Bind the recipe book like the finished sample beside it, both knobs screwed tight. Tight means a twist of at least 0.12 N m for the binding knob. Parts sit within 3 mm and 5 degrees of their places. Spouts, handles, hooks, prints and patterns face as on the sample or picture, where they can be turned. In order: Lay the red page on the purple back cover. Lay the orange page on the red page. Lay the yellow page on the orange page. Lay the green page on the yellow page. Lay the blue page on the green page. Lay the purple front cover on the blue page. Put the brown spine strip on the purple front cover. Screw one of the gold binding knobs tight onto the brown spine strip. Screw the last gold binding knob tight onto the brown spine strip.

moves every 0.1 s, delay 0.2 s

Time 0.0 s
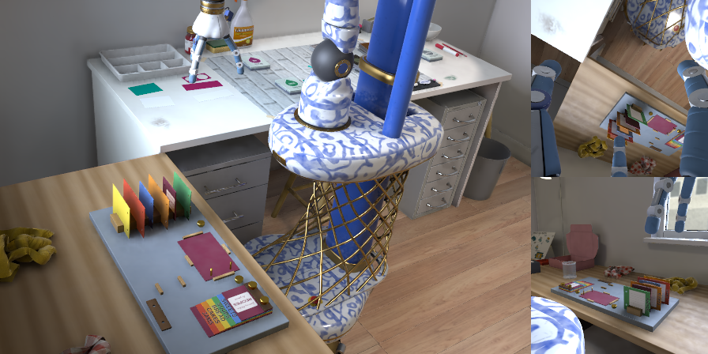C532 R484644607499600500557500418142t500418647i571541647m429541647e558549613

hold
R500499500t500506500i495497500m505497500
R500498500t500512500i490494500m510494500
R500498500t500511500i490494500m510494500
Rt500509499i491495499m509495499
R500499500t500506500i491495500m509495500
Rt500505500i490495500m510495500
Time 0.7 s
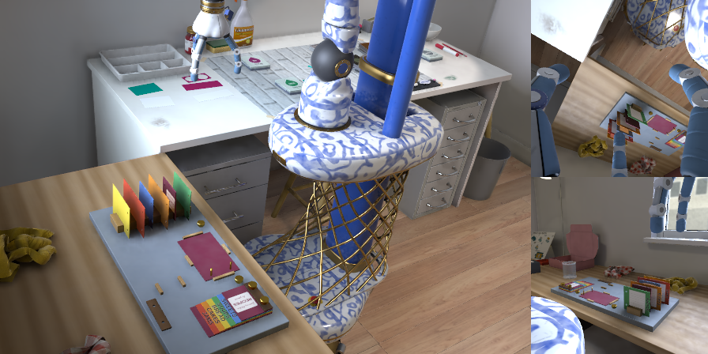C532 R484643607499600500557500418126t500429647i561535647m439535647e559549614

Rt500506500i490494500m510494500
Rt500507500i490494500m510494500
Rt500508500i490494500m510494500
Rt500508500i490494500m510494500 B503504500
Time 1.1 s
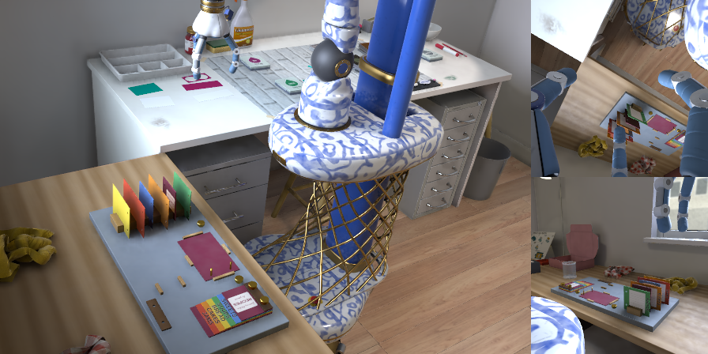C532 R484643607499600500557500418103t500437647i550529647m450529647e559549614

Rt500508500i490494500m510494500 B509512498
Rt500508500i490494500m510494500 B518523497
Rt500508500i489494500m511494500 B525533496
Rt500511500i489494500m511494500 B531540495
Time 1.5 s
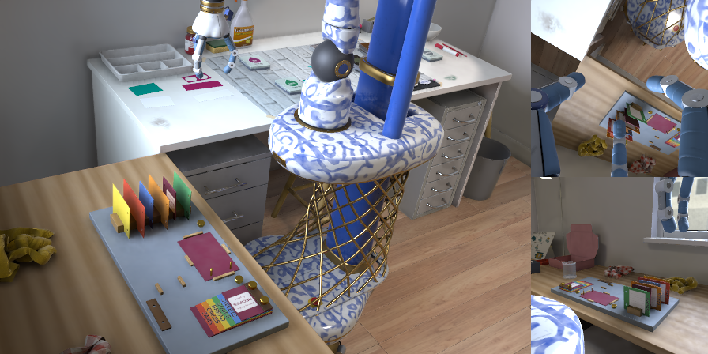C532 R484643605499600500557500418077t500447647i538522647m462522647e559549611

Rt500512500i489494500m511494500 B535544494
Rt500512500i489494500m511493500 B537547493
Rt500512500i489494500m511494500 B536547493
Rt500513500i495497500m505497500 B533544494
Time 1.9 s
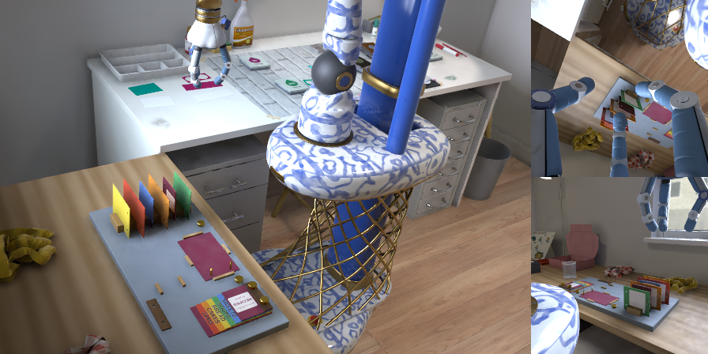C532 R482643585499600500556500417049t500460647i525515647m475515647e557549590

Rt500513499i496497499m504498499 B529537495
Rt500510500 B523529496
Rt500508496i486492493m514492493 B515520498
Rt500501500i499499500m501499500 B507509499
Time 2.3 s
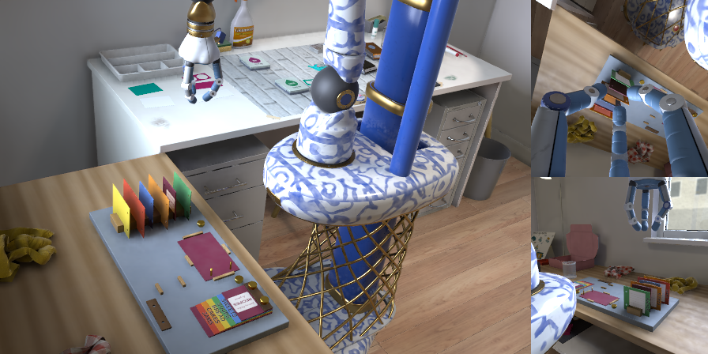C532 R480643562499600500554501416025t500476647i516510647m484509647e555549566

Rt500503499i498499499m502498499
Rt500511496i490494494m510494494
Rt500500501i503502502m497502502
Rt500500501i499500500m501500500
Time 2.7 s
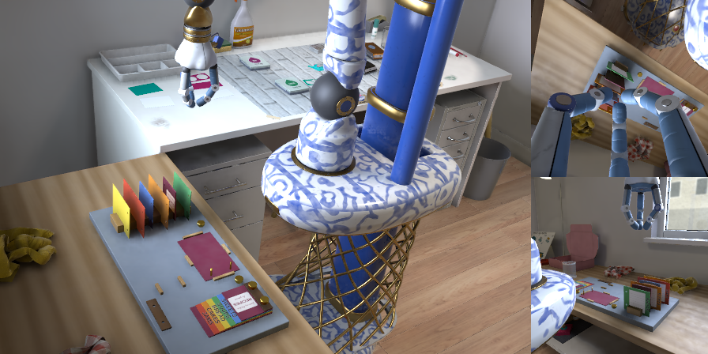C532 R479643556499600500554501416012t500482645i511506645m489506645e554549559

Rt500495503i507505504m493505504
hold
hold
hold
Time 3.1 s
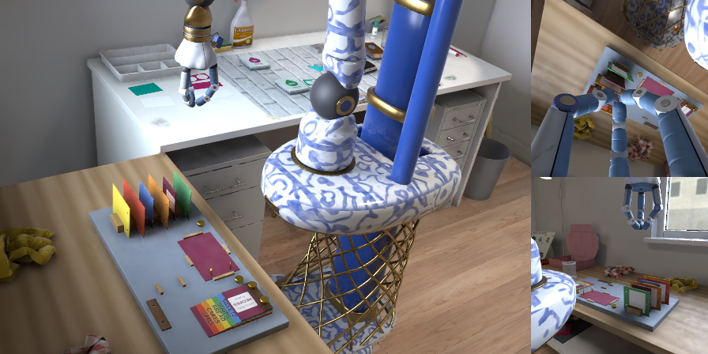C532 R479643556499600500554500416009t500485645i510506645m490506645e554549559

R497501498500504499500
R492504493499511497500
R485508487498519495500
R479513482497527493500
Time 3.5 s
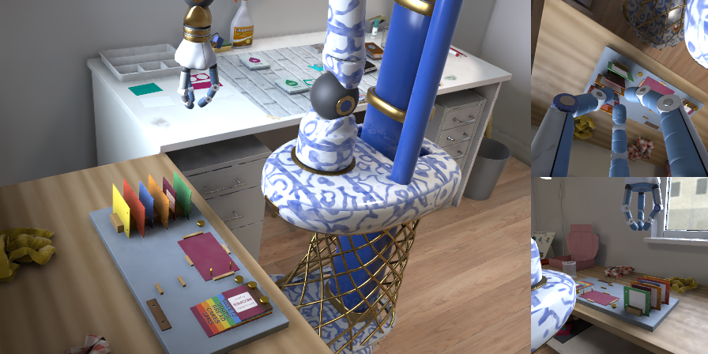C532 R479643556500600500551500414016t500484646i514508647m486508647e553549559

R475519477496533490500e452511487
R472526473494538487500e445516491
R470531471493542485500e441522495
R471534469493543482500e441528500
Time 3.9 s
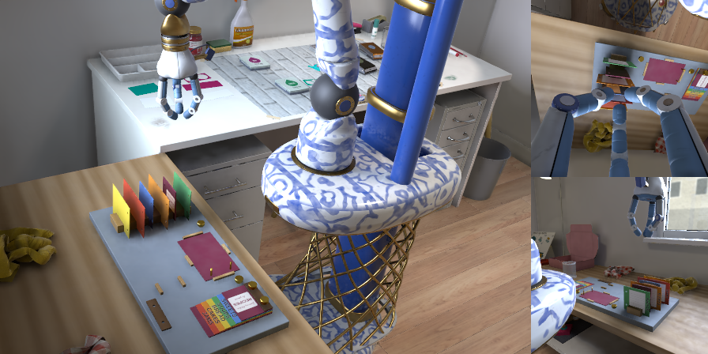C532 R471649548510599494515492401016t500483646i514508647m486508647e537552553

R473535469493542480500e444533506
R475532472492539480500e450534511
R478527476492534481500e459532514
R482522481493527483500e468529514
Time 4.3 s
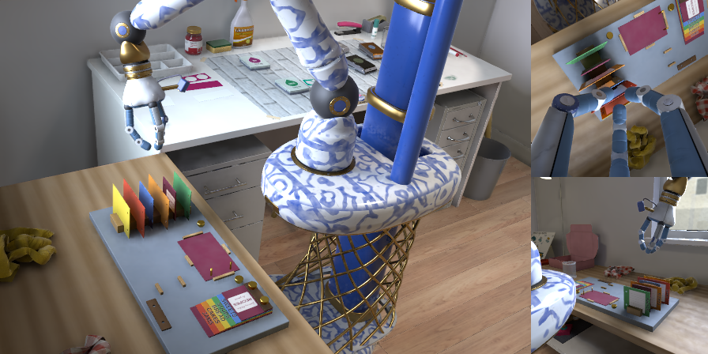C532 R458663534527592472450489414016t500483646i514508647m486508647e511564553

R487515487494520488500e479522512
R493508492496512493500e489512508
R498502497498505497500
hold
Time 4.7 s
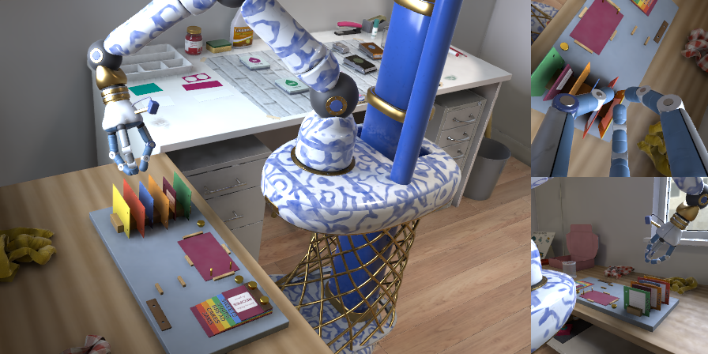C532 R450673525533580451418499443016t500483646i514508647m486508647e497577559

hold
R500500500
hold
R500502500
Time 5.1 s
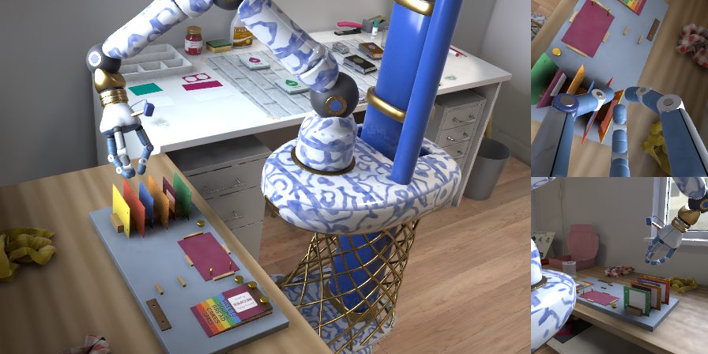C532 R449674524533579448415500447016t500483646i514508647m486508647e495578560

R500505500
R500511500
R501518501500500501500
R501520501
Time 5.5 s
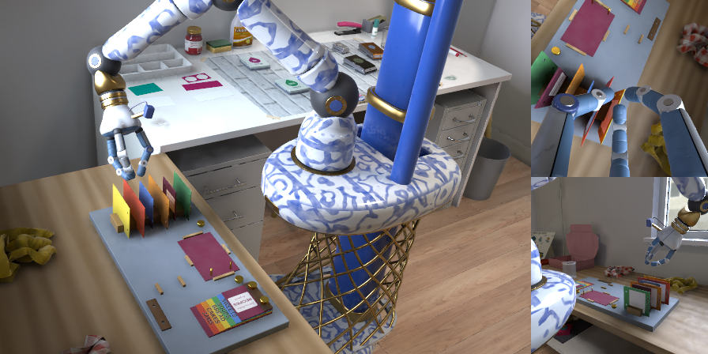C532 R449675524533579448415500447016t500483646i514508647m486508647e495579560

R501515500
R500509500
hold
R500500500
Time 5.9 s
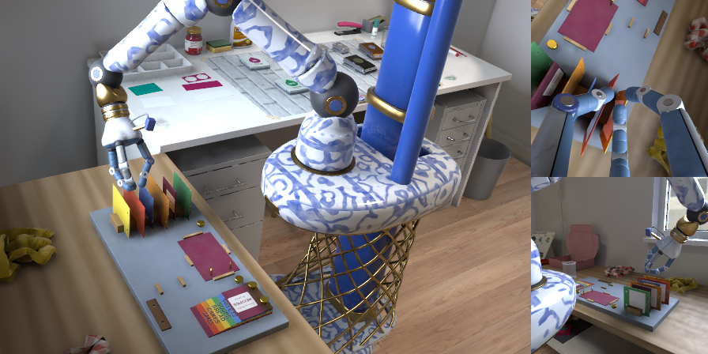C532 R450683524532579447415499447016t500483646i514508647m486508647e492582560

hold
hold
R501508500499500502500
R501517501499500503500
R500520501499500502500
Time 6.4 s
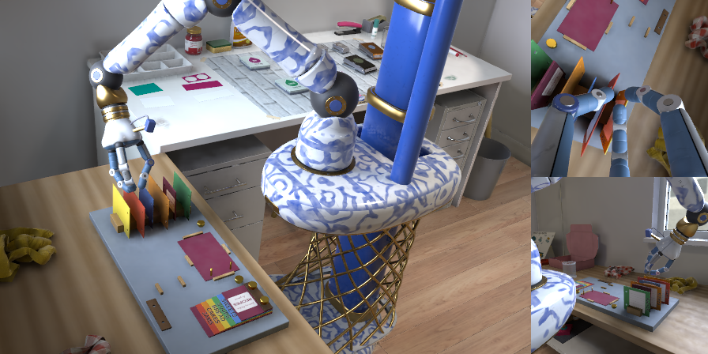C532 R450684524532579447415499447016t500483646i514508647m486508647e492582560

R500519500
R499515499501500498500
R499511499503500497500
R499507500
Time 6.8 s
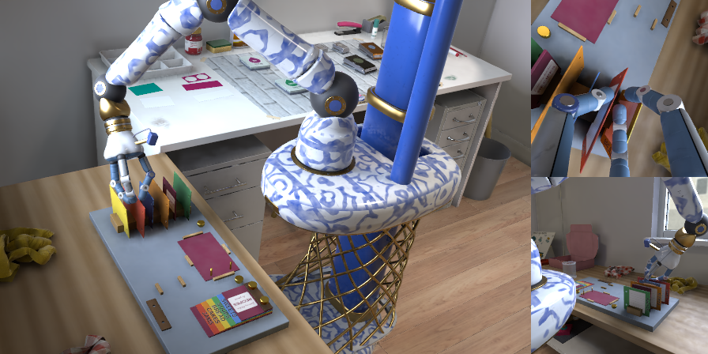C532 R450692524530579447415497447016t500483646i514508647m486508647e490586561

R500502500501500499500
hold
hold
Rt500502500i497498500m503498500
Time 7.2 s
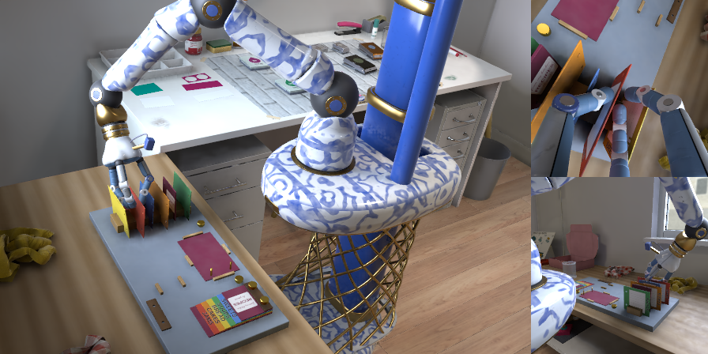C532 R449695524533579449415501447016t500483646i514508647m486508647e487589560

Rt500505500i495497500m505497500
hold
Rt500505500i495497499m505497499
Rt500505500i495497499m505497499
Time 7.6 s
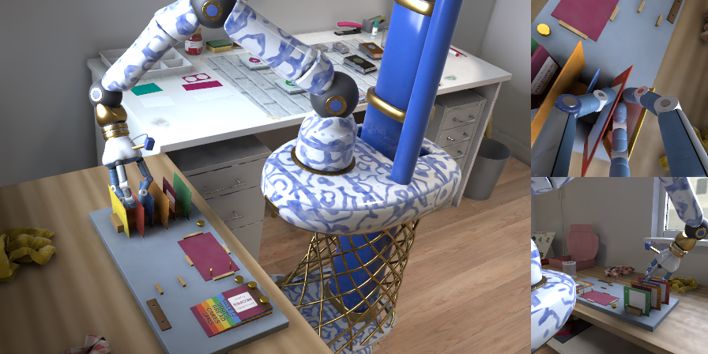C532 R449695524533579449415501447010t500487646i511506647m489506647e488589560

Rt500503500i495497500m505497500
Rt500499500m499500500
Rt500506497i494496496m506496496
Rt500512494i488493491m512493491
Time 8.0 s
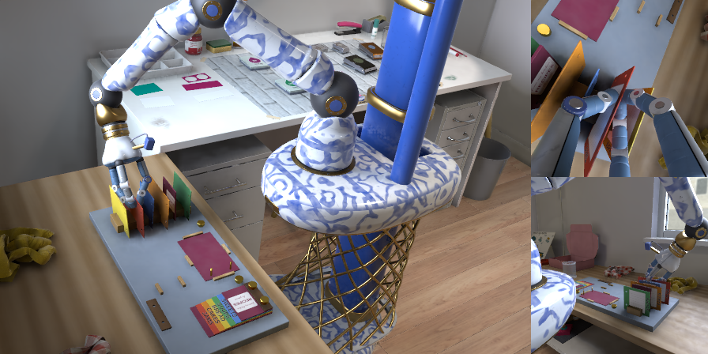C532 R449694524533579449415501447002t500489647i507505648m493505648e488589560

Rt500515492i484490487m518490488
R500499500
R500492500i485490489
R500482500
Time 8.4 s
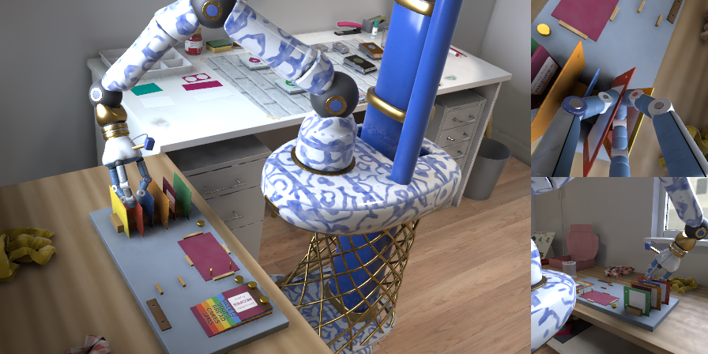C532 R449695524533579449415501447000t500491646i505504646m494504646e488589560

R500470500
R500459499
R504450496502501498500
R510449492505502494500
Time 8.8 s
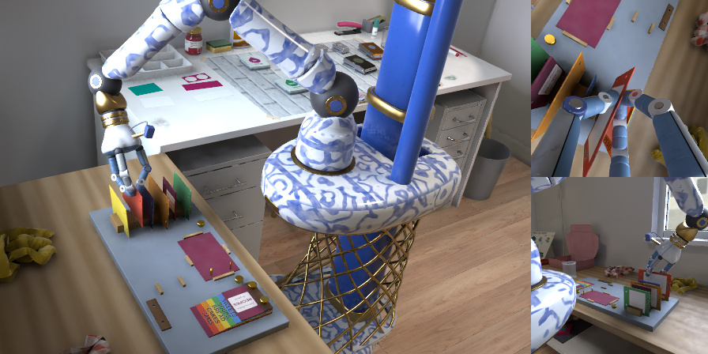C532 R449684524533579449415501447000t500491646i505504646m494504646e491584560

R523467483511503485500
R536488474518504478500
R541502470521505475500
R541509471522506474500
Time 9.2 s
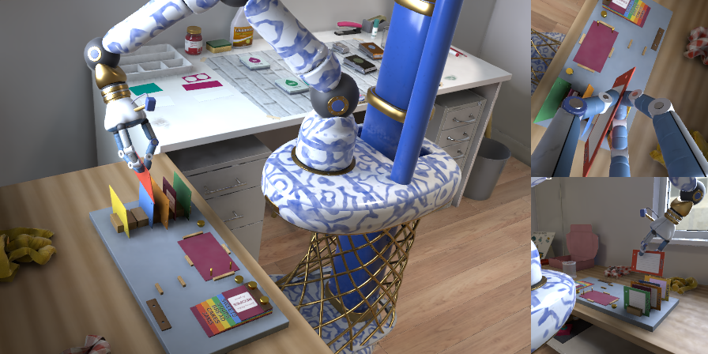C532 R457667518543579457415520452000t500491646i505504646m494504646e499575555

R539519474522506474500
R536528476521505475500
R533536479521505475500
R530541481521506476500
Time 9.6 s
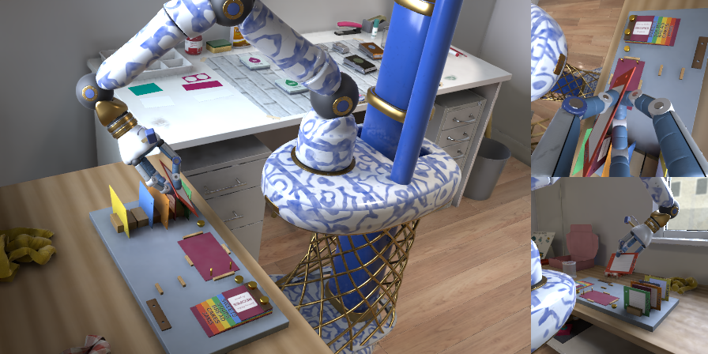C532 R476673506570568477428564473000t500491646i505504646m494504646e496580541

R528543483520506478500
R527542485518505479500
R520532489513504484500
R513520493508503490500
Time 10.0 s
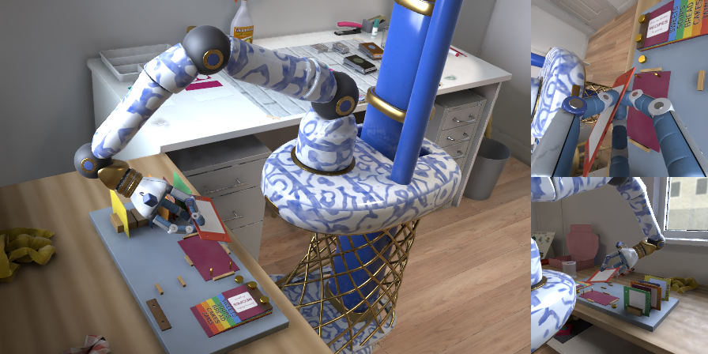C532 R489690498589544488456590502000t500491646i505504646m494504646e487602528

R507509497504502496500
hold
hold
hold
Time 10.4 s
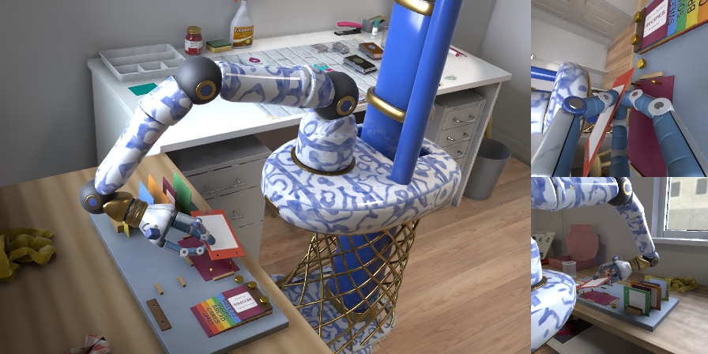C532 R494698495594532489469594514000t500491646i505504646m494504646e484616524

hold
R496504498
R492509496500499500500
R493511496
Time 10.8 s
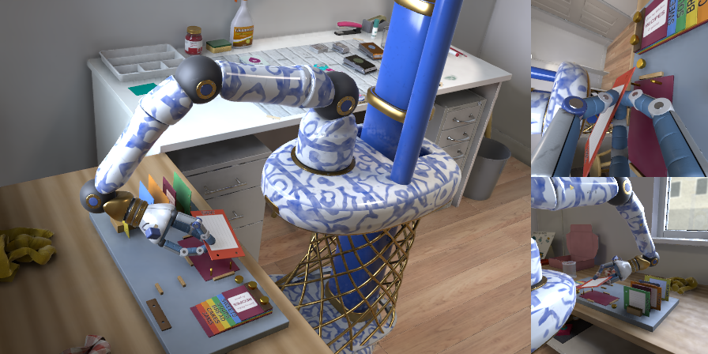C532 R494698495594533489469594514000t500491646i505504646m494504646e484616524

R496511497
R498509498
R499508499
R500507500
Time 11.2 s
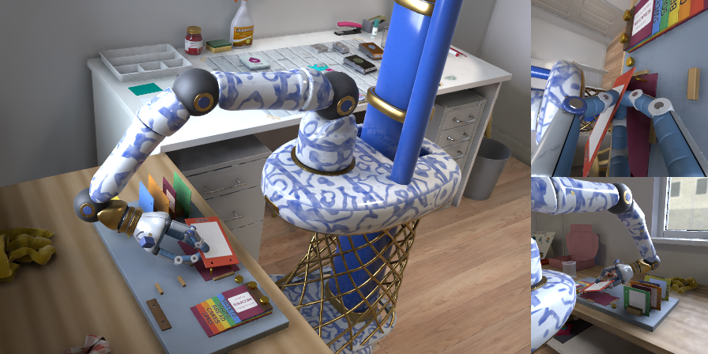C532 R491703494594532490469594514000t500491646i505504646m494504646e483622523

R500506500
R500506500500499502500
R500506500500498505500
R500505499501498508500
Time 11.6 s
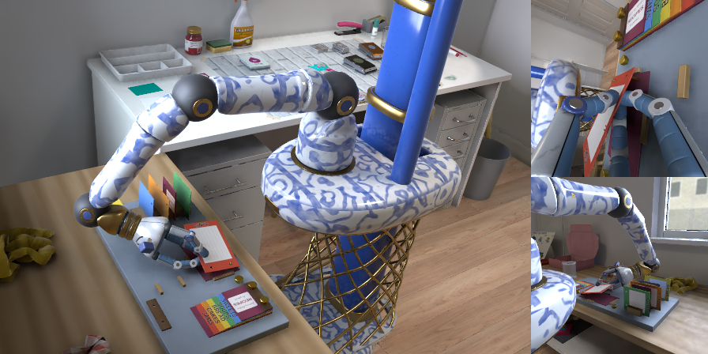C532 R491706494594533490469594514000t500491646i505504646m494504646e483626523

R500504498501497509500
R499503499501497509500
R499502499501497507500
R500501500500498504500
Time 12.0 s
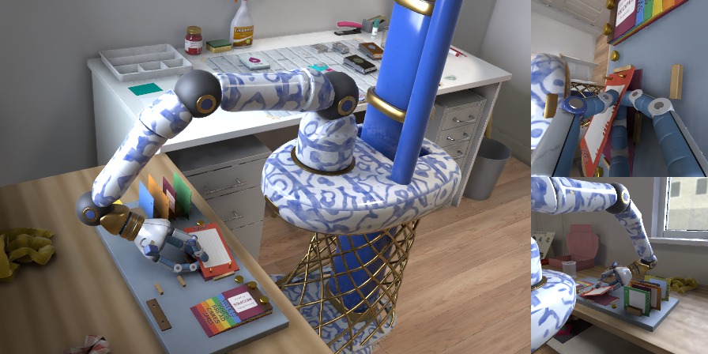C532 R491708493590543494458590513000t500491646i505504646m494504646e484622521

Rt500514493
hold
hold
R500500499500500504500t500507496i492495495m508495495
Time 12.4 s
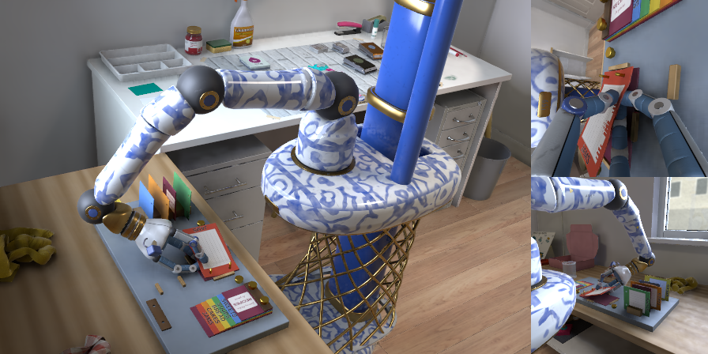C532 R491709493588548496453587513000t500491646i505504646m494504646e485619519

R500500500501500507500t500499500i500499500m500499500
R501499500501499509500t500499500i501500500m499500500
R501499500501499509500t500499500i501500500m499500500
R500500500501499507500t500499499i502501499m498501499
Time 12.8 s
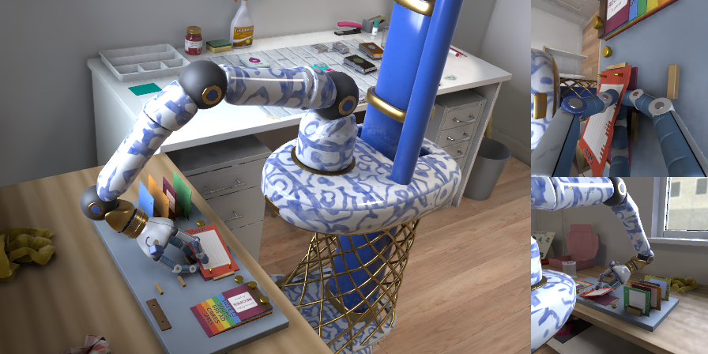C532 R491709493585552496448585513001t500490647i506504646m493504646e487616519

R498500499500500504500t500498499i502502499m498501499
R492500499500500502500t500497500i503502500
R484498499t500498500i503502501m498501500
R476490499i503502501
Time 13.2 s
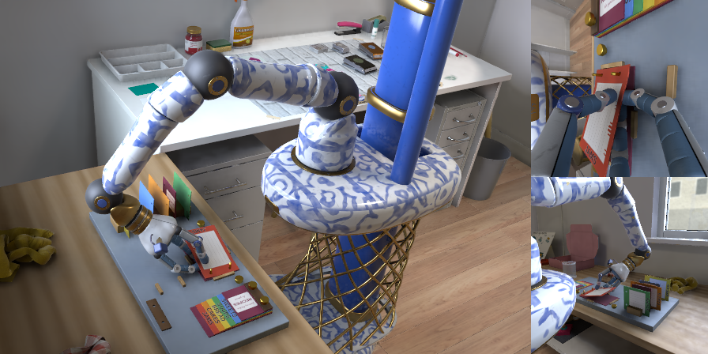C532 R491709493579561498440579513004t500488646i507504645m491505646e489610517

R473481500497499502500t500501500
R482471506489496508500
R492463512480493515500i501500500m499501500e515440519
R498460515476491519500m499500501
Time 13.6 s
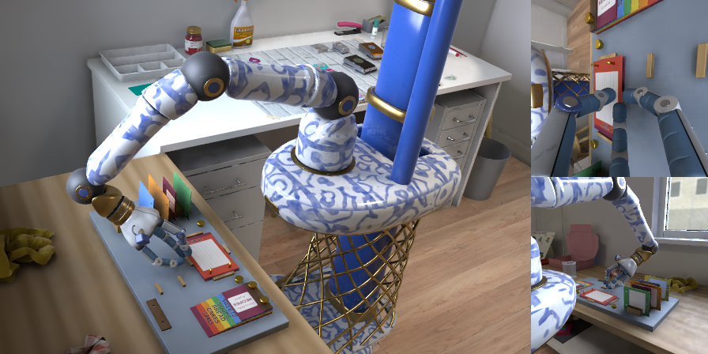C532 R480704493577564497437577509009t500486646i511507646m490506646e487612519

R497462517475491519500m499500501
R493468524475491519500t500499500
R488475533476491519500
R482485544477491517500
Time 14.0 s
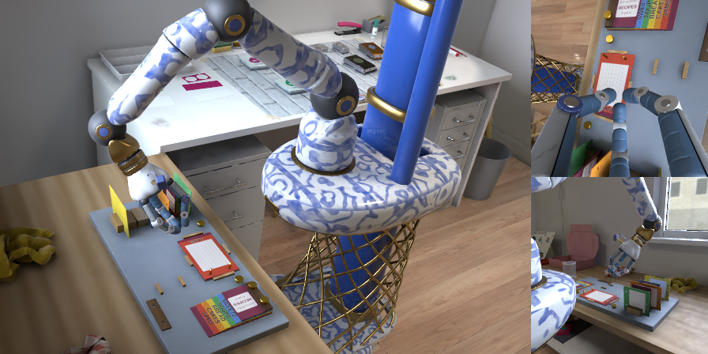C532 R478687500557579479418553476010t500487646i511506646m488507647e496585531

R477495551479492515500
R475501552482493514500
R477503548485494512500
R482503536489496509500
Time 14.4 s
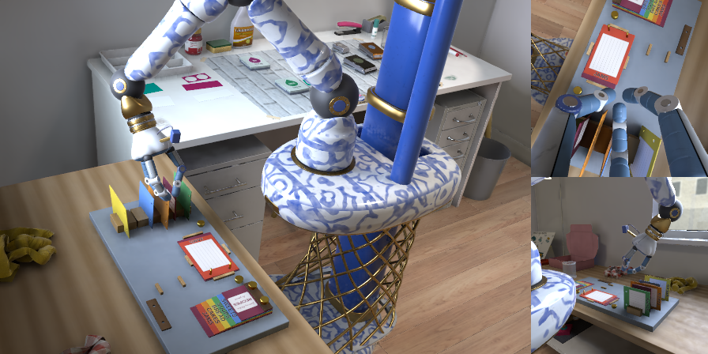C532 R469682519539582458413518454011t500486646i511506646m488507647e501573551

R489502521493497506500
R495501509
hold
R500500500500500500500
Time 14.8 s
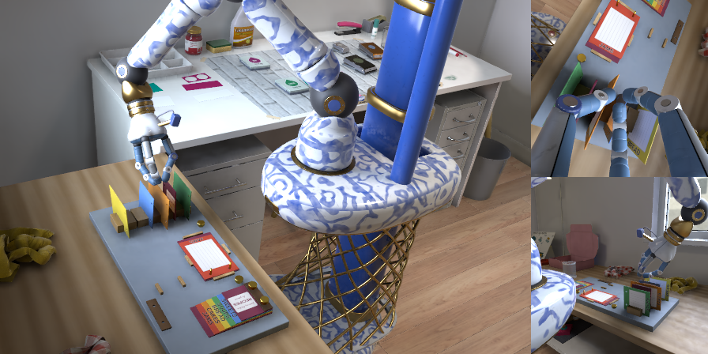C532 R462683533532579448415499447011t500486646i511506646m488507647e498575564

hold
hold
R501509500499500502500t500498500i503502500m498501500
R501517501498500503500
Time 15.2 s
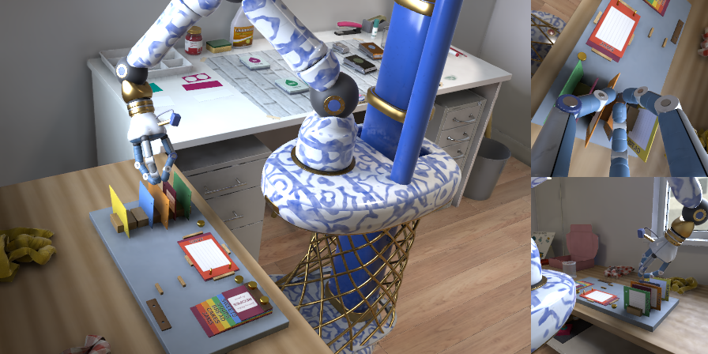C532 R462683533532579448415499447011t500486646i511506646m488507647e498575564

R500519501m498501500
R499518500500500500500
R499516499502500497500
R499512498504500495500
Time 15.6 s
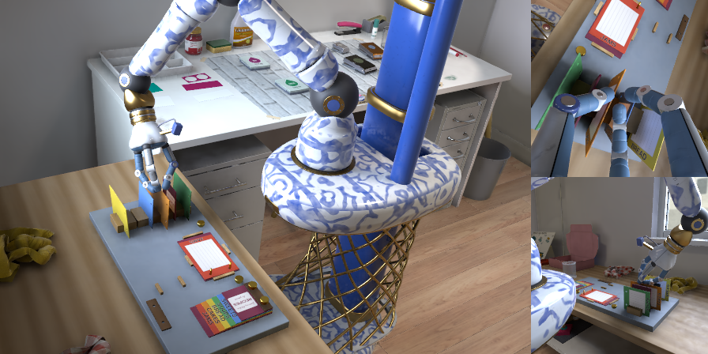C532 R462690533530579446415496447016t500484646i514508646m487508647e496578566

R498506499
hold
hold
hold
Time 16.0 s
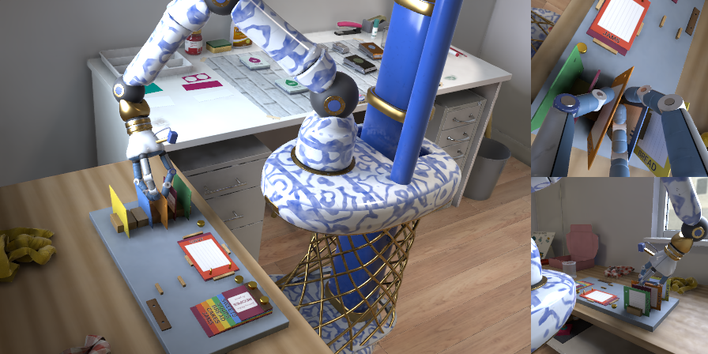C532 R461695533534579449415502447016t500484646i514508646m486508647e492582564

Rt500503500i498499500m503499500
Rt500505500i497498500m505498500
Rt500505500i496498500m505497500
Rt500505500i496498500m505497500
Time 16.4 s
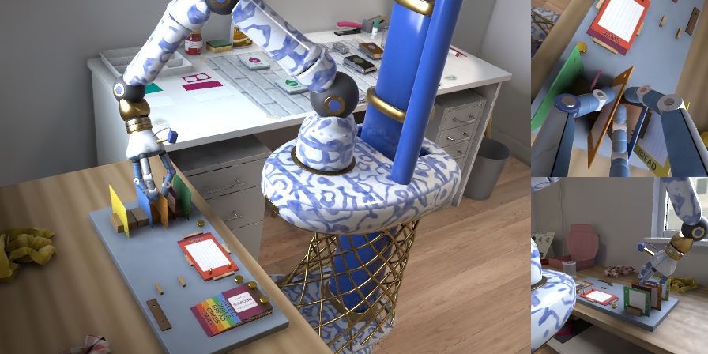C532 R461694533534579449415502447014t500486647i513508646m487507647e492582564

Rt500505500i496498500m505497500
Rt500501500i496497500m505497499
Rt500499500i496497500m501499499
Ri495497500
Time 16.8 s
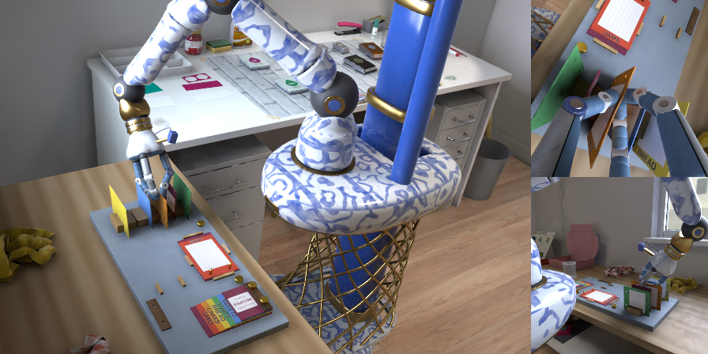C532 R461694533534579449415502447005t500490647i510506647m492505648e492582564

Rt500503499i498499499m503498499
Rt500508496i493495495m510494495
Rt500513493i487492490m516491490
Rt500515492i483490488m518489487
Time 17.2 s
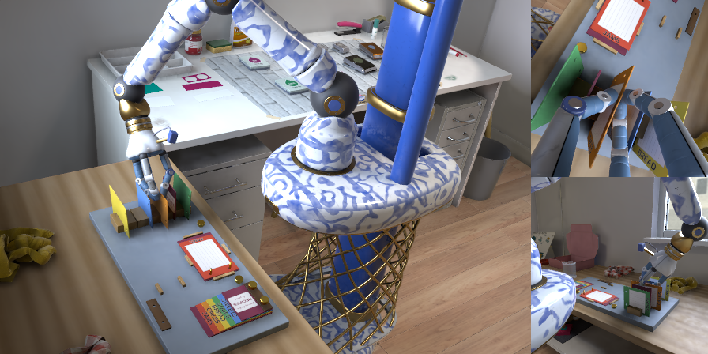C532 R461694533534579449415502447002t500490647i507505647m493504647e492582564

R500499500
R500492500
R500483499
R500471499
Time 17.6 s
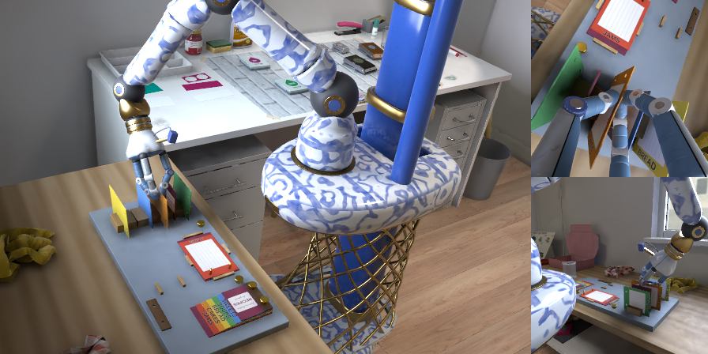C532 R461694533534579449415502447000t500491646i506504646m495504646e492582564

R500460499500500499500
R502451496501501497500
R506449490504502494500
R517466478511503487500
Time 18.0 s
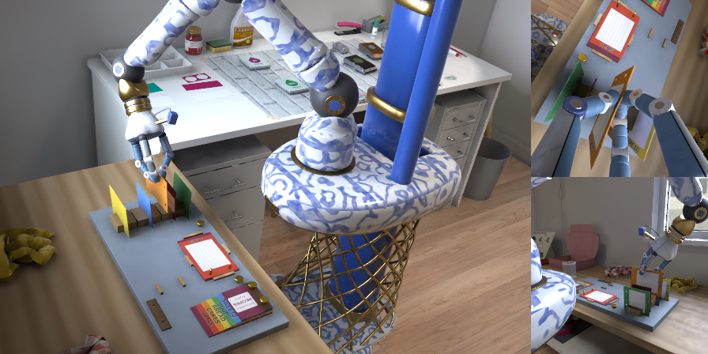C532 R461679533534579449415503447000t500491646i506504646m495504646e498575563

R527487467518504479500
R530501462521505475500
R530508463522506474500
R529518466521506475500
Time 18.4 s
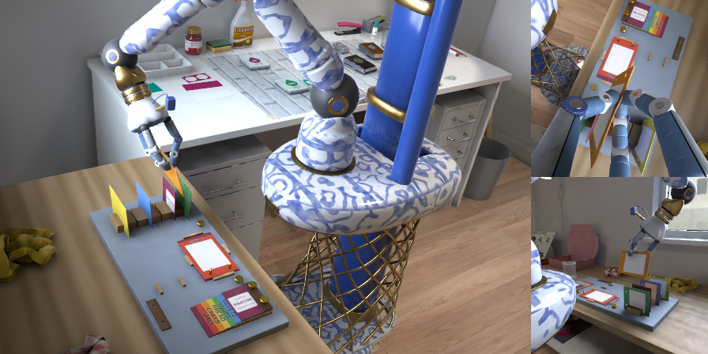C532 R470667522550578463416532456000t500491646i506504646m495504646e504569555

R527527469521506475500
R524536472521506475500
R522542474520506476500
R520544476519506477500
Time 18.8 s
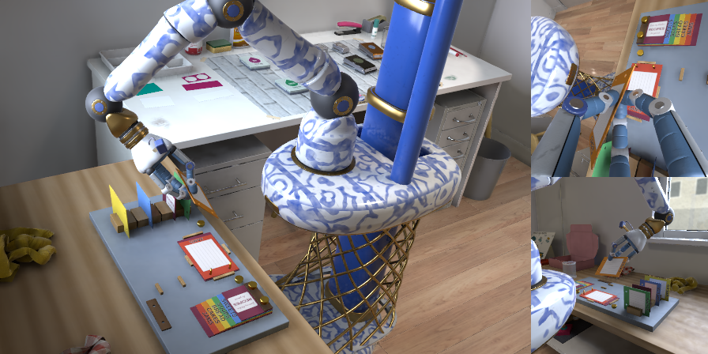C532 R483676507576562480435573480000t500491646i506504646m495504646e496581540

R519542478518505479500
R515532484514504485500
R510520490509503491500
R505509495503502496500
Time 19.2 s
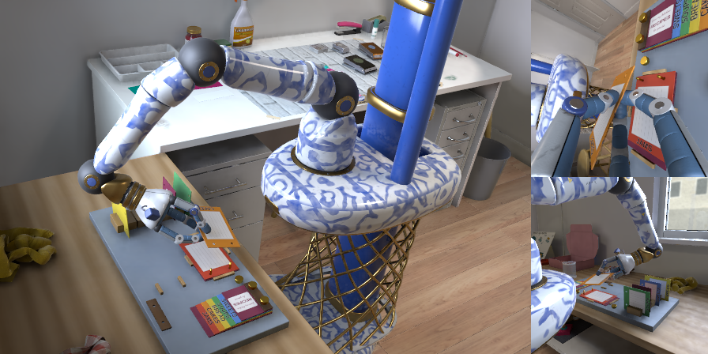C532 R492694497592537489464593508000t500491646i506504646m495504646e485608527

hold
R499500500500500500500
hold
hold
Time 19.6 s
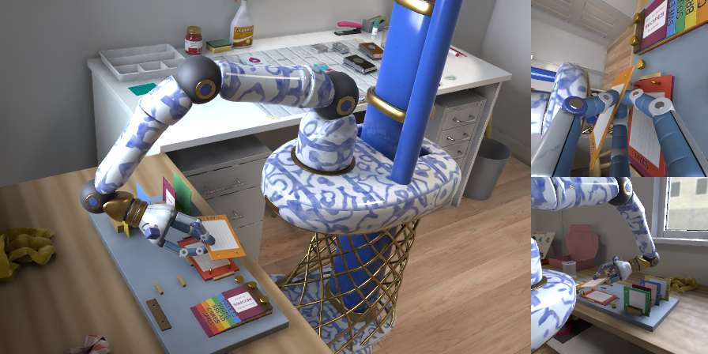C532 R494698495594532488469594514000t500491646i506504646m495504646e484616524

R497503499
R494507497500499500500
R492510496
R493511497500499500500
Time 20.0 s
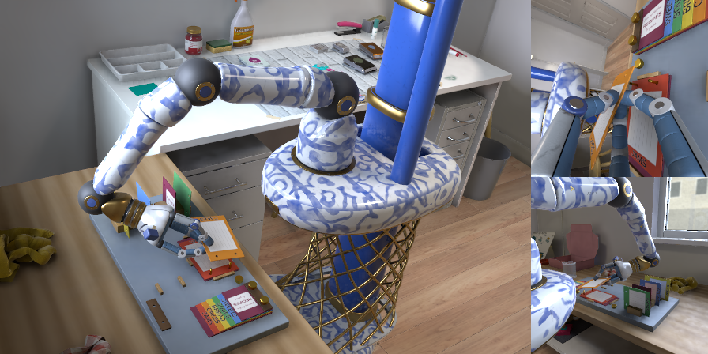C532 R493699495594532489469594514000t500491646i506504646m495504646e484617524

R496510498
R499507499
R500506500
R500506501
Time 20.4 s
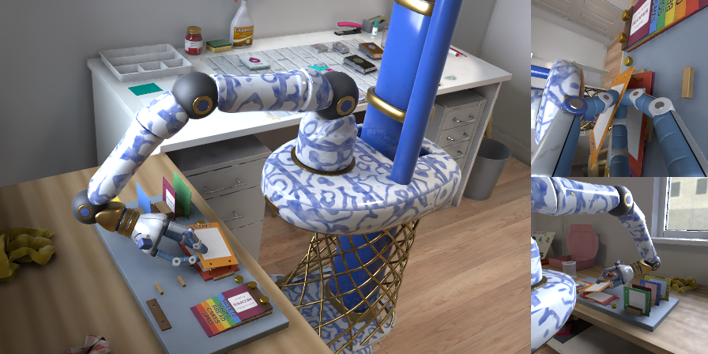C532 R490703494594532490470594513000t500491646i506504646m495504646e483624523

R500506500
R500506500500500501500
R500505500500499504500
R500504499500497507500
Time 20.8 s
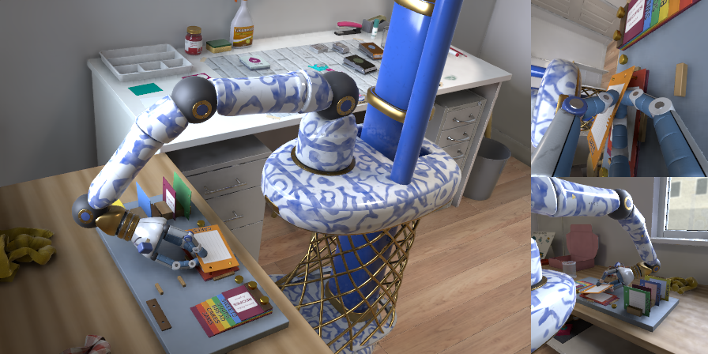C532 R490706494594532490469594513000t500491646i506504646m495504646e482627523

R500502498501497508500
R500502498501497509500e507485490
R499501499501497508500
R500501499500498506500
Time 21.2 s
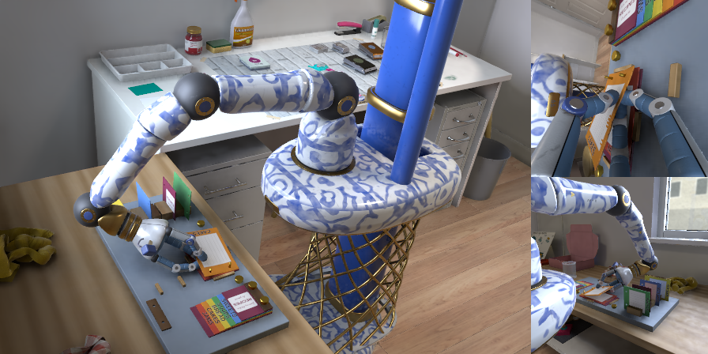C532 R490708493591541494460591513000t500491646i506504646m495504646e484624521

R500500499500499503500
hold
hold
R500500500500500504500t500507497i492495495m509494495
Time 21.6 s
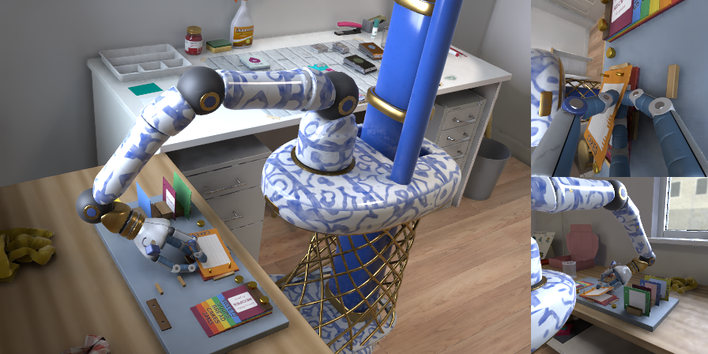C532 R490709493588548496453587512000t500491646i506504646m495504646e486619519

R500500500500499508500t500499500i499500500m501500500
R500500500501499509500i501500500m499500500
R500500500501499508500t500499499i501501499m499500499
R501500500501499506500t500499499i502502499m498501499
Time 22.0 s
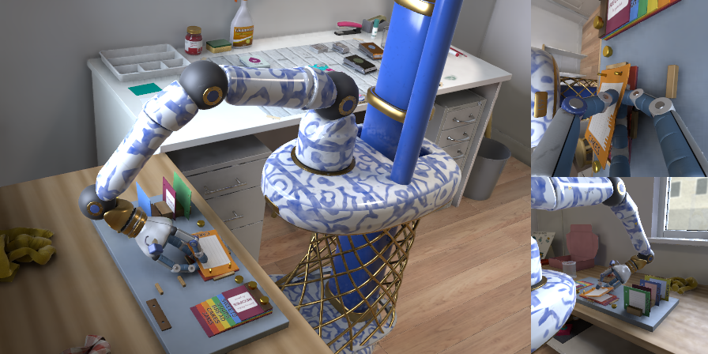C532 R490709493584554497447584512001t500490647i507504647m494504647e487616518

R499500500500500504500t500498500i503502500m497502500
R491500499500500502500t500497500i504503501m496503500
R483499499t500497500
R475491499500500501500i504504501m495504501
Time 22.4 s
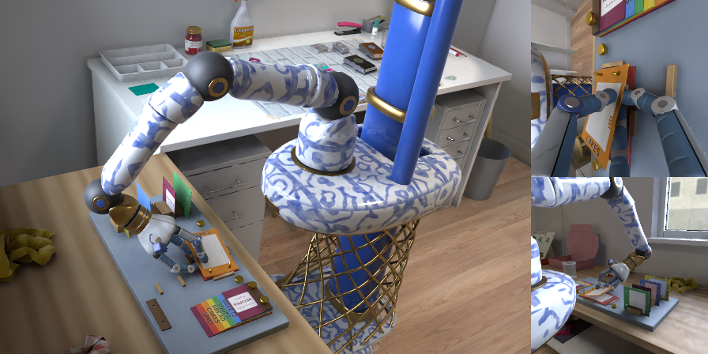C532 R490709493580561498440579513004t500487647i508504645m493504646e489610517

R471482500498499502500t500500499m495504502
R474472504489497508500t500502500i501500500m496503501
R479464507480494514500m498501500
R481461509476493517500m500499500
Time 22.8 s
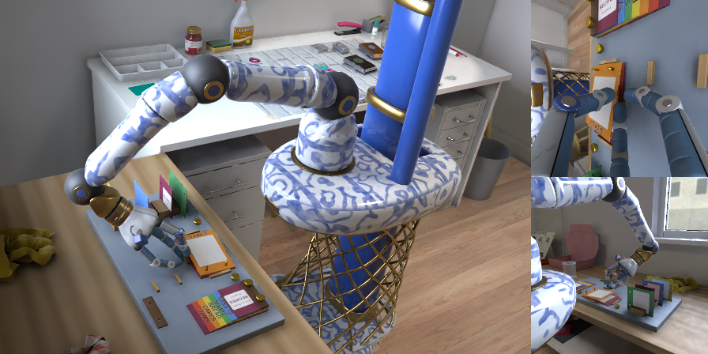C532 R479704493577563497437577509012t500485646i512508646m489507646e487613518

R480464511475493517500
R475467517474492518500
R471472524474492518500t500499500
R465484534478493515500
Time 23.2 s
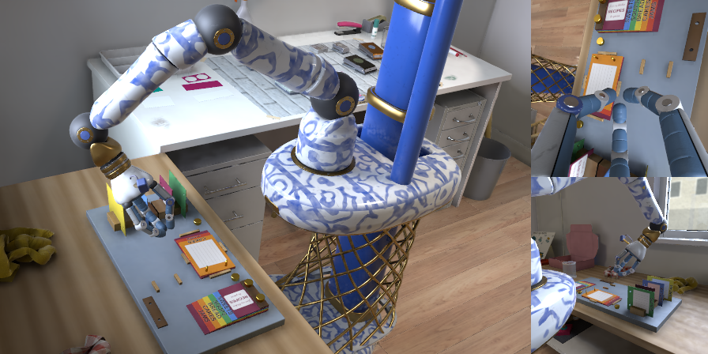C532 R469688497560577478420555477011t500487646i512507646m488507646e491591530

R461494542482494512500
R460500545484495511500
R461503545485496510500
R462504543487496509500
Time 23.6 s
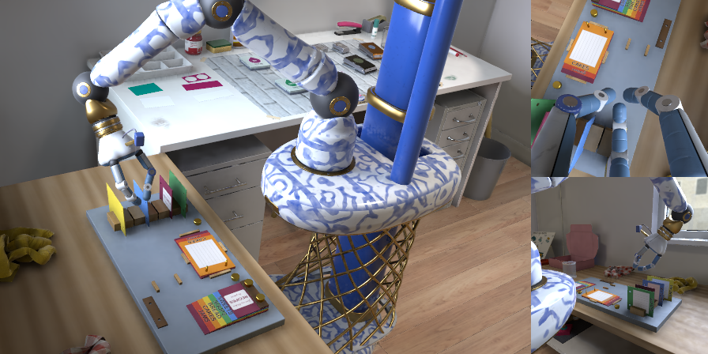C532 R453682513544579458414525455012t500486646i512507646m488507646e491584548

R465503539488497508500
R475502529491498506500
R485502518495499504500
R493501507498499503500
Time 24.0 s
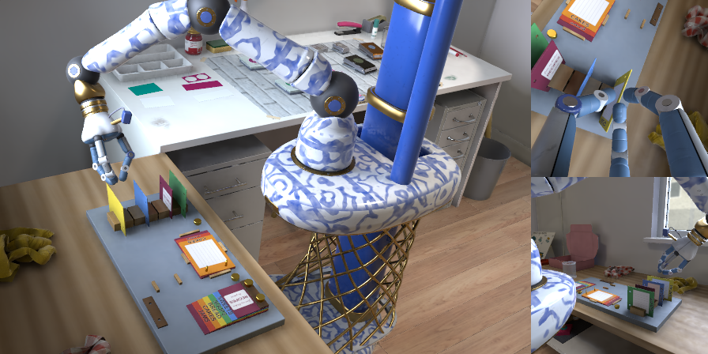C532 R437683531537575445415504448012t500486646i512507646m488507646e485594563

R498500502499500501500
hold
hold
R497505500504500500500t500498500i502501500m498501500
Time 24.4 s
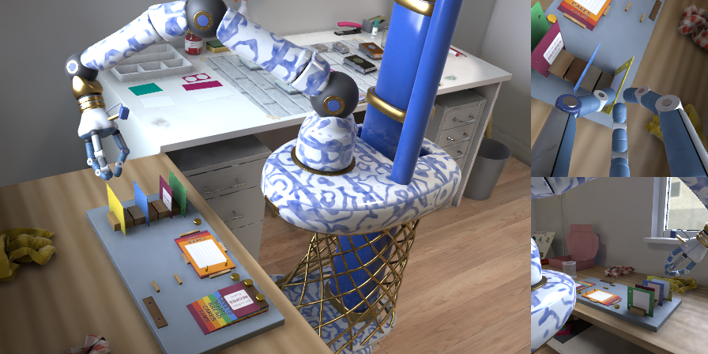C532 R434683534535574443415499447012t500486646i512507646m488507646e483597567

R493511501507500500500
R492517501507500500500m498501500
R494519501505500501500
R497517501502500502500
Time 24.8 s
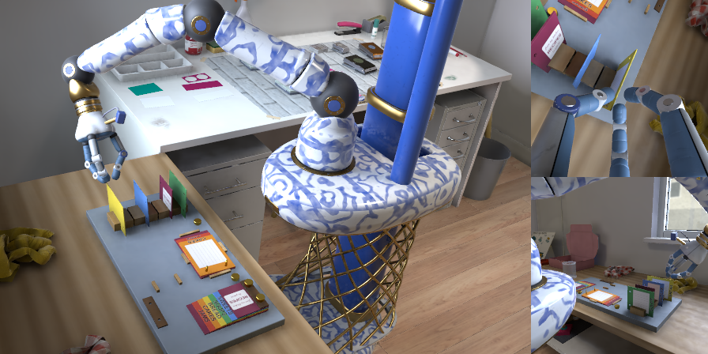C532 R433686534535577447415502447014t500484646i513508646m487507646e482599566

R501514502500500503500
R503511502499500503500
R502509502498500502500
R501505501499500502500
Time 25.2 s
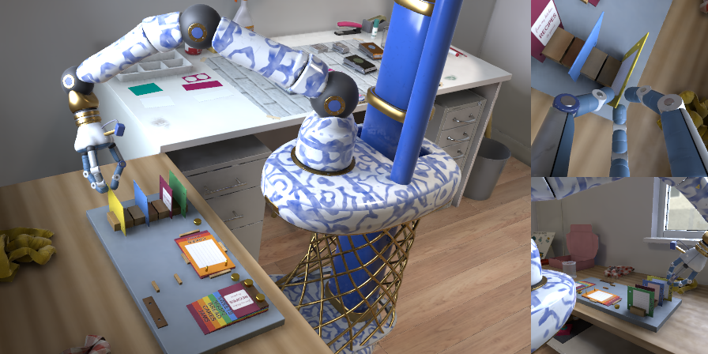C532 R431694535533580450415502447016t500484646i514508646m486508646e481603565

R500501500500500501500
hold
hold
hold
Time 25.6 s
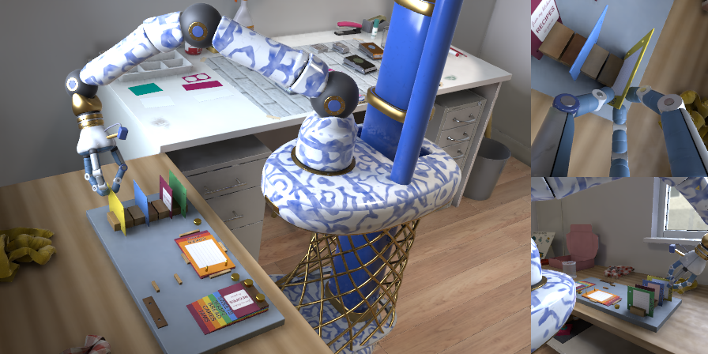C532 R432696536531580449415499447016t500484646i514508646m486508646e481603566

Rt500502500i498499500m502499500
Rt500505500i497498500m504498500
Ri496498500
Rt500505500i496498500m504498500
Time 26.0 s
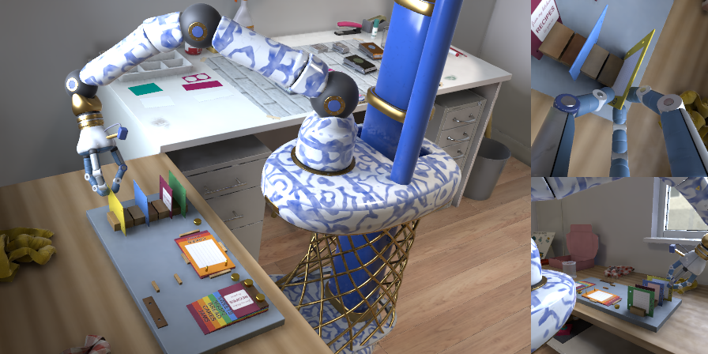C532 R432696536531580449415499447014t500485646i513508646m487507646e481603566

Rt500505500i496498500m504498500
Rt500505500i496498500m504497500
Rt500499500i496497500m500499500
Ri495496499
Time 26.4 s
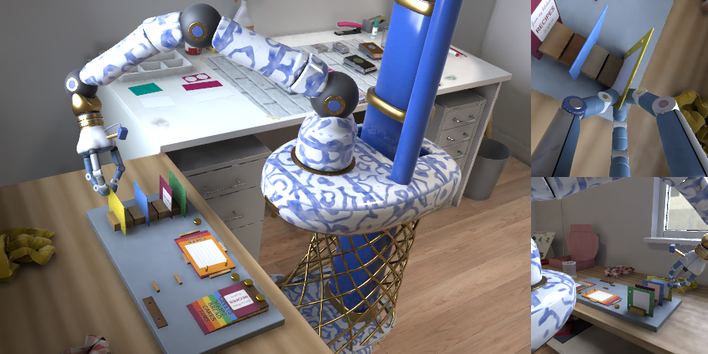C532 R432696536531580449415499447005t500491647i509506647m491506647e481603566

Rt500505498i497497498m504497498
Rt500511495i492495494m511494494
Rt500516493i486492490m517490490
Rt500516492i484489488m517489488
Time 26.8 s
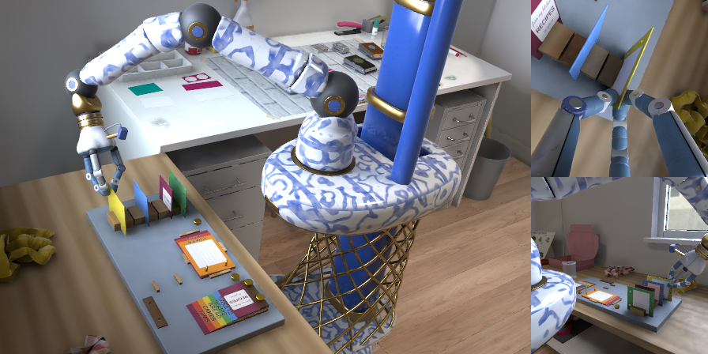C532 R432696536531580449415499447002t500490647i506504647m492505647e481603566

R500499500
R500492500t500514492e502495496
R500482500
R501469500
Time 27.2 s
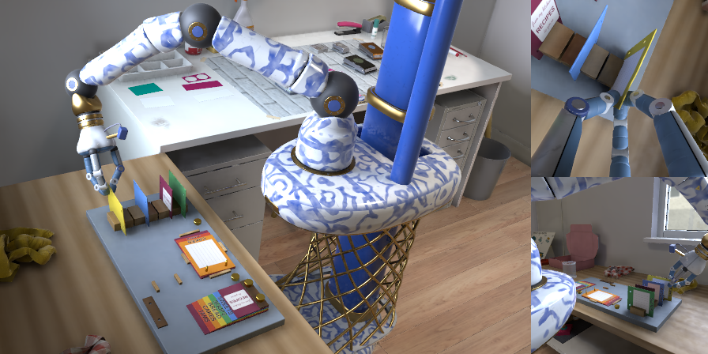C532 R432695536531580449415500447000t500492647i506505646m494505646e481603566

R501458500500500499500
R505450497502501497500
R512450492505502494500
R529468482512503485500
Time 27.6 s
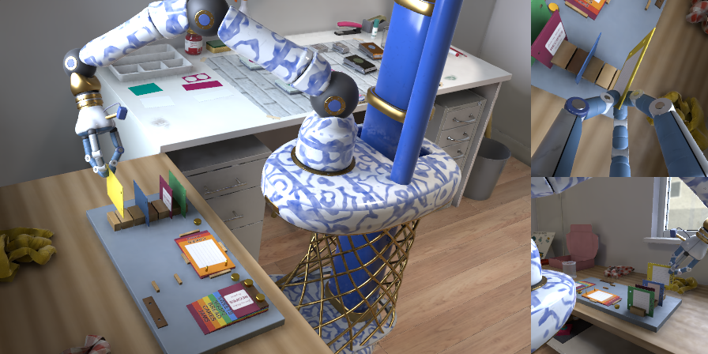C532 R432680535532580449415500447000t500492647i506505646m494505646e484595564

R543488473518505477500
R548500470521506474500
R548507472522506474500
R546516474522506474500
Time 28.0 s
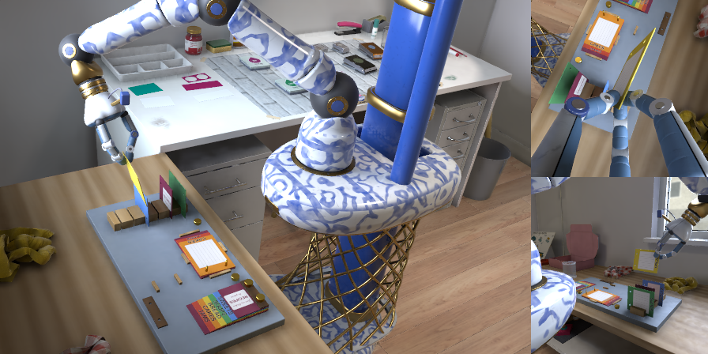C532 R447669527549579463416532456000t500492647i506505646m494505646e490586556

R543523476522506474500
R540530478522506474500
R538536480522506474500
R537538482521506475500i486489489m516488488
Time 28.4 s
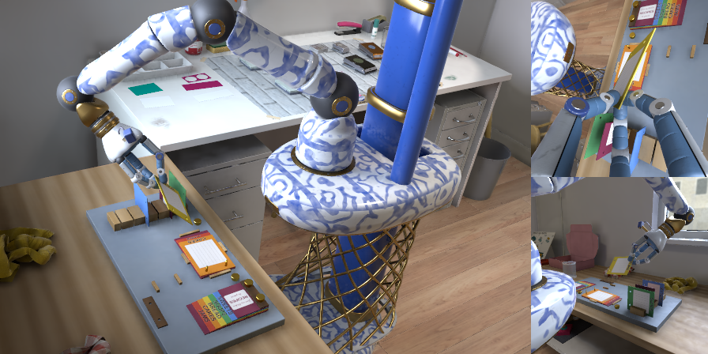C532 R467676516575563481434573482000t500492647i506505646m494505646e488591542

R534536484519506477500
R526528489514505483500
R516518493509503489500
R508508496504501495500
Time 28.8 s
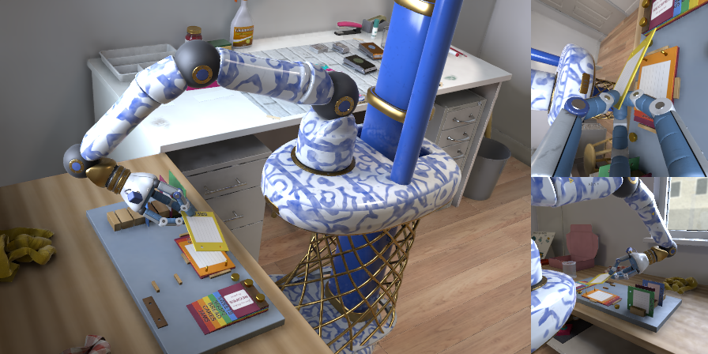C532 R483691508593536489465593512000t500492647i506505646m494505646e482611531

R502502499
hold
hold
R497504501
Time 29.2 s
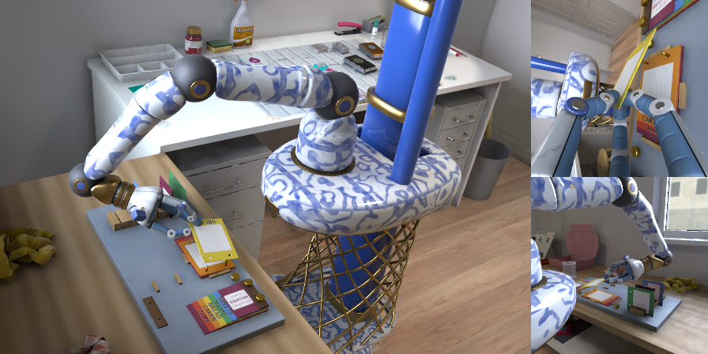C532 R486694507595530489472594517000t500492647i506505646m494505646e482618529

R495509503500499500500
R495510503
R497509501t501515491i487489490m515488488
R498507500
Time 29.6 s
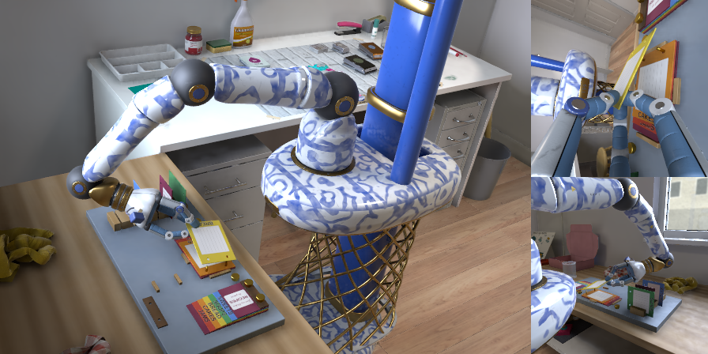C532 R485697507595530490472594517000t500492647i506505646m494505646e481620529

R499506500
R500506500
R500506500
R500506500500499501500
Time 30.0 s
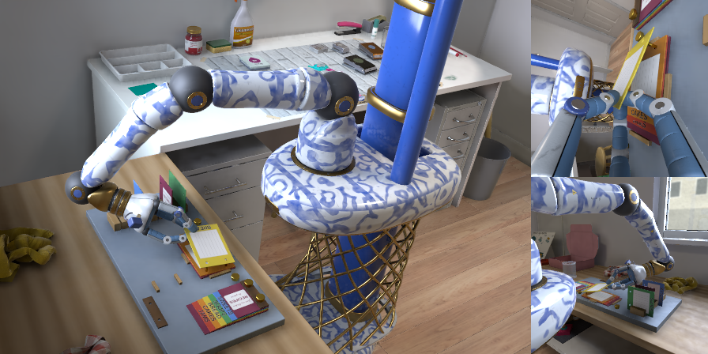C532 R484700508595530490472594517000t500492647i506505646m494505646e480624529

R500506500501499503500
R500506500501499504500
R499506500500499505500
R499505499500498506500
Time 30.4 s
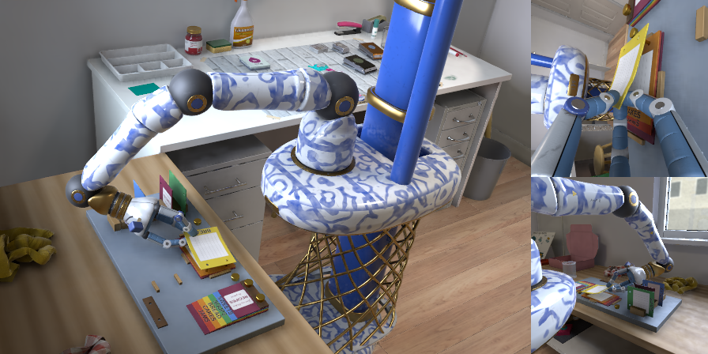C532 R484703508594533491469593518000t500492647i506505646m494505646e480625529

R499505499501498506500
R498505499501498506500
R499505500501498506500
R500504500500499505500
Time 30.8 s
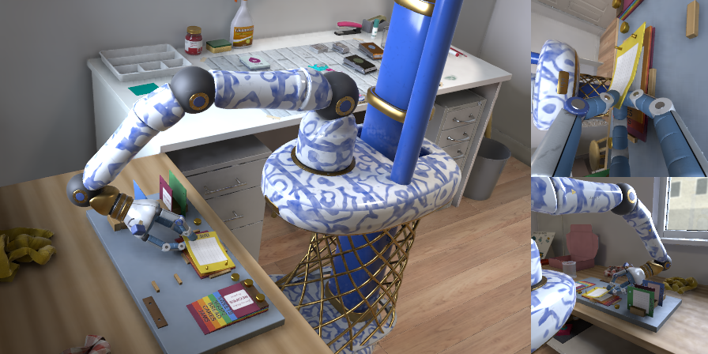C532 R483706507591540494461590517000t500492647i506505646m494505646e481623527

R499503499500500503500
hold
Rt501515491i488490491m515487489
hold
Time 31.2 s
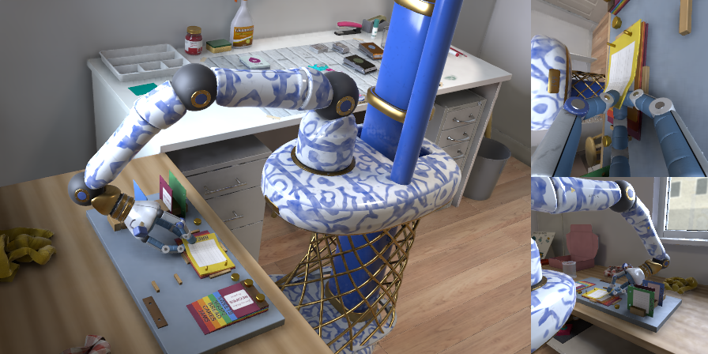C532 R483708507589546495456588517000t500492647i506504646m494505646e482621526

hold
R500500500501499504500t501508496i493495496m508493495
R500499500501499507500t500501500i499500500m500500499
R501498500501499509500t500499500i501500500m499500500
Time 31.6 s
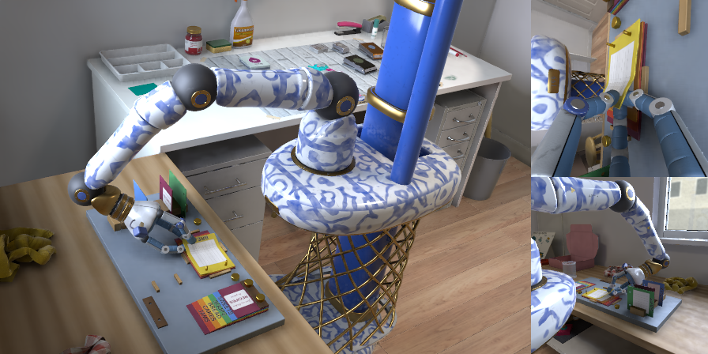C532 R483708507588547495455587518000t500492647i506504646m494504646e482621526

R500498501501498509500t500499499i501500499m499500499
R500499500500499507500t500498499i502500499m499500499
R499499501500500504500t500498500i503501500m498501500
R493499504t500493500i507503500m493503500
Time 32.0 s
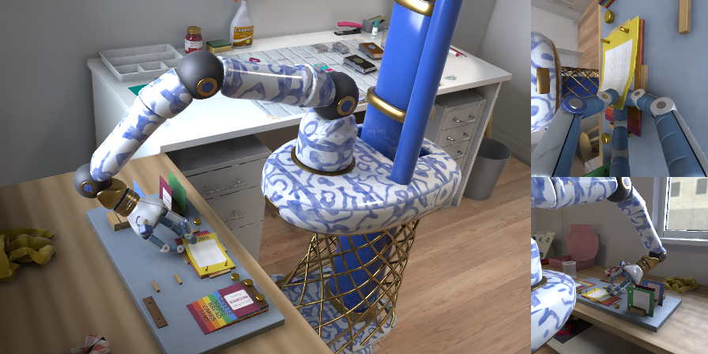C532 R483708507582557498444581518003t500490647i507506646m492506646e485613524

R487497508500499501500m493503500
R484486511497499502500m495501500e500493505
R486473513493498505500t500499500m498500501e504475509
R493467515486495511500t500501500i501500501
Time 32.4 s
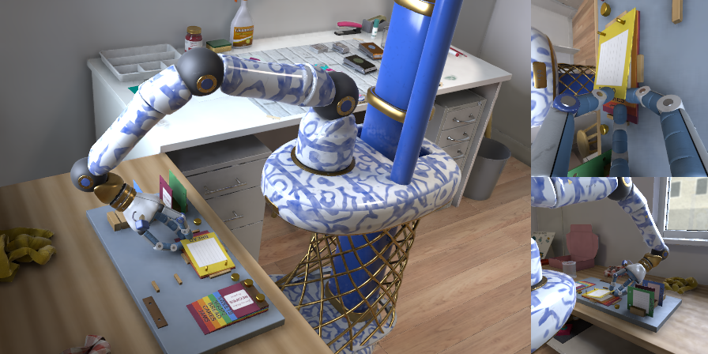C532 R479706510580560498441579517016t500483647i513508646m487509646e485612525

R501467517479492516500
R504467518476491518500
R503468520476491518500
R499473526475491518500
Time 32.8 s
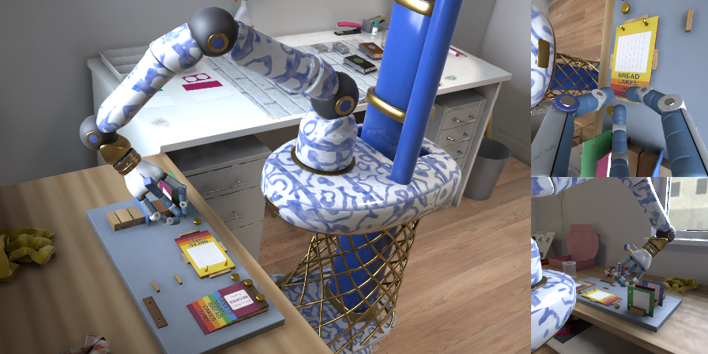C532 R476693516567573488426567493018t500484647i515509647m485508647e490593532

R494480535475491518500
R488489546477492517500
R483497552479492515500
R481502553481493514500
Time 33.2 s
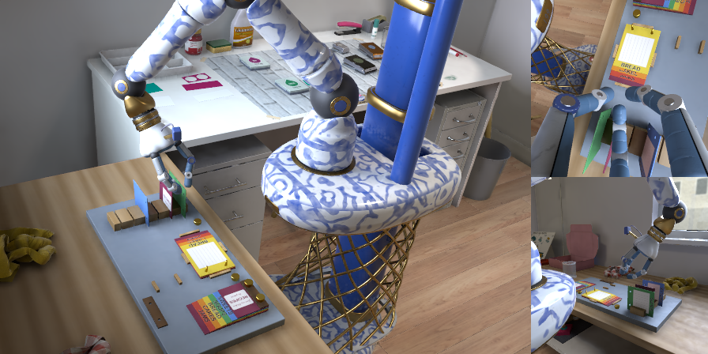C532 R475683529548581466414535463017t500484647i515509647m485508647e500574549

R483503548484494512500
R488503536488495509500
R492502522493497506500
R496501510
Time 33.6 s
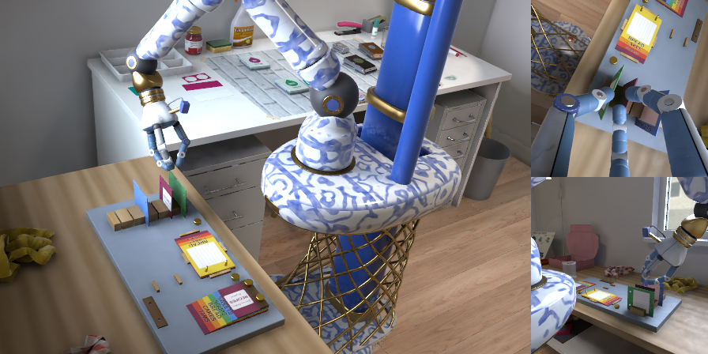C532 R467683551535578449414505449017t500484647i515509647m485508647e500574568

hold
R500500500500500500500
hold
R500501499
R499506499
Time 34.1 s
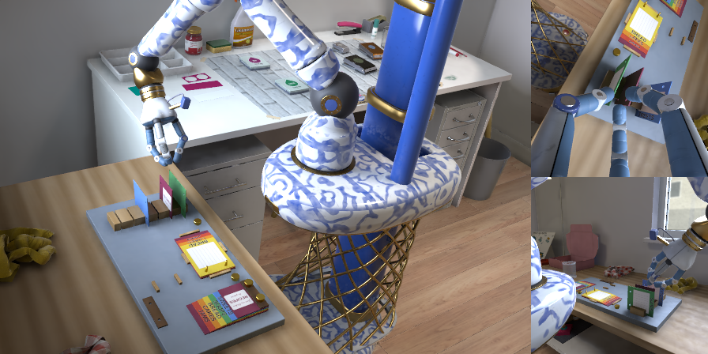C532 R466683555533577446415500447017t500484647i515509647m485508647e499576573

R498512499
R499517499
R500518499
R500517500
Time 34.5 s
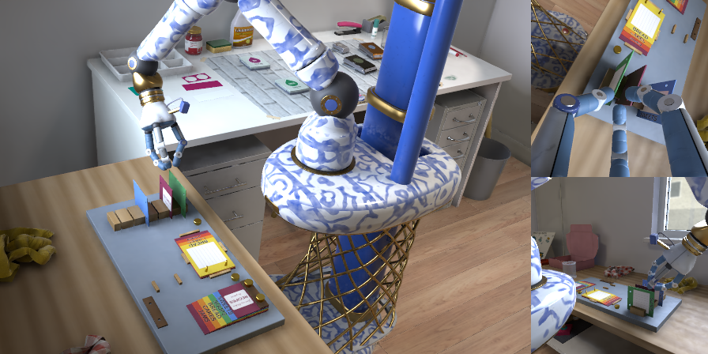C532 R465687555533577446415500447017t500484647i515509647m485508647e497578574

R501513501499500502500
R502511501
R502509501499500502500
R501505500
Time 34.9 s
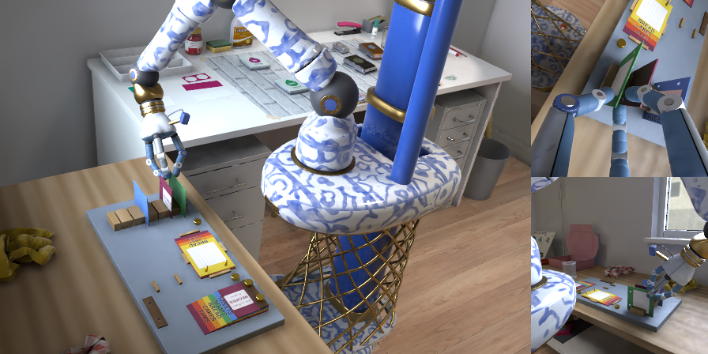C532 R465694555532577445415498447017t500484647i515509647m485508647e494582575

hold
hold
Rt500505500i495497500m505497500
hold
Rt500505500i495497500m505497500
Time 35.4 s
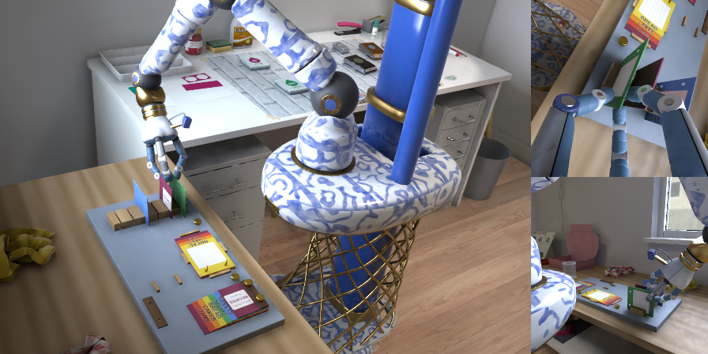C532 R466696555531577445415496447017t500484647i515509647m485508647e494583576

Rt500505500i495497500m506497500
Rt500505500i495497500m505497500
Rt500500499i494497499m502499499
Rt500504497i495496496m506496496
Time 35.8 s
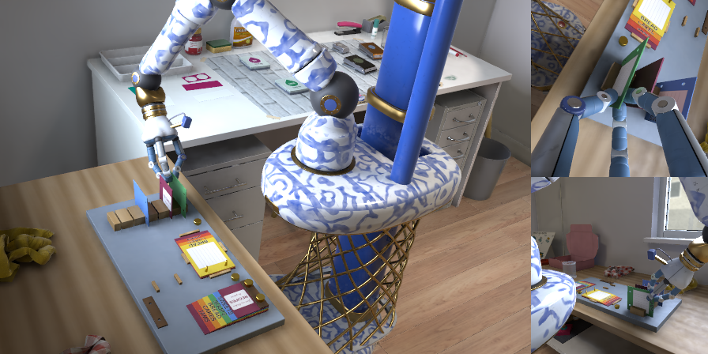C532 R466696555531577445415496447005t500489647i509506647m491505648e494583576

Rt500510494i490493492m512492492
Rt500515492i485490489m517490488
R500500500t500515492i485490489m516490488
R500496500
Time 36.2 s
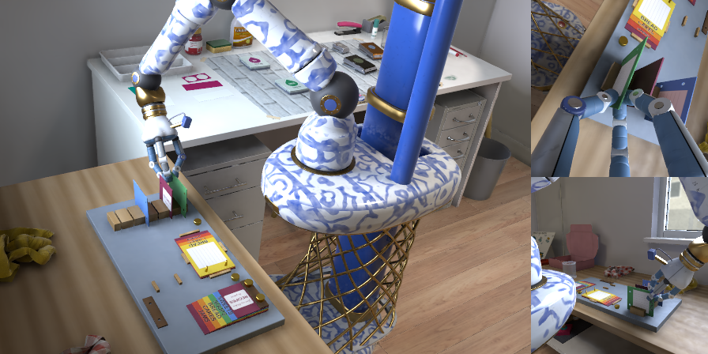C532 R466696555531577445415496447001t500490647i506504647m493504647e494583576

R500490500m515490489
R501480500
R501470501
R501459500
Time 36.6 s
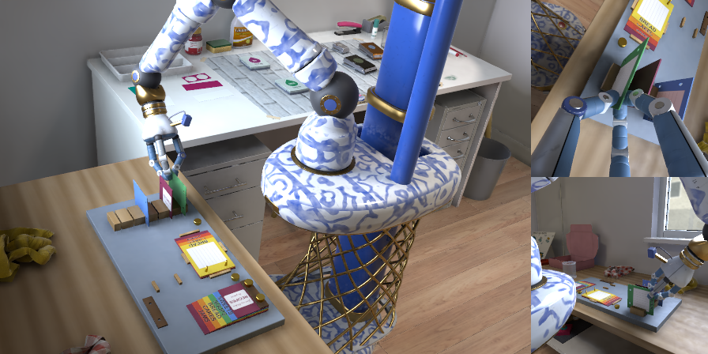C532 R466694555531577445415496447000t500491646i506504646m494504646e495582576

R501451499500500499500
R506456490504501494500
R512472473511503485500m514489490
R516487461517505479500
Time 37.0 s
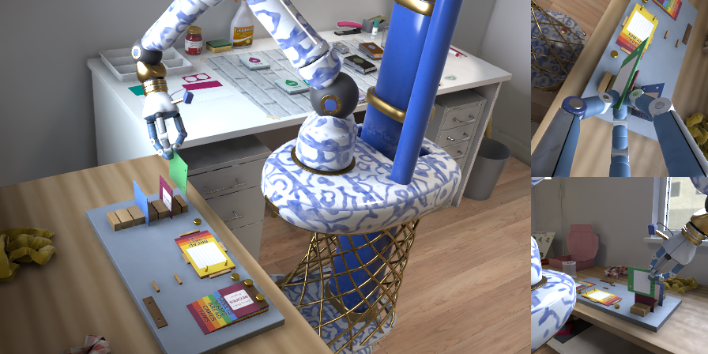C532 R466680555531578445415497447000t500491646i506504646m494504646e503572573

R517496458519506477500
R517502459519506476500
R516509460519506476500i486489490
R515517463519506477500
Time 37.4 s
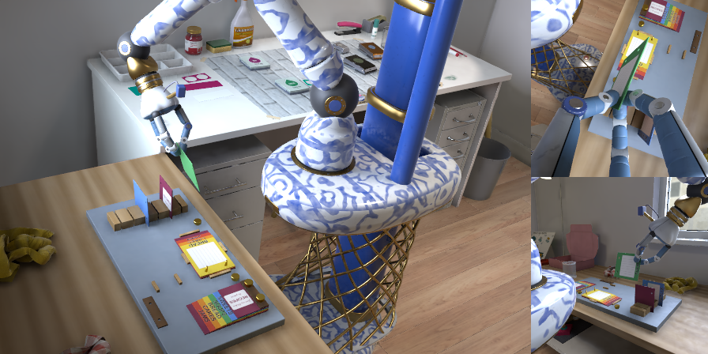C532 R473669540550577460416532457000t500491646i506504646m494504646e504569560

R514522466519506477500
R514527468519506477500
R513533470519506477500
R512535471519506478500
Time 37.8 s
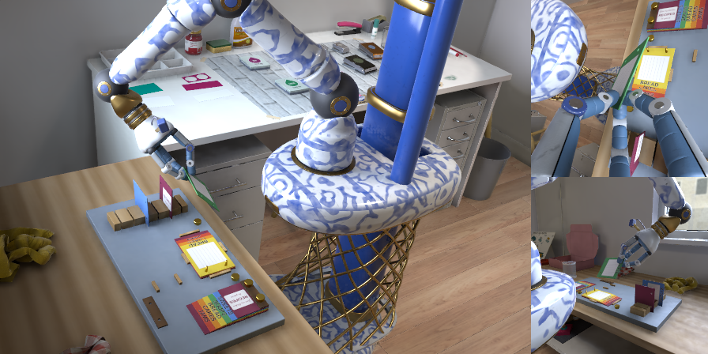C532 R480675524573564475432570479000t500491646i506504646m494504646e494581546

R512535473518506479500i487489490m514488490
R510529478515505482500
R507519485510504488500
R504510492505503494500
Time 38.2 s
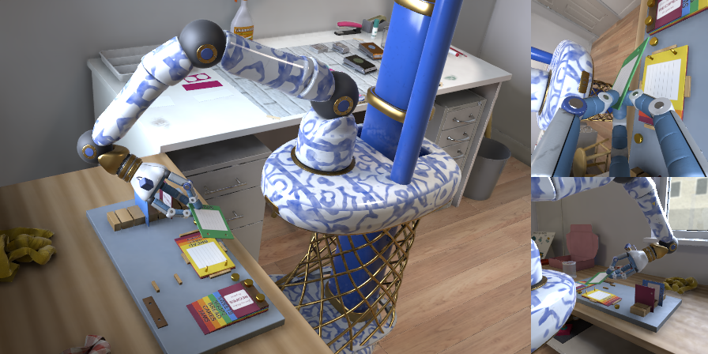C532 R486689511590541483460591507000t500491646i506504646m494504646e484605534

R502504497502501498500
hold
hold
hold
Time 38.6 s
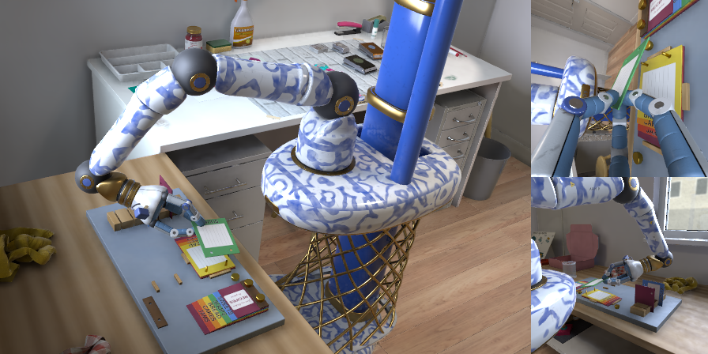C532 R488695507594531484472594518000t500491646i506503646m494503646e481615531

R497504498
R494509496500499500500
R493511495
R495511495500499500500i487488490m513487489
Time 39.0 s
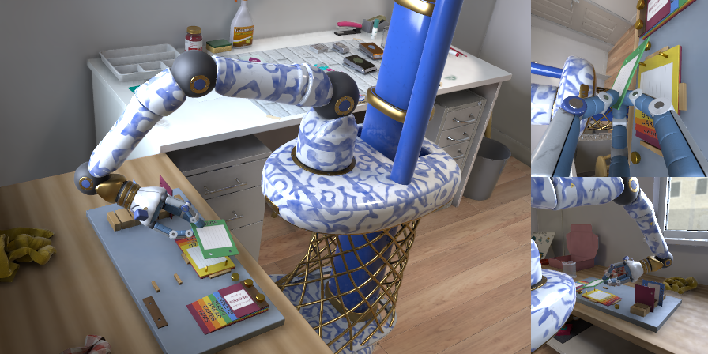C532 R487696506594531484472594518000t500491646i506503646m494503646e481616531

R497509497
R499508499
R500507500
R500506500
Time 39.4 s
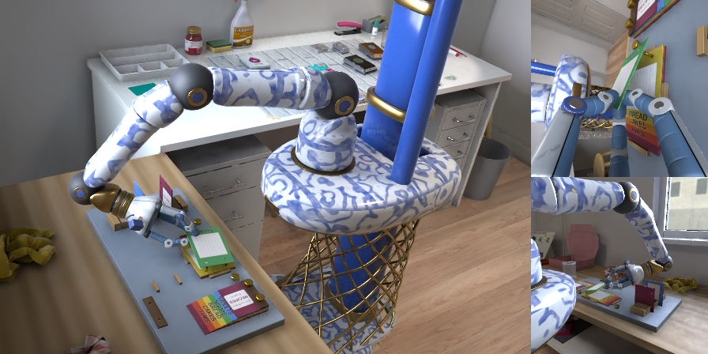C532 R485701505594531485472594517000t500491646i506503646m494503646e480623530

R500506500
R500506500500499501500
R499506500500498504500t500515492i488489491
R499505500501498507500
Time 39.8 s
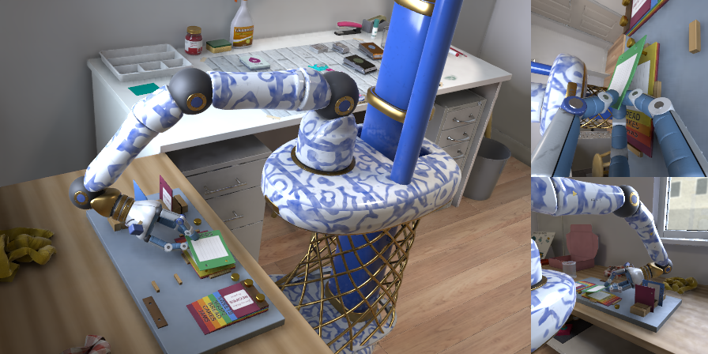C532 R485704505594531485472594517000t500491646i506503646m494503646e480625530

R499505499502498509500
R499505499501498509500
R499504499501498507500t500514492i484491488m517491488e505491491
R498502499501498505500
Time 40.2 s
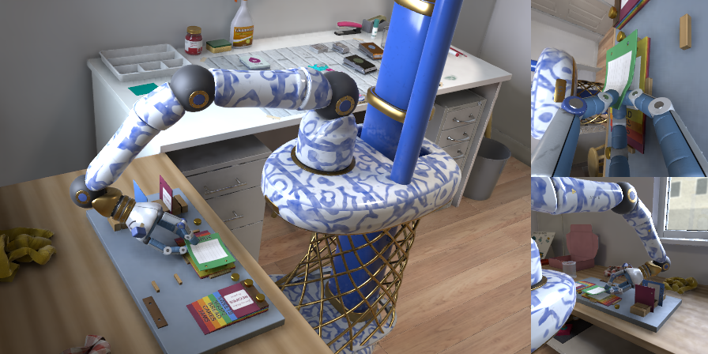C532 R484707504591541489461590518000t500491646i506503646m494503646e481623528

R499501499
R500500501500500501500i484491489
hold
R500500500
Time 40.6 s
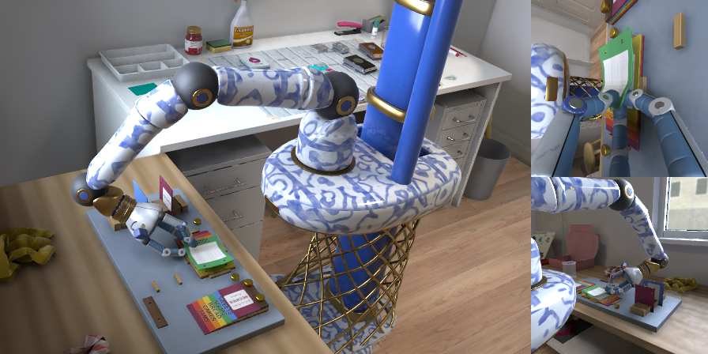C532 R484708504588546491456588518000t500491646i506504646m495504646e483620525

hold
R501500500500499500500
hold
R501500500500498500500
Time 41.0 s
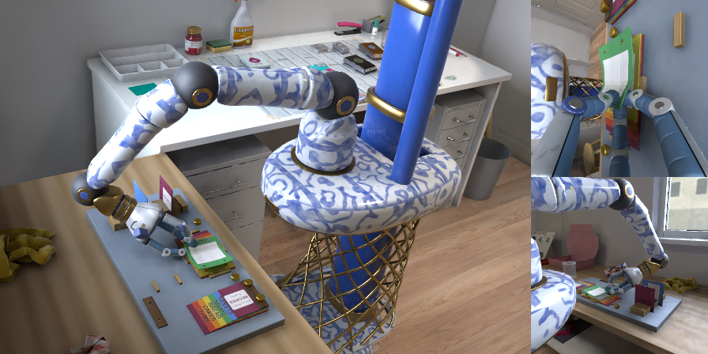C532 R484708504588546491455588518000t500491646i506504646m495504646e483620525

R501500500
hold
hold
R501497500500500498500
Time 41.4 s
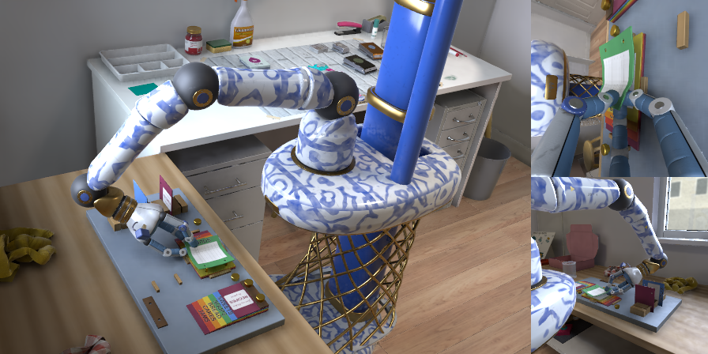C532 R484708504588546493455588517000t500491646i506504646m495504646e483620525

R501494500500501496500
R501492501499502495500
R501491502499503494500
R501490501499503493500
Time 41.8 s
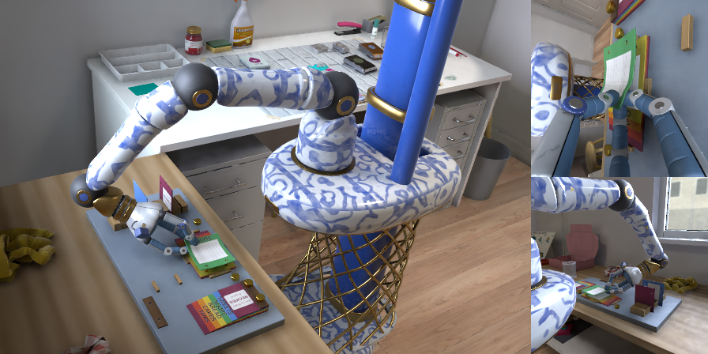C532 R485706504590543492459589517000t500491646i506504646m495504646e483620525

R500490501499503493500
R500492501499502494500
R501494501499502495500
hold
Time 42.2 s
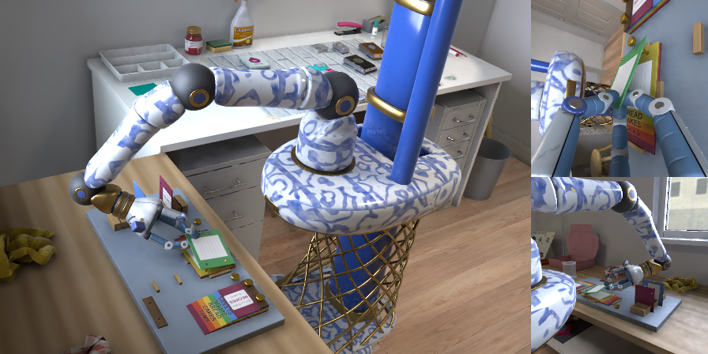C532 R485702505593534487468593517000t500491646i506504646m495504646e481622528

R500499501
hold
hold
R500501500
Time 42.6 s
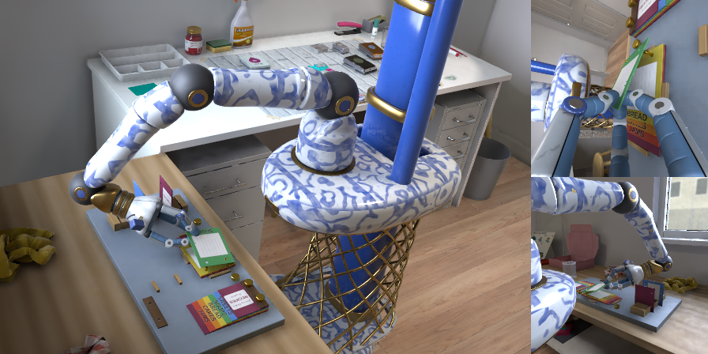C532 R485700505594531486472594517000t500491646i506504646m495504646e481623529

R500503500
R501505500
R501506500500501500500
R500506499500501501500
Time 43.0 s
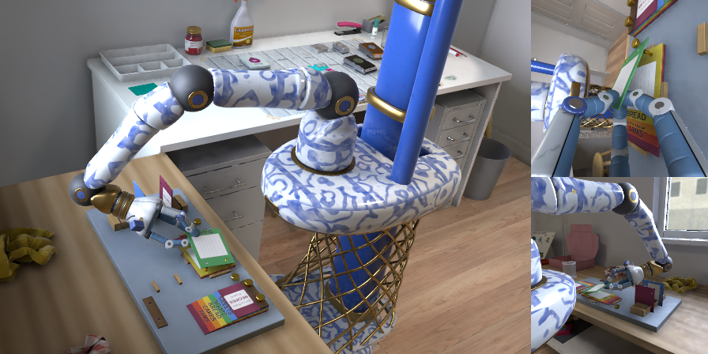C532 R485701505594531486472594517000t500491646i506504646m495504646e481623529

R500506499500500502500
R500506500501499504500
R499506500502498507500
R498505499501498509500
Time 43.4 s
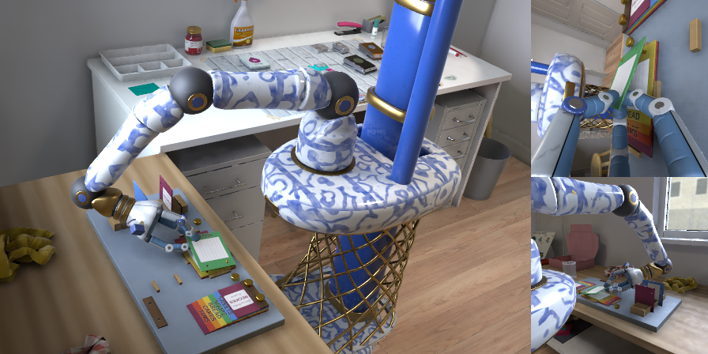C532 R486704505593533486470594517000t500491646i506504646m495504646e480625529

R498505499501498508500
R499504499501498507500
R499502499501498505500
hold
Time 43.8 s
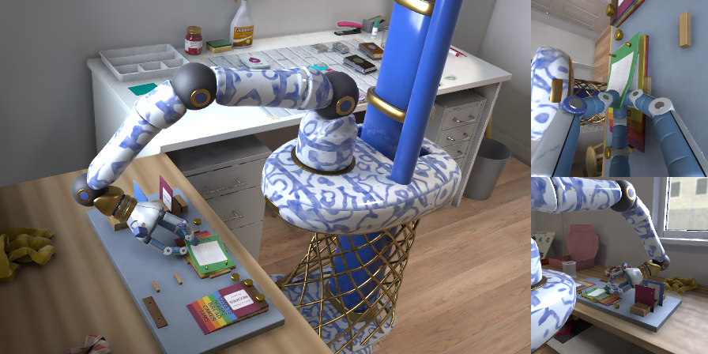C532 R485707505589543489459589518000t500491646i506504646m495504646e482621526

hold
hold
R500500500501500504500t500507497i492495495m508495495
R500500500501499507500t500499500i499500500m501500500
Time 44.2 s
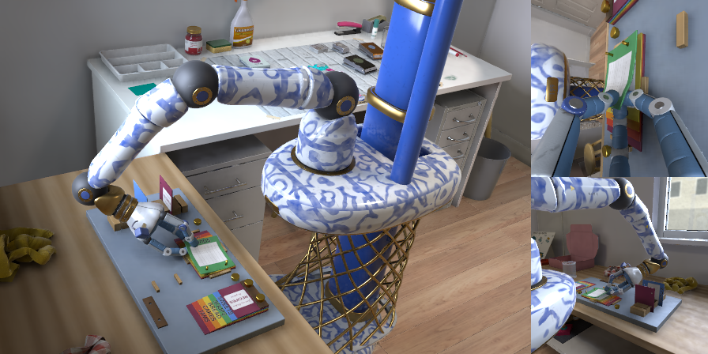C532 R485708504588546491456588518000t500491646i506504646m495504646e483619525

R500499500501499509500i501500500m499500500
R500499500501499509500t500499500i501500500m499500500
R500499500501499506500t500499499i502501499m498500499
R499499501501500504500t500498499i502501499m498501499
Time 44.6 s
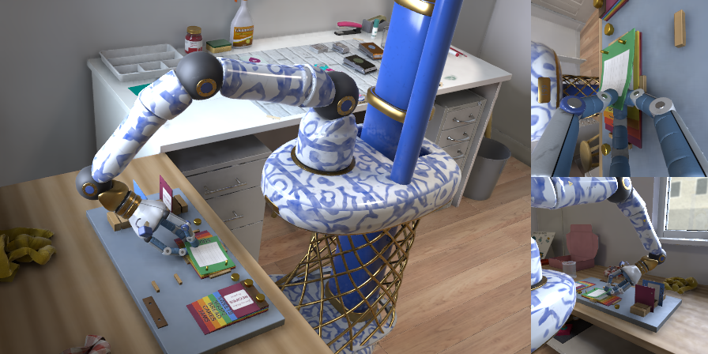C532 R484708504583555493447582519003t500489647i507505647m493505647e484614524

R493499504t500494500i507503500m493503500
R487496508499499501500t500493500i507504500m492504500
R483485510497498502500t500496501i505503501m495502501
R482473511493497505500t500500501m498501500
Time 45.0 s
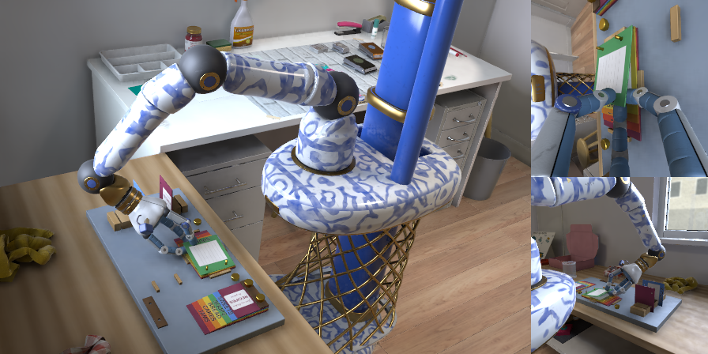C532 R482707506580560493442579520012t500485646i511506646m489507646e486610523

R485467510485495511500
R487467509478493516500t500501500
R489467509476491518500i500499500
R488469510476491518500
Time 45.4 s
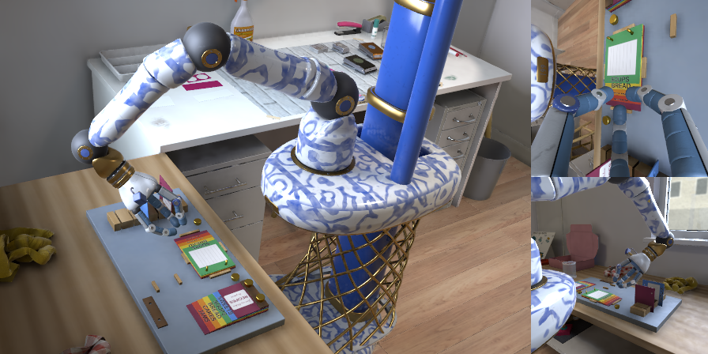C532 R475696510572568487431573502018t500483647i515509647m486509646e487601529

R483474516475491518500
R476480525475491518500
R469490536477491517500
R465498542479492516500
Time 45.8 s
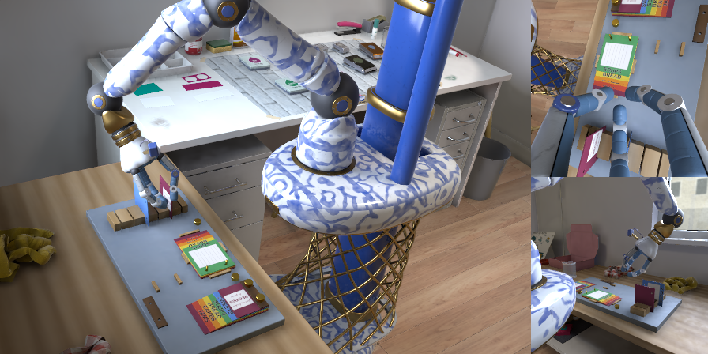C532 R467684516553578468416544469018t500483647i515508647m486509646e494582543

R464502544481493514500
R468504541483494513500
R476503529488496509500
R485502518493498506500
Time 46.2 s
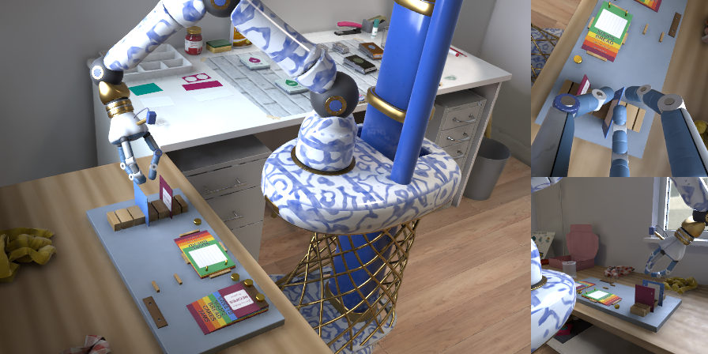C532 R452683534539577449414511450017t500483647i515508647m486509646e492583561

R494501508496499503500
R499500503
hold
hold
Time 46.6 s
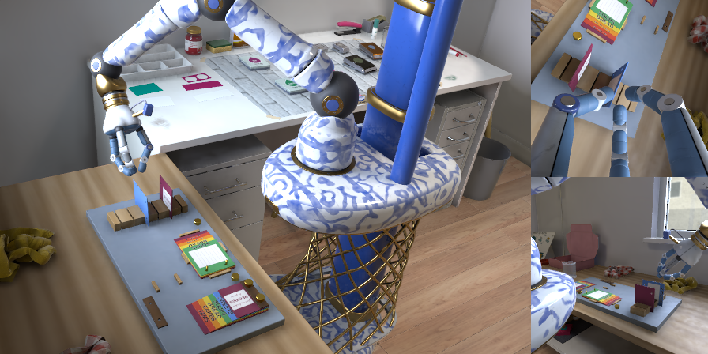C532 R447683541535574443415499447017t500483647i515508647m486509646e489588570

R499507499502500498500
R498514498503500497500
R497517498502500498500
R499518499501500498500
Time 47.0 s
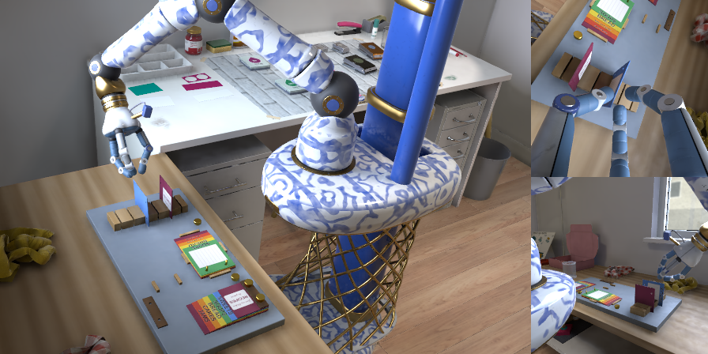C532 R446685541536574443415501447017t500483647i515508647m486509646e488589570

R500516500500500500500
R502514501499500502500e498504499
R503511501498500503500
R502509501498500503500
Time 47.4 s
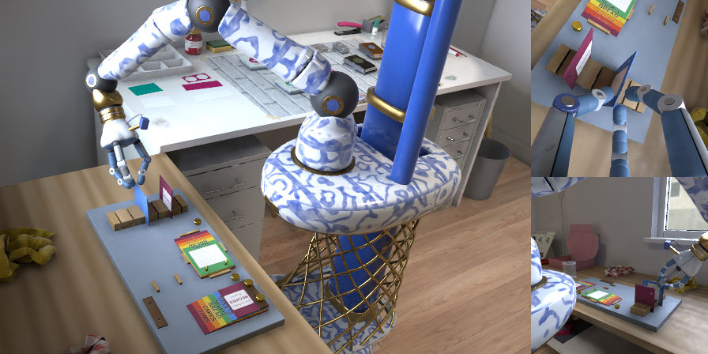C532 R446693541538574445415503447017t500483647i515508647m486509646e485595569

R501505501
hold
hold
hold
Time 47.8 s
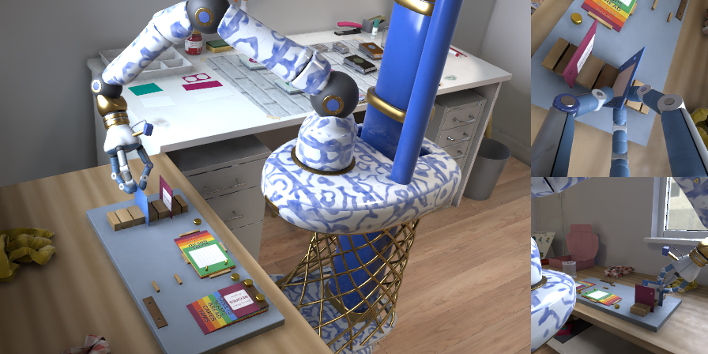C532 R447696541535574443415499447017t500483647i515508647m486509646e485596570

Rt500506500i495498500m504498500
hold
Rt500506500i495498500m504498500
Rt500506500i495497500m504497500
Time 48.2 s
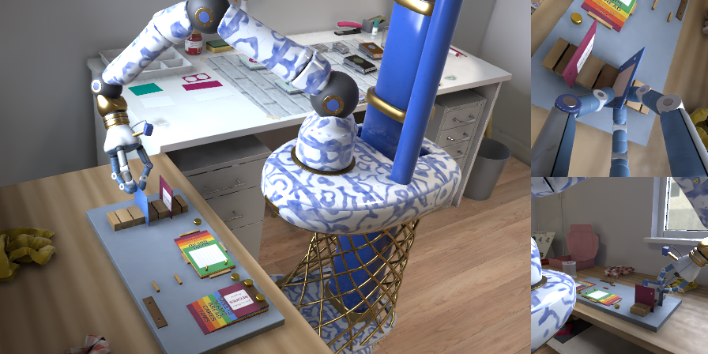C532 R447696541535574443415499447013t500486647i513507647m487508646e485596570

Rt500506500i495497500m504497500
Rt500500499i499499499m504497500
Rm505497500
R500500500t500507497i494496497m504497497
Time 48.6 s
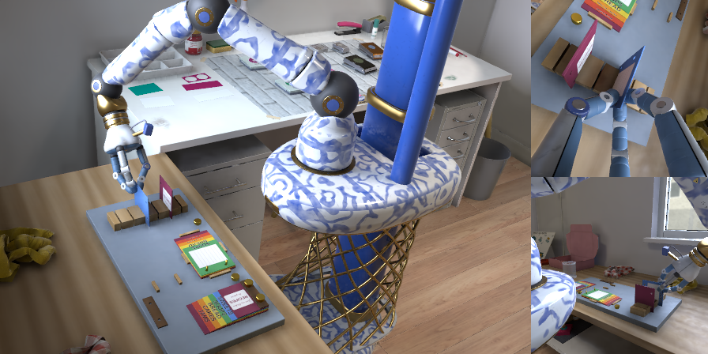C532 R447696541535574443415499447004t500491648i509506648m491506647e485596570

Rt500513495i488492494m508494494
Rt500517492i483489490m514491490
R500495500t500517491i483488488m515489488
R500487500
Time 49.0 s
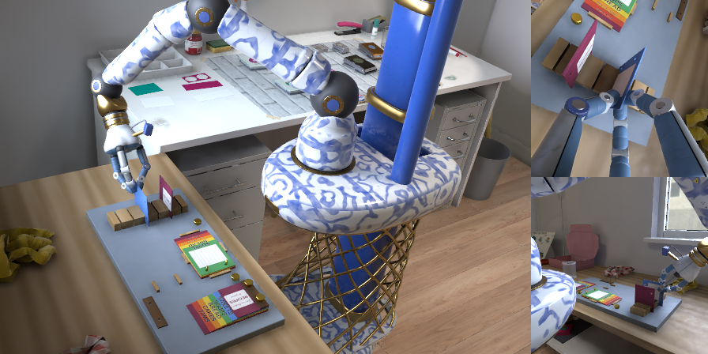C532 R447696541535574443415500447001t500492647i507505647m493505647e485596570

R500476500
R500464500m514489489
R502454498501501499500
R506448494503501496500i485487489
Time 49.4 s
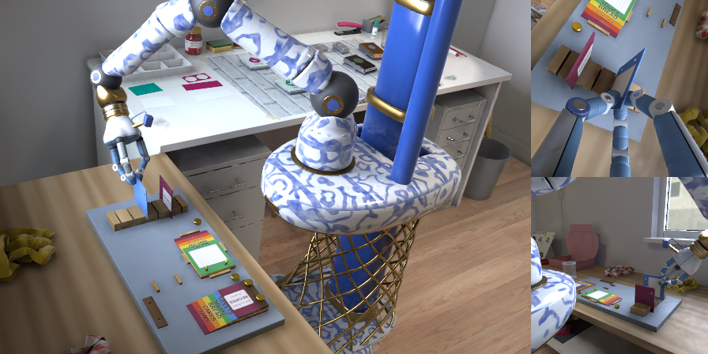C532 R446690541535574443415499447000t500493647i506505646m494505646e487592570

R516458483509502489500
R529479470516504481500
R537495462520505476500
R538504462522506474500
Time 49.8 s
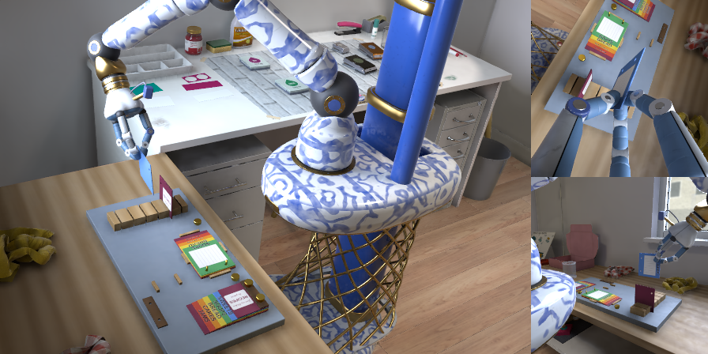C532 R452670536542575450414514450000t500493647i506505646m494505646e494580565

R536511464522506474500
R534519467521506475500
R532527469521506475500i486486488m514488489
R530534471522506475500
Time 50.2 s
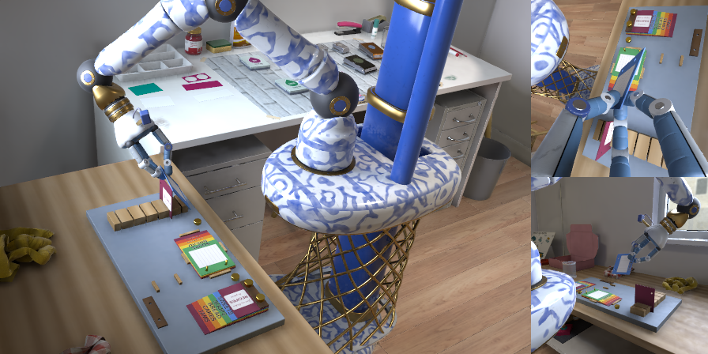C532 R469672519567567468426560470000t500493647i506505646m494505646e493581549

R528539474522506475500
R528540476521506476500
R523534480517505480500
R516524486512504486500
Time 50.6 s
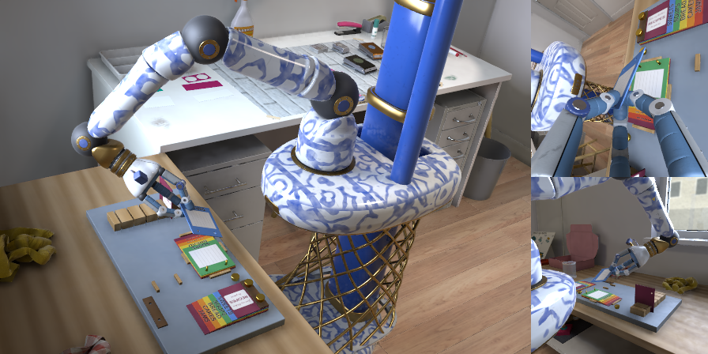C532 R482687507587545480454589501000t500493647i506505646m494505646e485599535

R509514492506502493500
R504505497502501498500i487486489m513487489
hold
hold
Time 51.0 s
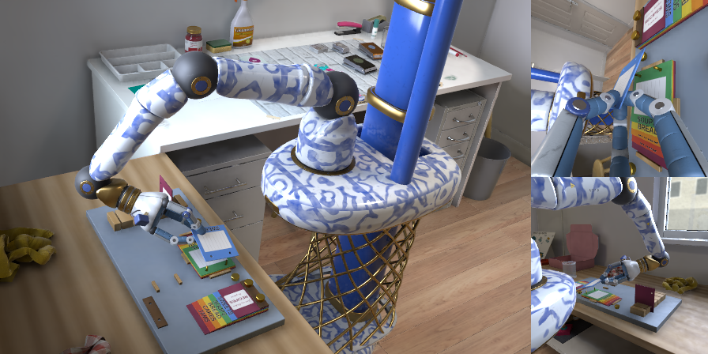C532 R489696501593531482472594517000t500493647i506505646m494505646e482616529

hold
R497505501500501500500
R494509502500502500500
R495510501500502500500
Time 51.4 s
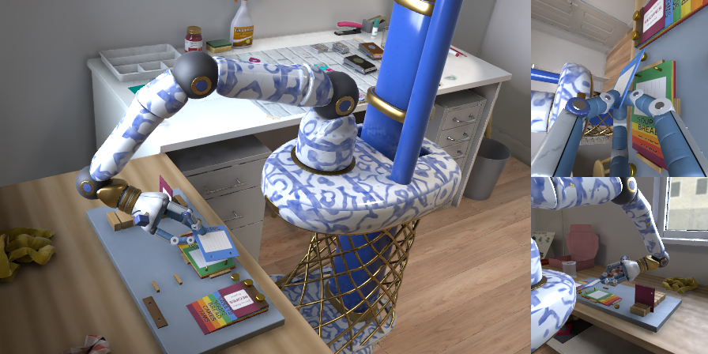C532 R489696502593531482472594517000t500493647i506505646m494505646e482616529

R498509501
R499507500
R500507500
R500507500
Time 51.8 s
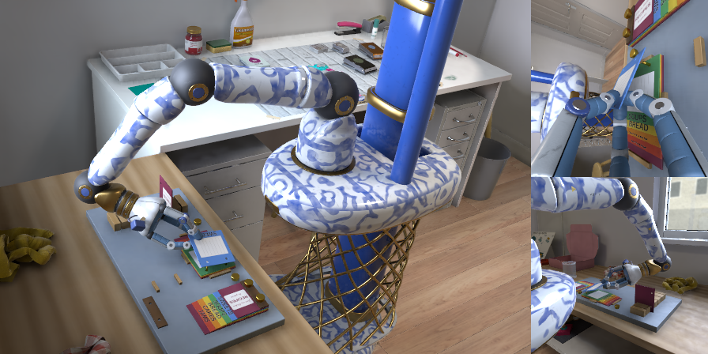C532 R487700502593531480472594518000t500493647i506505646m494505646e481620530

R500506500i488486490m512487490
R500506500500500503500
R500506500501499505500
R499505499502498507500
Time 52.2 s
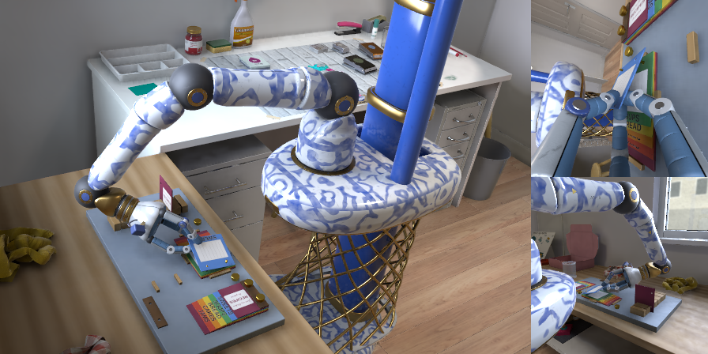C532 R487704502593532480472594518000t500493647i506505646m494504646e480623530

R499505498502497509500
R499504499502497509500
R499503500501498507500
R500501500501499504500
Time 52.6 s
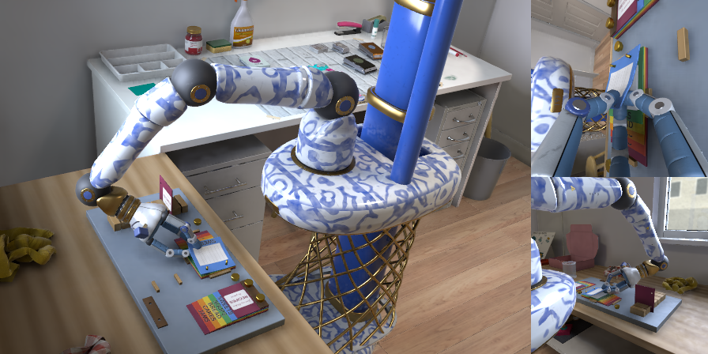C532 R487706502589542484461590519000t500493647i506504646m494504646e482619527

hold
hold
R500500500500500504500t500509496i494493496m506493496
R500500500501500507500t500501500i499500500m501500500
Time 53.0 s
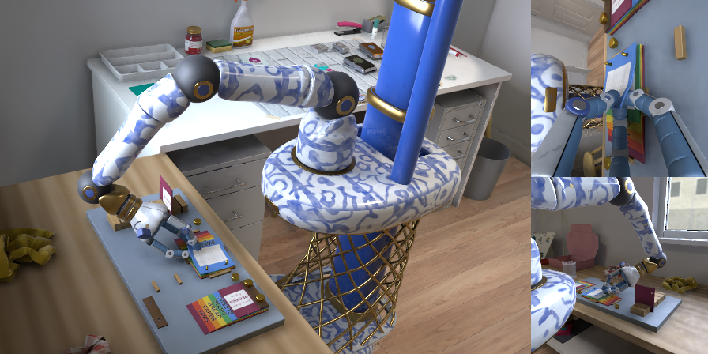C532 R486707502587547486456588520000t500493647i506504646m494504646e483616526

R500500500502499508500t500499500i501500500m499500500
R500500500502499508500t500499499i501500499m499500499e509484492
R500500499502499507500t500499499i502501499m498500499
R499500500t500498499i503502500m497501499
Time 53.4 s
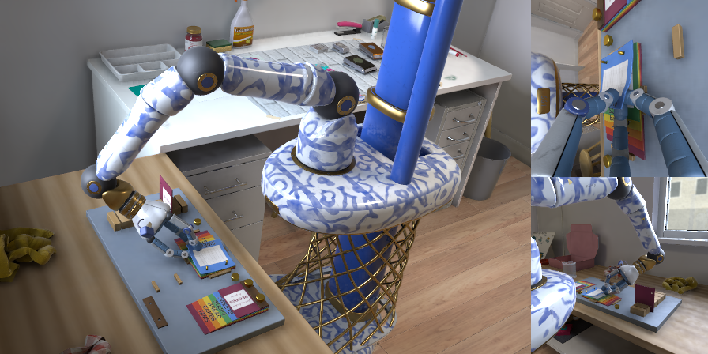C532 R486707502582556487448582521002t500490648i507504647m493506647e485611525

R492500504500500502500t500492499i508505500m492503500
R486498508499499501500t500492499i509506501m491503501
R484487510496496500500i509507501m494502501
R485478510491491500500t500499500i507505502m499500501
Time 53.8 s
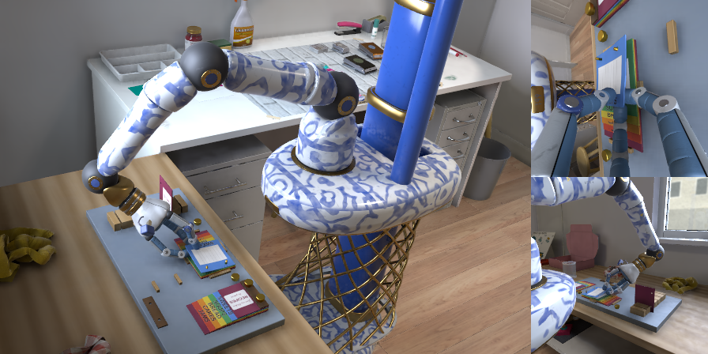C532 R484707503579560488443579522012t500485647i511505645m488508646e486608523

R492478508484484500500t500502500i500500501m502499500
R498484504479479499500i497498500m502499500
R500487503477477499500
R500488504476476499500
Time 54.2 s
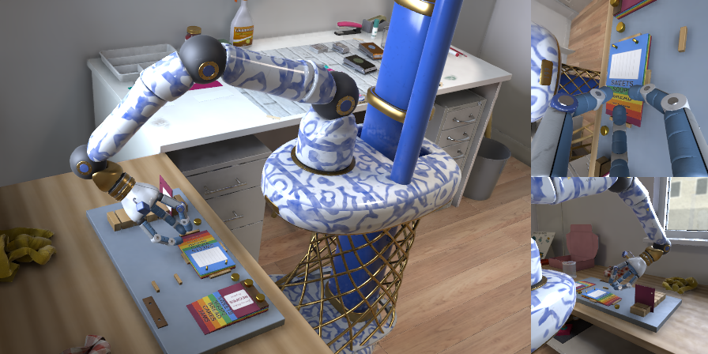C532 R479699507580559492441580496020t500483646i517510647m485509647e485606527

R500487504476476499500
R500487503476476499500
R500487503476476499500
R500487504476477499500
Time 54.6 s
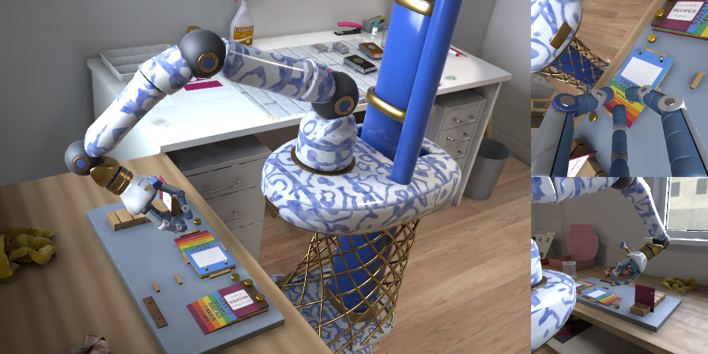C532 R479694508582557500449572453017t500483646i515509647m486508647e485605530

R501487504476477499500
R501487504476476499500
R500487503476476499500
R501487503476476499500
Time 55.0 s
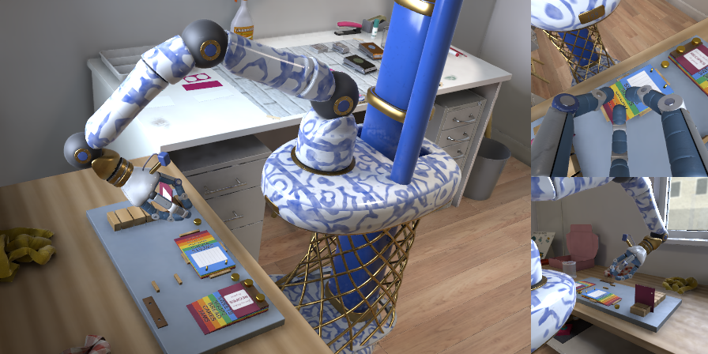C532 R479688511580559509478543413017t500483646i514509646m486508647e485601534

R500488504478475499500
R499490506481473498500
R497493508487470498500
R496497510493468498500
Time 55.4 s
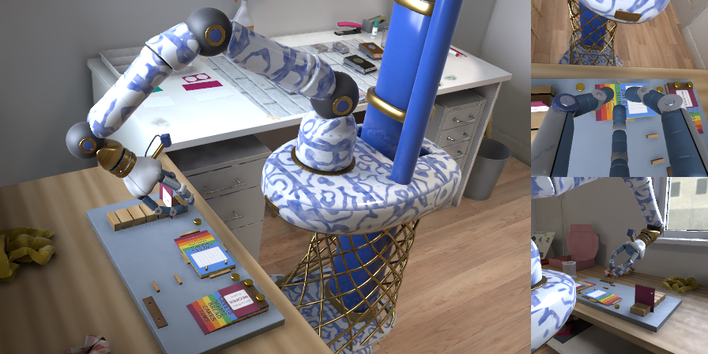C532 R479683513575563518515510402017t500483646i514509646m486508647e487595537

R496500511498466499500
R496501512500466500500
R496501513500466500500
R495502514500465500500
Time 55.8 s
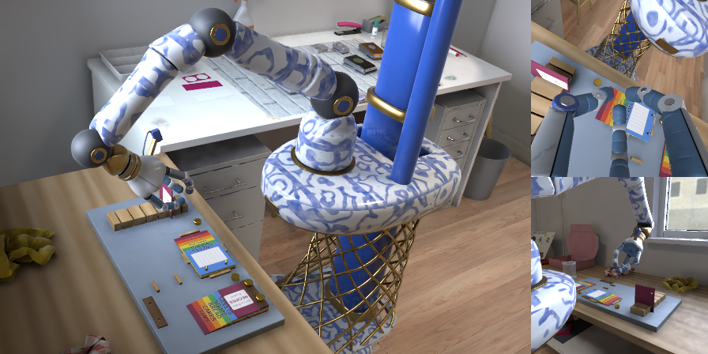C532 R477682517564564542555500417017t500483646i514509646m486508647e489594533

R496501514501465500500
R496501514501466501500
R496501514500466501500
R497501514500466500500
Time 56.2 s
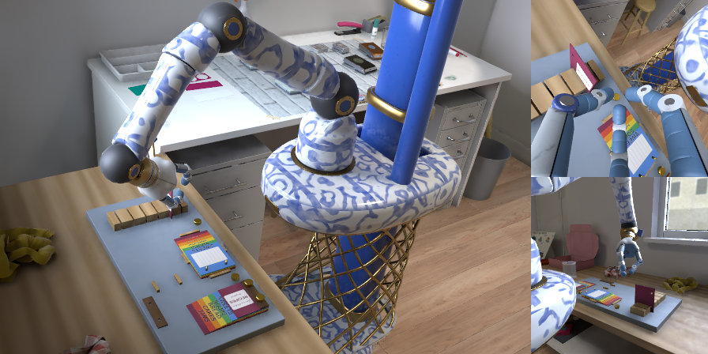C532 R474683525530564571592499461017t500483646i514509646m486508647e493589528

R497501515501466500500
R496501515500467500500
R496501514500468500500
R497501514500470500500
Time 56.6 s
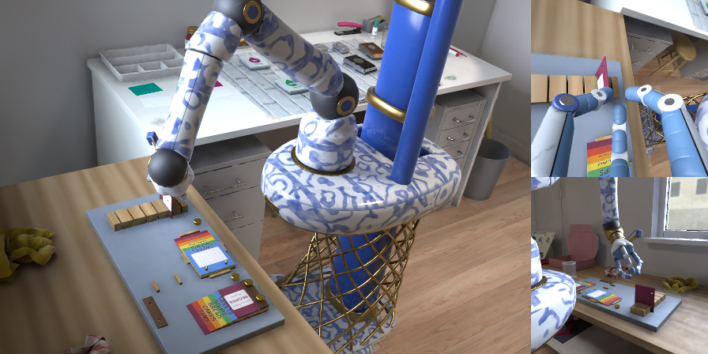C532 R471683532490564576599500513017t500483646i514509646m486508647e501580527

R498501510500478500500
R499501507500487500500
R499500503500494500500
R500499501499498500500
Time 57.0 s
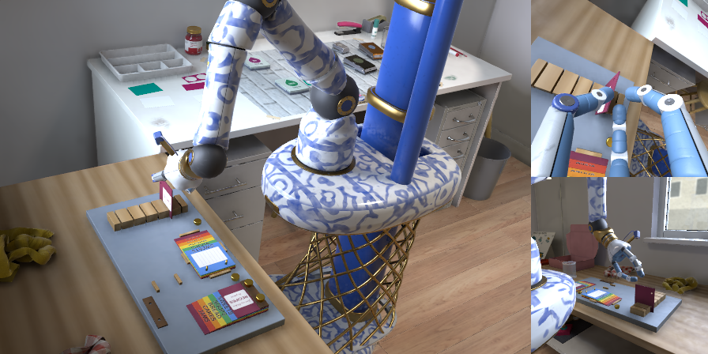C532 R469684536462564567587500550017t500483646i514509646m486508647e508573530

hold
R500500500
R500501500
R501506499
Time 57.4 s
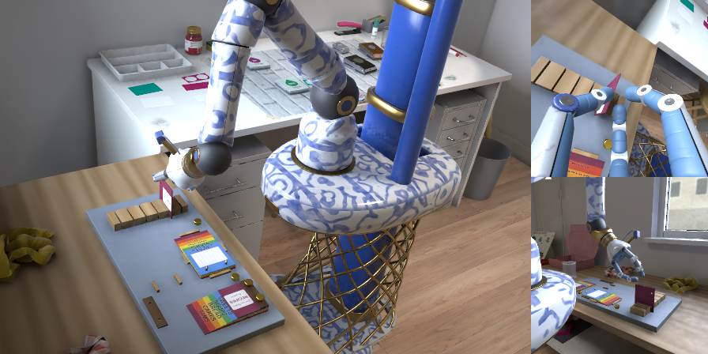C532 R469684537459564565585500553017t500483646i514509646m486508647e509571531

R502512498
R501517498499500501500
R501519499
R501516499
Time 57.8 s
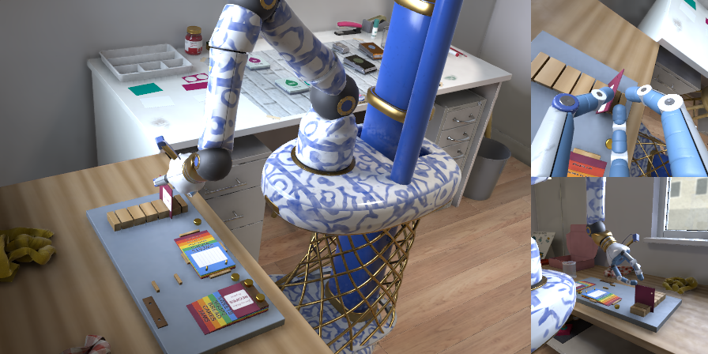C532 R470688536459564565585500553017t500483646i514509646m486508647e507573529

R500513499
R500511500500500499500
R499509500
R499505500
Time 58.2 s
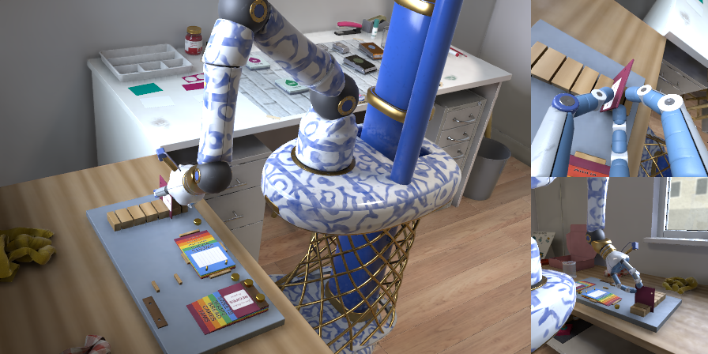C532 R470695536459564565585501553017t500483646i514509646m486508647e503579526

hold
hold
Rt500502500i498499500m502499500
Rt500504500i496497500m504498500
Rt500505500m504498500
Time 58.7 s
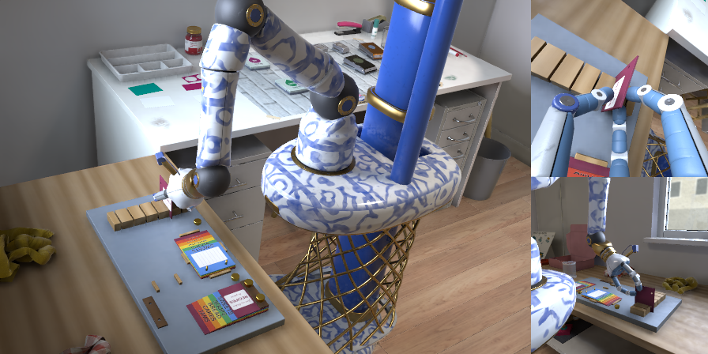C532 R470697536460565565585500553017t500483646i514509646m486508647e502581525

Rt500505500i496497500m504497500
Rt500505500i496498500m504497500
Rt500503500i495498500m505497500
Rt500499500i499500500m505497500
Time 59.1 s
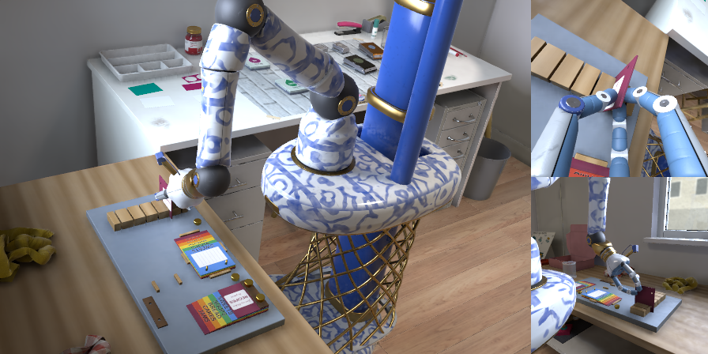C532 R470697536460565565585500553008t500488647i511506647m490506647e502581525

Rt500504498i496497497m505497497
Rt500510495i490493493m510494492
Rt500515492i485490489m515491488
R500499500t500515492i484490489m516490488
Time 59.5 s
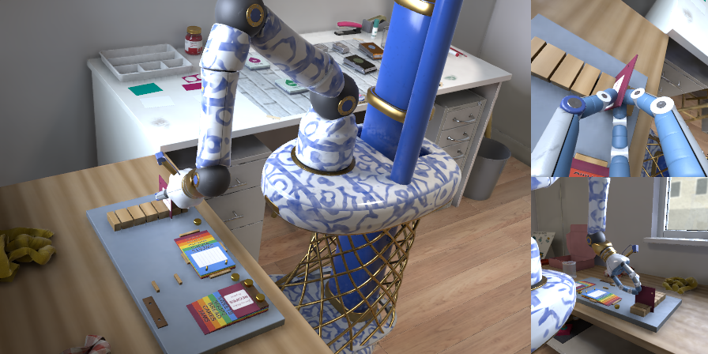C532 R470697536460565565585500553002t500489647i507505646m493505647e502581525

R500492500
R500483500m515490490
R500471500t500513493
R501463499500502500500
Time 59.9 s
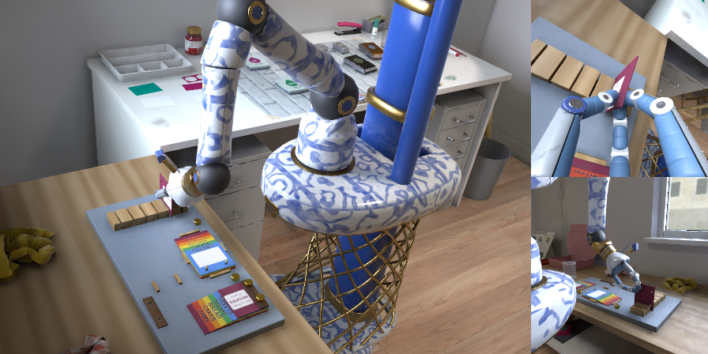C532 R469694536459565565585500553000t500491646i506505645m494504646e503580525

R502465496500511500500
R503473492501522500500
R504485488501529500500
R505495487500532500500
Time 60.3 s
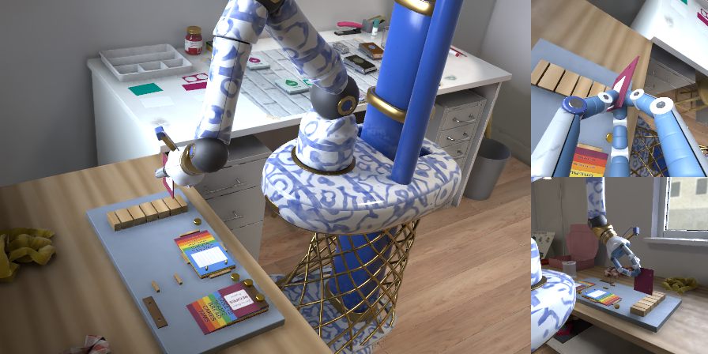C532 R470680535467565569590501543000t500491646i506505645m494504646e510570531

R505500487500533500500
R505500488501533500500
R505500489501533500500
R505500490500533500500
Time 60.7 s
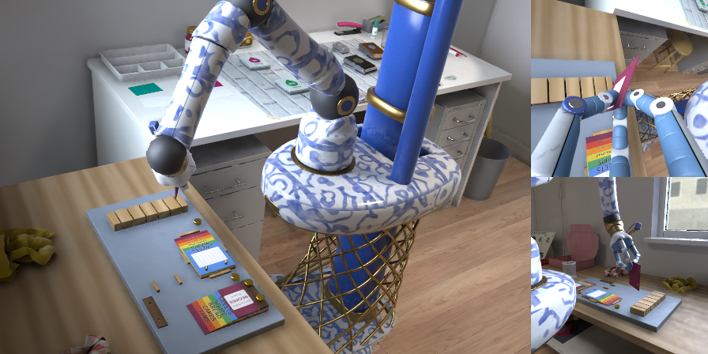C532 R474677529503565576600500495000t500491646i506505645m494504646e505576528

R505500490500533500500
R505499490500533500500
R505499490500533500500
R506500490500533500500
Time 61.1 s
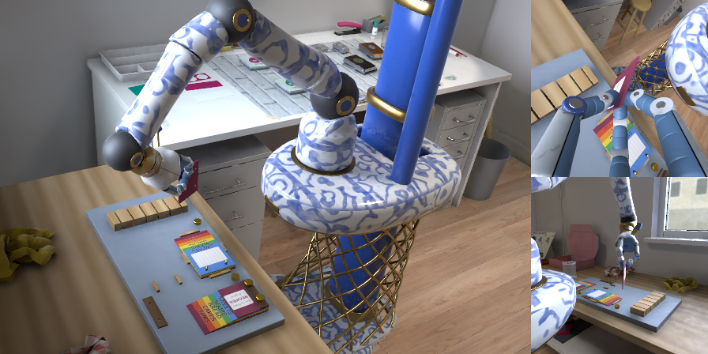C532 R477677524540565565585500447000t500491646i506505645m494504646e497584528

R506500490501533500500
R506500491502533500500
R507503491506532500500
R507505491511531499500
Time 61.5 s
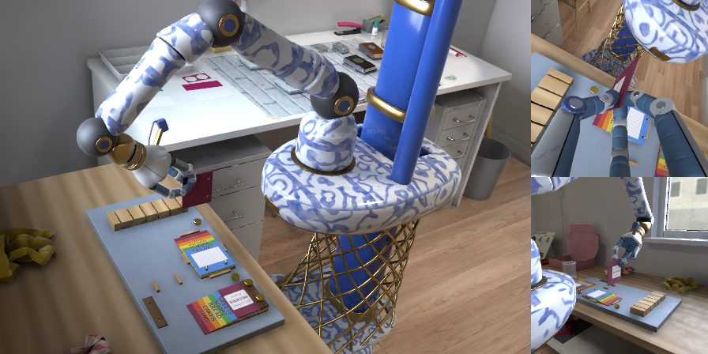C532 R480677519567564538548501413000t500491646i506505645m494504646e492588533

R506508490516528497500
R506510491520525496500
R506512492523523495500t500514492i486491490m514490490
R506512492525521494500
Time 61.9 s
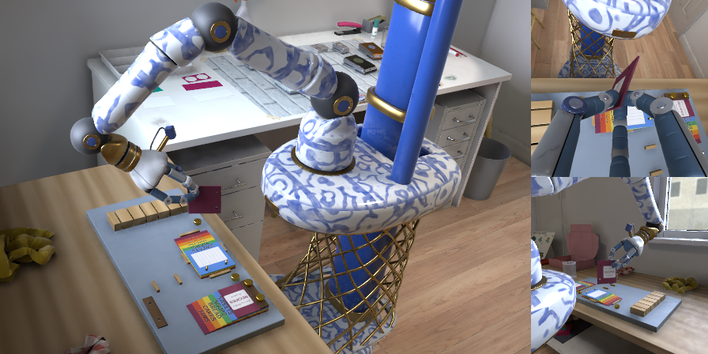C532 R483679514581557516506519402000t500491646i506505645m494504646e489592535

R505512492525520494500
R505512492525521494500
R506512492525521494500
R506512492525521494500
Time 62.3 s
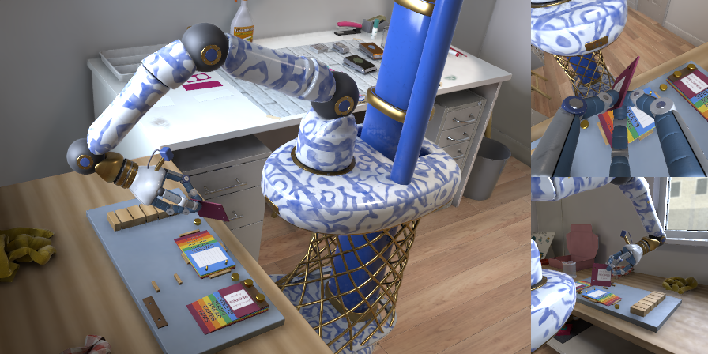C532 R486684510589544507479555419000t500491646i506505645m494504646e486602531

R506512492524521494500
R506512493524521494500
R506512492525521495500
R506512492525521495500
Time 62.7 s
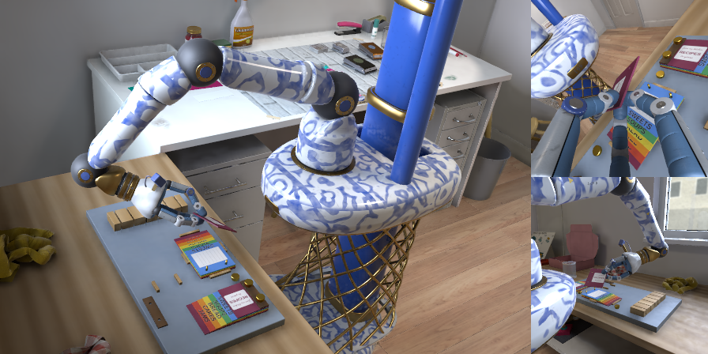C532 R489689506594534492466582455000t500491646i506505645m494504646e484609529

R506511493524520494500
R505510494522519494500
R504507495517515496500
R503504497511509498500
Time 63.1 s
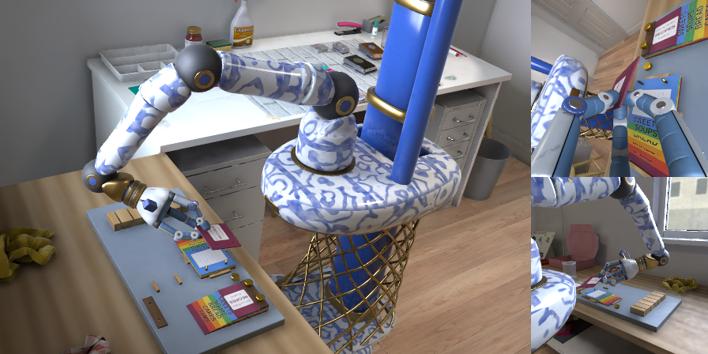C532 R491694502592531475468595499000t500491646i506505645m494504646e483611528

R502502498505504499500
hold
hold
hold
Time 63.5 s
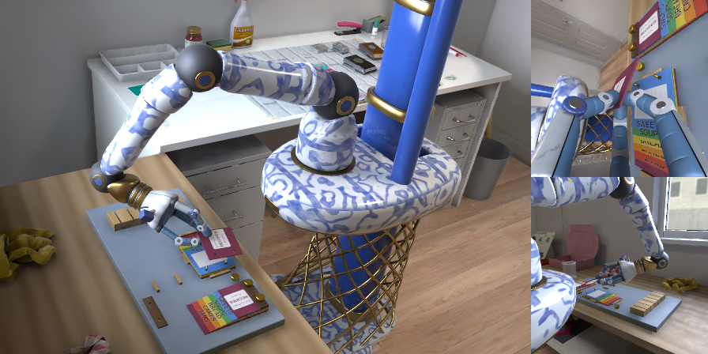C532 R492696500590532469472595517000t500491646i506505645m494504646e484611527

R495504500500501501500
R491509499
R492511499500501500500
R494511499
R497510500
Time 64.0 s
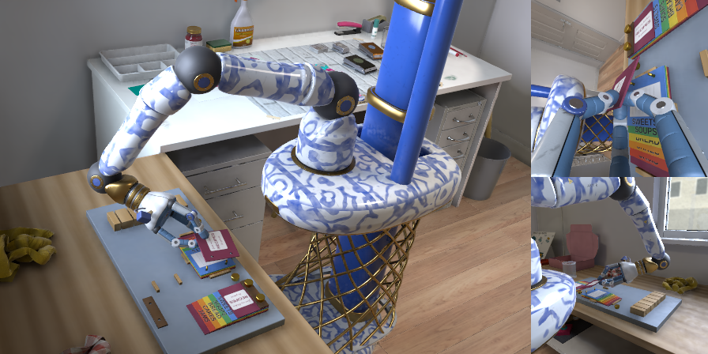C532 R490698500589533468472594517000t500491646i506505645m494504646e483613528

R499508500
R500507500t499515492m513490491
R500506500
R500506500501500502500
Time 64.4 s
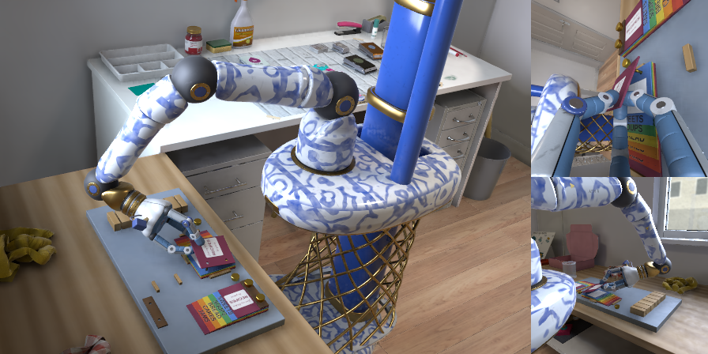C532 R489703500589532468472594517000t500491646i506505645m494504646e482618528

R500506500501499504500
R500504499502498507500
R499502499504498510500
R499501499504498509500
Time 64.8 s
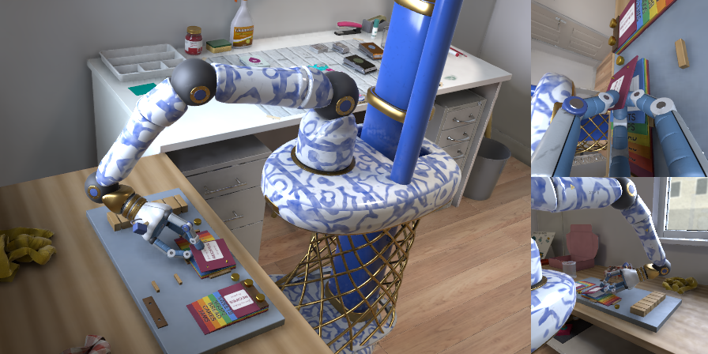C532 R488706500588535468469593518000t500492646i506505645m494505646e482619527

R499501499502498507500
R500501499501499504500
R500500500
hold
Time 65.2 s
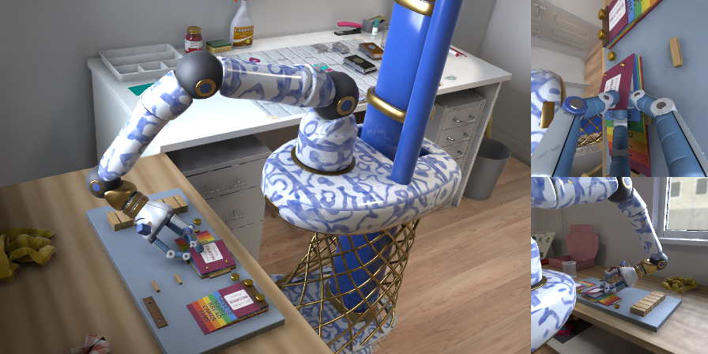C532 R488707499584547473458588521000t500492646i506506645m494505646e484613524

R500500500500500501500
hold
hold
R500500500501500503500t499511494i490491493m511491493
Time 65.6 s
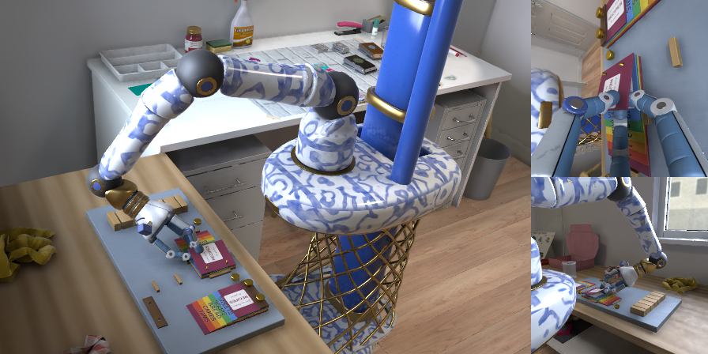C532 R488707499583548473456587521000t500492646i505506645m494505646e485612524

R500500500502500506500t500504498i496497498m504497498
R500501500503499508500t500499500i500501500m499500500
R500501499503499509500t500499500i501501500m499500500
R500501499503500507500t500499500i501502500m498501500
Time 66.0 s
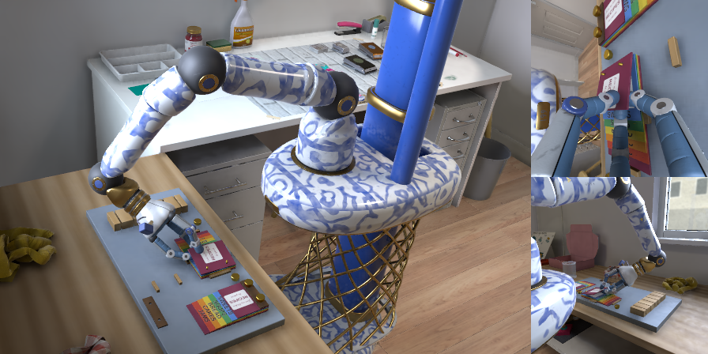C532 R488707499581552474453585523001t500491646i506506646m494506647e486610523

R499501500502500504500t500498500i502503500
R494502503t500495500i506505500m494504500
R489500506500499502500t500488500i514508500m487507499
R484490507501498504500t500487499i516510501m485508499
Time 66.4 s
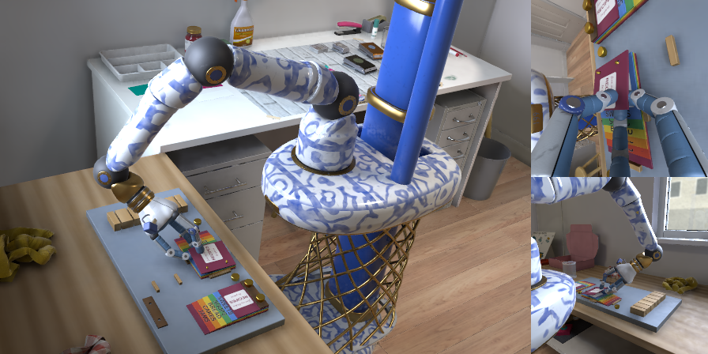C532 R488707499576560477445579525004t500489646i507505646m492506647e489605521

R482480502501496508500t500492500i516510502m486508500
R488481484502489520500t500499501i505503502m496502501
R494487467504481532500t500502501i499498501m502499501
R496490457503477537500t500502500i496497500
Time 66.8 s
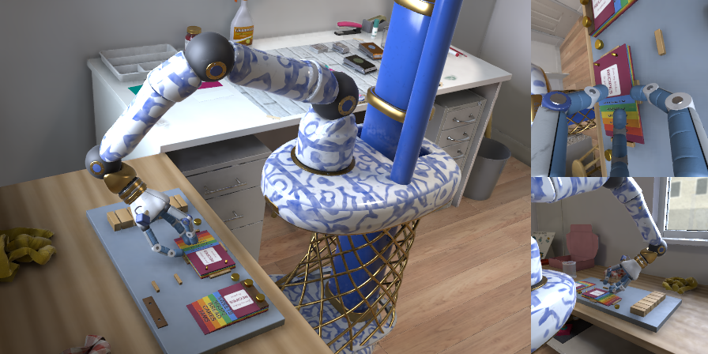C532 R481703501572566479439575524034t500475646i522513646m478513645e490601522

R496493453500474536500
R494498449497472532500
R493502446495471527500
R493506449495472519500
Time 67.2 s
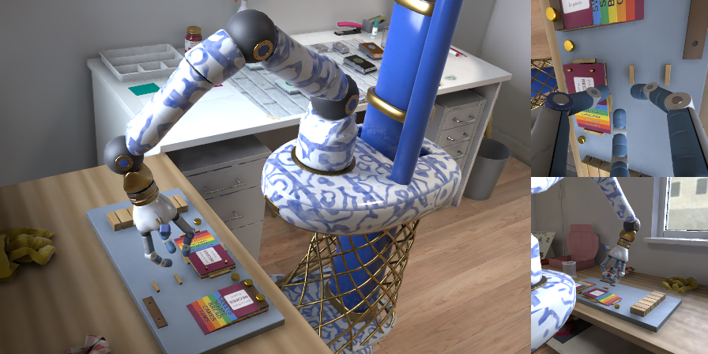C532 R477700485534594500406534500031t500477647i521512647m480512646e510585509

R493509455496475513500
R495509468497482507500
R497507481499489503500
R498503491499494501500
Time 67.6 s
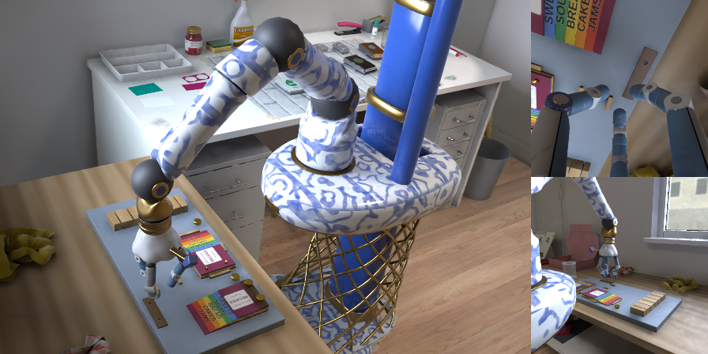C532 R473702463503600501409503459030t500477646i520512646m480512646e520586500

R500501497
hold
hold
R498504499
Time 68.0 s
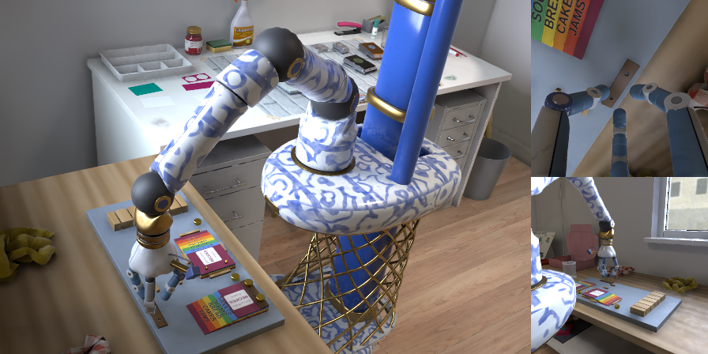C532 R472704457500600500414500450030t500477646i520512646m480512646e520589498

R496509499
R496514499500499500500
R498516500
R499513500
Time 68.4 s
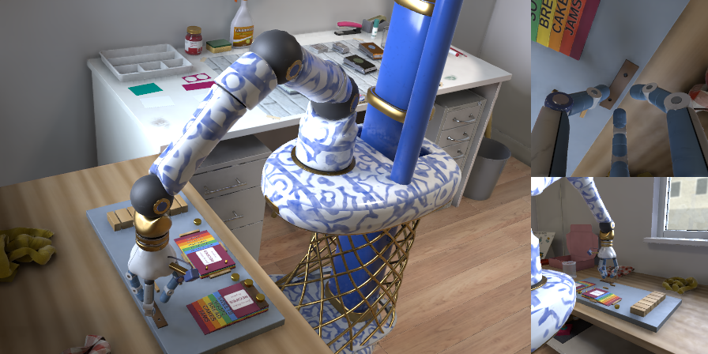C532 R471706457500600500414500450030t500477646i520512646m480512646e519591497

R500508500
hold
hold
Rt500504500i496498500m504498500
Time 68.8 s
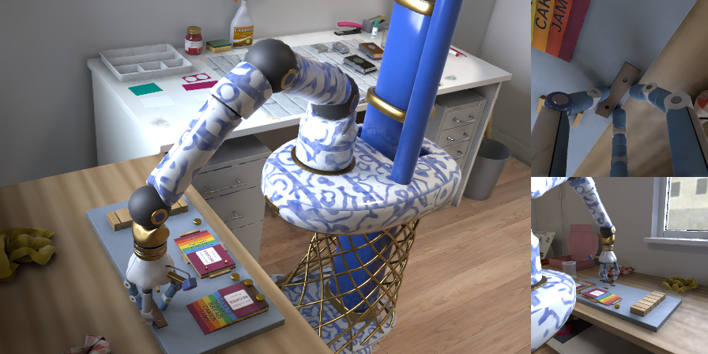C532 R471710457500600500414500449030t500477646i520511646m480511646e517594496

hold
Rt500505500
Rt500505500i497498500m504498500
Rt500499500i497498500m504498500
Rt500499500i496498500m504497500
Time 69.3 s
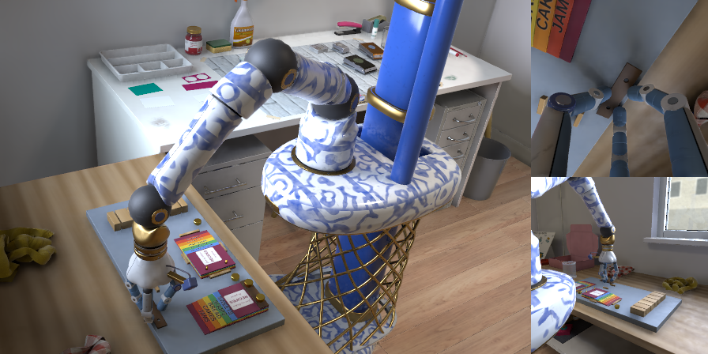C532 R471710457500600500414500449023t500480647i517510646m483510646e517594496

Ri501500500m504497500
Rm504497500
Ri502501500m505497500
hold
Rm505497500
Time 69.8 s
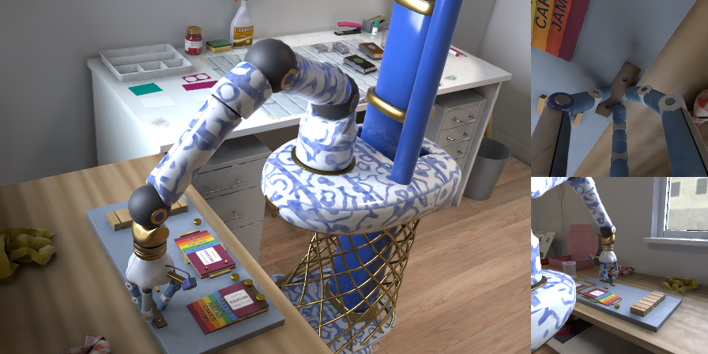C532 R470710457500600500414500449021t500479647i516509646m486508647e517594496

Rm505497500
Rm506497499
Rm506496499
Rm505496499
Rm505496499
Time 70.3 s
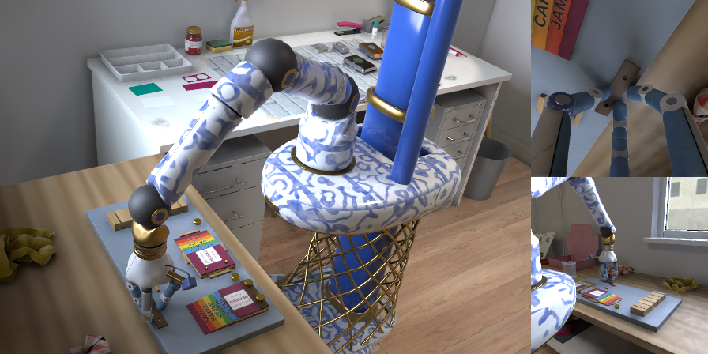C532 R470710457499600500414499449018t500479647i516509646m491506647e517594496

Rt500503499i498499499m503497498
Rt500507498i494496498m507495496
R502502499t500507497i493496497m507494495
R501497499
R501488500m505494496
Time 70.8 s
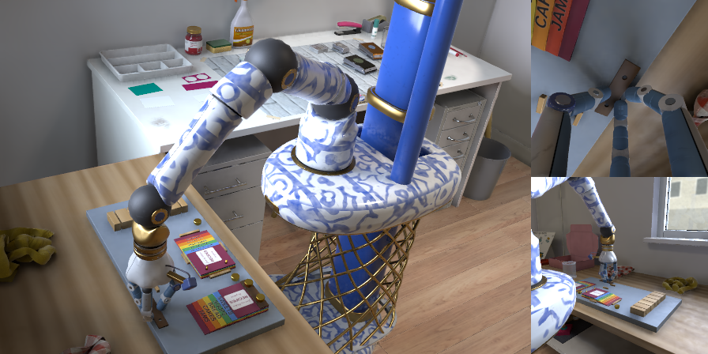C532 R470710457500600500414500449013t500481646i513507645m493506647e517594496

R501477501500499500500t500505498
R507476506500490500500
R516484514500476500500
R523491520500466500500
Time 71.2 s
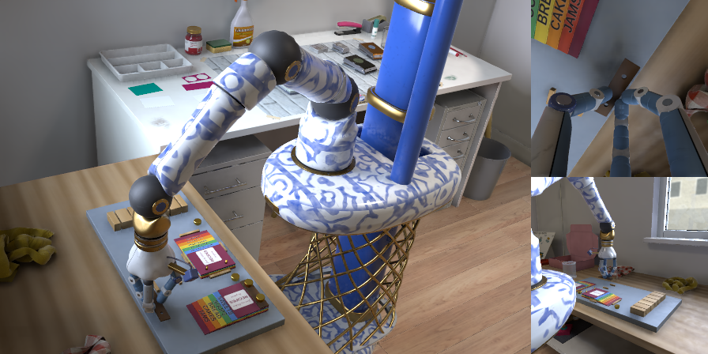C532 R471705457500600500414500448009t500481646i510506644m496505645e519590497

R525496523501462499500e506479516
R525499523501461499500
R524499523500461500500
R524498524500462500500
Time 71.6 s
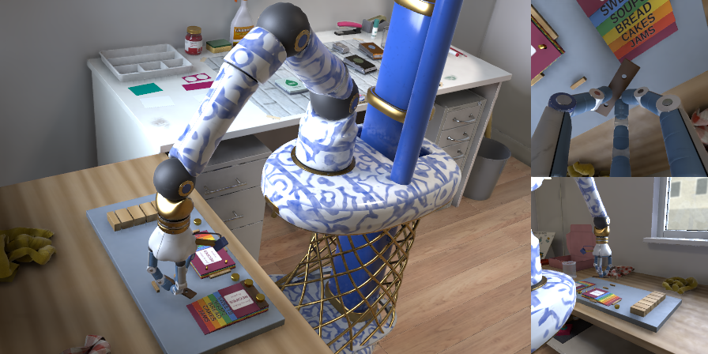C532 R481700466500600500453500412009t500481646i510506644m496505645e522580504

R524499525501462499500
R523499524501462499500
R523499524501463499500
R520499520501468500500
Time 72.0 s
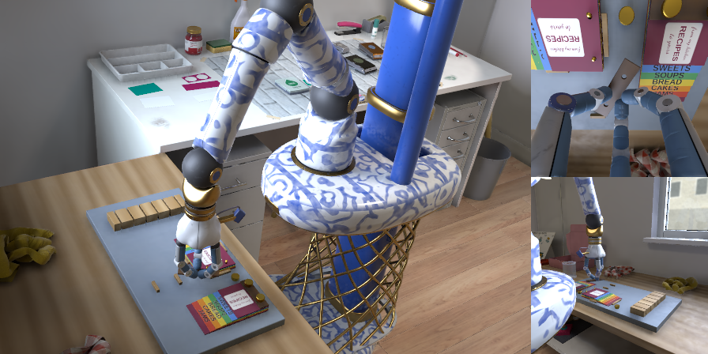C532 R492700476499600499511499401009t500481646i510506644m496505645e523572513

R514499514500477500500
R508499508500487499500
R503500504501495499500
hold
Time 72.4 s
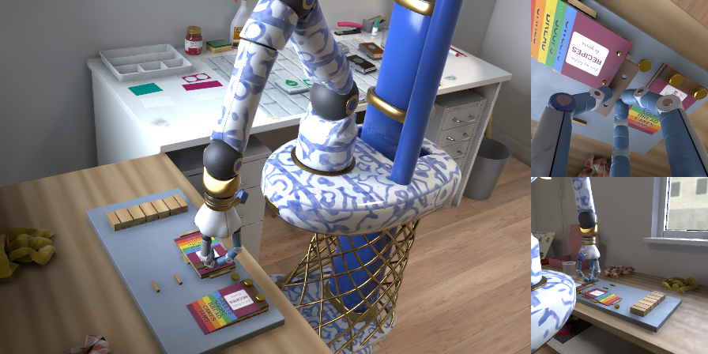C532 R500699484499600499551500414009t500481646i510506644m496505645e523567519

hold
hold
R501503505500501500500
R501508509
R501510509500501500500
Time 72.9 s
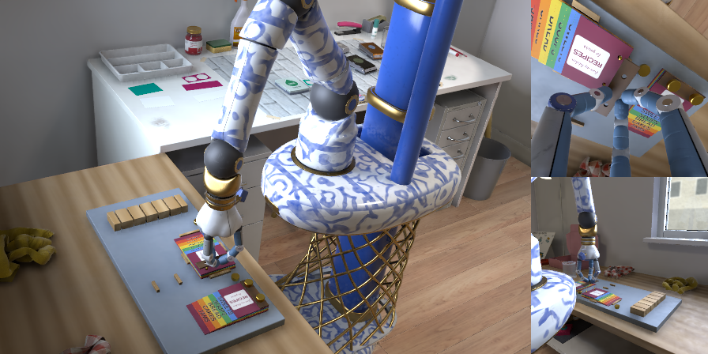C532 R500700485500600500553500415009t500481646i510506644m496505645e523567520

R501509508500501500500
R500507504
R500506502
R500506500
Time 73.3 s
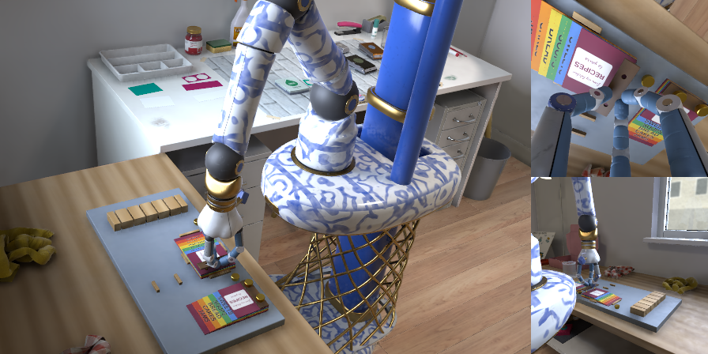C532 R501703488500600500552500415009t500481646i510506644m496505645e522568519

R500505500
R500504500
R500503500
R500502500
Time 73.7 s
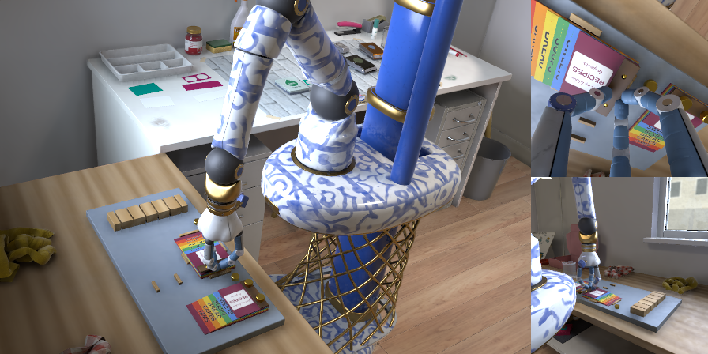C532 R501706488500600500552500415009t500481646i510506644m496505645e520570518

hold
hold
Rt500503499i501500500m500496499
Rt500494500i509505502m489503501
Rt500485501i518510503m476510502
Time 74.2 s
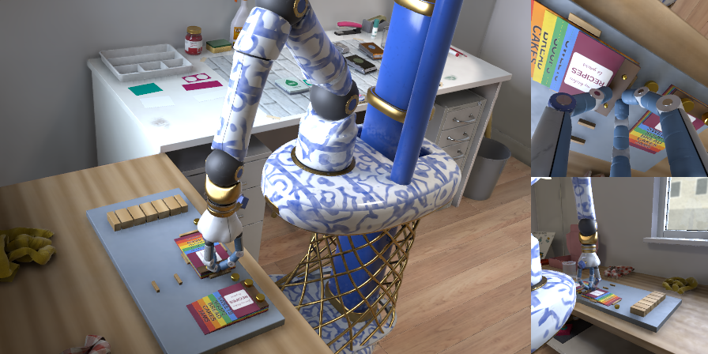C532 R501707489500600500552500415009t500481646i510506644m497506645e520570517

Rt500482501i519511502m473513502
Rt500485501
Rt500494500i507504500
Rt500499500
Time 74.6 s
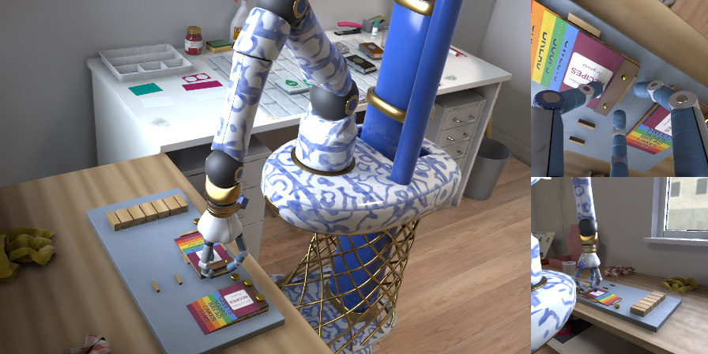C532 R501707489500600500552500415048t500466647i527516647m474515647e520571517

hold
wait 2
R500495500
R500486500
R504483500500490500500
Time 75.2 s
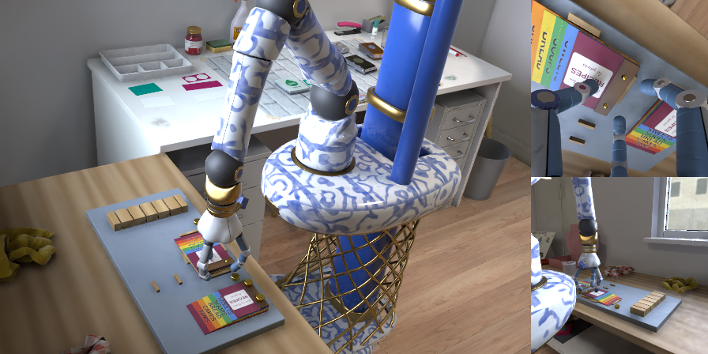C532 R501707488500600500552500415058t500463647i532518647m468519647e520571517

R509486499500472500500
R513491498500458500500
R515495498500452499500
R515498499500451499500
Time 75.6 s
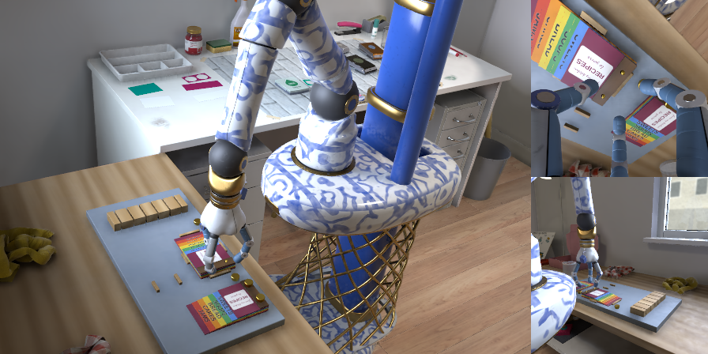C532 R503701488499600500568500427058t500463647i532518647m468519647e523567522

R514501499500451500500
R514503500500452500500e496501500
R514506500500454499500e495503498
R511506500500461499500e494504498
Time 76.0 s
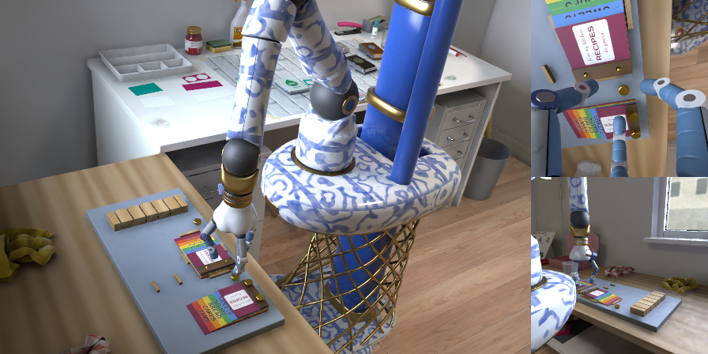C532 R509700488499600500600501493058t500463647i532518647m468519647e521566525

R507505500500474500500e495504499
R504503500500486500500e497502500
hold
R501500500500499500500
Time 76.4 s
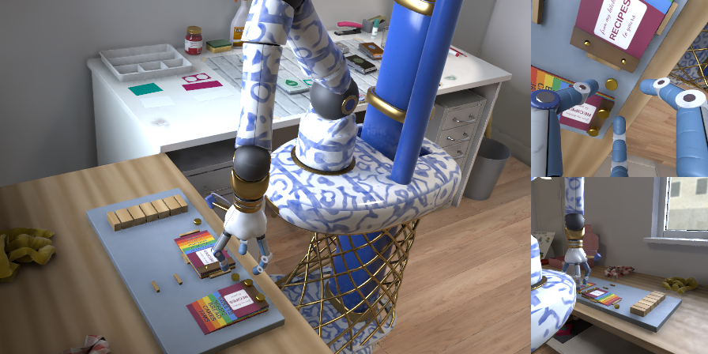C532 R514702487500600500589500546058t500463647i532518647m468519647e519567524

hold
hold
R500505501
R500511501
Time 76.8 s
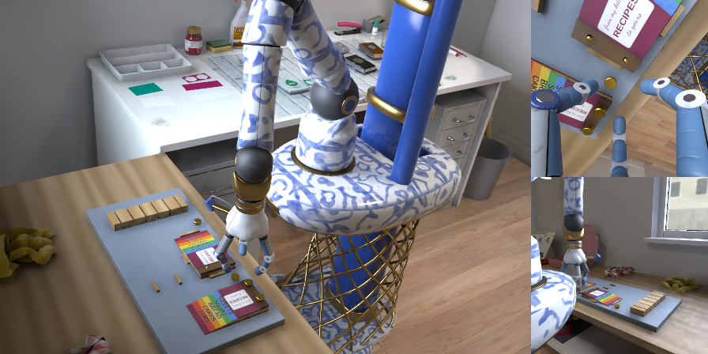C532 R515702487500600500585500553058t500463647i532518647m468519647e519567524

R500514500
R500515500
R500511501
R500506500
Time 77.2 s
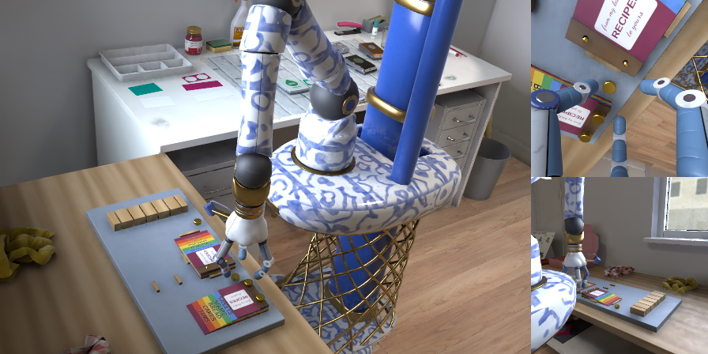C532 R515707487500600500585500553058t500463647i532518647m468519647e518570521

hold
hold
R500500500
hold
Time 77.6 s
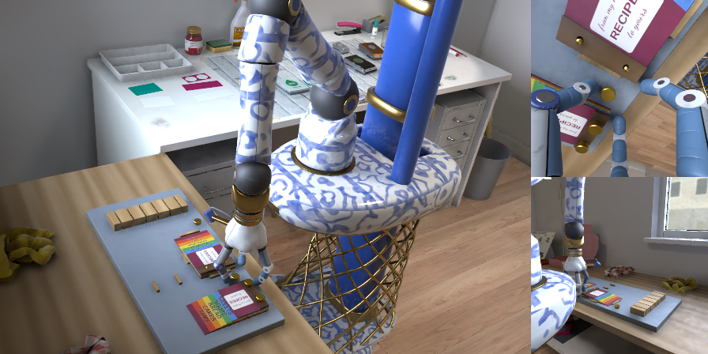C532 R515710487500600500585500553058t500463647i532518647m468518647e517572518

Rt500503500i497499500m503498500
Rt500505500i495498500m505497500
Rt500505500
Rt500505500i496497500m505497500
Rt500505500i496497500m505497500
Rt500505500i496497500m505497500
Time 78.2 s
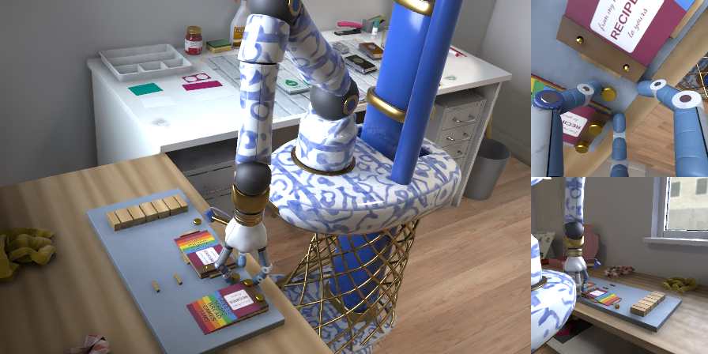C532 R515710487500600500585500553048t500468647i528516647m472516647e517572518

Rt500505500i496498500m505497500
Rt500505500i496498500m505497500
Rt500505500i496498500m505497500
Rt500505500i496497500m505497500
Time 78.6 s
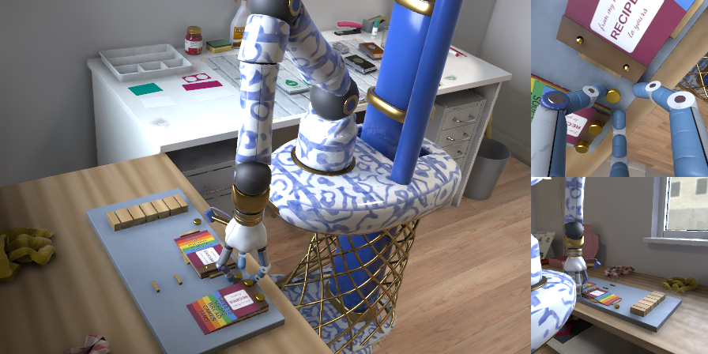C532 R515710487500600500585500553036t500474647i523513647m478513647e517572518

Rt500505500i496497500m505497500
Rt500505500i496497500m505497500
Rt500505500i495498500m505497500
Rt500505500i495498500m505497500
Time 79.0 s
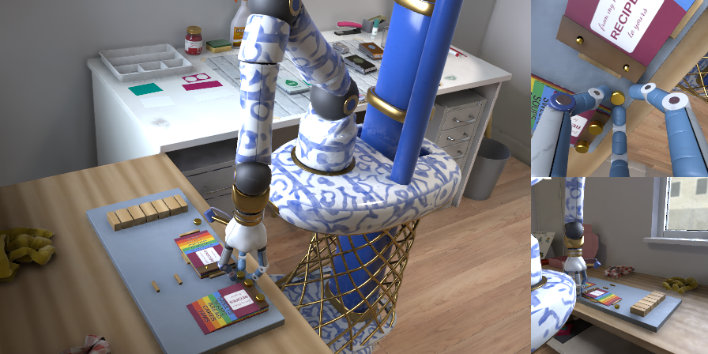C532 R515710487500600500585500553023t500481647i518510647m484509647e517572518

Rt500505500i495498500m505497500
Rt500501499i498499499m503499499
Rt500504498i494496497m507496496
Rt500507496i490494494m511494493
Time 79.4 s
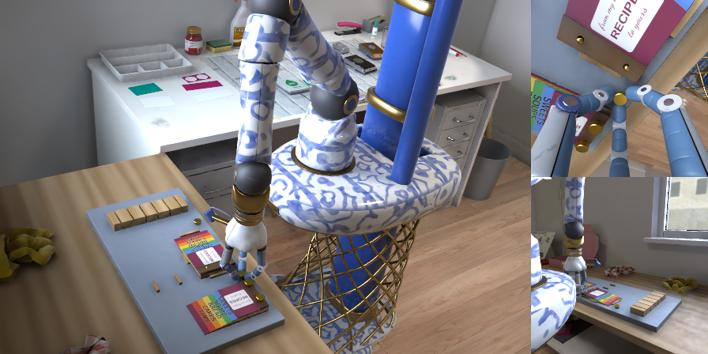C532 R515710487500600500585500553015t500485647i515509648m487507648e517572518

Rt500509496i489493494m512493493
Rm511494494
hold
Rm510494494
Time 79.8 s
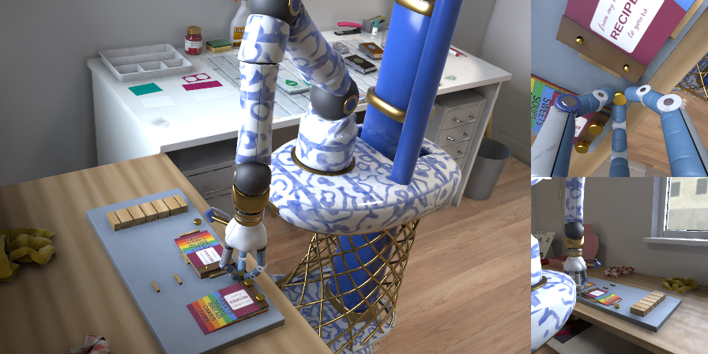C532 R515710487500600500585500553013t500485647i514508646m488506646e517572518

hold
R500499500
R500493500
R500486500500499500500
R499480502500493500500
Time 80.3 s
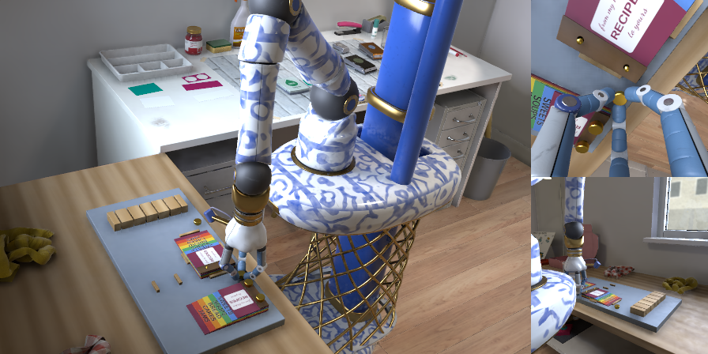C532 R515710487500600500585500553013t500485647i514508646m488506646e517572518

R496477503500484500500
R492484507500472499500
R489495510500461499500
R487500511500458500500
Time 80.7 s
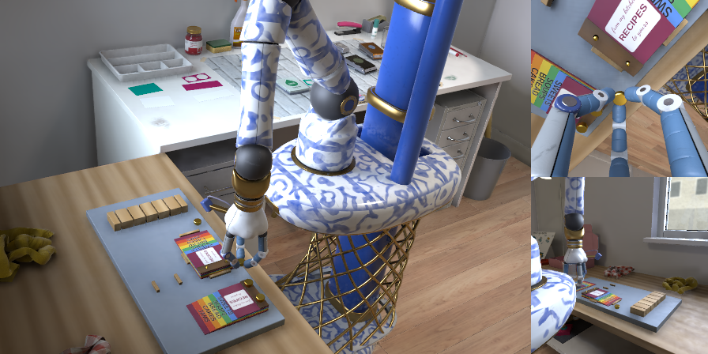C532 R513701489499600500574501567013t500485647i514508646m488506646e518567526

R488501511500462500500
R491501509500472500500
R494501506500483500500e487505512
R498501503500492500500
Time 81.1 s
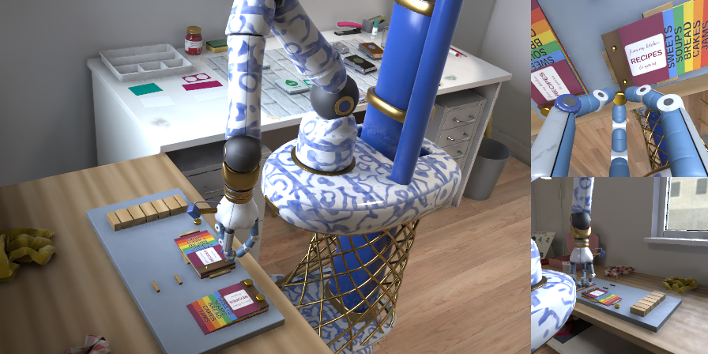C532 R508701493499600499524501597013t500485647i514508646m488506646e511568535

hold
hold
hold
R498503499500500500500
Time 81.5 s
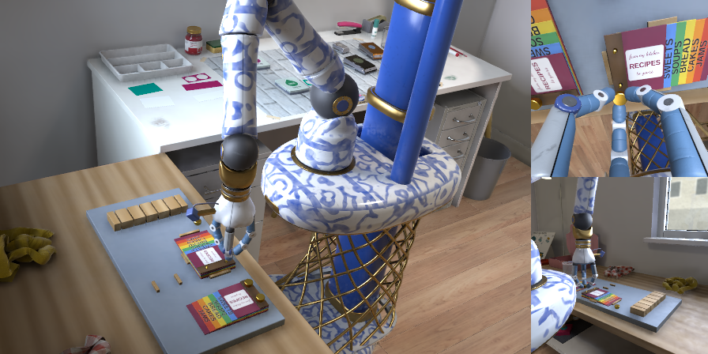C532 R507701495499600499513501599013t500485647i514508646m488506646e507569538

R496507498500499500500
R497508499
R499506500
R499503500t500509495m509495495
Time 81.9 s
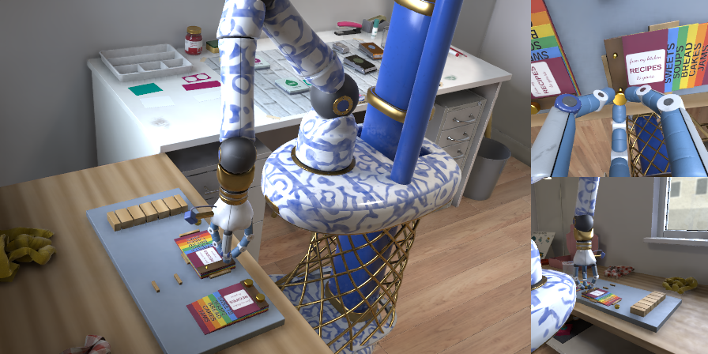C532 R506703494500600499512501599013t500485647i514508646m488506646e506571537

R500502500
R500502500
hold
hold
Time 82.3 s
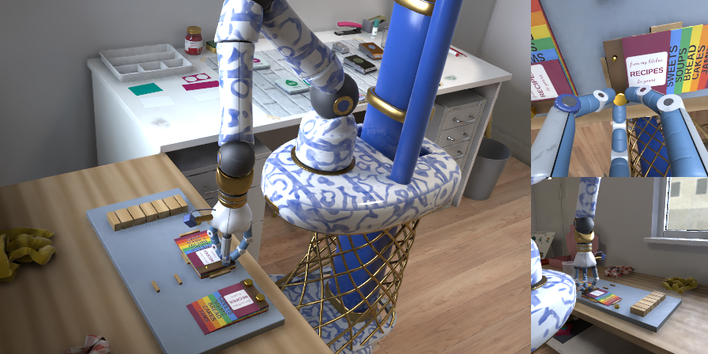C532 R506705494499600499512501599013t500486646i514508646m488507646e505572536

hold
R500499500500502500500t500509496i488491493m512493494
R500499500500505500500t500510495i487491492m513493493
R500500500500510500500
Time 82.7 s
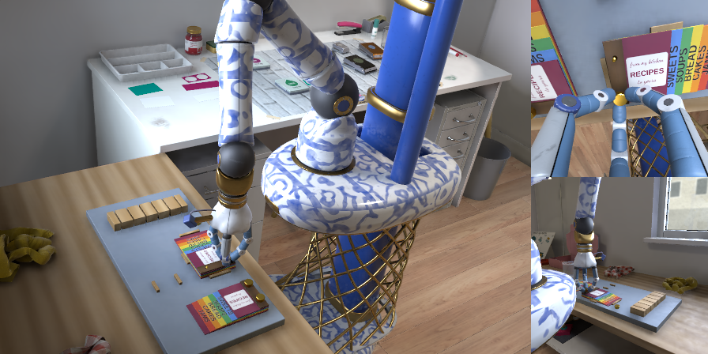C532 R506705494499600499513501599013t500486646i514508646m488507646e505572536

R500500500500518500500m512492493
R500500499500533500500
R500500499500548500500
R500499500500554500500
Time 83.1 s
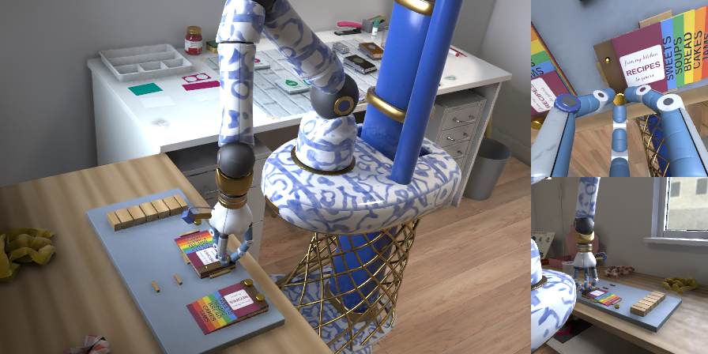C532 R506705494500600499535501594013t500486646i514507646m488507646e506572534

R500499500500554500500
R499500500500554501500
R499500500501555501500
R499500500501555500500
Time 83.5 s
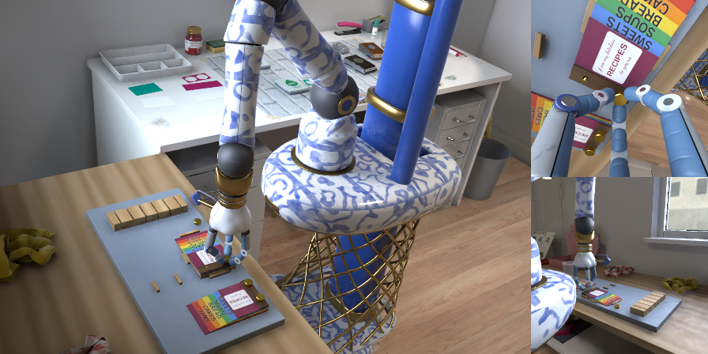C532 R506705494500600499592500539013t500486646i514507646m488507646e512569530

R499500500500554500500
R500499501500554501500
R500499501500554501500
R499500501500554500500
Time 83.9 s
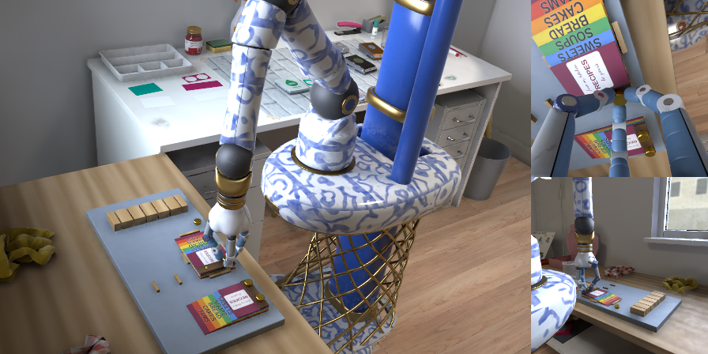C532 R505705494500600500590500457013t500486646i514507646m488507646e517568524

R499500501500554500500
R500500501500554500500e514499489
R500500501500555501500i487493493
R500499500500554501500
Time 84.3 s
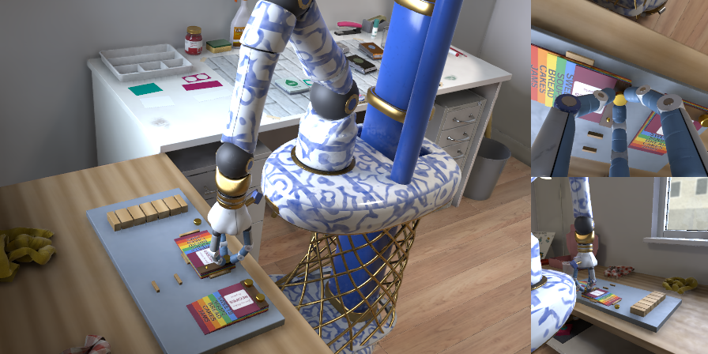C532 R505705494500600500528500404013t500486646i514507646m488507646e522567520

R500499500500554500500
R500500501500555500500
R500500501500554501500
R500500501500554501500
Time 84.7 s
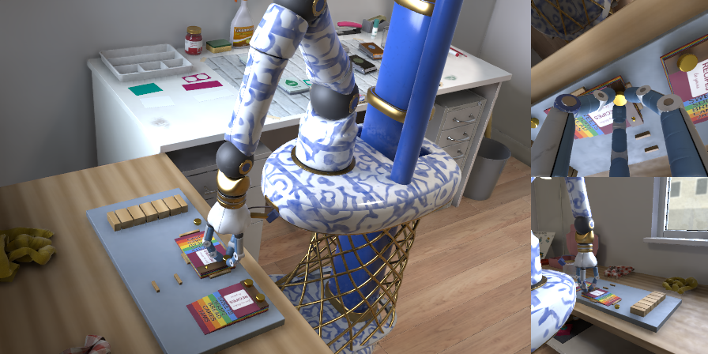C532 R505705494500600500447500415013t500486646i514508646m488507646e528567515

R500500501500554500500
R500499501499554500500
R501499500500554501500
R501500500500554501500
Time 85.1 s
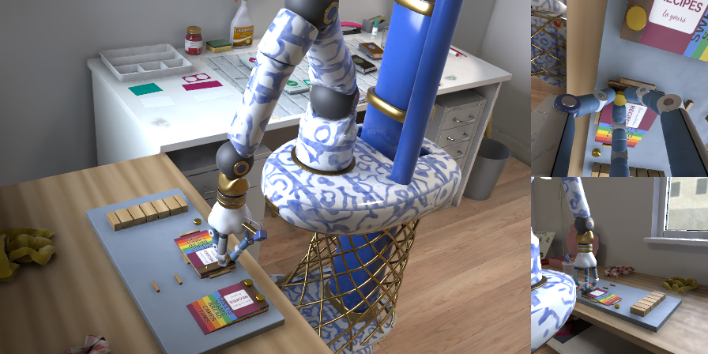C532 R506706495500600500401500483013t500485646i514507646m488506646e533568511

R500500500500554501500
R500500500500554500500
R500500500500554501500
R500499500500555501500
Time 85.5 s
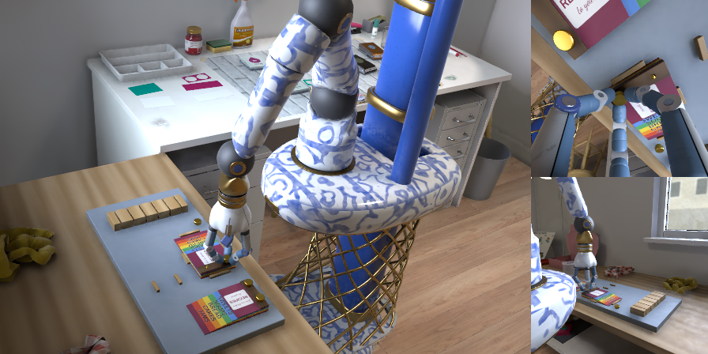C532 R506706495500600500421500562013t500485646i513507646m488506646e539570506

R500499500499555501500
R500500499499554501500e518509487
R500500500500554500500
R500500499500554500500
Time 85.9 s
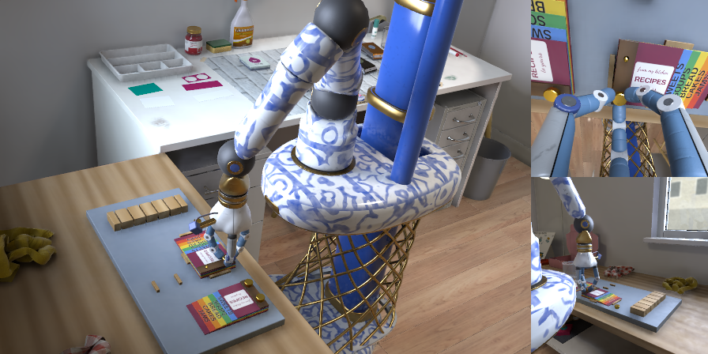C532 R506705494500600500484500599013t500485646i513508646m488506646e546572501

R499500500500555501500
R499500500500555501500
R499500500500555500500
R499500500500555500500e515513490
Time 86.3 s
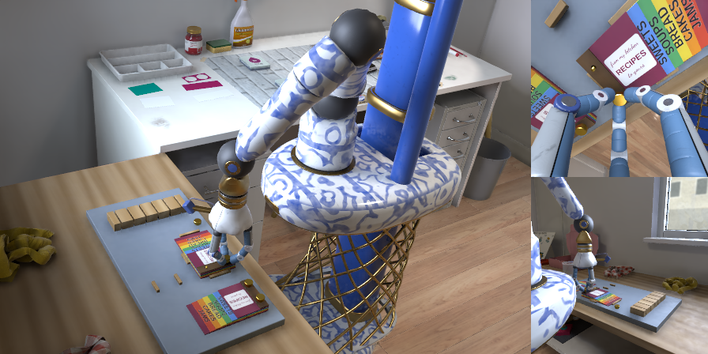C532 R506706494500600500563500578013t500485646i513508646m488506646e553577495

R499500500500550501500
R500499500500531501500
R500500501500511500500
hold
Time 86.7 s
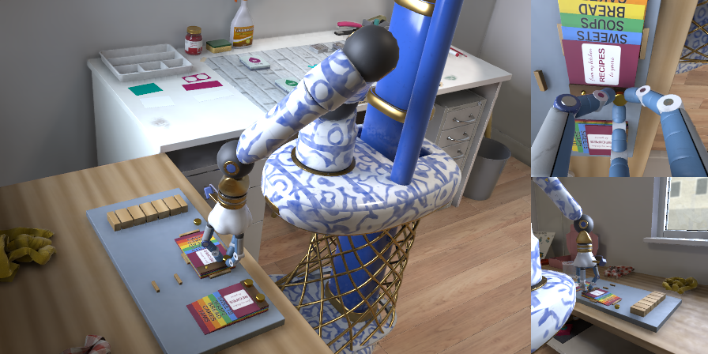C532 R506706494500600500600500502013t500486646i513508646m488506647e559582491

hold
R500499500500498500500t500508497i491494495m510493495
R500499500500495500500t500503499i497498498m503498498
R500499500500490500500t500499500i501500500m500501500
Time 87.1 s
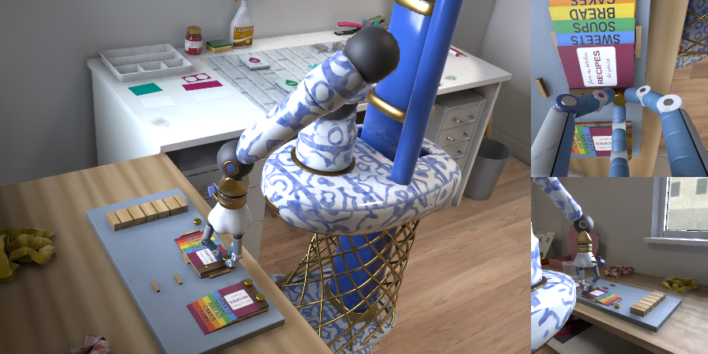C532 R506706494500600500600500498013t500486646i513508646m488506647e560582491

R500499501500483500500i501501500m499501500
R500497501500467500500t500498500i501501500m499501500
R500496501500451499500i502501500m498501500e491489508
R500497500501444499500t500498499m498501499
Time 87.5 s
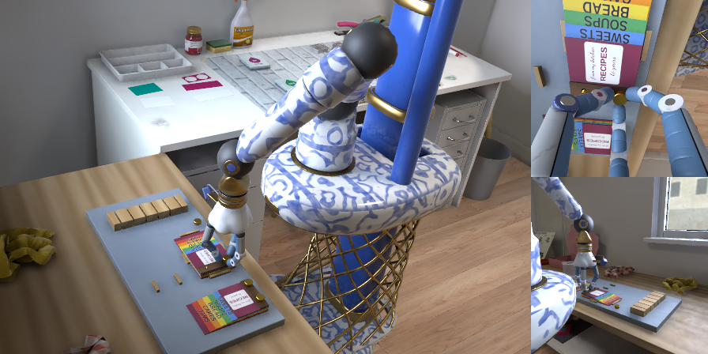C532 R506705495500600500598500520017t500484646i515509646m486507647e559581492

R500499500501443500500i501500500m498502500
R500500500500442500500t500499500i501500500m498502500
R500500500500442499500t500499501
R500500500500443499500t500499501
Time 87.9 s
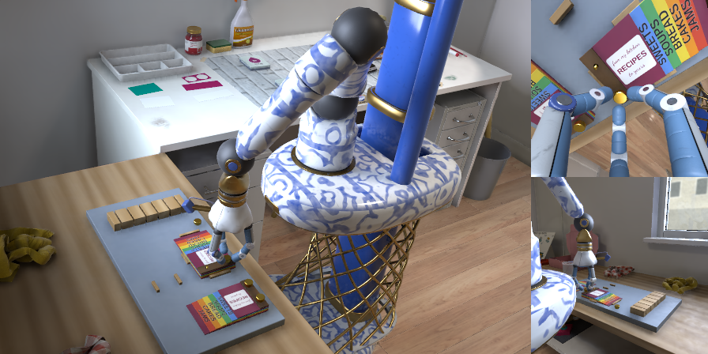C532 R506704494500600501549500587021t500482645i516510646m484509647e554576496

R500500501500443500500
R499499501500443500500t500499500
R500499500500442499500
R500500500500443499500
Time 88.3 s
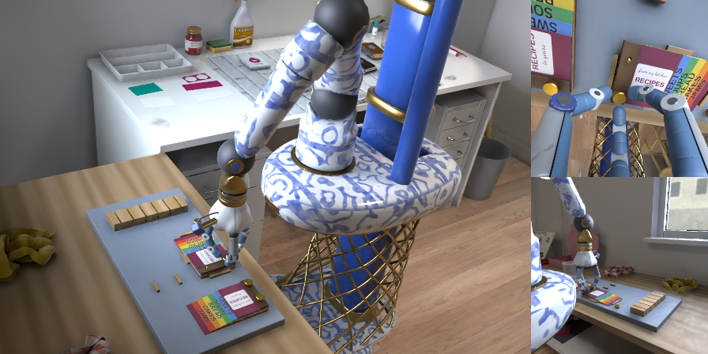C532 R506704495499600500463499593023t500481647i517510646m483510647e546571502

R500500500500443499500
R500500500500443499500
R500499500500443500500
R500499500500443500500e489497509
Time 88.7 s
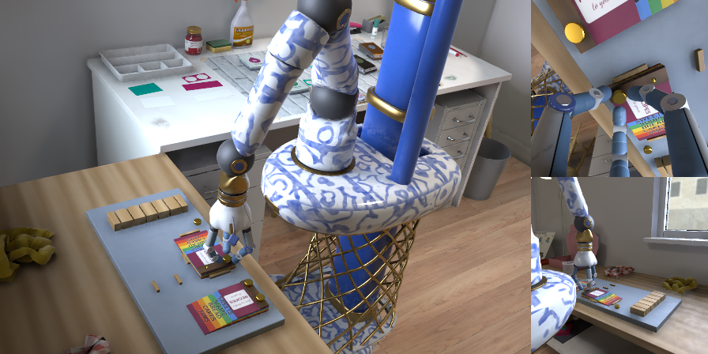C532 R506704494500600500405500530023t500480646i517510646m483510647e539568508

R500500500500443499500
R500500500500443499500
R500500500500443500500
R500500500500443500500
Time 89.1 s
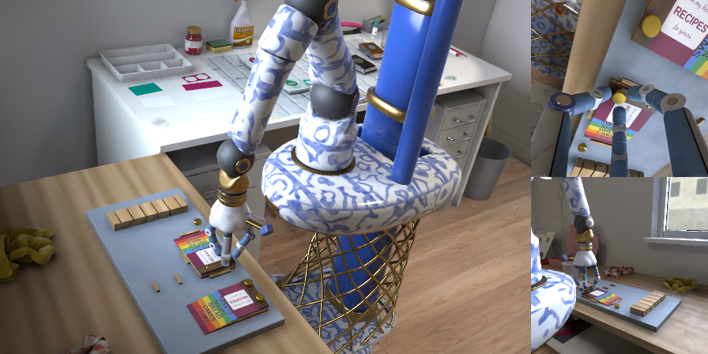C532 R506704494500600500416500446023t500480646i517510646m483510647e533567512

R500500500501443499500
R500500500501443499500
R500500500500443500500
R500500501500443500500
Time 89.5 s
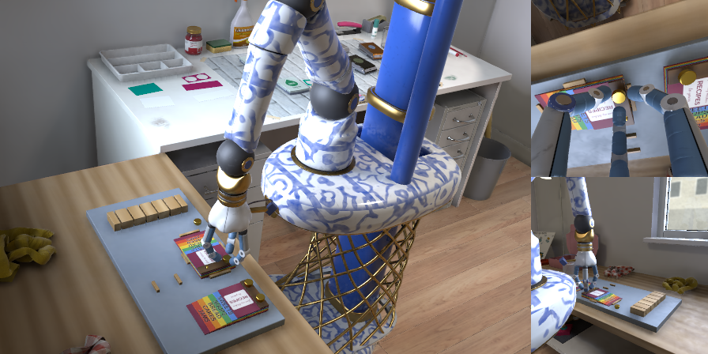C532 R506704494500600500489500401023t500480646i517510646m483510647e527566517

R500500501500443500500
R501500500500443499500
R500500500500443499500
R500501500500444500500
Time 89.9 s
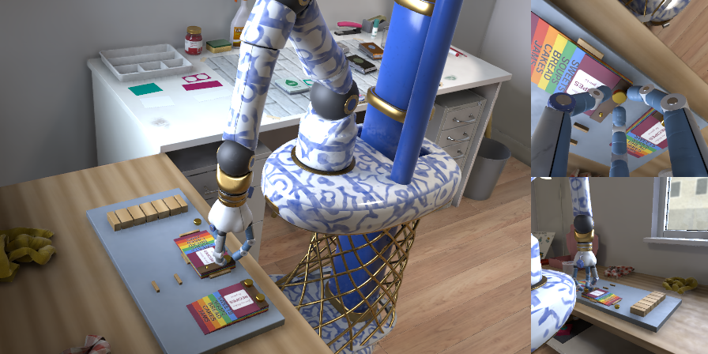C532 R506704494499600500570500429023t500480646i517510646m483510647e522567522

R500503500500446500500e490504506
R500503500500460500500
R500502500500476500500
R500500500500489500500
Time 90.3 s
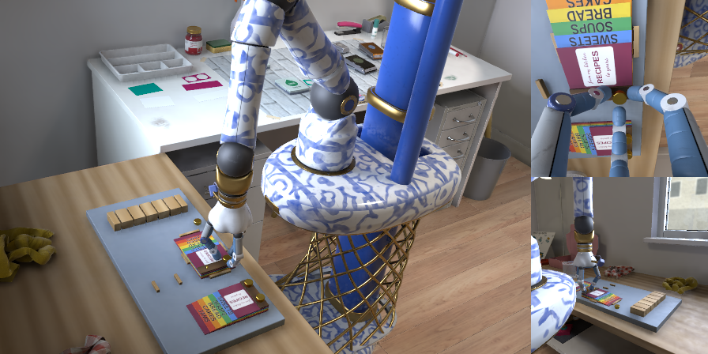C532 R506705494500600500600500503023t500480646i517510646m483510647e516568526

R500500500500497500500
hold
hold
R500499500500502500500t500502500i498499500m503499500
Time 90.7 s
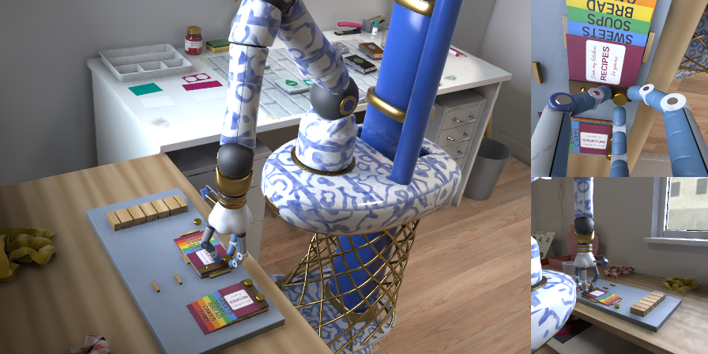C532 R506705494499600500598501519023t500480646i517510646m483510647e515569527

R500499500500505500500t500505500i496497500m505497500
R500500500500511500500
R500500500500518500500t500505500i496497500m505497500
R500500500500533500500t500501500i499500500m501499500
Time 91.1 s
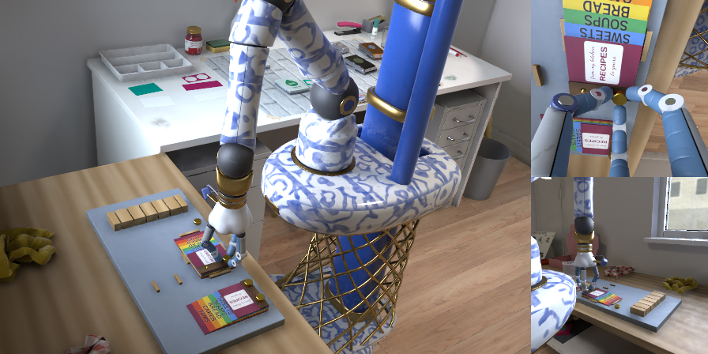C532 R506705494500600500599500513017t500483647i515509647m486508647e515568527

R500500500500548500500t500504498i494497497m506496497
R500500500500554500500t500508495i488494493m511493493
R500500500500555500500t500511494i485493491m514491491
R500500500500554501500t500510495i486493492m513492492
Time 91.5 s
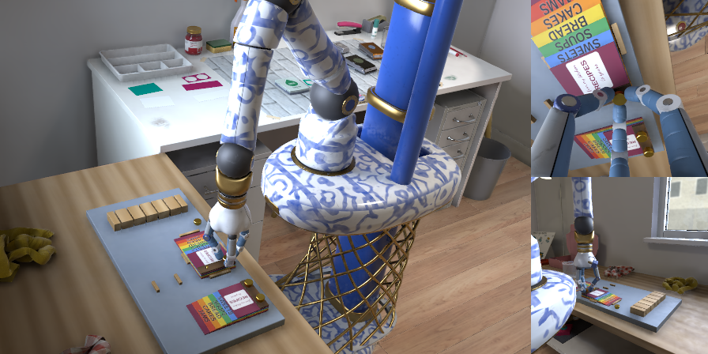C532 R506705494500600500590500457014t500485647i514507647m488507647e518568524

R500500500500554501500
R500500501500555500500i487493493
R500499501500554500500
R500499500500554500500
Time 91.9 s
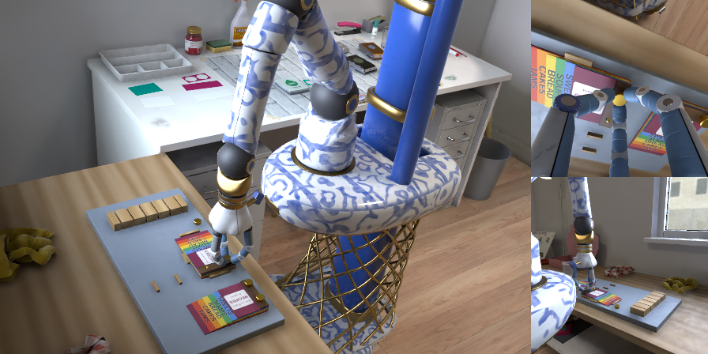C532 R506706494500600500528500404013t500485646i513507646m488507646e523567519

R500500500500554500500
R499500500500554501500
R500500500500555501500
R500500500500554500500e514502488
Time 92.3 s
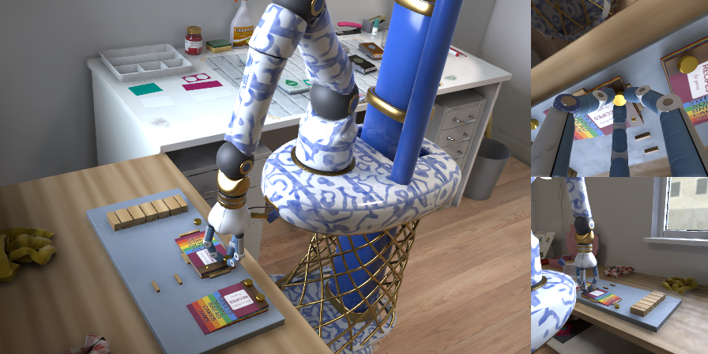C532 R506706494500600500447500415013t500485646i513507646m488507646e527567516

R500499501500554500500
R500499500500554501500
R500500500500554501500
R500500500500555500500
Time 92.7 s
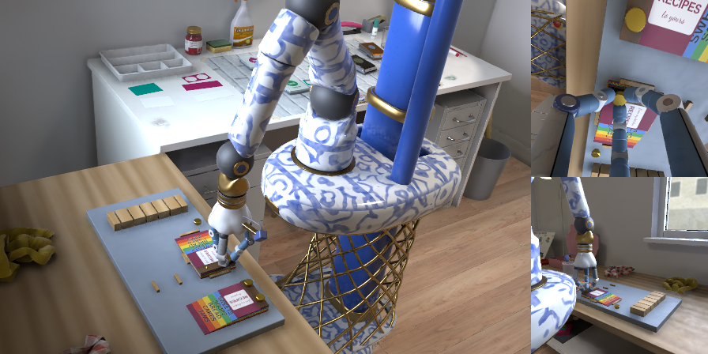C532 R506706494500600500401500483013t500485646i513507646m488507646e534568511

R500500500499554500500
R500500501500554501500
R500499501500554501500
R499499500500555501500
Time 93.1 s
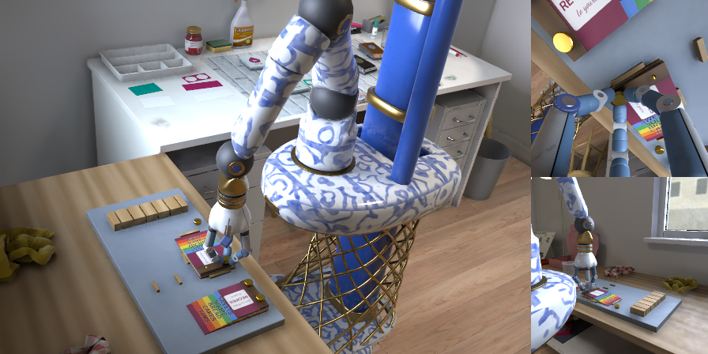C532 R506706494500600500416500554013t500485646i513507646m488507646e539570506

R500500500500554500500
R500500500500554500500
R500500500500555501500e518510487
R499500500500555501500
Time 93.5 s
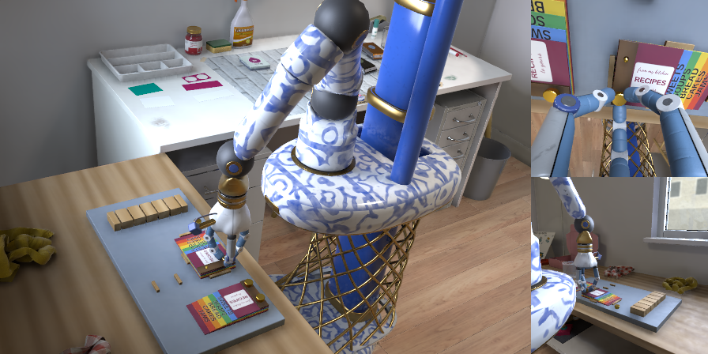C532 R506706494500600500494500600013t500485646i513507646m488507646e546573500

R499500501500555501500i487494493m512491492
R499500501500554500500
R500500500500554500500e515512489
R500500500500555501500
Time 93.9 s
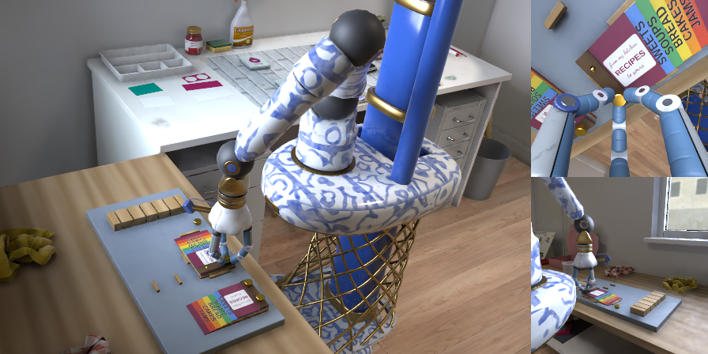C532 R506706495500600500563500577013t500485646i512507646m487507646e553577495

R500500501500551501500
R500500501500531500500
R499500500500510500500
Rm514493492
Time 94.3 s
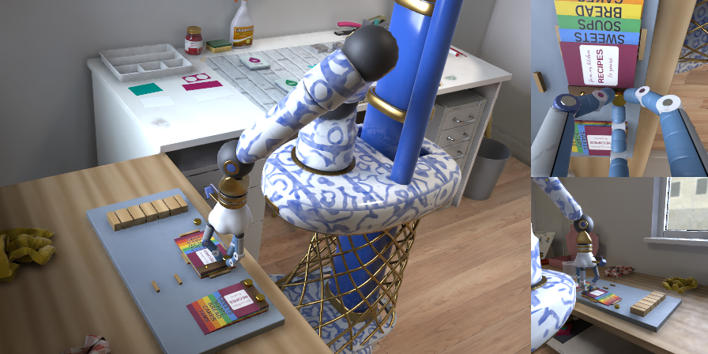C532 R506706495500600500600500502013t500485646i512508646m487506646e559582491

hold
Rt500507497i491494495m511494494
R500500501500498500500t500502499i497498498m504498498
R500499501500495500500t500499500i501500500m499500500
R500499500500490500500t500499500i501500500m499500500
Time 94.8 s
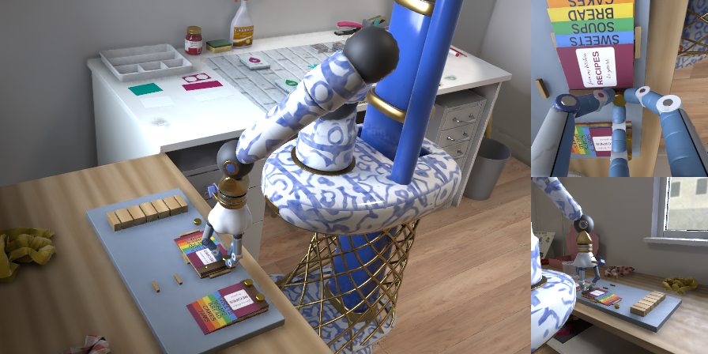C532 R506706495500600500600500498013t500485646i512508646m487507646e559582491

R500499500500483500500t500498500i501501500m499500500e499498501
R500497500500467500500t500498500i502501500m498501500
R500496500501451500500t500498500
R500497500501444499500t500499500
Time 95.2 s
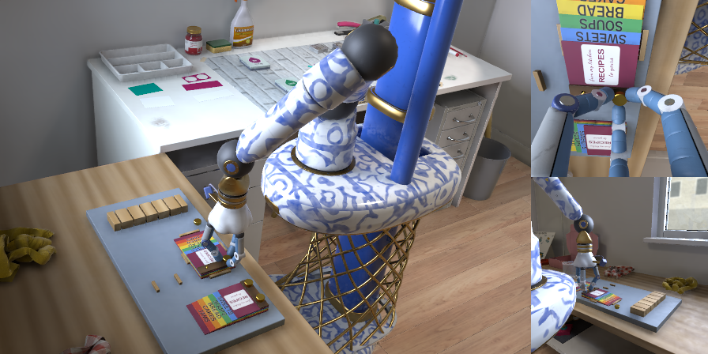C532 R506706495500600500599500513017t500483646i514509646m485507647e559581491

R500499500500442499500t500499500i501500500m499501500
R500500500500442500500t500499500i501500500m499502500
R500500500500443500500i501500500
R500500500500443499500i501500500e486492511
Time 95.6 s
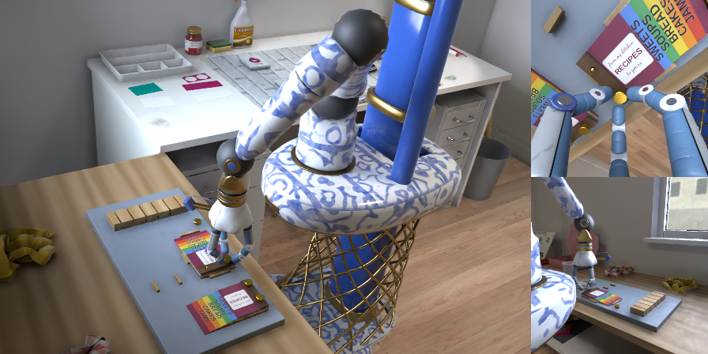C532 R506705494500600501567500574021t500482646i516510646m484508647e553576496

R500499501500443499500t500499500
R500499500500443500500
R500500500500443500500
R500500500500443499500
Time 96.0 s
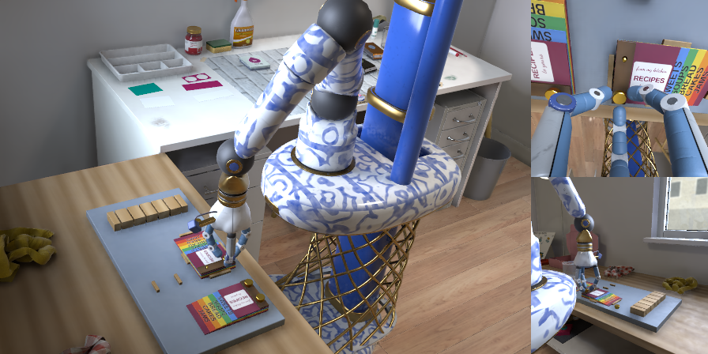C532 R506705495500600500475500597023t500481646i517510646m483510647e547572501

R500500500500443499500
R500500500500443500500
R500499500500443500500
R500499500500443499500
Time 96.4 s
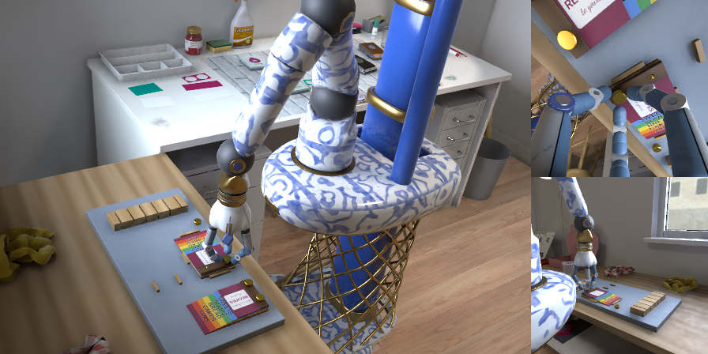C532 R506705494500600500409500542023t500480646i517510646m483510647e539569507

R500500500501443499500
R500500500500443500500
R500500500500443500500
R500500501500443500500
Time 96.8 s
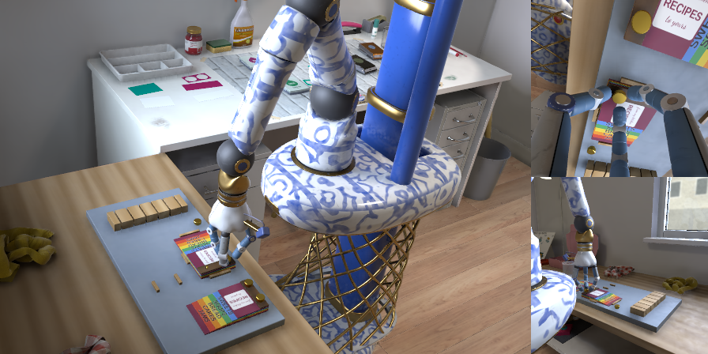C532 R506704494500600500406500466024t500480646i517510646m483510647e533567512

R500500500500443499500
R500500500501443499500
R500500500501443500500
R500500500500444500500
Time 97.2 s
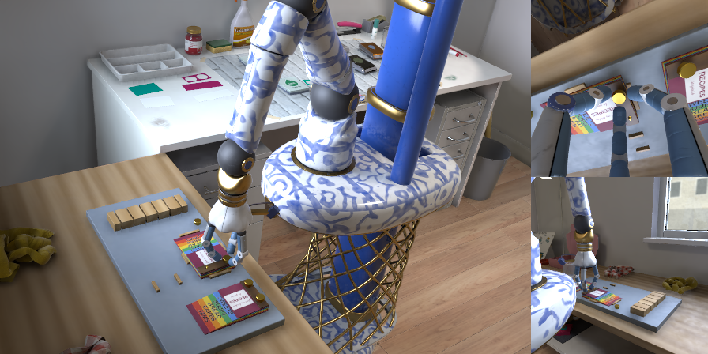C532 R506704494500600499477499403024t500480646i517510646m483510647e527567517

R500500501500444499500e489500508
R500500501500443499500
R500500500500443500500
R500501500500443500500
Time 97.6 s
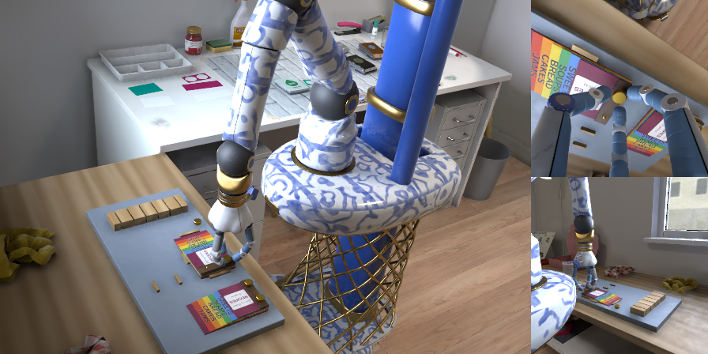C532 R506704494500600500560500420024t500480646i517510646m483510647e522567521

R501503500500446500500
R500503500500460500500
R500501500500476500500
R500500500500489500500
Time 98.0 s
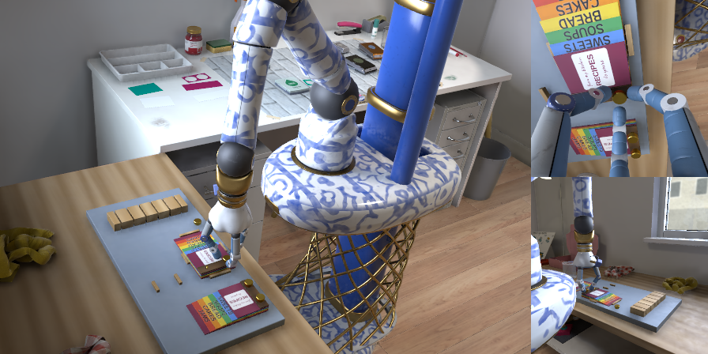C532 R506705494500600500599500484024t500480646i517510646m483510647e517568525

hold
hold
R500500500500503500500t500502500i498499500m503498499
R500500500500505500500t500504500i496498500m505497499
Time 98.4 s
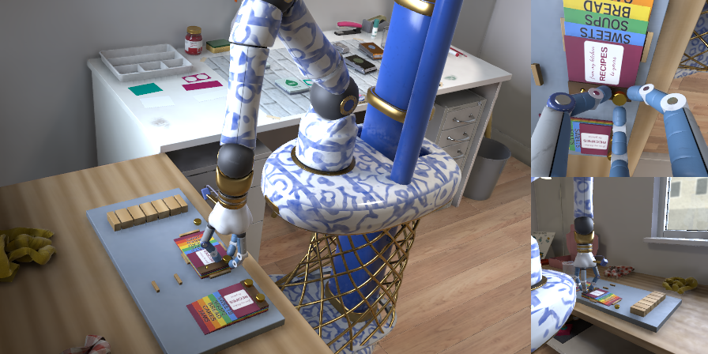C532 R506705494499600500599501517024t500480646i517510646m483510647e515569526

R500500500500510500500i496498500m505497500
R500500500500518500500t500504500i496498500m504498500
R500500500500534500500t500500501i500499500m501500500
R500500500500548500500t500503498i495497497m505497497
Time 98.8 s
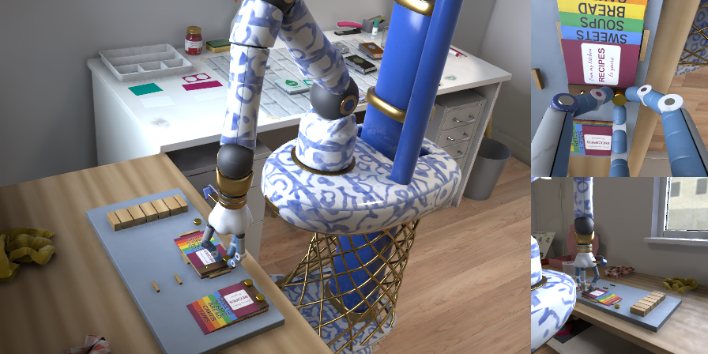C532 R506706494499600500599501511018t500483646i515509647m486508646e516568526

R500500500500553500500t500508496i489495494m509493494
R500500500500554500500t500511494i486494492m512491492
R500500500500555501500
R500499500500555501500t500509496
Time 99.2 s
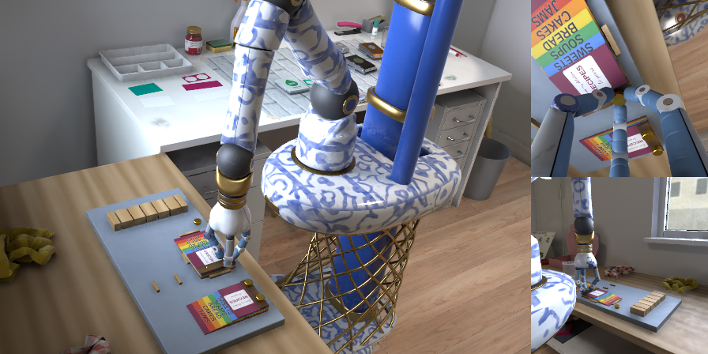C532 R506706494500600500584500446014t500484646i513507646m488508646e519568522

R500499500500554500500
R500500501500554500500i488494494
R500500501500554500500
R500500500500555500500e514501489
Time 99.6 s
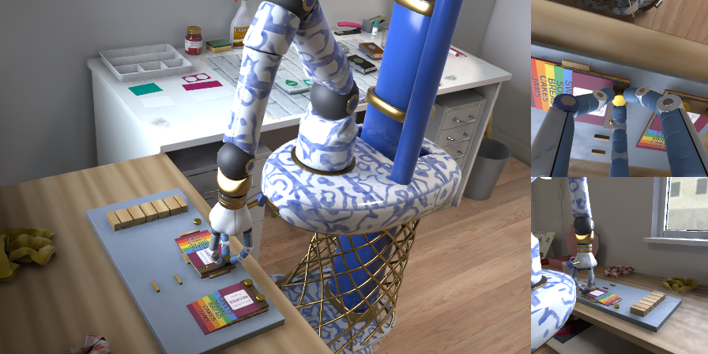C532 R506706494500600500526500403013t500485646i513507646m488507646e524567518

R499500500500555501500
R500499500500554501500
R500499501500554500500
R500500500500554500500
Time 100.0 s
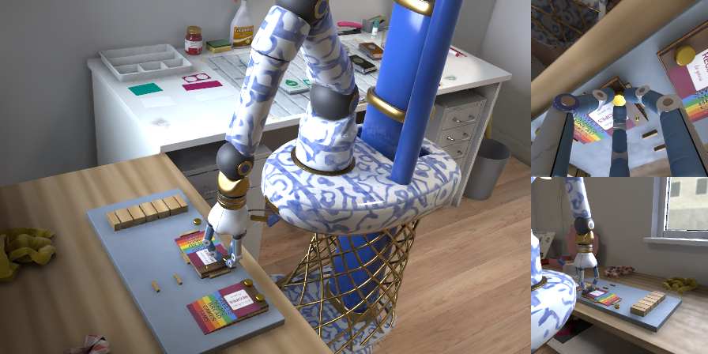C532 R506706494500600500445500416013t500485646i513507646m488507646e530568513

R500500500500554501500
R500499500500554501500
R500499500500554501500
R500500500500554500500
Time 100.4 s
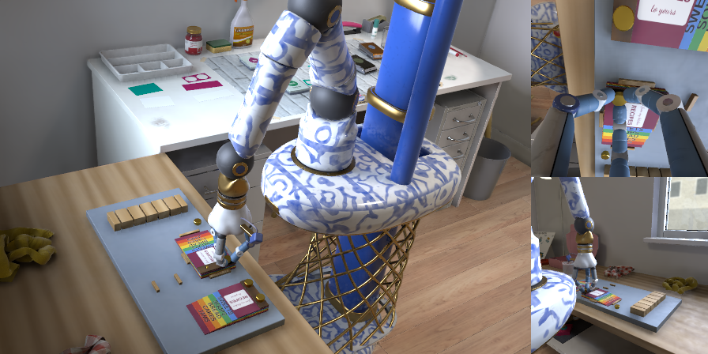C532 R506706494500600500400500496013t500485646i513507646m488507646e535569509

R500500500499554500500
R500500501500555501500
R500500501500554501500
R500500500500554501500
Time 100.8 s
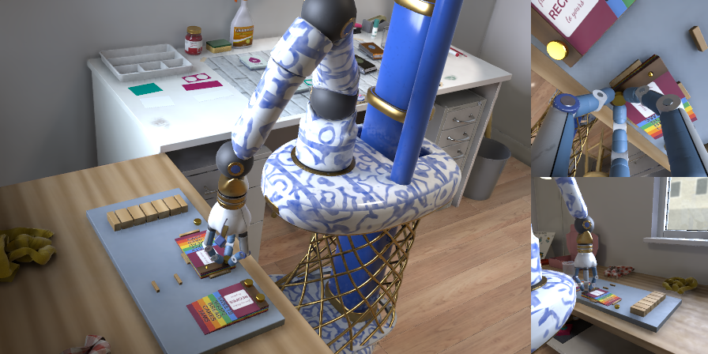C532 R506706494500600500430500571013t500485646i513507646m488507646e541571504

R500499500500555500500e519510486
R500499500500554500500t500510495i488496494m511491493
R500500500500554501500
R500500501500555501500
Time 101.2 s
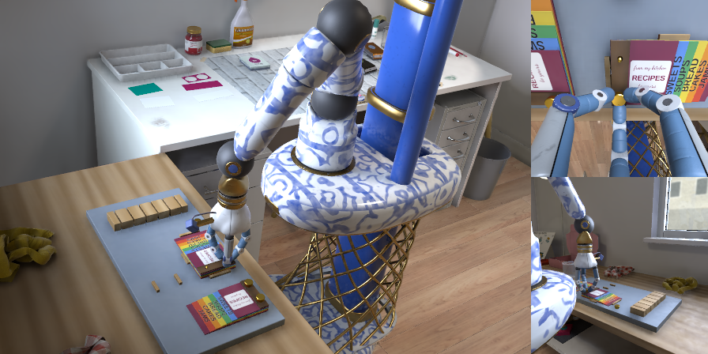C532 R506706495500600500496500600013t500485646i512507646m488507646e549574498

R500500500500554500500
R499500500500554500500
R499500500500555501500e515512490
R500500501500551501500i490493494m513493493
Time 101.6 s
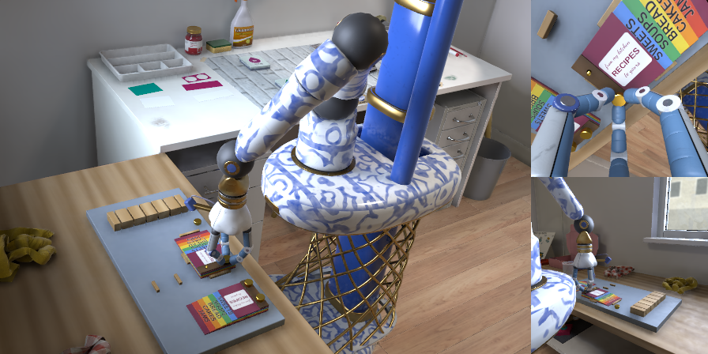C532 R506706495500600500579500562013t500485646i512508646m487506646e555579494

R500500501500531500500
R500500500500511500500
hold
hold
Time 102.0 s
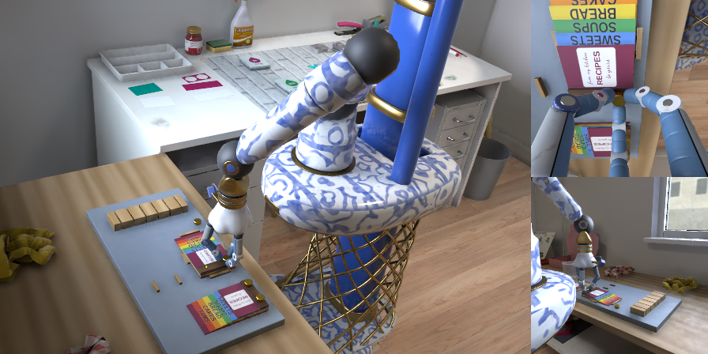C532 R506706495500600500600500498013t500485645i512508646m487507646e560583490

R499499500500497500500t500507497i491495496m510494495
R499499500500495500500t500502499i497498499m503498499
R500499501500491500500t500499500i501500500m499500500
R500499501500483500500t500498500m499500500
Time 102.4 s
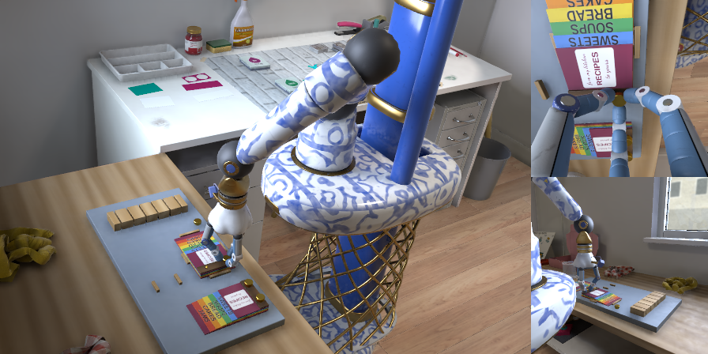C532 R506706495500600500600500497013t500485646i512508646m487507646e560583490

R500497500500466500500i502500499m499501499e495494505
R500496500500451499500t500499499i501500499
R500497500501444499500t500499500
R500499500500442500500i502501500m498501500
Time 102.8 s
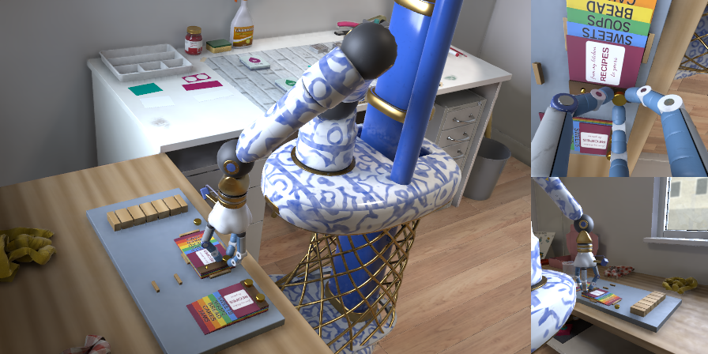C532 R506705495500600500596500528018t500483646i514509646m485508646e558581492

R500500500500442500500t500498501i502501501m498501501
R500500500500443500500i502501501
R500500500500443500500i502501501
R500499500500443499500e486492511
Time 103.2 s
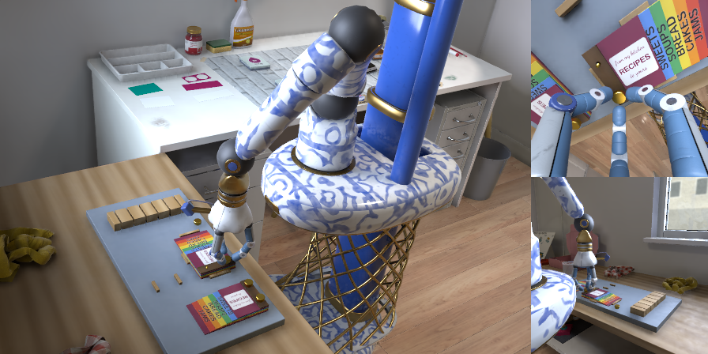C532 R506705495500600500540500592020t500482646i515509646m484509646e552575497

R500499500500443499500
R500500500500443500500
R500500500500442500500
R500500500501443500500
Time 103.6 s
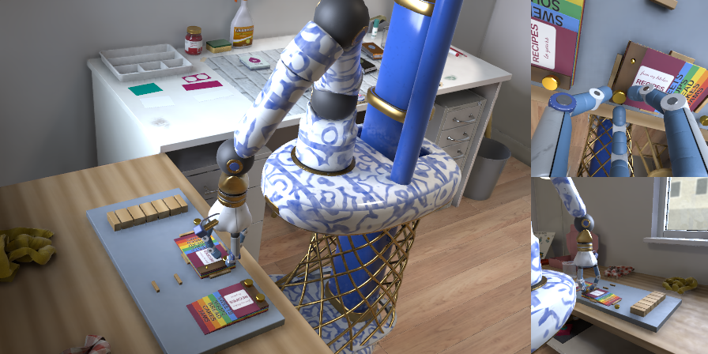C532 R506705494500600500455500589023t500481646i517510646m483509647e545571502

R500500500500443499500
R500500501500443499500
R500499501500442500500
R500499500500443500500
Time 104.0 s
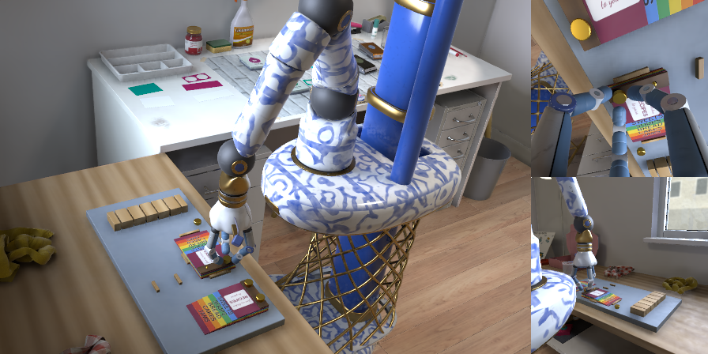C532 R506705494500600500402500522023t500481646i517510646m483509647e538569508

R500500500501443499500
R500500500501443499500
R500500500500443499500
R500500500500443499500
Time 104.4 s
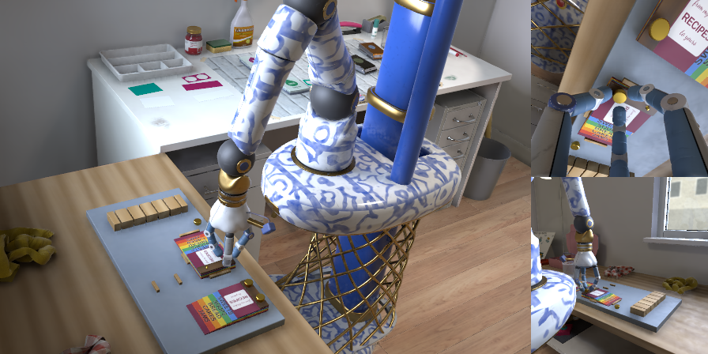C532 R506705494500600500422500438023t500481646i517510646m483509647e532567513

R500500500500443500500
R500500500500443500500
R500500500500443499500
R500500500500443499500e490500508
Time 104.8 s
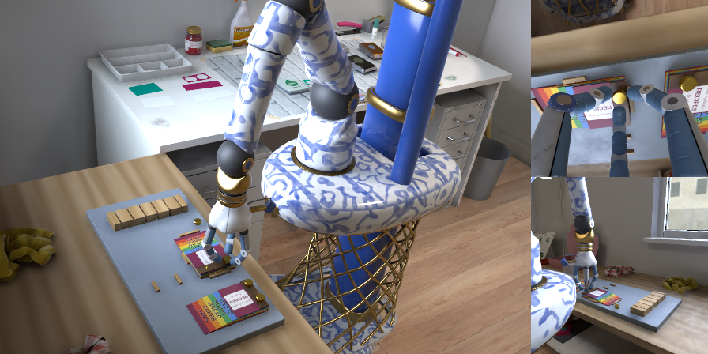C532 R506705494499600500499500400023t500481646i517510646m483509647e526567518

R500500500500443500500
R501500500500443500500
R500501500500443500500
R500503500500446500500
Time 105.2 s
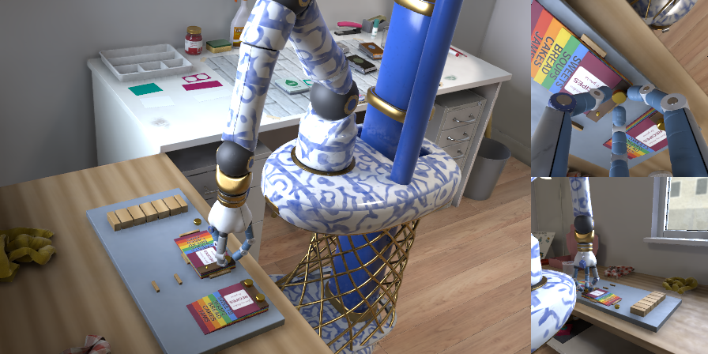C532 R506705494500600500576500435023t500481646i517510646m483509647e521567522

R500503500500460500500
R500501501500476500500
R500500501500489500500m500501500
R500500500500497500500
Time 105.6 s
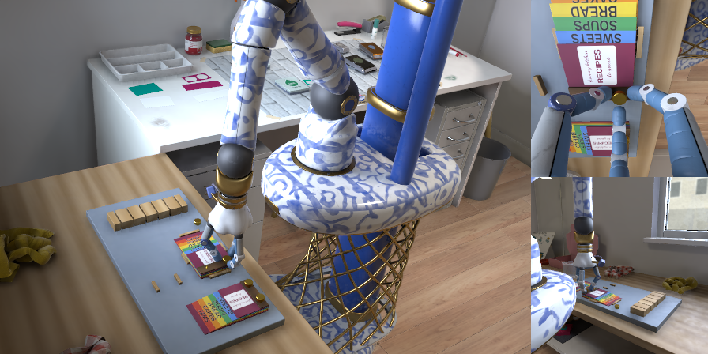C532 R506705494500600500600500502023t500481646i517510646m483509647e516568526

hold
hold
R500500500500502500500t500502500i498499500m502498500
R500500500500505500500t500504500i496497500m504497500
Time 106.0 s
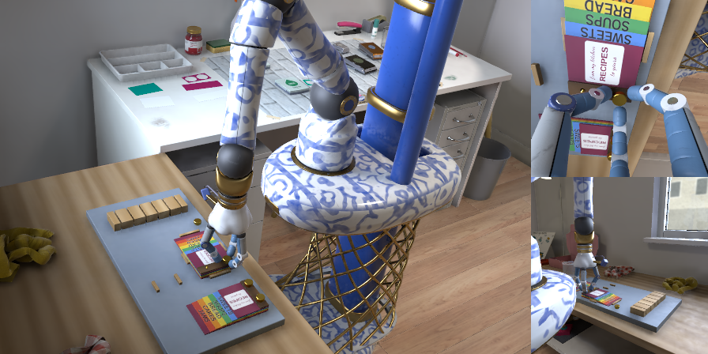C532 R506706494499600500598501517023t500481646i517510646m483510647e515569526

R500500500500511500500t500504500m504497500
R500500500500518500500t500504500i496497500m505497500
R500500500500533500500t500499500i499500500m501499500
R500500500500548500500t500504498i494497497m506497497
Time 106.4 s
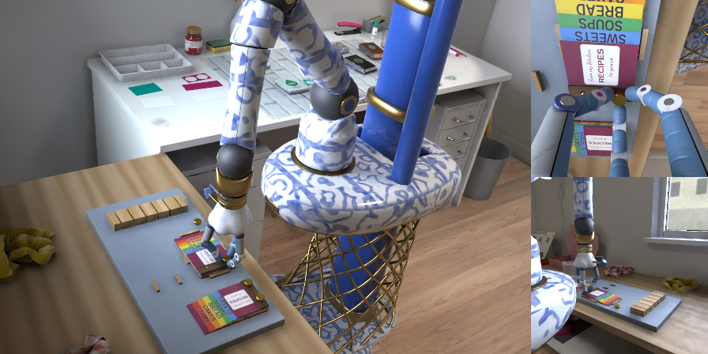C532 R506706494500600500600500505016t500484647i514508647m486508647e516569526

R500500500500554500500t500508496i489495494m510493494
R500500500500554500500t500511495i486493492m513491492
R500500501500554501500
R500500501500554501500
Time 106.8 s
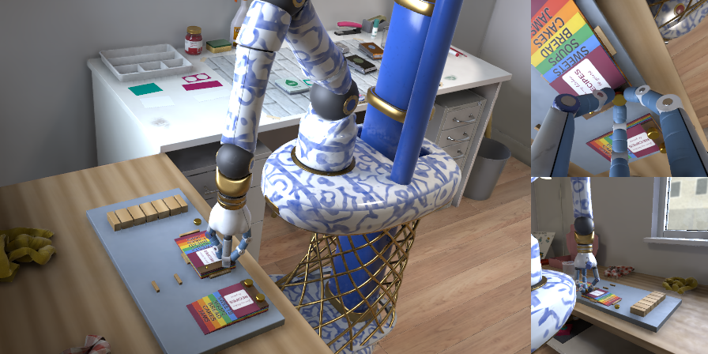C532 R506706494500600500578500438014t500485646i513507646m488508647e520568522

R500499500500554500500
R500499500500554500500
R500500500500554500500
R500500500500554500500
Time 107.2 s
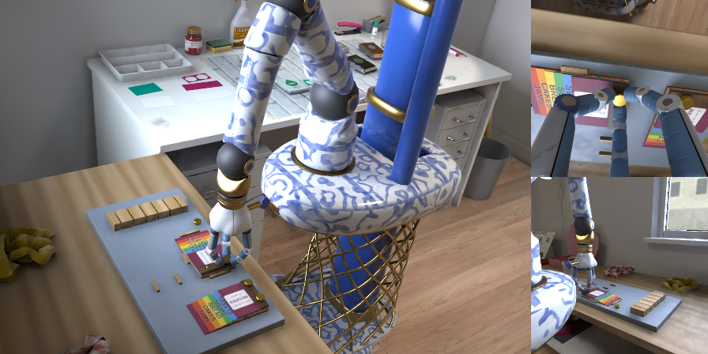C532 R506706494500600500516500401013t500485646i513507646m488507646e525568518

R499499500500554500500
R500499500500555501500e515501488
R500500501500554501500
R500500500500554500500
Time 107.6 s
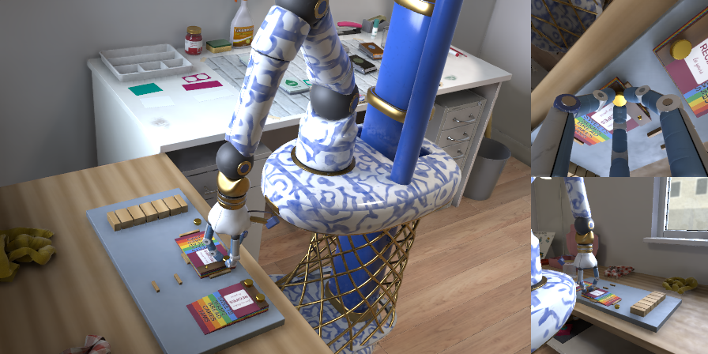C532 R506706494500600500430500429013t500485646i513507646m488507646e529568514

R500500500500554500500
R500500500500554501500
R500499501500554501500
R500499501500554500500e517505488
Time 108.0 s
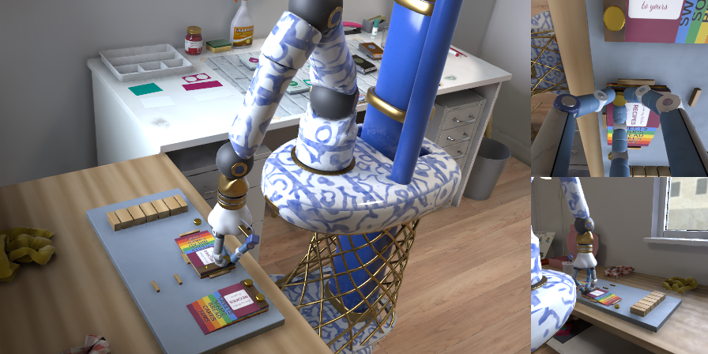C532 R506706494500600500400500494013t500485646i513507646m488507646e535569509

R500500500500554500500
R500500500500554501500
R500500500500555501500
R500500500500555501500
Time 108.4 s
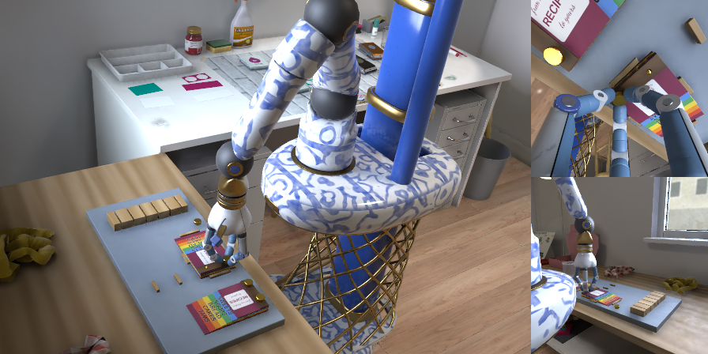C532 R506706494500600500437500577013t500485646i513507646m488507646e542571503

R500500500500554501500
R500499501500554501500
R499500501500555500500i487494493m512491492e517511488
R499500500500555500500
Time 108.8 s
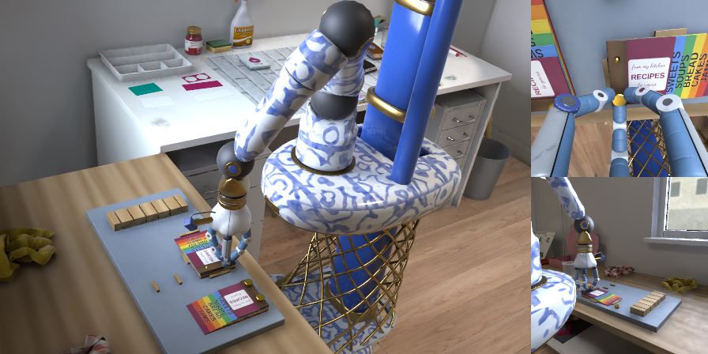C532 R506706494500600500505500600013t500485646i513507646m488507646e549574498

R500500500500554501500
R500500501500554501500
R499500500500555500500
R499499500500551500500e512511491
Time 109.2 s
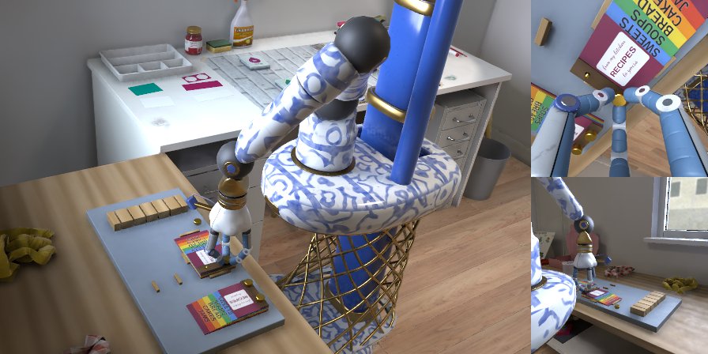C532 R506706495500600500584500554013t500485646i512507646m487507646e556579493

R500499500500531501500
hold
R500500501500501500500
hold
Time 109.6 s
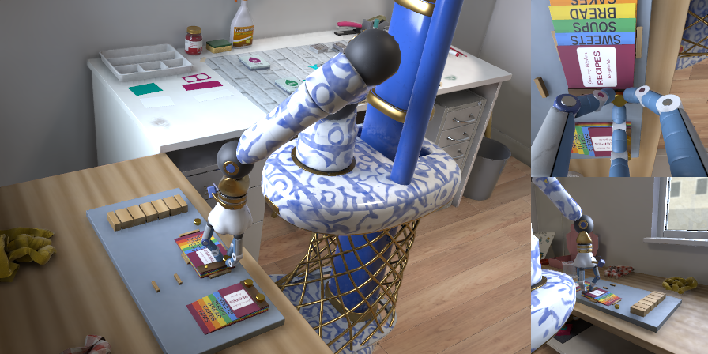C532 R506706495500600500600500498013t500485646i513507646m488507646e560583490

Rt500507497i491495496m509493495
R499500500500498500500t500502499i497498499m503498499
R499500500500496500500t500499500i501500500m499500500
R500499500500491500500t500499500i501500500m499500500
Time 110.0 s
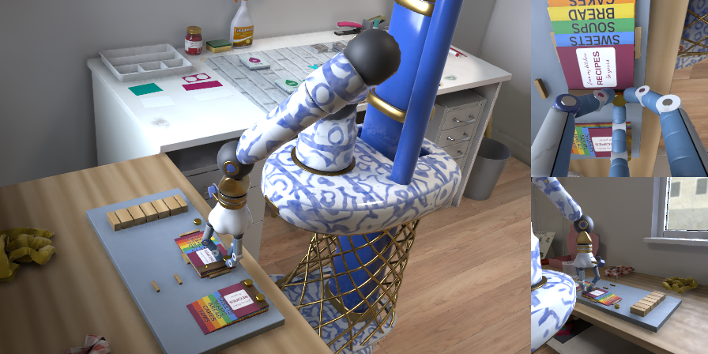C532 R506706495500600500600500498013t500485646i513507646m487507646e560583490

R500499500500483500500t500498500i501501499m499500499
R500497501500467500500t500498499i502501499m499501499
R500496500500452499500m499501499
R500497500501445499500t500499500e489489509
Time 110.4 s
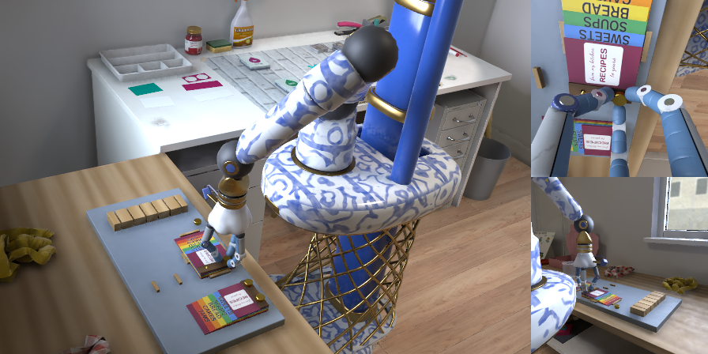C532 R506706495500600500598500520018t500483646i514509646m485508647e559582491

R500499500500444500500m499501500
R501500500500444500500t500499501i501501501m499501501
R500500501500444500500t500499501m499501501e487491510
R500500500500444500500
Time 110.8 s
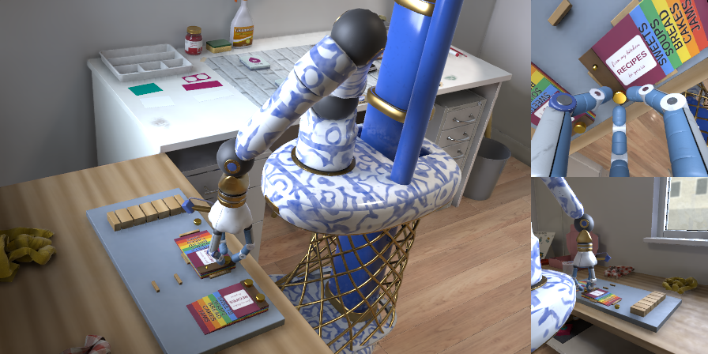C532 R506705495500600500551500586021t500482646i516509646m484509646e554577495

R500499500500444499500t500499500
R500499500501444499500
R500500500500443500500
R500500500500443500500
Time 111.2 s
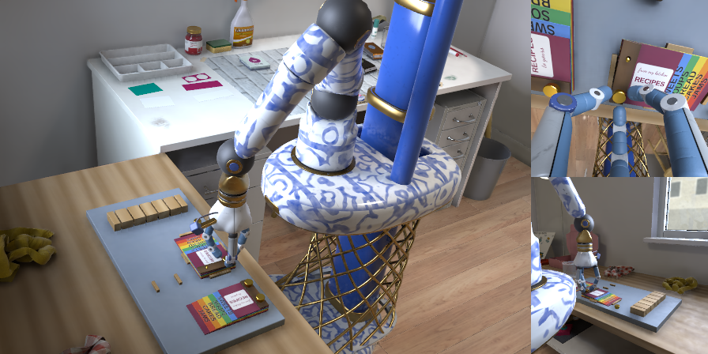C532 R506705495500600500467500594023t500481647i517510647m483510647e547572500

R500500500500444499500
R500500500500444499500
R500499500500444499500
R500499500500445500500
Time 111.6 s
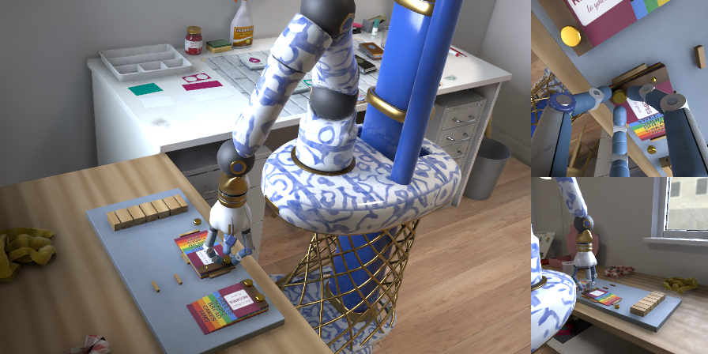C532 R506705494500600500406500535023t500480646i517510647m483510647e540569506

R500500500500445500500
R500500500500444499500
R500500500500444499500
R500500500500444500500
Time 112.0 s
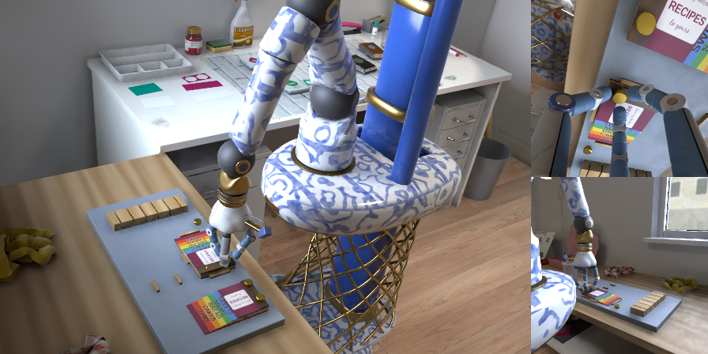C532 R506705494500600500412500452023t500480646i517510647m483510647e534567512

R500500500500444500500
R500500500501444500500
R500500500501444500500
R500500500500444499500e490500508
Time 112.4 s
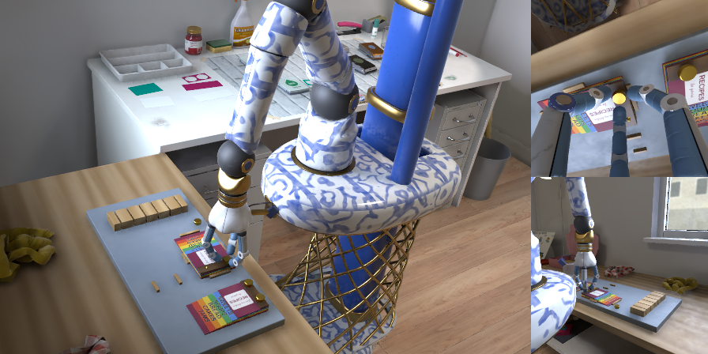C532 R506705494500600499470499405023t500480646i517510647m483510647e528567516

R500500501500445499500
R500501501500444500500
R500503500500447500500
R500503500500461500500
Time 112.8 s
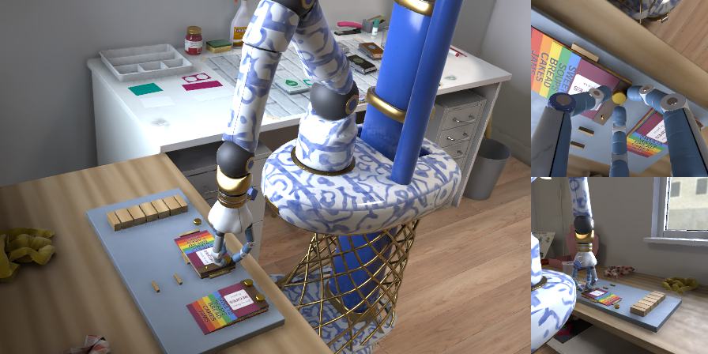C532 R506705494500600500562500421023t500480646i517510647m483510647e524567520

R500501500500476500500
R501500500500489500500
R500500500500497500500
hold
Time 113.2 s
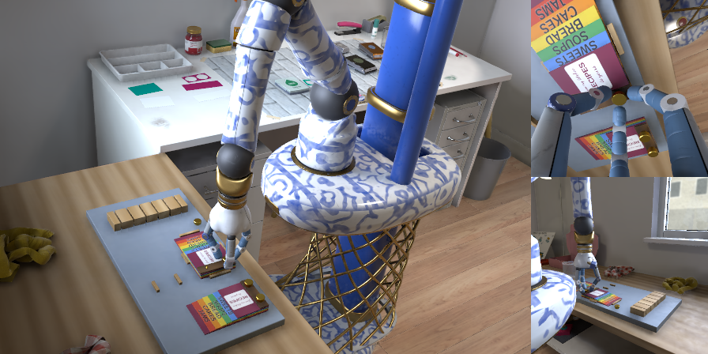C532 R506706494499600500593500463023t500480646i517510647m483510647e519568523

hold
R500500500500503500500t500505500i496497500m505497500
R500500500500505500500
R500500500500510500500t500505500i495497500m505497500
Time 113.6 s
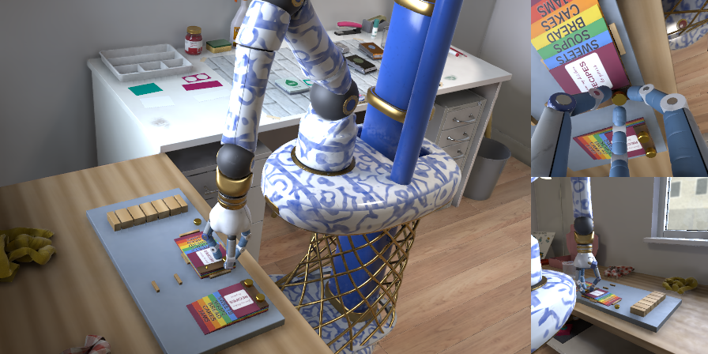C532 R506706494499600500593500464023t500480646i517510647m483510647e519568523

R500500501500516500500t500499500i497498500
R500500501500520500500t500504498i494497497m506496497
R500500500500522500500t500508496i489495494m511492493
R499500500500526500500t500512494i486493491m515489490
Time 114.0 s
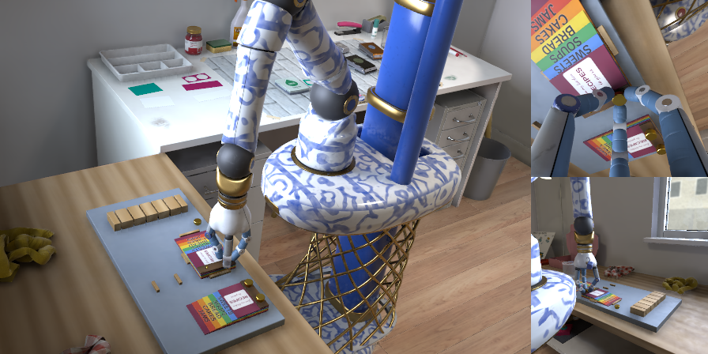C532 R506706494499600500587500450016t500484647i514507647m487508648e520568522

R499500500500531500500t500511495i487494493
R500500500500532500500i487495493m512488492
R500500500500532500500m511488492
R500500501500532500500
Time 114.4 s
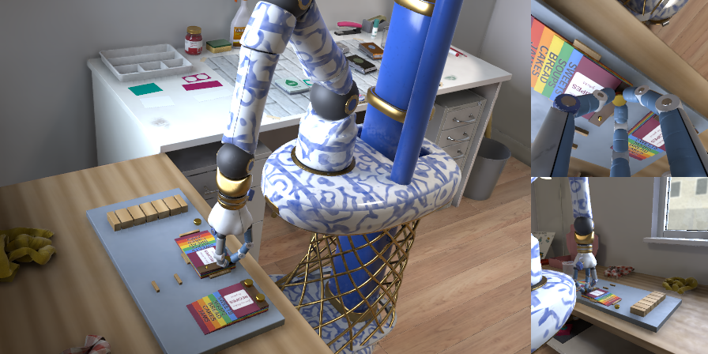C532 R506706494500600500555500416013t500485646i513506646m489509646e522568520

R500500501500532500500
R500499500500532500500
R499499500500532500500
R500500500500532500500
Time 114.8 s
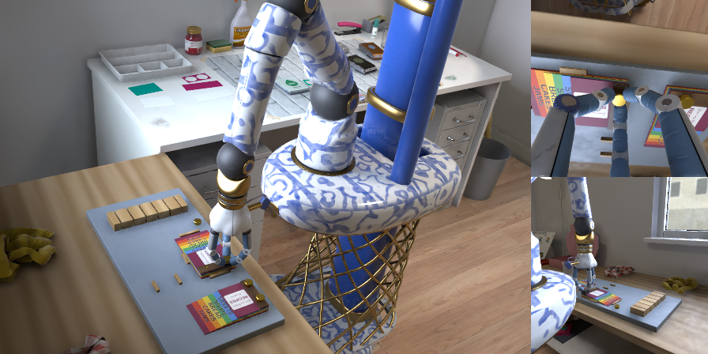C532 R506706494500600499508499400013t500485646i513507646m488508646e525568518

R500500501500532501500
R500500501500532501500
R500500500500532500500i486495493m510488492
R500500500500532500500
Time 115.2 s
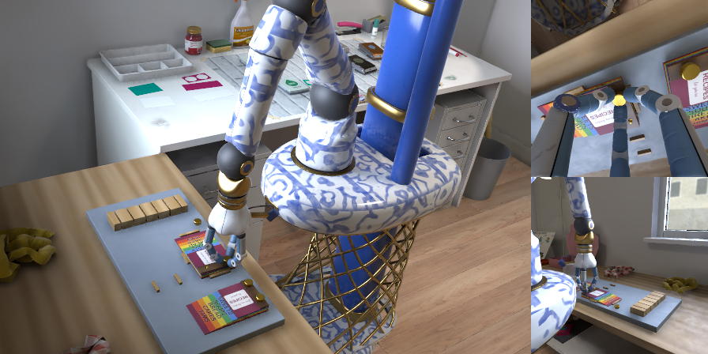C532 R506706494499600500459499409013t500485646i513506646m489508646e528568515

R500499500500532500500
R500499501500532500500
R500500501500532500500
R500500500500532500500
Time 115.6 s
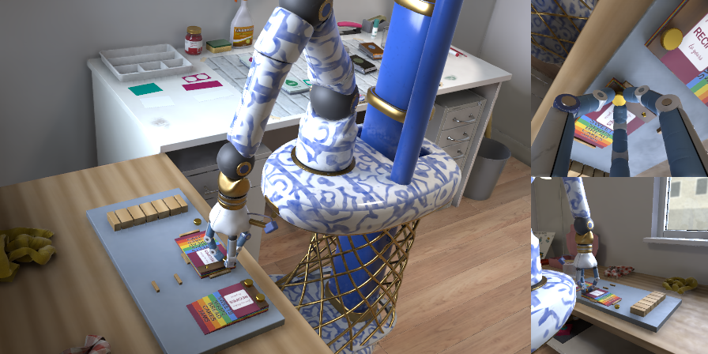C532 R506706494500600500425500434013t500485646i513506646m488508646e531568513

R500500500500530500500i486496493m510487493
R500500500500523500500e509502493
R500500500500500500500e500500500
hold
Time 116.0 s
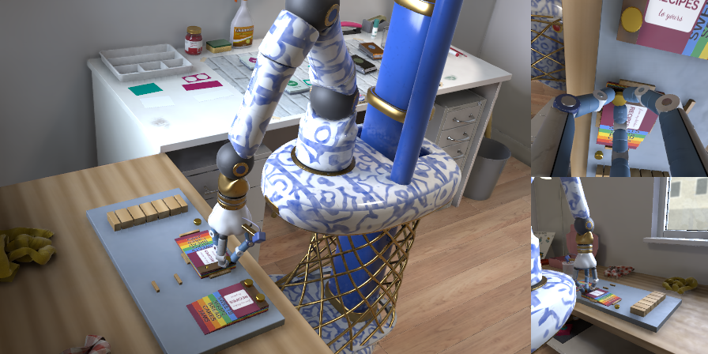C532 R506706494500600500402500481013t500485646i513506646m488508646e534569510

Ri487497494m510485492
hold
hold
R500500501500501500500
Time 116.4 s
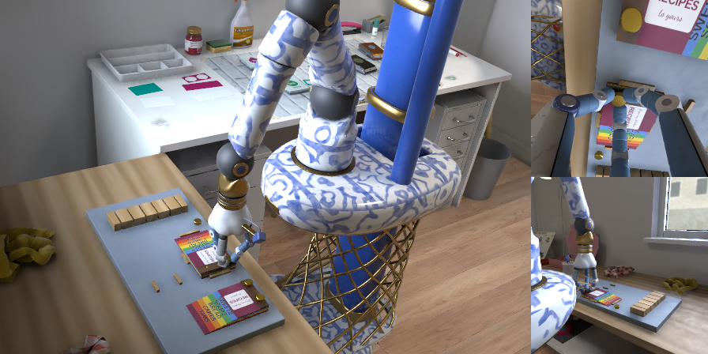C532 R506706494500600500403500477013t500484646i512507646m488508647e534569510

R500500500500508500500t500516492i482493489m516482487
R500500500500516500500t500518490i479491487m518481485
R500500500500519500500i481490488
R500500500500520500500i483490489
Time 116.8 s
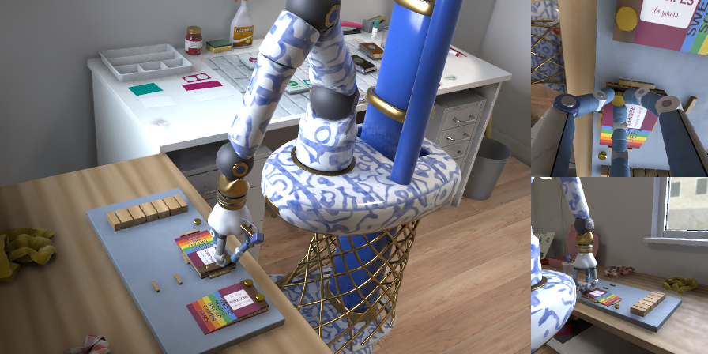C532 R506706494500600500401500485012t500484646i510508645m488508646e534569510

R500500500500520500500i484489489m519481484
R500500501500519501500
R500500500500519501500
R500500500500518500500
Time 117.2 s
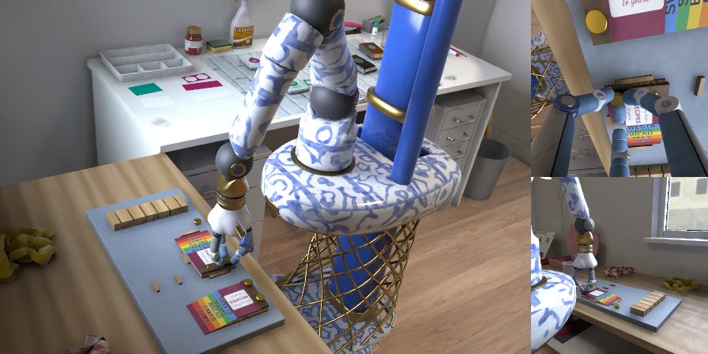C532 R506706494500600500401500516012t500484646i509507645m488507646e536569508

R501500500500511500500m517480486
hold
Ri483491490
hold
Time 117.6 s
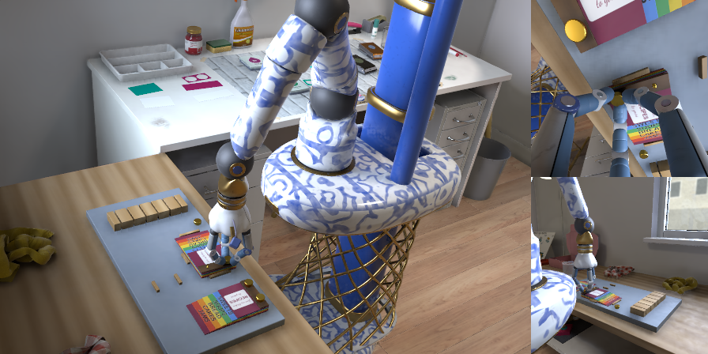C532 R506706494500600500407500535012t500484647i510506645m489507646e538570507

R500500500i485490490m518480484
hold
Rt500519489i486489491m519481484
R500500500500501500500
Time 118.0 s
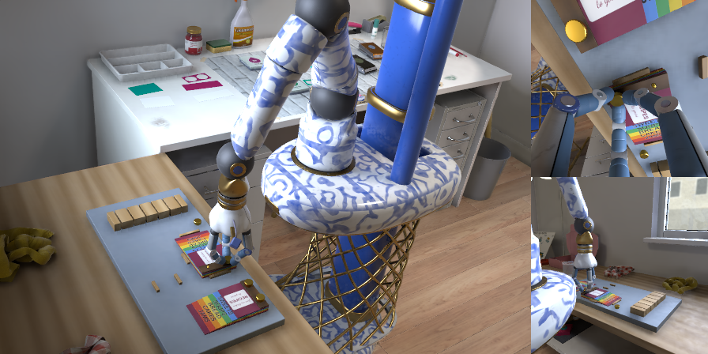C532 R506706494500600500406500535012t500484647i509507645m487506647e538570507

R500500500500508500500
R500500500500515500500
R500500500500518500500i487490491
R500499500500519500500
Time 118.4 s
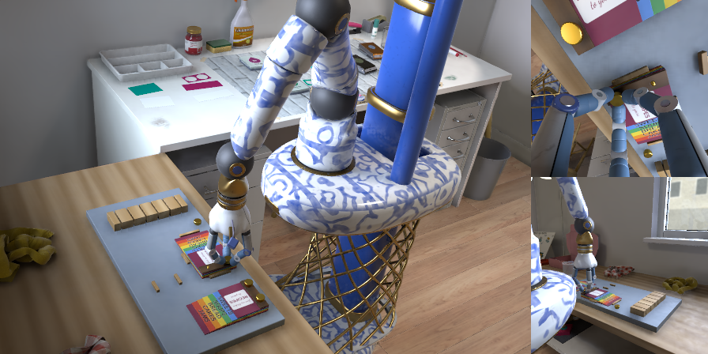C532 R506706494500600500410500543012t500484646i510506645m487506646e538570506

R501499499500519500500
R500500499500520501500
R500500500500520501500t499520489i484490490m519485485
R500500500499518500500
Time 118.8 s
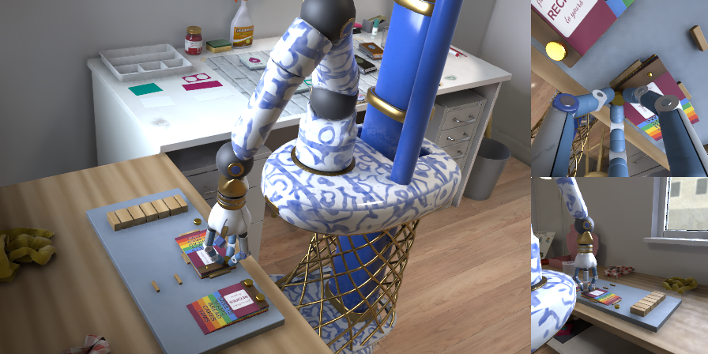C532 R506706494500600500426500567012t500484646i512506646m487503646e540571504

R500500500499511500500
R500499500500504500500t499519490i483490489m519486486
hold
hold
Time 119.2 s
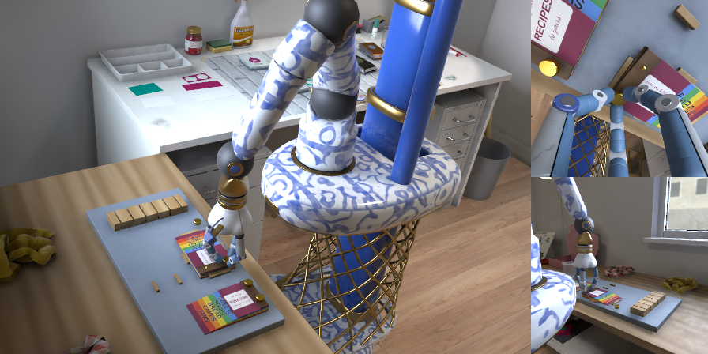C532 R506706494500600500442500581012t500485646i513506646m487503645e542571503

Rt499517491i480487487m520496490
Rt500511494i486491491m517503493
Rt500507496i489494493m514504495
Rt500507497i489495494m514504496
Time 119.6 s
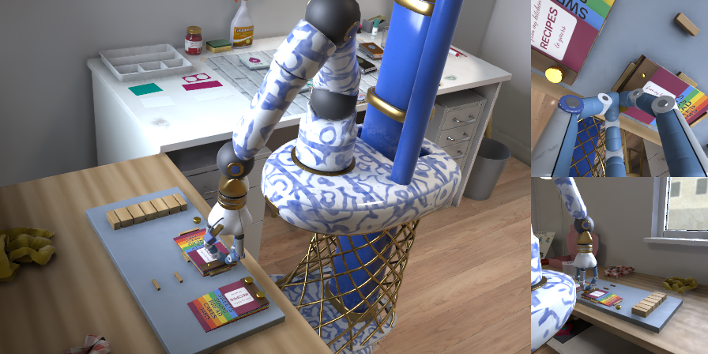C532 R506706494500600500442500582000t500493643i506502642m492493640e542571503

Rt500497503i503503504m501511506
R500501501500506500500t500499503i502502504
R500501501500512500500t500501502i505503503m503510505
R500502502500509500500t500504500m505509503
Rt500506500
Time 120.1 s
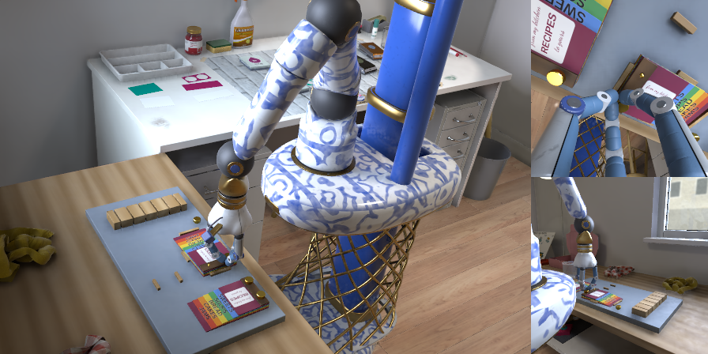C532 R506706494500600499448500585004t500490647i507504646m490494643e543571503

Rt500502499i499499500m503510502
R500500500500500500500t500505497i494497498m506508500
Rm507507499
hold
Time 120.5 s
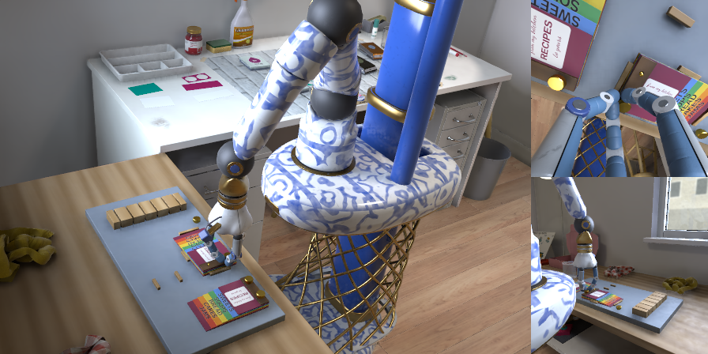C532 R506706494500600499452501588005t500491648i510505647m490495645e543571503

Rt500503498m506506499
Rm506507499
Rt500502498m503503499
R501498498t500498499i500500499m500505501
R503496496t500490500i507504500m493509502
R503492497500496500500t500485500i512507501m488511502
R501488502500491500500m491512501
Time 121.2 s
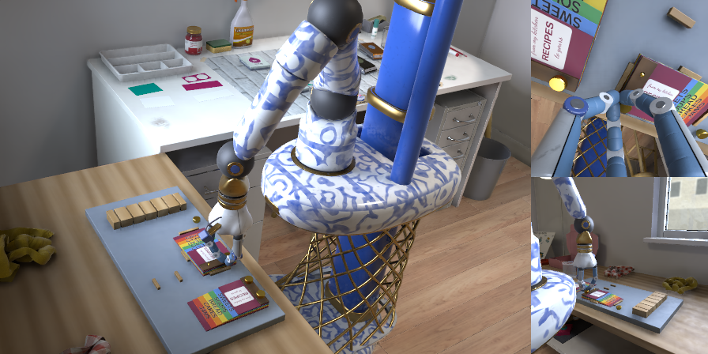C532 R506706494500600499452501588002t500492646i507504646m489497644e544571503

R499491507500483500500i507504501
R498497509500476500500m499504500
R498500510501476500500m500501500
R498500509501480500500t500501500m501500500
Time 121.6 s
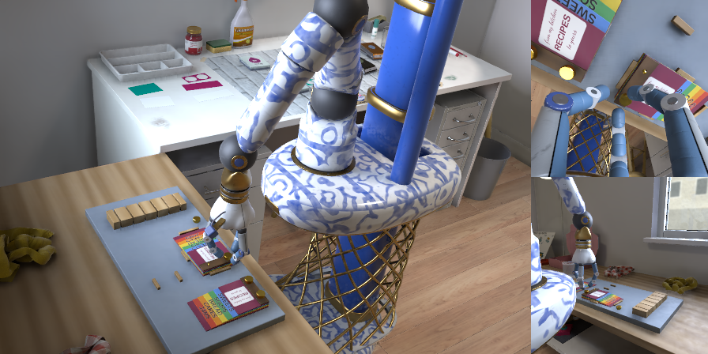C532 R507702494500600499440501580028t500477646i518510647m480511646e545568506

R499500505500487499500
hold
Rm501499500
hold
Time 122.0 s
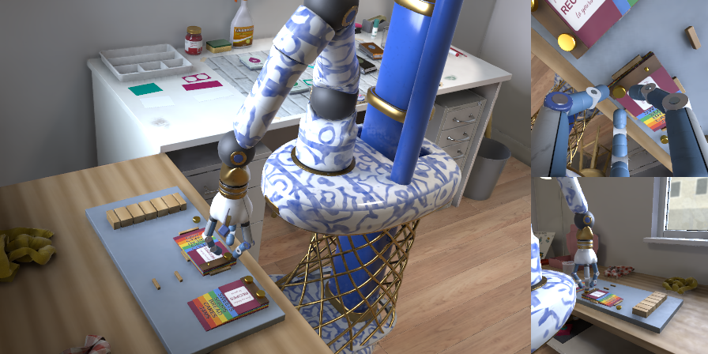C532 R506702498500600500419500559029t500477646i519511647m480512646e541567509

R500500500t500501501i498499500
R500504500t500501500i498499499m501499500
R501508500500499500500t500504498i493496497m506497498
R501509500t500501500i500499500m499500500
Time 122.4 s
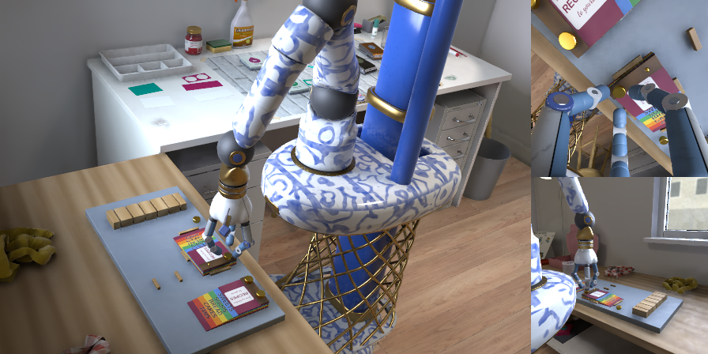C532 R506702498501600500419501558027t500478647i518511647m481511646e541567509

R501509500500499500500t500503499i497498499m502499499
R500506500t500505499i494497498m505497498
Rt500499501i501501501m499500501
Rt500501500i498499499m502499500
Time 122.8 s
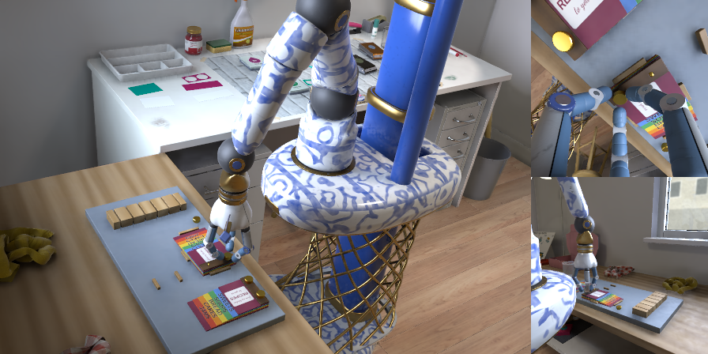C532 R506706498501600500418501557022t500480646i515509646m483510646e538569507

Rt500497501i504502501m498501502
Rt500501501i502501501m500500501
R500500500500502500500t500503501m503499501
R500500500500504500500t500504500m504498500
R500500500500509500500t500505500m504498500
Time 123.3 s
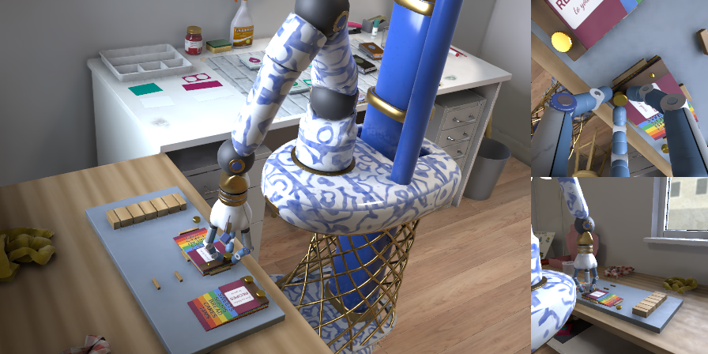C532 R506706497501600500418501558021t500482647i517509646m484509646e538569507

R500500500500516500500t500501500
R500500500500522500500t500503498i496498498m504497498
R499500500500527500500t500507496i491495496m507494495
R500500500500529500500t500510495i487493494m511492493
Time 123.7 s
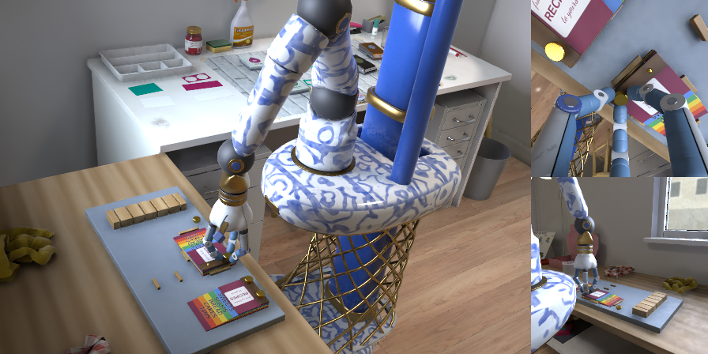C532 R507706497501600500431501572017t500485647i517509647m488508647e539570506

R500499500500529501500t500509496i490495495m508494495
R500499500500530501500t500507497i491497497m505495497
R500500500500530500500i491499497m505494497
R499500501500520500500i489498495
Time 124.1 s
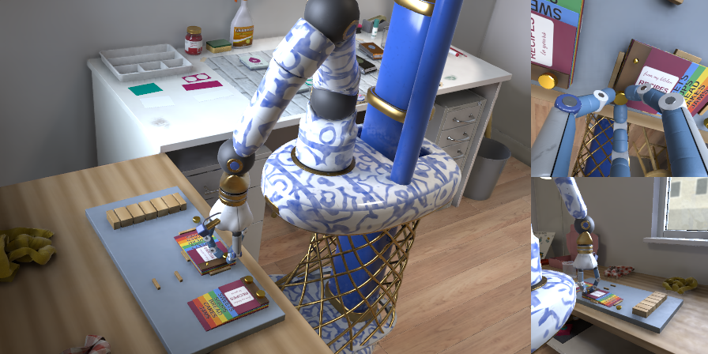C532 R507706497500600499468501595014t500486646i516507646m490507645e542571504

Rt500509496i487497494m507494496
Rt500510495i487497494m508493495
Ri487496494m509493494
R499500501500501500500t500512494i486494493m511492493
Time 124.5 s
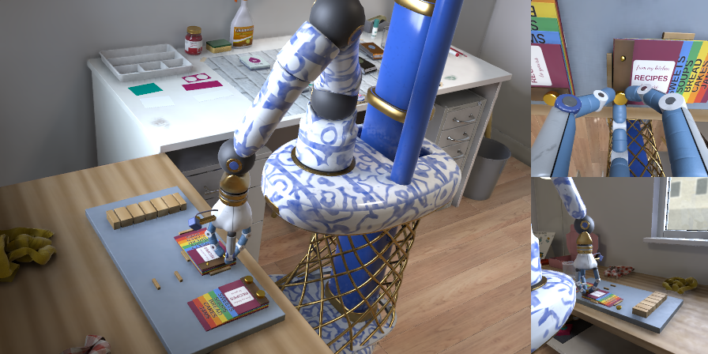C532 R507706497500600499491501600013t500485646i515508646m489506645e544572502

R499500500500507500500t500514493i484493492m512491492
R499500500500514500500e508504494
R500500500500518500500i484493491
R500500500501518500500
R500499500500512500500m511489492
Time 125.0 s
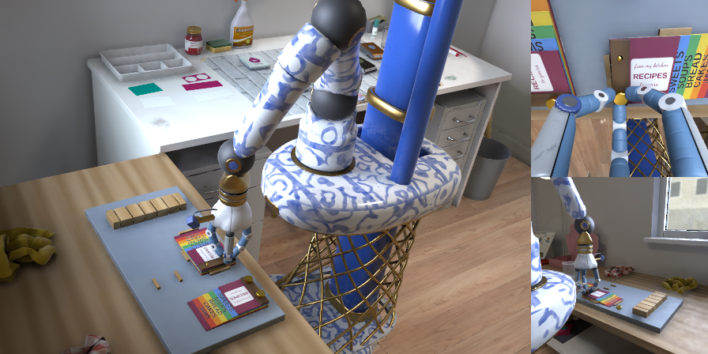C532 R506706497500600499503501600013t500486646i515507645m490506645e546573501

hold
Ri482496491
hold
R500500501501501500500t500514492i481496491m511487492
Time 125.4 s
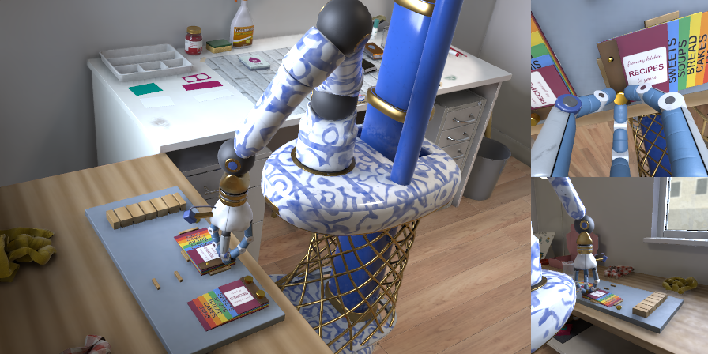C532 R507706497500600499521501598013t500486646i516506645m490507645e548574500

R500500501500508500500
R499500500500515500500
R499500500500519500500
R500500500500519500500m512486491
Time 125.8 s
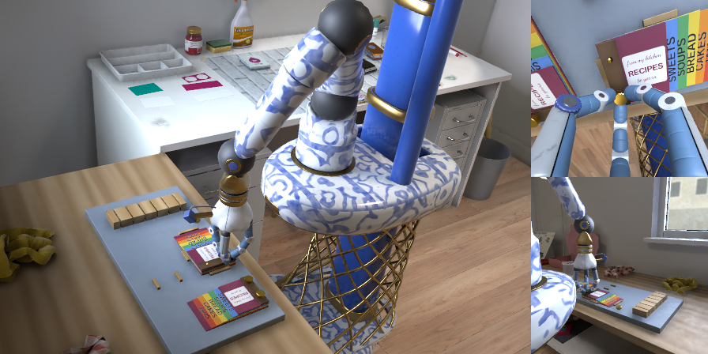C532 R507706497500600499525500597012t500487646i516507645m490507645e548574499

R500499500500512500500i480495490
hold
R500500501i479497490m514491491
Rt501511494i479496489m515496491
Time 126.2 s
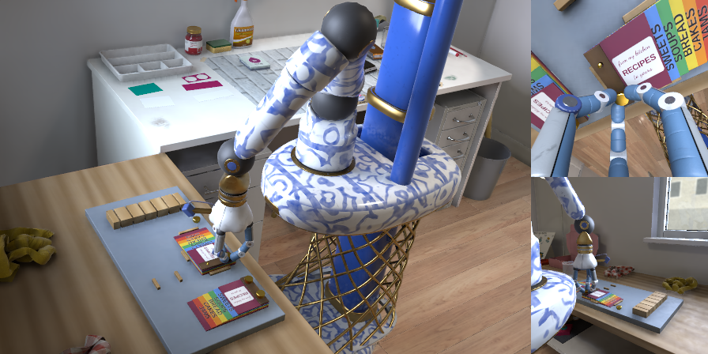C532 R506706497500600500547500588012t500488645i516506646m488504645e550575498

Rt501505499i482491490m511505497
Rt500504498i487491492m514502494
Rt500503499i490493494m510498495
R502501498t500501499i496497498m505500498
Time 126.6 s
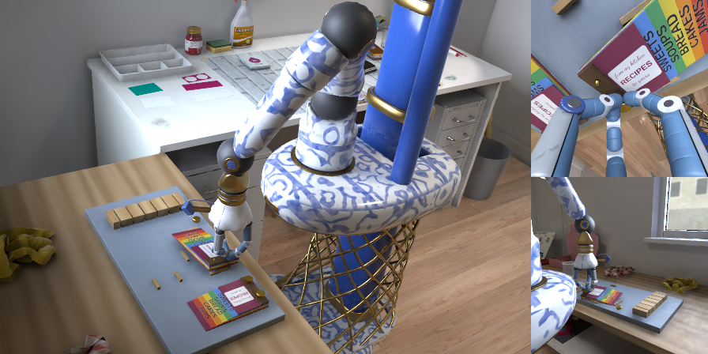C532 R506706497500600500548500588002t500496641i509509644m491496642e550575498

R502501496500500500500t500499500i501501500m501500500
R502501496t500498500i501501500m501501499
R501501496t500497500i501501499m500501499
R501500497t500497500i501500499m500502499
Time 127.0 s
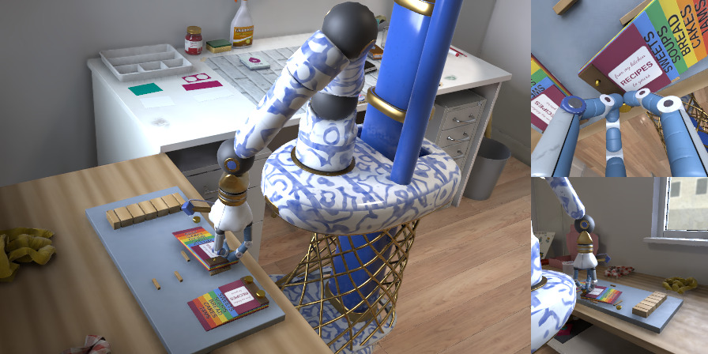C532 R506706497500600500549500587004t500496641i510509644m488496643e550575498

Rt500493501i503501499m497505500
R501498500t500489504i506501501m494507503
R500497500t500488505i507501502m494507504
R500492501t500491504i507500502m497509503
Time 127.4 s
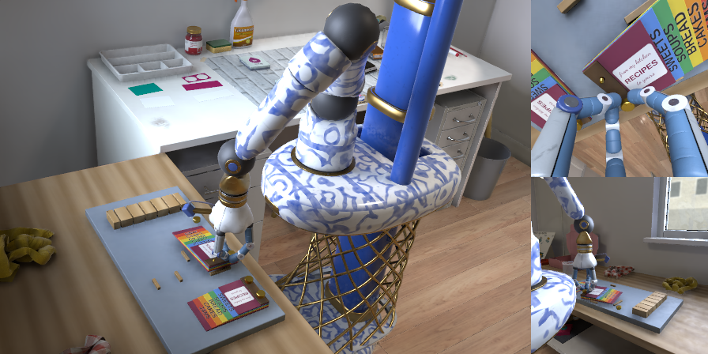C532 R506706496500600500548500587011t500492641i515512644m486497642e551575497

R500487501500497500500t500495502i504500501m499508502
R501488502500482500500t500497501i500499501m500506501
R501492502500464500500i497499500
R500496502500455500500
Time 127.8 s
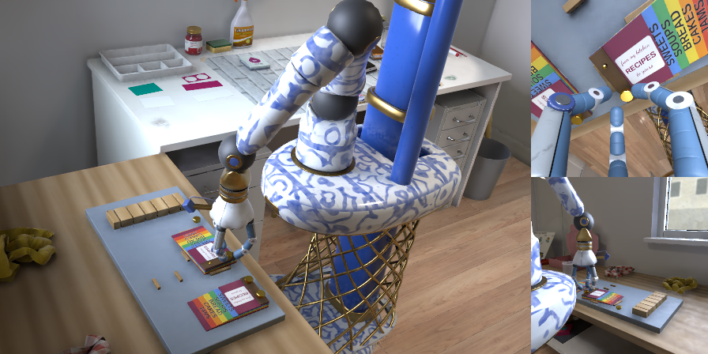C532 R507703496500600500547500588028t500480646i522512646m482508646e552573499

R500498502501453500500
R500499501501452499500
R500499501500452499500
R500499501500452500500
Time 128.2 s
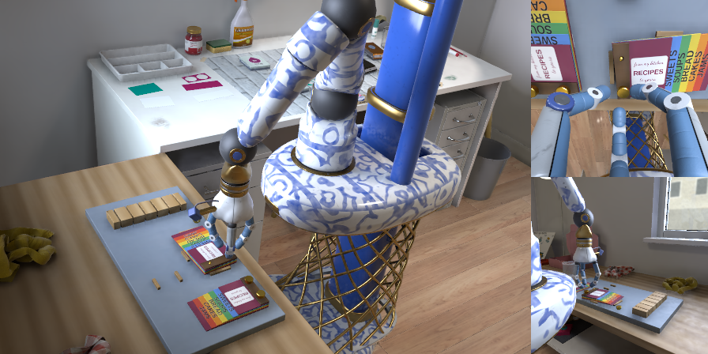C532 R507700497500600499495501600028t500479646i520511647m482510646e549568505

R500499501500452500500
R500500500500452499500
R500500500500454499500
R500500500499461500500
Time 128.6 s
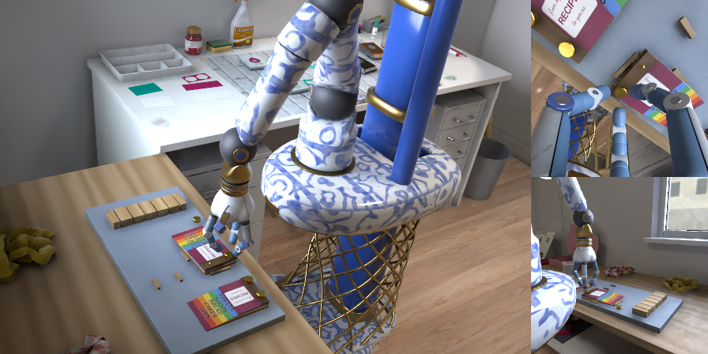C532 R507700497500600500429500570027t500479646i520511646m482510646e543566510

R500500500499470500500
R500499500500483500500
hold
R500500500500499500500
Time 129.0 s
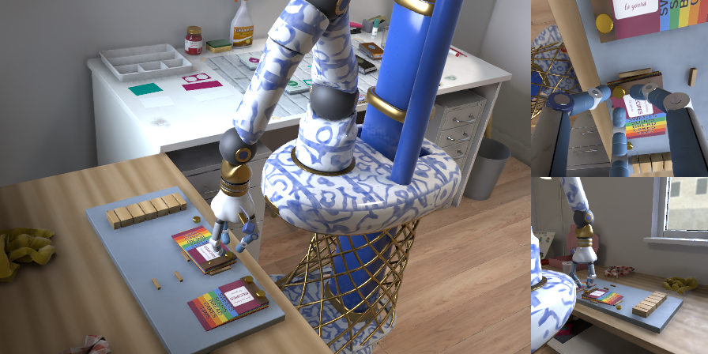C532 R507700497500600499400500508027t500479646i520511646m482510646e538564514

hold
hold
Rm503499500
hold
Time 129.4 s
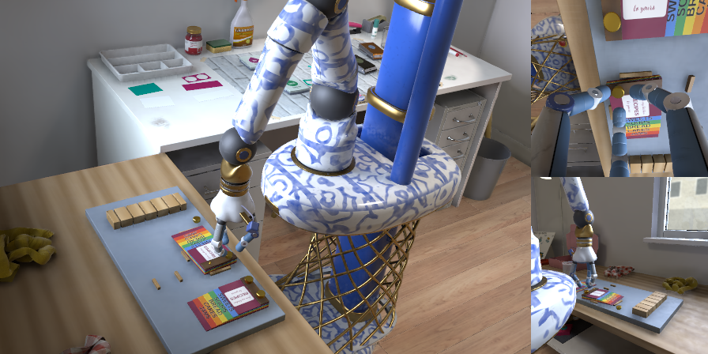C532 R507700497500600500400500502027t500479646i520511646m482510646e538564515

hold
Rm502498500
Rm502498500
Rm502498500
Rm503499500
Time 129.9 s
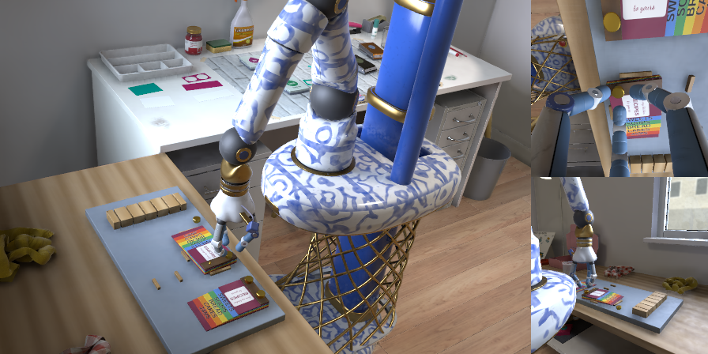C532 R507700497500600500400500503025t500479646i520511646m485509647e538564515

Rm503499500
Rm502499500
hold
hold
R499504504
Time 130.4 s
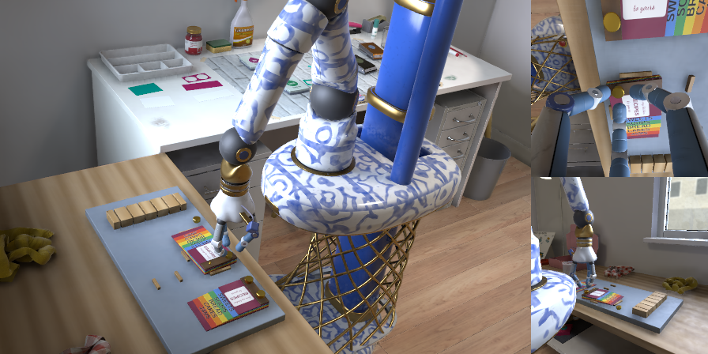C532 R507700497500600500400500503023t500479646i520511646m488507647e538564515

R498509508
R498510507
R499510503
R500508501
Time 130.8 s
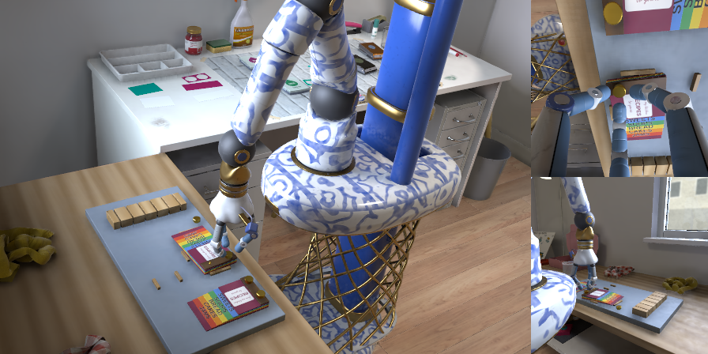C532 R506702499500600500400500503022t500479646i520511646m488507647e536565515

R500506500
R500504500
R500501500
hold
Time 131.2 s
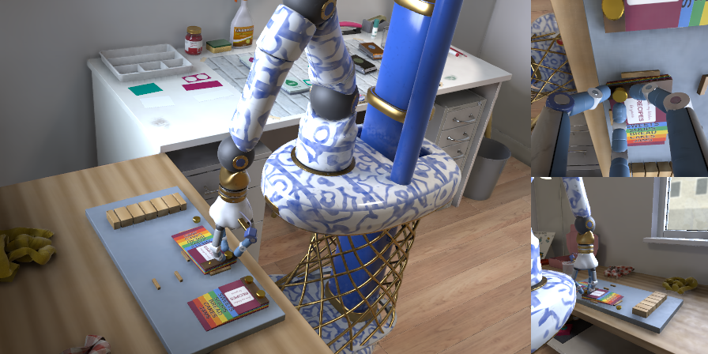C532 R506706500500600500400500503022t500479646i520511646m488507647e532567513

Ri501501501
Rt500503501i497499500m503499500
Ri497499500
Rt500503501i497499501m503498500
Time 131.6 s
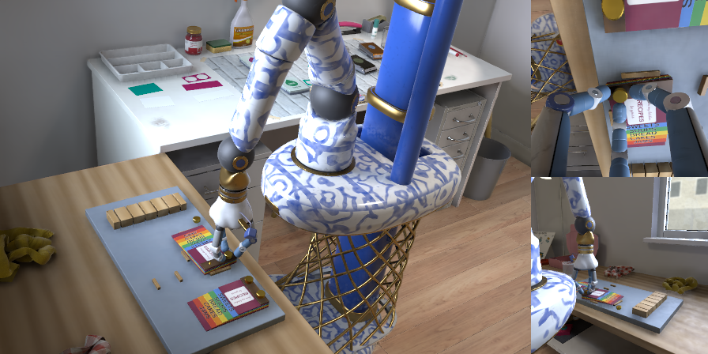C532 R506706499500600499400500503022t500479647i520511647m488507647e532567513

Rt500505499i497498500m502498500
Rt500505499i498498500m503498500
Rt500506499i498498500
Rt500506499
Rt500507498m503497499
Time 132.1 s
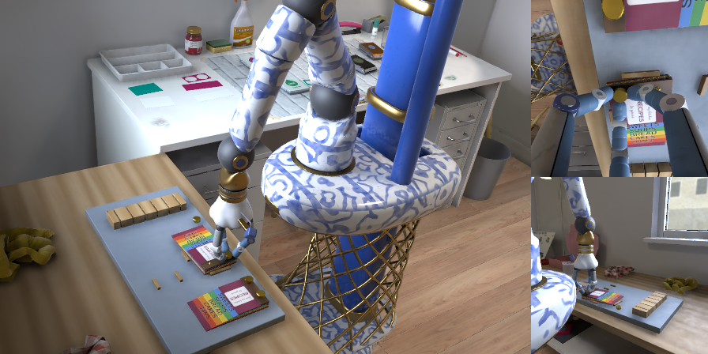C532 R506706500500600499400500503015t500483647i517510647m491505647e532567513

Rt500509496i498497500m504496498
Rt500510495m505496497
Ri498498500m504496497
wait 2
R499502499500504499500
R499502498500508499500e504503493
R499502498501509500500t500500499i498498499m501499499
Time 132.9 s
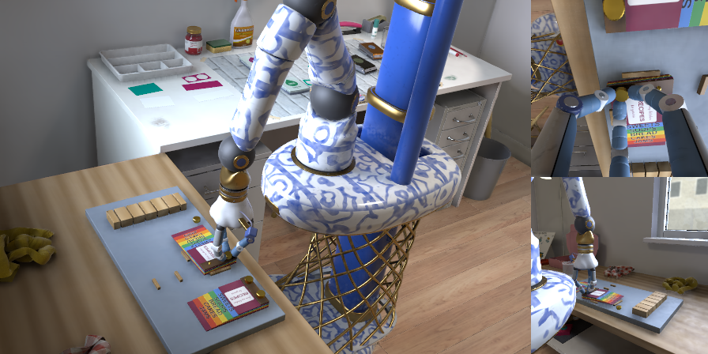C532 R506705500500600499400500503013t500486647i517511648m492505647e532567513

R500501498501509500500m502499499
R500501499500510500500m503498498
R500501499500510500500t500502500i498499500m505497498
R500501498500509500500t500505499m505496497
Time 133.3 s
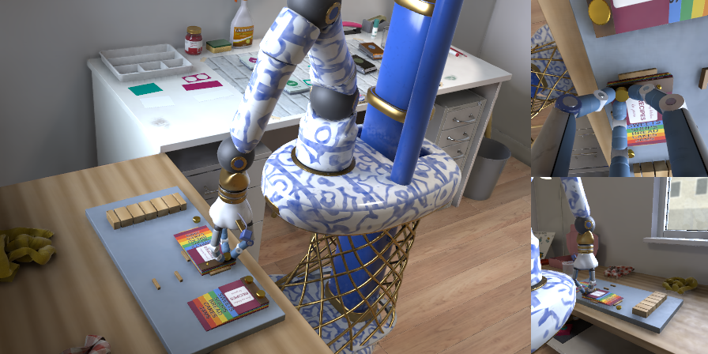C532 R506706499500600500401500515014t500485647i518510648m492505647e534568511

R500501498500509500500
R500502499500509500500
R499502499501509500500
R499502499501506499500
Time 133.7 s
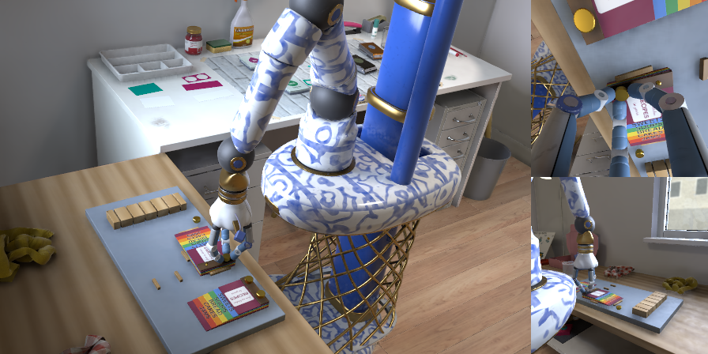C532 R506706498500600499404500529014t500485647i519509649m492504647e535568510

Rt500502499m501500500
Rt500503498m502499499
Rt500504497i498501500m503498498
Rt500497499i500503500m500500499
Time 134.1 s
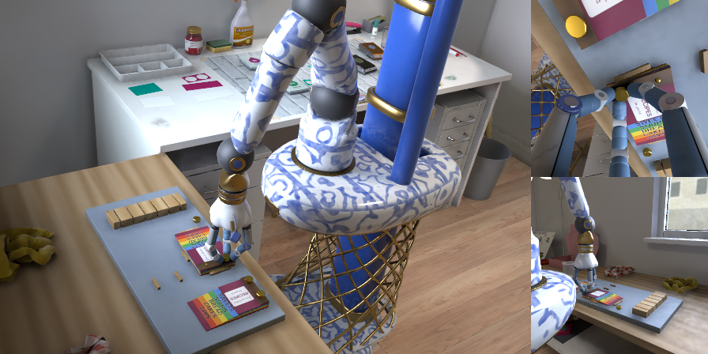C532 R506706498500600499407500537015t500485648i520508649m492505647e536568509

Rm499501500
Rt500497499m497502500
R500501500500500500500t500495500
Rt500495501i500502500
Rm500500501
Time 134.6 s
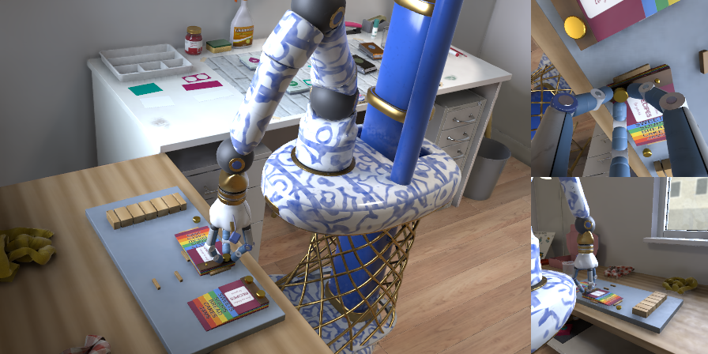C532 R506706498500600499407500537018t500482646i519508648m490506647e536569509

Rt500499501m501499500
hold
Rm501499500
hold
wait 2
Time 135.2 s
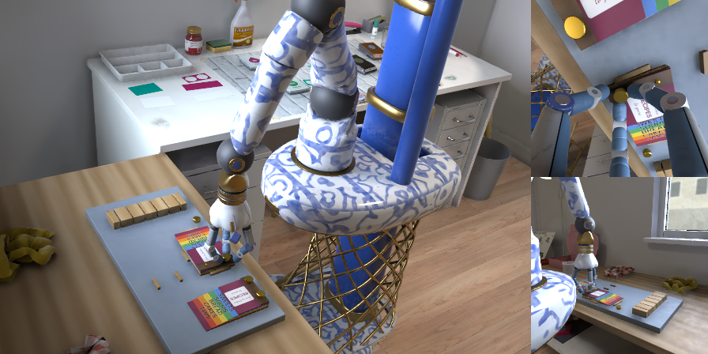C532 R506706498500600499407500537021t500477647i519509647m490506648e536569509

R501501501
R502501502
hold
R501501501
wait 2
R501501500
R502501499
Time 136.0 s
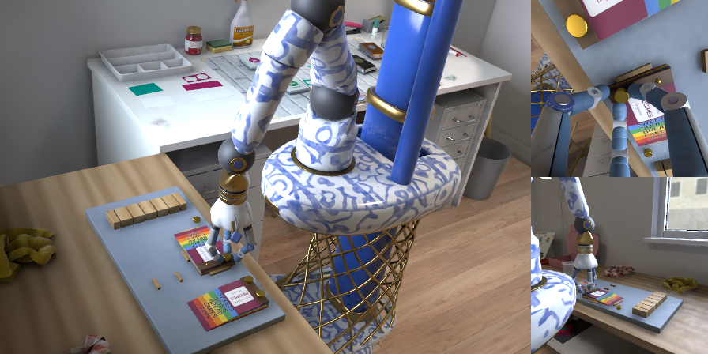C532 R506706498500600499407500537022t500477647i519509647m490506648e536568509

R502501499
R502501499m501500499
Rm502499499
Ri501500500m503498498
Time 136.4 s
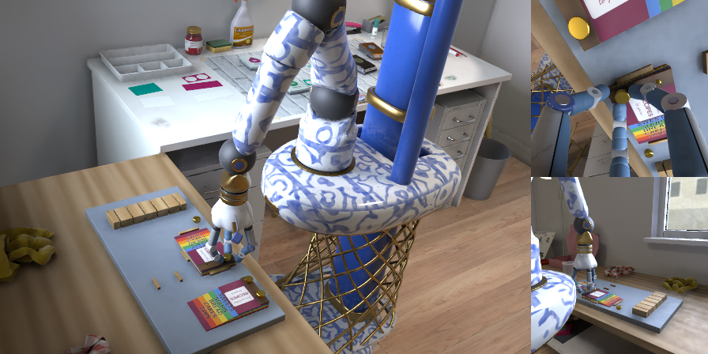C532 R507706498500600499407500537022t500477647i519510647m489507648e536568509

Ri501500500m504497498
Ri501501500m505496497
Rm506495497
R500499500m507494497
R499499500500499500500i500501500m507493496
R497499501500490500500m507493496
R497500501500483500500i500502500
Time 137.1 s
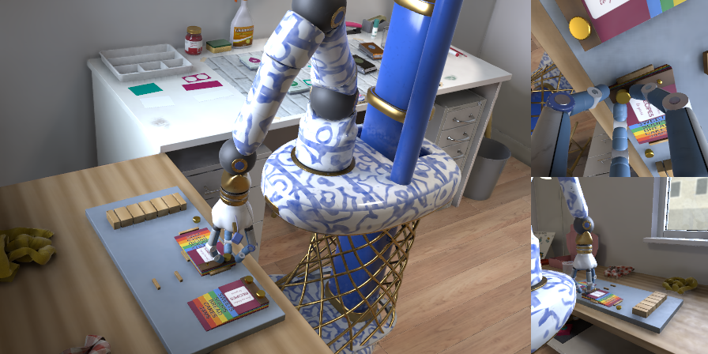C532 R507706498500600499407500537022t500477647i520511647m490506648e537568509

R498500501500488500500m504497498
Rm501502499
Rm498506501
Rm496510502
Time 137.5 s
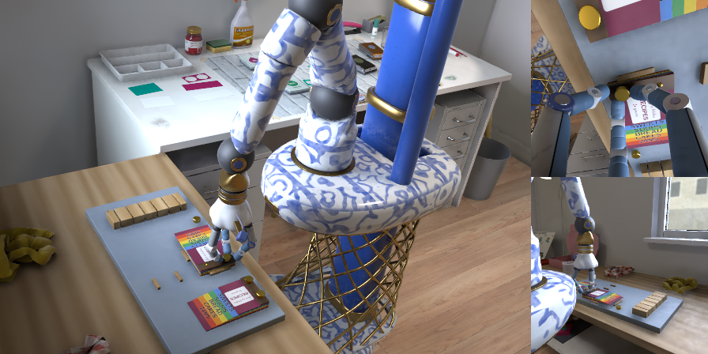C532 R506706498500600499402500522019t500477647i519512647m493502646e535568510

Rm494511503
Rt500505499i498497500m500500501
Rt500509499i494495499m503494499
hold
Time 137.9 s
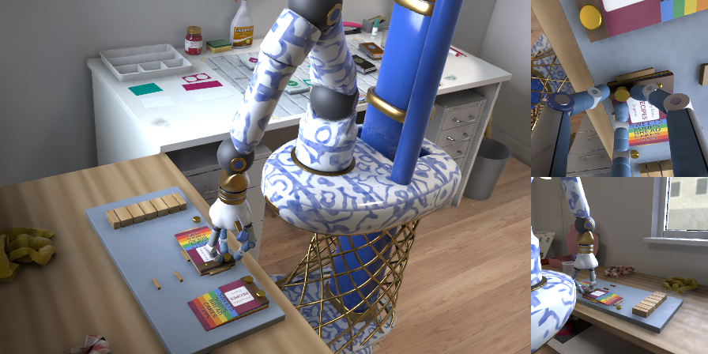C532 R506706498500600499402500521025t500477647i519513647m490511648e535568510

Ri496497500m503496499
Rt500506499i495495499m503497499
Rt500508499i492493499m504495498
Rt500510497i490491497m506493497
Rt500511496i489489495m507492496
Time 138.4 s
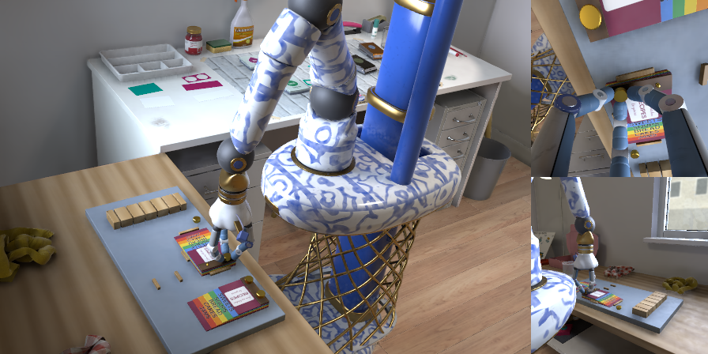C532 R506706498500600499402500521014t500484647i516510648m491506648e535568510

Rt500513493i488488492m508492494
Rt500514491i489488492m509492492
hold
hold
hold
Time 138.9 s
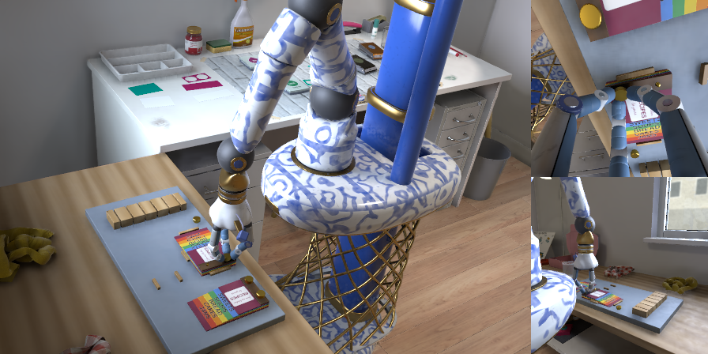C532 R506706498500600499402500521011t500486647i515510648m492503646e535568511

R500500500500508500500
R501500499500515500500
R501500499500517500500
R501500500500518500500
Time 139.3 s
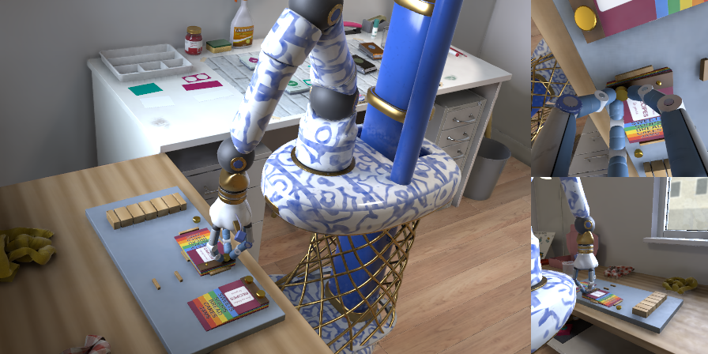C532 R506706498500600499404500529011t500486646i516510648m493500645e535568510

R501500499500519500500
R500500499500517500500
R500500500500510500500
R499500500500504500500
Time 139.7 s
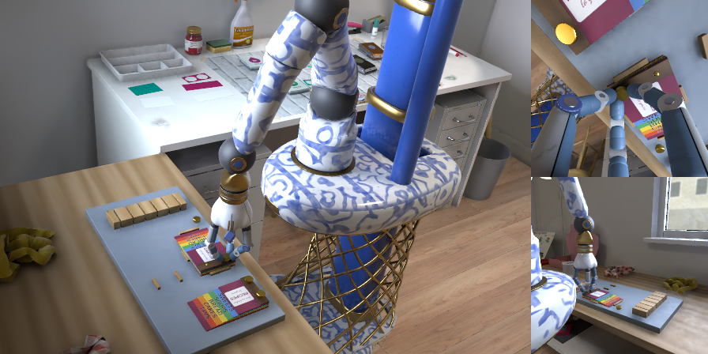C532 R506706498500600500416500553011t500487646i519508649m493499644e538569508

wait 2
Rt500499501i497500499m500503502
Rt500499500i499500500m500499500
Ri501500500m499500500
Rt500500499i501500500m499501499
Rt500499499i502501499m499502499
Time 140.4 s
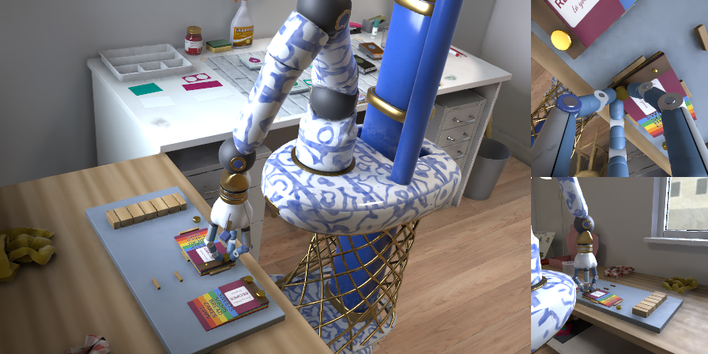C532 R506706498500600500419500559013t500486646i520508649m492499645e538569508

Rt500498500i502501500m498502500
Rt500492500i503503499m489509501
Rt500491501i500502499m487512503
Rt500494500i498502498m491509502
Rt500499501m497504502
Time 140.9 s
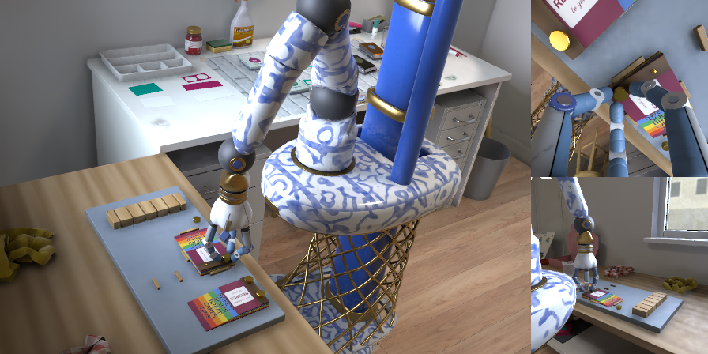C532 R506706498500600500419500559020t500482646i522509648m489502644e538569508

hold
Ri499500500
R500500500500494500500t500501500
R499500500500485500500
R498500500500477500500
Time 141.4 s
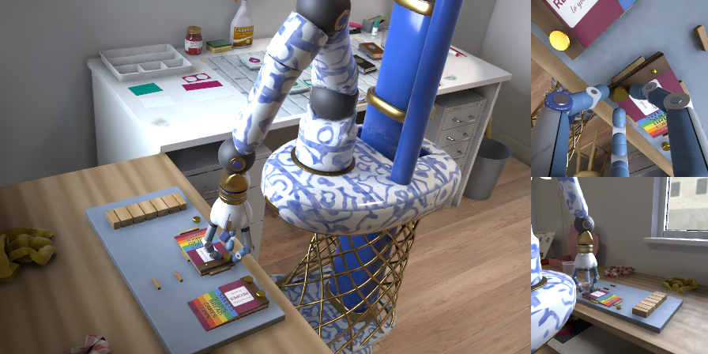C532 R506706498500600500419500559030t500477647i520511647m480511647e538569508

R498500500500470500500
R498500500500466499500
R498500500500465499500
R498500500500468500500
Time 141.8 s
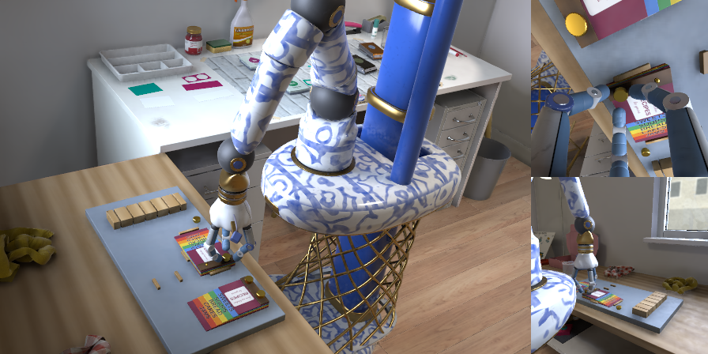C532 R506706498499600500404500529029t500477647i520511647m480511647e535568510

R499500500500473500500
R499500500500482500500
R499500500500492500500
R500500500
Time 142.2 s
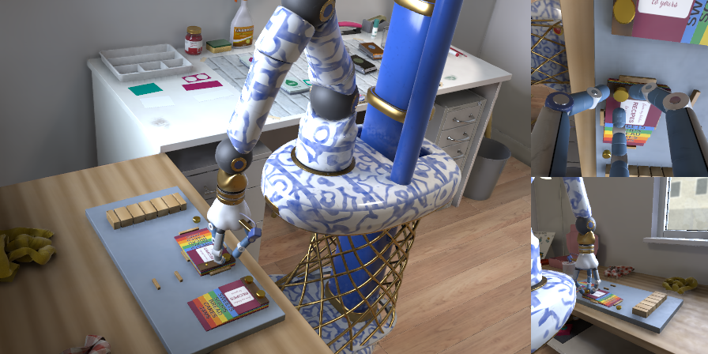C532 R505706498500600500402500480029t500477647i520511647m480511647e532568513

hold
hold
Rt500505500i495498500m505498500
hold
Rt500505500i495497500m505497500
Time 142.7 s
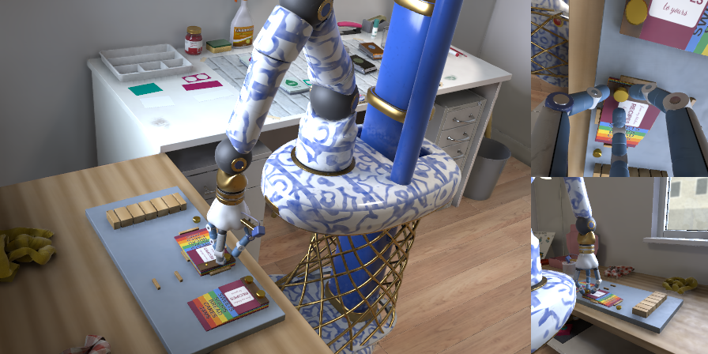C532 R505706498500600500404500473029t500477647i520511647m480511647e531568513

Rt500505500i495497500m505497500
R500500500t500500499i499499500m505497500
Rt500500499m505497499
Rm506497499
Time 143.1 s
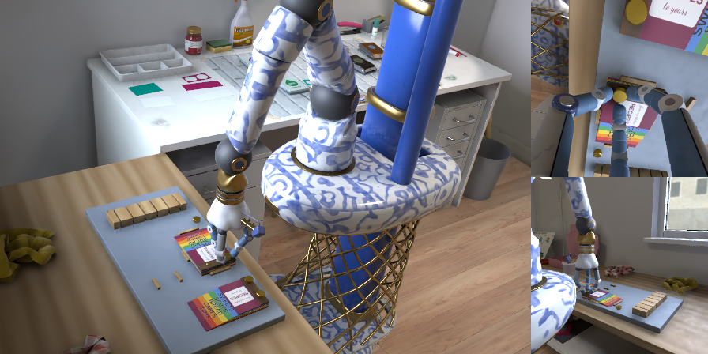C532 R505706498500600500404500473018t500482647i515509648m486508647e531568513

Rm505497500
Ri497498499m501500500
Rt500506498i491495496m506496496
Rt500510495i485491492m511493491
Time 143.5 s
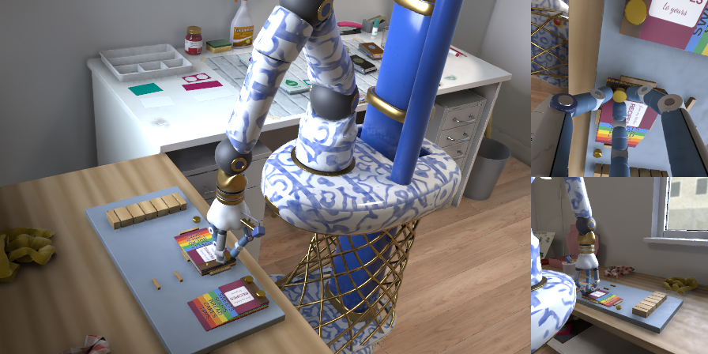C532 R505706498500600500404500474015t500482647i516509647m491505648e531568513

Rt500512495i484490491m513492491
hold
Rt500511495
Rt500512495i485489491
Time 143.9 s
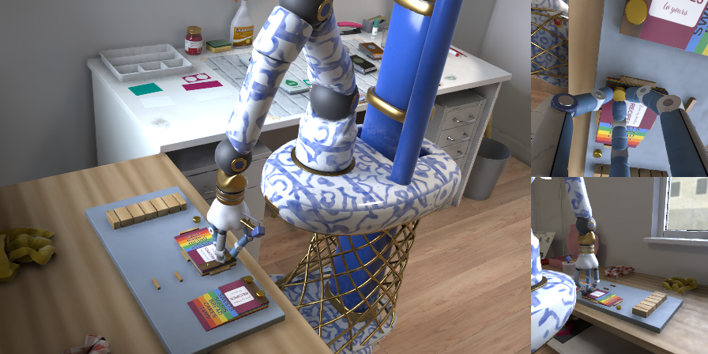C532 R505706498500600500404500473011t500483646i513509647m493504645e531568513

R501500499t500513494i484489490m512492492
hold
Ri484488490
R500500500
hold
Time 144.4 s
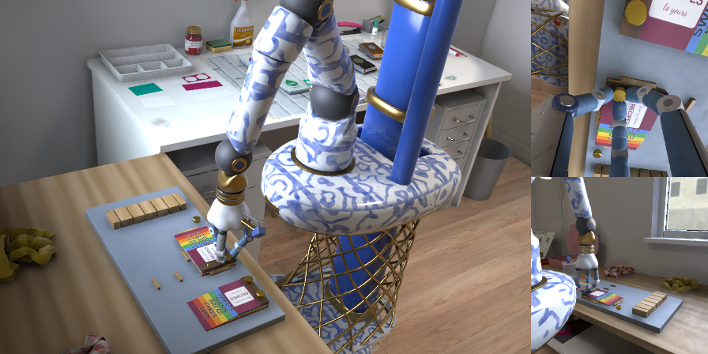C532 R505706498500600500404500473011t500483646i513509647m494504645e531568513

hold
R500500500500507500500
R500500501500514500500
R500500501500516500500
R501500501500515500500
R501500500500509500500
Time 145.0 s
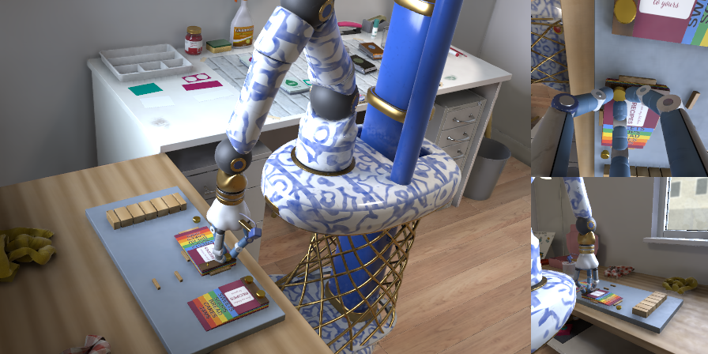C532 R505706498500600499401500487011t500483646i514508647m494504645e531568513

R500500500i484488490m510491493
R500500500500501500500
hold
R500500500500501500500i486487491m508491494
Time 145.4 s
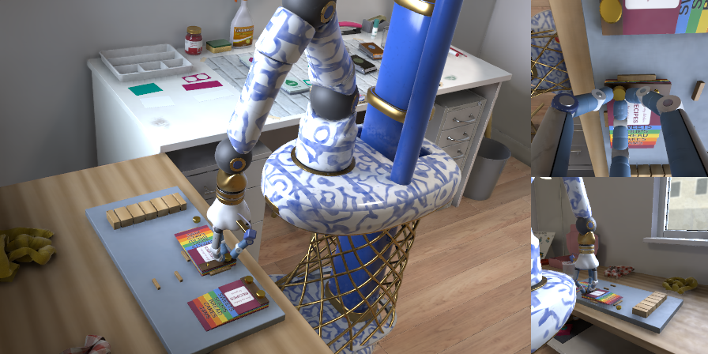C532 R505706498500600499400500498010t500483646i512509646m495504645e532568512

R501500500500507500500t500512494i488487492m506492495
R501500500500515500500t500510495i490488493m504493497
R501500500500518500500m504495497
R501500500500518500500t500511495i488488492m506495496
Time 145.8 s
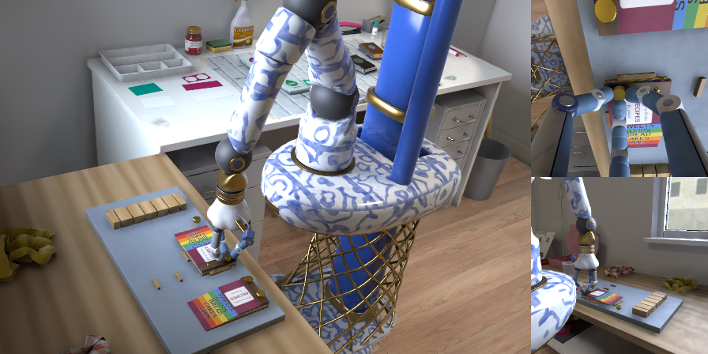C532 R505706498500600499400500506010t500483646i513508647m494503645e532568512

R502500500500518500500t500513493i485488490m508494494
R502501500500517500500i484488490m508493494
R501501500500511500500m507493495
Rt501513494i482489490
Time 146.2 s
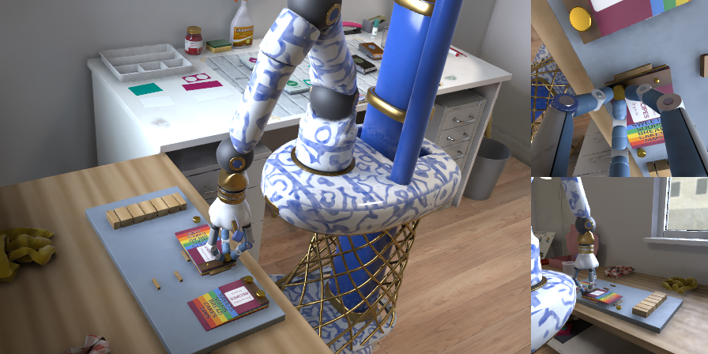C532 R506706498500600499406500533010t500483646i516507647m495503644e534568511

hold
hold
R501500500500505500500t501513494m505493496
R501500500500509500500
R501500500501507499500
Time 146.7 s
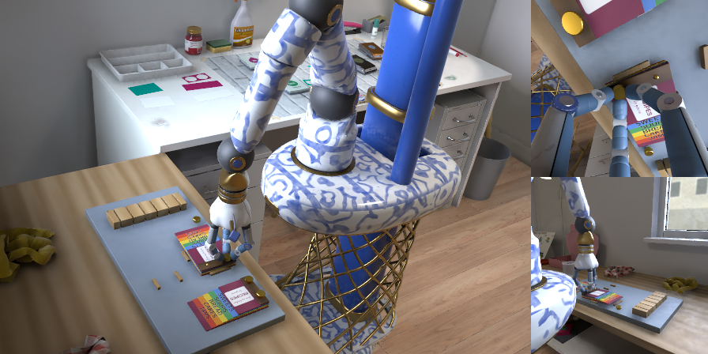C532 R506706499500600499408500539010t500483646i516506647m496503644e535568510

Rt501512494i480490489
Rt501511494i479490488m506497497
Rt501511494m506498497
R500501500500500500500t501508496i484491492m504499498
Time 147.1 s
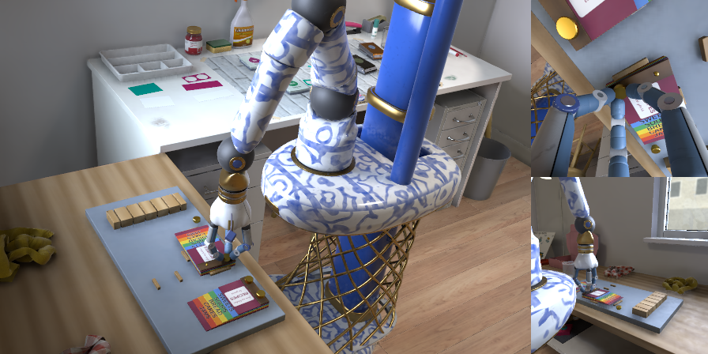C532 R506706499500600500411500547010t500485645i518507648m495500644e536568509

R499500500500496500500t500502499i495496498m501499499
R499500499500493500500t500499501i501499500m499499500
R499500499500492500500t500498500i501500500m499500500
R499500499500491500500t500498500i502500500m499501500
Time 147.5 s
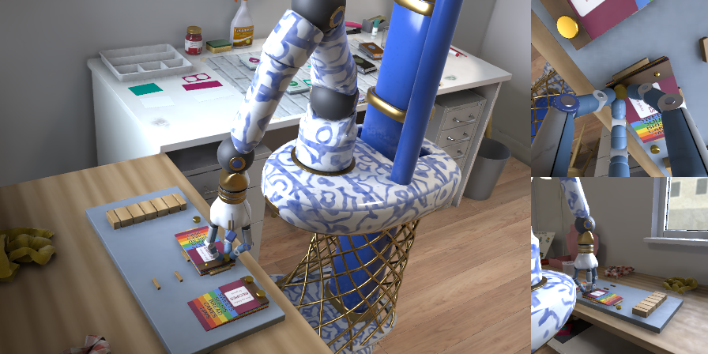C532 R506706499500600500410500544010t500485645i518508648m495501644e536568509

R500499498500493500500t500498499i502501499m498501499
R500497498500495500500t500494500i504502499m493504500
R500490499500497500500t500492501i504503499m486510501
R499484501500496500500t500495501i501502500
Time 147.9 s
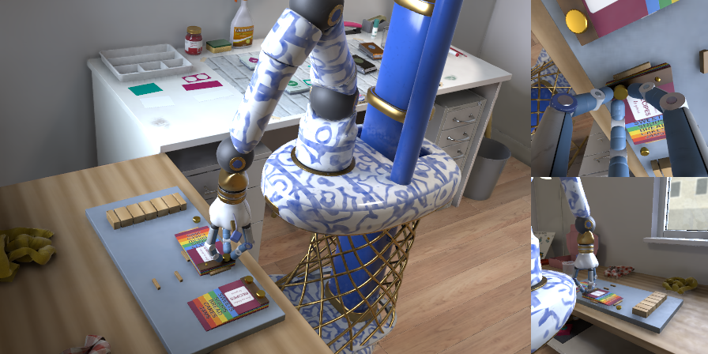C532 R506705498500600500406500533016t500482646i520509648m492502645e536568510

R495485509500482500500t500499501i499501500m493506502
R490490517500466499500
R487495523500457499500e483493520
R486498525500453500500m500501500e481495520
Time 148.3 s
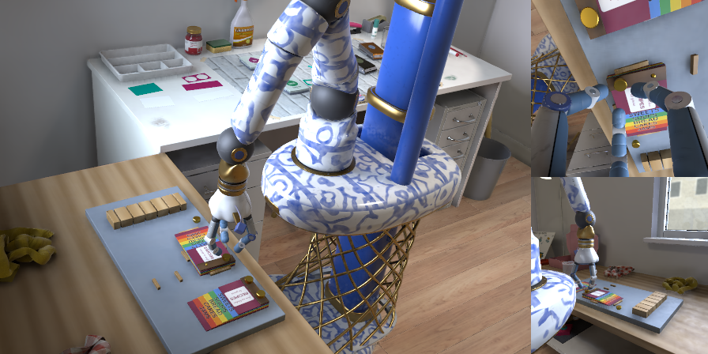C532 R505700500500600500402500519032t500476646i522512647m480511646e538564514

R485499525500451500500e480497522
R484499526500451500500
R484500527500451500500
R484501527500451500500
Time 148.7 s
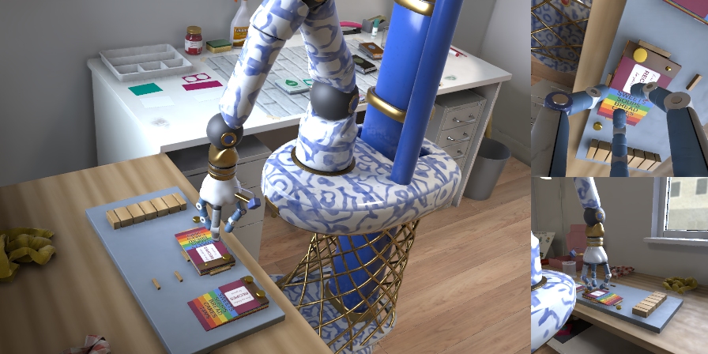C532 R499699510500600499413500451032t500476647i521512647m480512647e530562524

R484503527500451500500
R484505526500452500500
R485507525500454500500
R486508524500458501500
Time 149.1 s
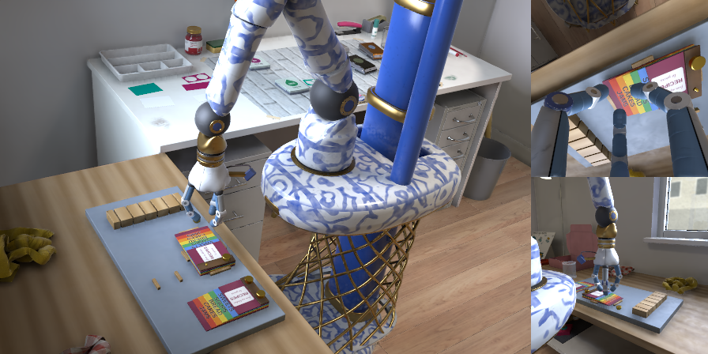C532 R491699522500600499470499405032t500476647i521512647m480512647e521562536

R490506518500468501500
R494504511501480500500
R497502504501491500500
hold
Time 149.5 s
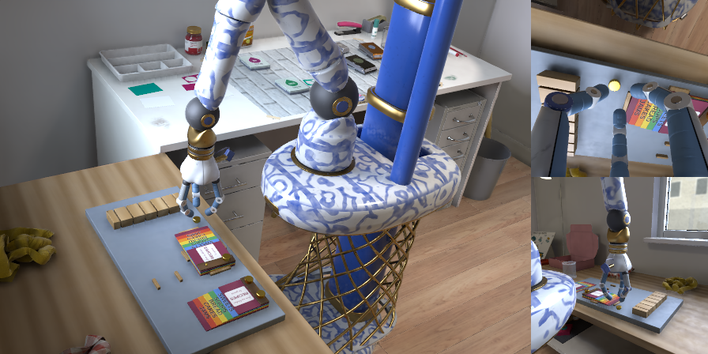C532 R486702532500600499527499404032t500476647i521512647m480512647e513564546

hold
R500505500500500500500
R501511500500499500500
R500515500
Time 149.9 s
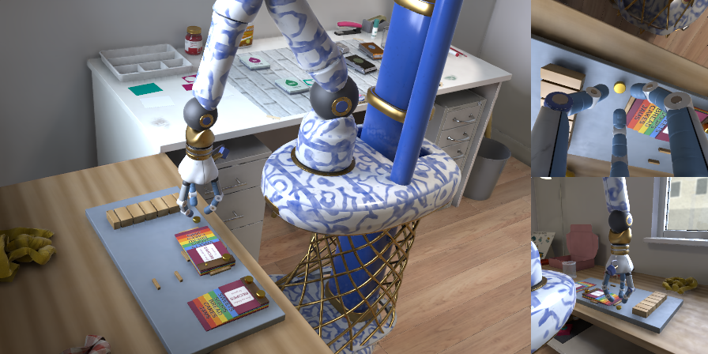C532 R485703533500600500539500408032t500476647i521512647m480512647e512565546

R500515500
R500511500
R500506500
hold
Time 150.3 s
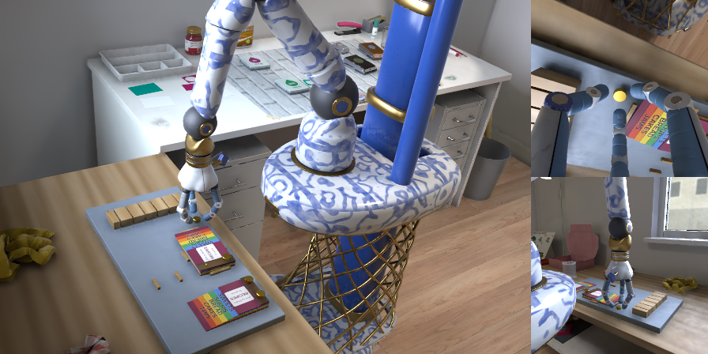C532 R485709533500600500540500408032t500476647i521512647m480512647e507569544

hold
Rt500503500i496499500m502498500
Rt500506500i495498500m504497500
Ri495497500
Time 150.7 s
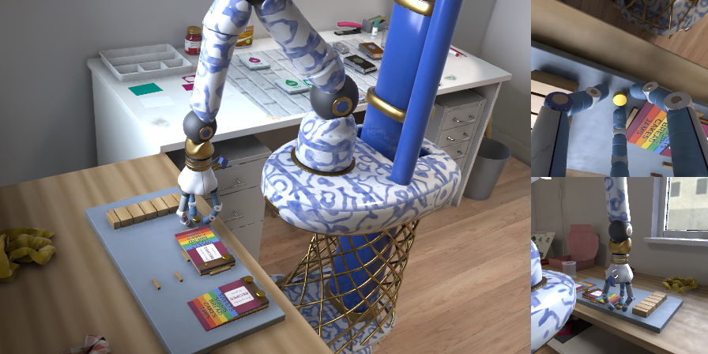C532 R485710533500600500540500408032t500476647i521512647m480512647e506570544

Rt500506500i495497500m504498500
Rt500506500i495497500m504498500
Rt500506500i495497500m504498500
Rm505497500
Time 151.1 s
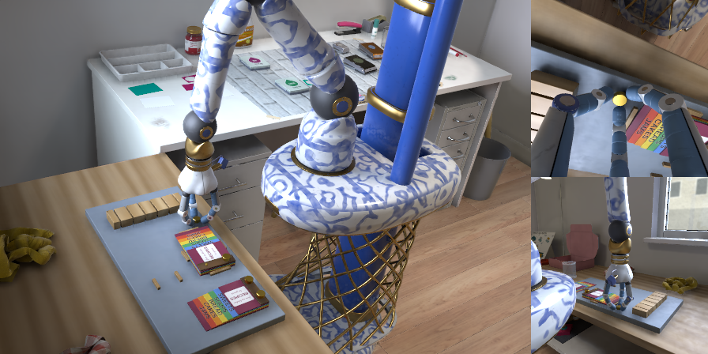C532 R485710533500600500540500408019t500484647i515509647m484509647e506570544

R500501500t500503499i496498498m503499499
Rt500506496i492495495m507496496
Rt500509495i488493493m510494494
R500499500t500509495i488493493m511493493
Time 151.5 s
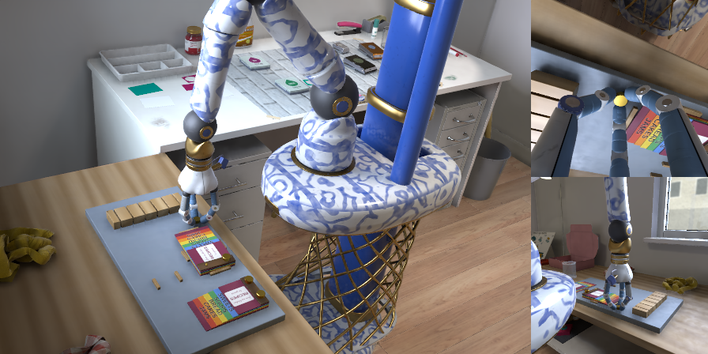C532 R485710533500600500540500408015t500486648i514508648m486508647e506570544

R500493500m511494494
R500486499500498500500
R502479495500491500500
R503476488500482500500
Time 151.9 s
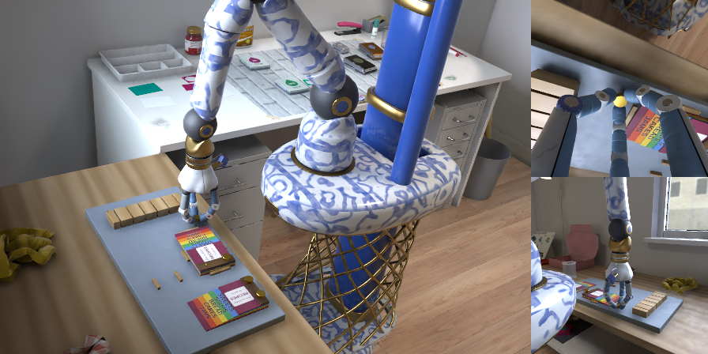C532 R485708533500600500540500408013t500487646i513508647m486508646e507569544

R505482480499469500500
R507491474499458500500
R508496471500453500500
R508497470500453500500
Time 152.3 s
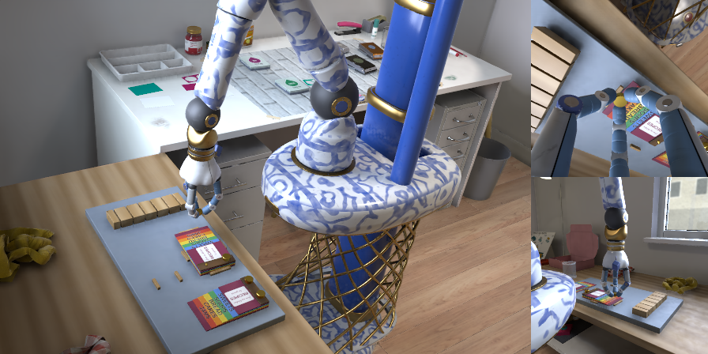C532 R487700527500600499571500429013t500487646i513508647m487508646e514563547

R508498471500453499500e497503493
R508500472499453499500
R508501472499453500500
R508501472499453500500
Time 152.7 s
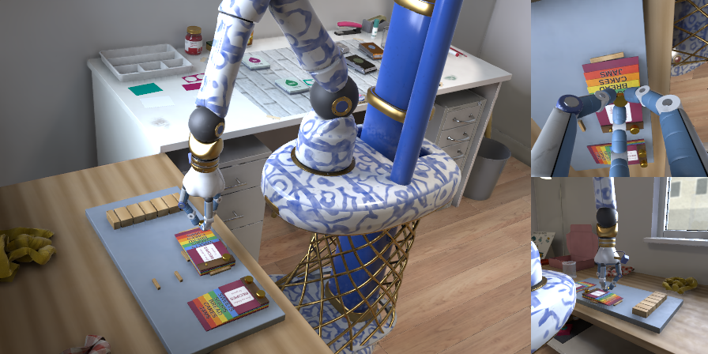C532 R490699514500600500600500495013t500487646i513508647m487508646e514564544

R509502472500453500500
R508503473500454500500
R508504473499456500500
R507504476499460500500
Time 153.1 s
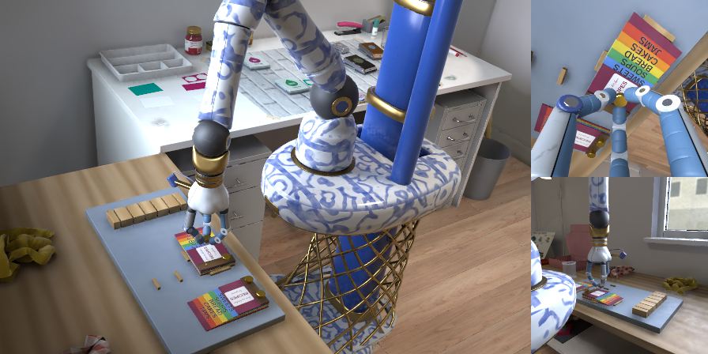C532 R494699501500600500578500563013t500487646i513508647m487508646e510567542

R505504483499470500500i489492494
R503502489499481500500
R502501495500491500500
hold
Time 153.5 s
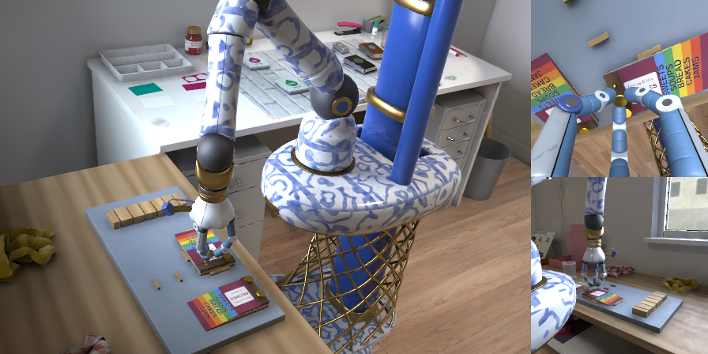C532 R496701492500600499535501594013t500487646i513507647m487508646e505572539

hold
R500499500
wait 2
R498503498501500501500
R496506496503499502500
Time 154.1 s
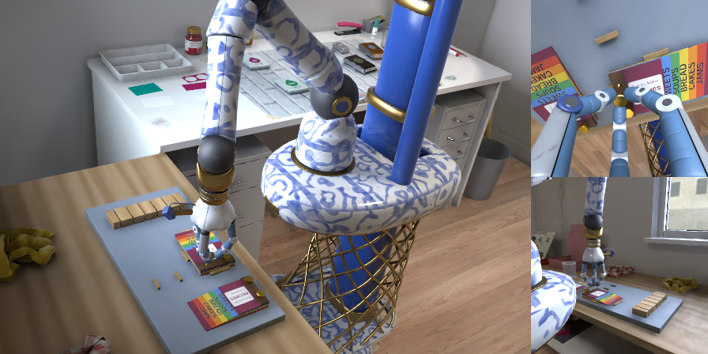C532 R496701491500600500531500595013t500487646i513507647m487508646e504573538

R496507497
R498506499
R500504501
R500503500501500501500
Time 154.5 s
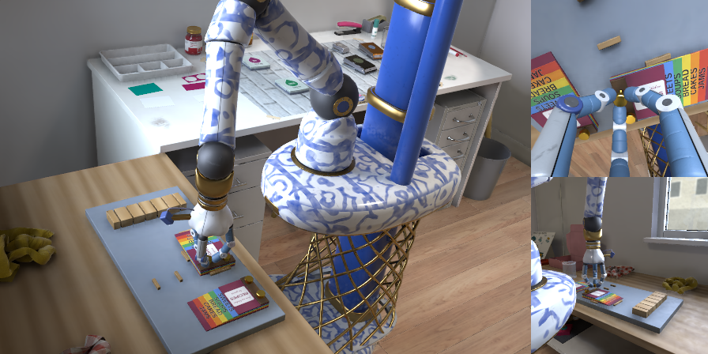C532 R495703490498600502530498595013t500487646i513507647m487508646e503575535

R500501500
R500500500500500500500
hold
hold
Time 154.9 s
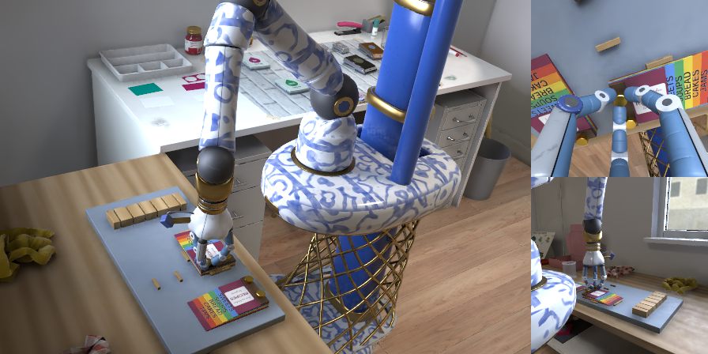C532 R495705490497600503530498595013t500487646i513507647m487508646e503576534

R500499500500502500500t500510495i486492492m512492493
R500499500499505500500t500511495
R500500500499510499500m513491492
R500500500499518499500
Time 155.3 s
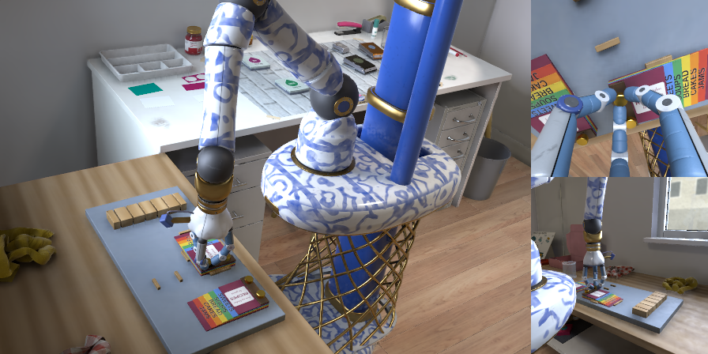C532 R495705490498600503531498595013t500487646i513507647m487508646e503575534

R499500501499534500500i485492492
R500500501499549500500
R500500501500555500500
R500500501500555500500
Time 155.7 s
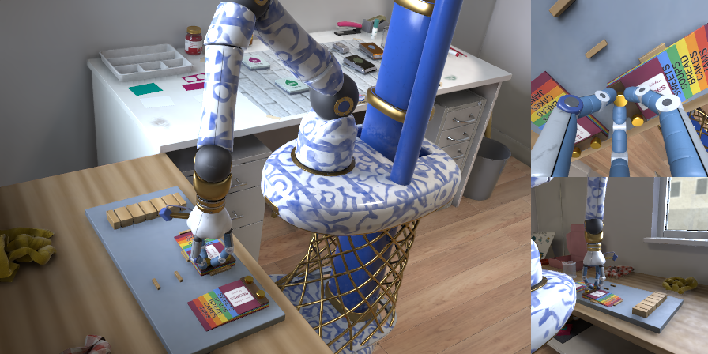C532 R495705490499600502559499581013t500487647i513507647m487508646e504575533

R500500500499556501500
R500500501500556501500
R500500501500556500500
R500500500500556501500
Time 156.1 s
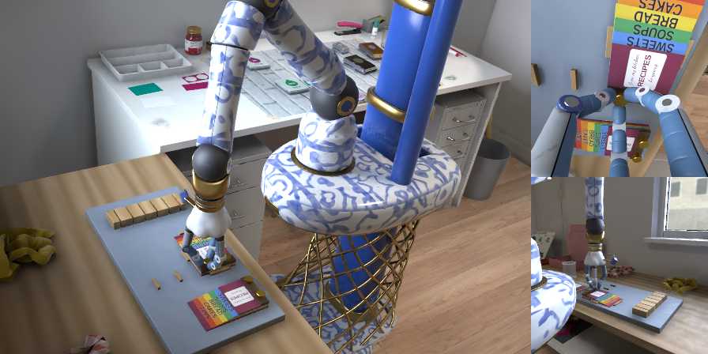C532 R495705490500600500600500508013t500487647i513507647m487507646e509572528

R501500500500556501500
R501500500500556500500
R500500501500555500500
R500500500501556500500
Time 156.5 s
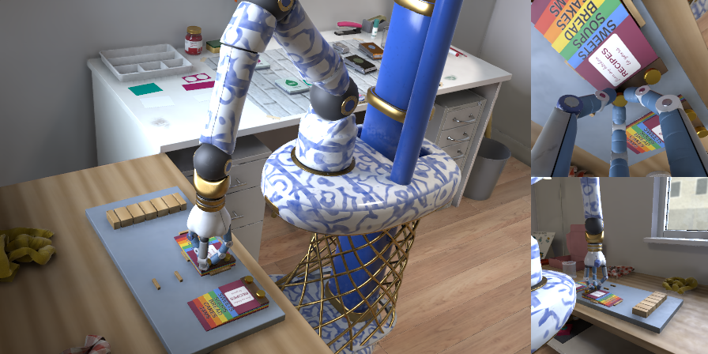C532 R495705490500600499571500429013t500487647i513507647m487507646e515571523

R501500500501556500500
R501500500500556500500
R501500500500556500500
R500500500500556500500i487491492m513493493
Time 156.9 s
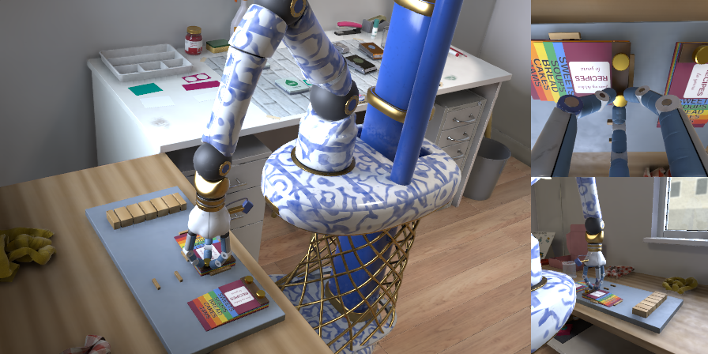C532 R495705491500600500493500400013t500487647i513507647m487507646e520570518

R500500499500555501500
R500500499501555500500
R500500499500556500500e516504485
R500500500500556501500
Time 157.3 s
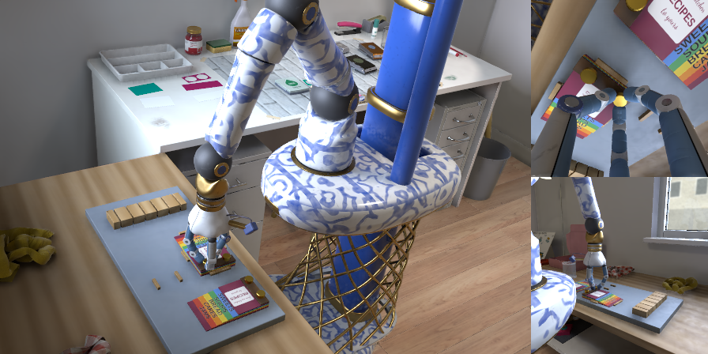C532 R496706490500600499419500441013t500487647i513507647m487507646e526571513

R500500500500555500500
R500500500500555500500
R499500500501556500500
R500500500501556500500
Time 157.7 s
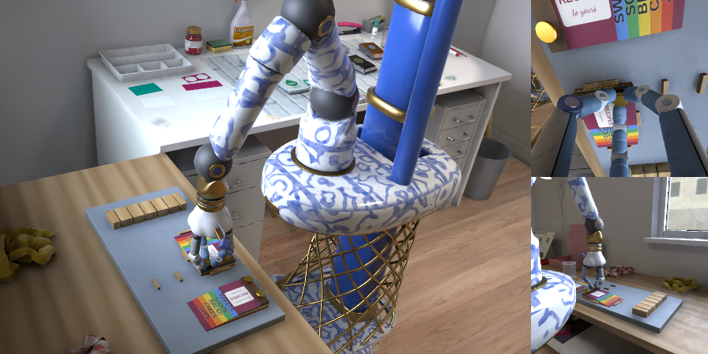C532 R496706490501600499403501523013t500487647i513506647m487508646e532572506

R499500500500556501500i486493492m512492493
R499500500500556501500
R499500500500556500500
R500500500500556500500
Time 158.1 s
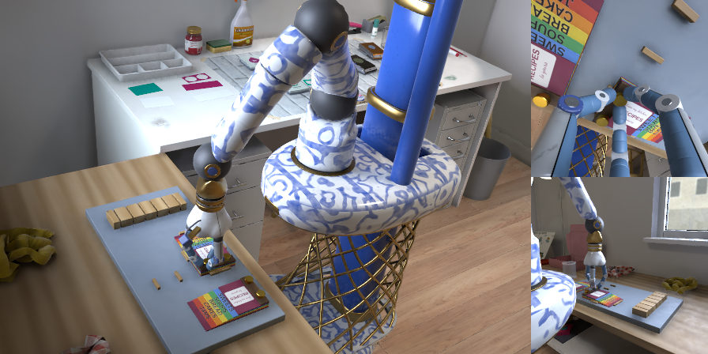C532 R495706490501600500454501589013t500487647i513506647m487508646e539575500

R500500500501556500500
R500500501501556500500e518513485
R500500501500556501500
R500500500500556501500
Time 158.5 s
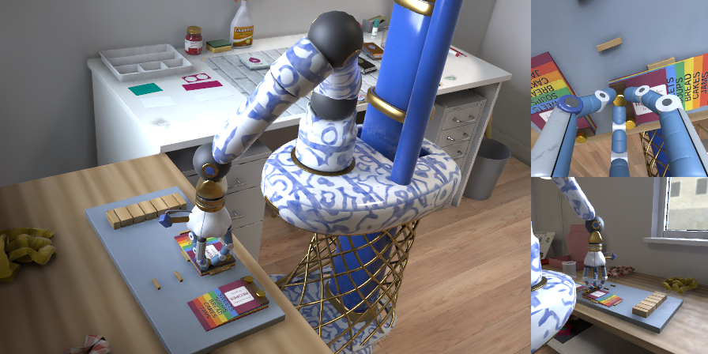C532 R495706490501600500538500592013t500487647i513507646m487507646e545579495

R500500500501556500500
R500500500501552500500
R500500500500532500500
R500500501500510500500
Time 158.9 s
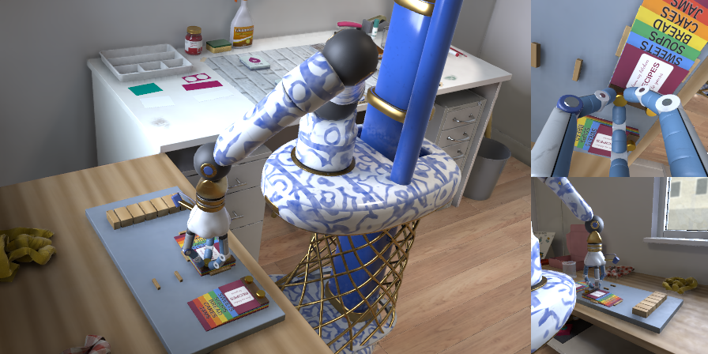C532 R495706491500600500595500531013t500487647i513507646m487507646e551585489

hold
R500500500500500500500
Rt500509496i490494495m509494495
R500500500500498500500t500503499i496498499m503498499
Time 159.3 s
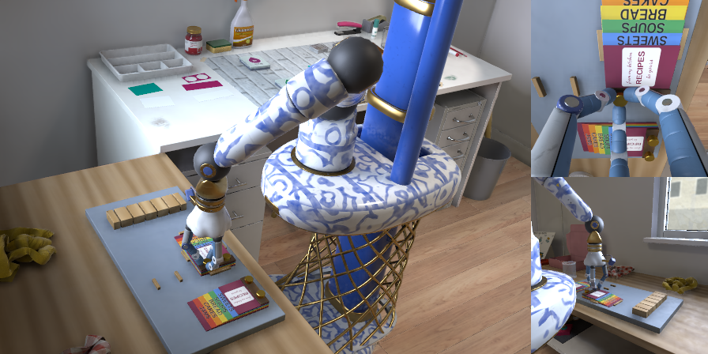C532 R495706491500600500600500503013t500487647i513507646m487507646e553586488

R500499500500496500500t500499500i501500500m499500500
R500499500500491499500t500499500i501500500m499501500e499500500
R500499500500483499500t500498499i501501499m499501499
R500498500499468500500t500498499i502501499m498501499
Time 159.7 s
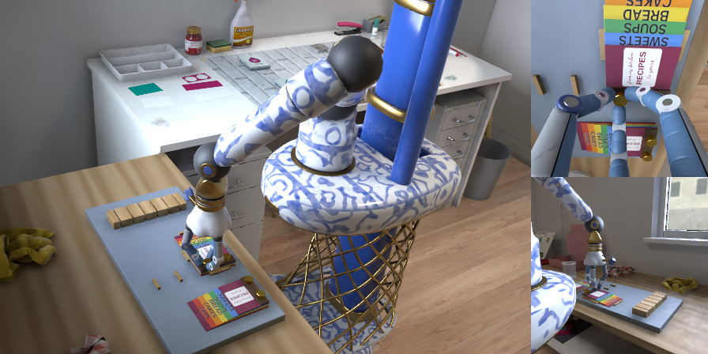C532 R495706491500600500600500506015t500486647i514508647m486508647e553586488

R500496500499454500500t500496500i503502500m497502500
R500497500500447500500t500497500i503501500
R500499500500446500500t500497500i501501500m500501500
R500500500500446500500e489490510
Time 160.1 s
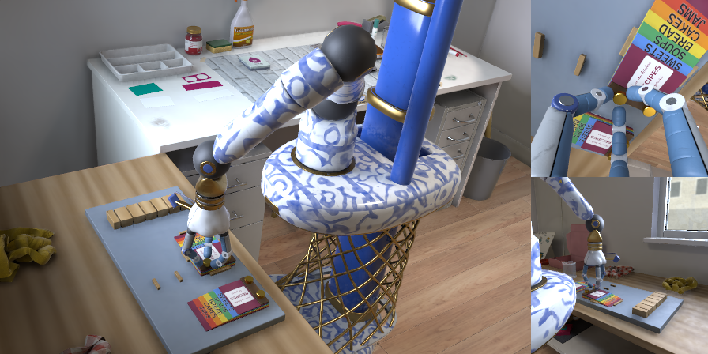C532 R495705491501600500581499559022t500482647i517510647m483509646e550583491

R500499500500446500500m501500500
R501499500500446500500m500500501
R500500501499446500500
R500500500499446500500
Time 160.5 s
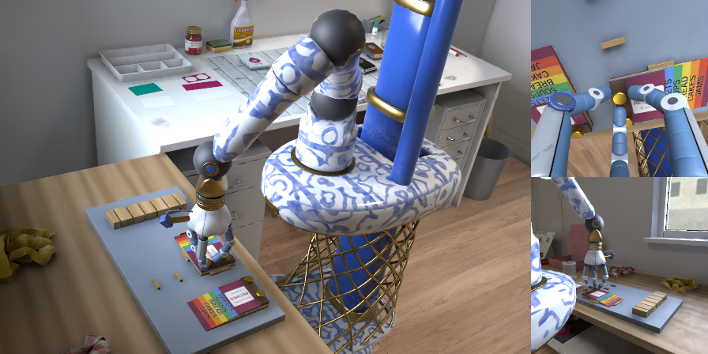C532 R495705490501600500520500598024t500480647i517510647m483510646e545578496

R500500500500446500500
R500499500500446500500
R500499500500446499500
R500500501500446499500e488496510
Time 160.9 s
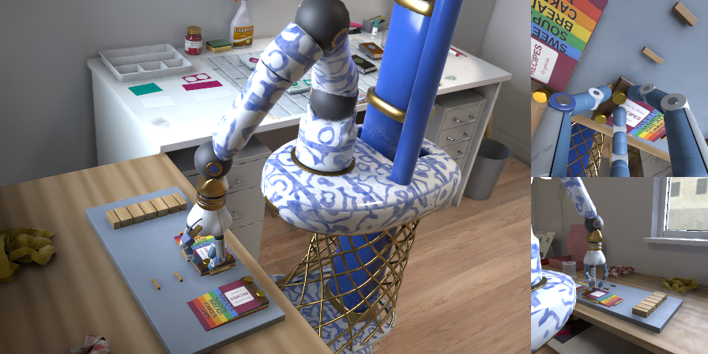C532 R495705490500600500433500574024t500480647i517510647m483510647e538574502

R500500500500446500500
R500500500500447500500
R500500500500447499500
R500499500500446499500
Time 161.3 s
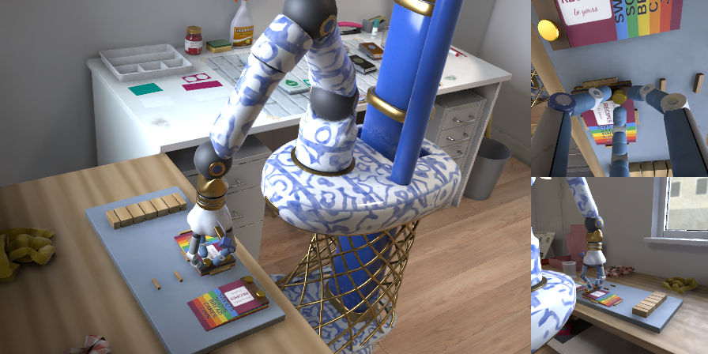C532 R495704490500600500400500500024t500480647i517510647m483510647e533572507

R500499500499446500500
R500500500499446500500
R500500500500447500500
R500500500500447500500
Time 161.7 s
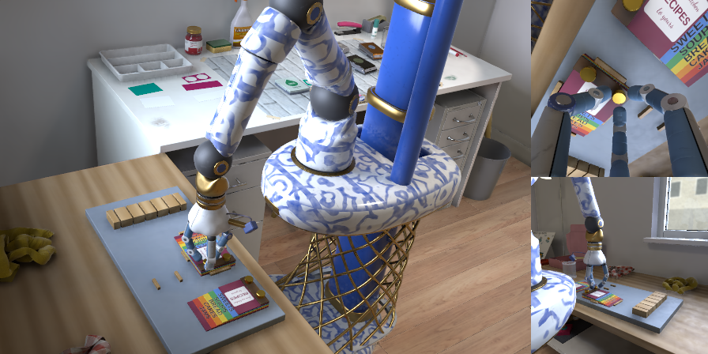C532 R495704490500600499425500434024t500480647i517510647m483510647e527570513

R500500500500446500500
R500500501500446500500
R500499500500447500500
R500499500500447499500
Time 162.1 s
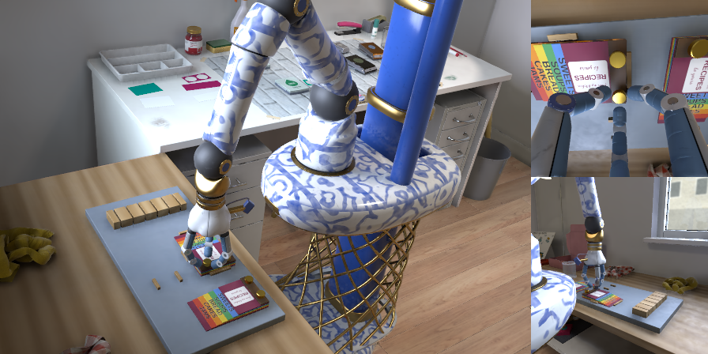C532 R495704490500600499509499400024t500480647i517510647m483510647e521570518

R500500500500447500500
R500500500500446500500
R500500500500446500500e489502509
R500502501500447500500
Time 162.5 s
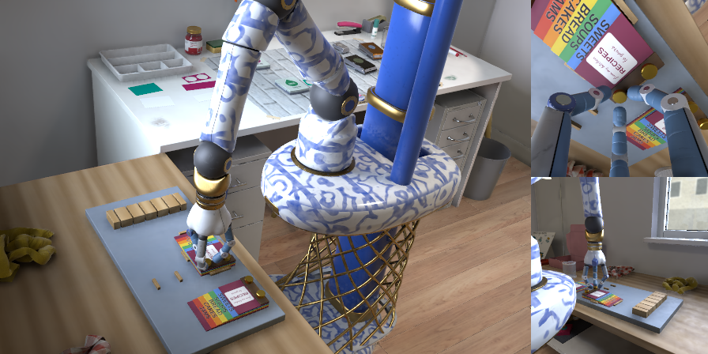C532 R495704490500600499580500439024t500480647i517510647m483510647e515570524

R500503501500449500500
R500503500500461500500
R500502500499476500500
R500500500499489500500
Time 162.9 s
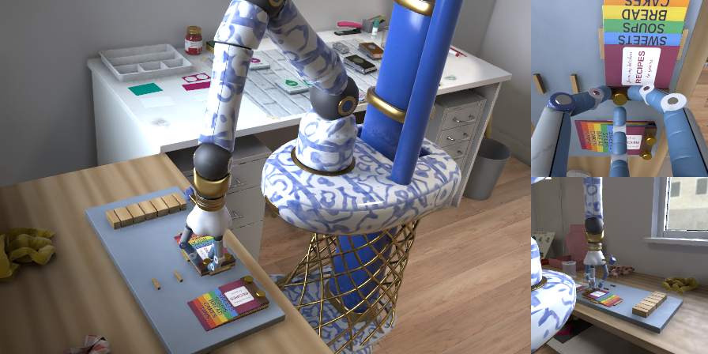C532 R495705490500600500599500513024t500480647i517510647m483510647e510572528

R500500500
hold
hold
R500499500500503500500t500503500i498498500m503498500
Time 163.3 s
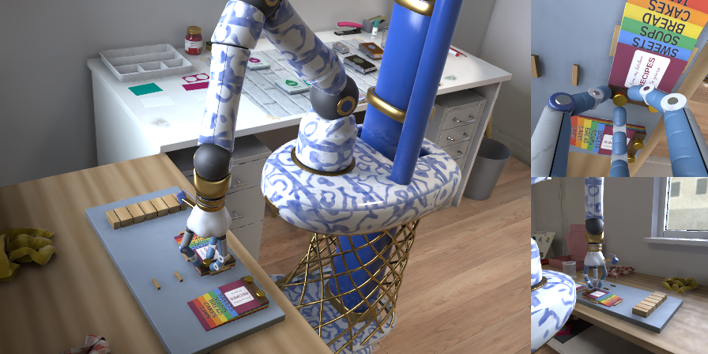C532 R495705490500600499596501528024t500480647i517510647m483510647e508572530

R500499500500505500500t500505500i496497500m505497500
R500500500500510500500t500505500m505497500
R500500501500518500500t500505500i495498500m505497500
R500500500501534500500t500503500i500500499m501499499
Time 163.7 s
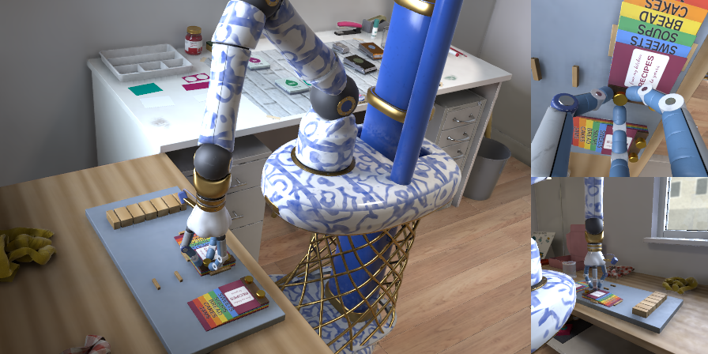C532 R495705490500600499597501523018t500483647i515509647m486508647e509572529

R500500500501548499500t500504498i494497497m506496496
R501500500500554500500t500507496i489494494m511493493
R500500500500555500500t500510494i485492492m514491492
R500500500500555500500i486493492
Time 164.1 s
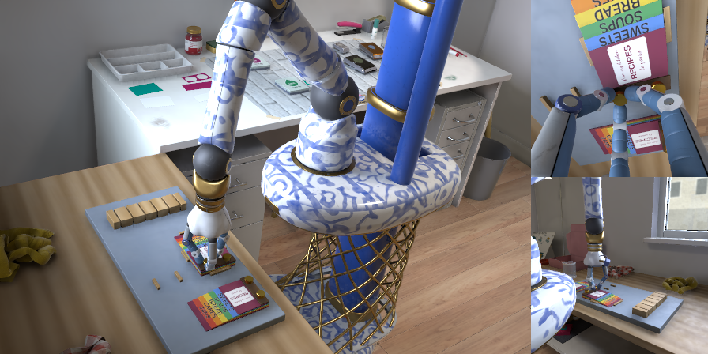C532 R495705490500600499594499465014t500485647i514507647m488508647e512571526

R500500500500555500500
R500499500501555500500i486494493
R500499500501555500500
R500500500500555500500e515500486
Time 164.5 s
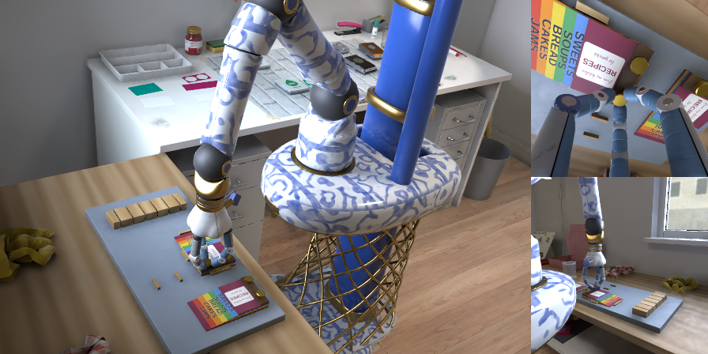C532 R495706490500600499536499407013t500486646i514507646m488507646e517571521

R500500500500555500500
R500500500500555500500
R500499500500555500500
R500499500501555500500
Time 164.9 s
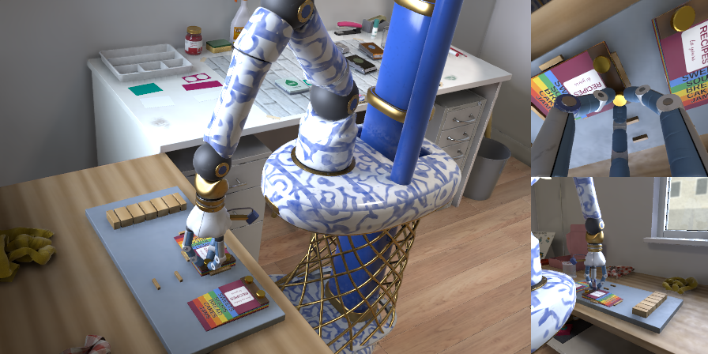C532 R495706490501600499453500412013t500485646i514507646m488507646e523571515

R500500500501555500500
R500500500500555501500
R500500500500555501500
R500500500500555500500
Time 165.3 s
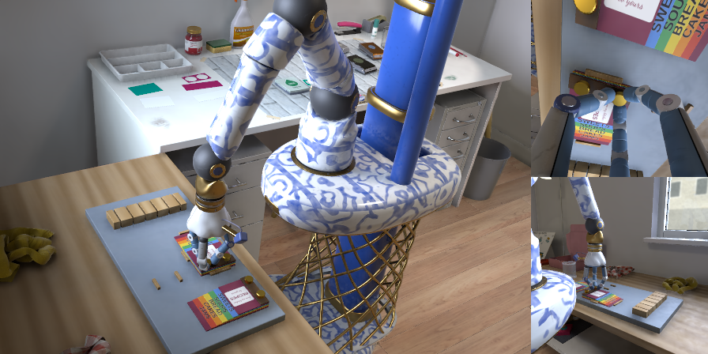C532 R495706490501600500406501467013t500485646i513507646m488507646e528571510

R500499499500554500500
R500499500500555500500
R500500500500555500500
R500500500500555500500t500510495i487495493m513491492
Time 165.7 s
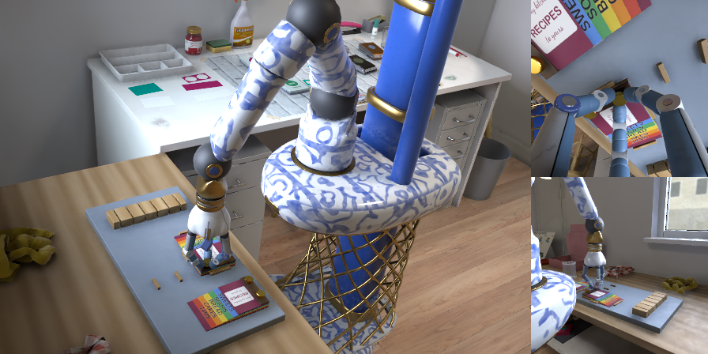C532 R495706490501600499419501558013t500485646i513507646m488507647e534573504

R500500500501555500500e519510484
R500500500501555500500
R500500500500555501500
R500499500500555501500
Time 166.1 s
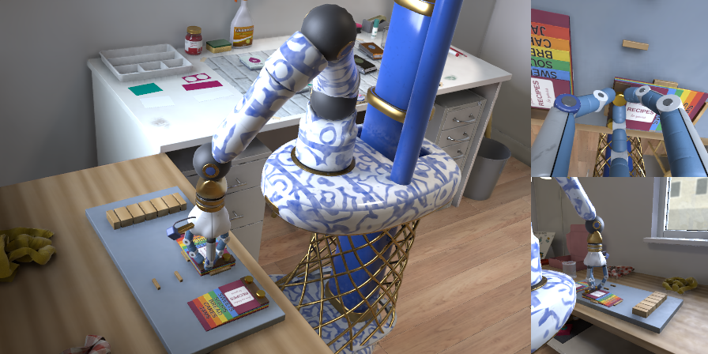C532 R496706490501600500490500600013t500486646i513507646m487507647e541577498

R500499500500556500500
R500500500500555500500
R500500500501555500500e515514488
R500500500501555500500
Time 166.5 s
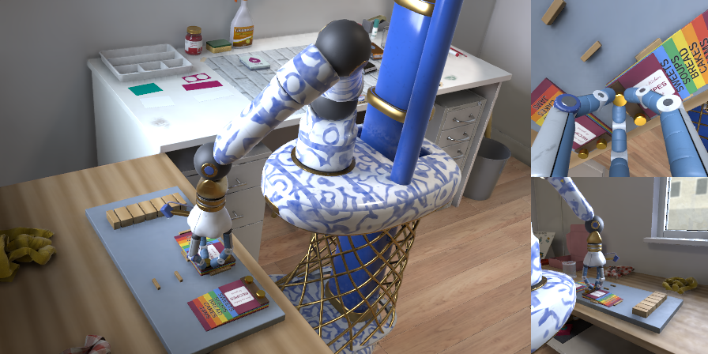C532 R496706491501600499569500573013t500486646i513508646m487507647e547581493

R500500500500552500500
R500500500500532500500i488493493
hold
R500499500500501500500
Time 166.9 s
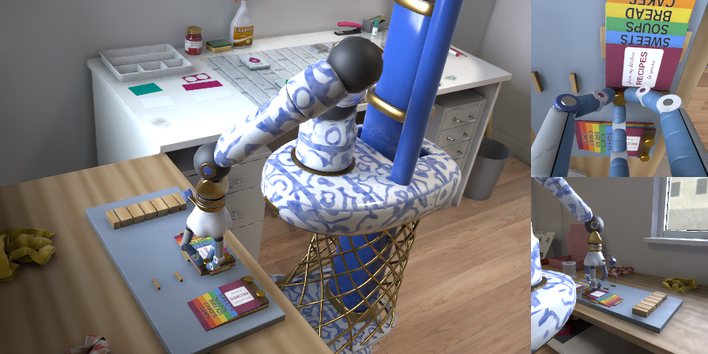C532 R496706491501600500600499504013t500486646i513508646m488507646e553586488

hold
hold
hold
R499500500500498500500t500505498i493497497m507496497
R499500500500495500500t500501500i499500500m501500500
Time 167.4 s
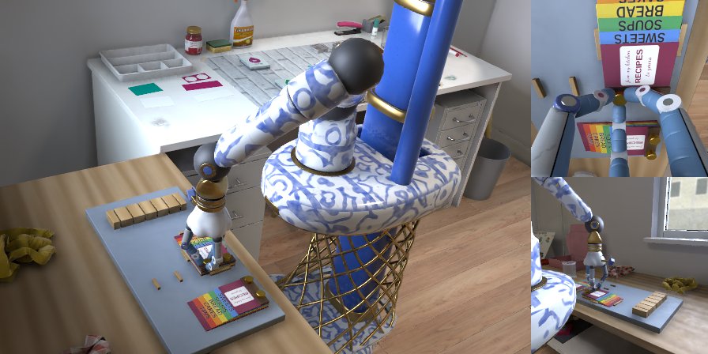C532 R496706491501600500600499500013t500486646i513507646m488507646e553587488

R500499500500491500500t500499500i501500500m499500500e501500500
R500498500500484500500t500498500i501500500m499501500
R500497500500468500500t500498499i502500499m498501499
R500496500500453500500t500498499i502501499
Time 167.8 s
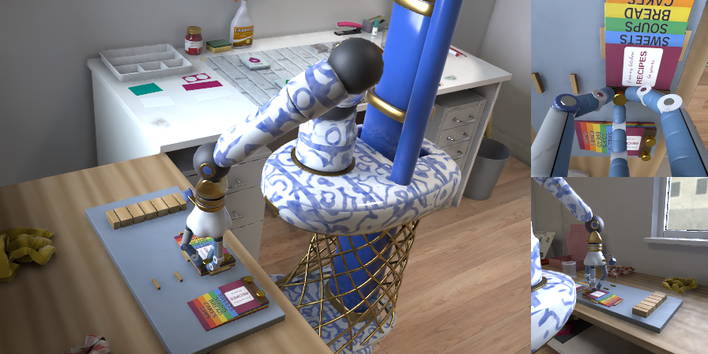C532 R495706490501600500600499508016t500484646i514508647m486507647e553587488

R500497501500447500500
R500499501500446500500t500499500i501501500m498502500
R500500500500446500500t500499501e488490510
R500500500499446500500t500499501
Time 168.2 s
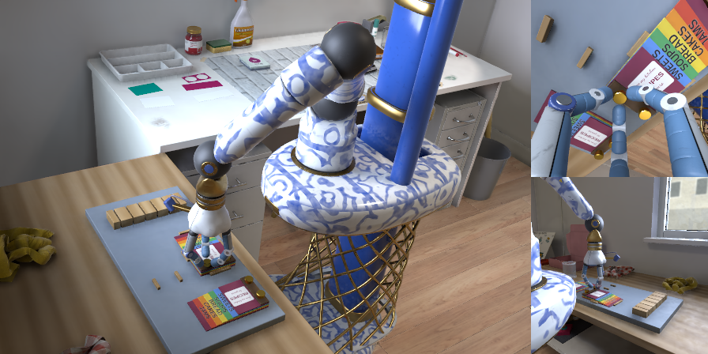C532 R495705490500600500568500573020t500482645i517509646m485508646e550582492

R500500500500446500500
R500499500500446500500t500499500
R500499500500446499500
R500500501500446499500i501501501
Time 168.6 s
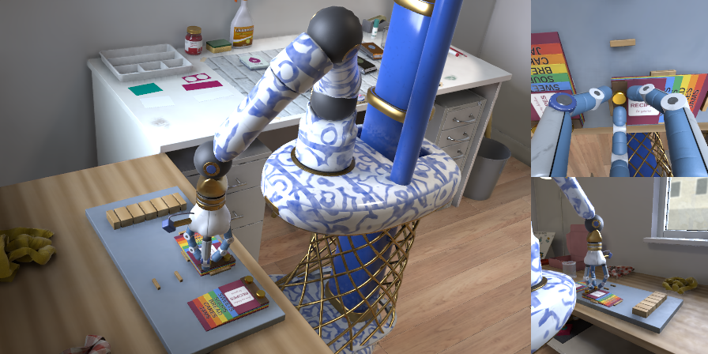C532 R495705490500600500491500600023t500481646i517509646m483510646e544577497

R500500500499446500500e487493511
R500500500499447500500
R501499500500446500500
R500499500500446500500
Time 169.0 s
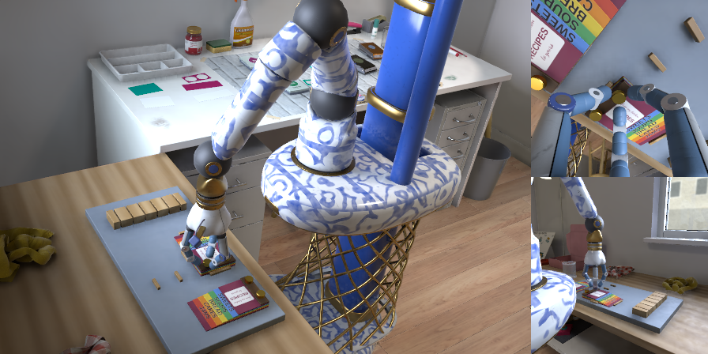C532 R495705490500600499420501561024t500480646i518510647m483510646e537574503

R500500500500446500500
R500500500500446499500
R500500500500446499500
R500500500500446500500
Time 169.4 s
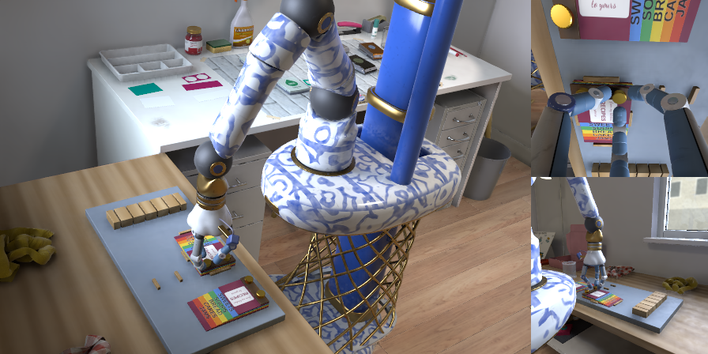C532 R495705490500600499402500482024t500480646i518510647m483510646e532571508

R500499500500446500500
R500499500500447500500
R500500500500447500500
R500500501500446500500
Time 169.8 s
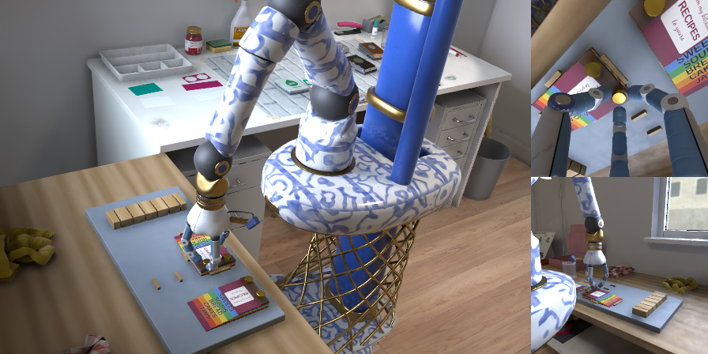C532 R495704490500600500448500415024t500480646i518510647m483510646e526570514

R500500501500446499500
R500500500500446499500
R500500500500446500500
R500500500499446500500
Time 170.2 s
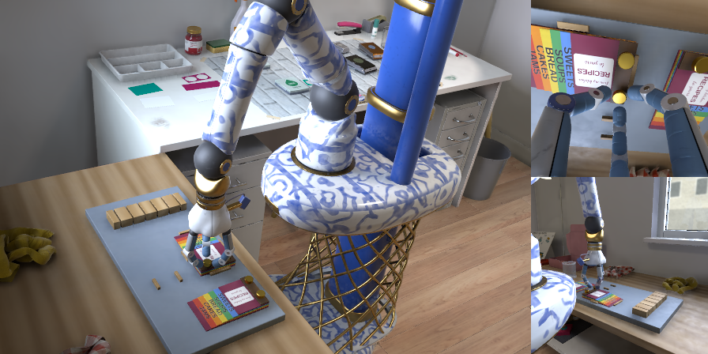C532 R495704490500600500528500404024t500480646i518510647m483510646e520570519

R500500500500447500500e489501510
R500500500500446500500
R500501500500446500500
R500503500500449500500
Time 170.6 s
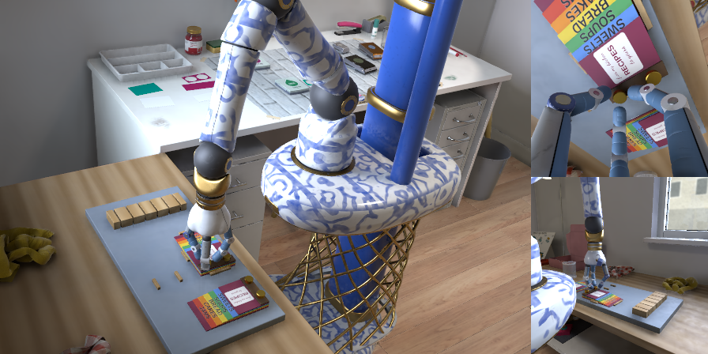C532 R495704490500600500590500456024t500480646i518510647m483510646e515570524

R500503500500462500500
R500502500499477500500
R500500500499489500500
hold
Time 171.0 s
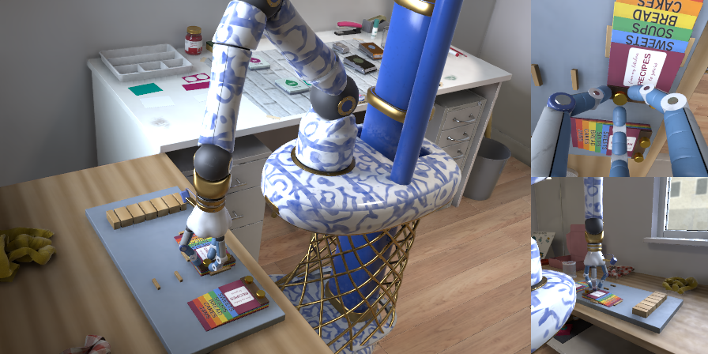C532 R495705490500600500598500517024t500480646i518510647m483510646e509572528

hold
R500500501500503500500t500502500i497498500m502499500
R500500501500505500500t500504500i495497500m504498500
R500500500500510500500t500504500m504498500
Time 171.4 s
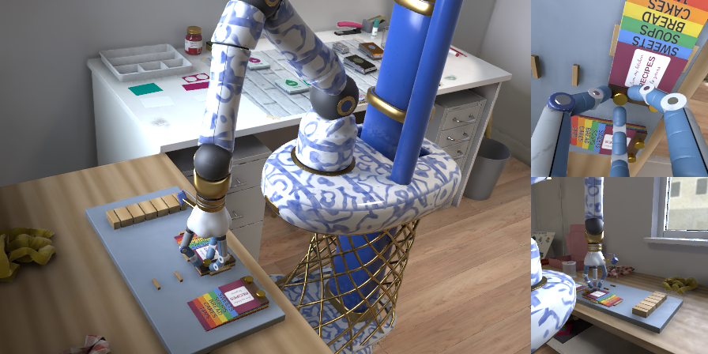C532 R495705490500600499596501527024t500480646i518510647m483510646e508572529

R500500500500518500500t500504500i495497500m504497500
R500500500500534500500t500504500i499500499m500499500e510498490
R500500500501549499500t500501500i496498498m502498499
R500500499501554499500t500504497i491496495m508495495
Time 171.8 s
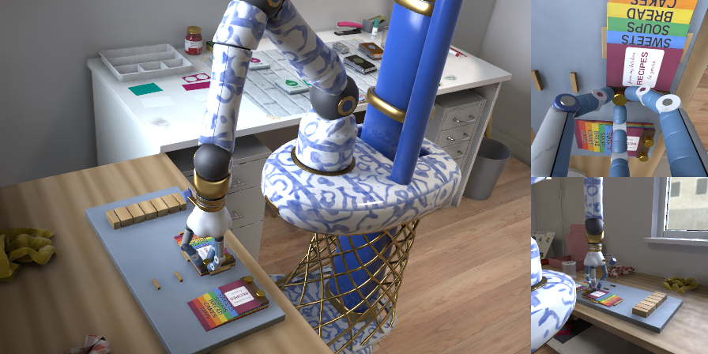C532 R495705490500600499600500504016t500484647i514508648m486508647e510572528

R500500500500555500500t500508496i486493493m513492493
R500499500500555501500t500510495i484493492m513492493
R500499500500555500500i485493492
R500500500500555500500
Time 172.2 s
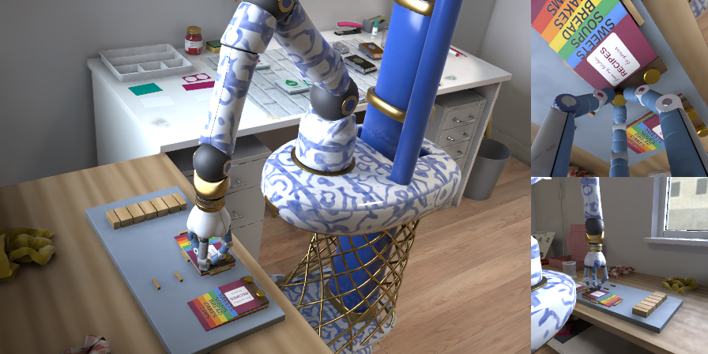C532 R495706490500600499570499429013t500485646i513506646m488507646e515571523

R500500500501555500500
R500499500501555500500
R500500500500555500500e515501486
R500500500500555500500
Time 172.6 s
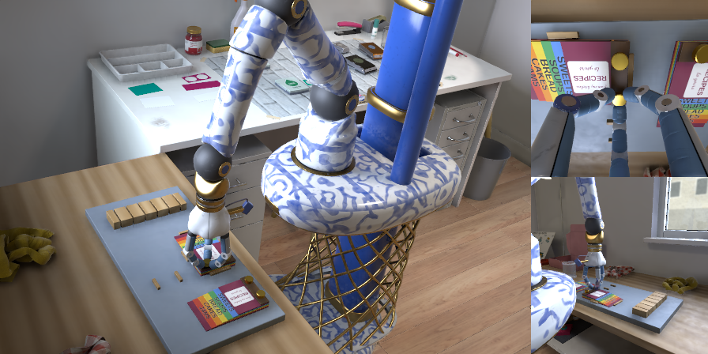C532 R495706490500600500492500400013t500485646i513506646m488507646e520570518

R500499500500555500500
R500499500500555500500
R500500500500555500500
R500500500500554500500i486494493
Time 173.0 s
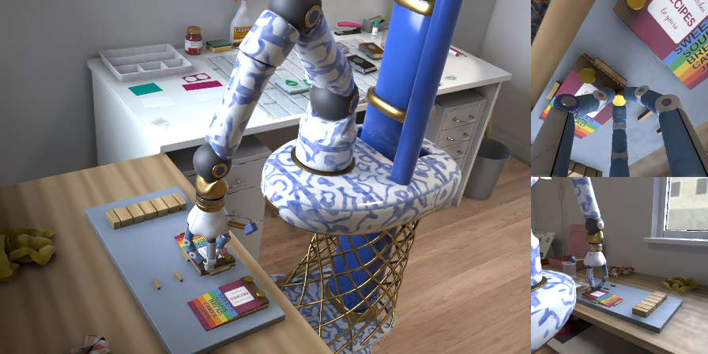C532 R495706490500600499420500440013t500485646i513506646m488507646e526571512

R500500500501555500500
R501500500501555500500
R500499500500555500500
R500499500500555500500
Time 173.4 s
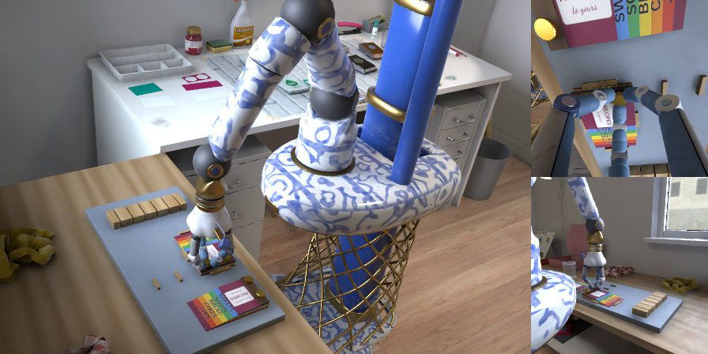C532 R495706490501600500402501521013t500485646i513506646m487507646e532573506

R500500500500555500500
R500500500501555501500
R500500500501555500500e519510484
R500499500500555500500
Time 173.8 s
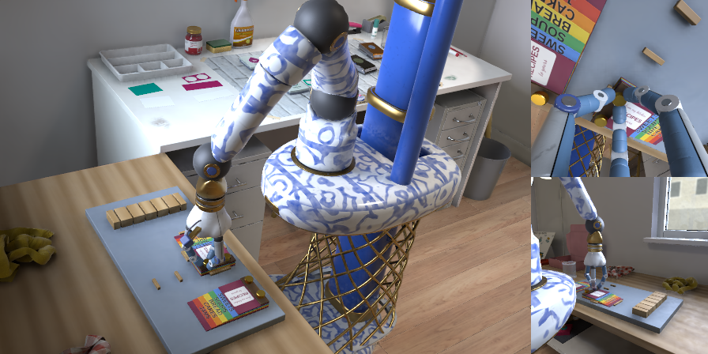C532 R495706490501600499451501587013t500485646i513507646m487507646e538575501

R500499500500555501500
R500500500500555500500
R500500500500555500500
R500500500501555500500e516513487
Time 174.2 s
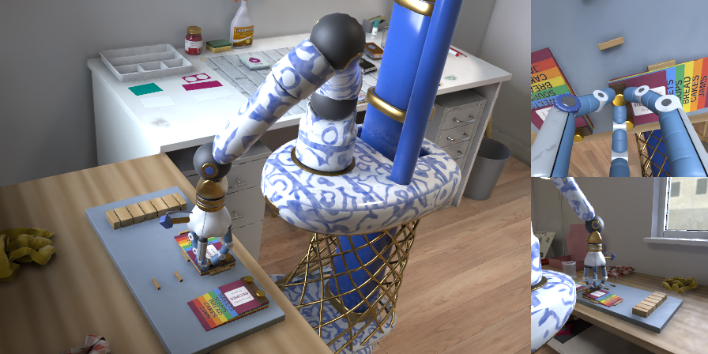C532 R495706490501600499533500594013t500486646i513507647m487508646e545579495

R500500500501555500500
R500500500500555500500
R500499500500552500500
R500499500500532500500e509509494
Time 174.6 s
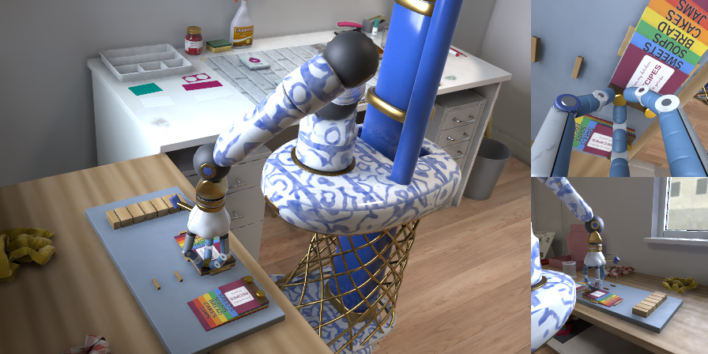C532 R496706491501600500593499538013t500486646i513507647m488508646e551585489

R500500500500511500500
Rt500508497i487495494m511493494
Rt500506497i489497495m508494495
R500499500500499500500t500505497i492497496m506495496
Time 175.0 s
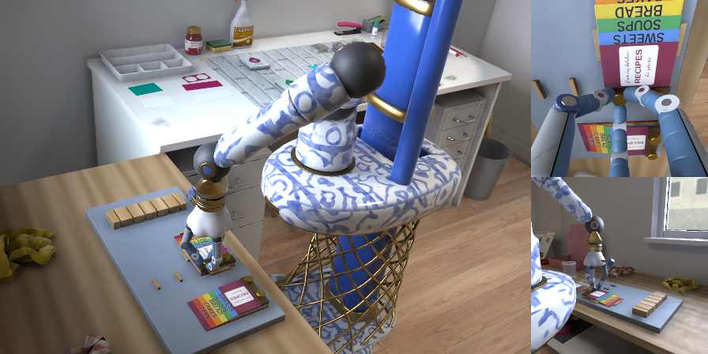C532 R496706491501600500600499499013t500486646i513507647m488508646e554588487

R500499500500497500500t500502499i497499499m502499499
R500500500500495500500t500499500i501500500m500501500
R500500500500491500500i501500500m499501500
R500499500500484500500t500498500i501500500m499501500
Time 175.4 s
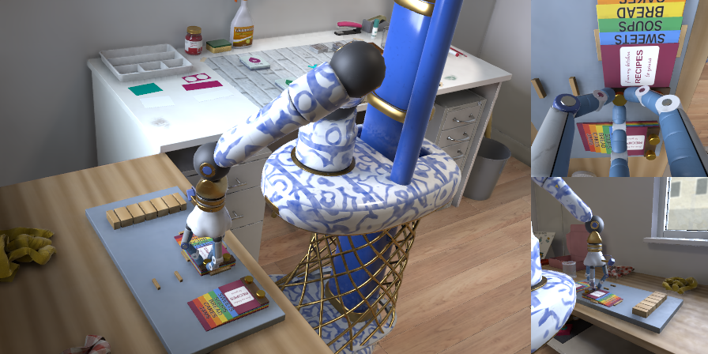C532 R496706491501600500600499502015t500485646i513508647m487508646e554588487

R500497500500467500500t500498500i502501500m499501500
R500496500500451500500t500497500m498501500
R500497500500445500500t500499500
R500498500500444500500t500499500i502501499
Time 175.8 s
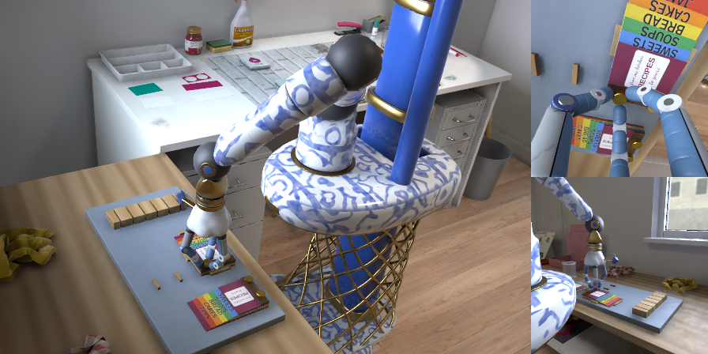C532 R496705490501600500592499540019t500482646i515509647m485509647e552586489

R500499500500444500500e488489511
R500500501499444500500t500499500
R500500501499444500500m499500500
R500499500500444500500
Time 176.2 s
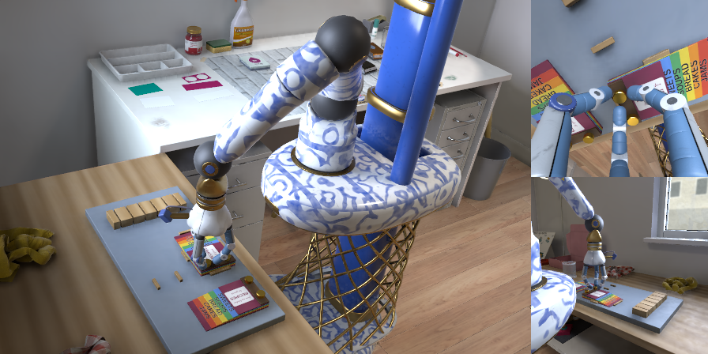C532 R496705490501600500529500596022t500481646i517510646m484510647e547580494

R500499500500444500500
R500500500500443500500
R499500500500444500500e486494511
R500500500500444499500
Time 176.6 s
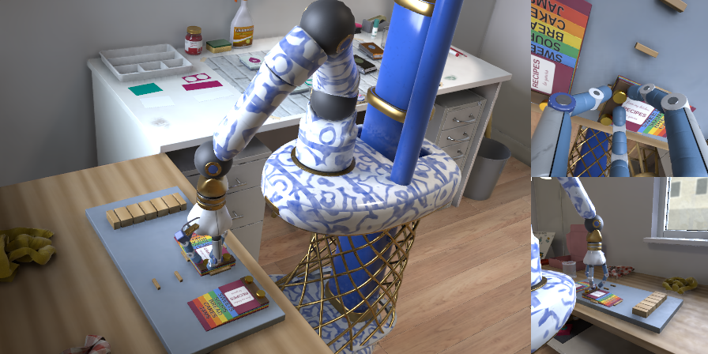C532 R496705490500600500446500584024t500480646i518510646m483510647e540575500

R500500500500444499500
R500500500500444500500
R500499500499444500500
R500499501500444499500
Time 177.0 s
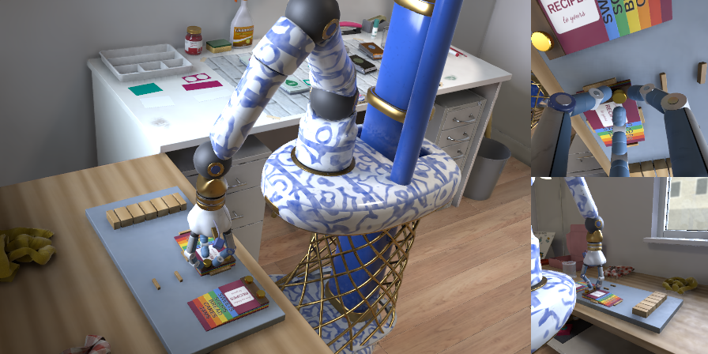C532 R495705490500600500401500513024t500480646i518510646m483510647e534572506

R500500501500444500500
R500500499500444500500
R500499500500444499500
R500500500500444499500
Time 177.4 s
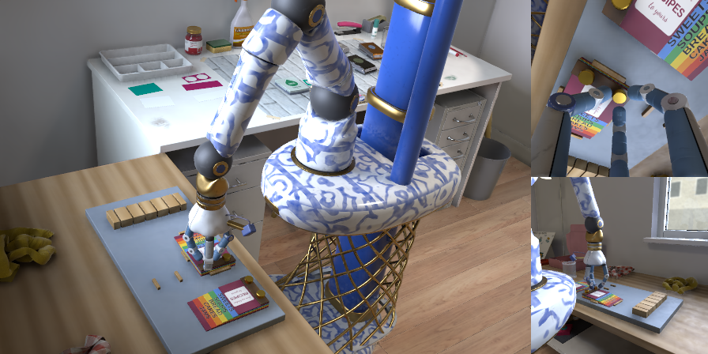C532 R495705490500600499426500433024t500480646i518510646m483510647e528570512

R500500500500444500500e489499510
R500500500500445500500
R500500500500444500500
R500500501499444500500
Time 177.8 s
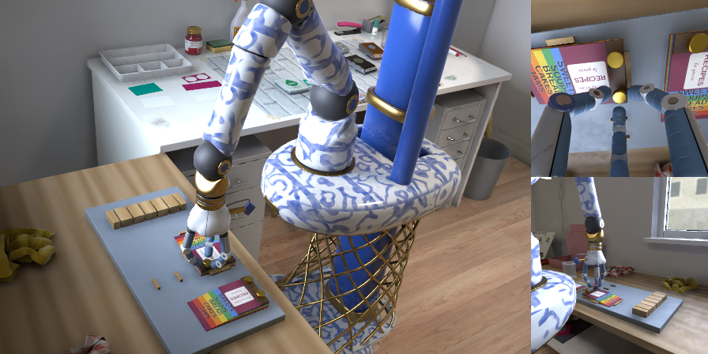C532 R495704490500600500493500400024t500480646i518510646m483510647e522570517

R501499501500444499500
R500499500500444500500
R500500500500445500500e489502510
R500500500500444500500
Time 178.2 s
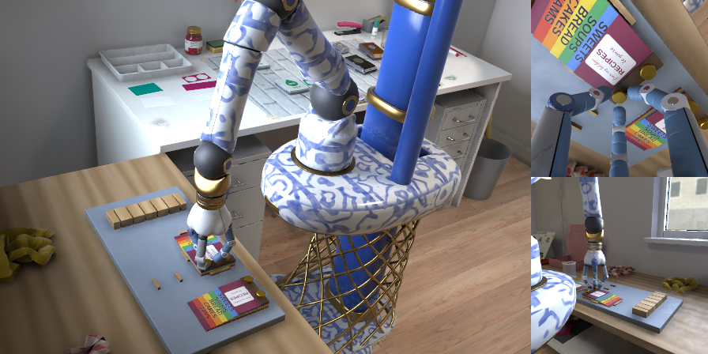C532 R495704490500600500579500438024t500480646i518510646m483510647e516570523

R500500500500444500500
R500500500500444500500
R500500500499444499500
R500500500499445499500e487505513
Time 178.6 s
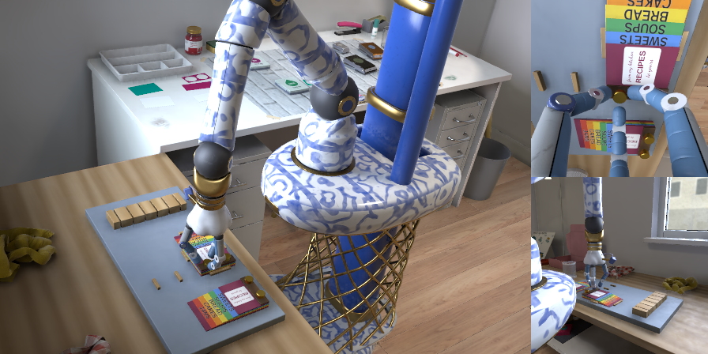C532 R495704490500600500598500519024t500480646i518510646m483510647e511571528

R500501500500444500500
R501503500500446500500e483510514
R500503500499461500500e482511516
R499502500499477500500e485510513
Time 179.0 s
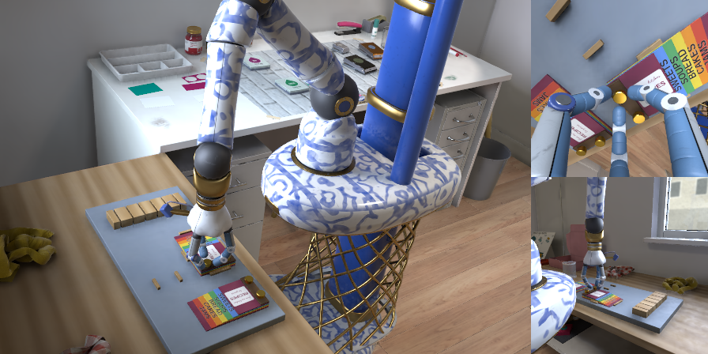C532 R495705490500600500549500587024t500480646i518510646m483510647e505574534

R500501500500489500500
hold
hold
R500500500500502500500t500502500i498499500m503499500
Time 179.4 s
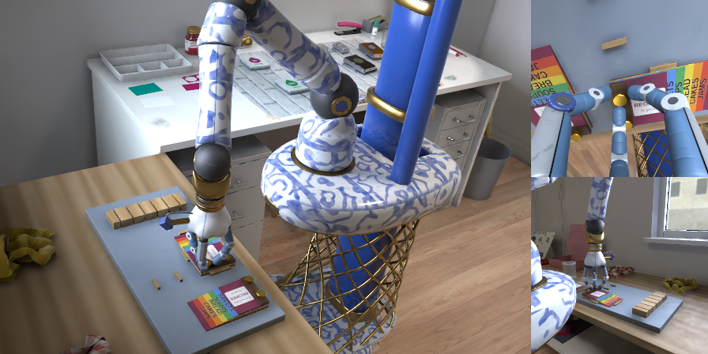C532 R495705490500600499519501598024t500480646i518510646m483510647e499577539

R500500500500505500500t500504500i496498500m505498500
R500500500500511500500t500504500i496498500m505498500
R500499501500518500500t500504500i496498500m505497500
R500499500500533500500t500504500i498499500m500500499
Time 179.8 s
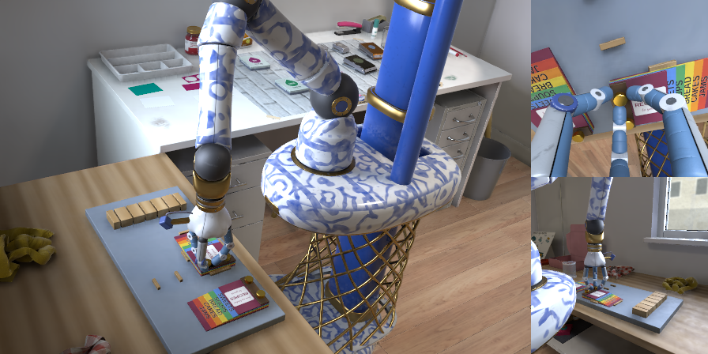C532 R495705490500600499525501597018t500483646i515509647m485509647e499577539

R500500500500548500500t500502499i497498498m504497497
R500500500500554500500t500505497i491496495m509494495
R500500500500555500500t500509495i486493492m514491492
R500500500501556500500i486493492
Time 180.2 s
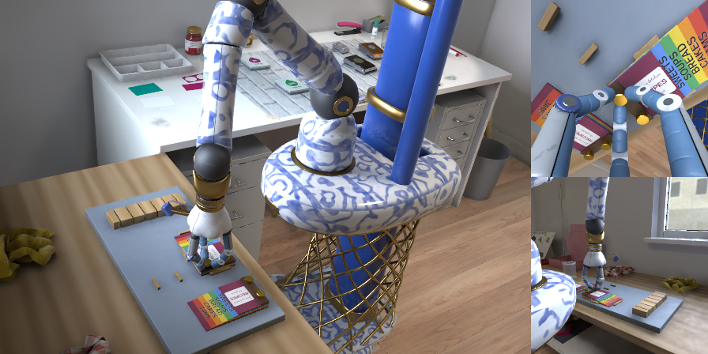C532 R495705490500600499574501568015t500485646i514507647m487508647e503575535

R500499500501555500500i486494493
R500499500500555500500
R500500500500555500500
R500500500501555500500t500509495
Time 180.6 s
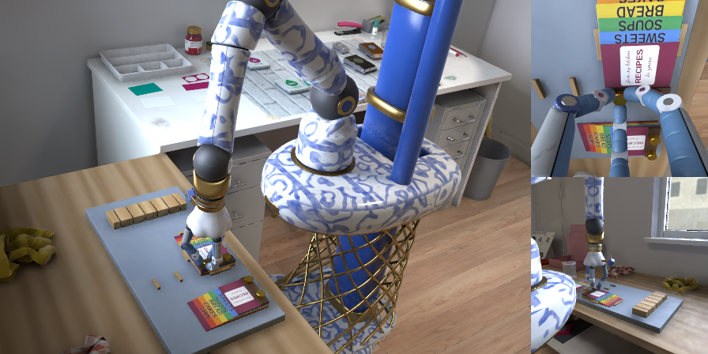C532 R495706490500600499599500489013t500486646i514507646m488508646e508572529

R500499500501555500500
R500499500500555500500
R500500500500555500500
R500500500500555500500
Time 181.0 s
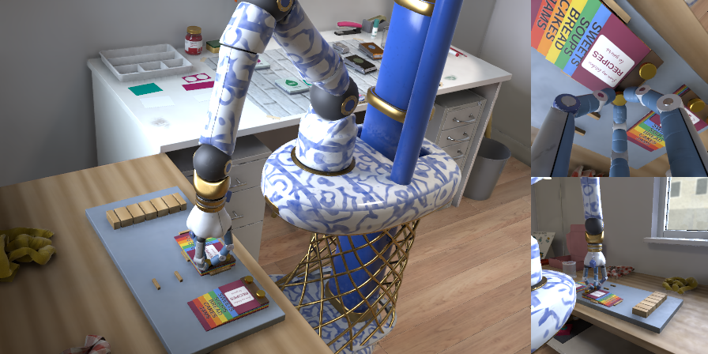C532 R495706490500600499557499418013t500486646i514507646m488507646e514571523

R500499500500555500500
R500499500501555500500
R500500500501555500500
R500500500500555500500
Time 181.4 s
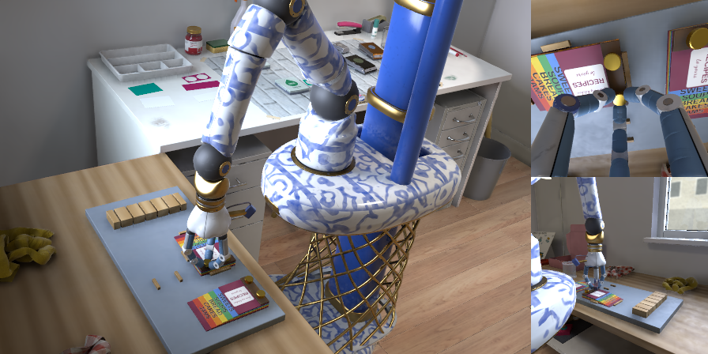C532 R495706490500600499476499403013t500485646i513507646m488507646e519570518

R500499500500555500500
R500499500500555500500
R500500500500555500500e517503486
R500500500500555500500
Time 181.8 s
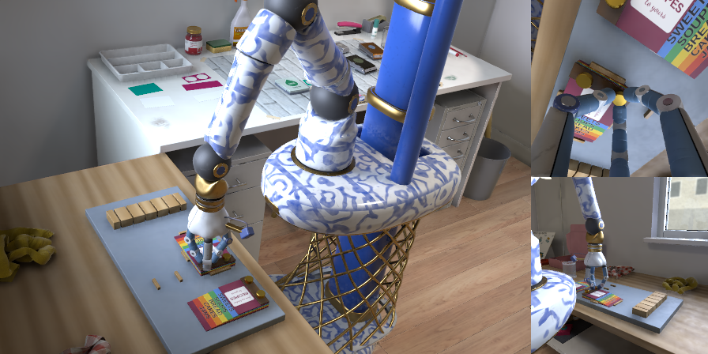C532 R495706490501600499411500455013t500485646i513507646m488507646e524571513

R500499499501554500500
R500499500501554500500
R500500500500555501500
R500500500500555501500
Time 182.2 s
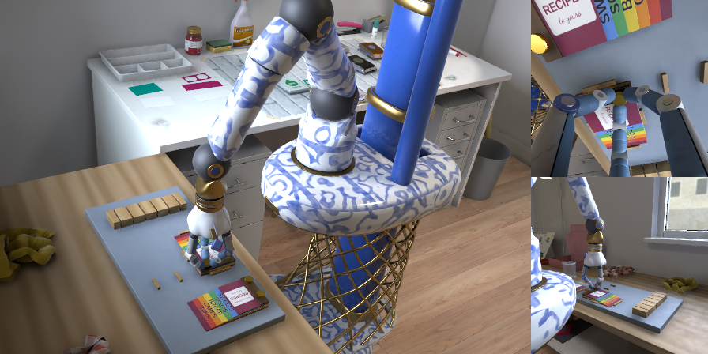C532 R495706490501600500407501537013t500485646i513507646m488507646e531572507

R500500500500555500500
R500500500500555500500
R500500500501555500500m512492493
R500499500501555500500
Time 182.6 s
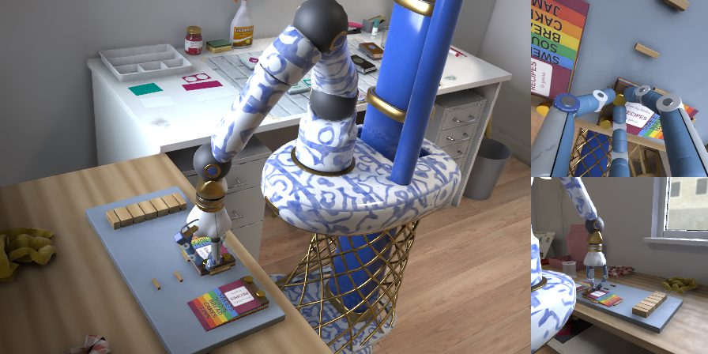C532 R495706490501600499466501594013t500485645i513507646m488507646e537575501

R500499500500554500500
R500500500500544501500
R500500500500533500500
R500499500500529500500
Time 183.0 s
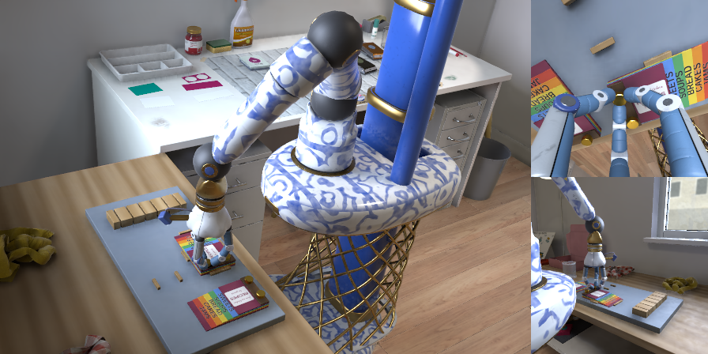C532 R495706491501600499546500589013t500486645i513507646m487507646e544579496

R500500500500528500500
R500500500501528500500
R500499500501529500500t500508497i489495494m510493495
R500499500500529500500t500506497i491496495m508494496e509508492
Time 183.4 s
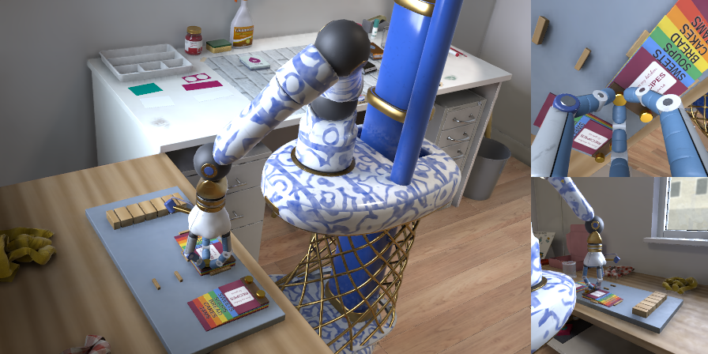C532 R496706491501600499580500560013t500486645i513507646m488507646e547581493

R500500500500528500500
R500500500500528500500
R500500500500526500500
R500500500500516500500
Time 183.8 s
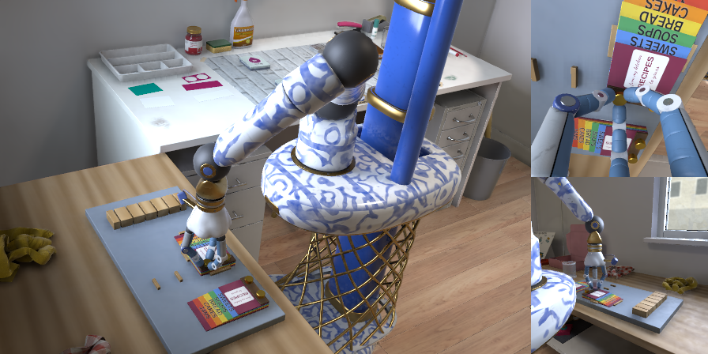C532 R496706491501600500598499520014t500485645i513507646m487507646e551585489

hold
hold
R500499500500498500500t500505498i492497497m506496497
R500499500500495500500t500502499i497499499m502499499
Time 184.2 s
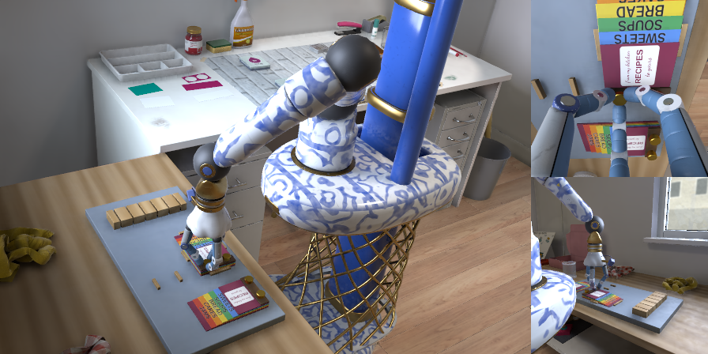C532 R496706491501600500600499500014t500485645i513507646m487507646e552586488

R500499500500490500500t500499500i501500500m499500500
R500499500500483500500t500499500i501501500m499501500
R500497501500467500500t500498500i501501500m498501500
R500496501500451500500t500498500i502501500m498501500
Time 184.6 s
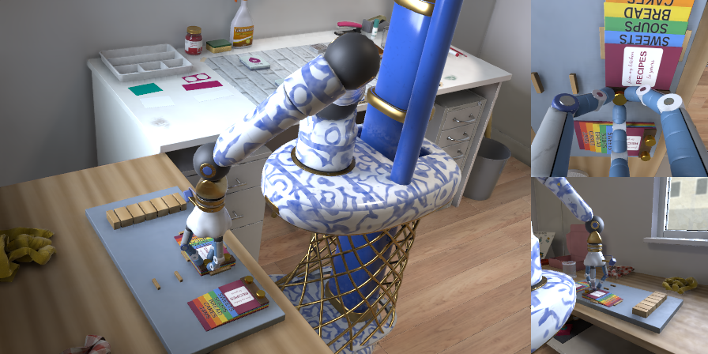C532 R496706490501600500599499512016t500484646i515508646m486508647e552585489

R500497500500444500500t500496500i503502500m497502500
R500499500500443500500i503502500m496503500e488489511
R500499500499442500500t500497501
R500500500499442500500i502501500
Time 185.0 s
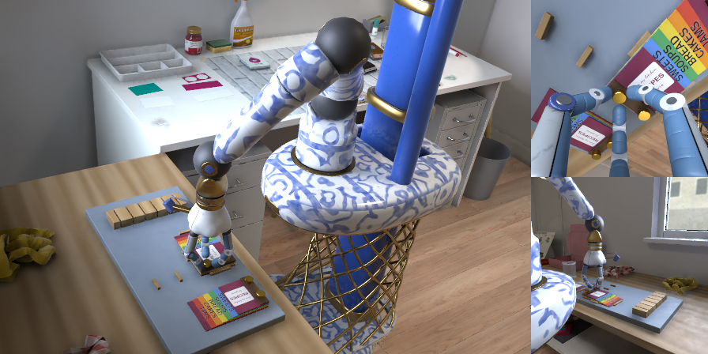C532 R496705490501600500565499576023t500480646i517509646m484509647e547580493

R500500500500442500500i501501500
R500499500500443500500t500499500m499500500
R500499501500443500500
R500500501500442500500
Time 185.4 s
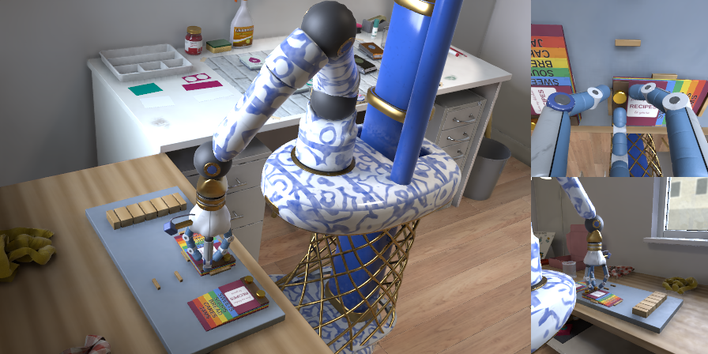C532 R496705490501600500493500600028t500478647i519511646m481511647e541576499

R500500500500442499500
R500500500500443499500
R500500500499443500500
R500499500499443500500
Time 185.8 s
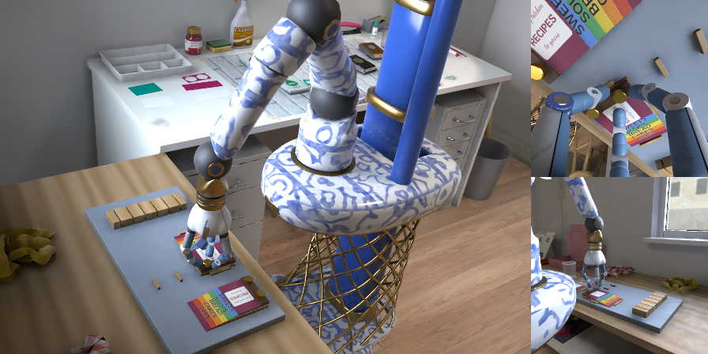C532 R495705490500600500413500549029t500478647i519511647m481511647e534572505

R500499500500443499500e488497511
R500500500500443499500
R500500500500443500500
R500500500500443500500
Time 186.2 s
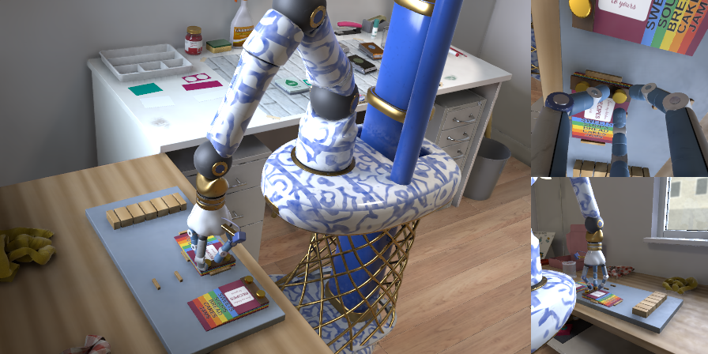C532 R495705490500600500407500463029t500478647i519511647m481511647e528570511

R500500500500443500500
R500500501500443500500
R500499501500443499500
R500499500500443499500
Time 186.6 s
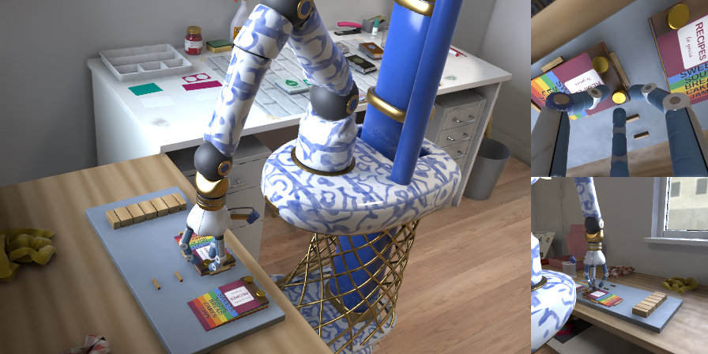C532 R495705490500600500470500405029t500478647i519511647m481511647e522570516

R500500500499443500500
R500500500499443500500
R500500499500443500500
R500500498500443500500e489503509
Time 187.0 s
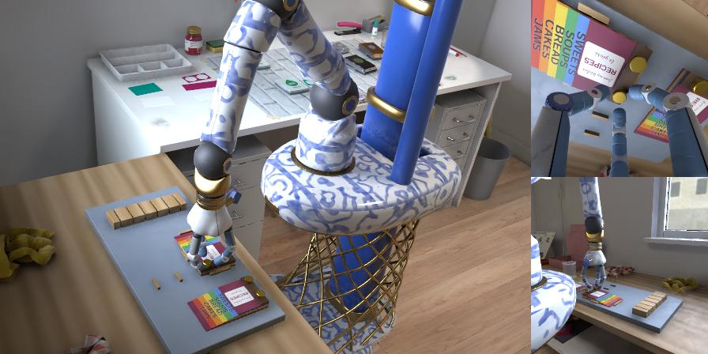C532 R495704490500600499555499416029t500478647i519511647m481511647e516570523

R501500498500443500500
R502500499500442500500
R502501499500443500500
R502503500500446500500
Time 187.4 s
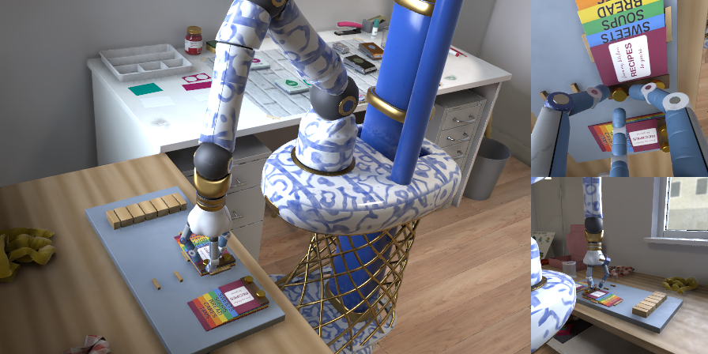C532 R495704490500600499598500479029t500478647i519511647m481511647e511571527

R502503500499460500500
R502502501499476500500
R501500501500489500500
R500500500
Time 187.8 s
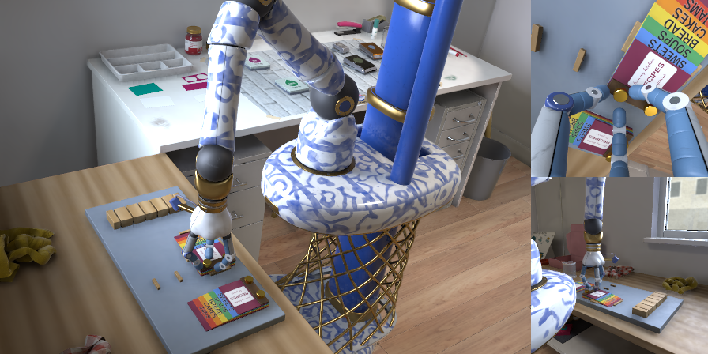C532 R496705489500600499583501556029t500478647i519511647m481511647e505574532

hold
hold
Rt500503500i498499500m503498500
Rt500505500i496498500m505497500
Rt500505500i496498500
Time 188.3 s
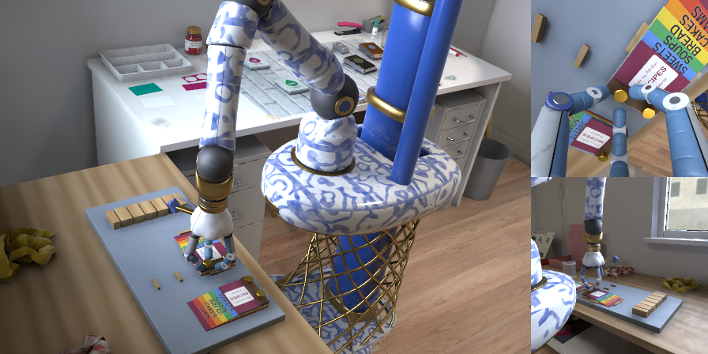C532 R496706489500600499579501561029t500478647i519511647m481511647e505574533

Rt500505500i496498500m505497500
Rt500505500i500500499m505497500
Rt500500499m505497500
Rm505497500
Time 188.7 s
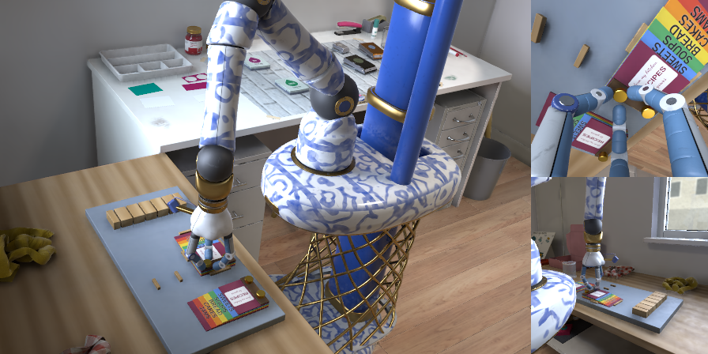C532 R496705489500600499579501561019t500483647i517510647m485508647e505574533

Rt500499500m505497500
Ri501500500m506497499
Rt500502499i498498499m504498497
Rt500506497i492496497m508496494
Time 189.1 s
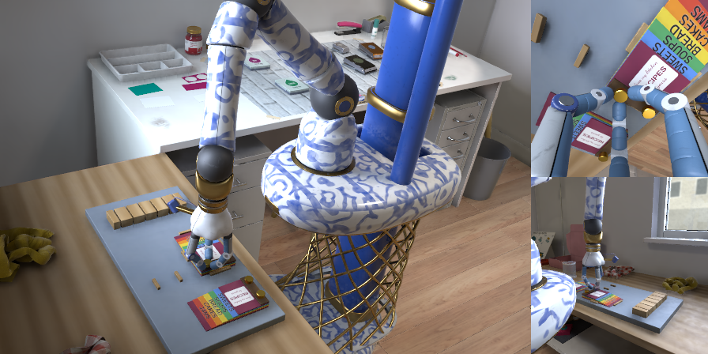C532 R496706489500600499579501561016t500483646i517510646m491505647e505574533

Rt500507496i490494495m510494493
Rt500508497i489494495m511494493
Rt500508497i490493495m512494493
Rt500509496i489492494m513493492
Rt500510495i488490493m514492491
Ri487490492m515492490
hold
R499500501500502500500t500510495m514493491
R499500501500504500500
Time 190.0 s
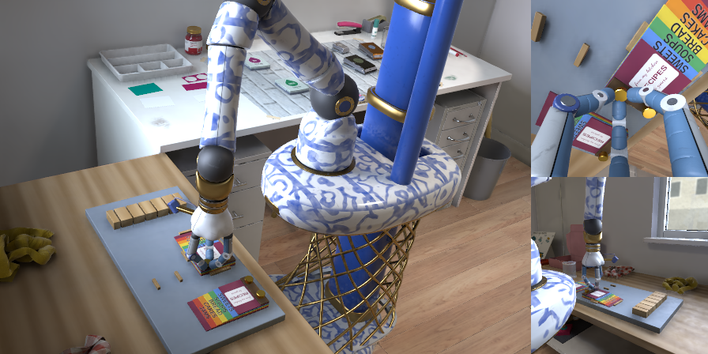C532 R496706489500600499579501561011t500485646i515510645m494503645e505574533

R499499501500507500500
R499499500500510500500i488489493
R499500500500511500500
R499500500500508500500
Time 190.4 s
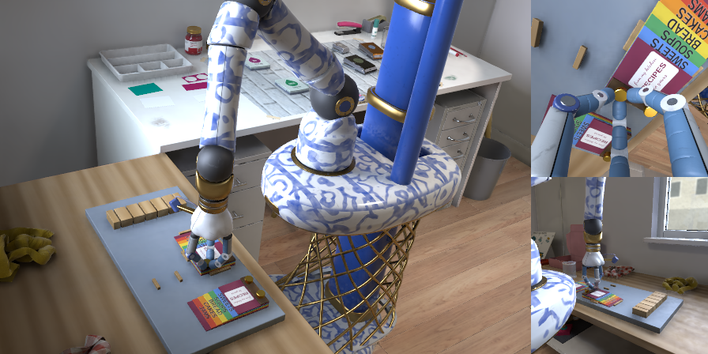C532 R496706489500600499584501554010t500485646i514510645m494504645e505574532

hold
Rm512492492
hold
R499499501500501500500
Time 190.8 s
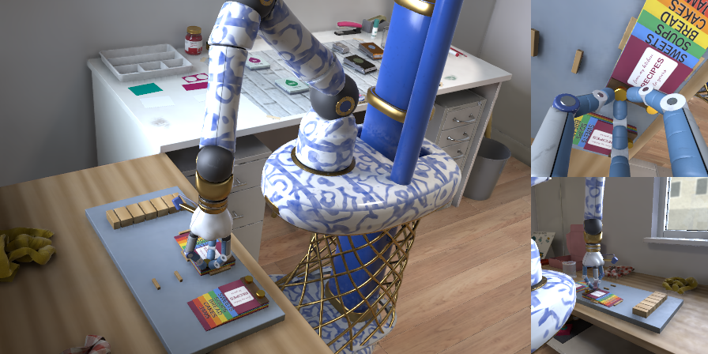C532 R496706489500600499589501546010t500485646i515509645m495504645e506574531

R499499501500508500500
R498500500500515500500
R498500500501518500500
R499500499501518500500
R498500500500518501500i487489492m511491493
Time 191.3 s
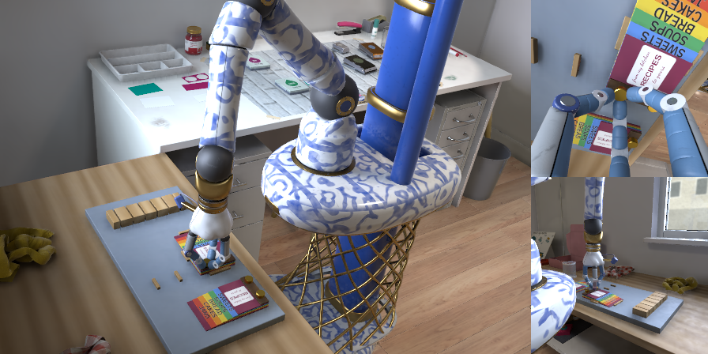C532 R496706489500600499593500536010t500485646i515509645m495504645e506573531

R498500500500517501500
R499500500500511500500
hold
hold
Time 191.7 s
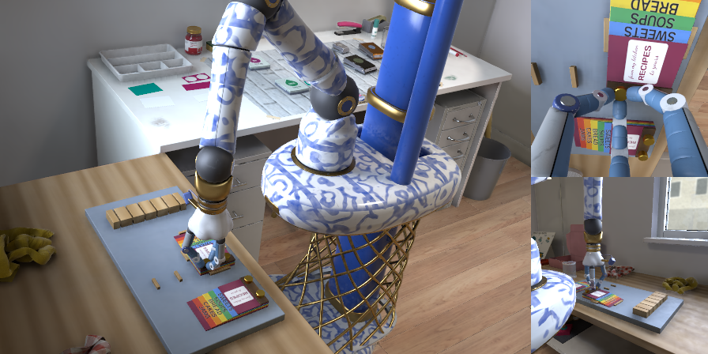C532 R496706489499600499599501510010t500485646i516509645m495503646e509573528

R499499500500508500500
R498499500500516500500
R498500500500519500500
R498500500500519500500
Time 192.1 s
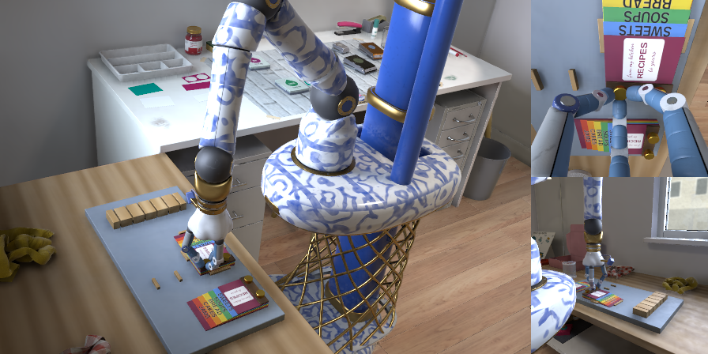C532 R496706488500600499600500502010t500485646i516508645m495503646e509573528

R498499500500518500500t500511494m509492492
R498499500500518500500
R498500501500519501500
R498500501500519501500i484490491m509492494
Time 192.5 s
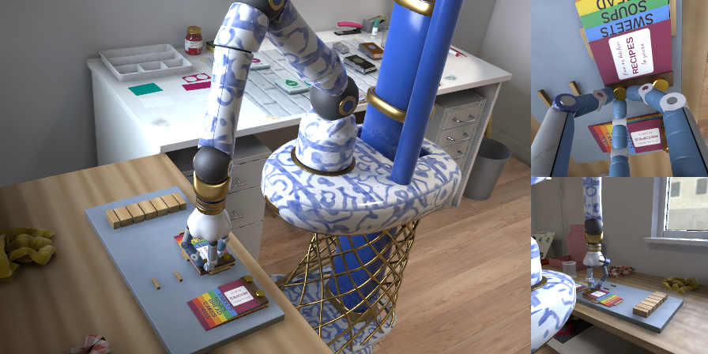C532 R495706488500600499597500475010t500485646i517508646m495503645e510572526

R498499501500518500500t500510495m509495495
R498499501500517500500
R499500501500511500500
hold
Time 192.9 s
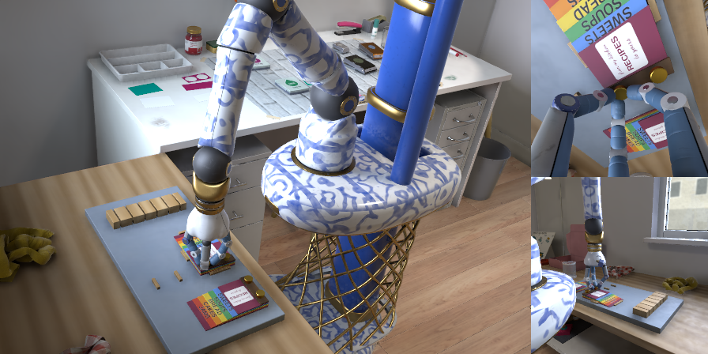C532 R494706488499600499586500449010t500486645i518508646m495501645e512572524

hold
hold
R500500501501508500500
R499500501501516500500
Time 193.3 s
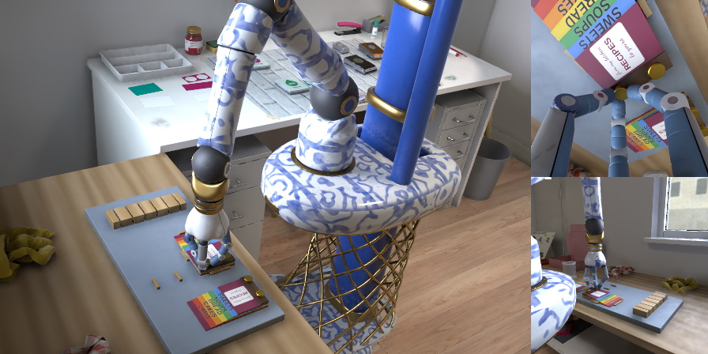C532 R494706488499600499581500441010t500486645i518508646m495501645e513572524

R499500501500518500500i483491490m509496495
R499499501500518500500
R499499501500518500500
R499500501500518500500
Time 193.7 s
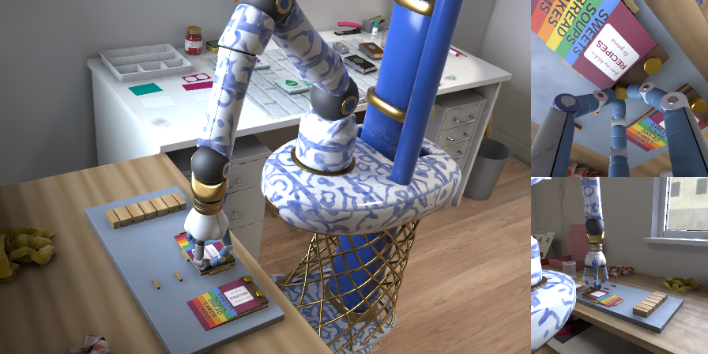C532 R494706488500600500568500427010t500486645i518508646m495502645e514572522

R499500502500518501500
R499500502500517501500i484488490m505496496
R500500502500511500500i492492496m509495493
Rt500504499i496496499m508497495
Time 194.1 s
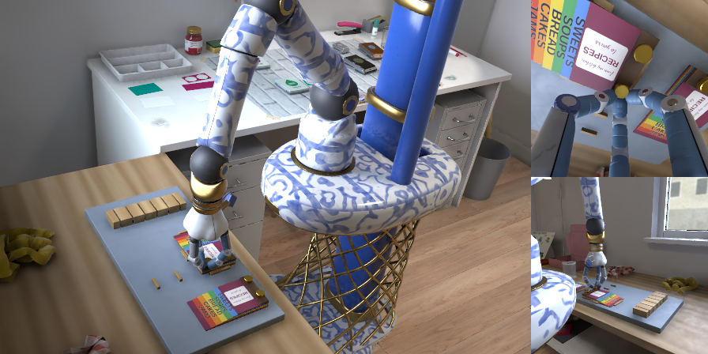C532 R493706489499600500546500411000t500490643i509509642m499501643e515571521

Rt500495504i508503505m496503504
Rt500499503i504500504m498502504
Rt500495502i505501503m488507503
R500498500t500491500i509503501m484509500
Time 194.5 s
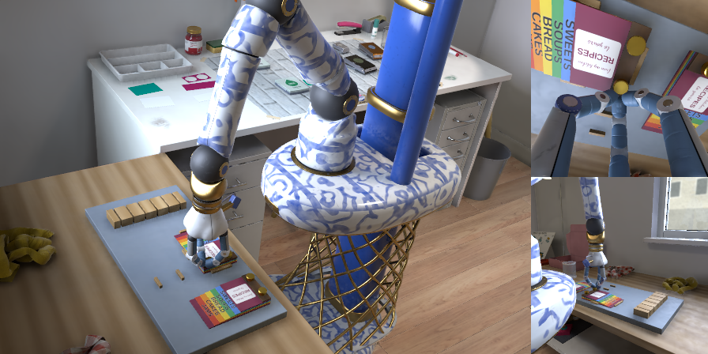C532 R493706489499600500537500407002t500488645i510507644m498501644e516571520

R500497500499499499500i510504501m486508500
R500496501i509504501
R501495501i502501500
R502495501i499500500
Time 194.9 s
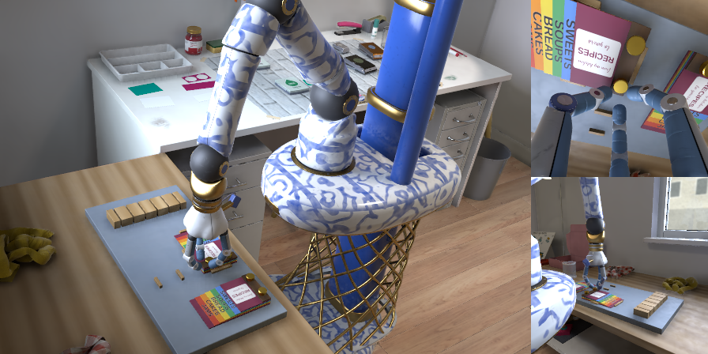C532 R493705489500600499537500407024t500479646i518510646m484509646e516571521

R503496503
R504497504
R504498504
R503500504
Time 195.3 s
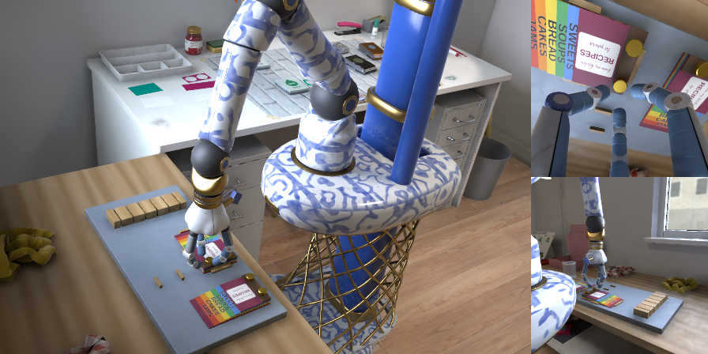C532 R494703490500600499538499407029t500478646i521512647m481511647e517569523

R503501503
R502502501
R501504501
R500505501
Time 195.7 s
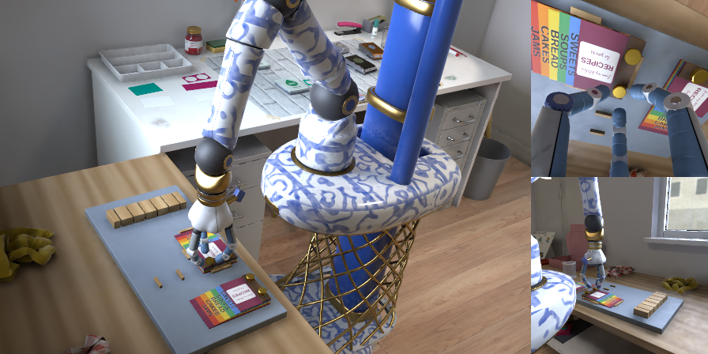C532 R496703491500600499538499407029t500478646i520512647m481511647e518569523

R500504500
R500504499
R500503500
R500502500
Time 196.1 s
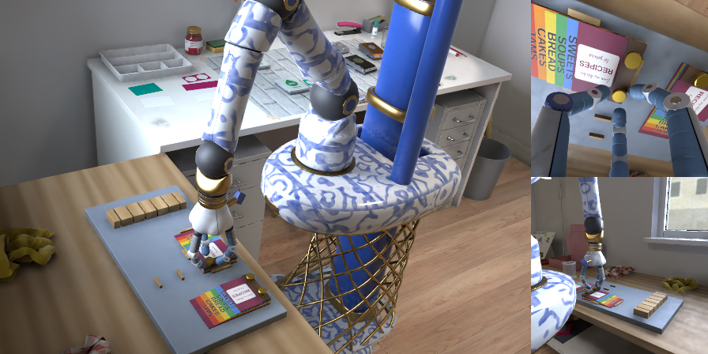C532 R496705492500600499538499407029t500478646i520512647m481511647e517570522

hold
hold
hold
R500500500t500504500i495497500m504497500
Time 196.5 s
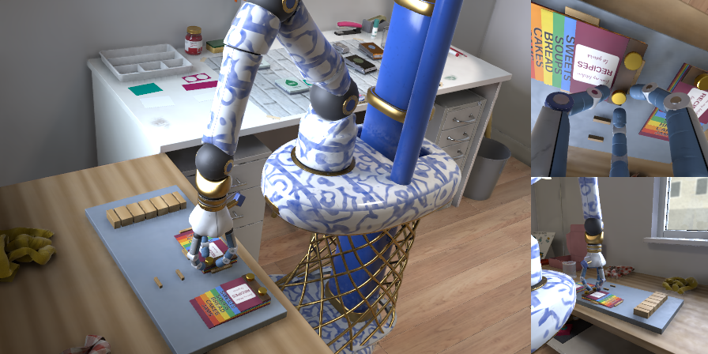C532 R496706492500600499538499407029t500478646i520512647m481511647e516570522

hold
Rt500504500i495497500m505497500
Rt500504500i495497500m505498500
Rt500501500i498499499m502499499
Rt500504498i494496496m507496496
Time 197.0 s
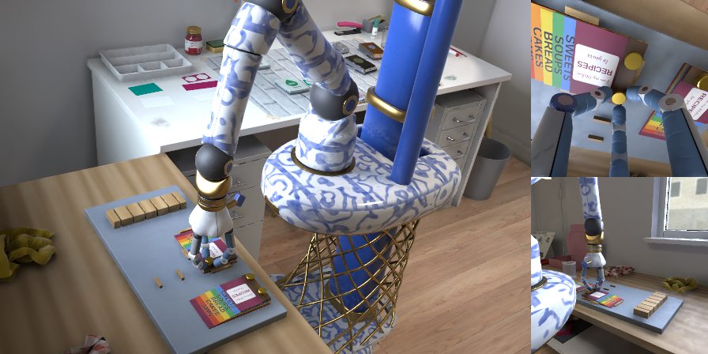C532 R496706492500600499538499407021t500481646i516509647m484509647e516571522

Rt500509495i487492492m513493492
Rt500514493i483489489m518490489
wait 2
R500500501501501500500t500512494
R500500501501503500500m517489489
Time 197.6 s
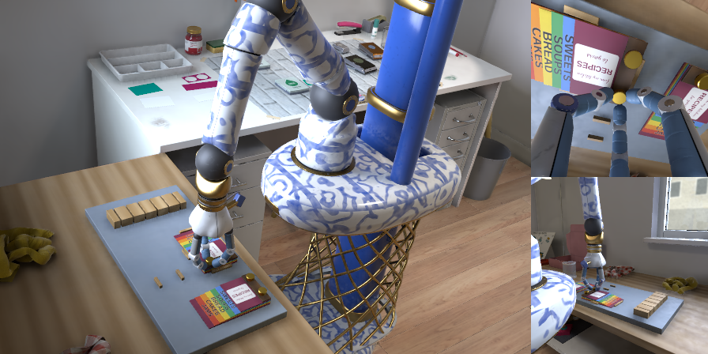C532 R496706491500600499537499407017t500484646i512510646m486509647e516571522

R500499501500506500500
R500499501500510500500
R500499501501514500500
R499500501501517500500
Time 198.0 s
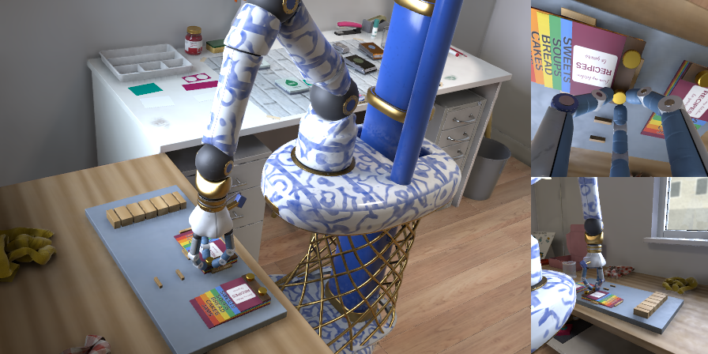C532 R496706491500600499533499405017t500484646i512510646m486510646e516571521

R500500501500514500500i484490491m514486490
hold
R500499501t500510495i488489492m506495496
Rt500511494i488488491m508497496
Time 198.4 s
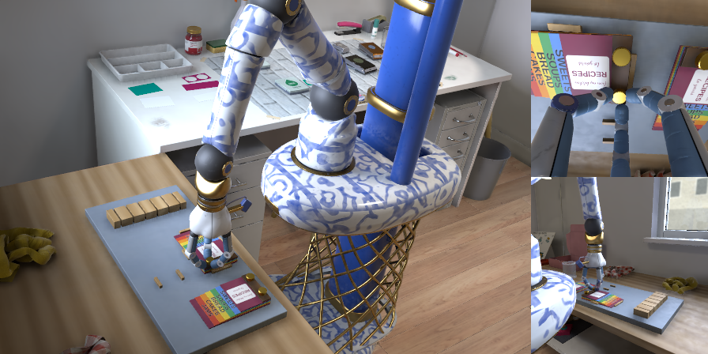C532 R496706491500600499514499401016t500484646i513509646m489510646e518570520

Rt500512494i487487491m509497496
R500500501500505500500i487486490
R500500501500512500500
R500500501500516500500
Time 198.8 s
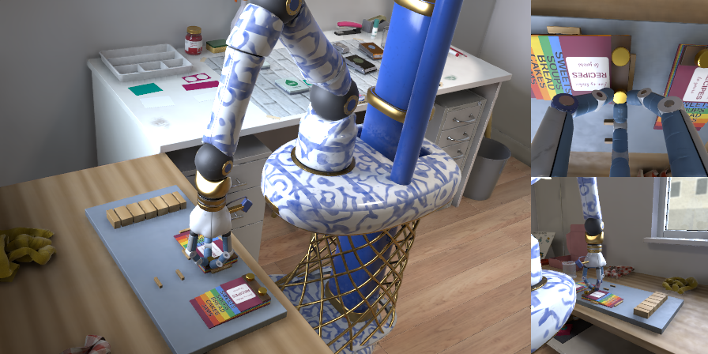C532 R496706492500600499511499401011t500484645i511511645m493506643e518570520

R500500501500518500500
R500500501500519500500
R501500501500519500500i486486490m505495496
R501500501500514500500
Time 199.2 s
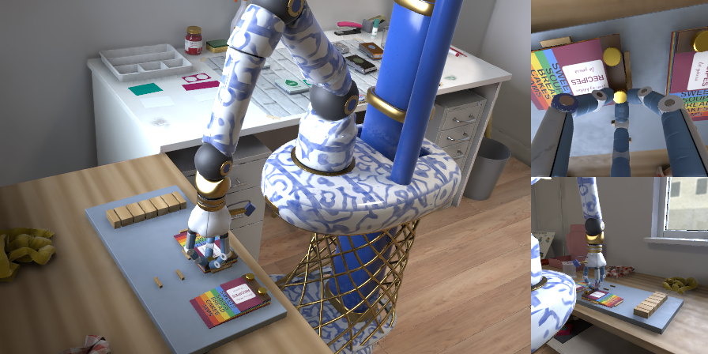C532 R495706492500600499489499401011t500484645i513510646m494507643e519570519

R501500500500507500500
Rm503496498
hold
hold
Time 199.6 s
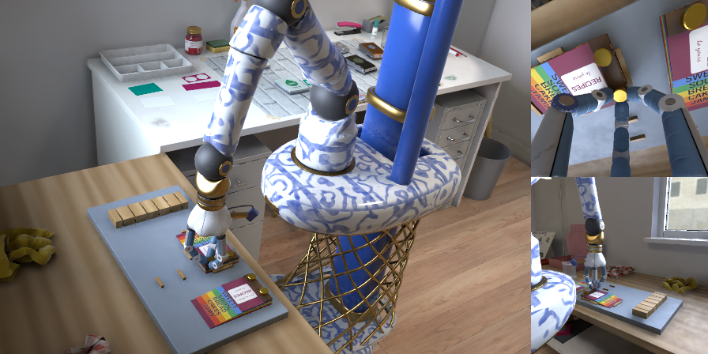C532 R495706492500600499470499405011t500484645i515509646m496506642e520570518

R501499500500497500500t500506497i491493495m501498499
R501499500500493499500t500500499i499500500m500500499
R501499500500489499500t500499500i501500500m499501500e500500500
R500499499500484500500t500499500i502500500m499501500
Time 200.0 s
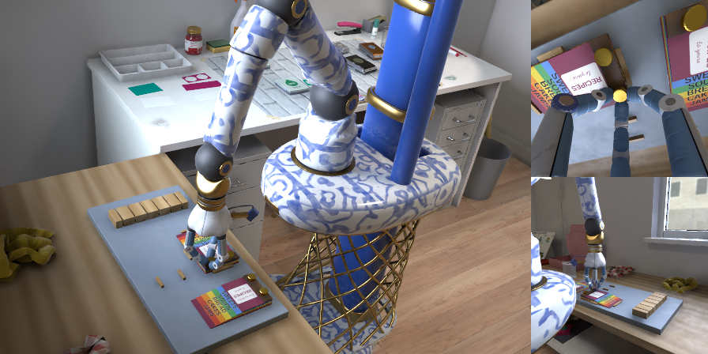C532 R496706492500600499473499404012t500484645i515509646m495506643e520570518

R501498499500475500500t500498500i502500500m499501500
R501497499500466500500t500498500i502501500m498501500
R502498498500462500500
R502499498500462500500
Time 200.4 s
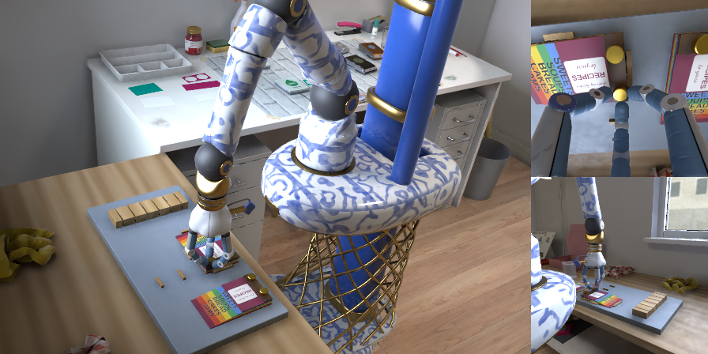C532 R496706492500600499505499400017t500481646i517510647m493507643e519570519

R502500499500462500500m493502502
R502500500500461500500t500499501m491503503
R502501501499462500500t500498501i501500500m492503503
R502501501499464500500m494502502
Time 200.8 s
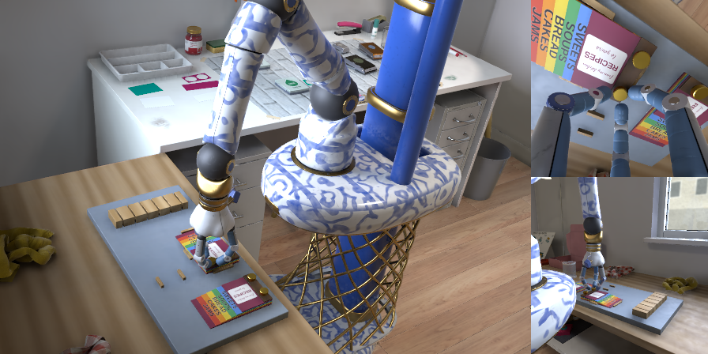C532 R497705491500600500560500420021t500480646i518511647m489509644e517570522

R501501501500471500500
R501501501500479500500
R500500500500489500500
R500500500
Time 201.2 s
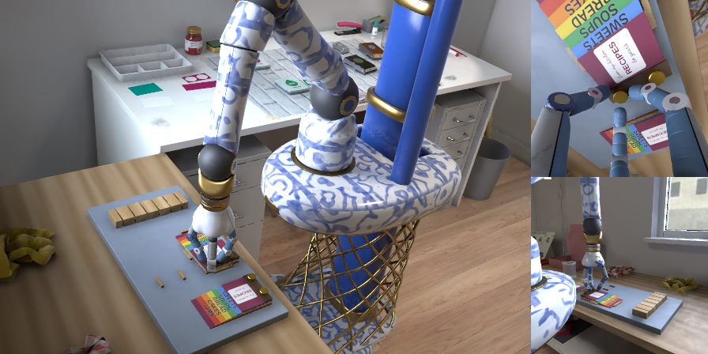C532 R497706491500600499591500458027t500478647i519511647m482511646e513571525

hold
hold
R501500500t500503500i498499500m501499500
R502500500t500505500i496498500m503497500
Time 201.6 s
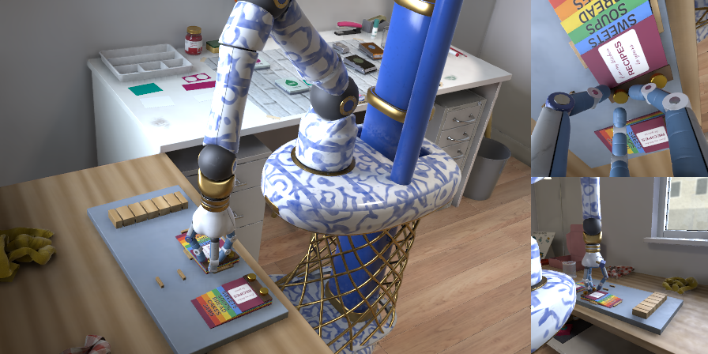C532 R497706491500600499593500464027t500478647i519511647m482511646e512571526

Rt500505500i496498500
R501500500t500501500i496498500m504498500
R501500500500502500500t500500499i496497500m504498500
R500500500500504500500t500500499i496497500m504498500
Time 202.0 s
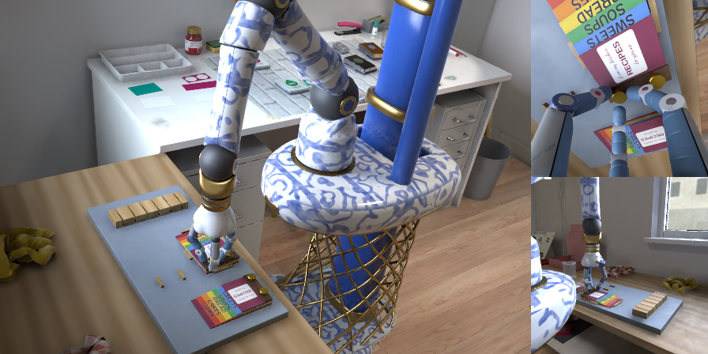C532 R498706491500600499593500463022t500481647i516509647m484509646e513571526

R499500499500508500500i499500500m504498500
R499500499500512500500i501501500m504498500
R499500499500516500500m504498500
R499500499500518500500t500502499i497499499m501499499
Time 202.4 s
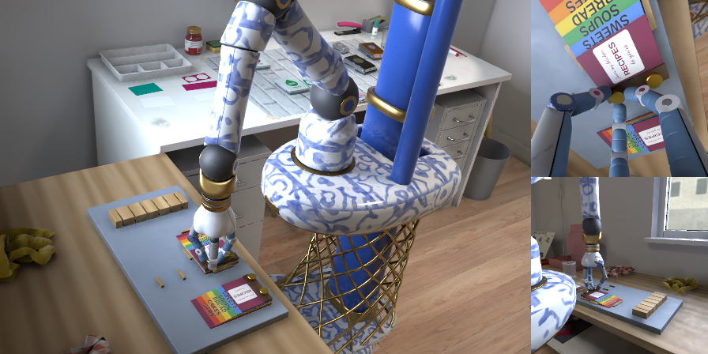C532 R498706491500600499589500455016t500480647i514507647m489507647e513571525

R499500500500518500500t500507497i490495495m506496496
R499500500500516500500t500512495i484491491m512492492
R499500499500510500500t500513495i484491491m513491492
Rt500510496i489493494m509493494
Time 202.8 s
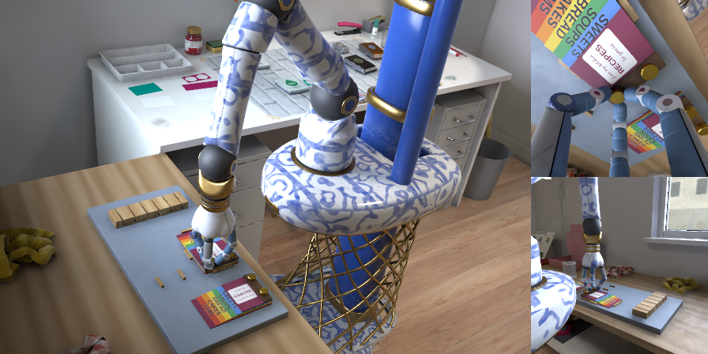C532 R497706491500600499576500435015t500481646i513507646m491506646e515571524

R500499500i489492494
hold
Rm508493495
hold
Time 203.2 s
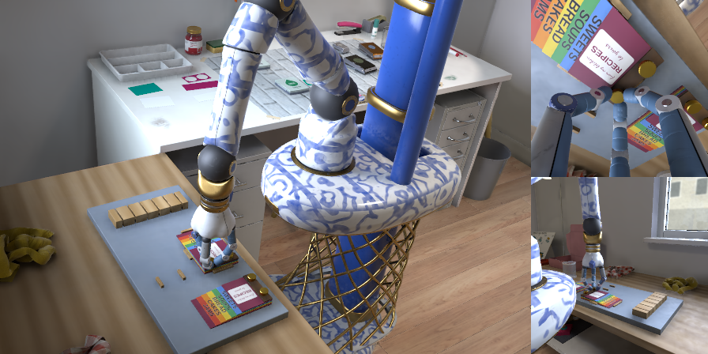C532 R497706491500600500570500429012t500481646i512507646m492506645e515571523

R500500500500504500500
R499500500500512500500
R498500500500517500500
R498500500500518500500
R499500500500518500500
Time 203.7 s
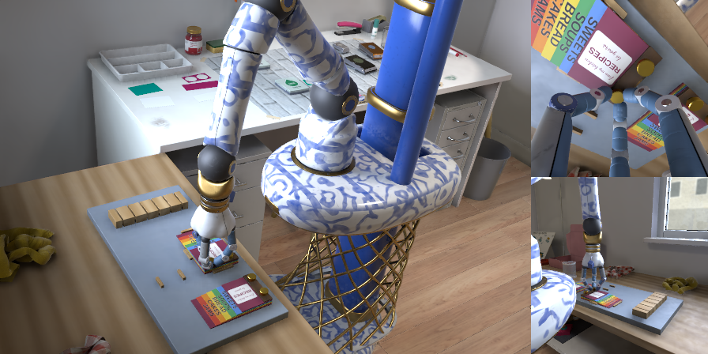C532 R497706491500600500564500423012t500481646i512506646m492506645e515571522

R498500500500518501500m506492495
R499500500500514501500t500512494i485493491m507490494
R499500501500507500500t500513493i483493490m507489493
Rt500515493i480492489m509488492
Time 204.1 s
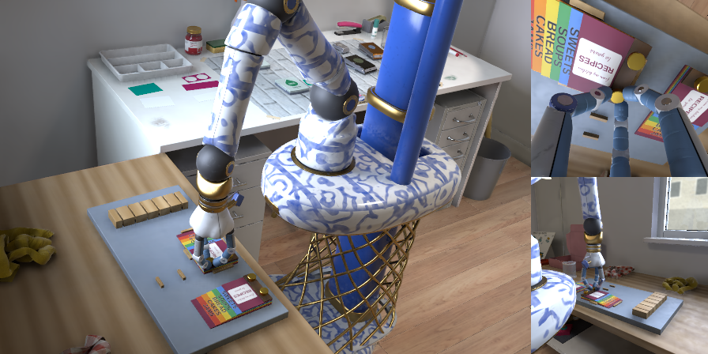C532 R496706491500600500541500409012t500481646i514505646m494506645e517571521

Ri480492489
Rm508487492
R500499500500504500500t501514493
R500499500500512500500
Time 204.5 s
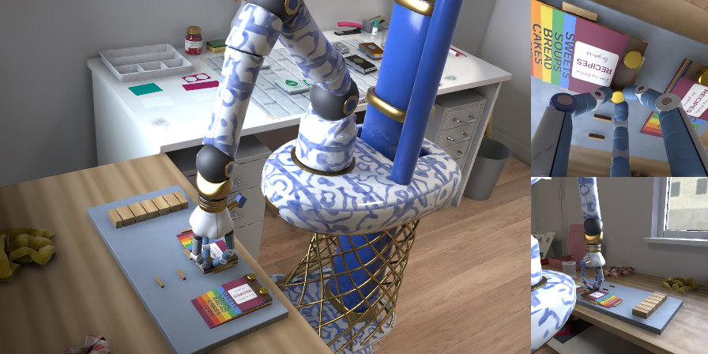C532 R496706491500600500535500406012t500482646i514505646m494506645e517571520

R499500500500517500500
R499500500500518500500i479493489m507486493
R499499500500514501500
R499499500500507501500
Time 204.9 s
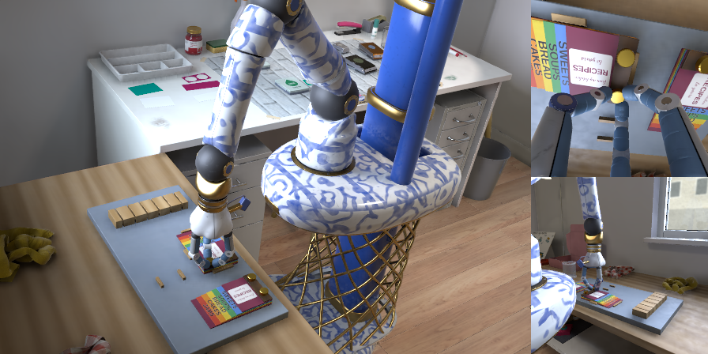C532 R496706491500600500518500402012t500482646i515504646m494507645e518571520

Rt501514493i480494489m507485492
hold
hold
R498500501500506500500t501515493i482493489m507484492
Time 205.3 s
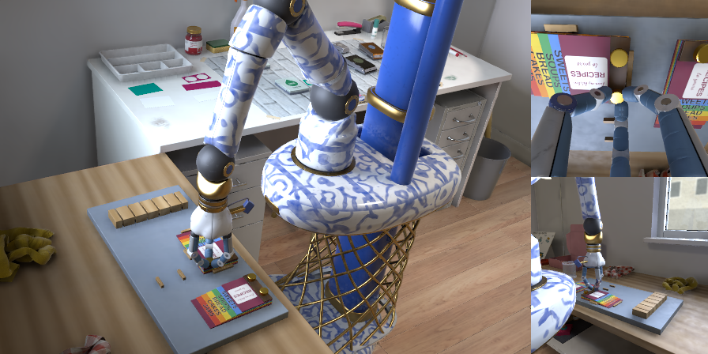C532 R496706491499600500508500400012t500481646i513505646m493507645e519570519

R499500501500511500500t501515493i489489492m506485493
R501500500500508500500t501510495i499493498m502498499
Ri498494498m511502495
hold
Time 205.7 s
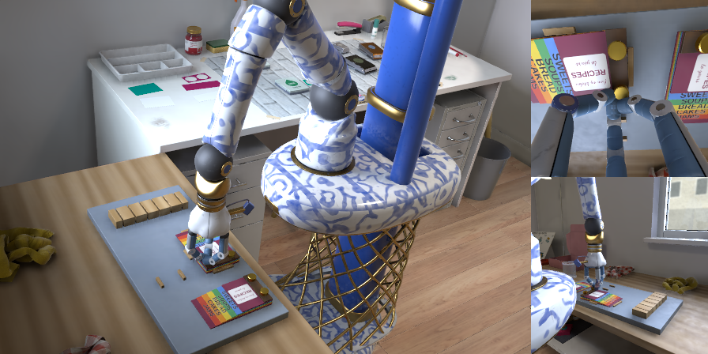C532 R495706491499600500498500400002t500486644i498504639m495494641e519570518

Rt500495502i509500507m500508505
R501500499t500496502i517506507m488511505
R501498500t500491502i522506506m483513504
R501497502t500489501i524509503m483513502
R500495502500499499500i520506501m490510501
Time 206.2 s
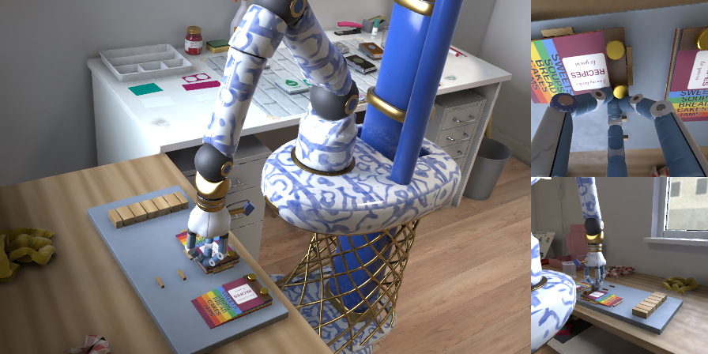C532 R495706491499600500497500400007t500482646i503508644m492499645e520570518

R499494500500497500500t500496500i509503500
R500494500500495500500i501499500
R500495500500494500500i497498500
R499497500500493500500
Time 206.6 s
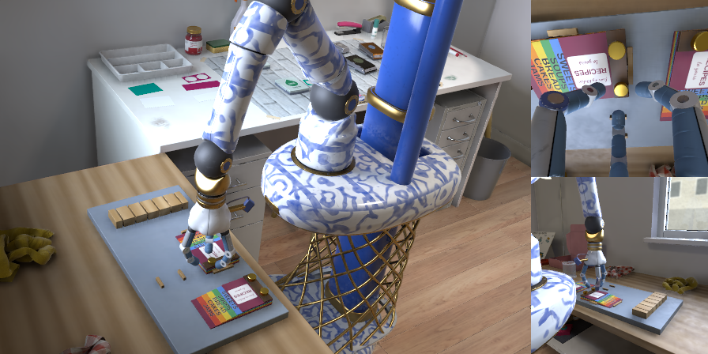C532 R495704491499600500499500400041t500472647i527516647m476513647e520569520

R500499500500492499500
R500500501500492499500
R500500501499492500500
R500500500499494500500
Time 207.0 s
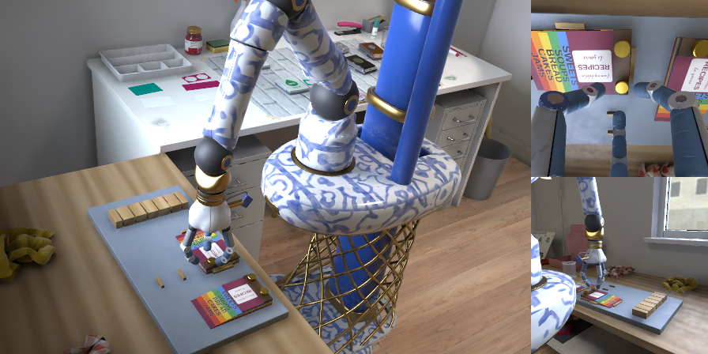C532 R495703491500600500510500401040t500472647i524514647m476514647e520568521

R500501500500496500500
R500502500
R500503500500499500500
R500504501
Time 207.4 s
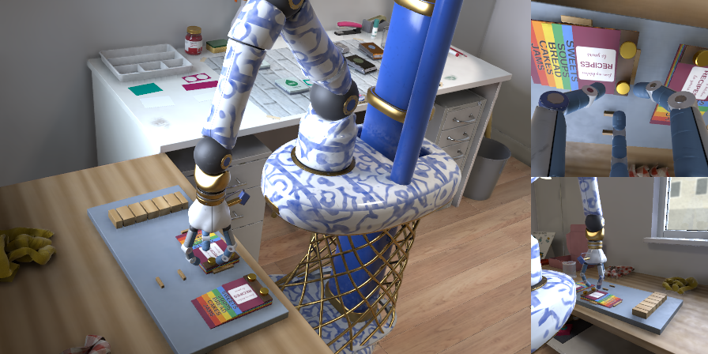C532 R495703492500600499520499402040t500472647i524514647m476514647e519568522

R500505500
R500504500
R500503500
R500502500
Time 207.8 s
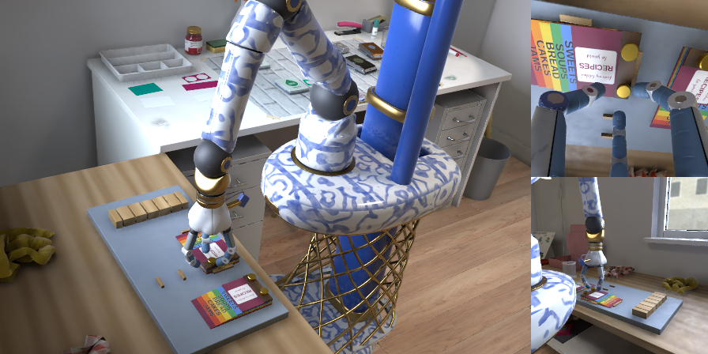C532 R495705492500600499520499402040t500472647i524514647m476514647e518570521

R500502500
hold
hold
hold
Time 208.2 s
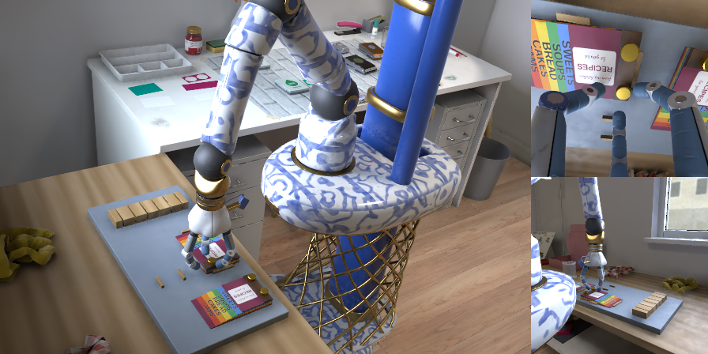C532 R495706492500600499520499402040t500472647i524514647m476514647e517570521

Rt500506501i499500500
hold
Rt500507500
Rt500508499
hold
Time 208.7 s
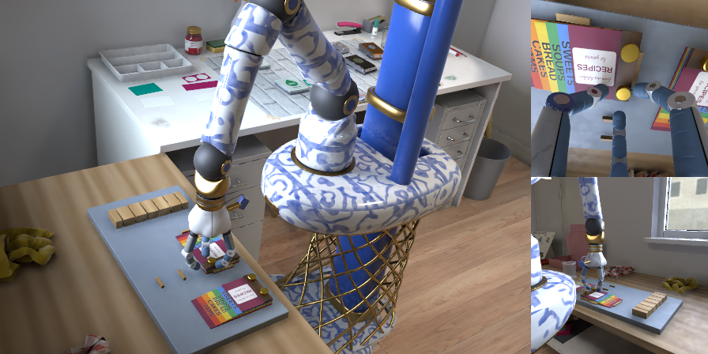C532 R495706492500600499520499402036t500477648i524514647m476514647e517570521

hold
hold
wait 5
Rt500509498i496498501
hold
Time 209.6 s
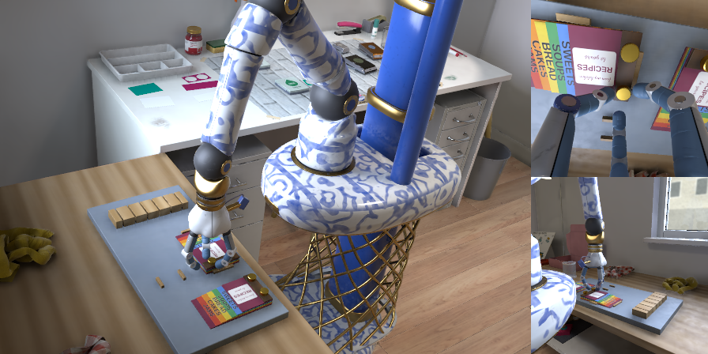C532 R495706492500600499520499402031t500484647i523514647m476514647e517570521

Rt500510497i496498501
R500500500t500510497i496497501
Rt500510497
Rt500510497i497496501
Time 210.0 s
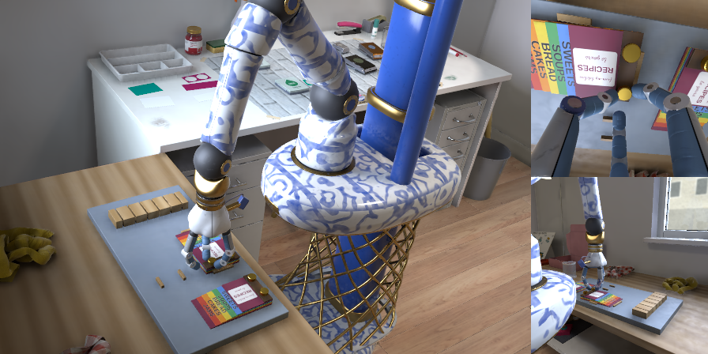C532 R495706492500600499520499402026t500490646i521513648m476514647e517570521

Rt500511495i497494500
Ri496493499
Rt500509495i495493498
Rt500508496i494493498
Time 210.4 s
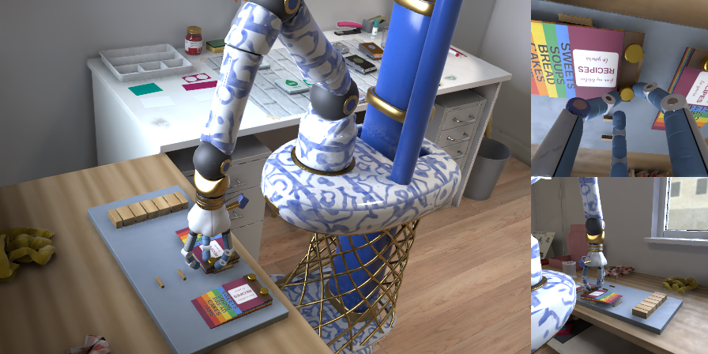C532 R495706492500600499520499402024t500495646i523514651m476514647e517570521

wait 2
Rt500504498i497497499
Rt500501500i501500500
Rt500499500i501501500m499501500
Rt500498500i502501500m498501500
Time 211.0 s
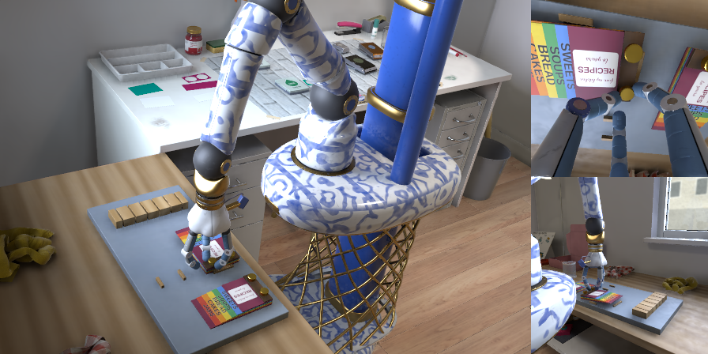C532 R495706492500600499520499402024t500494646i523514651m476514647e517570521

R501500500t500498499i502501500m497502500
Rt500498499i503501500m497502500
Rt500487499i503501498m493504500
Rt500479499i501500497m492504500
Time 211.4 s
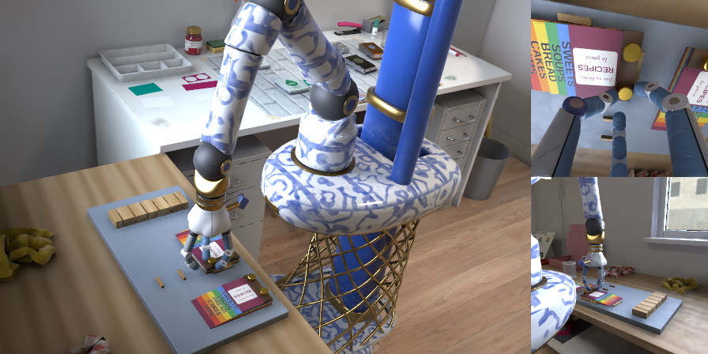C532 R495706492500600499520499402029t500491647i524515651m474515647e517570521

Ri499499497m495503500
Rt500493501i498498498m500501500
Rt500500501m503499500
Rt500502501i499499499m504498500
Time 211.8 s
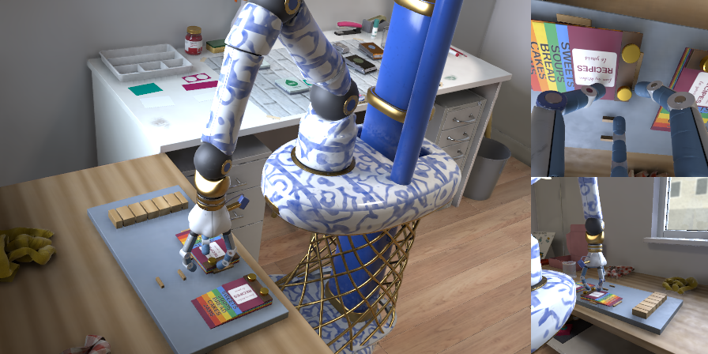C532 R495706492500600499520499402048t500471646i525515648m467519647e517570521

R500499499500498500500m504498499
R500499499500497500500t500501500m504498499
R501500499500497500500m504497500
R501501499500496500500m504497500
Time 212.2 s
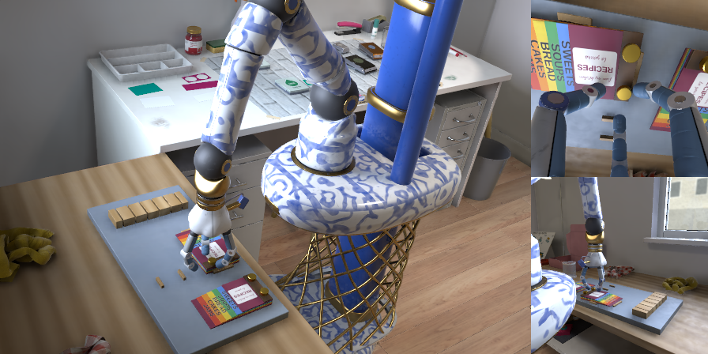C532 R495706492500600499522499403043t500473647i524514647m471517647e517570521

R501501499500496500500m504497500
R500500499
hold
hold
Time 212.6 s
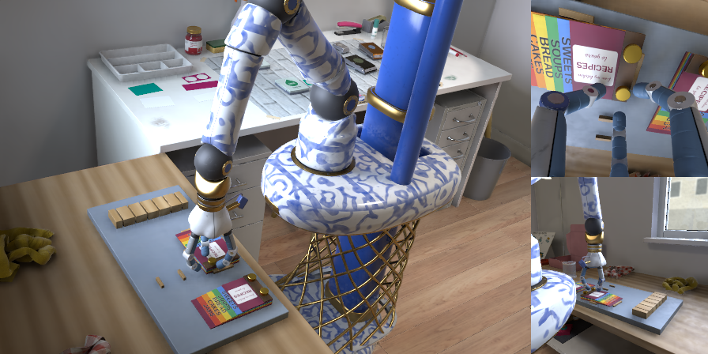C532 R495706491500600499527499404039t500473647i524514647m476514646e517571521

R501499500502500501500t500503500i497498500m502499500
R501499499504499502500t500505500i495497500m504498500
Rt500505500
R500500500501500501500t500505500i495497500m504498500
Rt500505500i495497500m504498500
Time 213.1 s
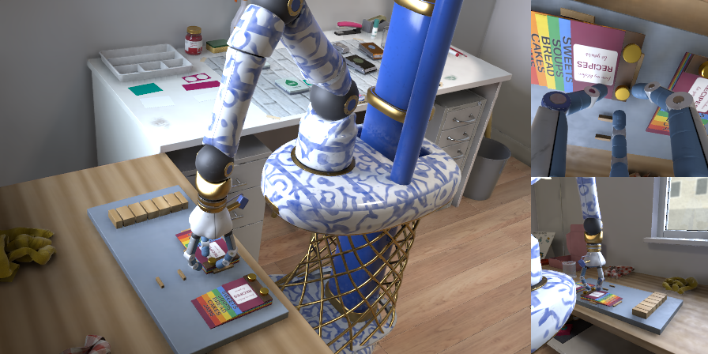C532 R496706491499600502528502404034t500476647i521512647m478512646e519571519

Rt500505500i500500499m504498500
Rt500505500i501501500m504498500
Rt500500499i502501500m504498500
Rt500499500m504498500
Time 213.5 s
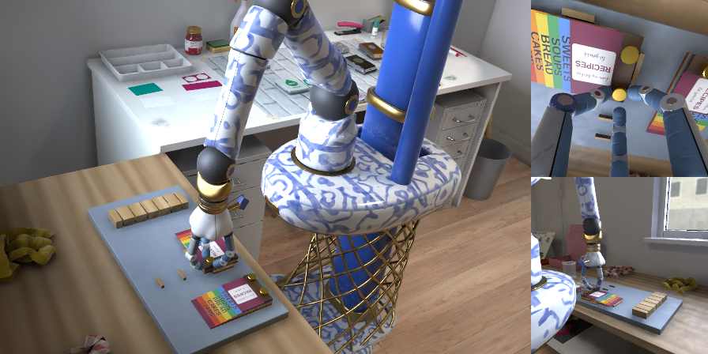C532 R496706491498600503528504404023t500482647i517510647m483510646e520571518

Rm504498500
Rm504497500
Rm504497500
Rt500506498i493496497m506497497
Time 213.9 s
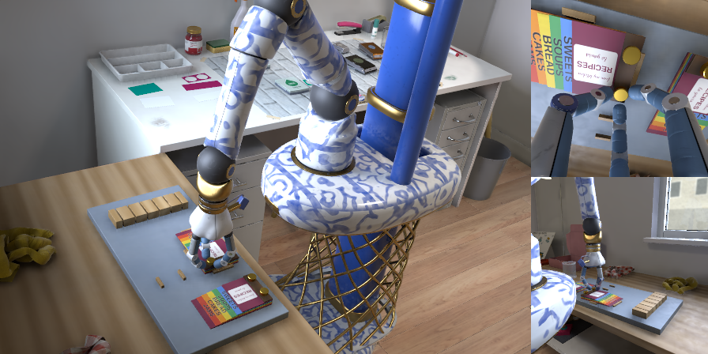C532 R496706491498600503528504404020t500482647i519511647m487508647e520571518

Rt500503500i498499500m502499500
Rt500501500
Rt500505498i493495497m506496497
R500499500499501500500t500511494i486491492m514492491
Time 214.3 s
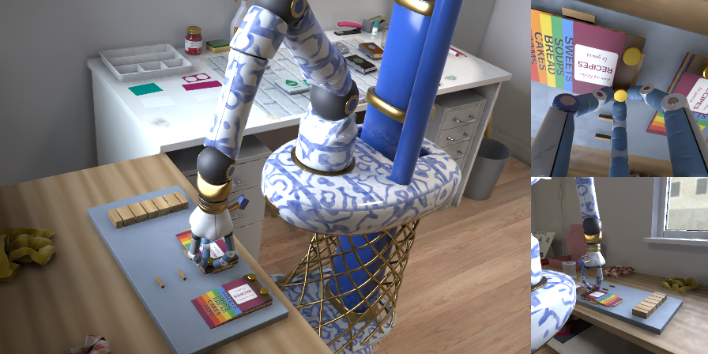C532 R496706491498600503528504404014t500484647i517510646m492505646e520571518

R500500501498504499500t500515492i482489489m517490488
R500500501497506498500t500512494i486490492m512494493
R500500501498505498500t500508496i489490494m506497497
R501500501499502499500t500508495i491487493m504497497
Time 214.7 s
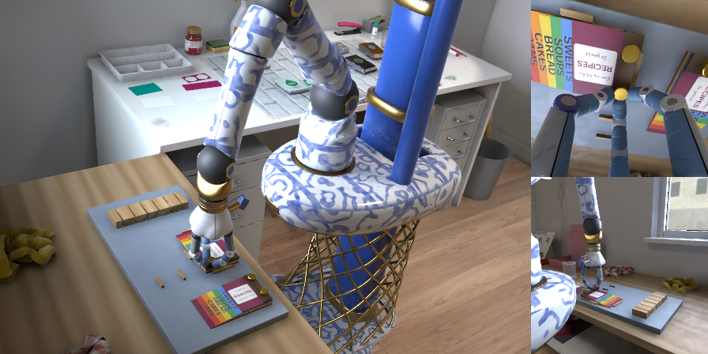C532 R496706491498600502525502403008t500486645i514511645m497502643e519570519

Rt500510495i489486492m505496496
Ri487489491m509494492
Rm509494493
Rt500506497i492492495m502498497
R501500501t500497500i501497499m490505502
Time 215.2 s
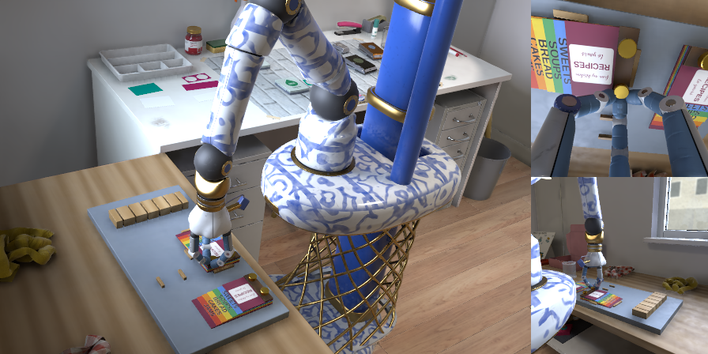C532 R495706491500600500521500402004t500488645i512511645m500501642e518570520

Rt500491502i507500502m482510505
Rt500490502i509501502m482510505
Rt500491502i509500502m489506503
Rt500497500
Ri501500500
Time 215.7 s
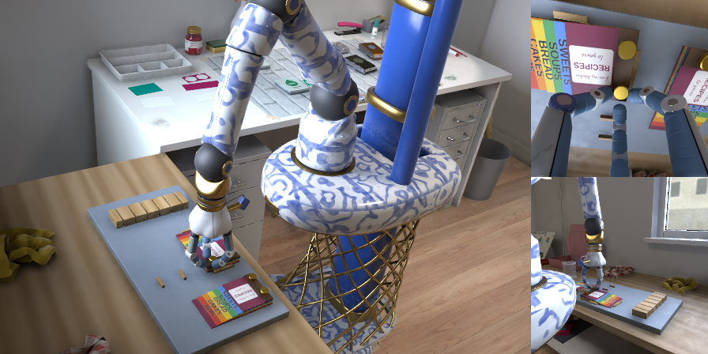C532 R496706491500600500521500402022t500480646i516512646m485509646e518570520

Rt500501500i499500500
R500499500
R500499500500499500500
R500499500500495500500
R501499500500489500500
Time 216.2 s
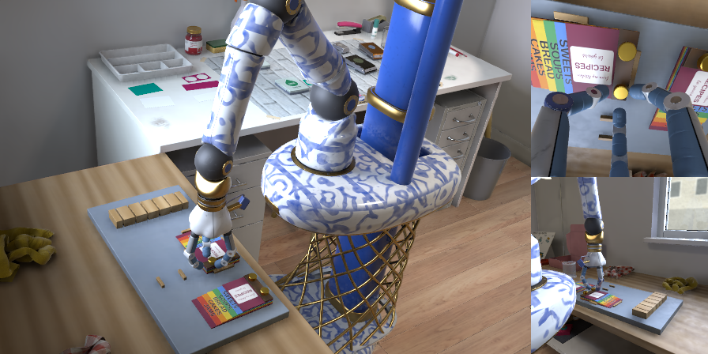C532 R496706491500600500521500402030t500477647i520511647m481511647e518570520

R502499500500483500500
R503500500500478500500
R503501500500475500500
R503501500500473500500
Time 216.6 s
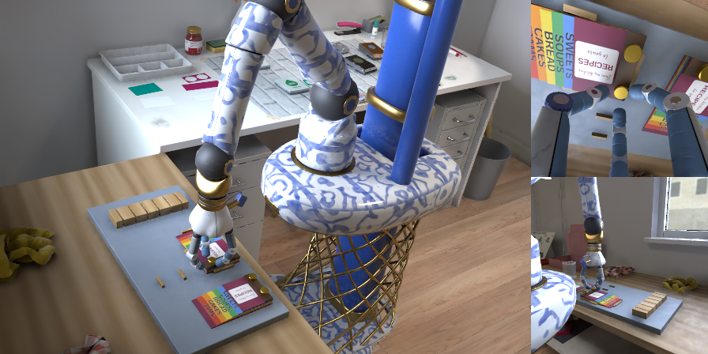C532 R496705491500600500537500407029t500477647i520511647m481511647e517570521

R502501500499477500500
R502501500499483500500
R501500501500491500500
hold
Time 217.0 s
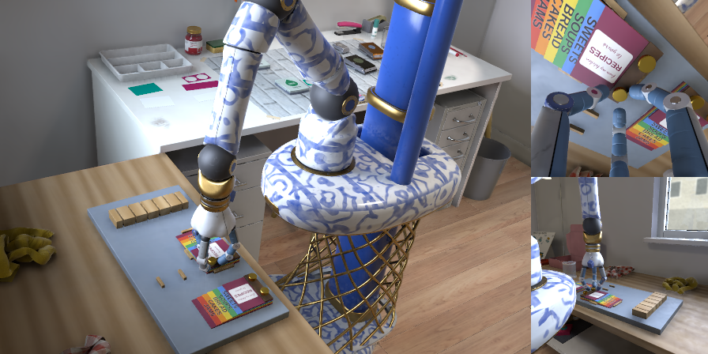C532 R497706491500600499568500427029t500477647i520511647m481511647e515570523

hold
hold
Rt500505500i496498500m504498500
R501500499
Rt500505500i495498500m504497500
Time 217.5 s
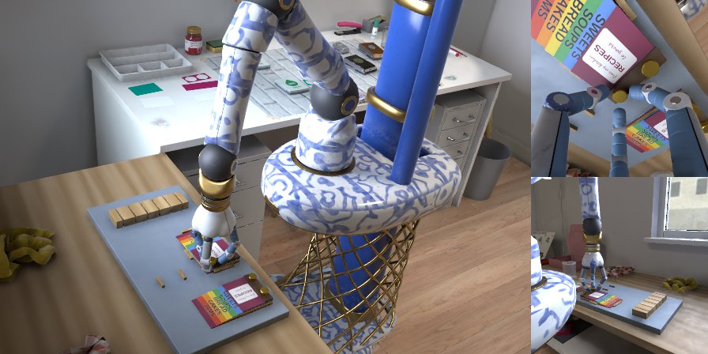C532 R497706491500600499574500433029t500477647i520511647m481511647e515570524

R500500500t500505500i495498500m504497500
Rt500501500i495497500m504497500
Ri500499500m505498500
Rm505498500
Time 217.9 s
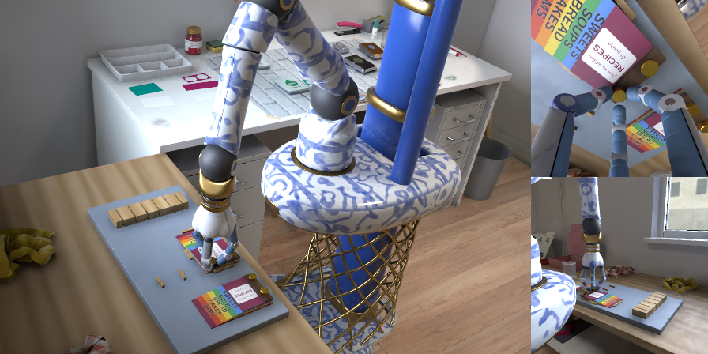C532 R498706491500600499574500433019t500482648i515509647m486508647e515570524

Rm505498500
Ri500500499m505497500
Rm505497499
Rt500505498i494497498m504497498
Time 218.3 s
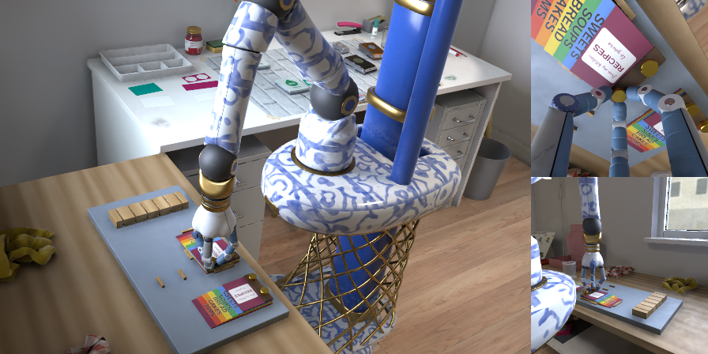C532 R498706491500600499574500433015t500481647i516509647m491505647e515570524

Rt500511495i487492494m510494493
Rt500512495i486491493m512493492
Rt500511495
Rt500512494i487489492m513493491
Rt500513494i486488491m514492490
Rt500514493i484487490m516492489
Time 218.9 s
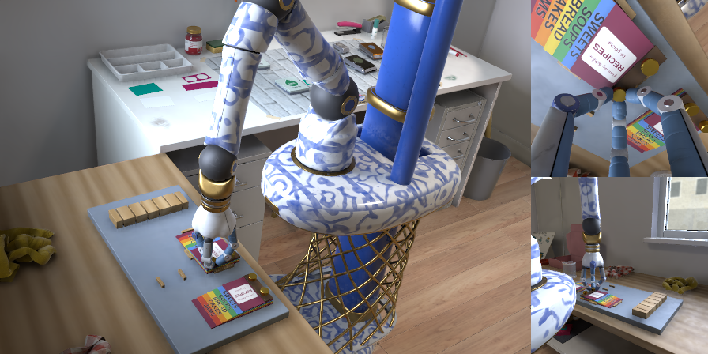C532 R498706491500600499574500433011t500483647i513510646m493504646e515571524

hold
Ri485486490m515492490
R500500501500501500500
R500500501500503500500
R500500501500505500500
R500500501500505500500
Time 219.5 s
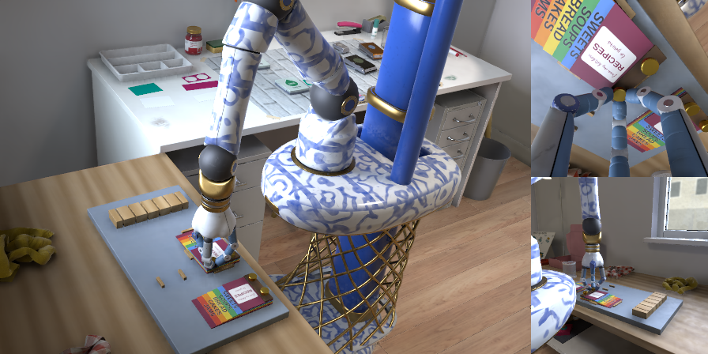C532 R497706491500600499573500432010t500484646i512509646m494504646e515571524

hold
Ri486486490
hold
hold
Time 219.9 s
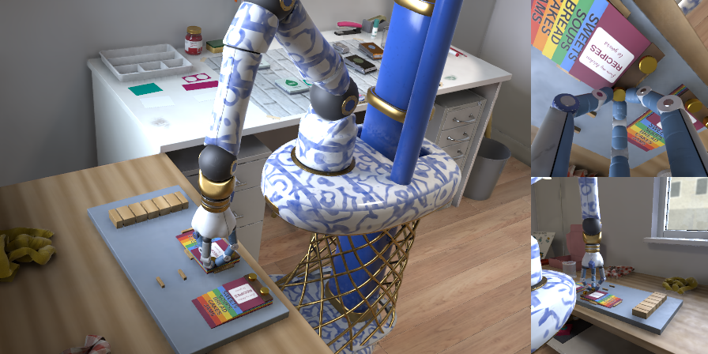C532 R497706491500600499569499428010t500484646i513509646m494504646e515570523

R500500502500509500500
R499500502500517500500i486485490
R499500502501520500500
R498500502501520500500i484486489m512491491
R498500502500520500500
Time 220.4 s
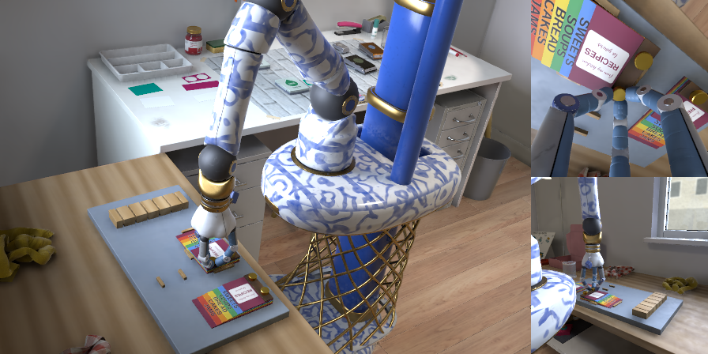C532 R497706491500600499557499418010t500484646i515508646m496505645e516570523

R499500502500519500500
R500500501500512500500i480489489m509490493
R500500501
Ri479491489m507490494
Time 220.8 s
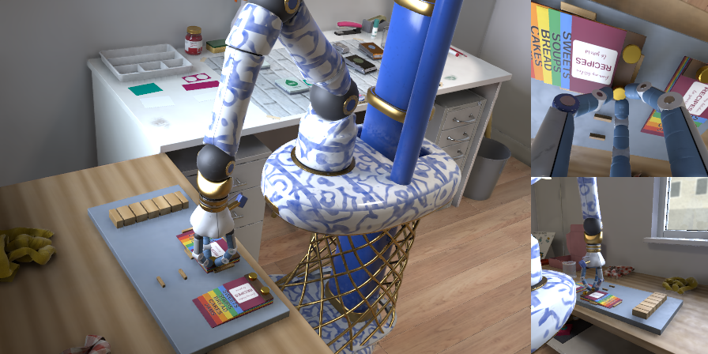C532 R496706491500600499534499406011t500484646i518505647m497505644e517570521

hold
Ri478492488m496502500
Rt500511495i484493492
Rm496503500
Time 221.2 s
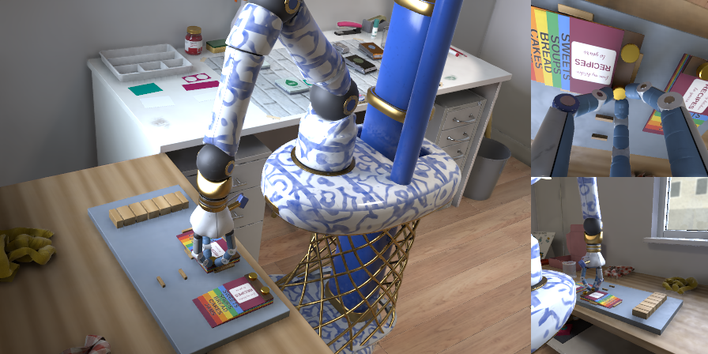C532 R496706491500600499531499405011t500484646i518506647m497505645e517570521

Ri488490493m496502500
Rm496501500
Ri488489493m495501501
Rm498501501
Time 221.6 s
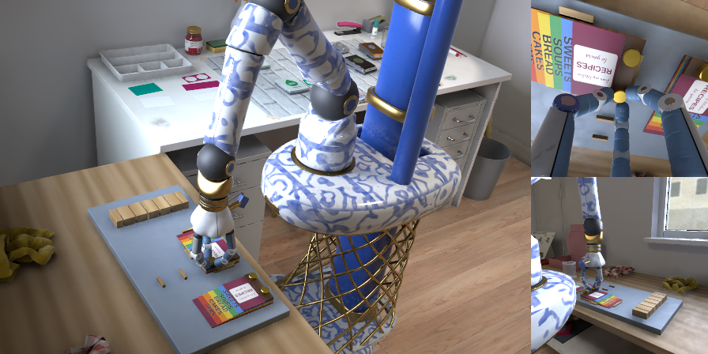C532 R497706491500600499531500405014t500484646i515508646m492509645e517570521

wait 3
Rt500505498i494495497
Rt500501500i499500500e503500498
Rt500499500i501500500m499500500
Rt500498500i501501500m498501500
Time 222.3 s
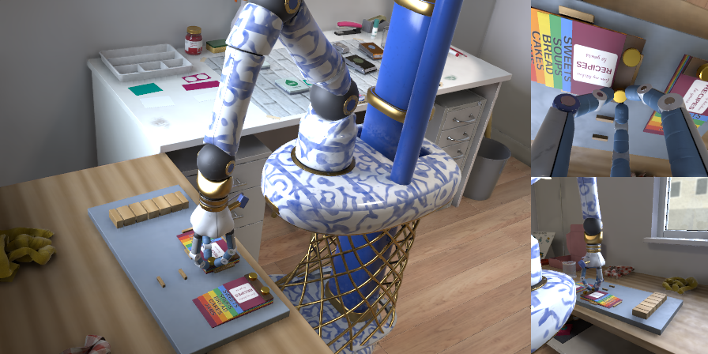C532 R496706491500600499531499405017t500484646i516507647m489510646e517570521

Rt500498499i502501500m497502500
Rt500498499m497502500
Rt500497499i503502499m496502500
Rt500498500i502501500m496502500
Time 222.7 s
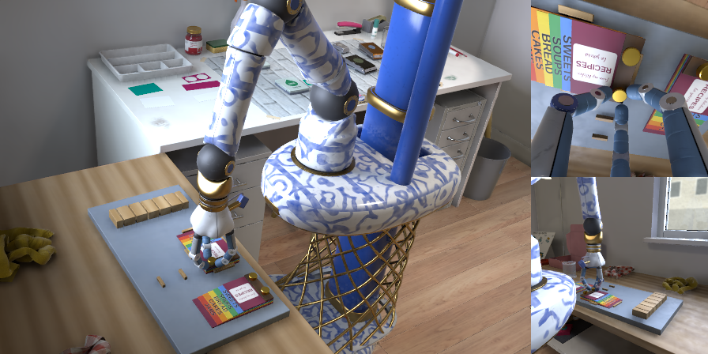C532 R496706491500600499531499405021t500481647i518508647m487511646e518570520

Rt500498500i501502500m496500500
hold
R500499500500499500500
R500499500500497500500
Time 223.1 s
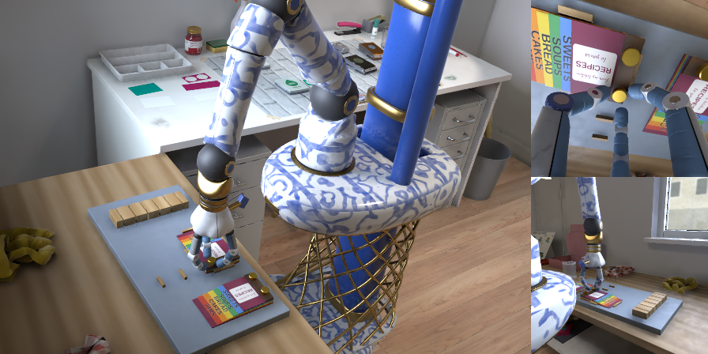C532 R497706491500600499531499405027t500479646i520510647m483513646e518570520

R500499500500492500500t500500501
R501499500500484500500
R501499500500477500500m499499500
R501500500500472500500
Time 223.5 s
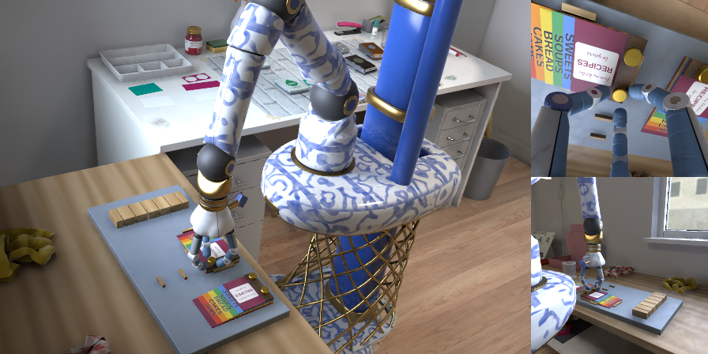C532 R496706491500600499536500407029t500478646i520511647m481512646e518570521

R501500500500472499500
R501500500500477499500
R501501500500485500500
R501500500500493500500
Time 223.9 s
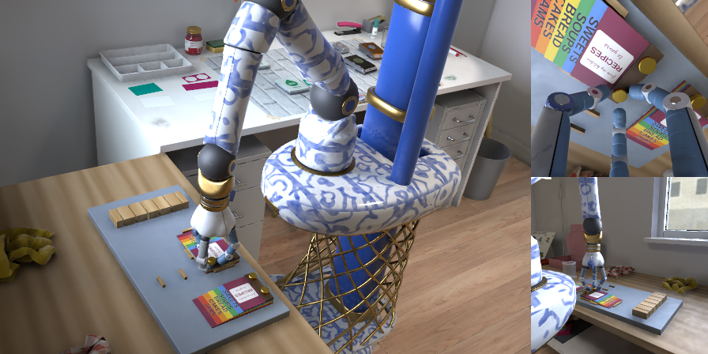C532 R497706491500600500569500428029t500478647i520511647m481511646e515570523

R500500500
hold
hold
Rt500506500i495498500m504498501
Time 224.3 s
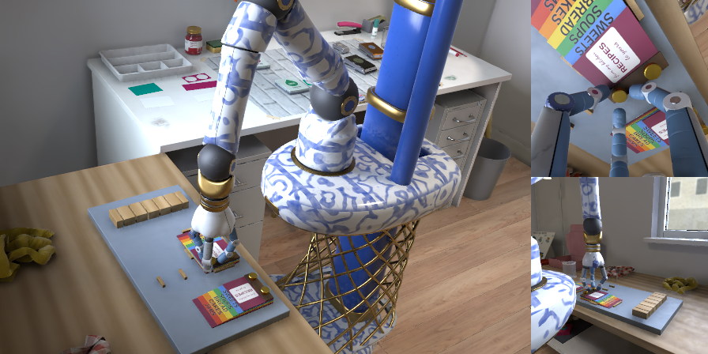C532 R497706491500600500579499439029t500478647i520511647m481511646e514571524

hold
Rt500506500i495498500m504498500
Rt500506500i495497500m505497500
Rt500501499i499500499m505497499
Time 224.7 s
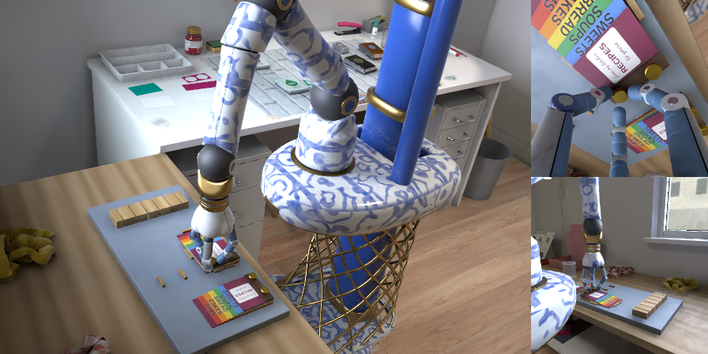C532 R497706491501600500579499439022t500482647i517510647m483510647e514571524

Rm505497500
Rm505497500
Ri500499500m505497500
Rm505497500
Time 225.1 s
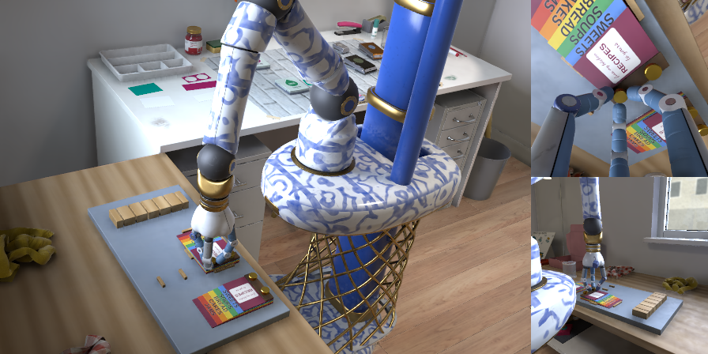C532 R497706491501600500579499438017t500483647i516510647m488507647e514571524

Rt500503499i497498499m504498498
Rt500509496i489494494m509495494
Rt500514493i482491490m514492489
Rt500510495i487492493m510494493
Rt500509496
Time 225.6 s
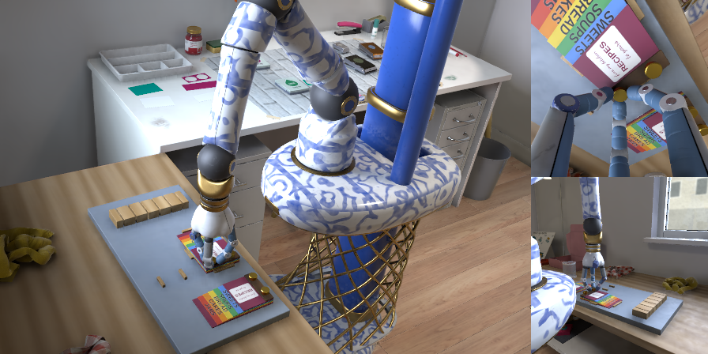C532 R497706491500600500579499438013t500484646i516509647m492504646e514571524

Rm509496495
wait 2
R500499500500501500500
R500499500500503500500
R500500500500506500500
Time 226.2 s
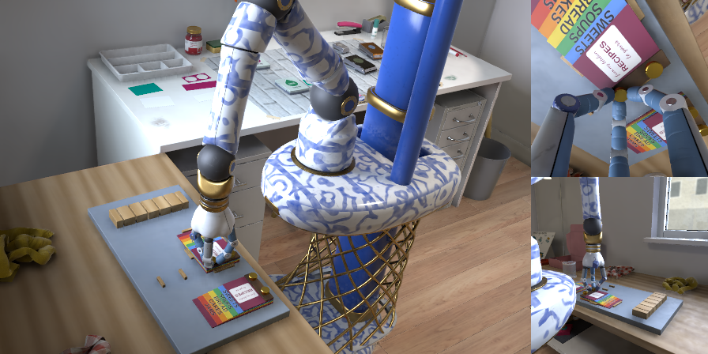C532 R497706491500600500579499438011t500485646i516510646m493503645e514571524

R500500500500505500500
Ri487491493m509496495
hold
hold
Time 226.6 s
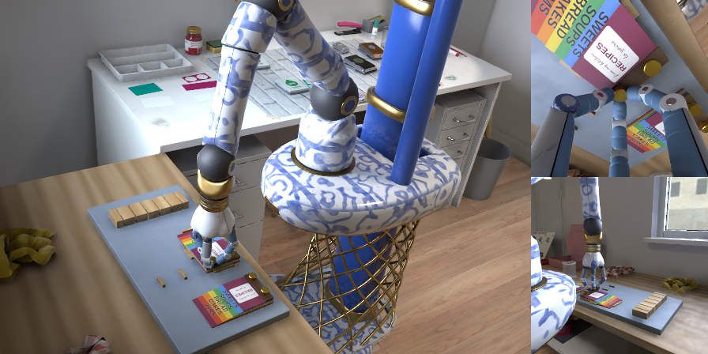C532 R497706491500600500575499434012t500485646i516509646m493504646e514571524

R499499500500512501500t500510495i486490492m510495494
R498499501500524501500i485490492m511495494
R499500501500527500500t501511495i485490491
R499500501500527500500i484490491m509494494
R498500501500526500500t501509496i486491492m506494496
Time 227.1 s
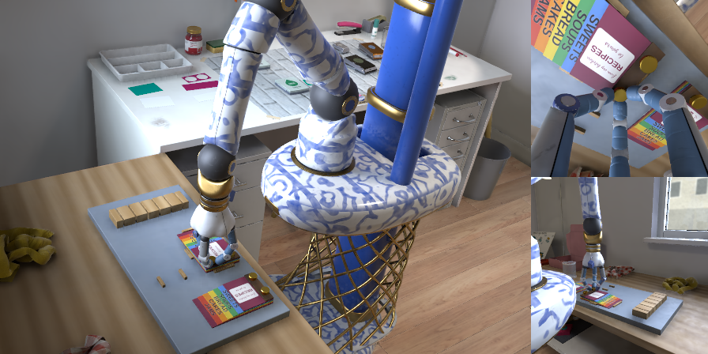C532 R497706491500600500562500421011t500485646i516509646m495505645e516570523

R499500501500522500500t501511495i483491491m506492495
R500500502500513500500t501512494i481492490m507491494
Rt501513493i479492489
R501500501t501512494m507491494
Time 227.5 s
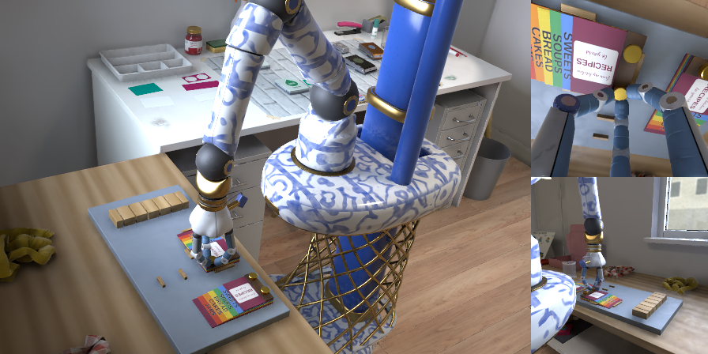C532 R496706491500600499528499404011t500485646i518507646m497505645e518570521

Rt501512494i478492489
Rt501509496i483494492m506495496
Rt500503499i494498498m502499499
R501500500500499500500t500499500i501500500m500501500
R501499500500497500500t500498500m499501500
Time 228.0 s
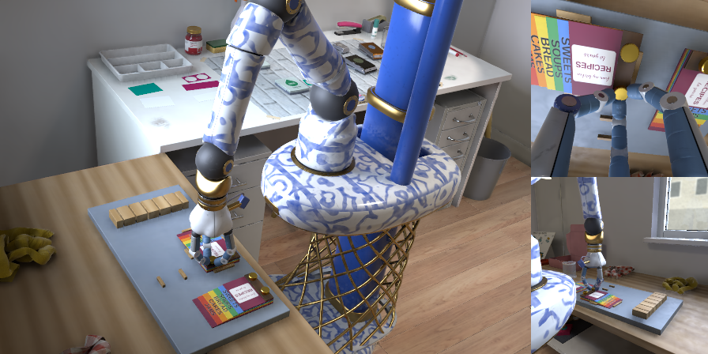C532 R496706492500600499524499403010t500486645i519508647m496502644e518570521

R501498500500495500500t500498500i500501500m498501500
R501496500500492500500t500498500i501501500m498501500
R501493500500487500500t500495500i503503499m494503500
R502492500500479500500t500494500i502503499m489506501
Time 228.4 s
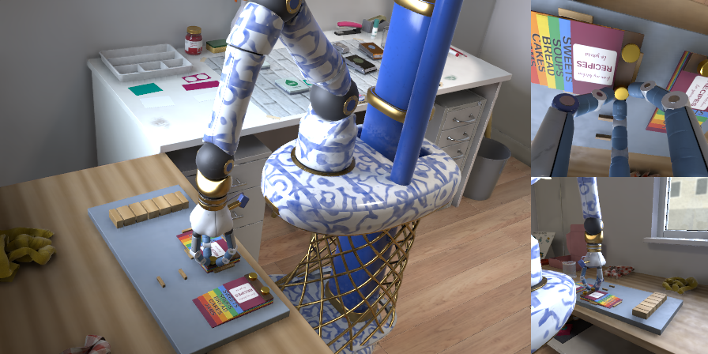C532 R496706492500600499528499404015t500484646i521509647m494504645e518570521

R504492501500471500500t500496500i500502499m489506501
R508494503500463500500i498501500m492504501
R511496506500457500500t500500501i497500501m496502501
R513498508500453500500
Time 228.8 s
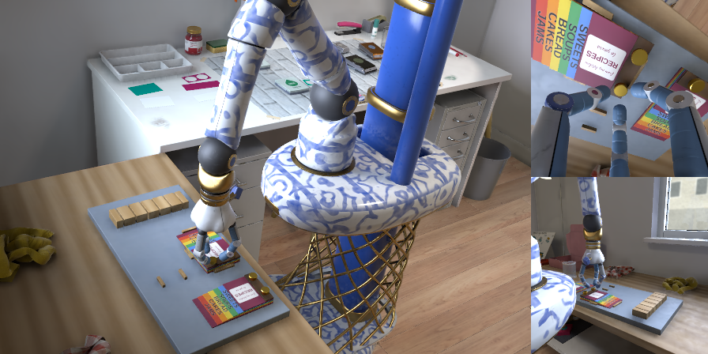C532 R497702492500600499556500417027t500478646i523511646m485509646e518568525

R515499510500451499500i498499500
R515500510500451499500e498497509
R514501510500453500500e499498506
R512502508500457500500
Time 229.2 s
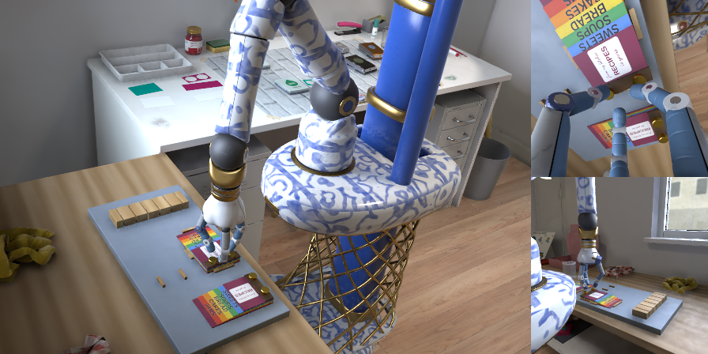C532 R503701495500600499597500474028t500478647i520511647m481511646e516566530

R508503506500462500500
R504505503500469500500
R502506501500477500500
R501507501500485499500
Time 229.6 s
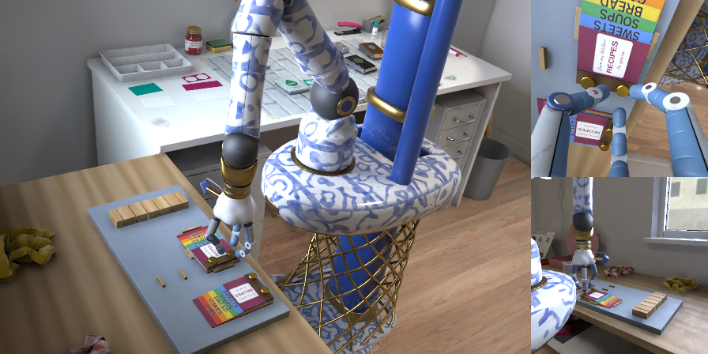C532 R508702499500600499592501540028t500478647i520511647m481511646e515566533

R501506501500492500500
R500504501500497500500
R500503500
hold
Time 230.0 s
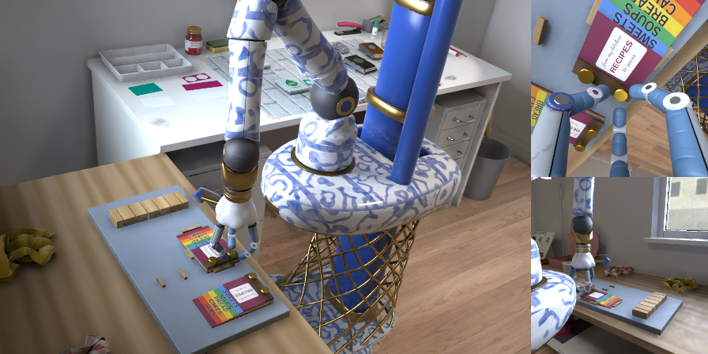C532 R509705499500600499579500561028t500478647i520511647m481511646e513568532

hold
Rt500499500
hold
Rt500504500i497499500m502499500
R501500500t500506500i495498500m504498500
R501500501t500506500i496498500
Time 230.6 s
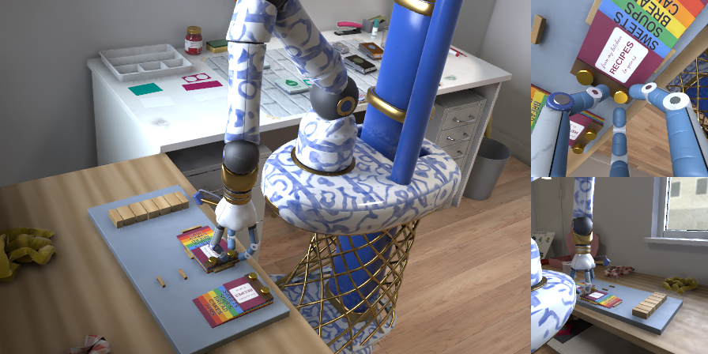C532 R509706499500600499578500562028t500478647i520511647m481511646e512569532

R501500501t500506500i496497500m504497500
Rt500501500i499499500m504497500
Rm504497500
Rt500500499m505498500
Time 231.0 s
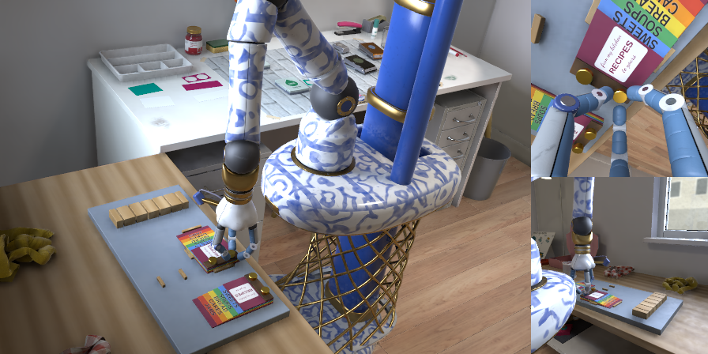C532 R509706499500600499578500562020t500483647i516510647m484509647e512568531

R500500500500501500500m505498500
R500500500500502500500m505498500
R500500500500504500500t500502499i498499499m501499499
R500500500500505500500t500507497i491495496m507496496
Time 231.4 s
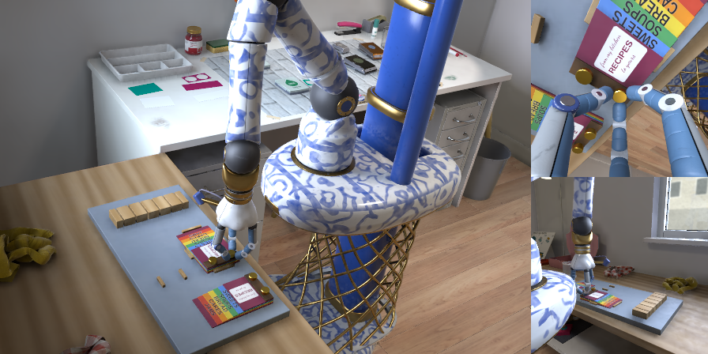C532 R509706499500600499579500562016t500482647i516509647m490506647e513568531

R500500500500504500500t500512495i485492492m512492492
Rt500511495
hold
Ri486491492
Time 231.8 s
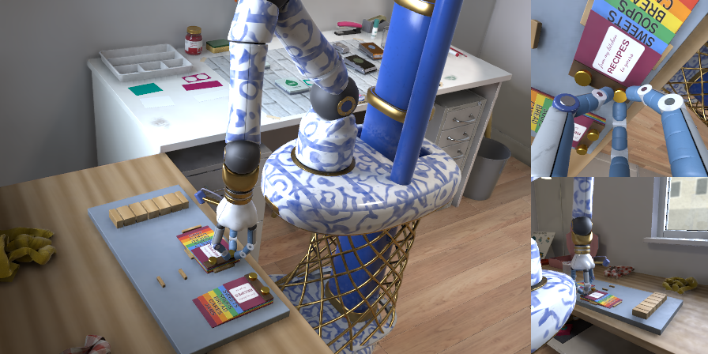C532 R509706499500600499582500557013t500484646i515509647m492505646e513568531

R500499500500502500500t500511495m512494492
R500499500500512500500i485491492
R500500499500522500500m512494492
R499500498500526500500t500512494i484491491
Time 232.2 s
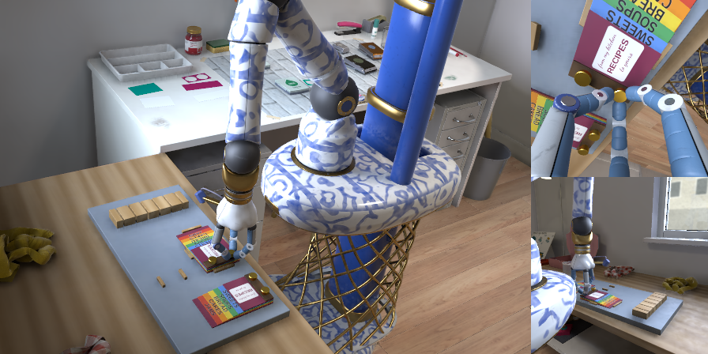C532 R509706499500600499585500553012t500484646i515508647m492504646e513568531

R499500499500527500500
R499499500500525500500t500511495i486491492m507493495
R499499500500522500500t500512494i484491491m508491494
R499500500500514500500t500513493i481490489m508490493
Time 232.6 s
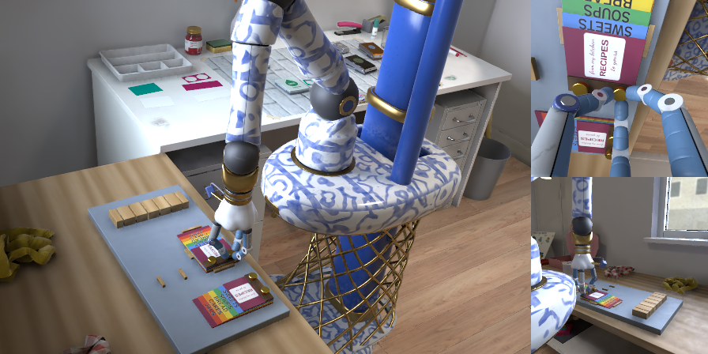C532 R509706498500600499599500517011t500484646i516508647m495506644e515568528

Rt500514493i479491489m509488493
hold
hold
R499499500501511500500
R498499499501521501500t501514493m508487492
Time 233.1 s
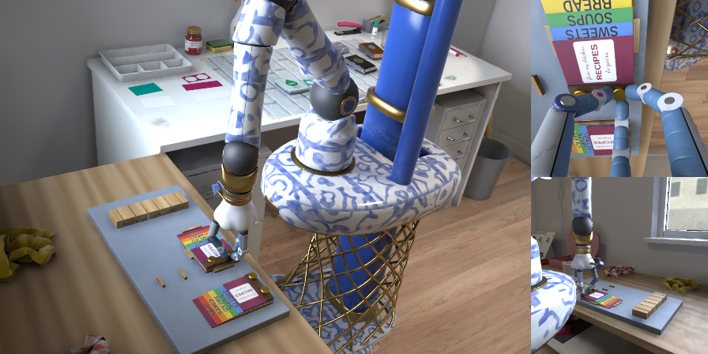C532 R508706498500600499600500501012t500484646i516507647m496506645e516568527

R498500499500523501500
R498500501500520500500t501514493i485486489m506493495
R499499501500512500500t500510495i493492495m510497494
R500499500500504500500t500506497i498495498m506499497
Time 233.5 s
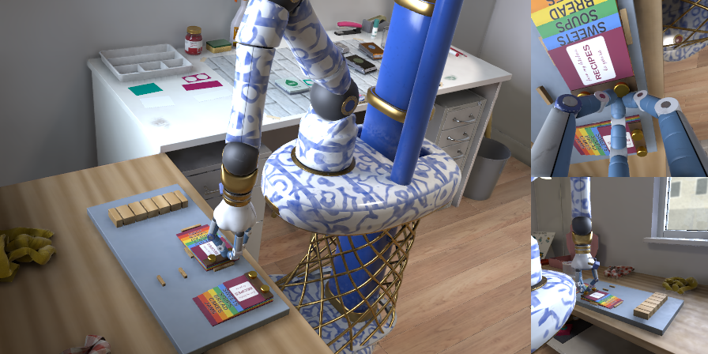C532 R508706497499600500597501477000t500489644i504506642m498499642e518567525

Rt500501502i504498504m498504505
hold
Rt500496501i508501502m489509503
R500499501t500491500i513503501m485510501
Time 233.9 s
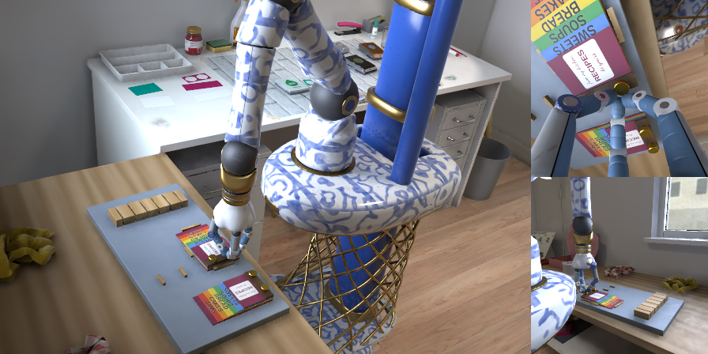C532 R508706498500600500594500466001t500488646i506508644m497499643e519567525

R500497501500499500500t500490499i515504500
R500495501500496500500t500494500i514503501
R500494501500491500500i509502500
R501495502500480500500i500501500
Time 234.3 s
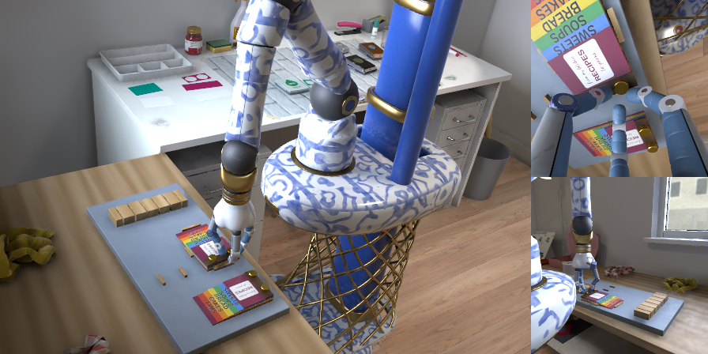C532 R508705498500600500594500467023t500480647i516511646m484509646e519567526

R501496503500470500500i497500500
R501497504500463499500i496499500
R501499505500460499500
R501500504499463500500
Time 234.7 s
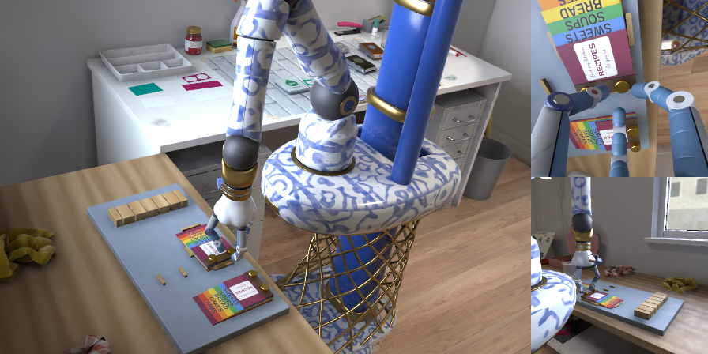C532 R508703499499600500600501495030t500478647i522512646m481511647e518566529

R502501503499469500500e495501505
R501503502500480500500
R500504501500490500500
R500504501
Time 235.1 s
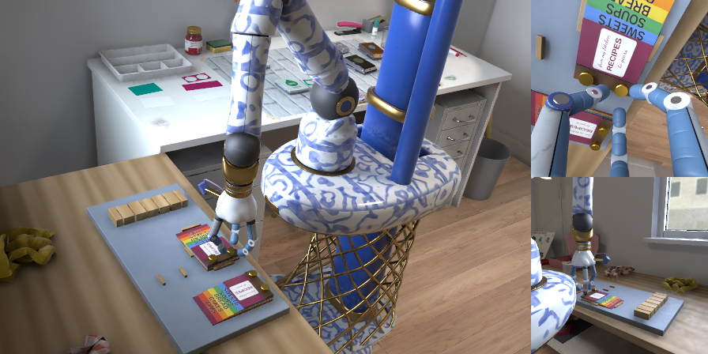C532 R509703500500600499587501549029t500477647i520511646m481511647e515566534

R500504501
R500504500
R500503499
R500502500
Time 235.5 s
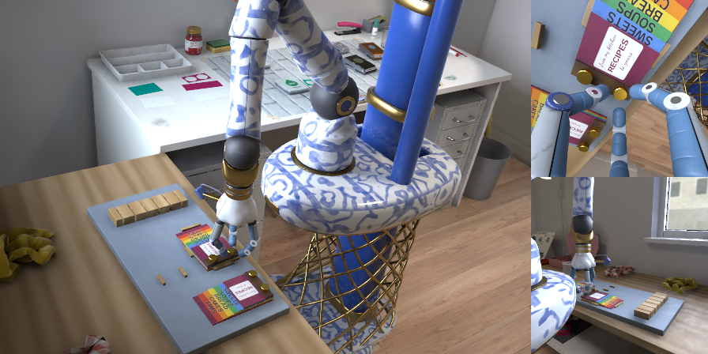C532 R509705501500600499582501557029t500478647i520511646m481511647e513567533

R500501500
hold
hold
Rt500503500i498499500m503499500
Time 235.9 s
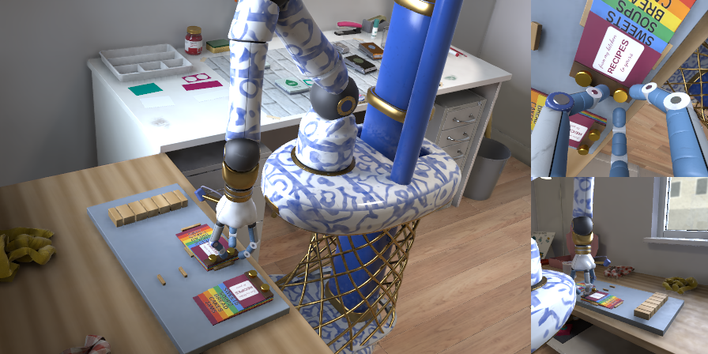C532 R509706501500600499582501557029t500478647i520511646m481511647e513568531

Rt500506500i496498500m505498500
Rm505497500
Rt500506500i496498500m505497500
Rt500506500i496498500m505497500
Rt500501500i501500500m505497500
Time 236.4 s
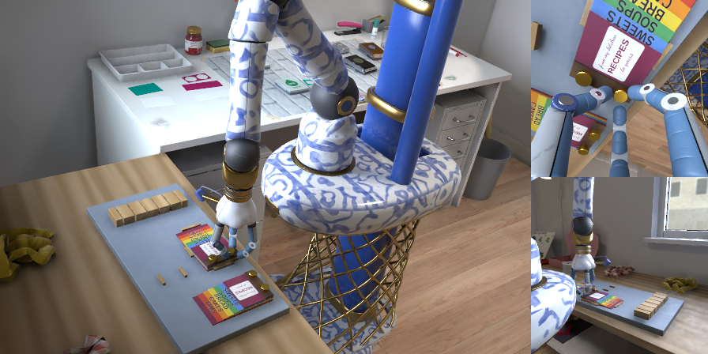C532 R509706501500600499582501557021t500482647i517510646m485509647e513568531

R501501501m505497500
R501501501m505497500
Rt500500499m505497500
Rt500506498i495497498m505497497
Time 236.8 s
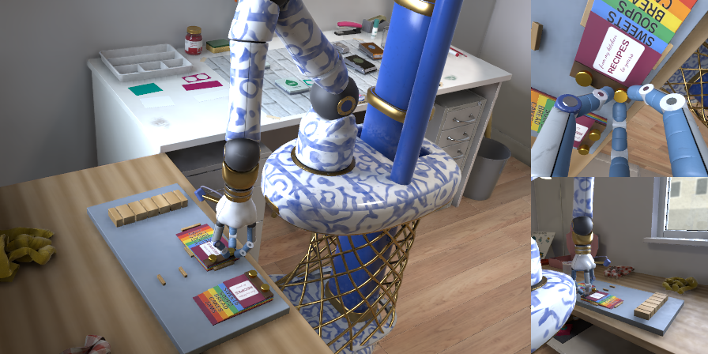C532 R509706501500600499582501557016t500484648i517510647m490506647e513568531

Rt500511495i488494494m511494492
Rt500515493i483491491m515491488
Rt500516492i483490490m517490488
Ri484489491m516491489
Rt500514493i485488491
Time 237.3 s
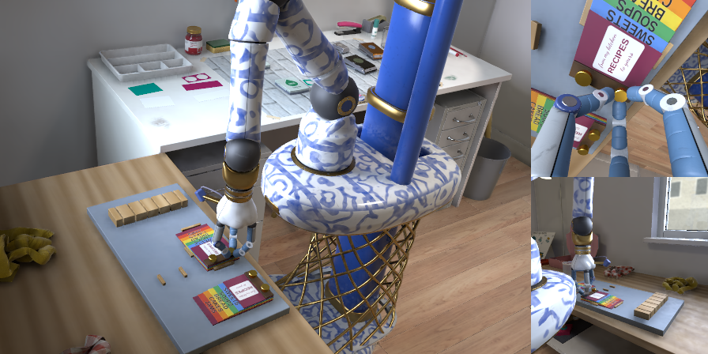C532 R509706501500600499582501557011t500485647i515510646m493504646e513568531

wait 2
Ri486487491
R500500501501502500500
R499500501501504500500
R499500500500506500500
hold
Ri486486491m515492490
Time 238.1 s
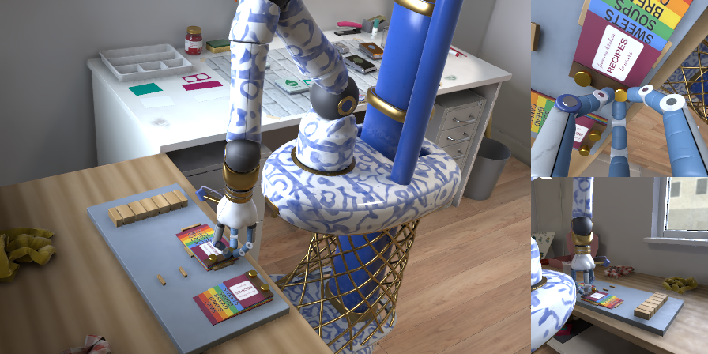C532 R509706501500600499584501554011t500485647i515510646m493504646e514568531

hold
hold
R499499501500512500500
R499499500500524500500
R498500499501527500500
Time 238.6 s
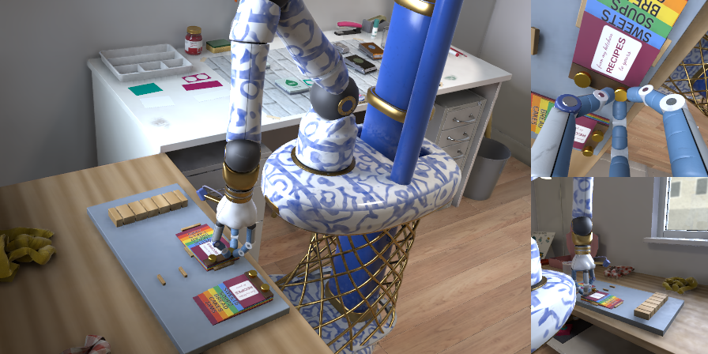C532 R509706500500600499586501551011t500485647i515510646m494504646e514568530

R498500499501527500500i484487490m512490491
R498500500500526500500
R498499500500523500500i481490490m509489492
R498499500500514500500
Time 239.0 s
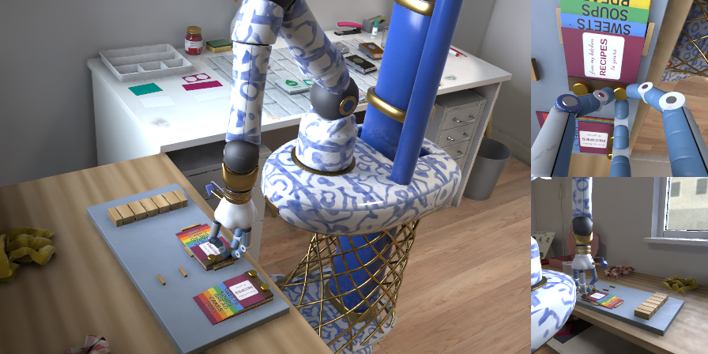C532 R508706500500600500599500516011t500485646i519506646m497505645e516567528

R499500501i477493489m507492494
hold
hold
R500500500500500500500t501513493i476494488m507494495
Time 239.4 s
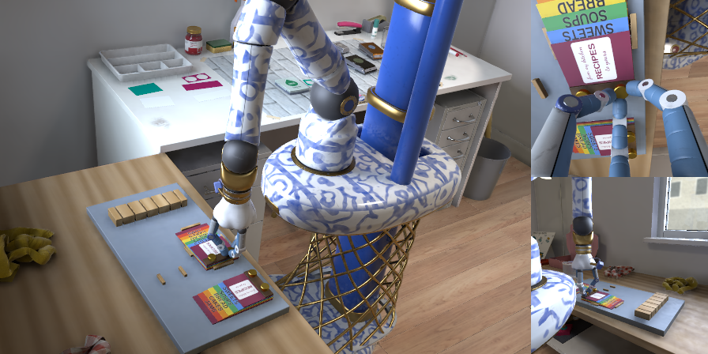C532 R508706499500600500600500495010t500487646i522505647m497502644e517567527

hold
hold
Rt501513493i475494488m506494495
R500500501500500500500t501508496i485495493m504496497
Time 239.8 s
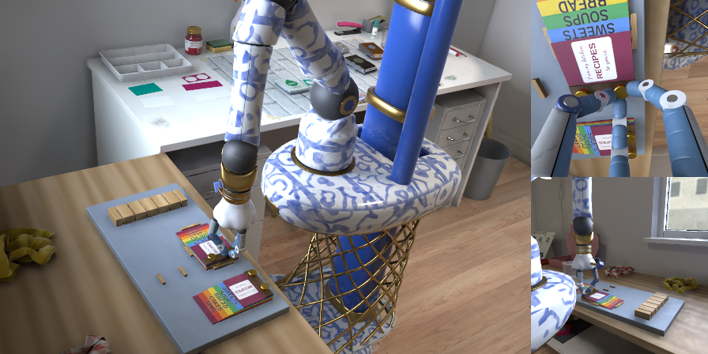C532 R508706499500600500600500495010t500487646i521506647m497502644e517567527

R500500501500498500500t500501499i497499499m501499499
R500499501500497500500t500499500i501500500m499500500
R500499501500495500500t500499500i501500500m499501500
R501498501500494500500t500499500i501501500m499501500
R501495501500494500500t500498500i501501500m498501500
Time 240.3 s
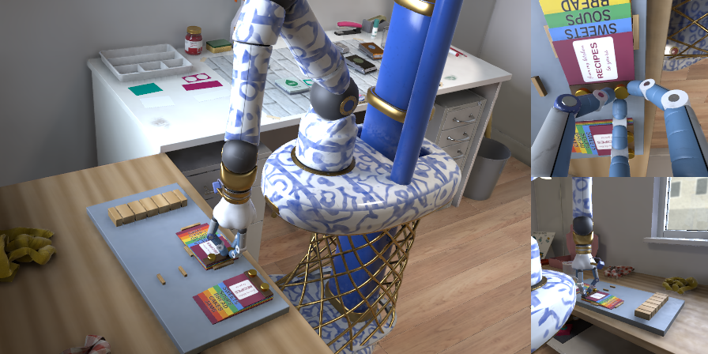C532 R508706499500600500600500498013t500485646i523506647m496503644e516567528

R500491501500494500500t500493500i505505500m490505501
R500487501t500490500i505507500m484508502
R500481499i502506500m486508502
R499468496i498503499m491505501
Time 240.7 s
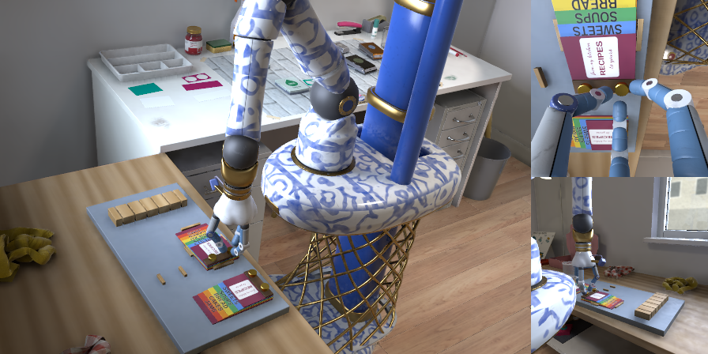C532 R508703500500600500600500508024t500480647i526509647m490506645e517566530

R497458494i496500499
R496453494i496499500m498501500
R496452493i497499500
R496454492499500499500
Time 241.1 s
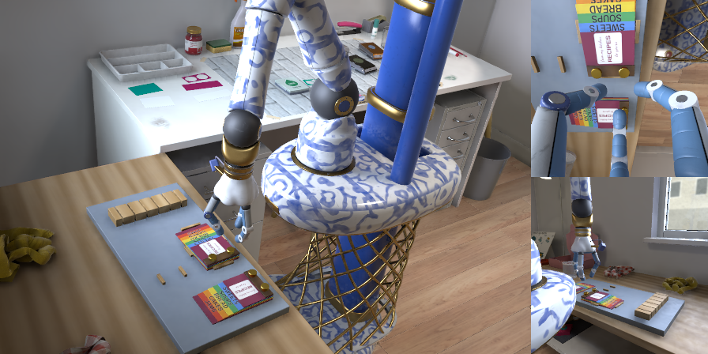C532 R507688498499600500600501508037t500474646i525514646m479513646e523559540

R496459493
R498471495
R499483496
R499493498
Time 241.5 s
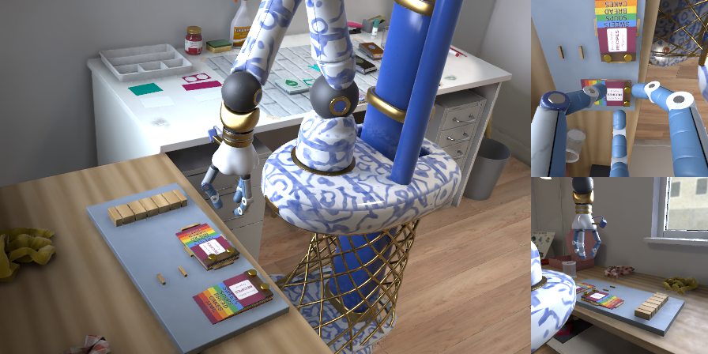C532 R506669496499600499600501508036t500474646i523513647m478513646e536553548

hold
R499500500
hold
hold
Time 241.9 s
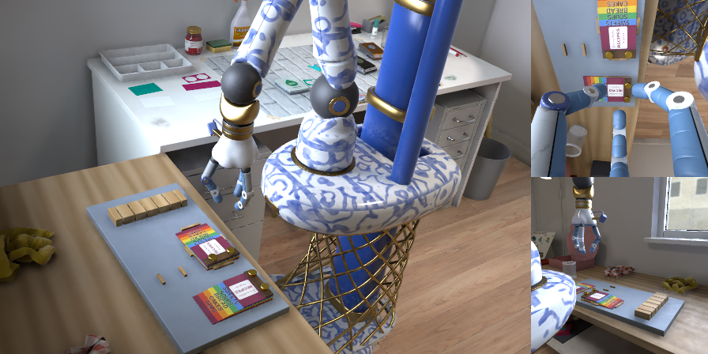C532 R506666495500600499600500508036t500474646i523513647m478513646e539552549

hold
hold
hold
hold
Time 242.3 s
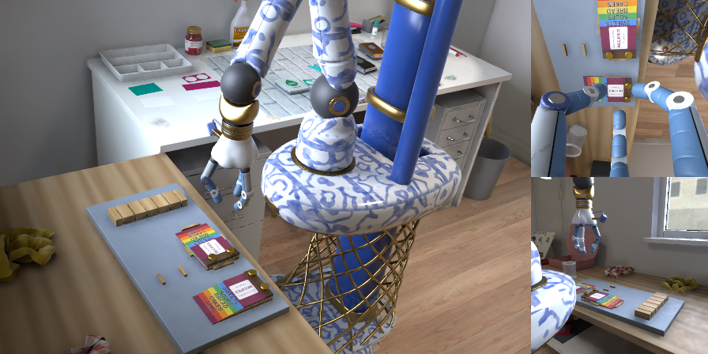C532 R505666495500600499600500508036t500474646i523513647m478513646e539552549

hold
hold
hold
hold
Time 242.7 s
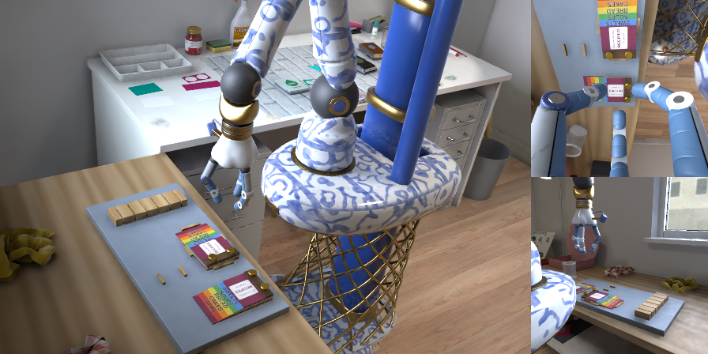C532 R505666495500600499600500508036t500474646i523513647m478513646e539552549

done
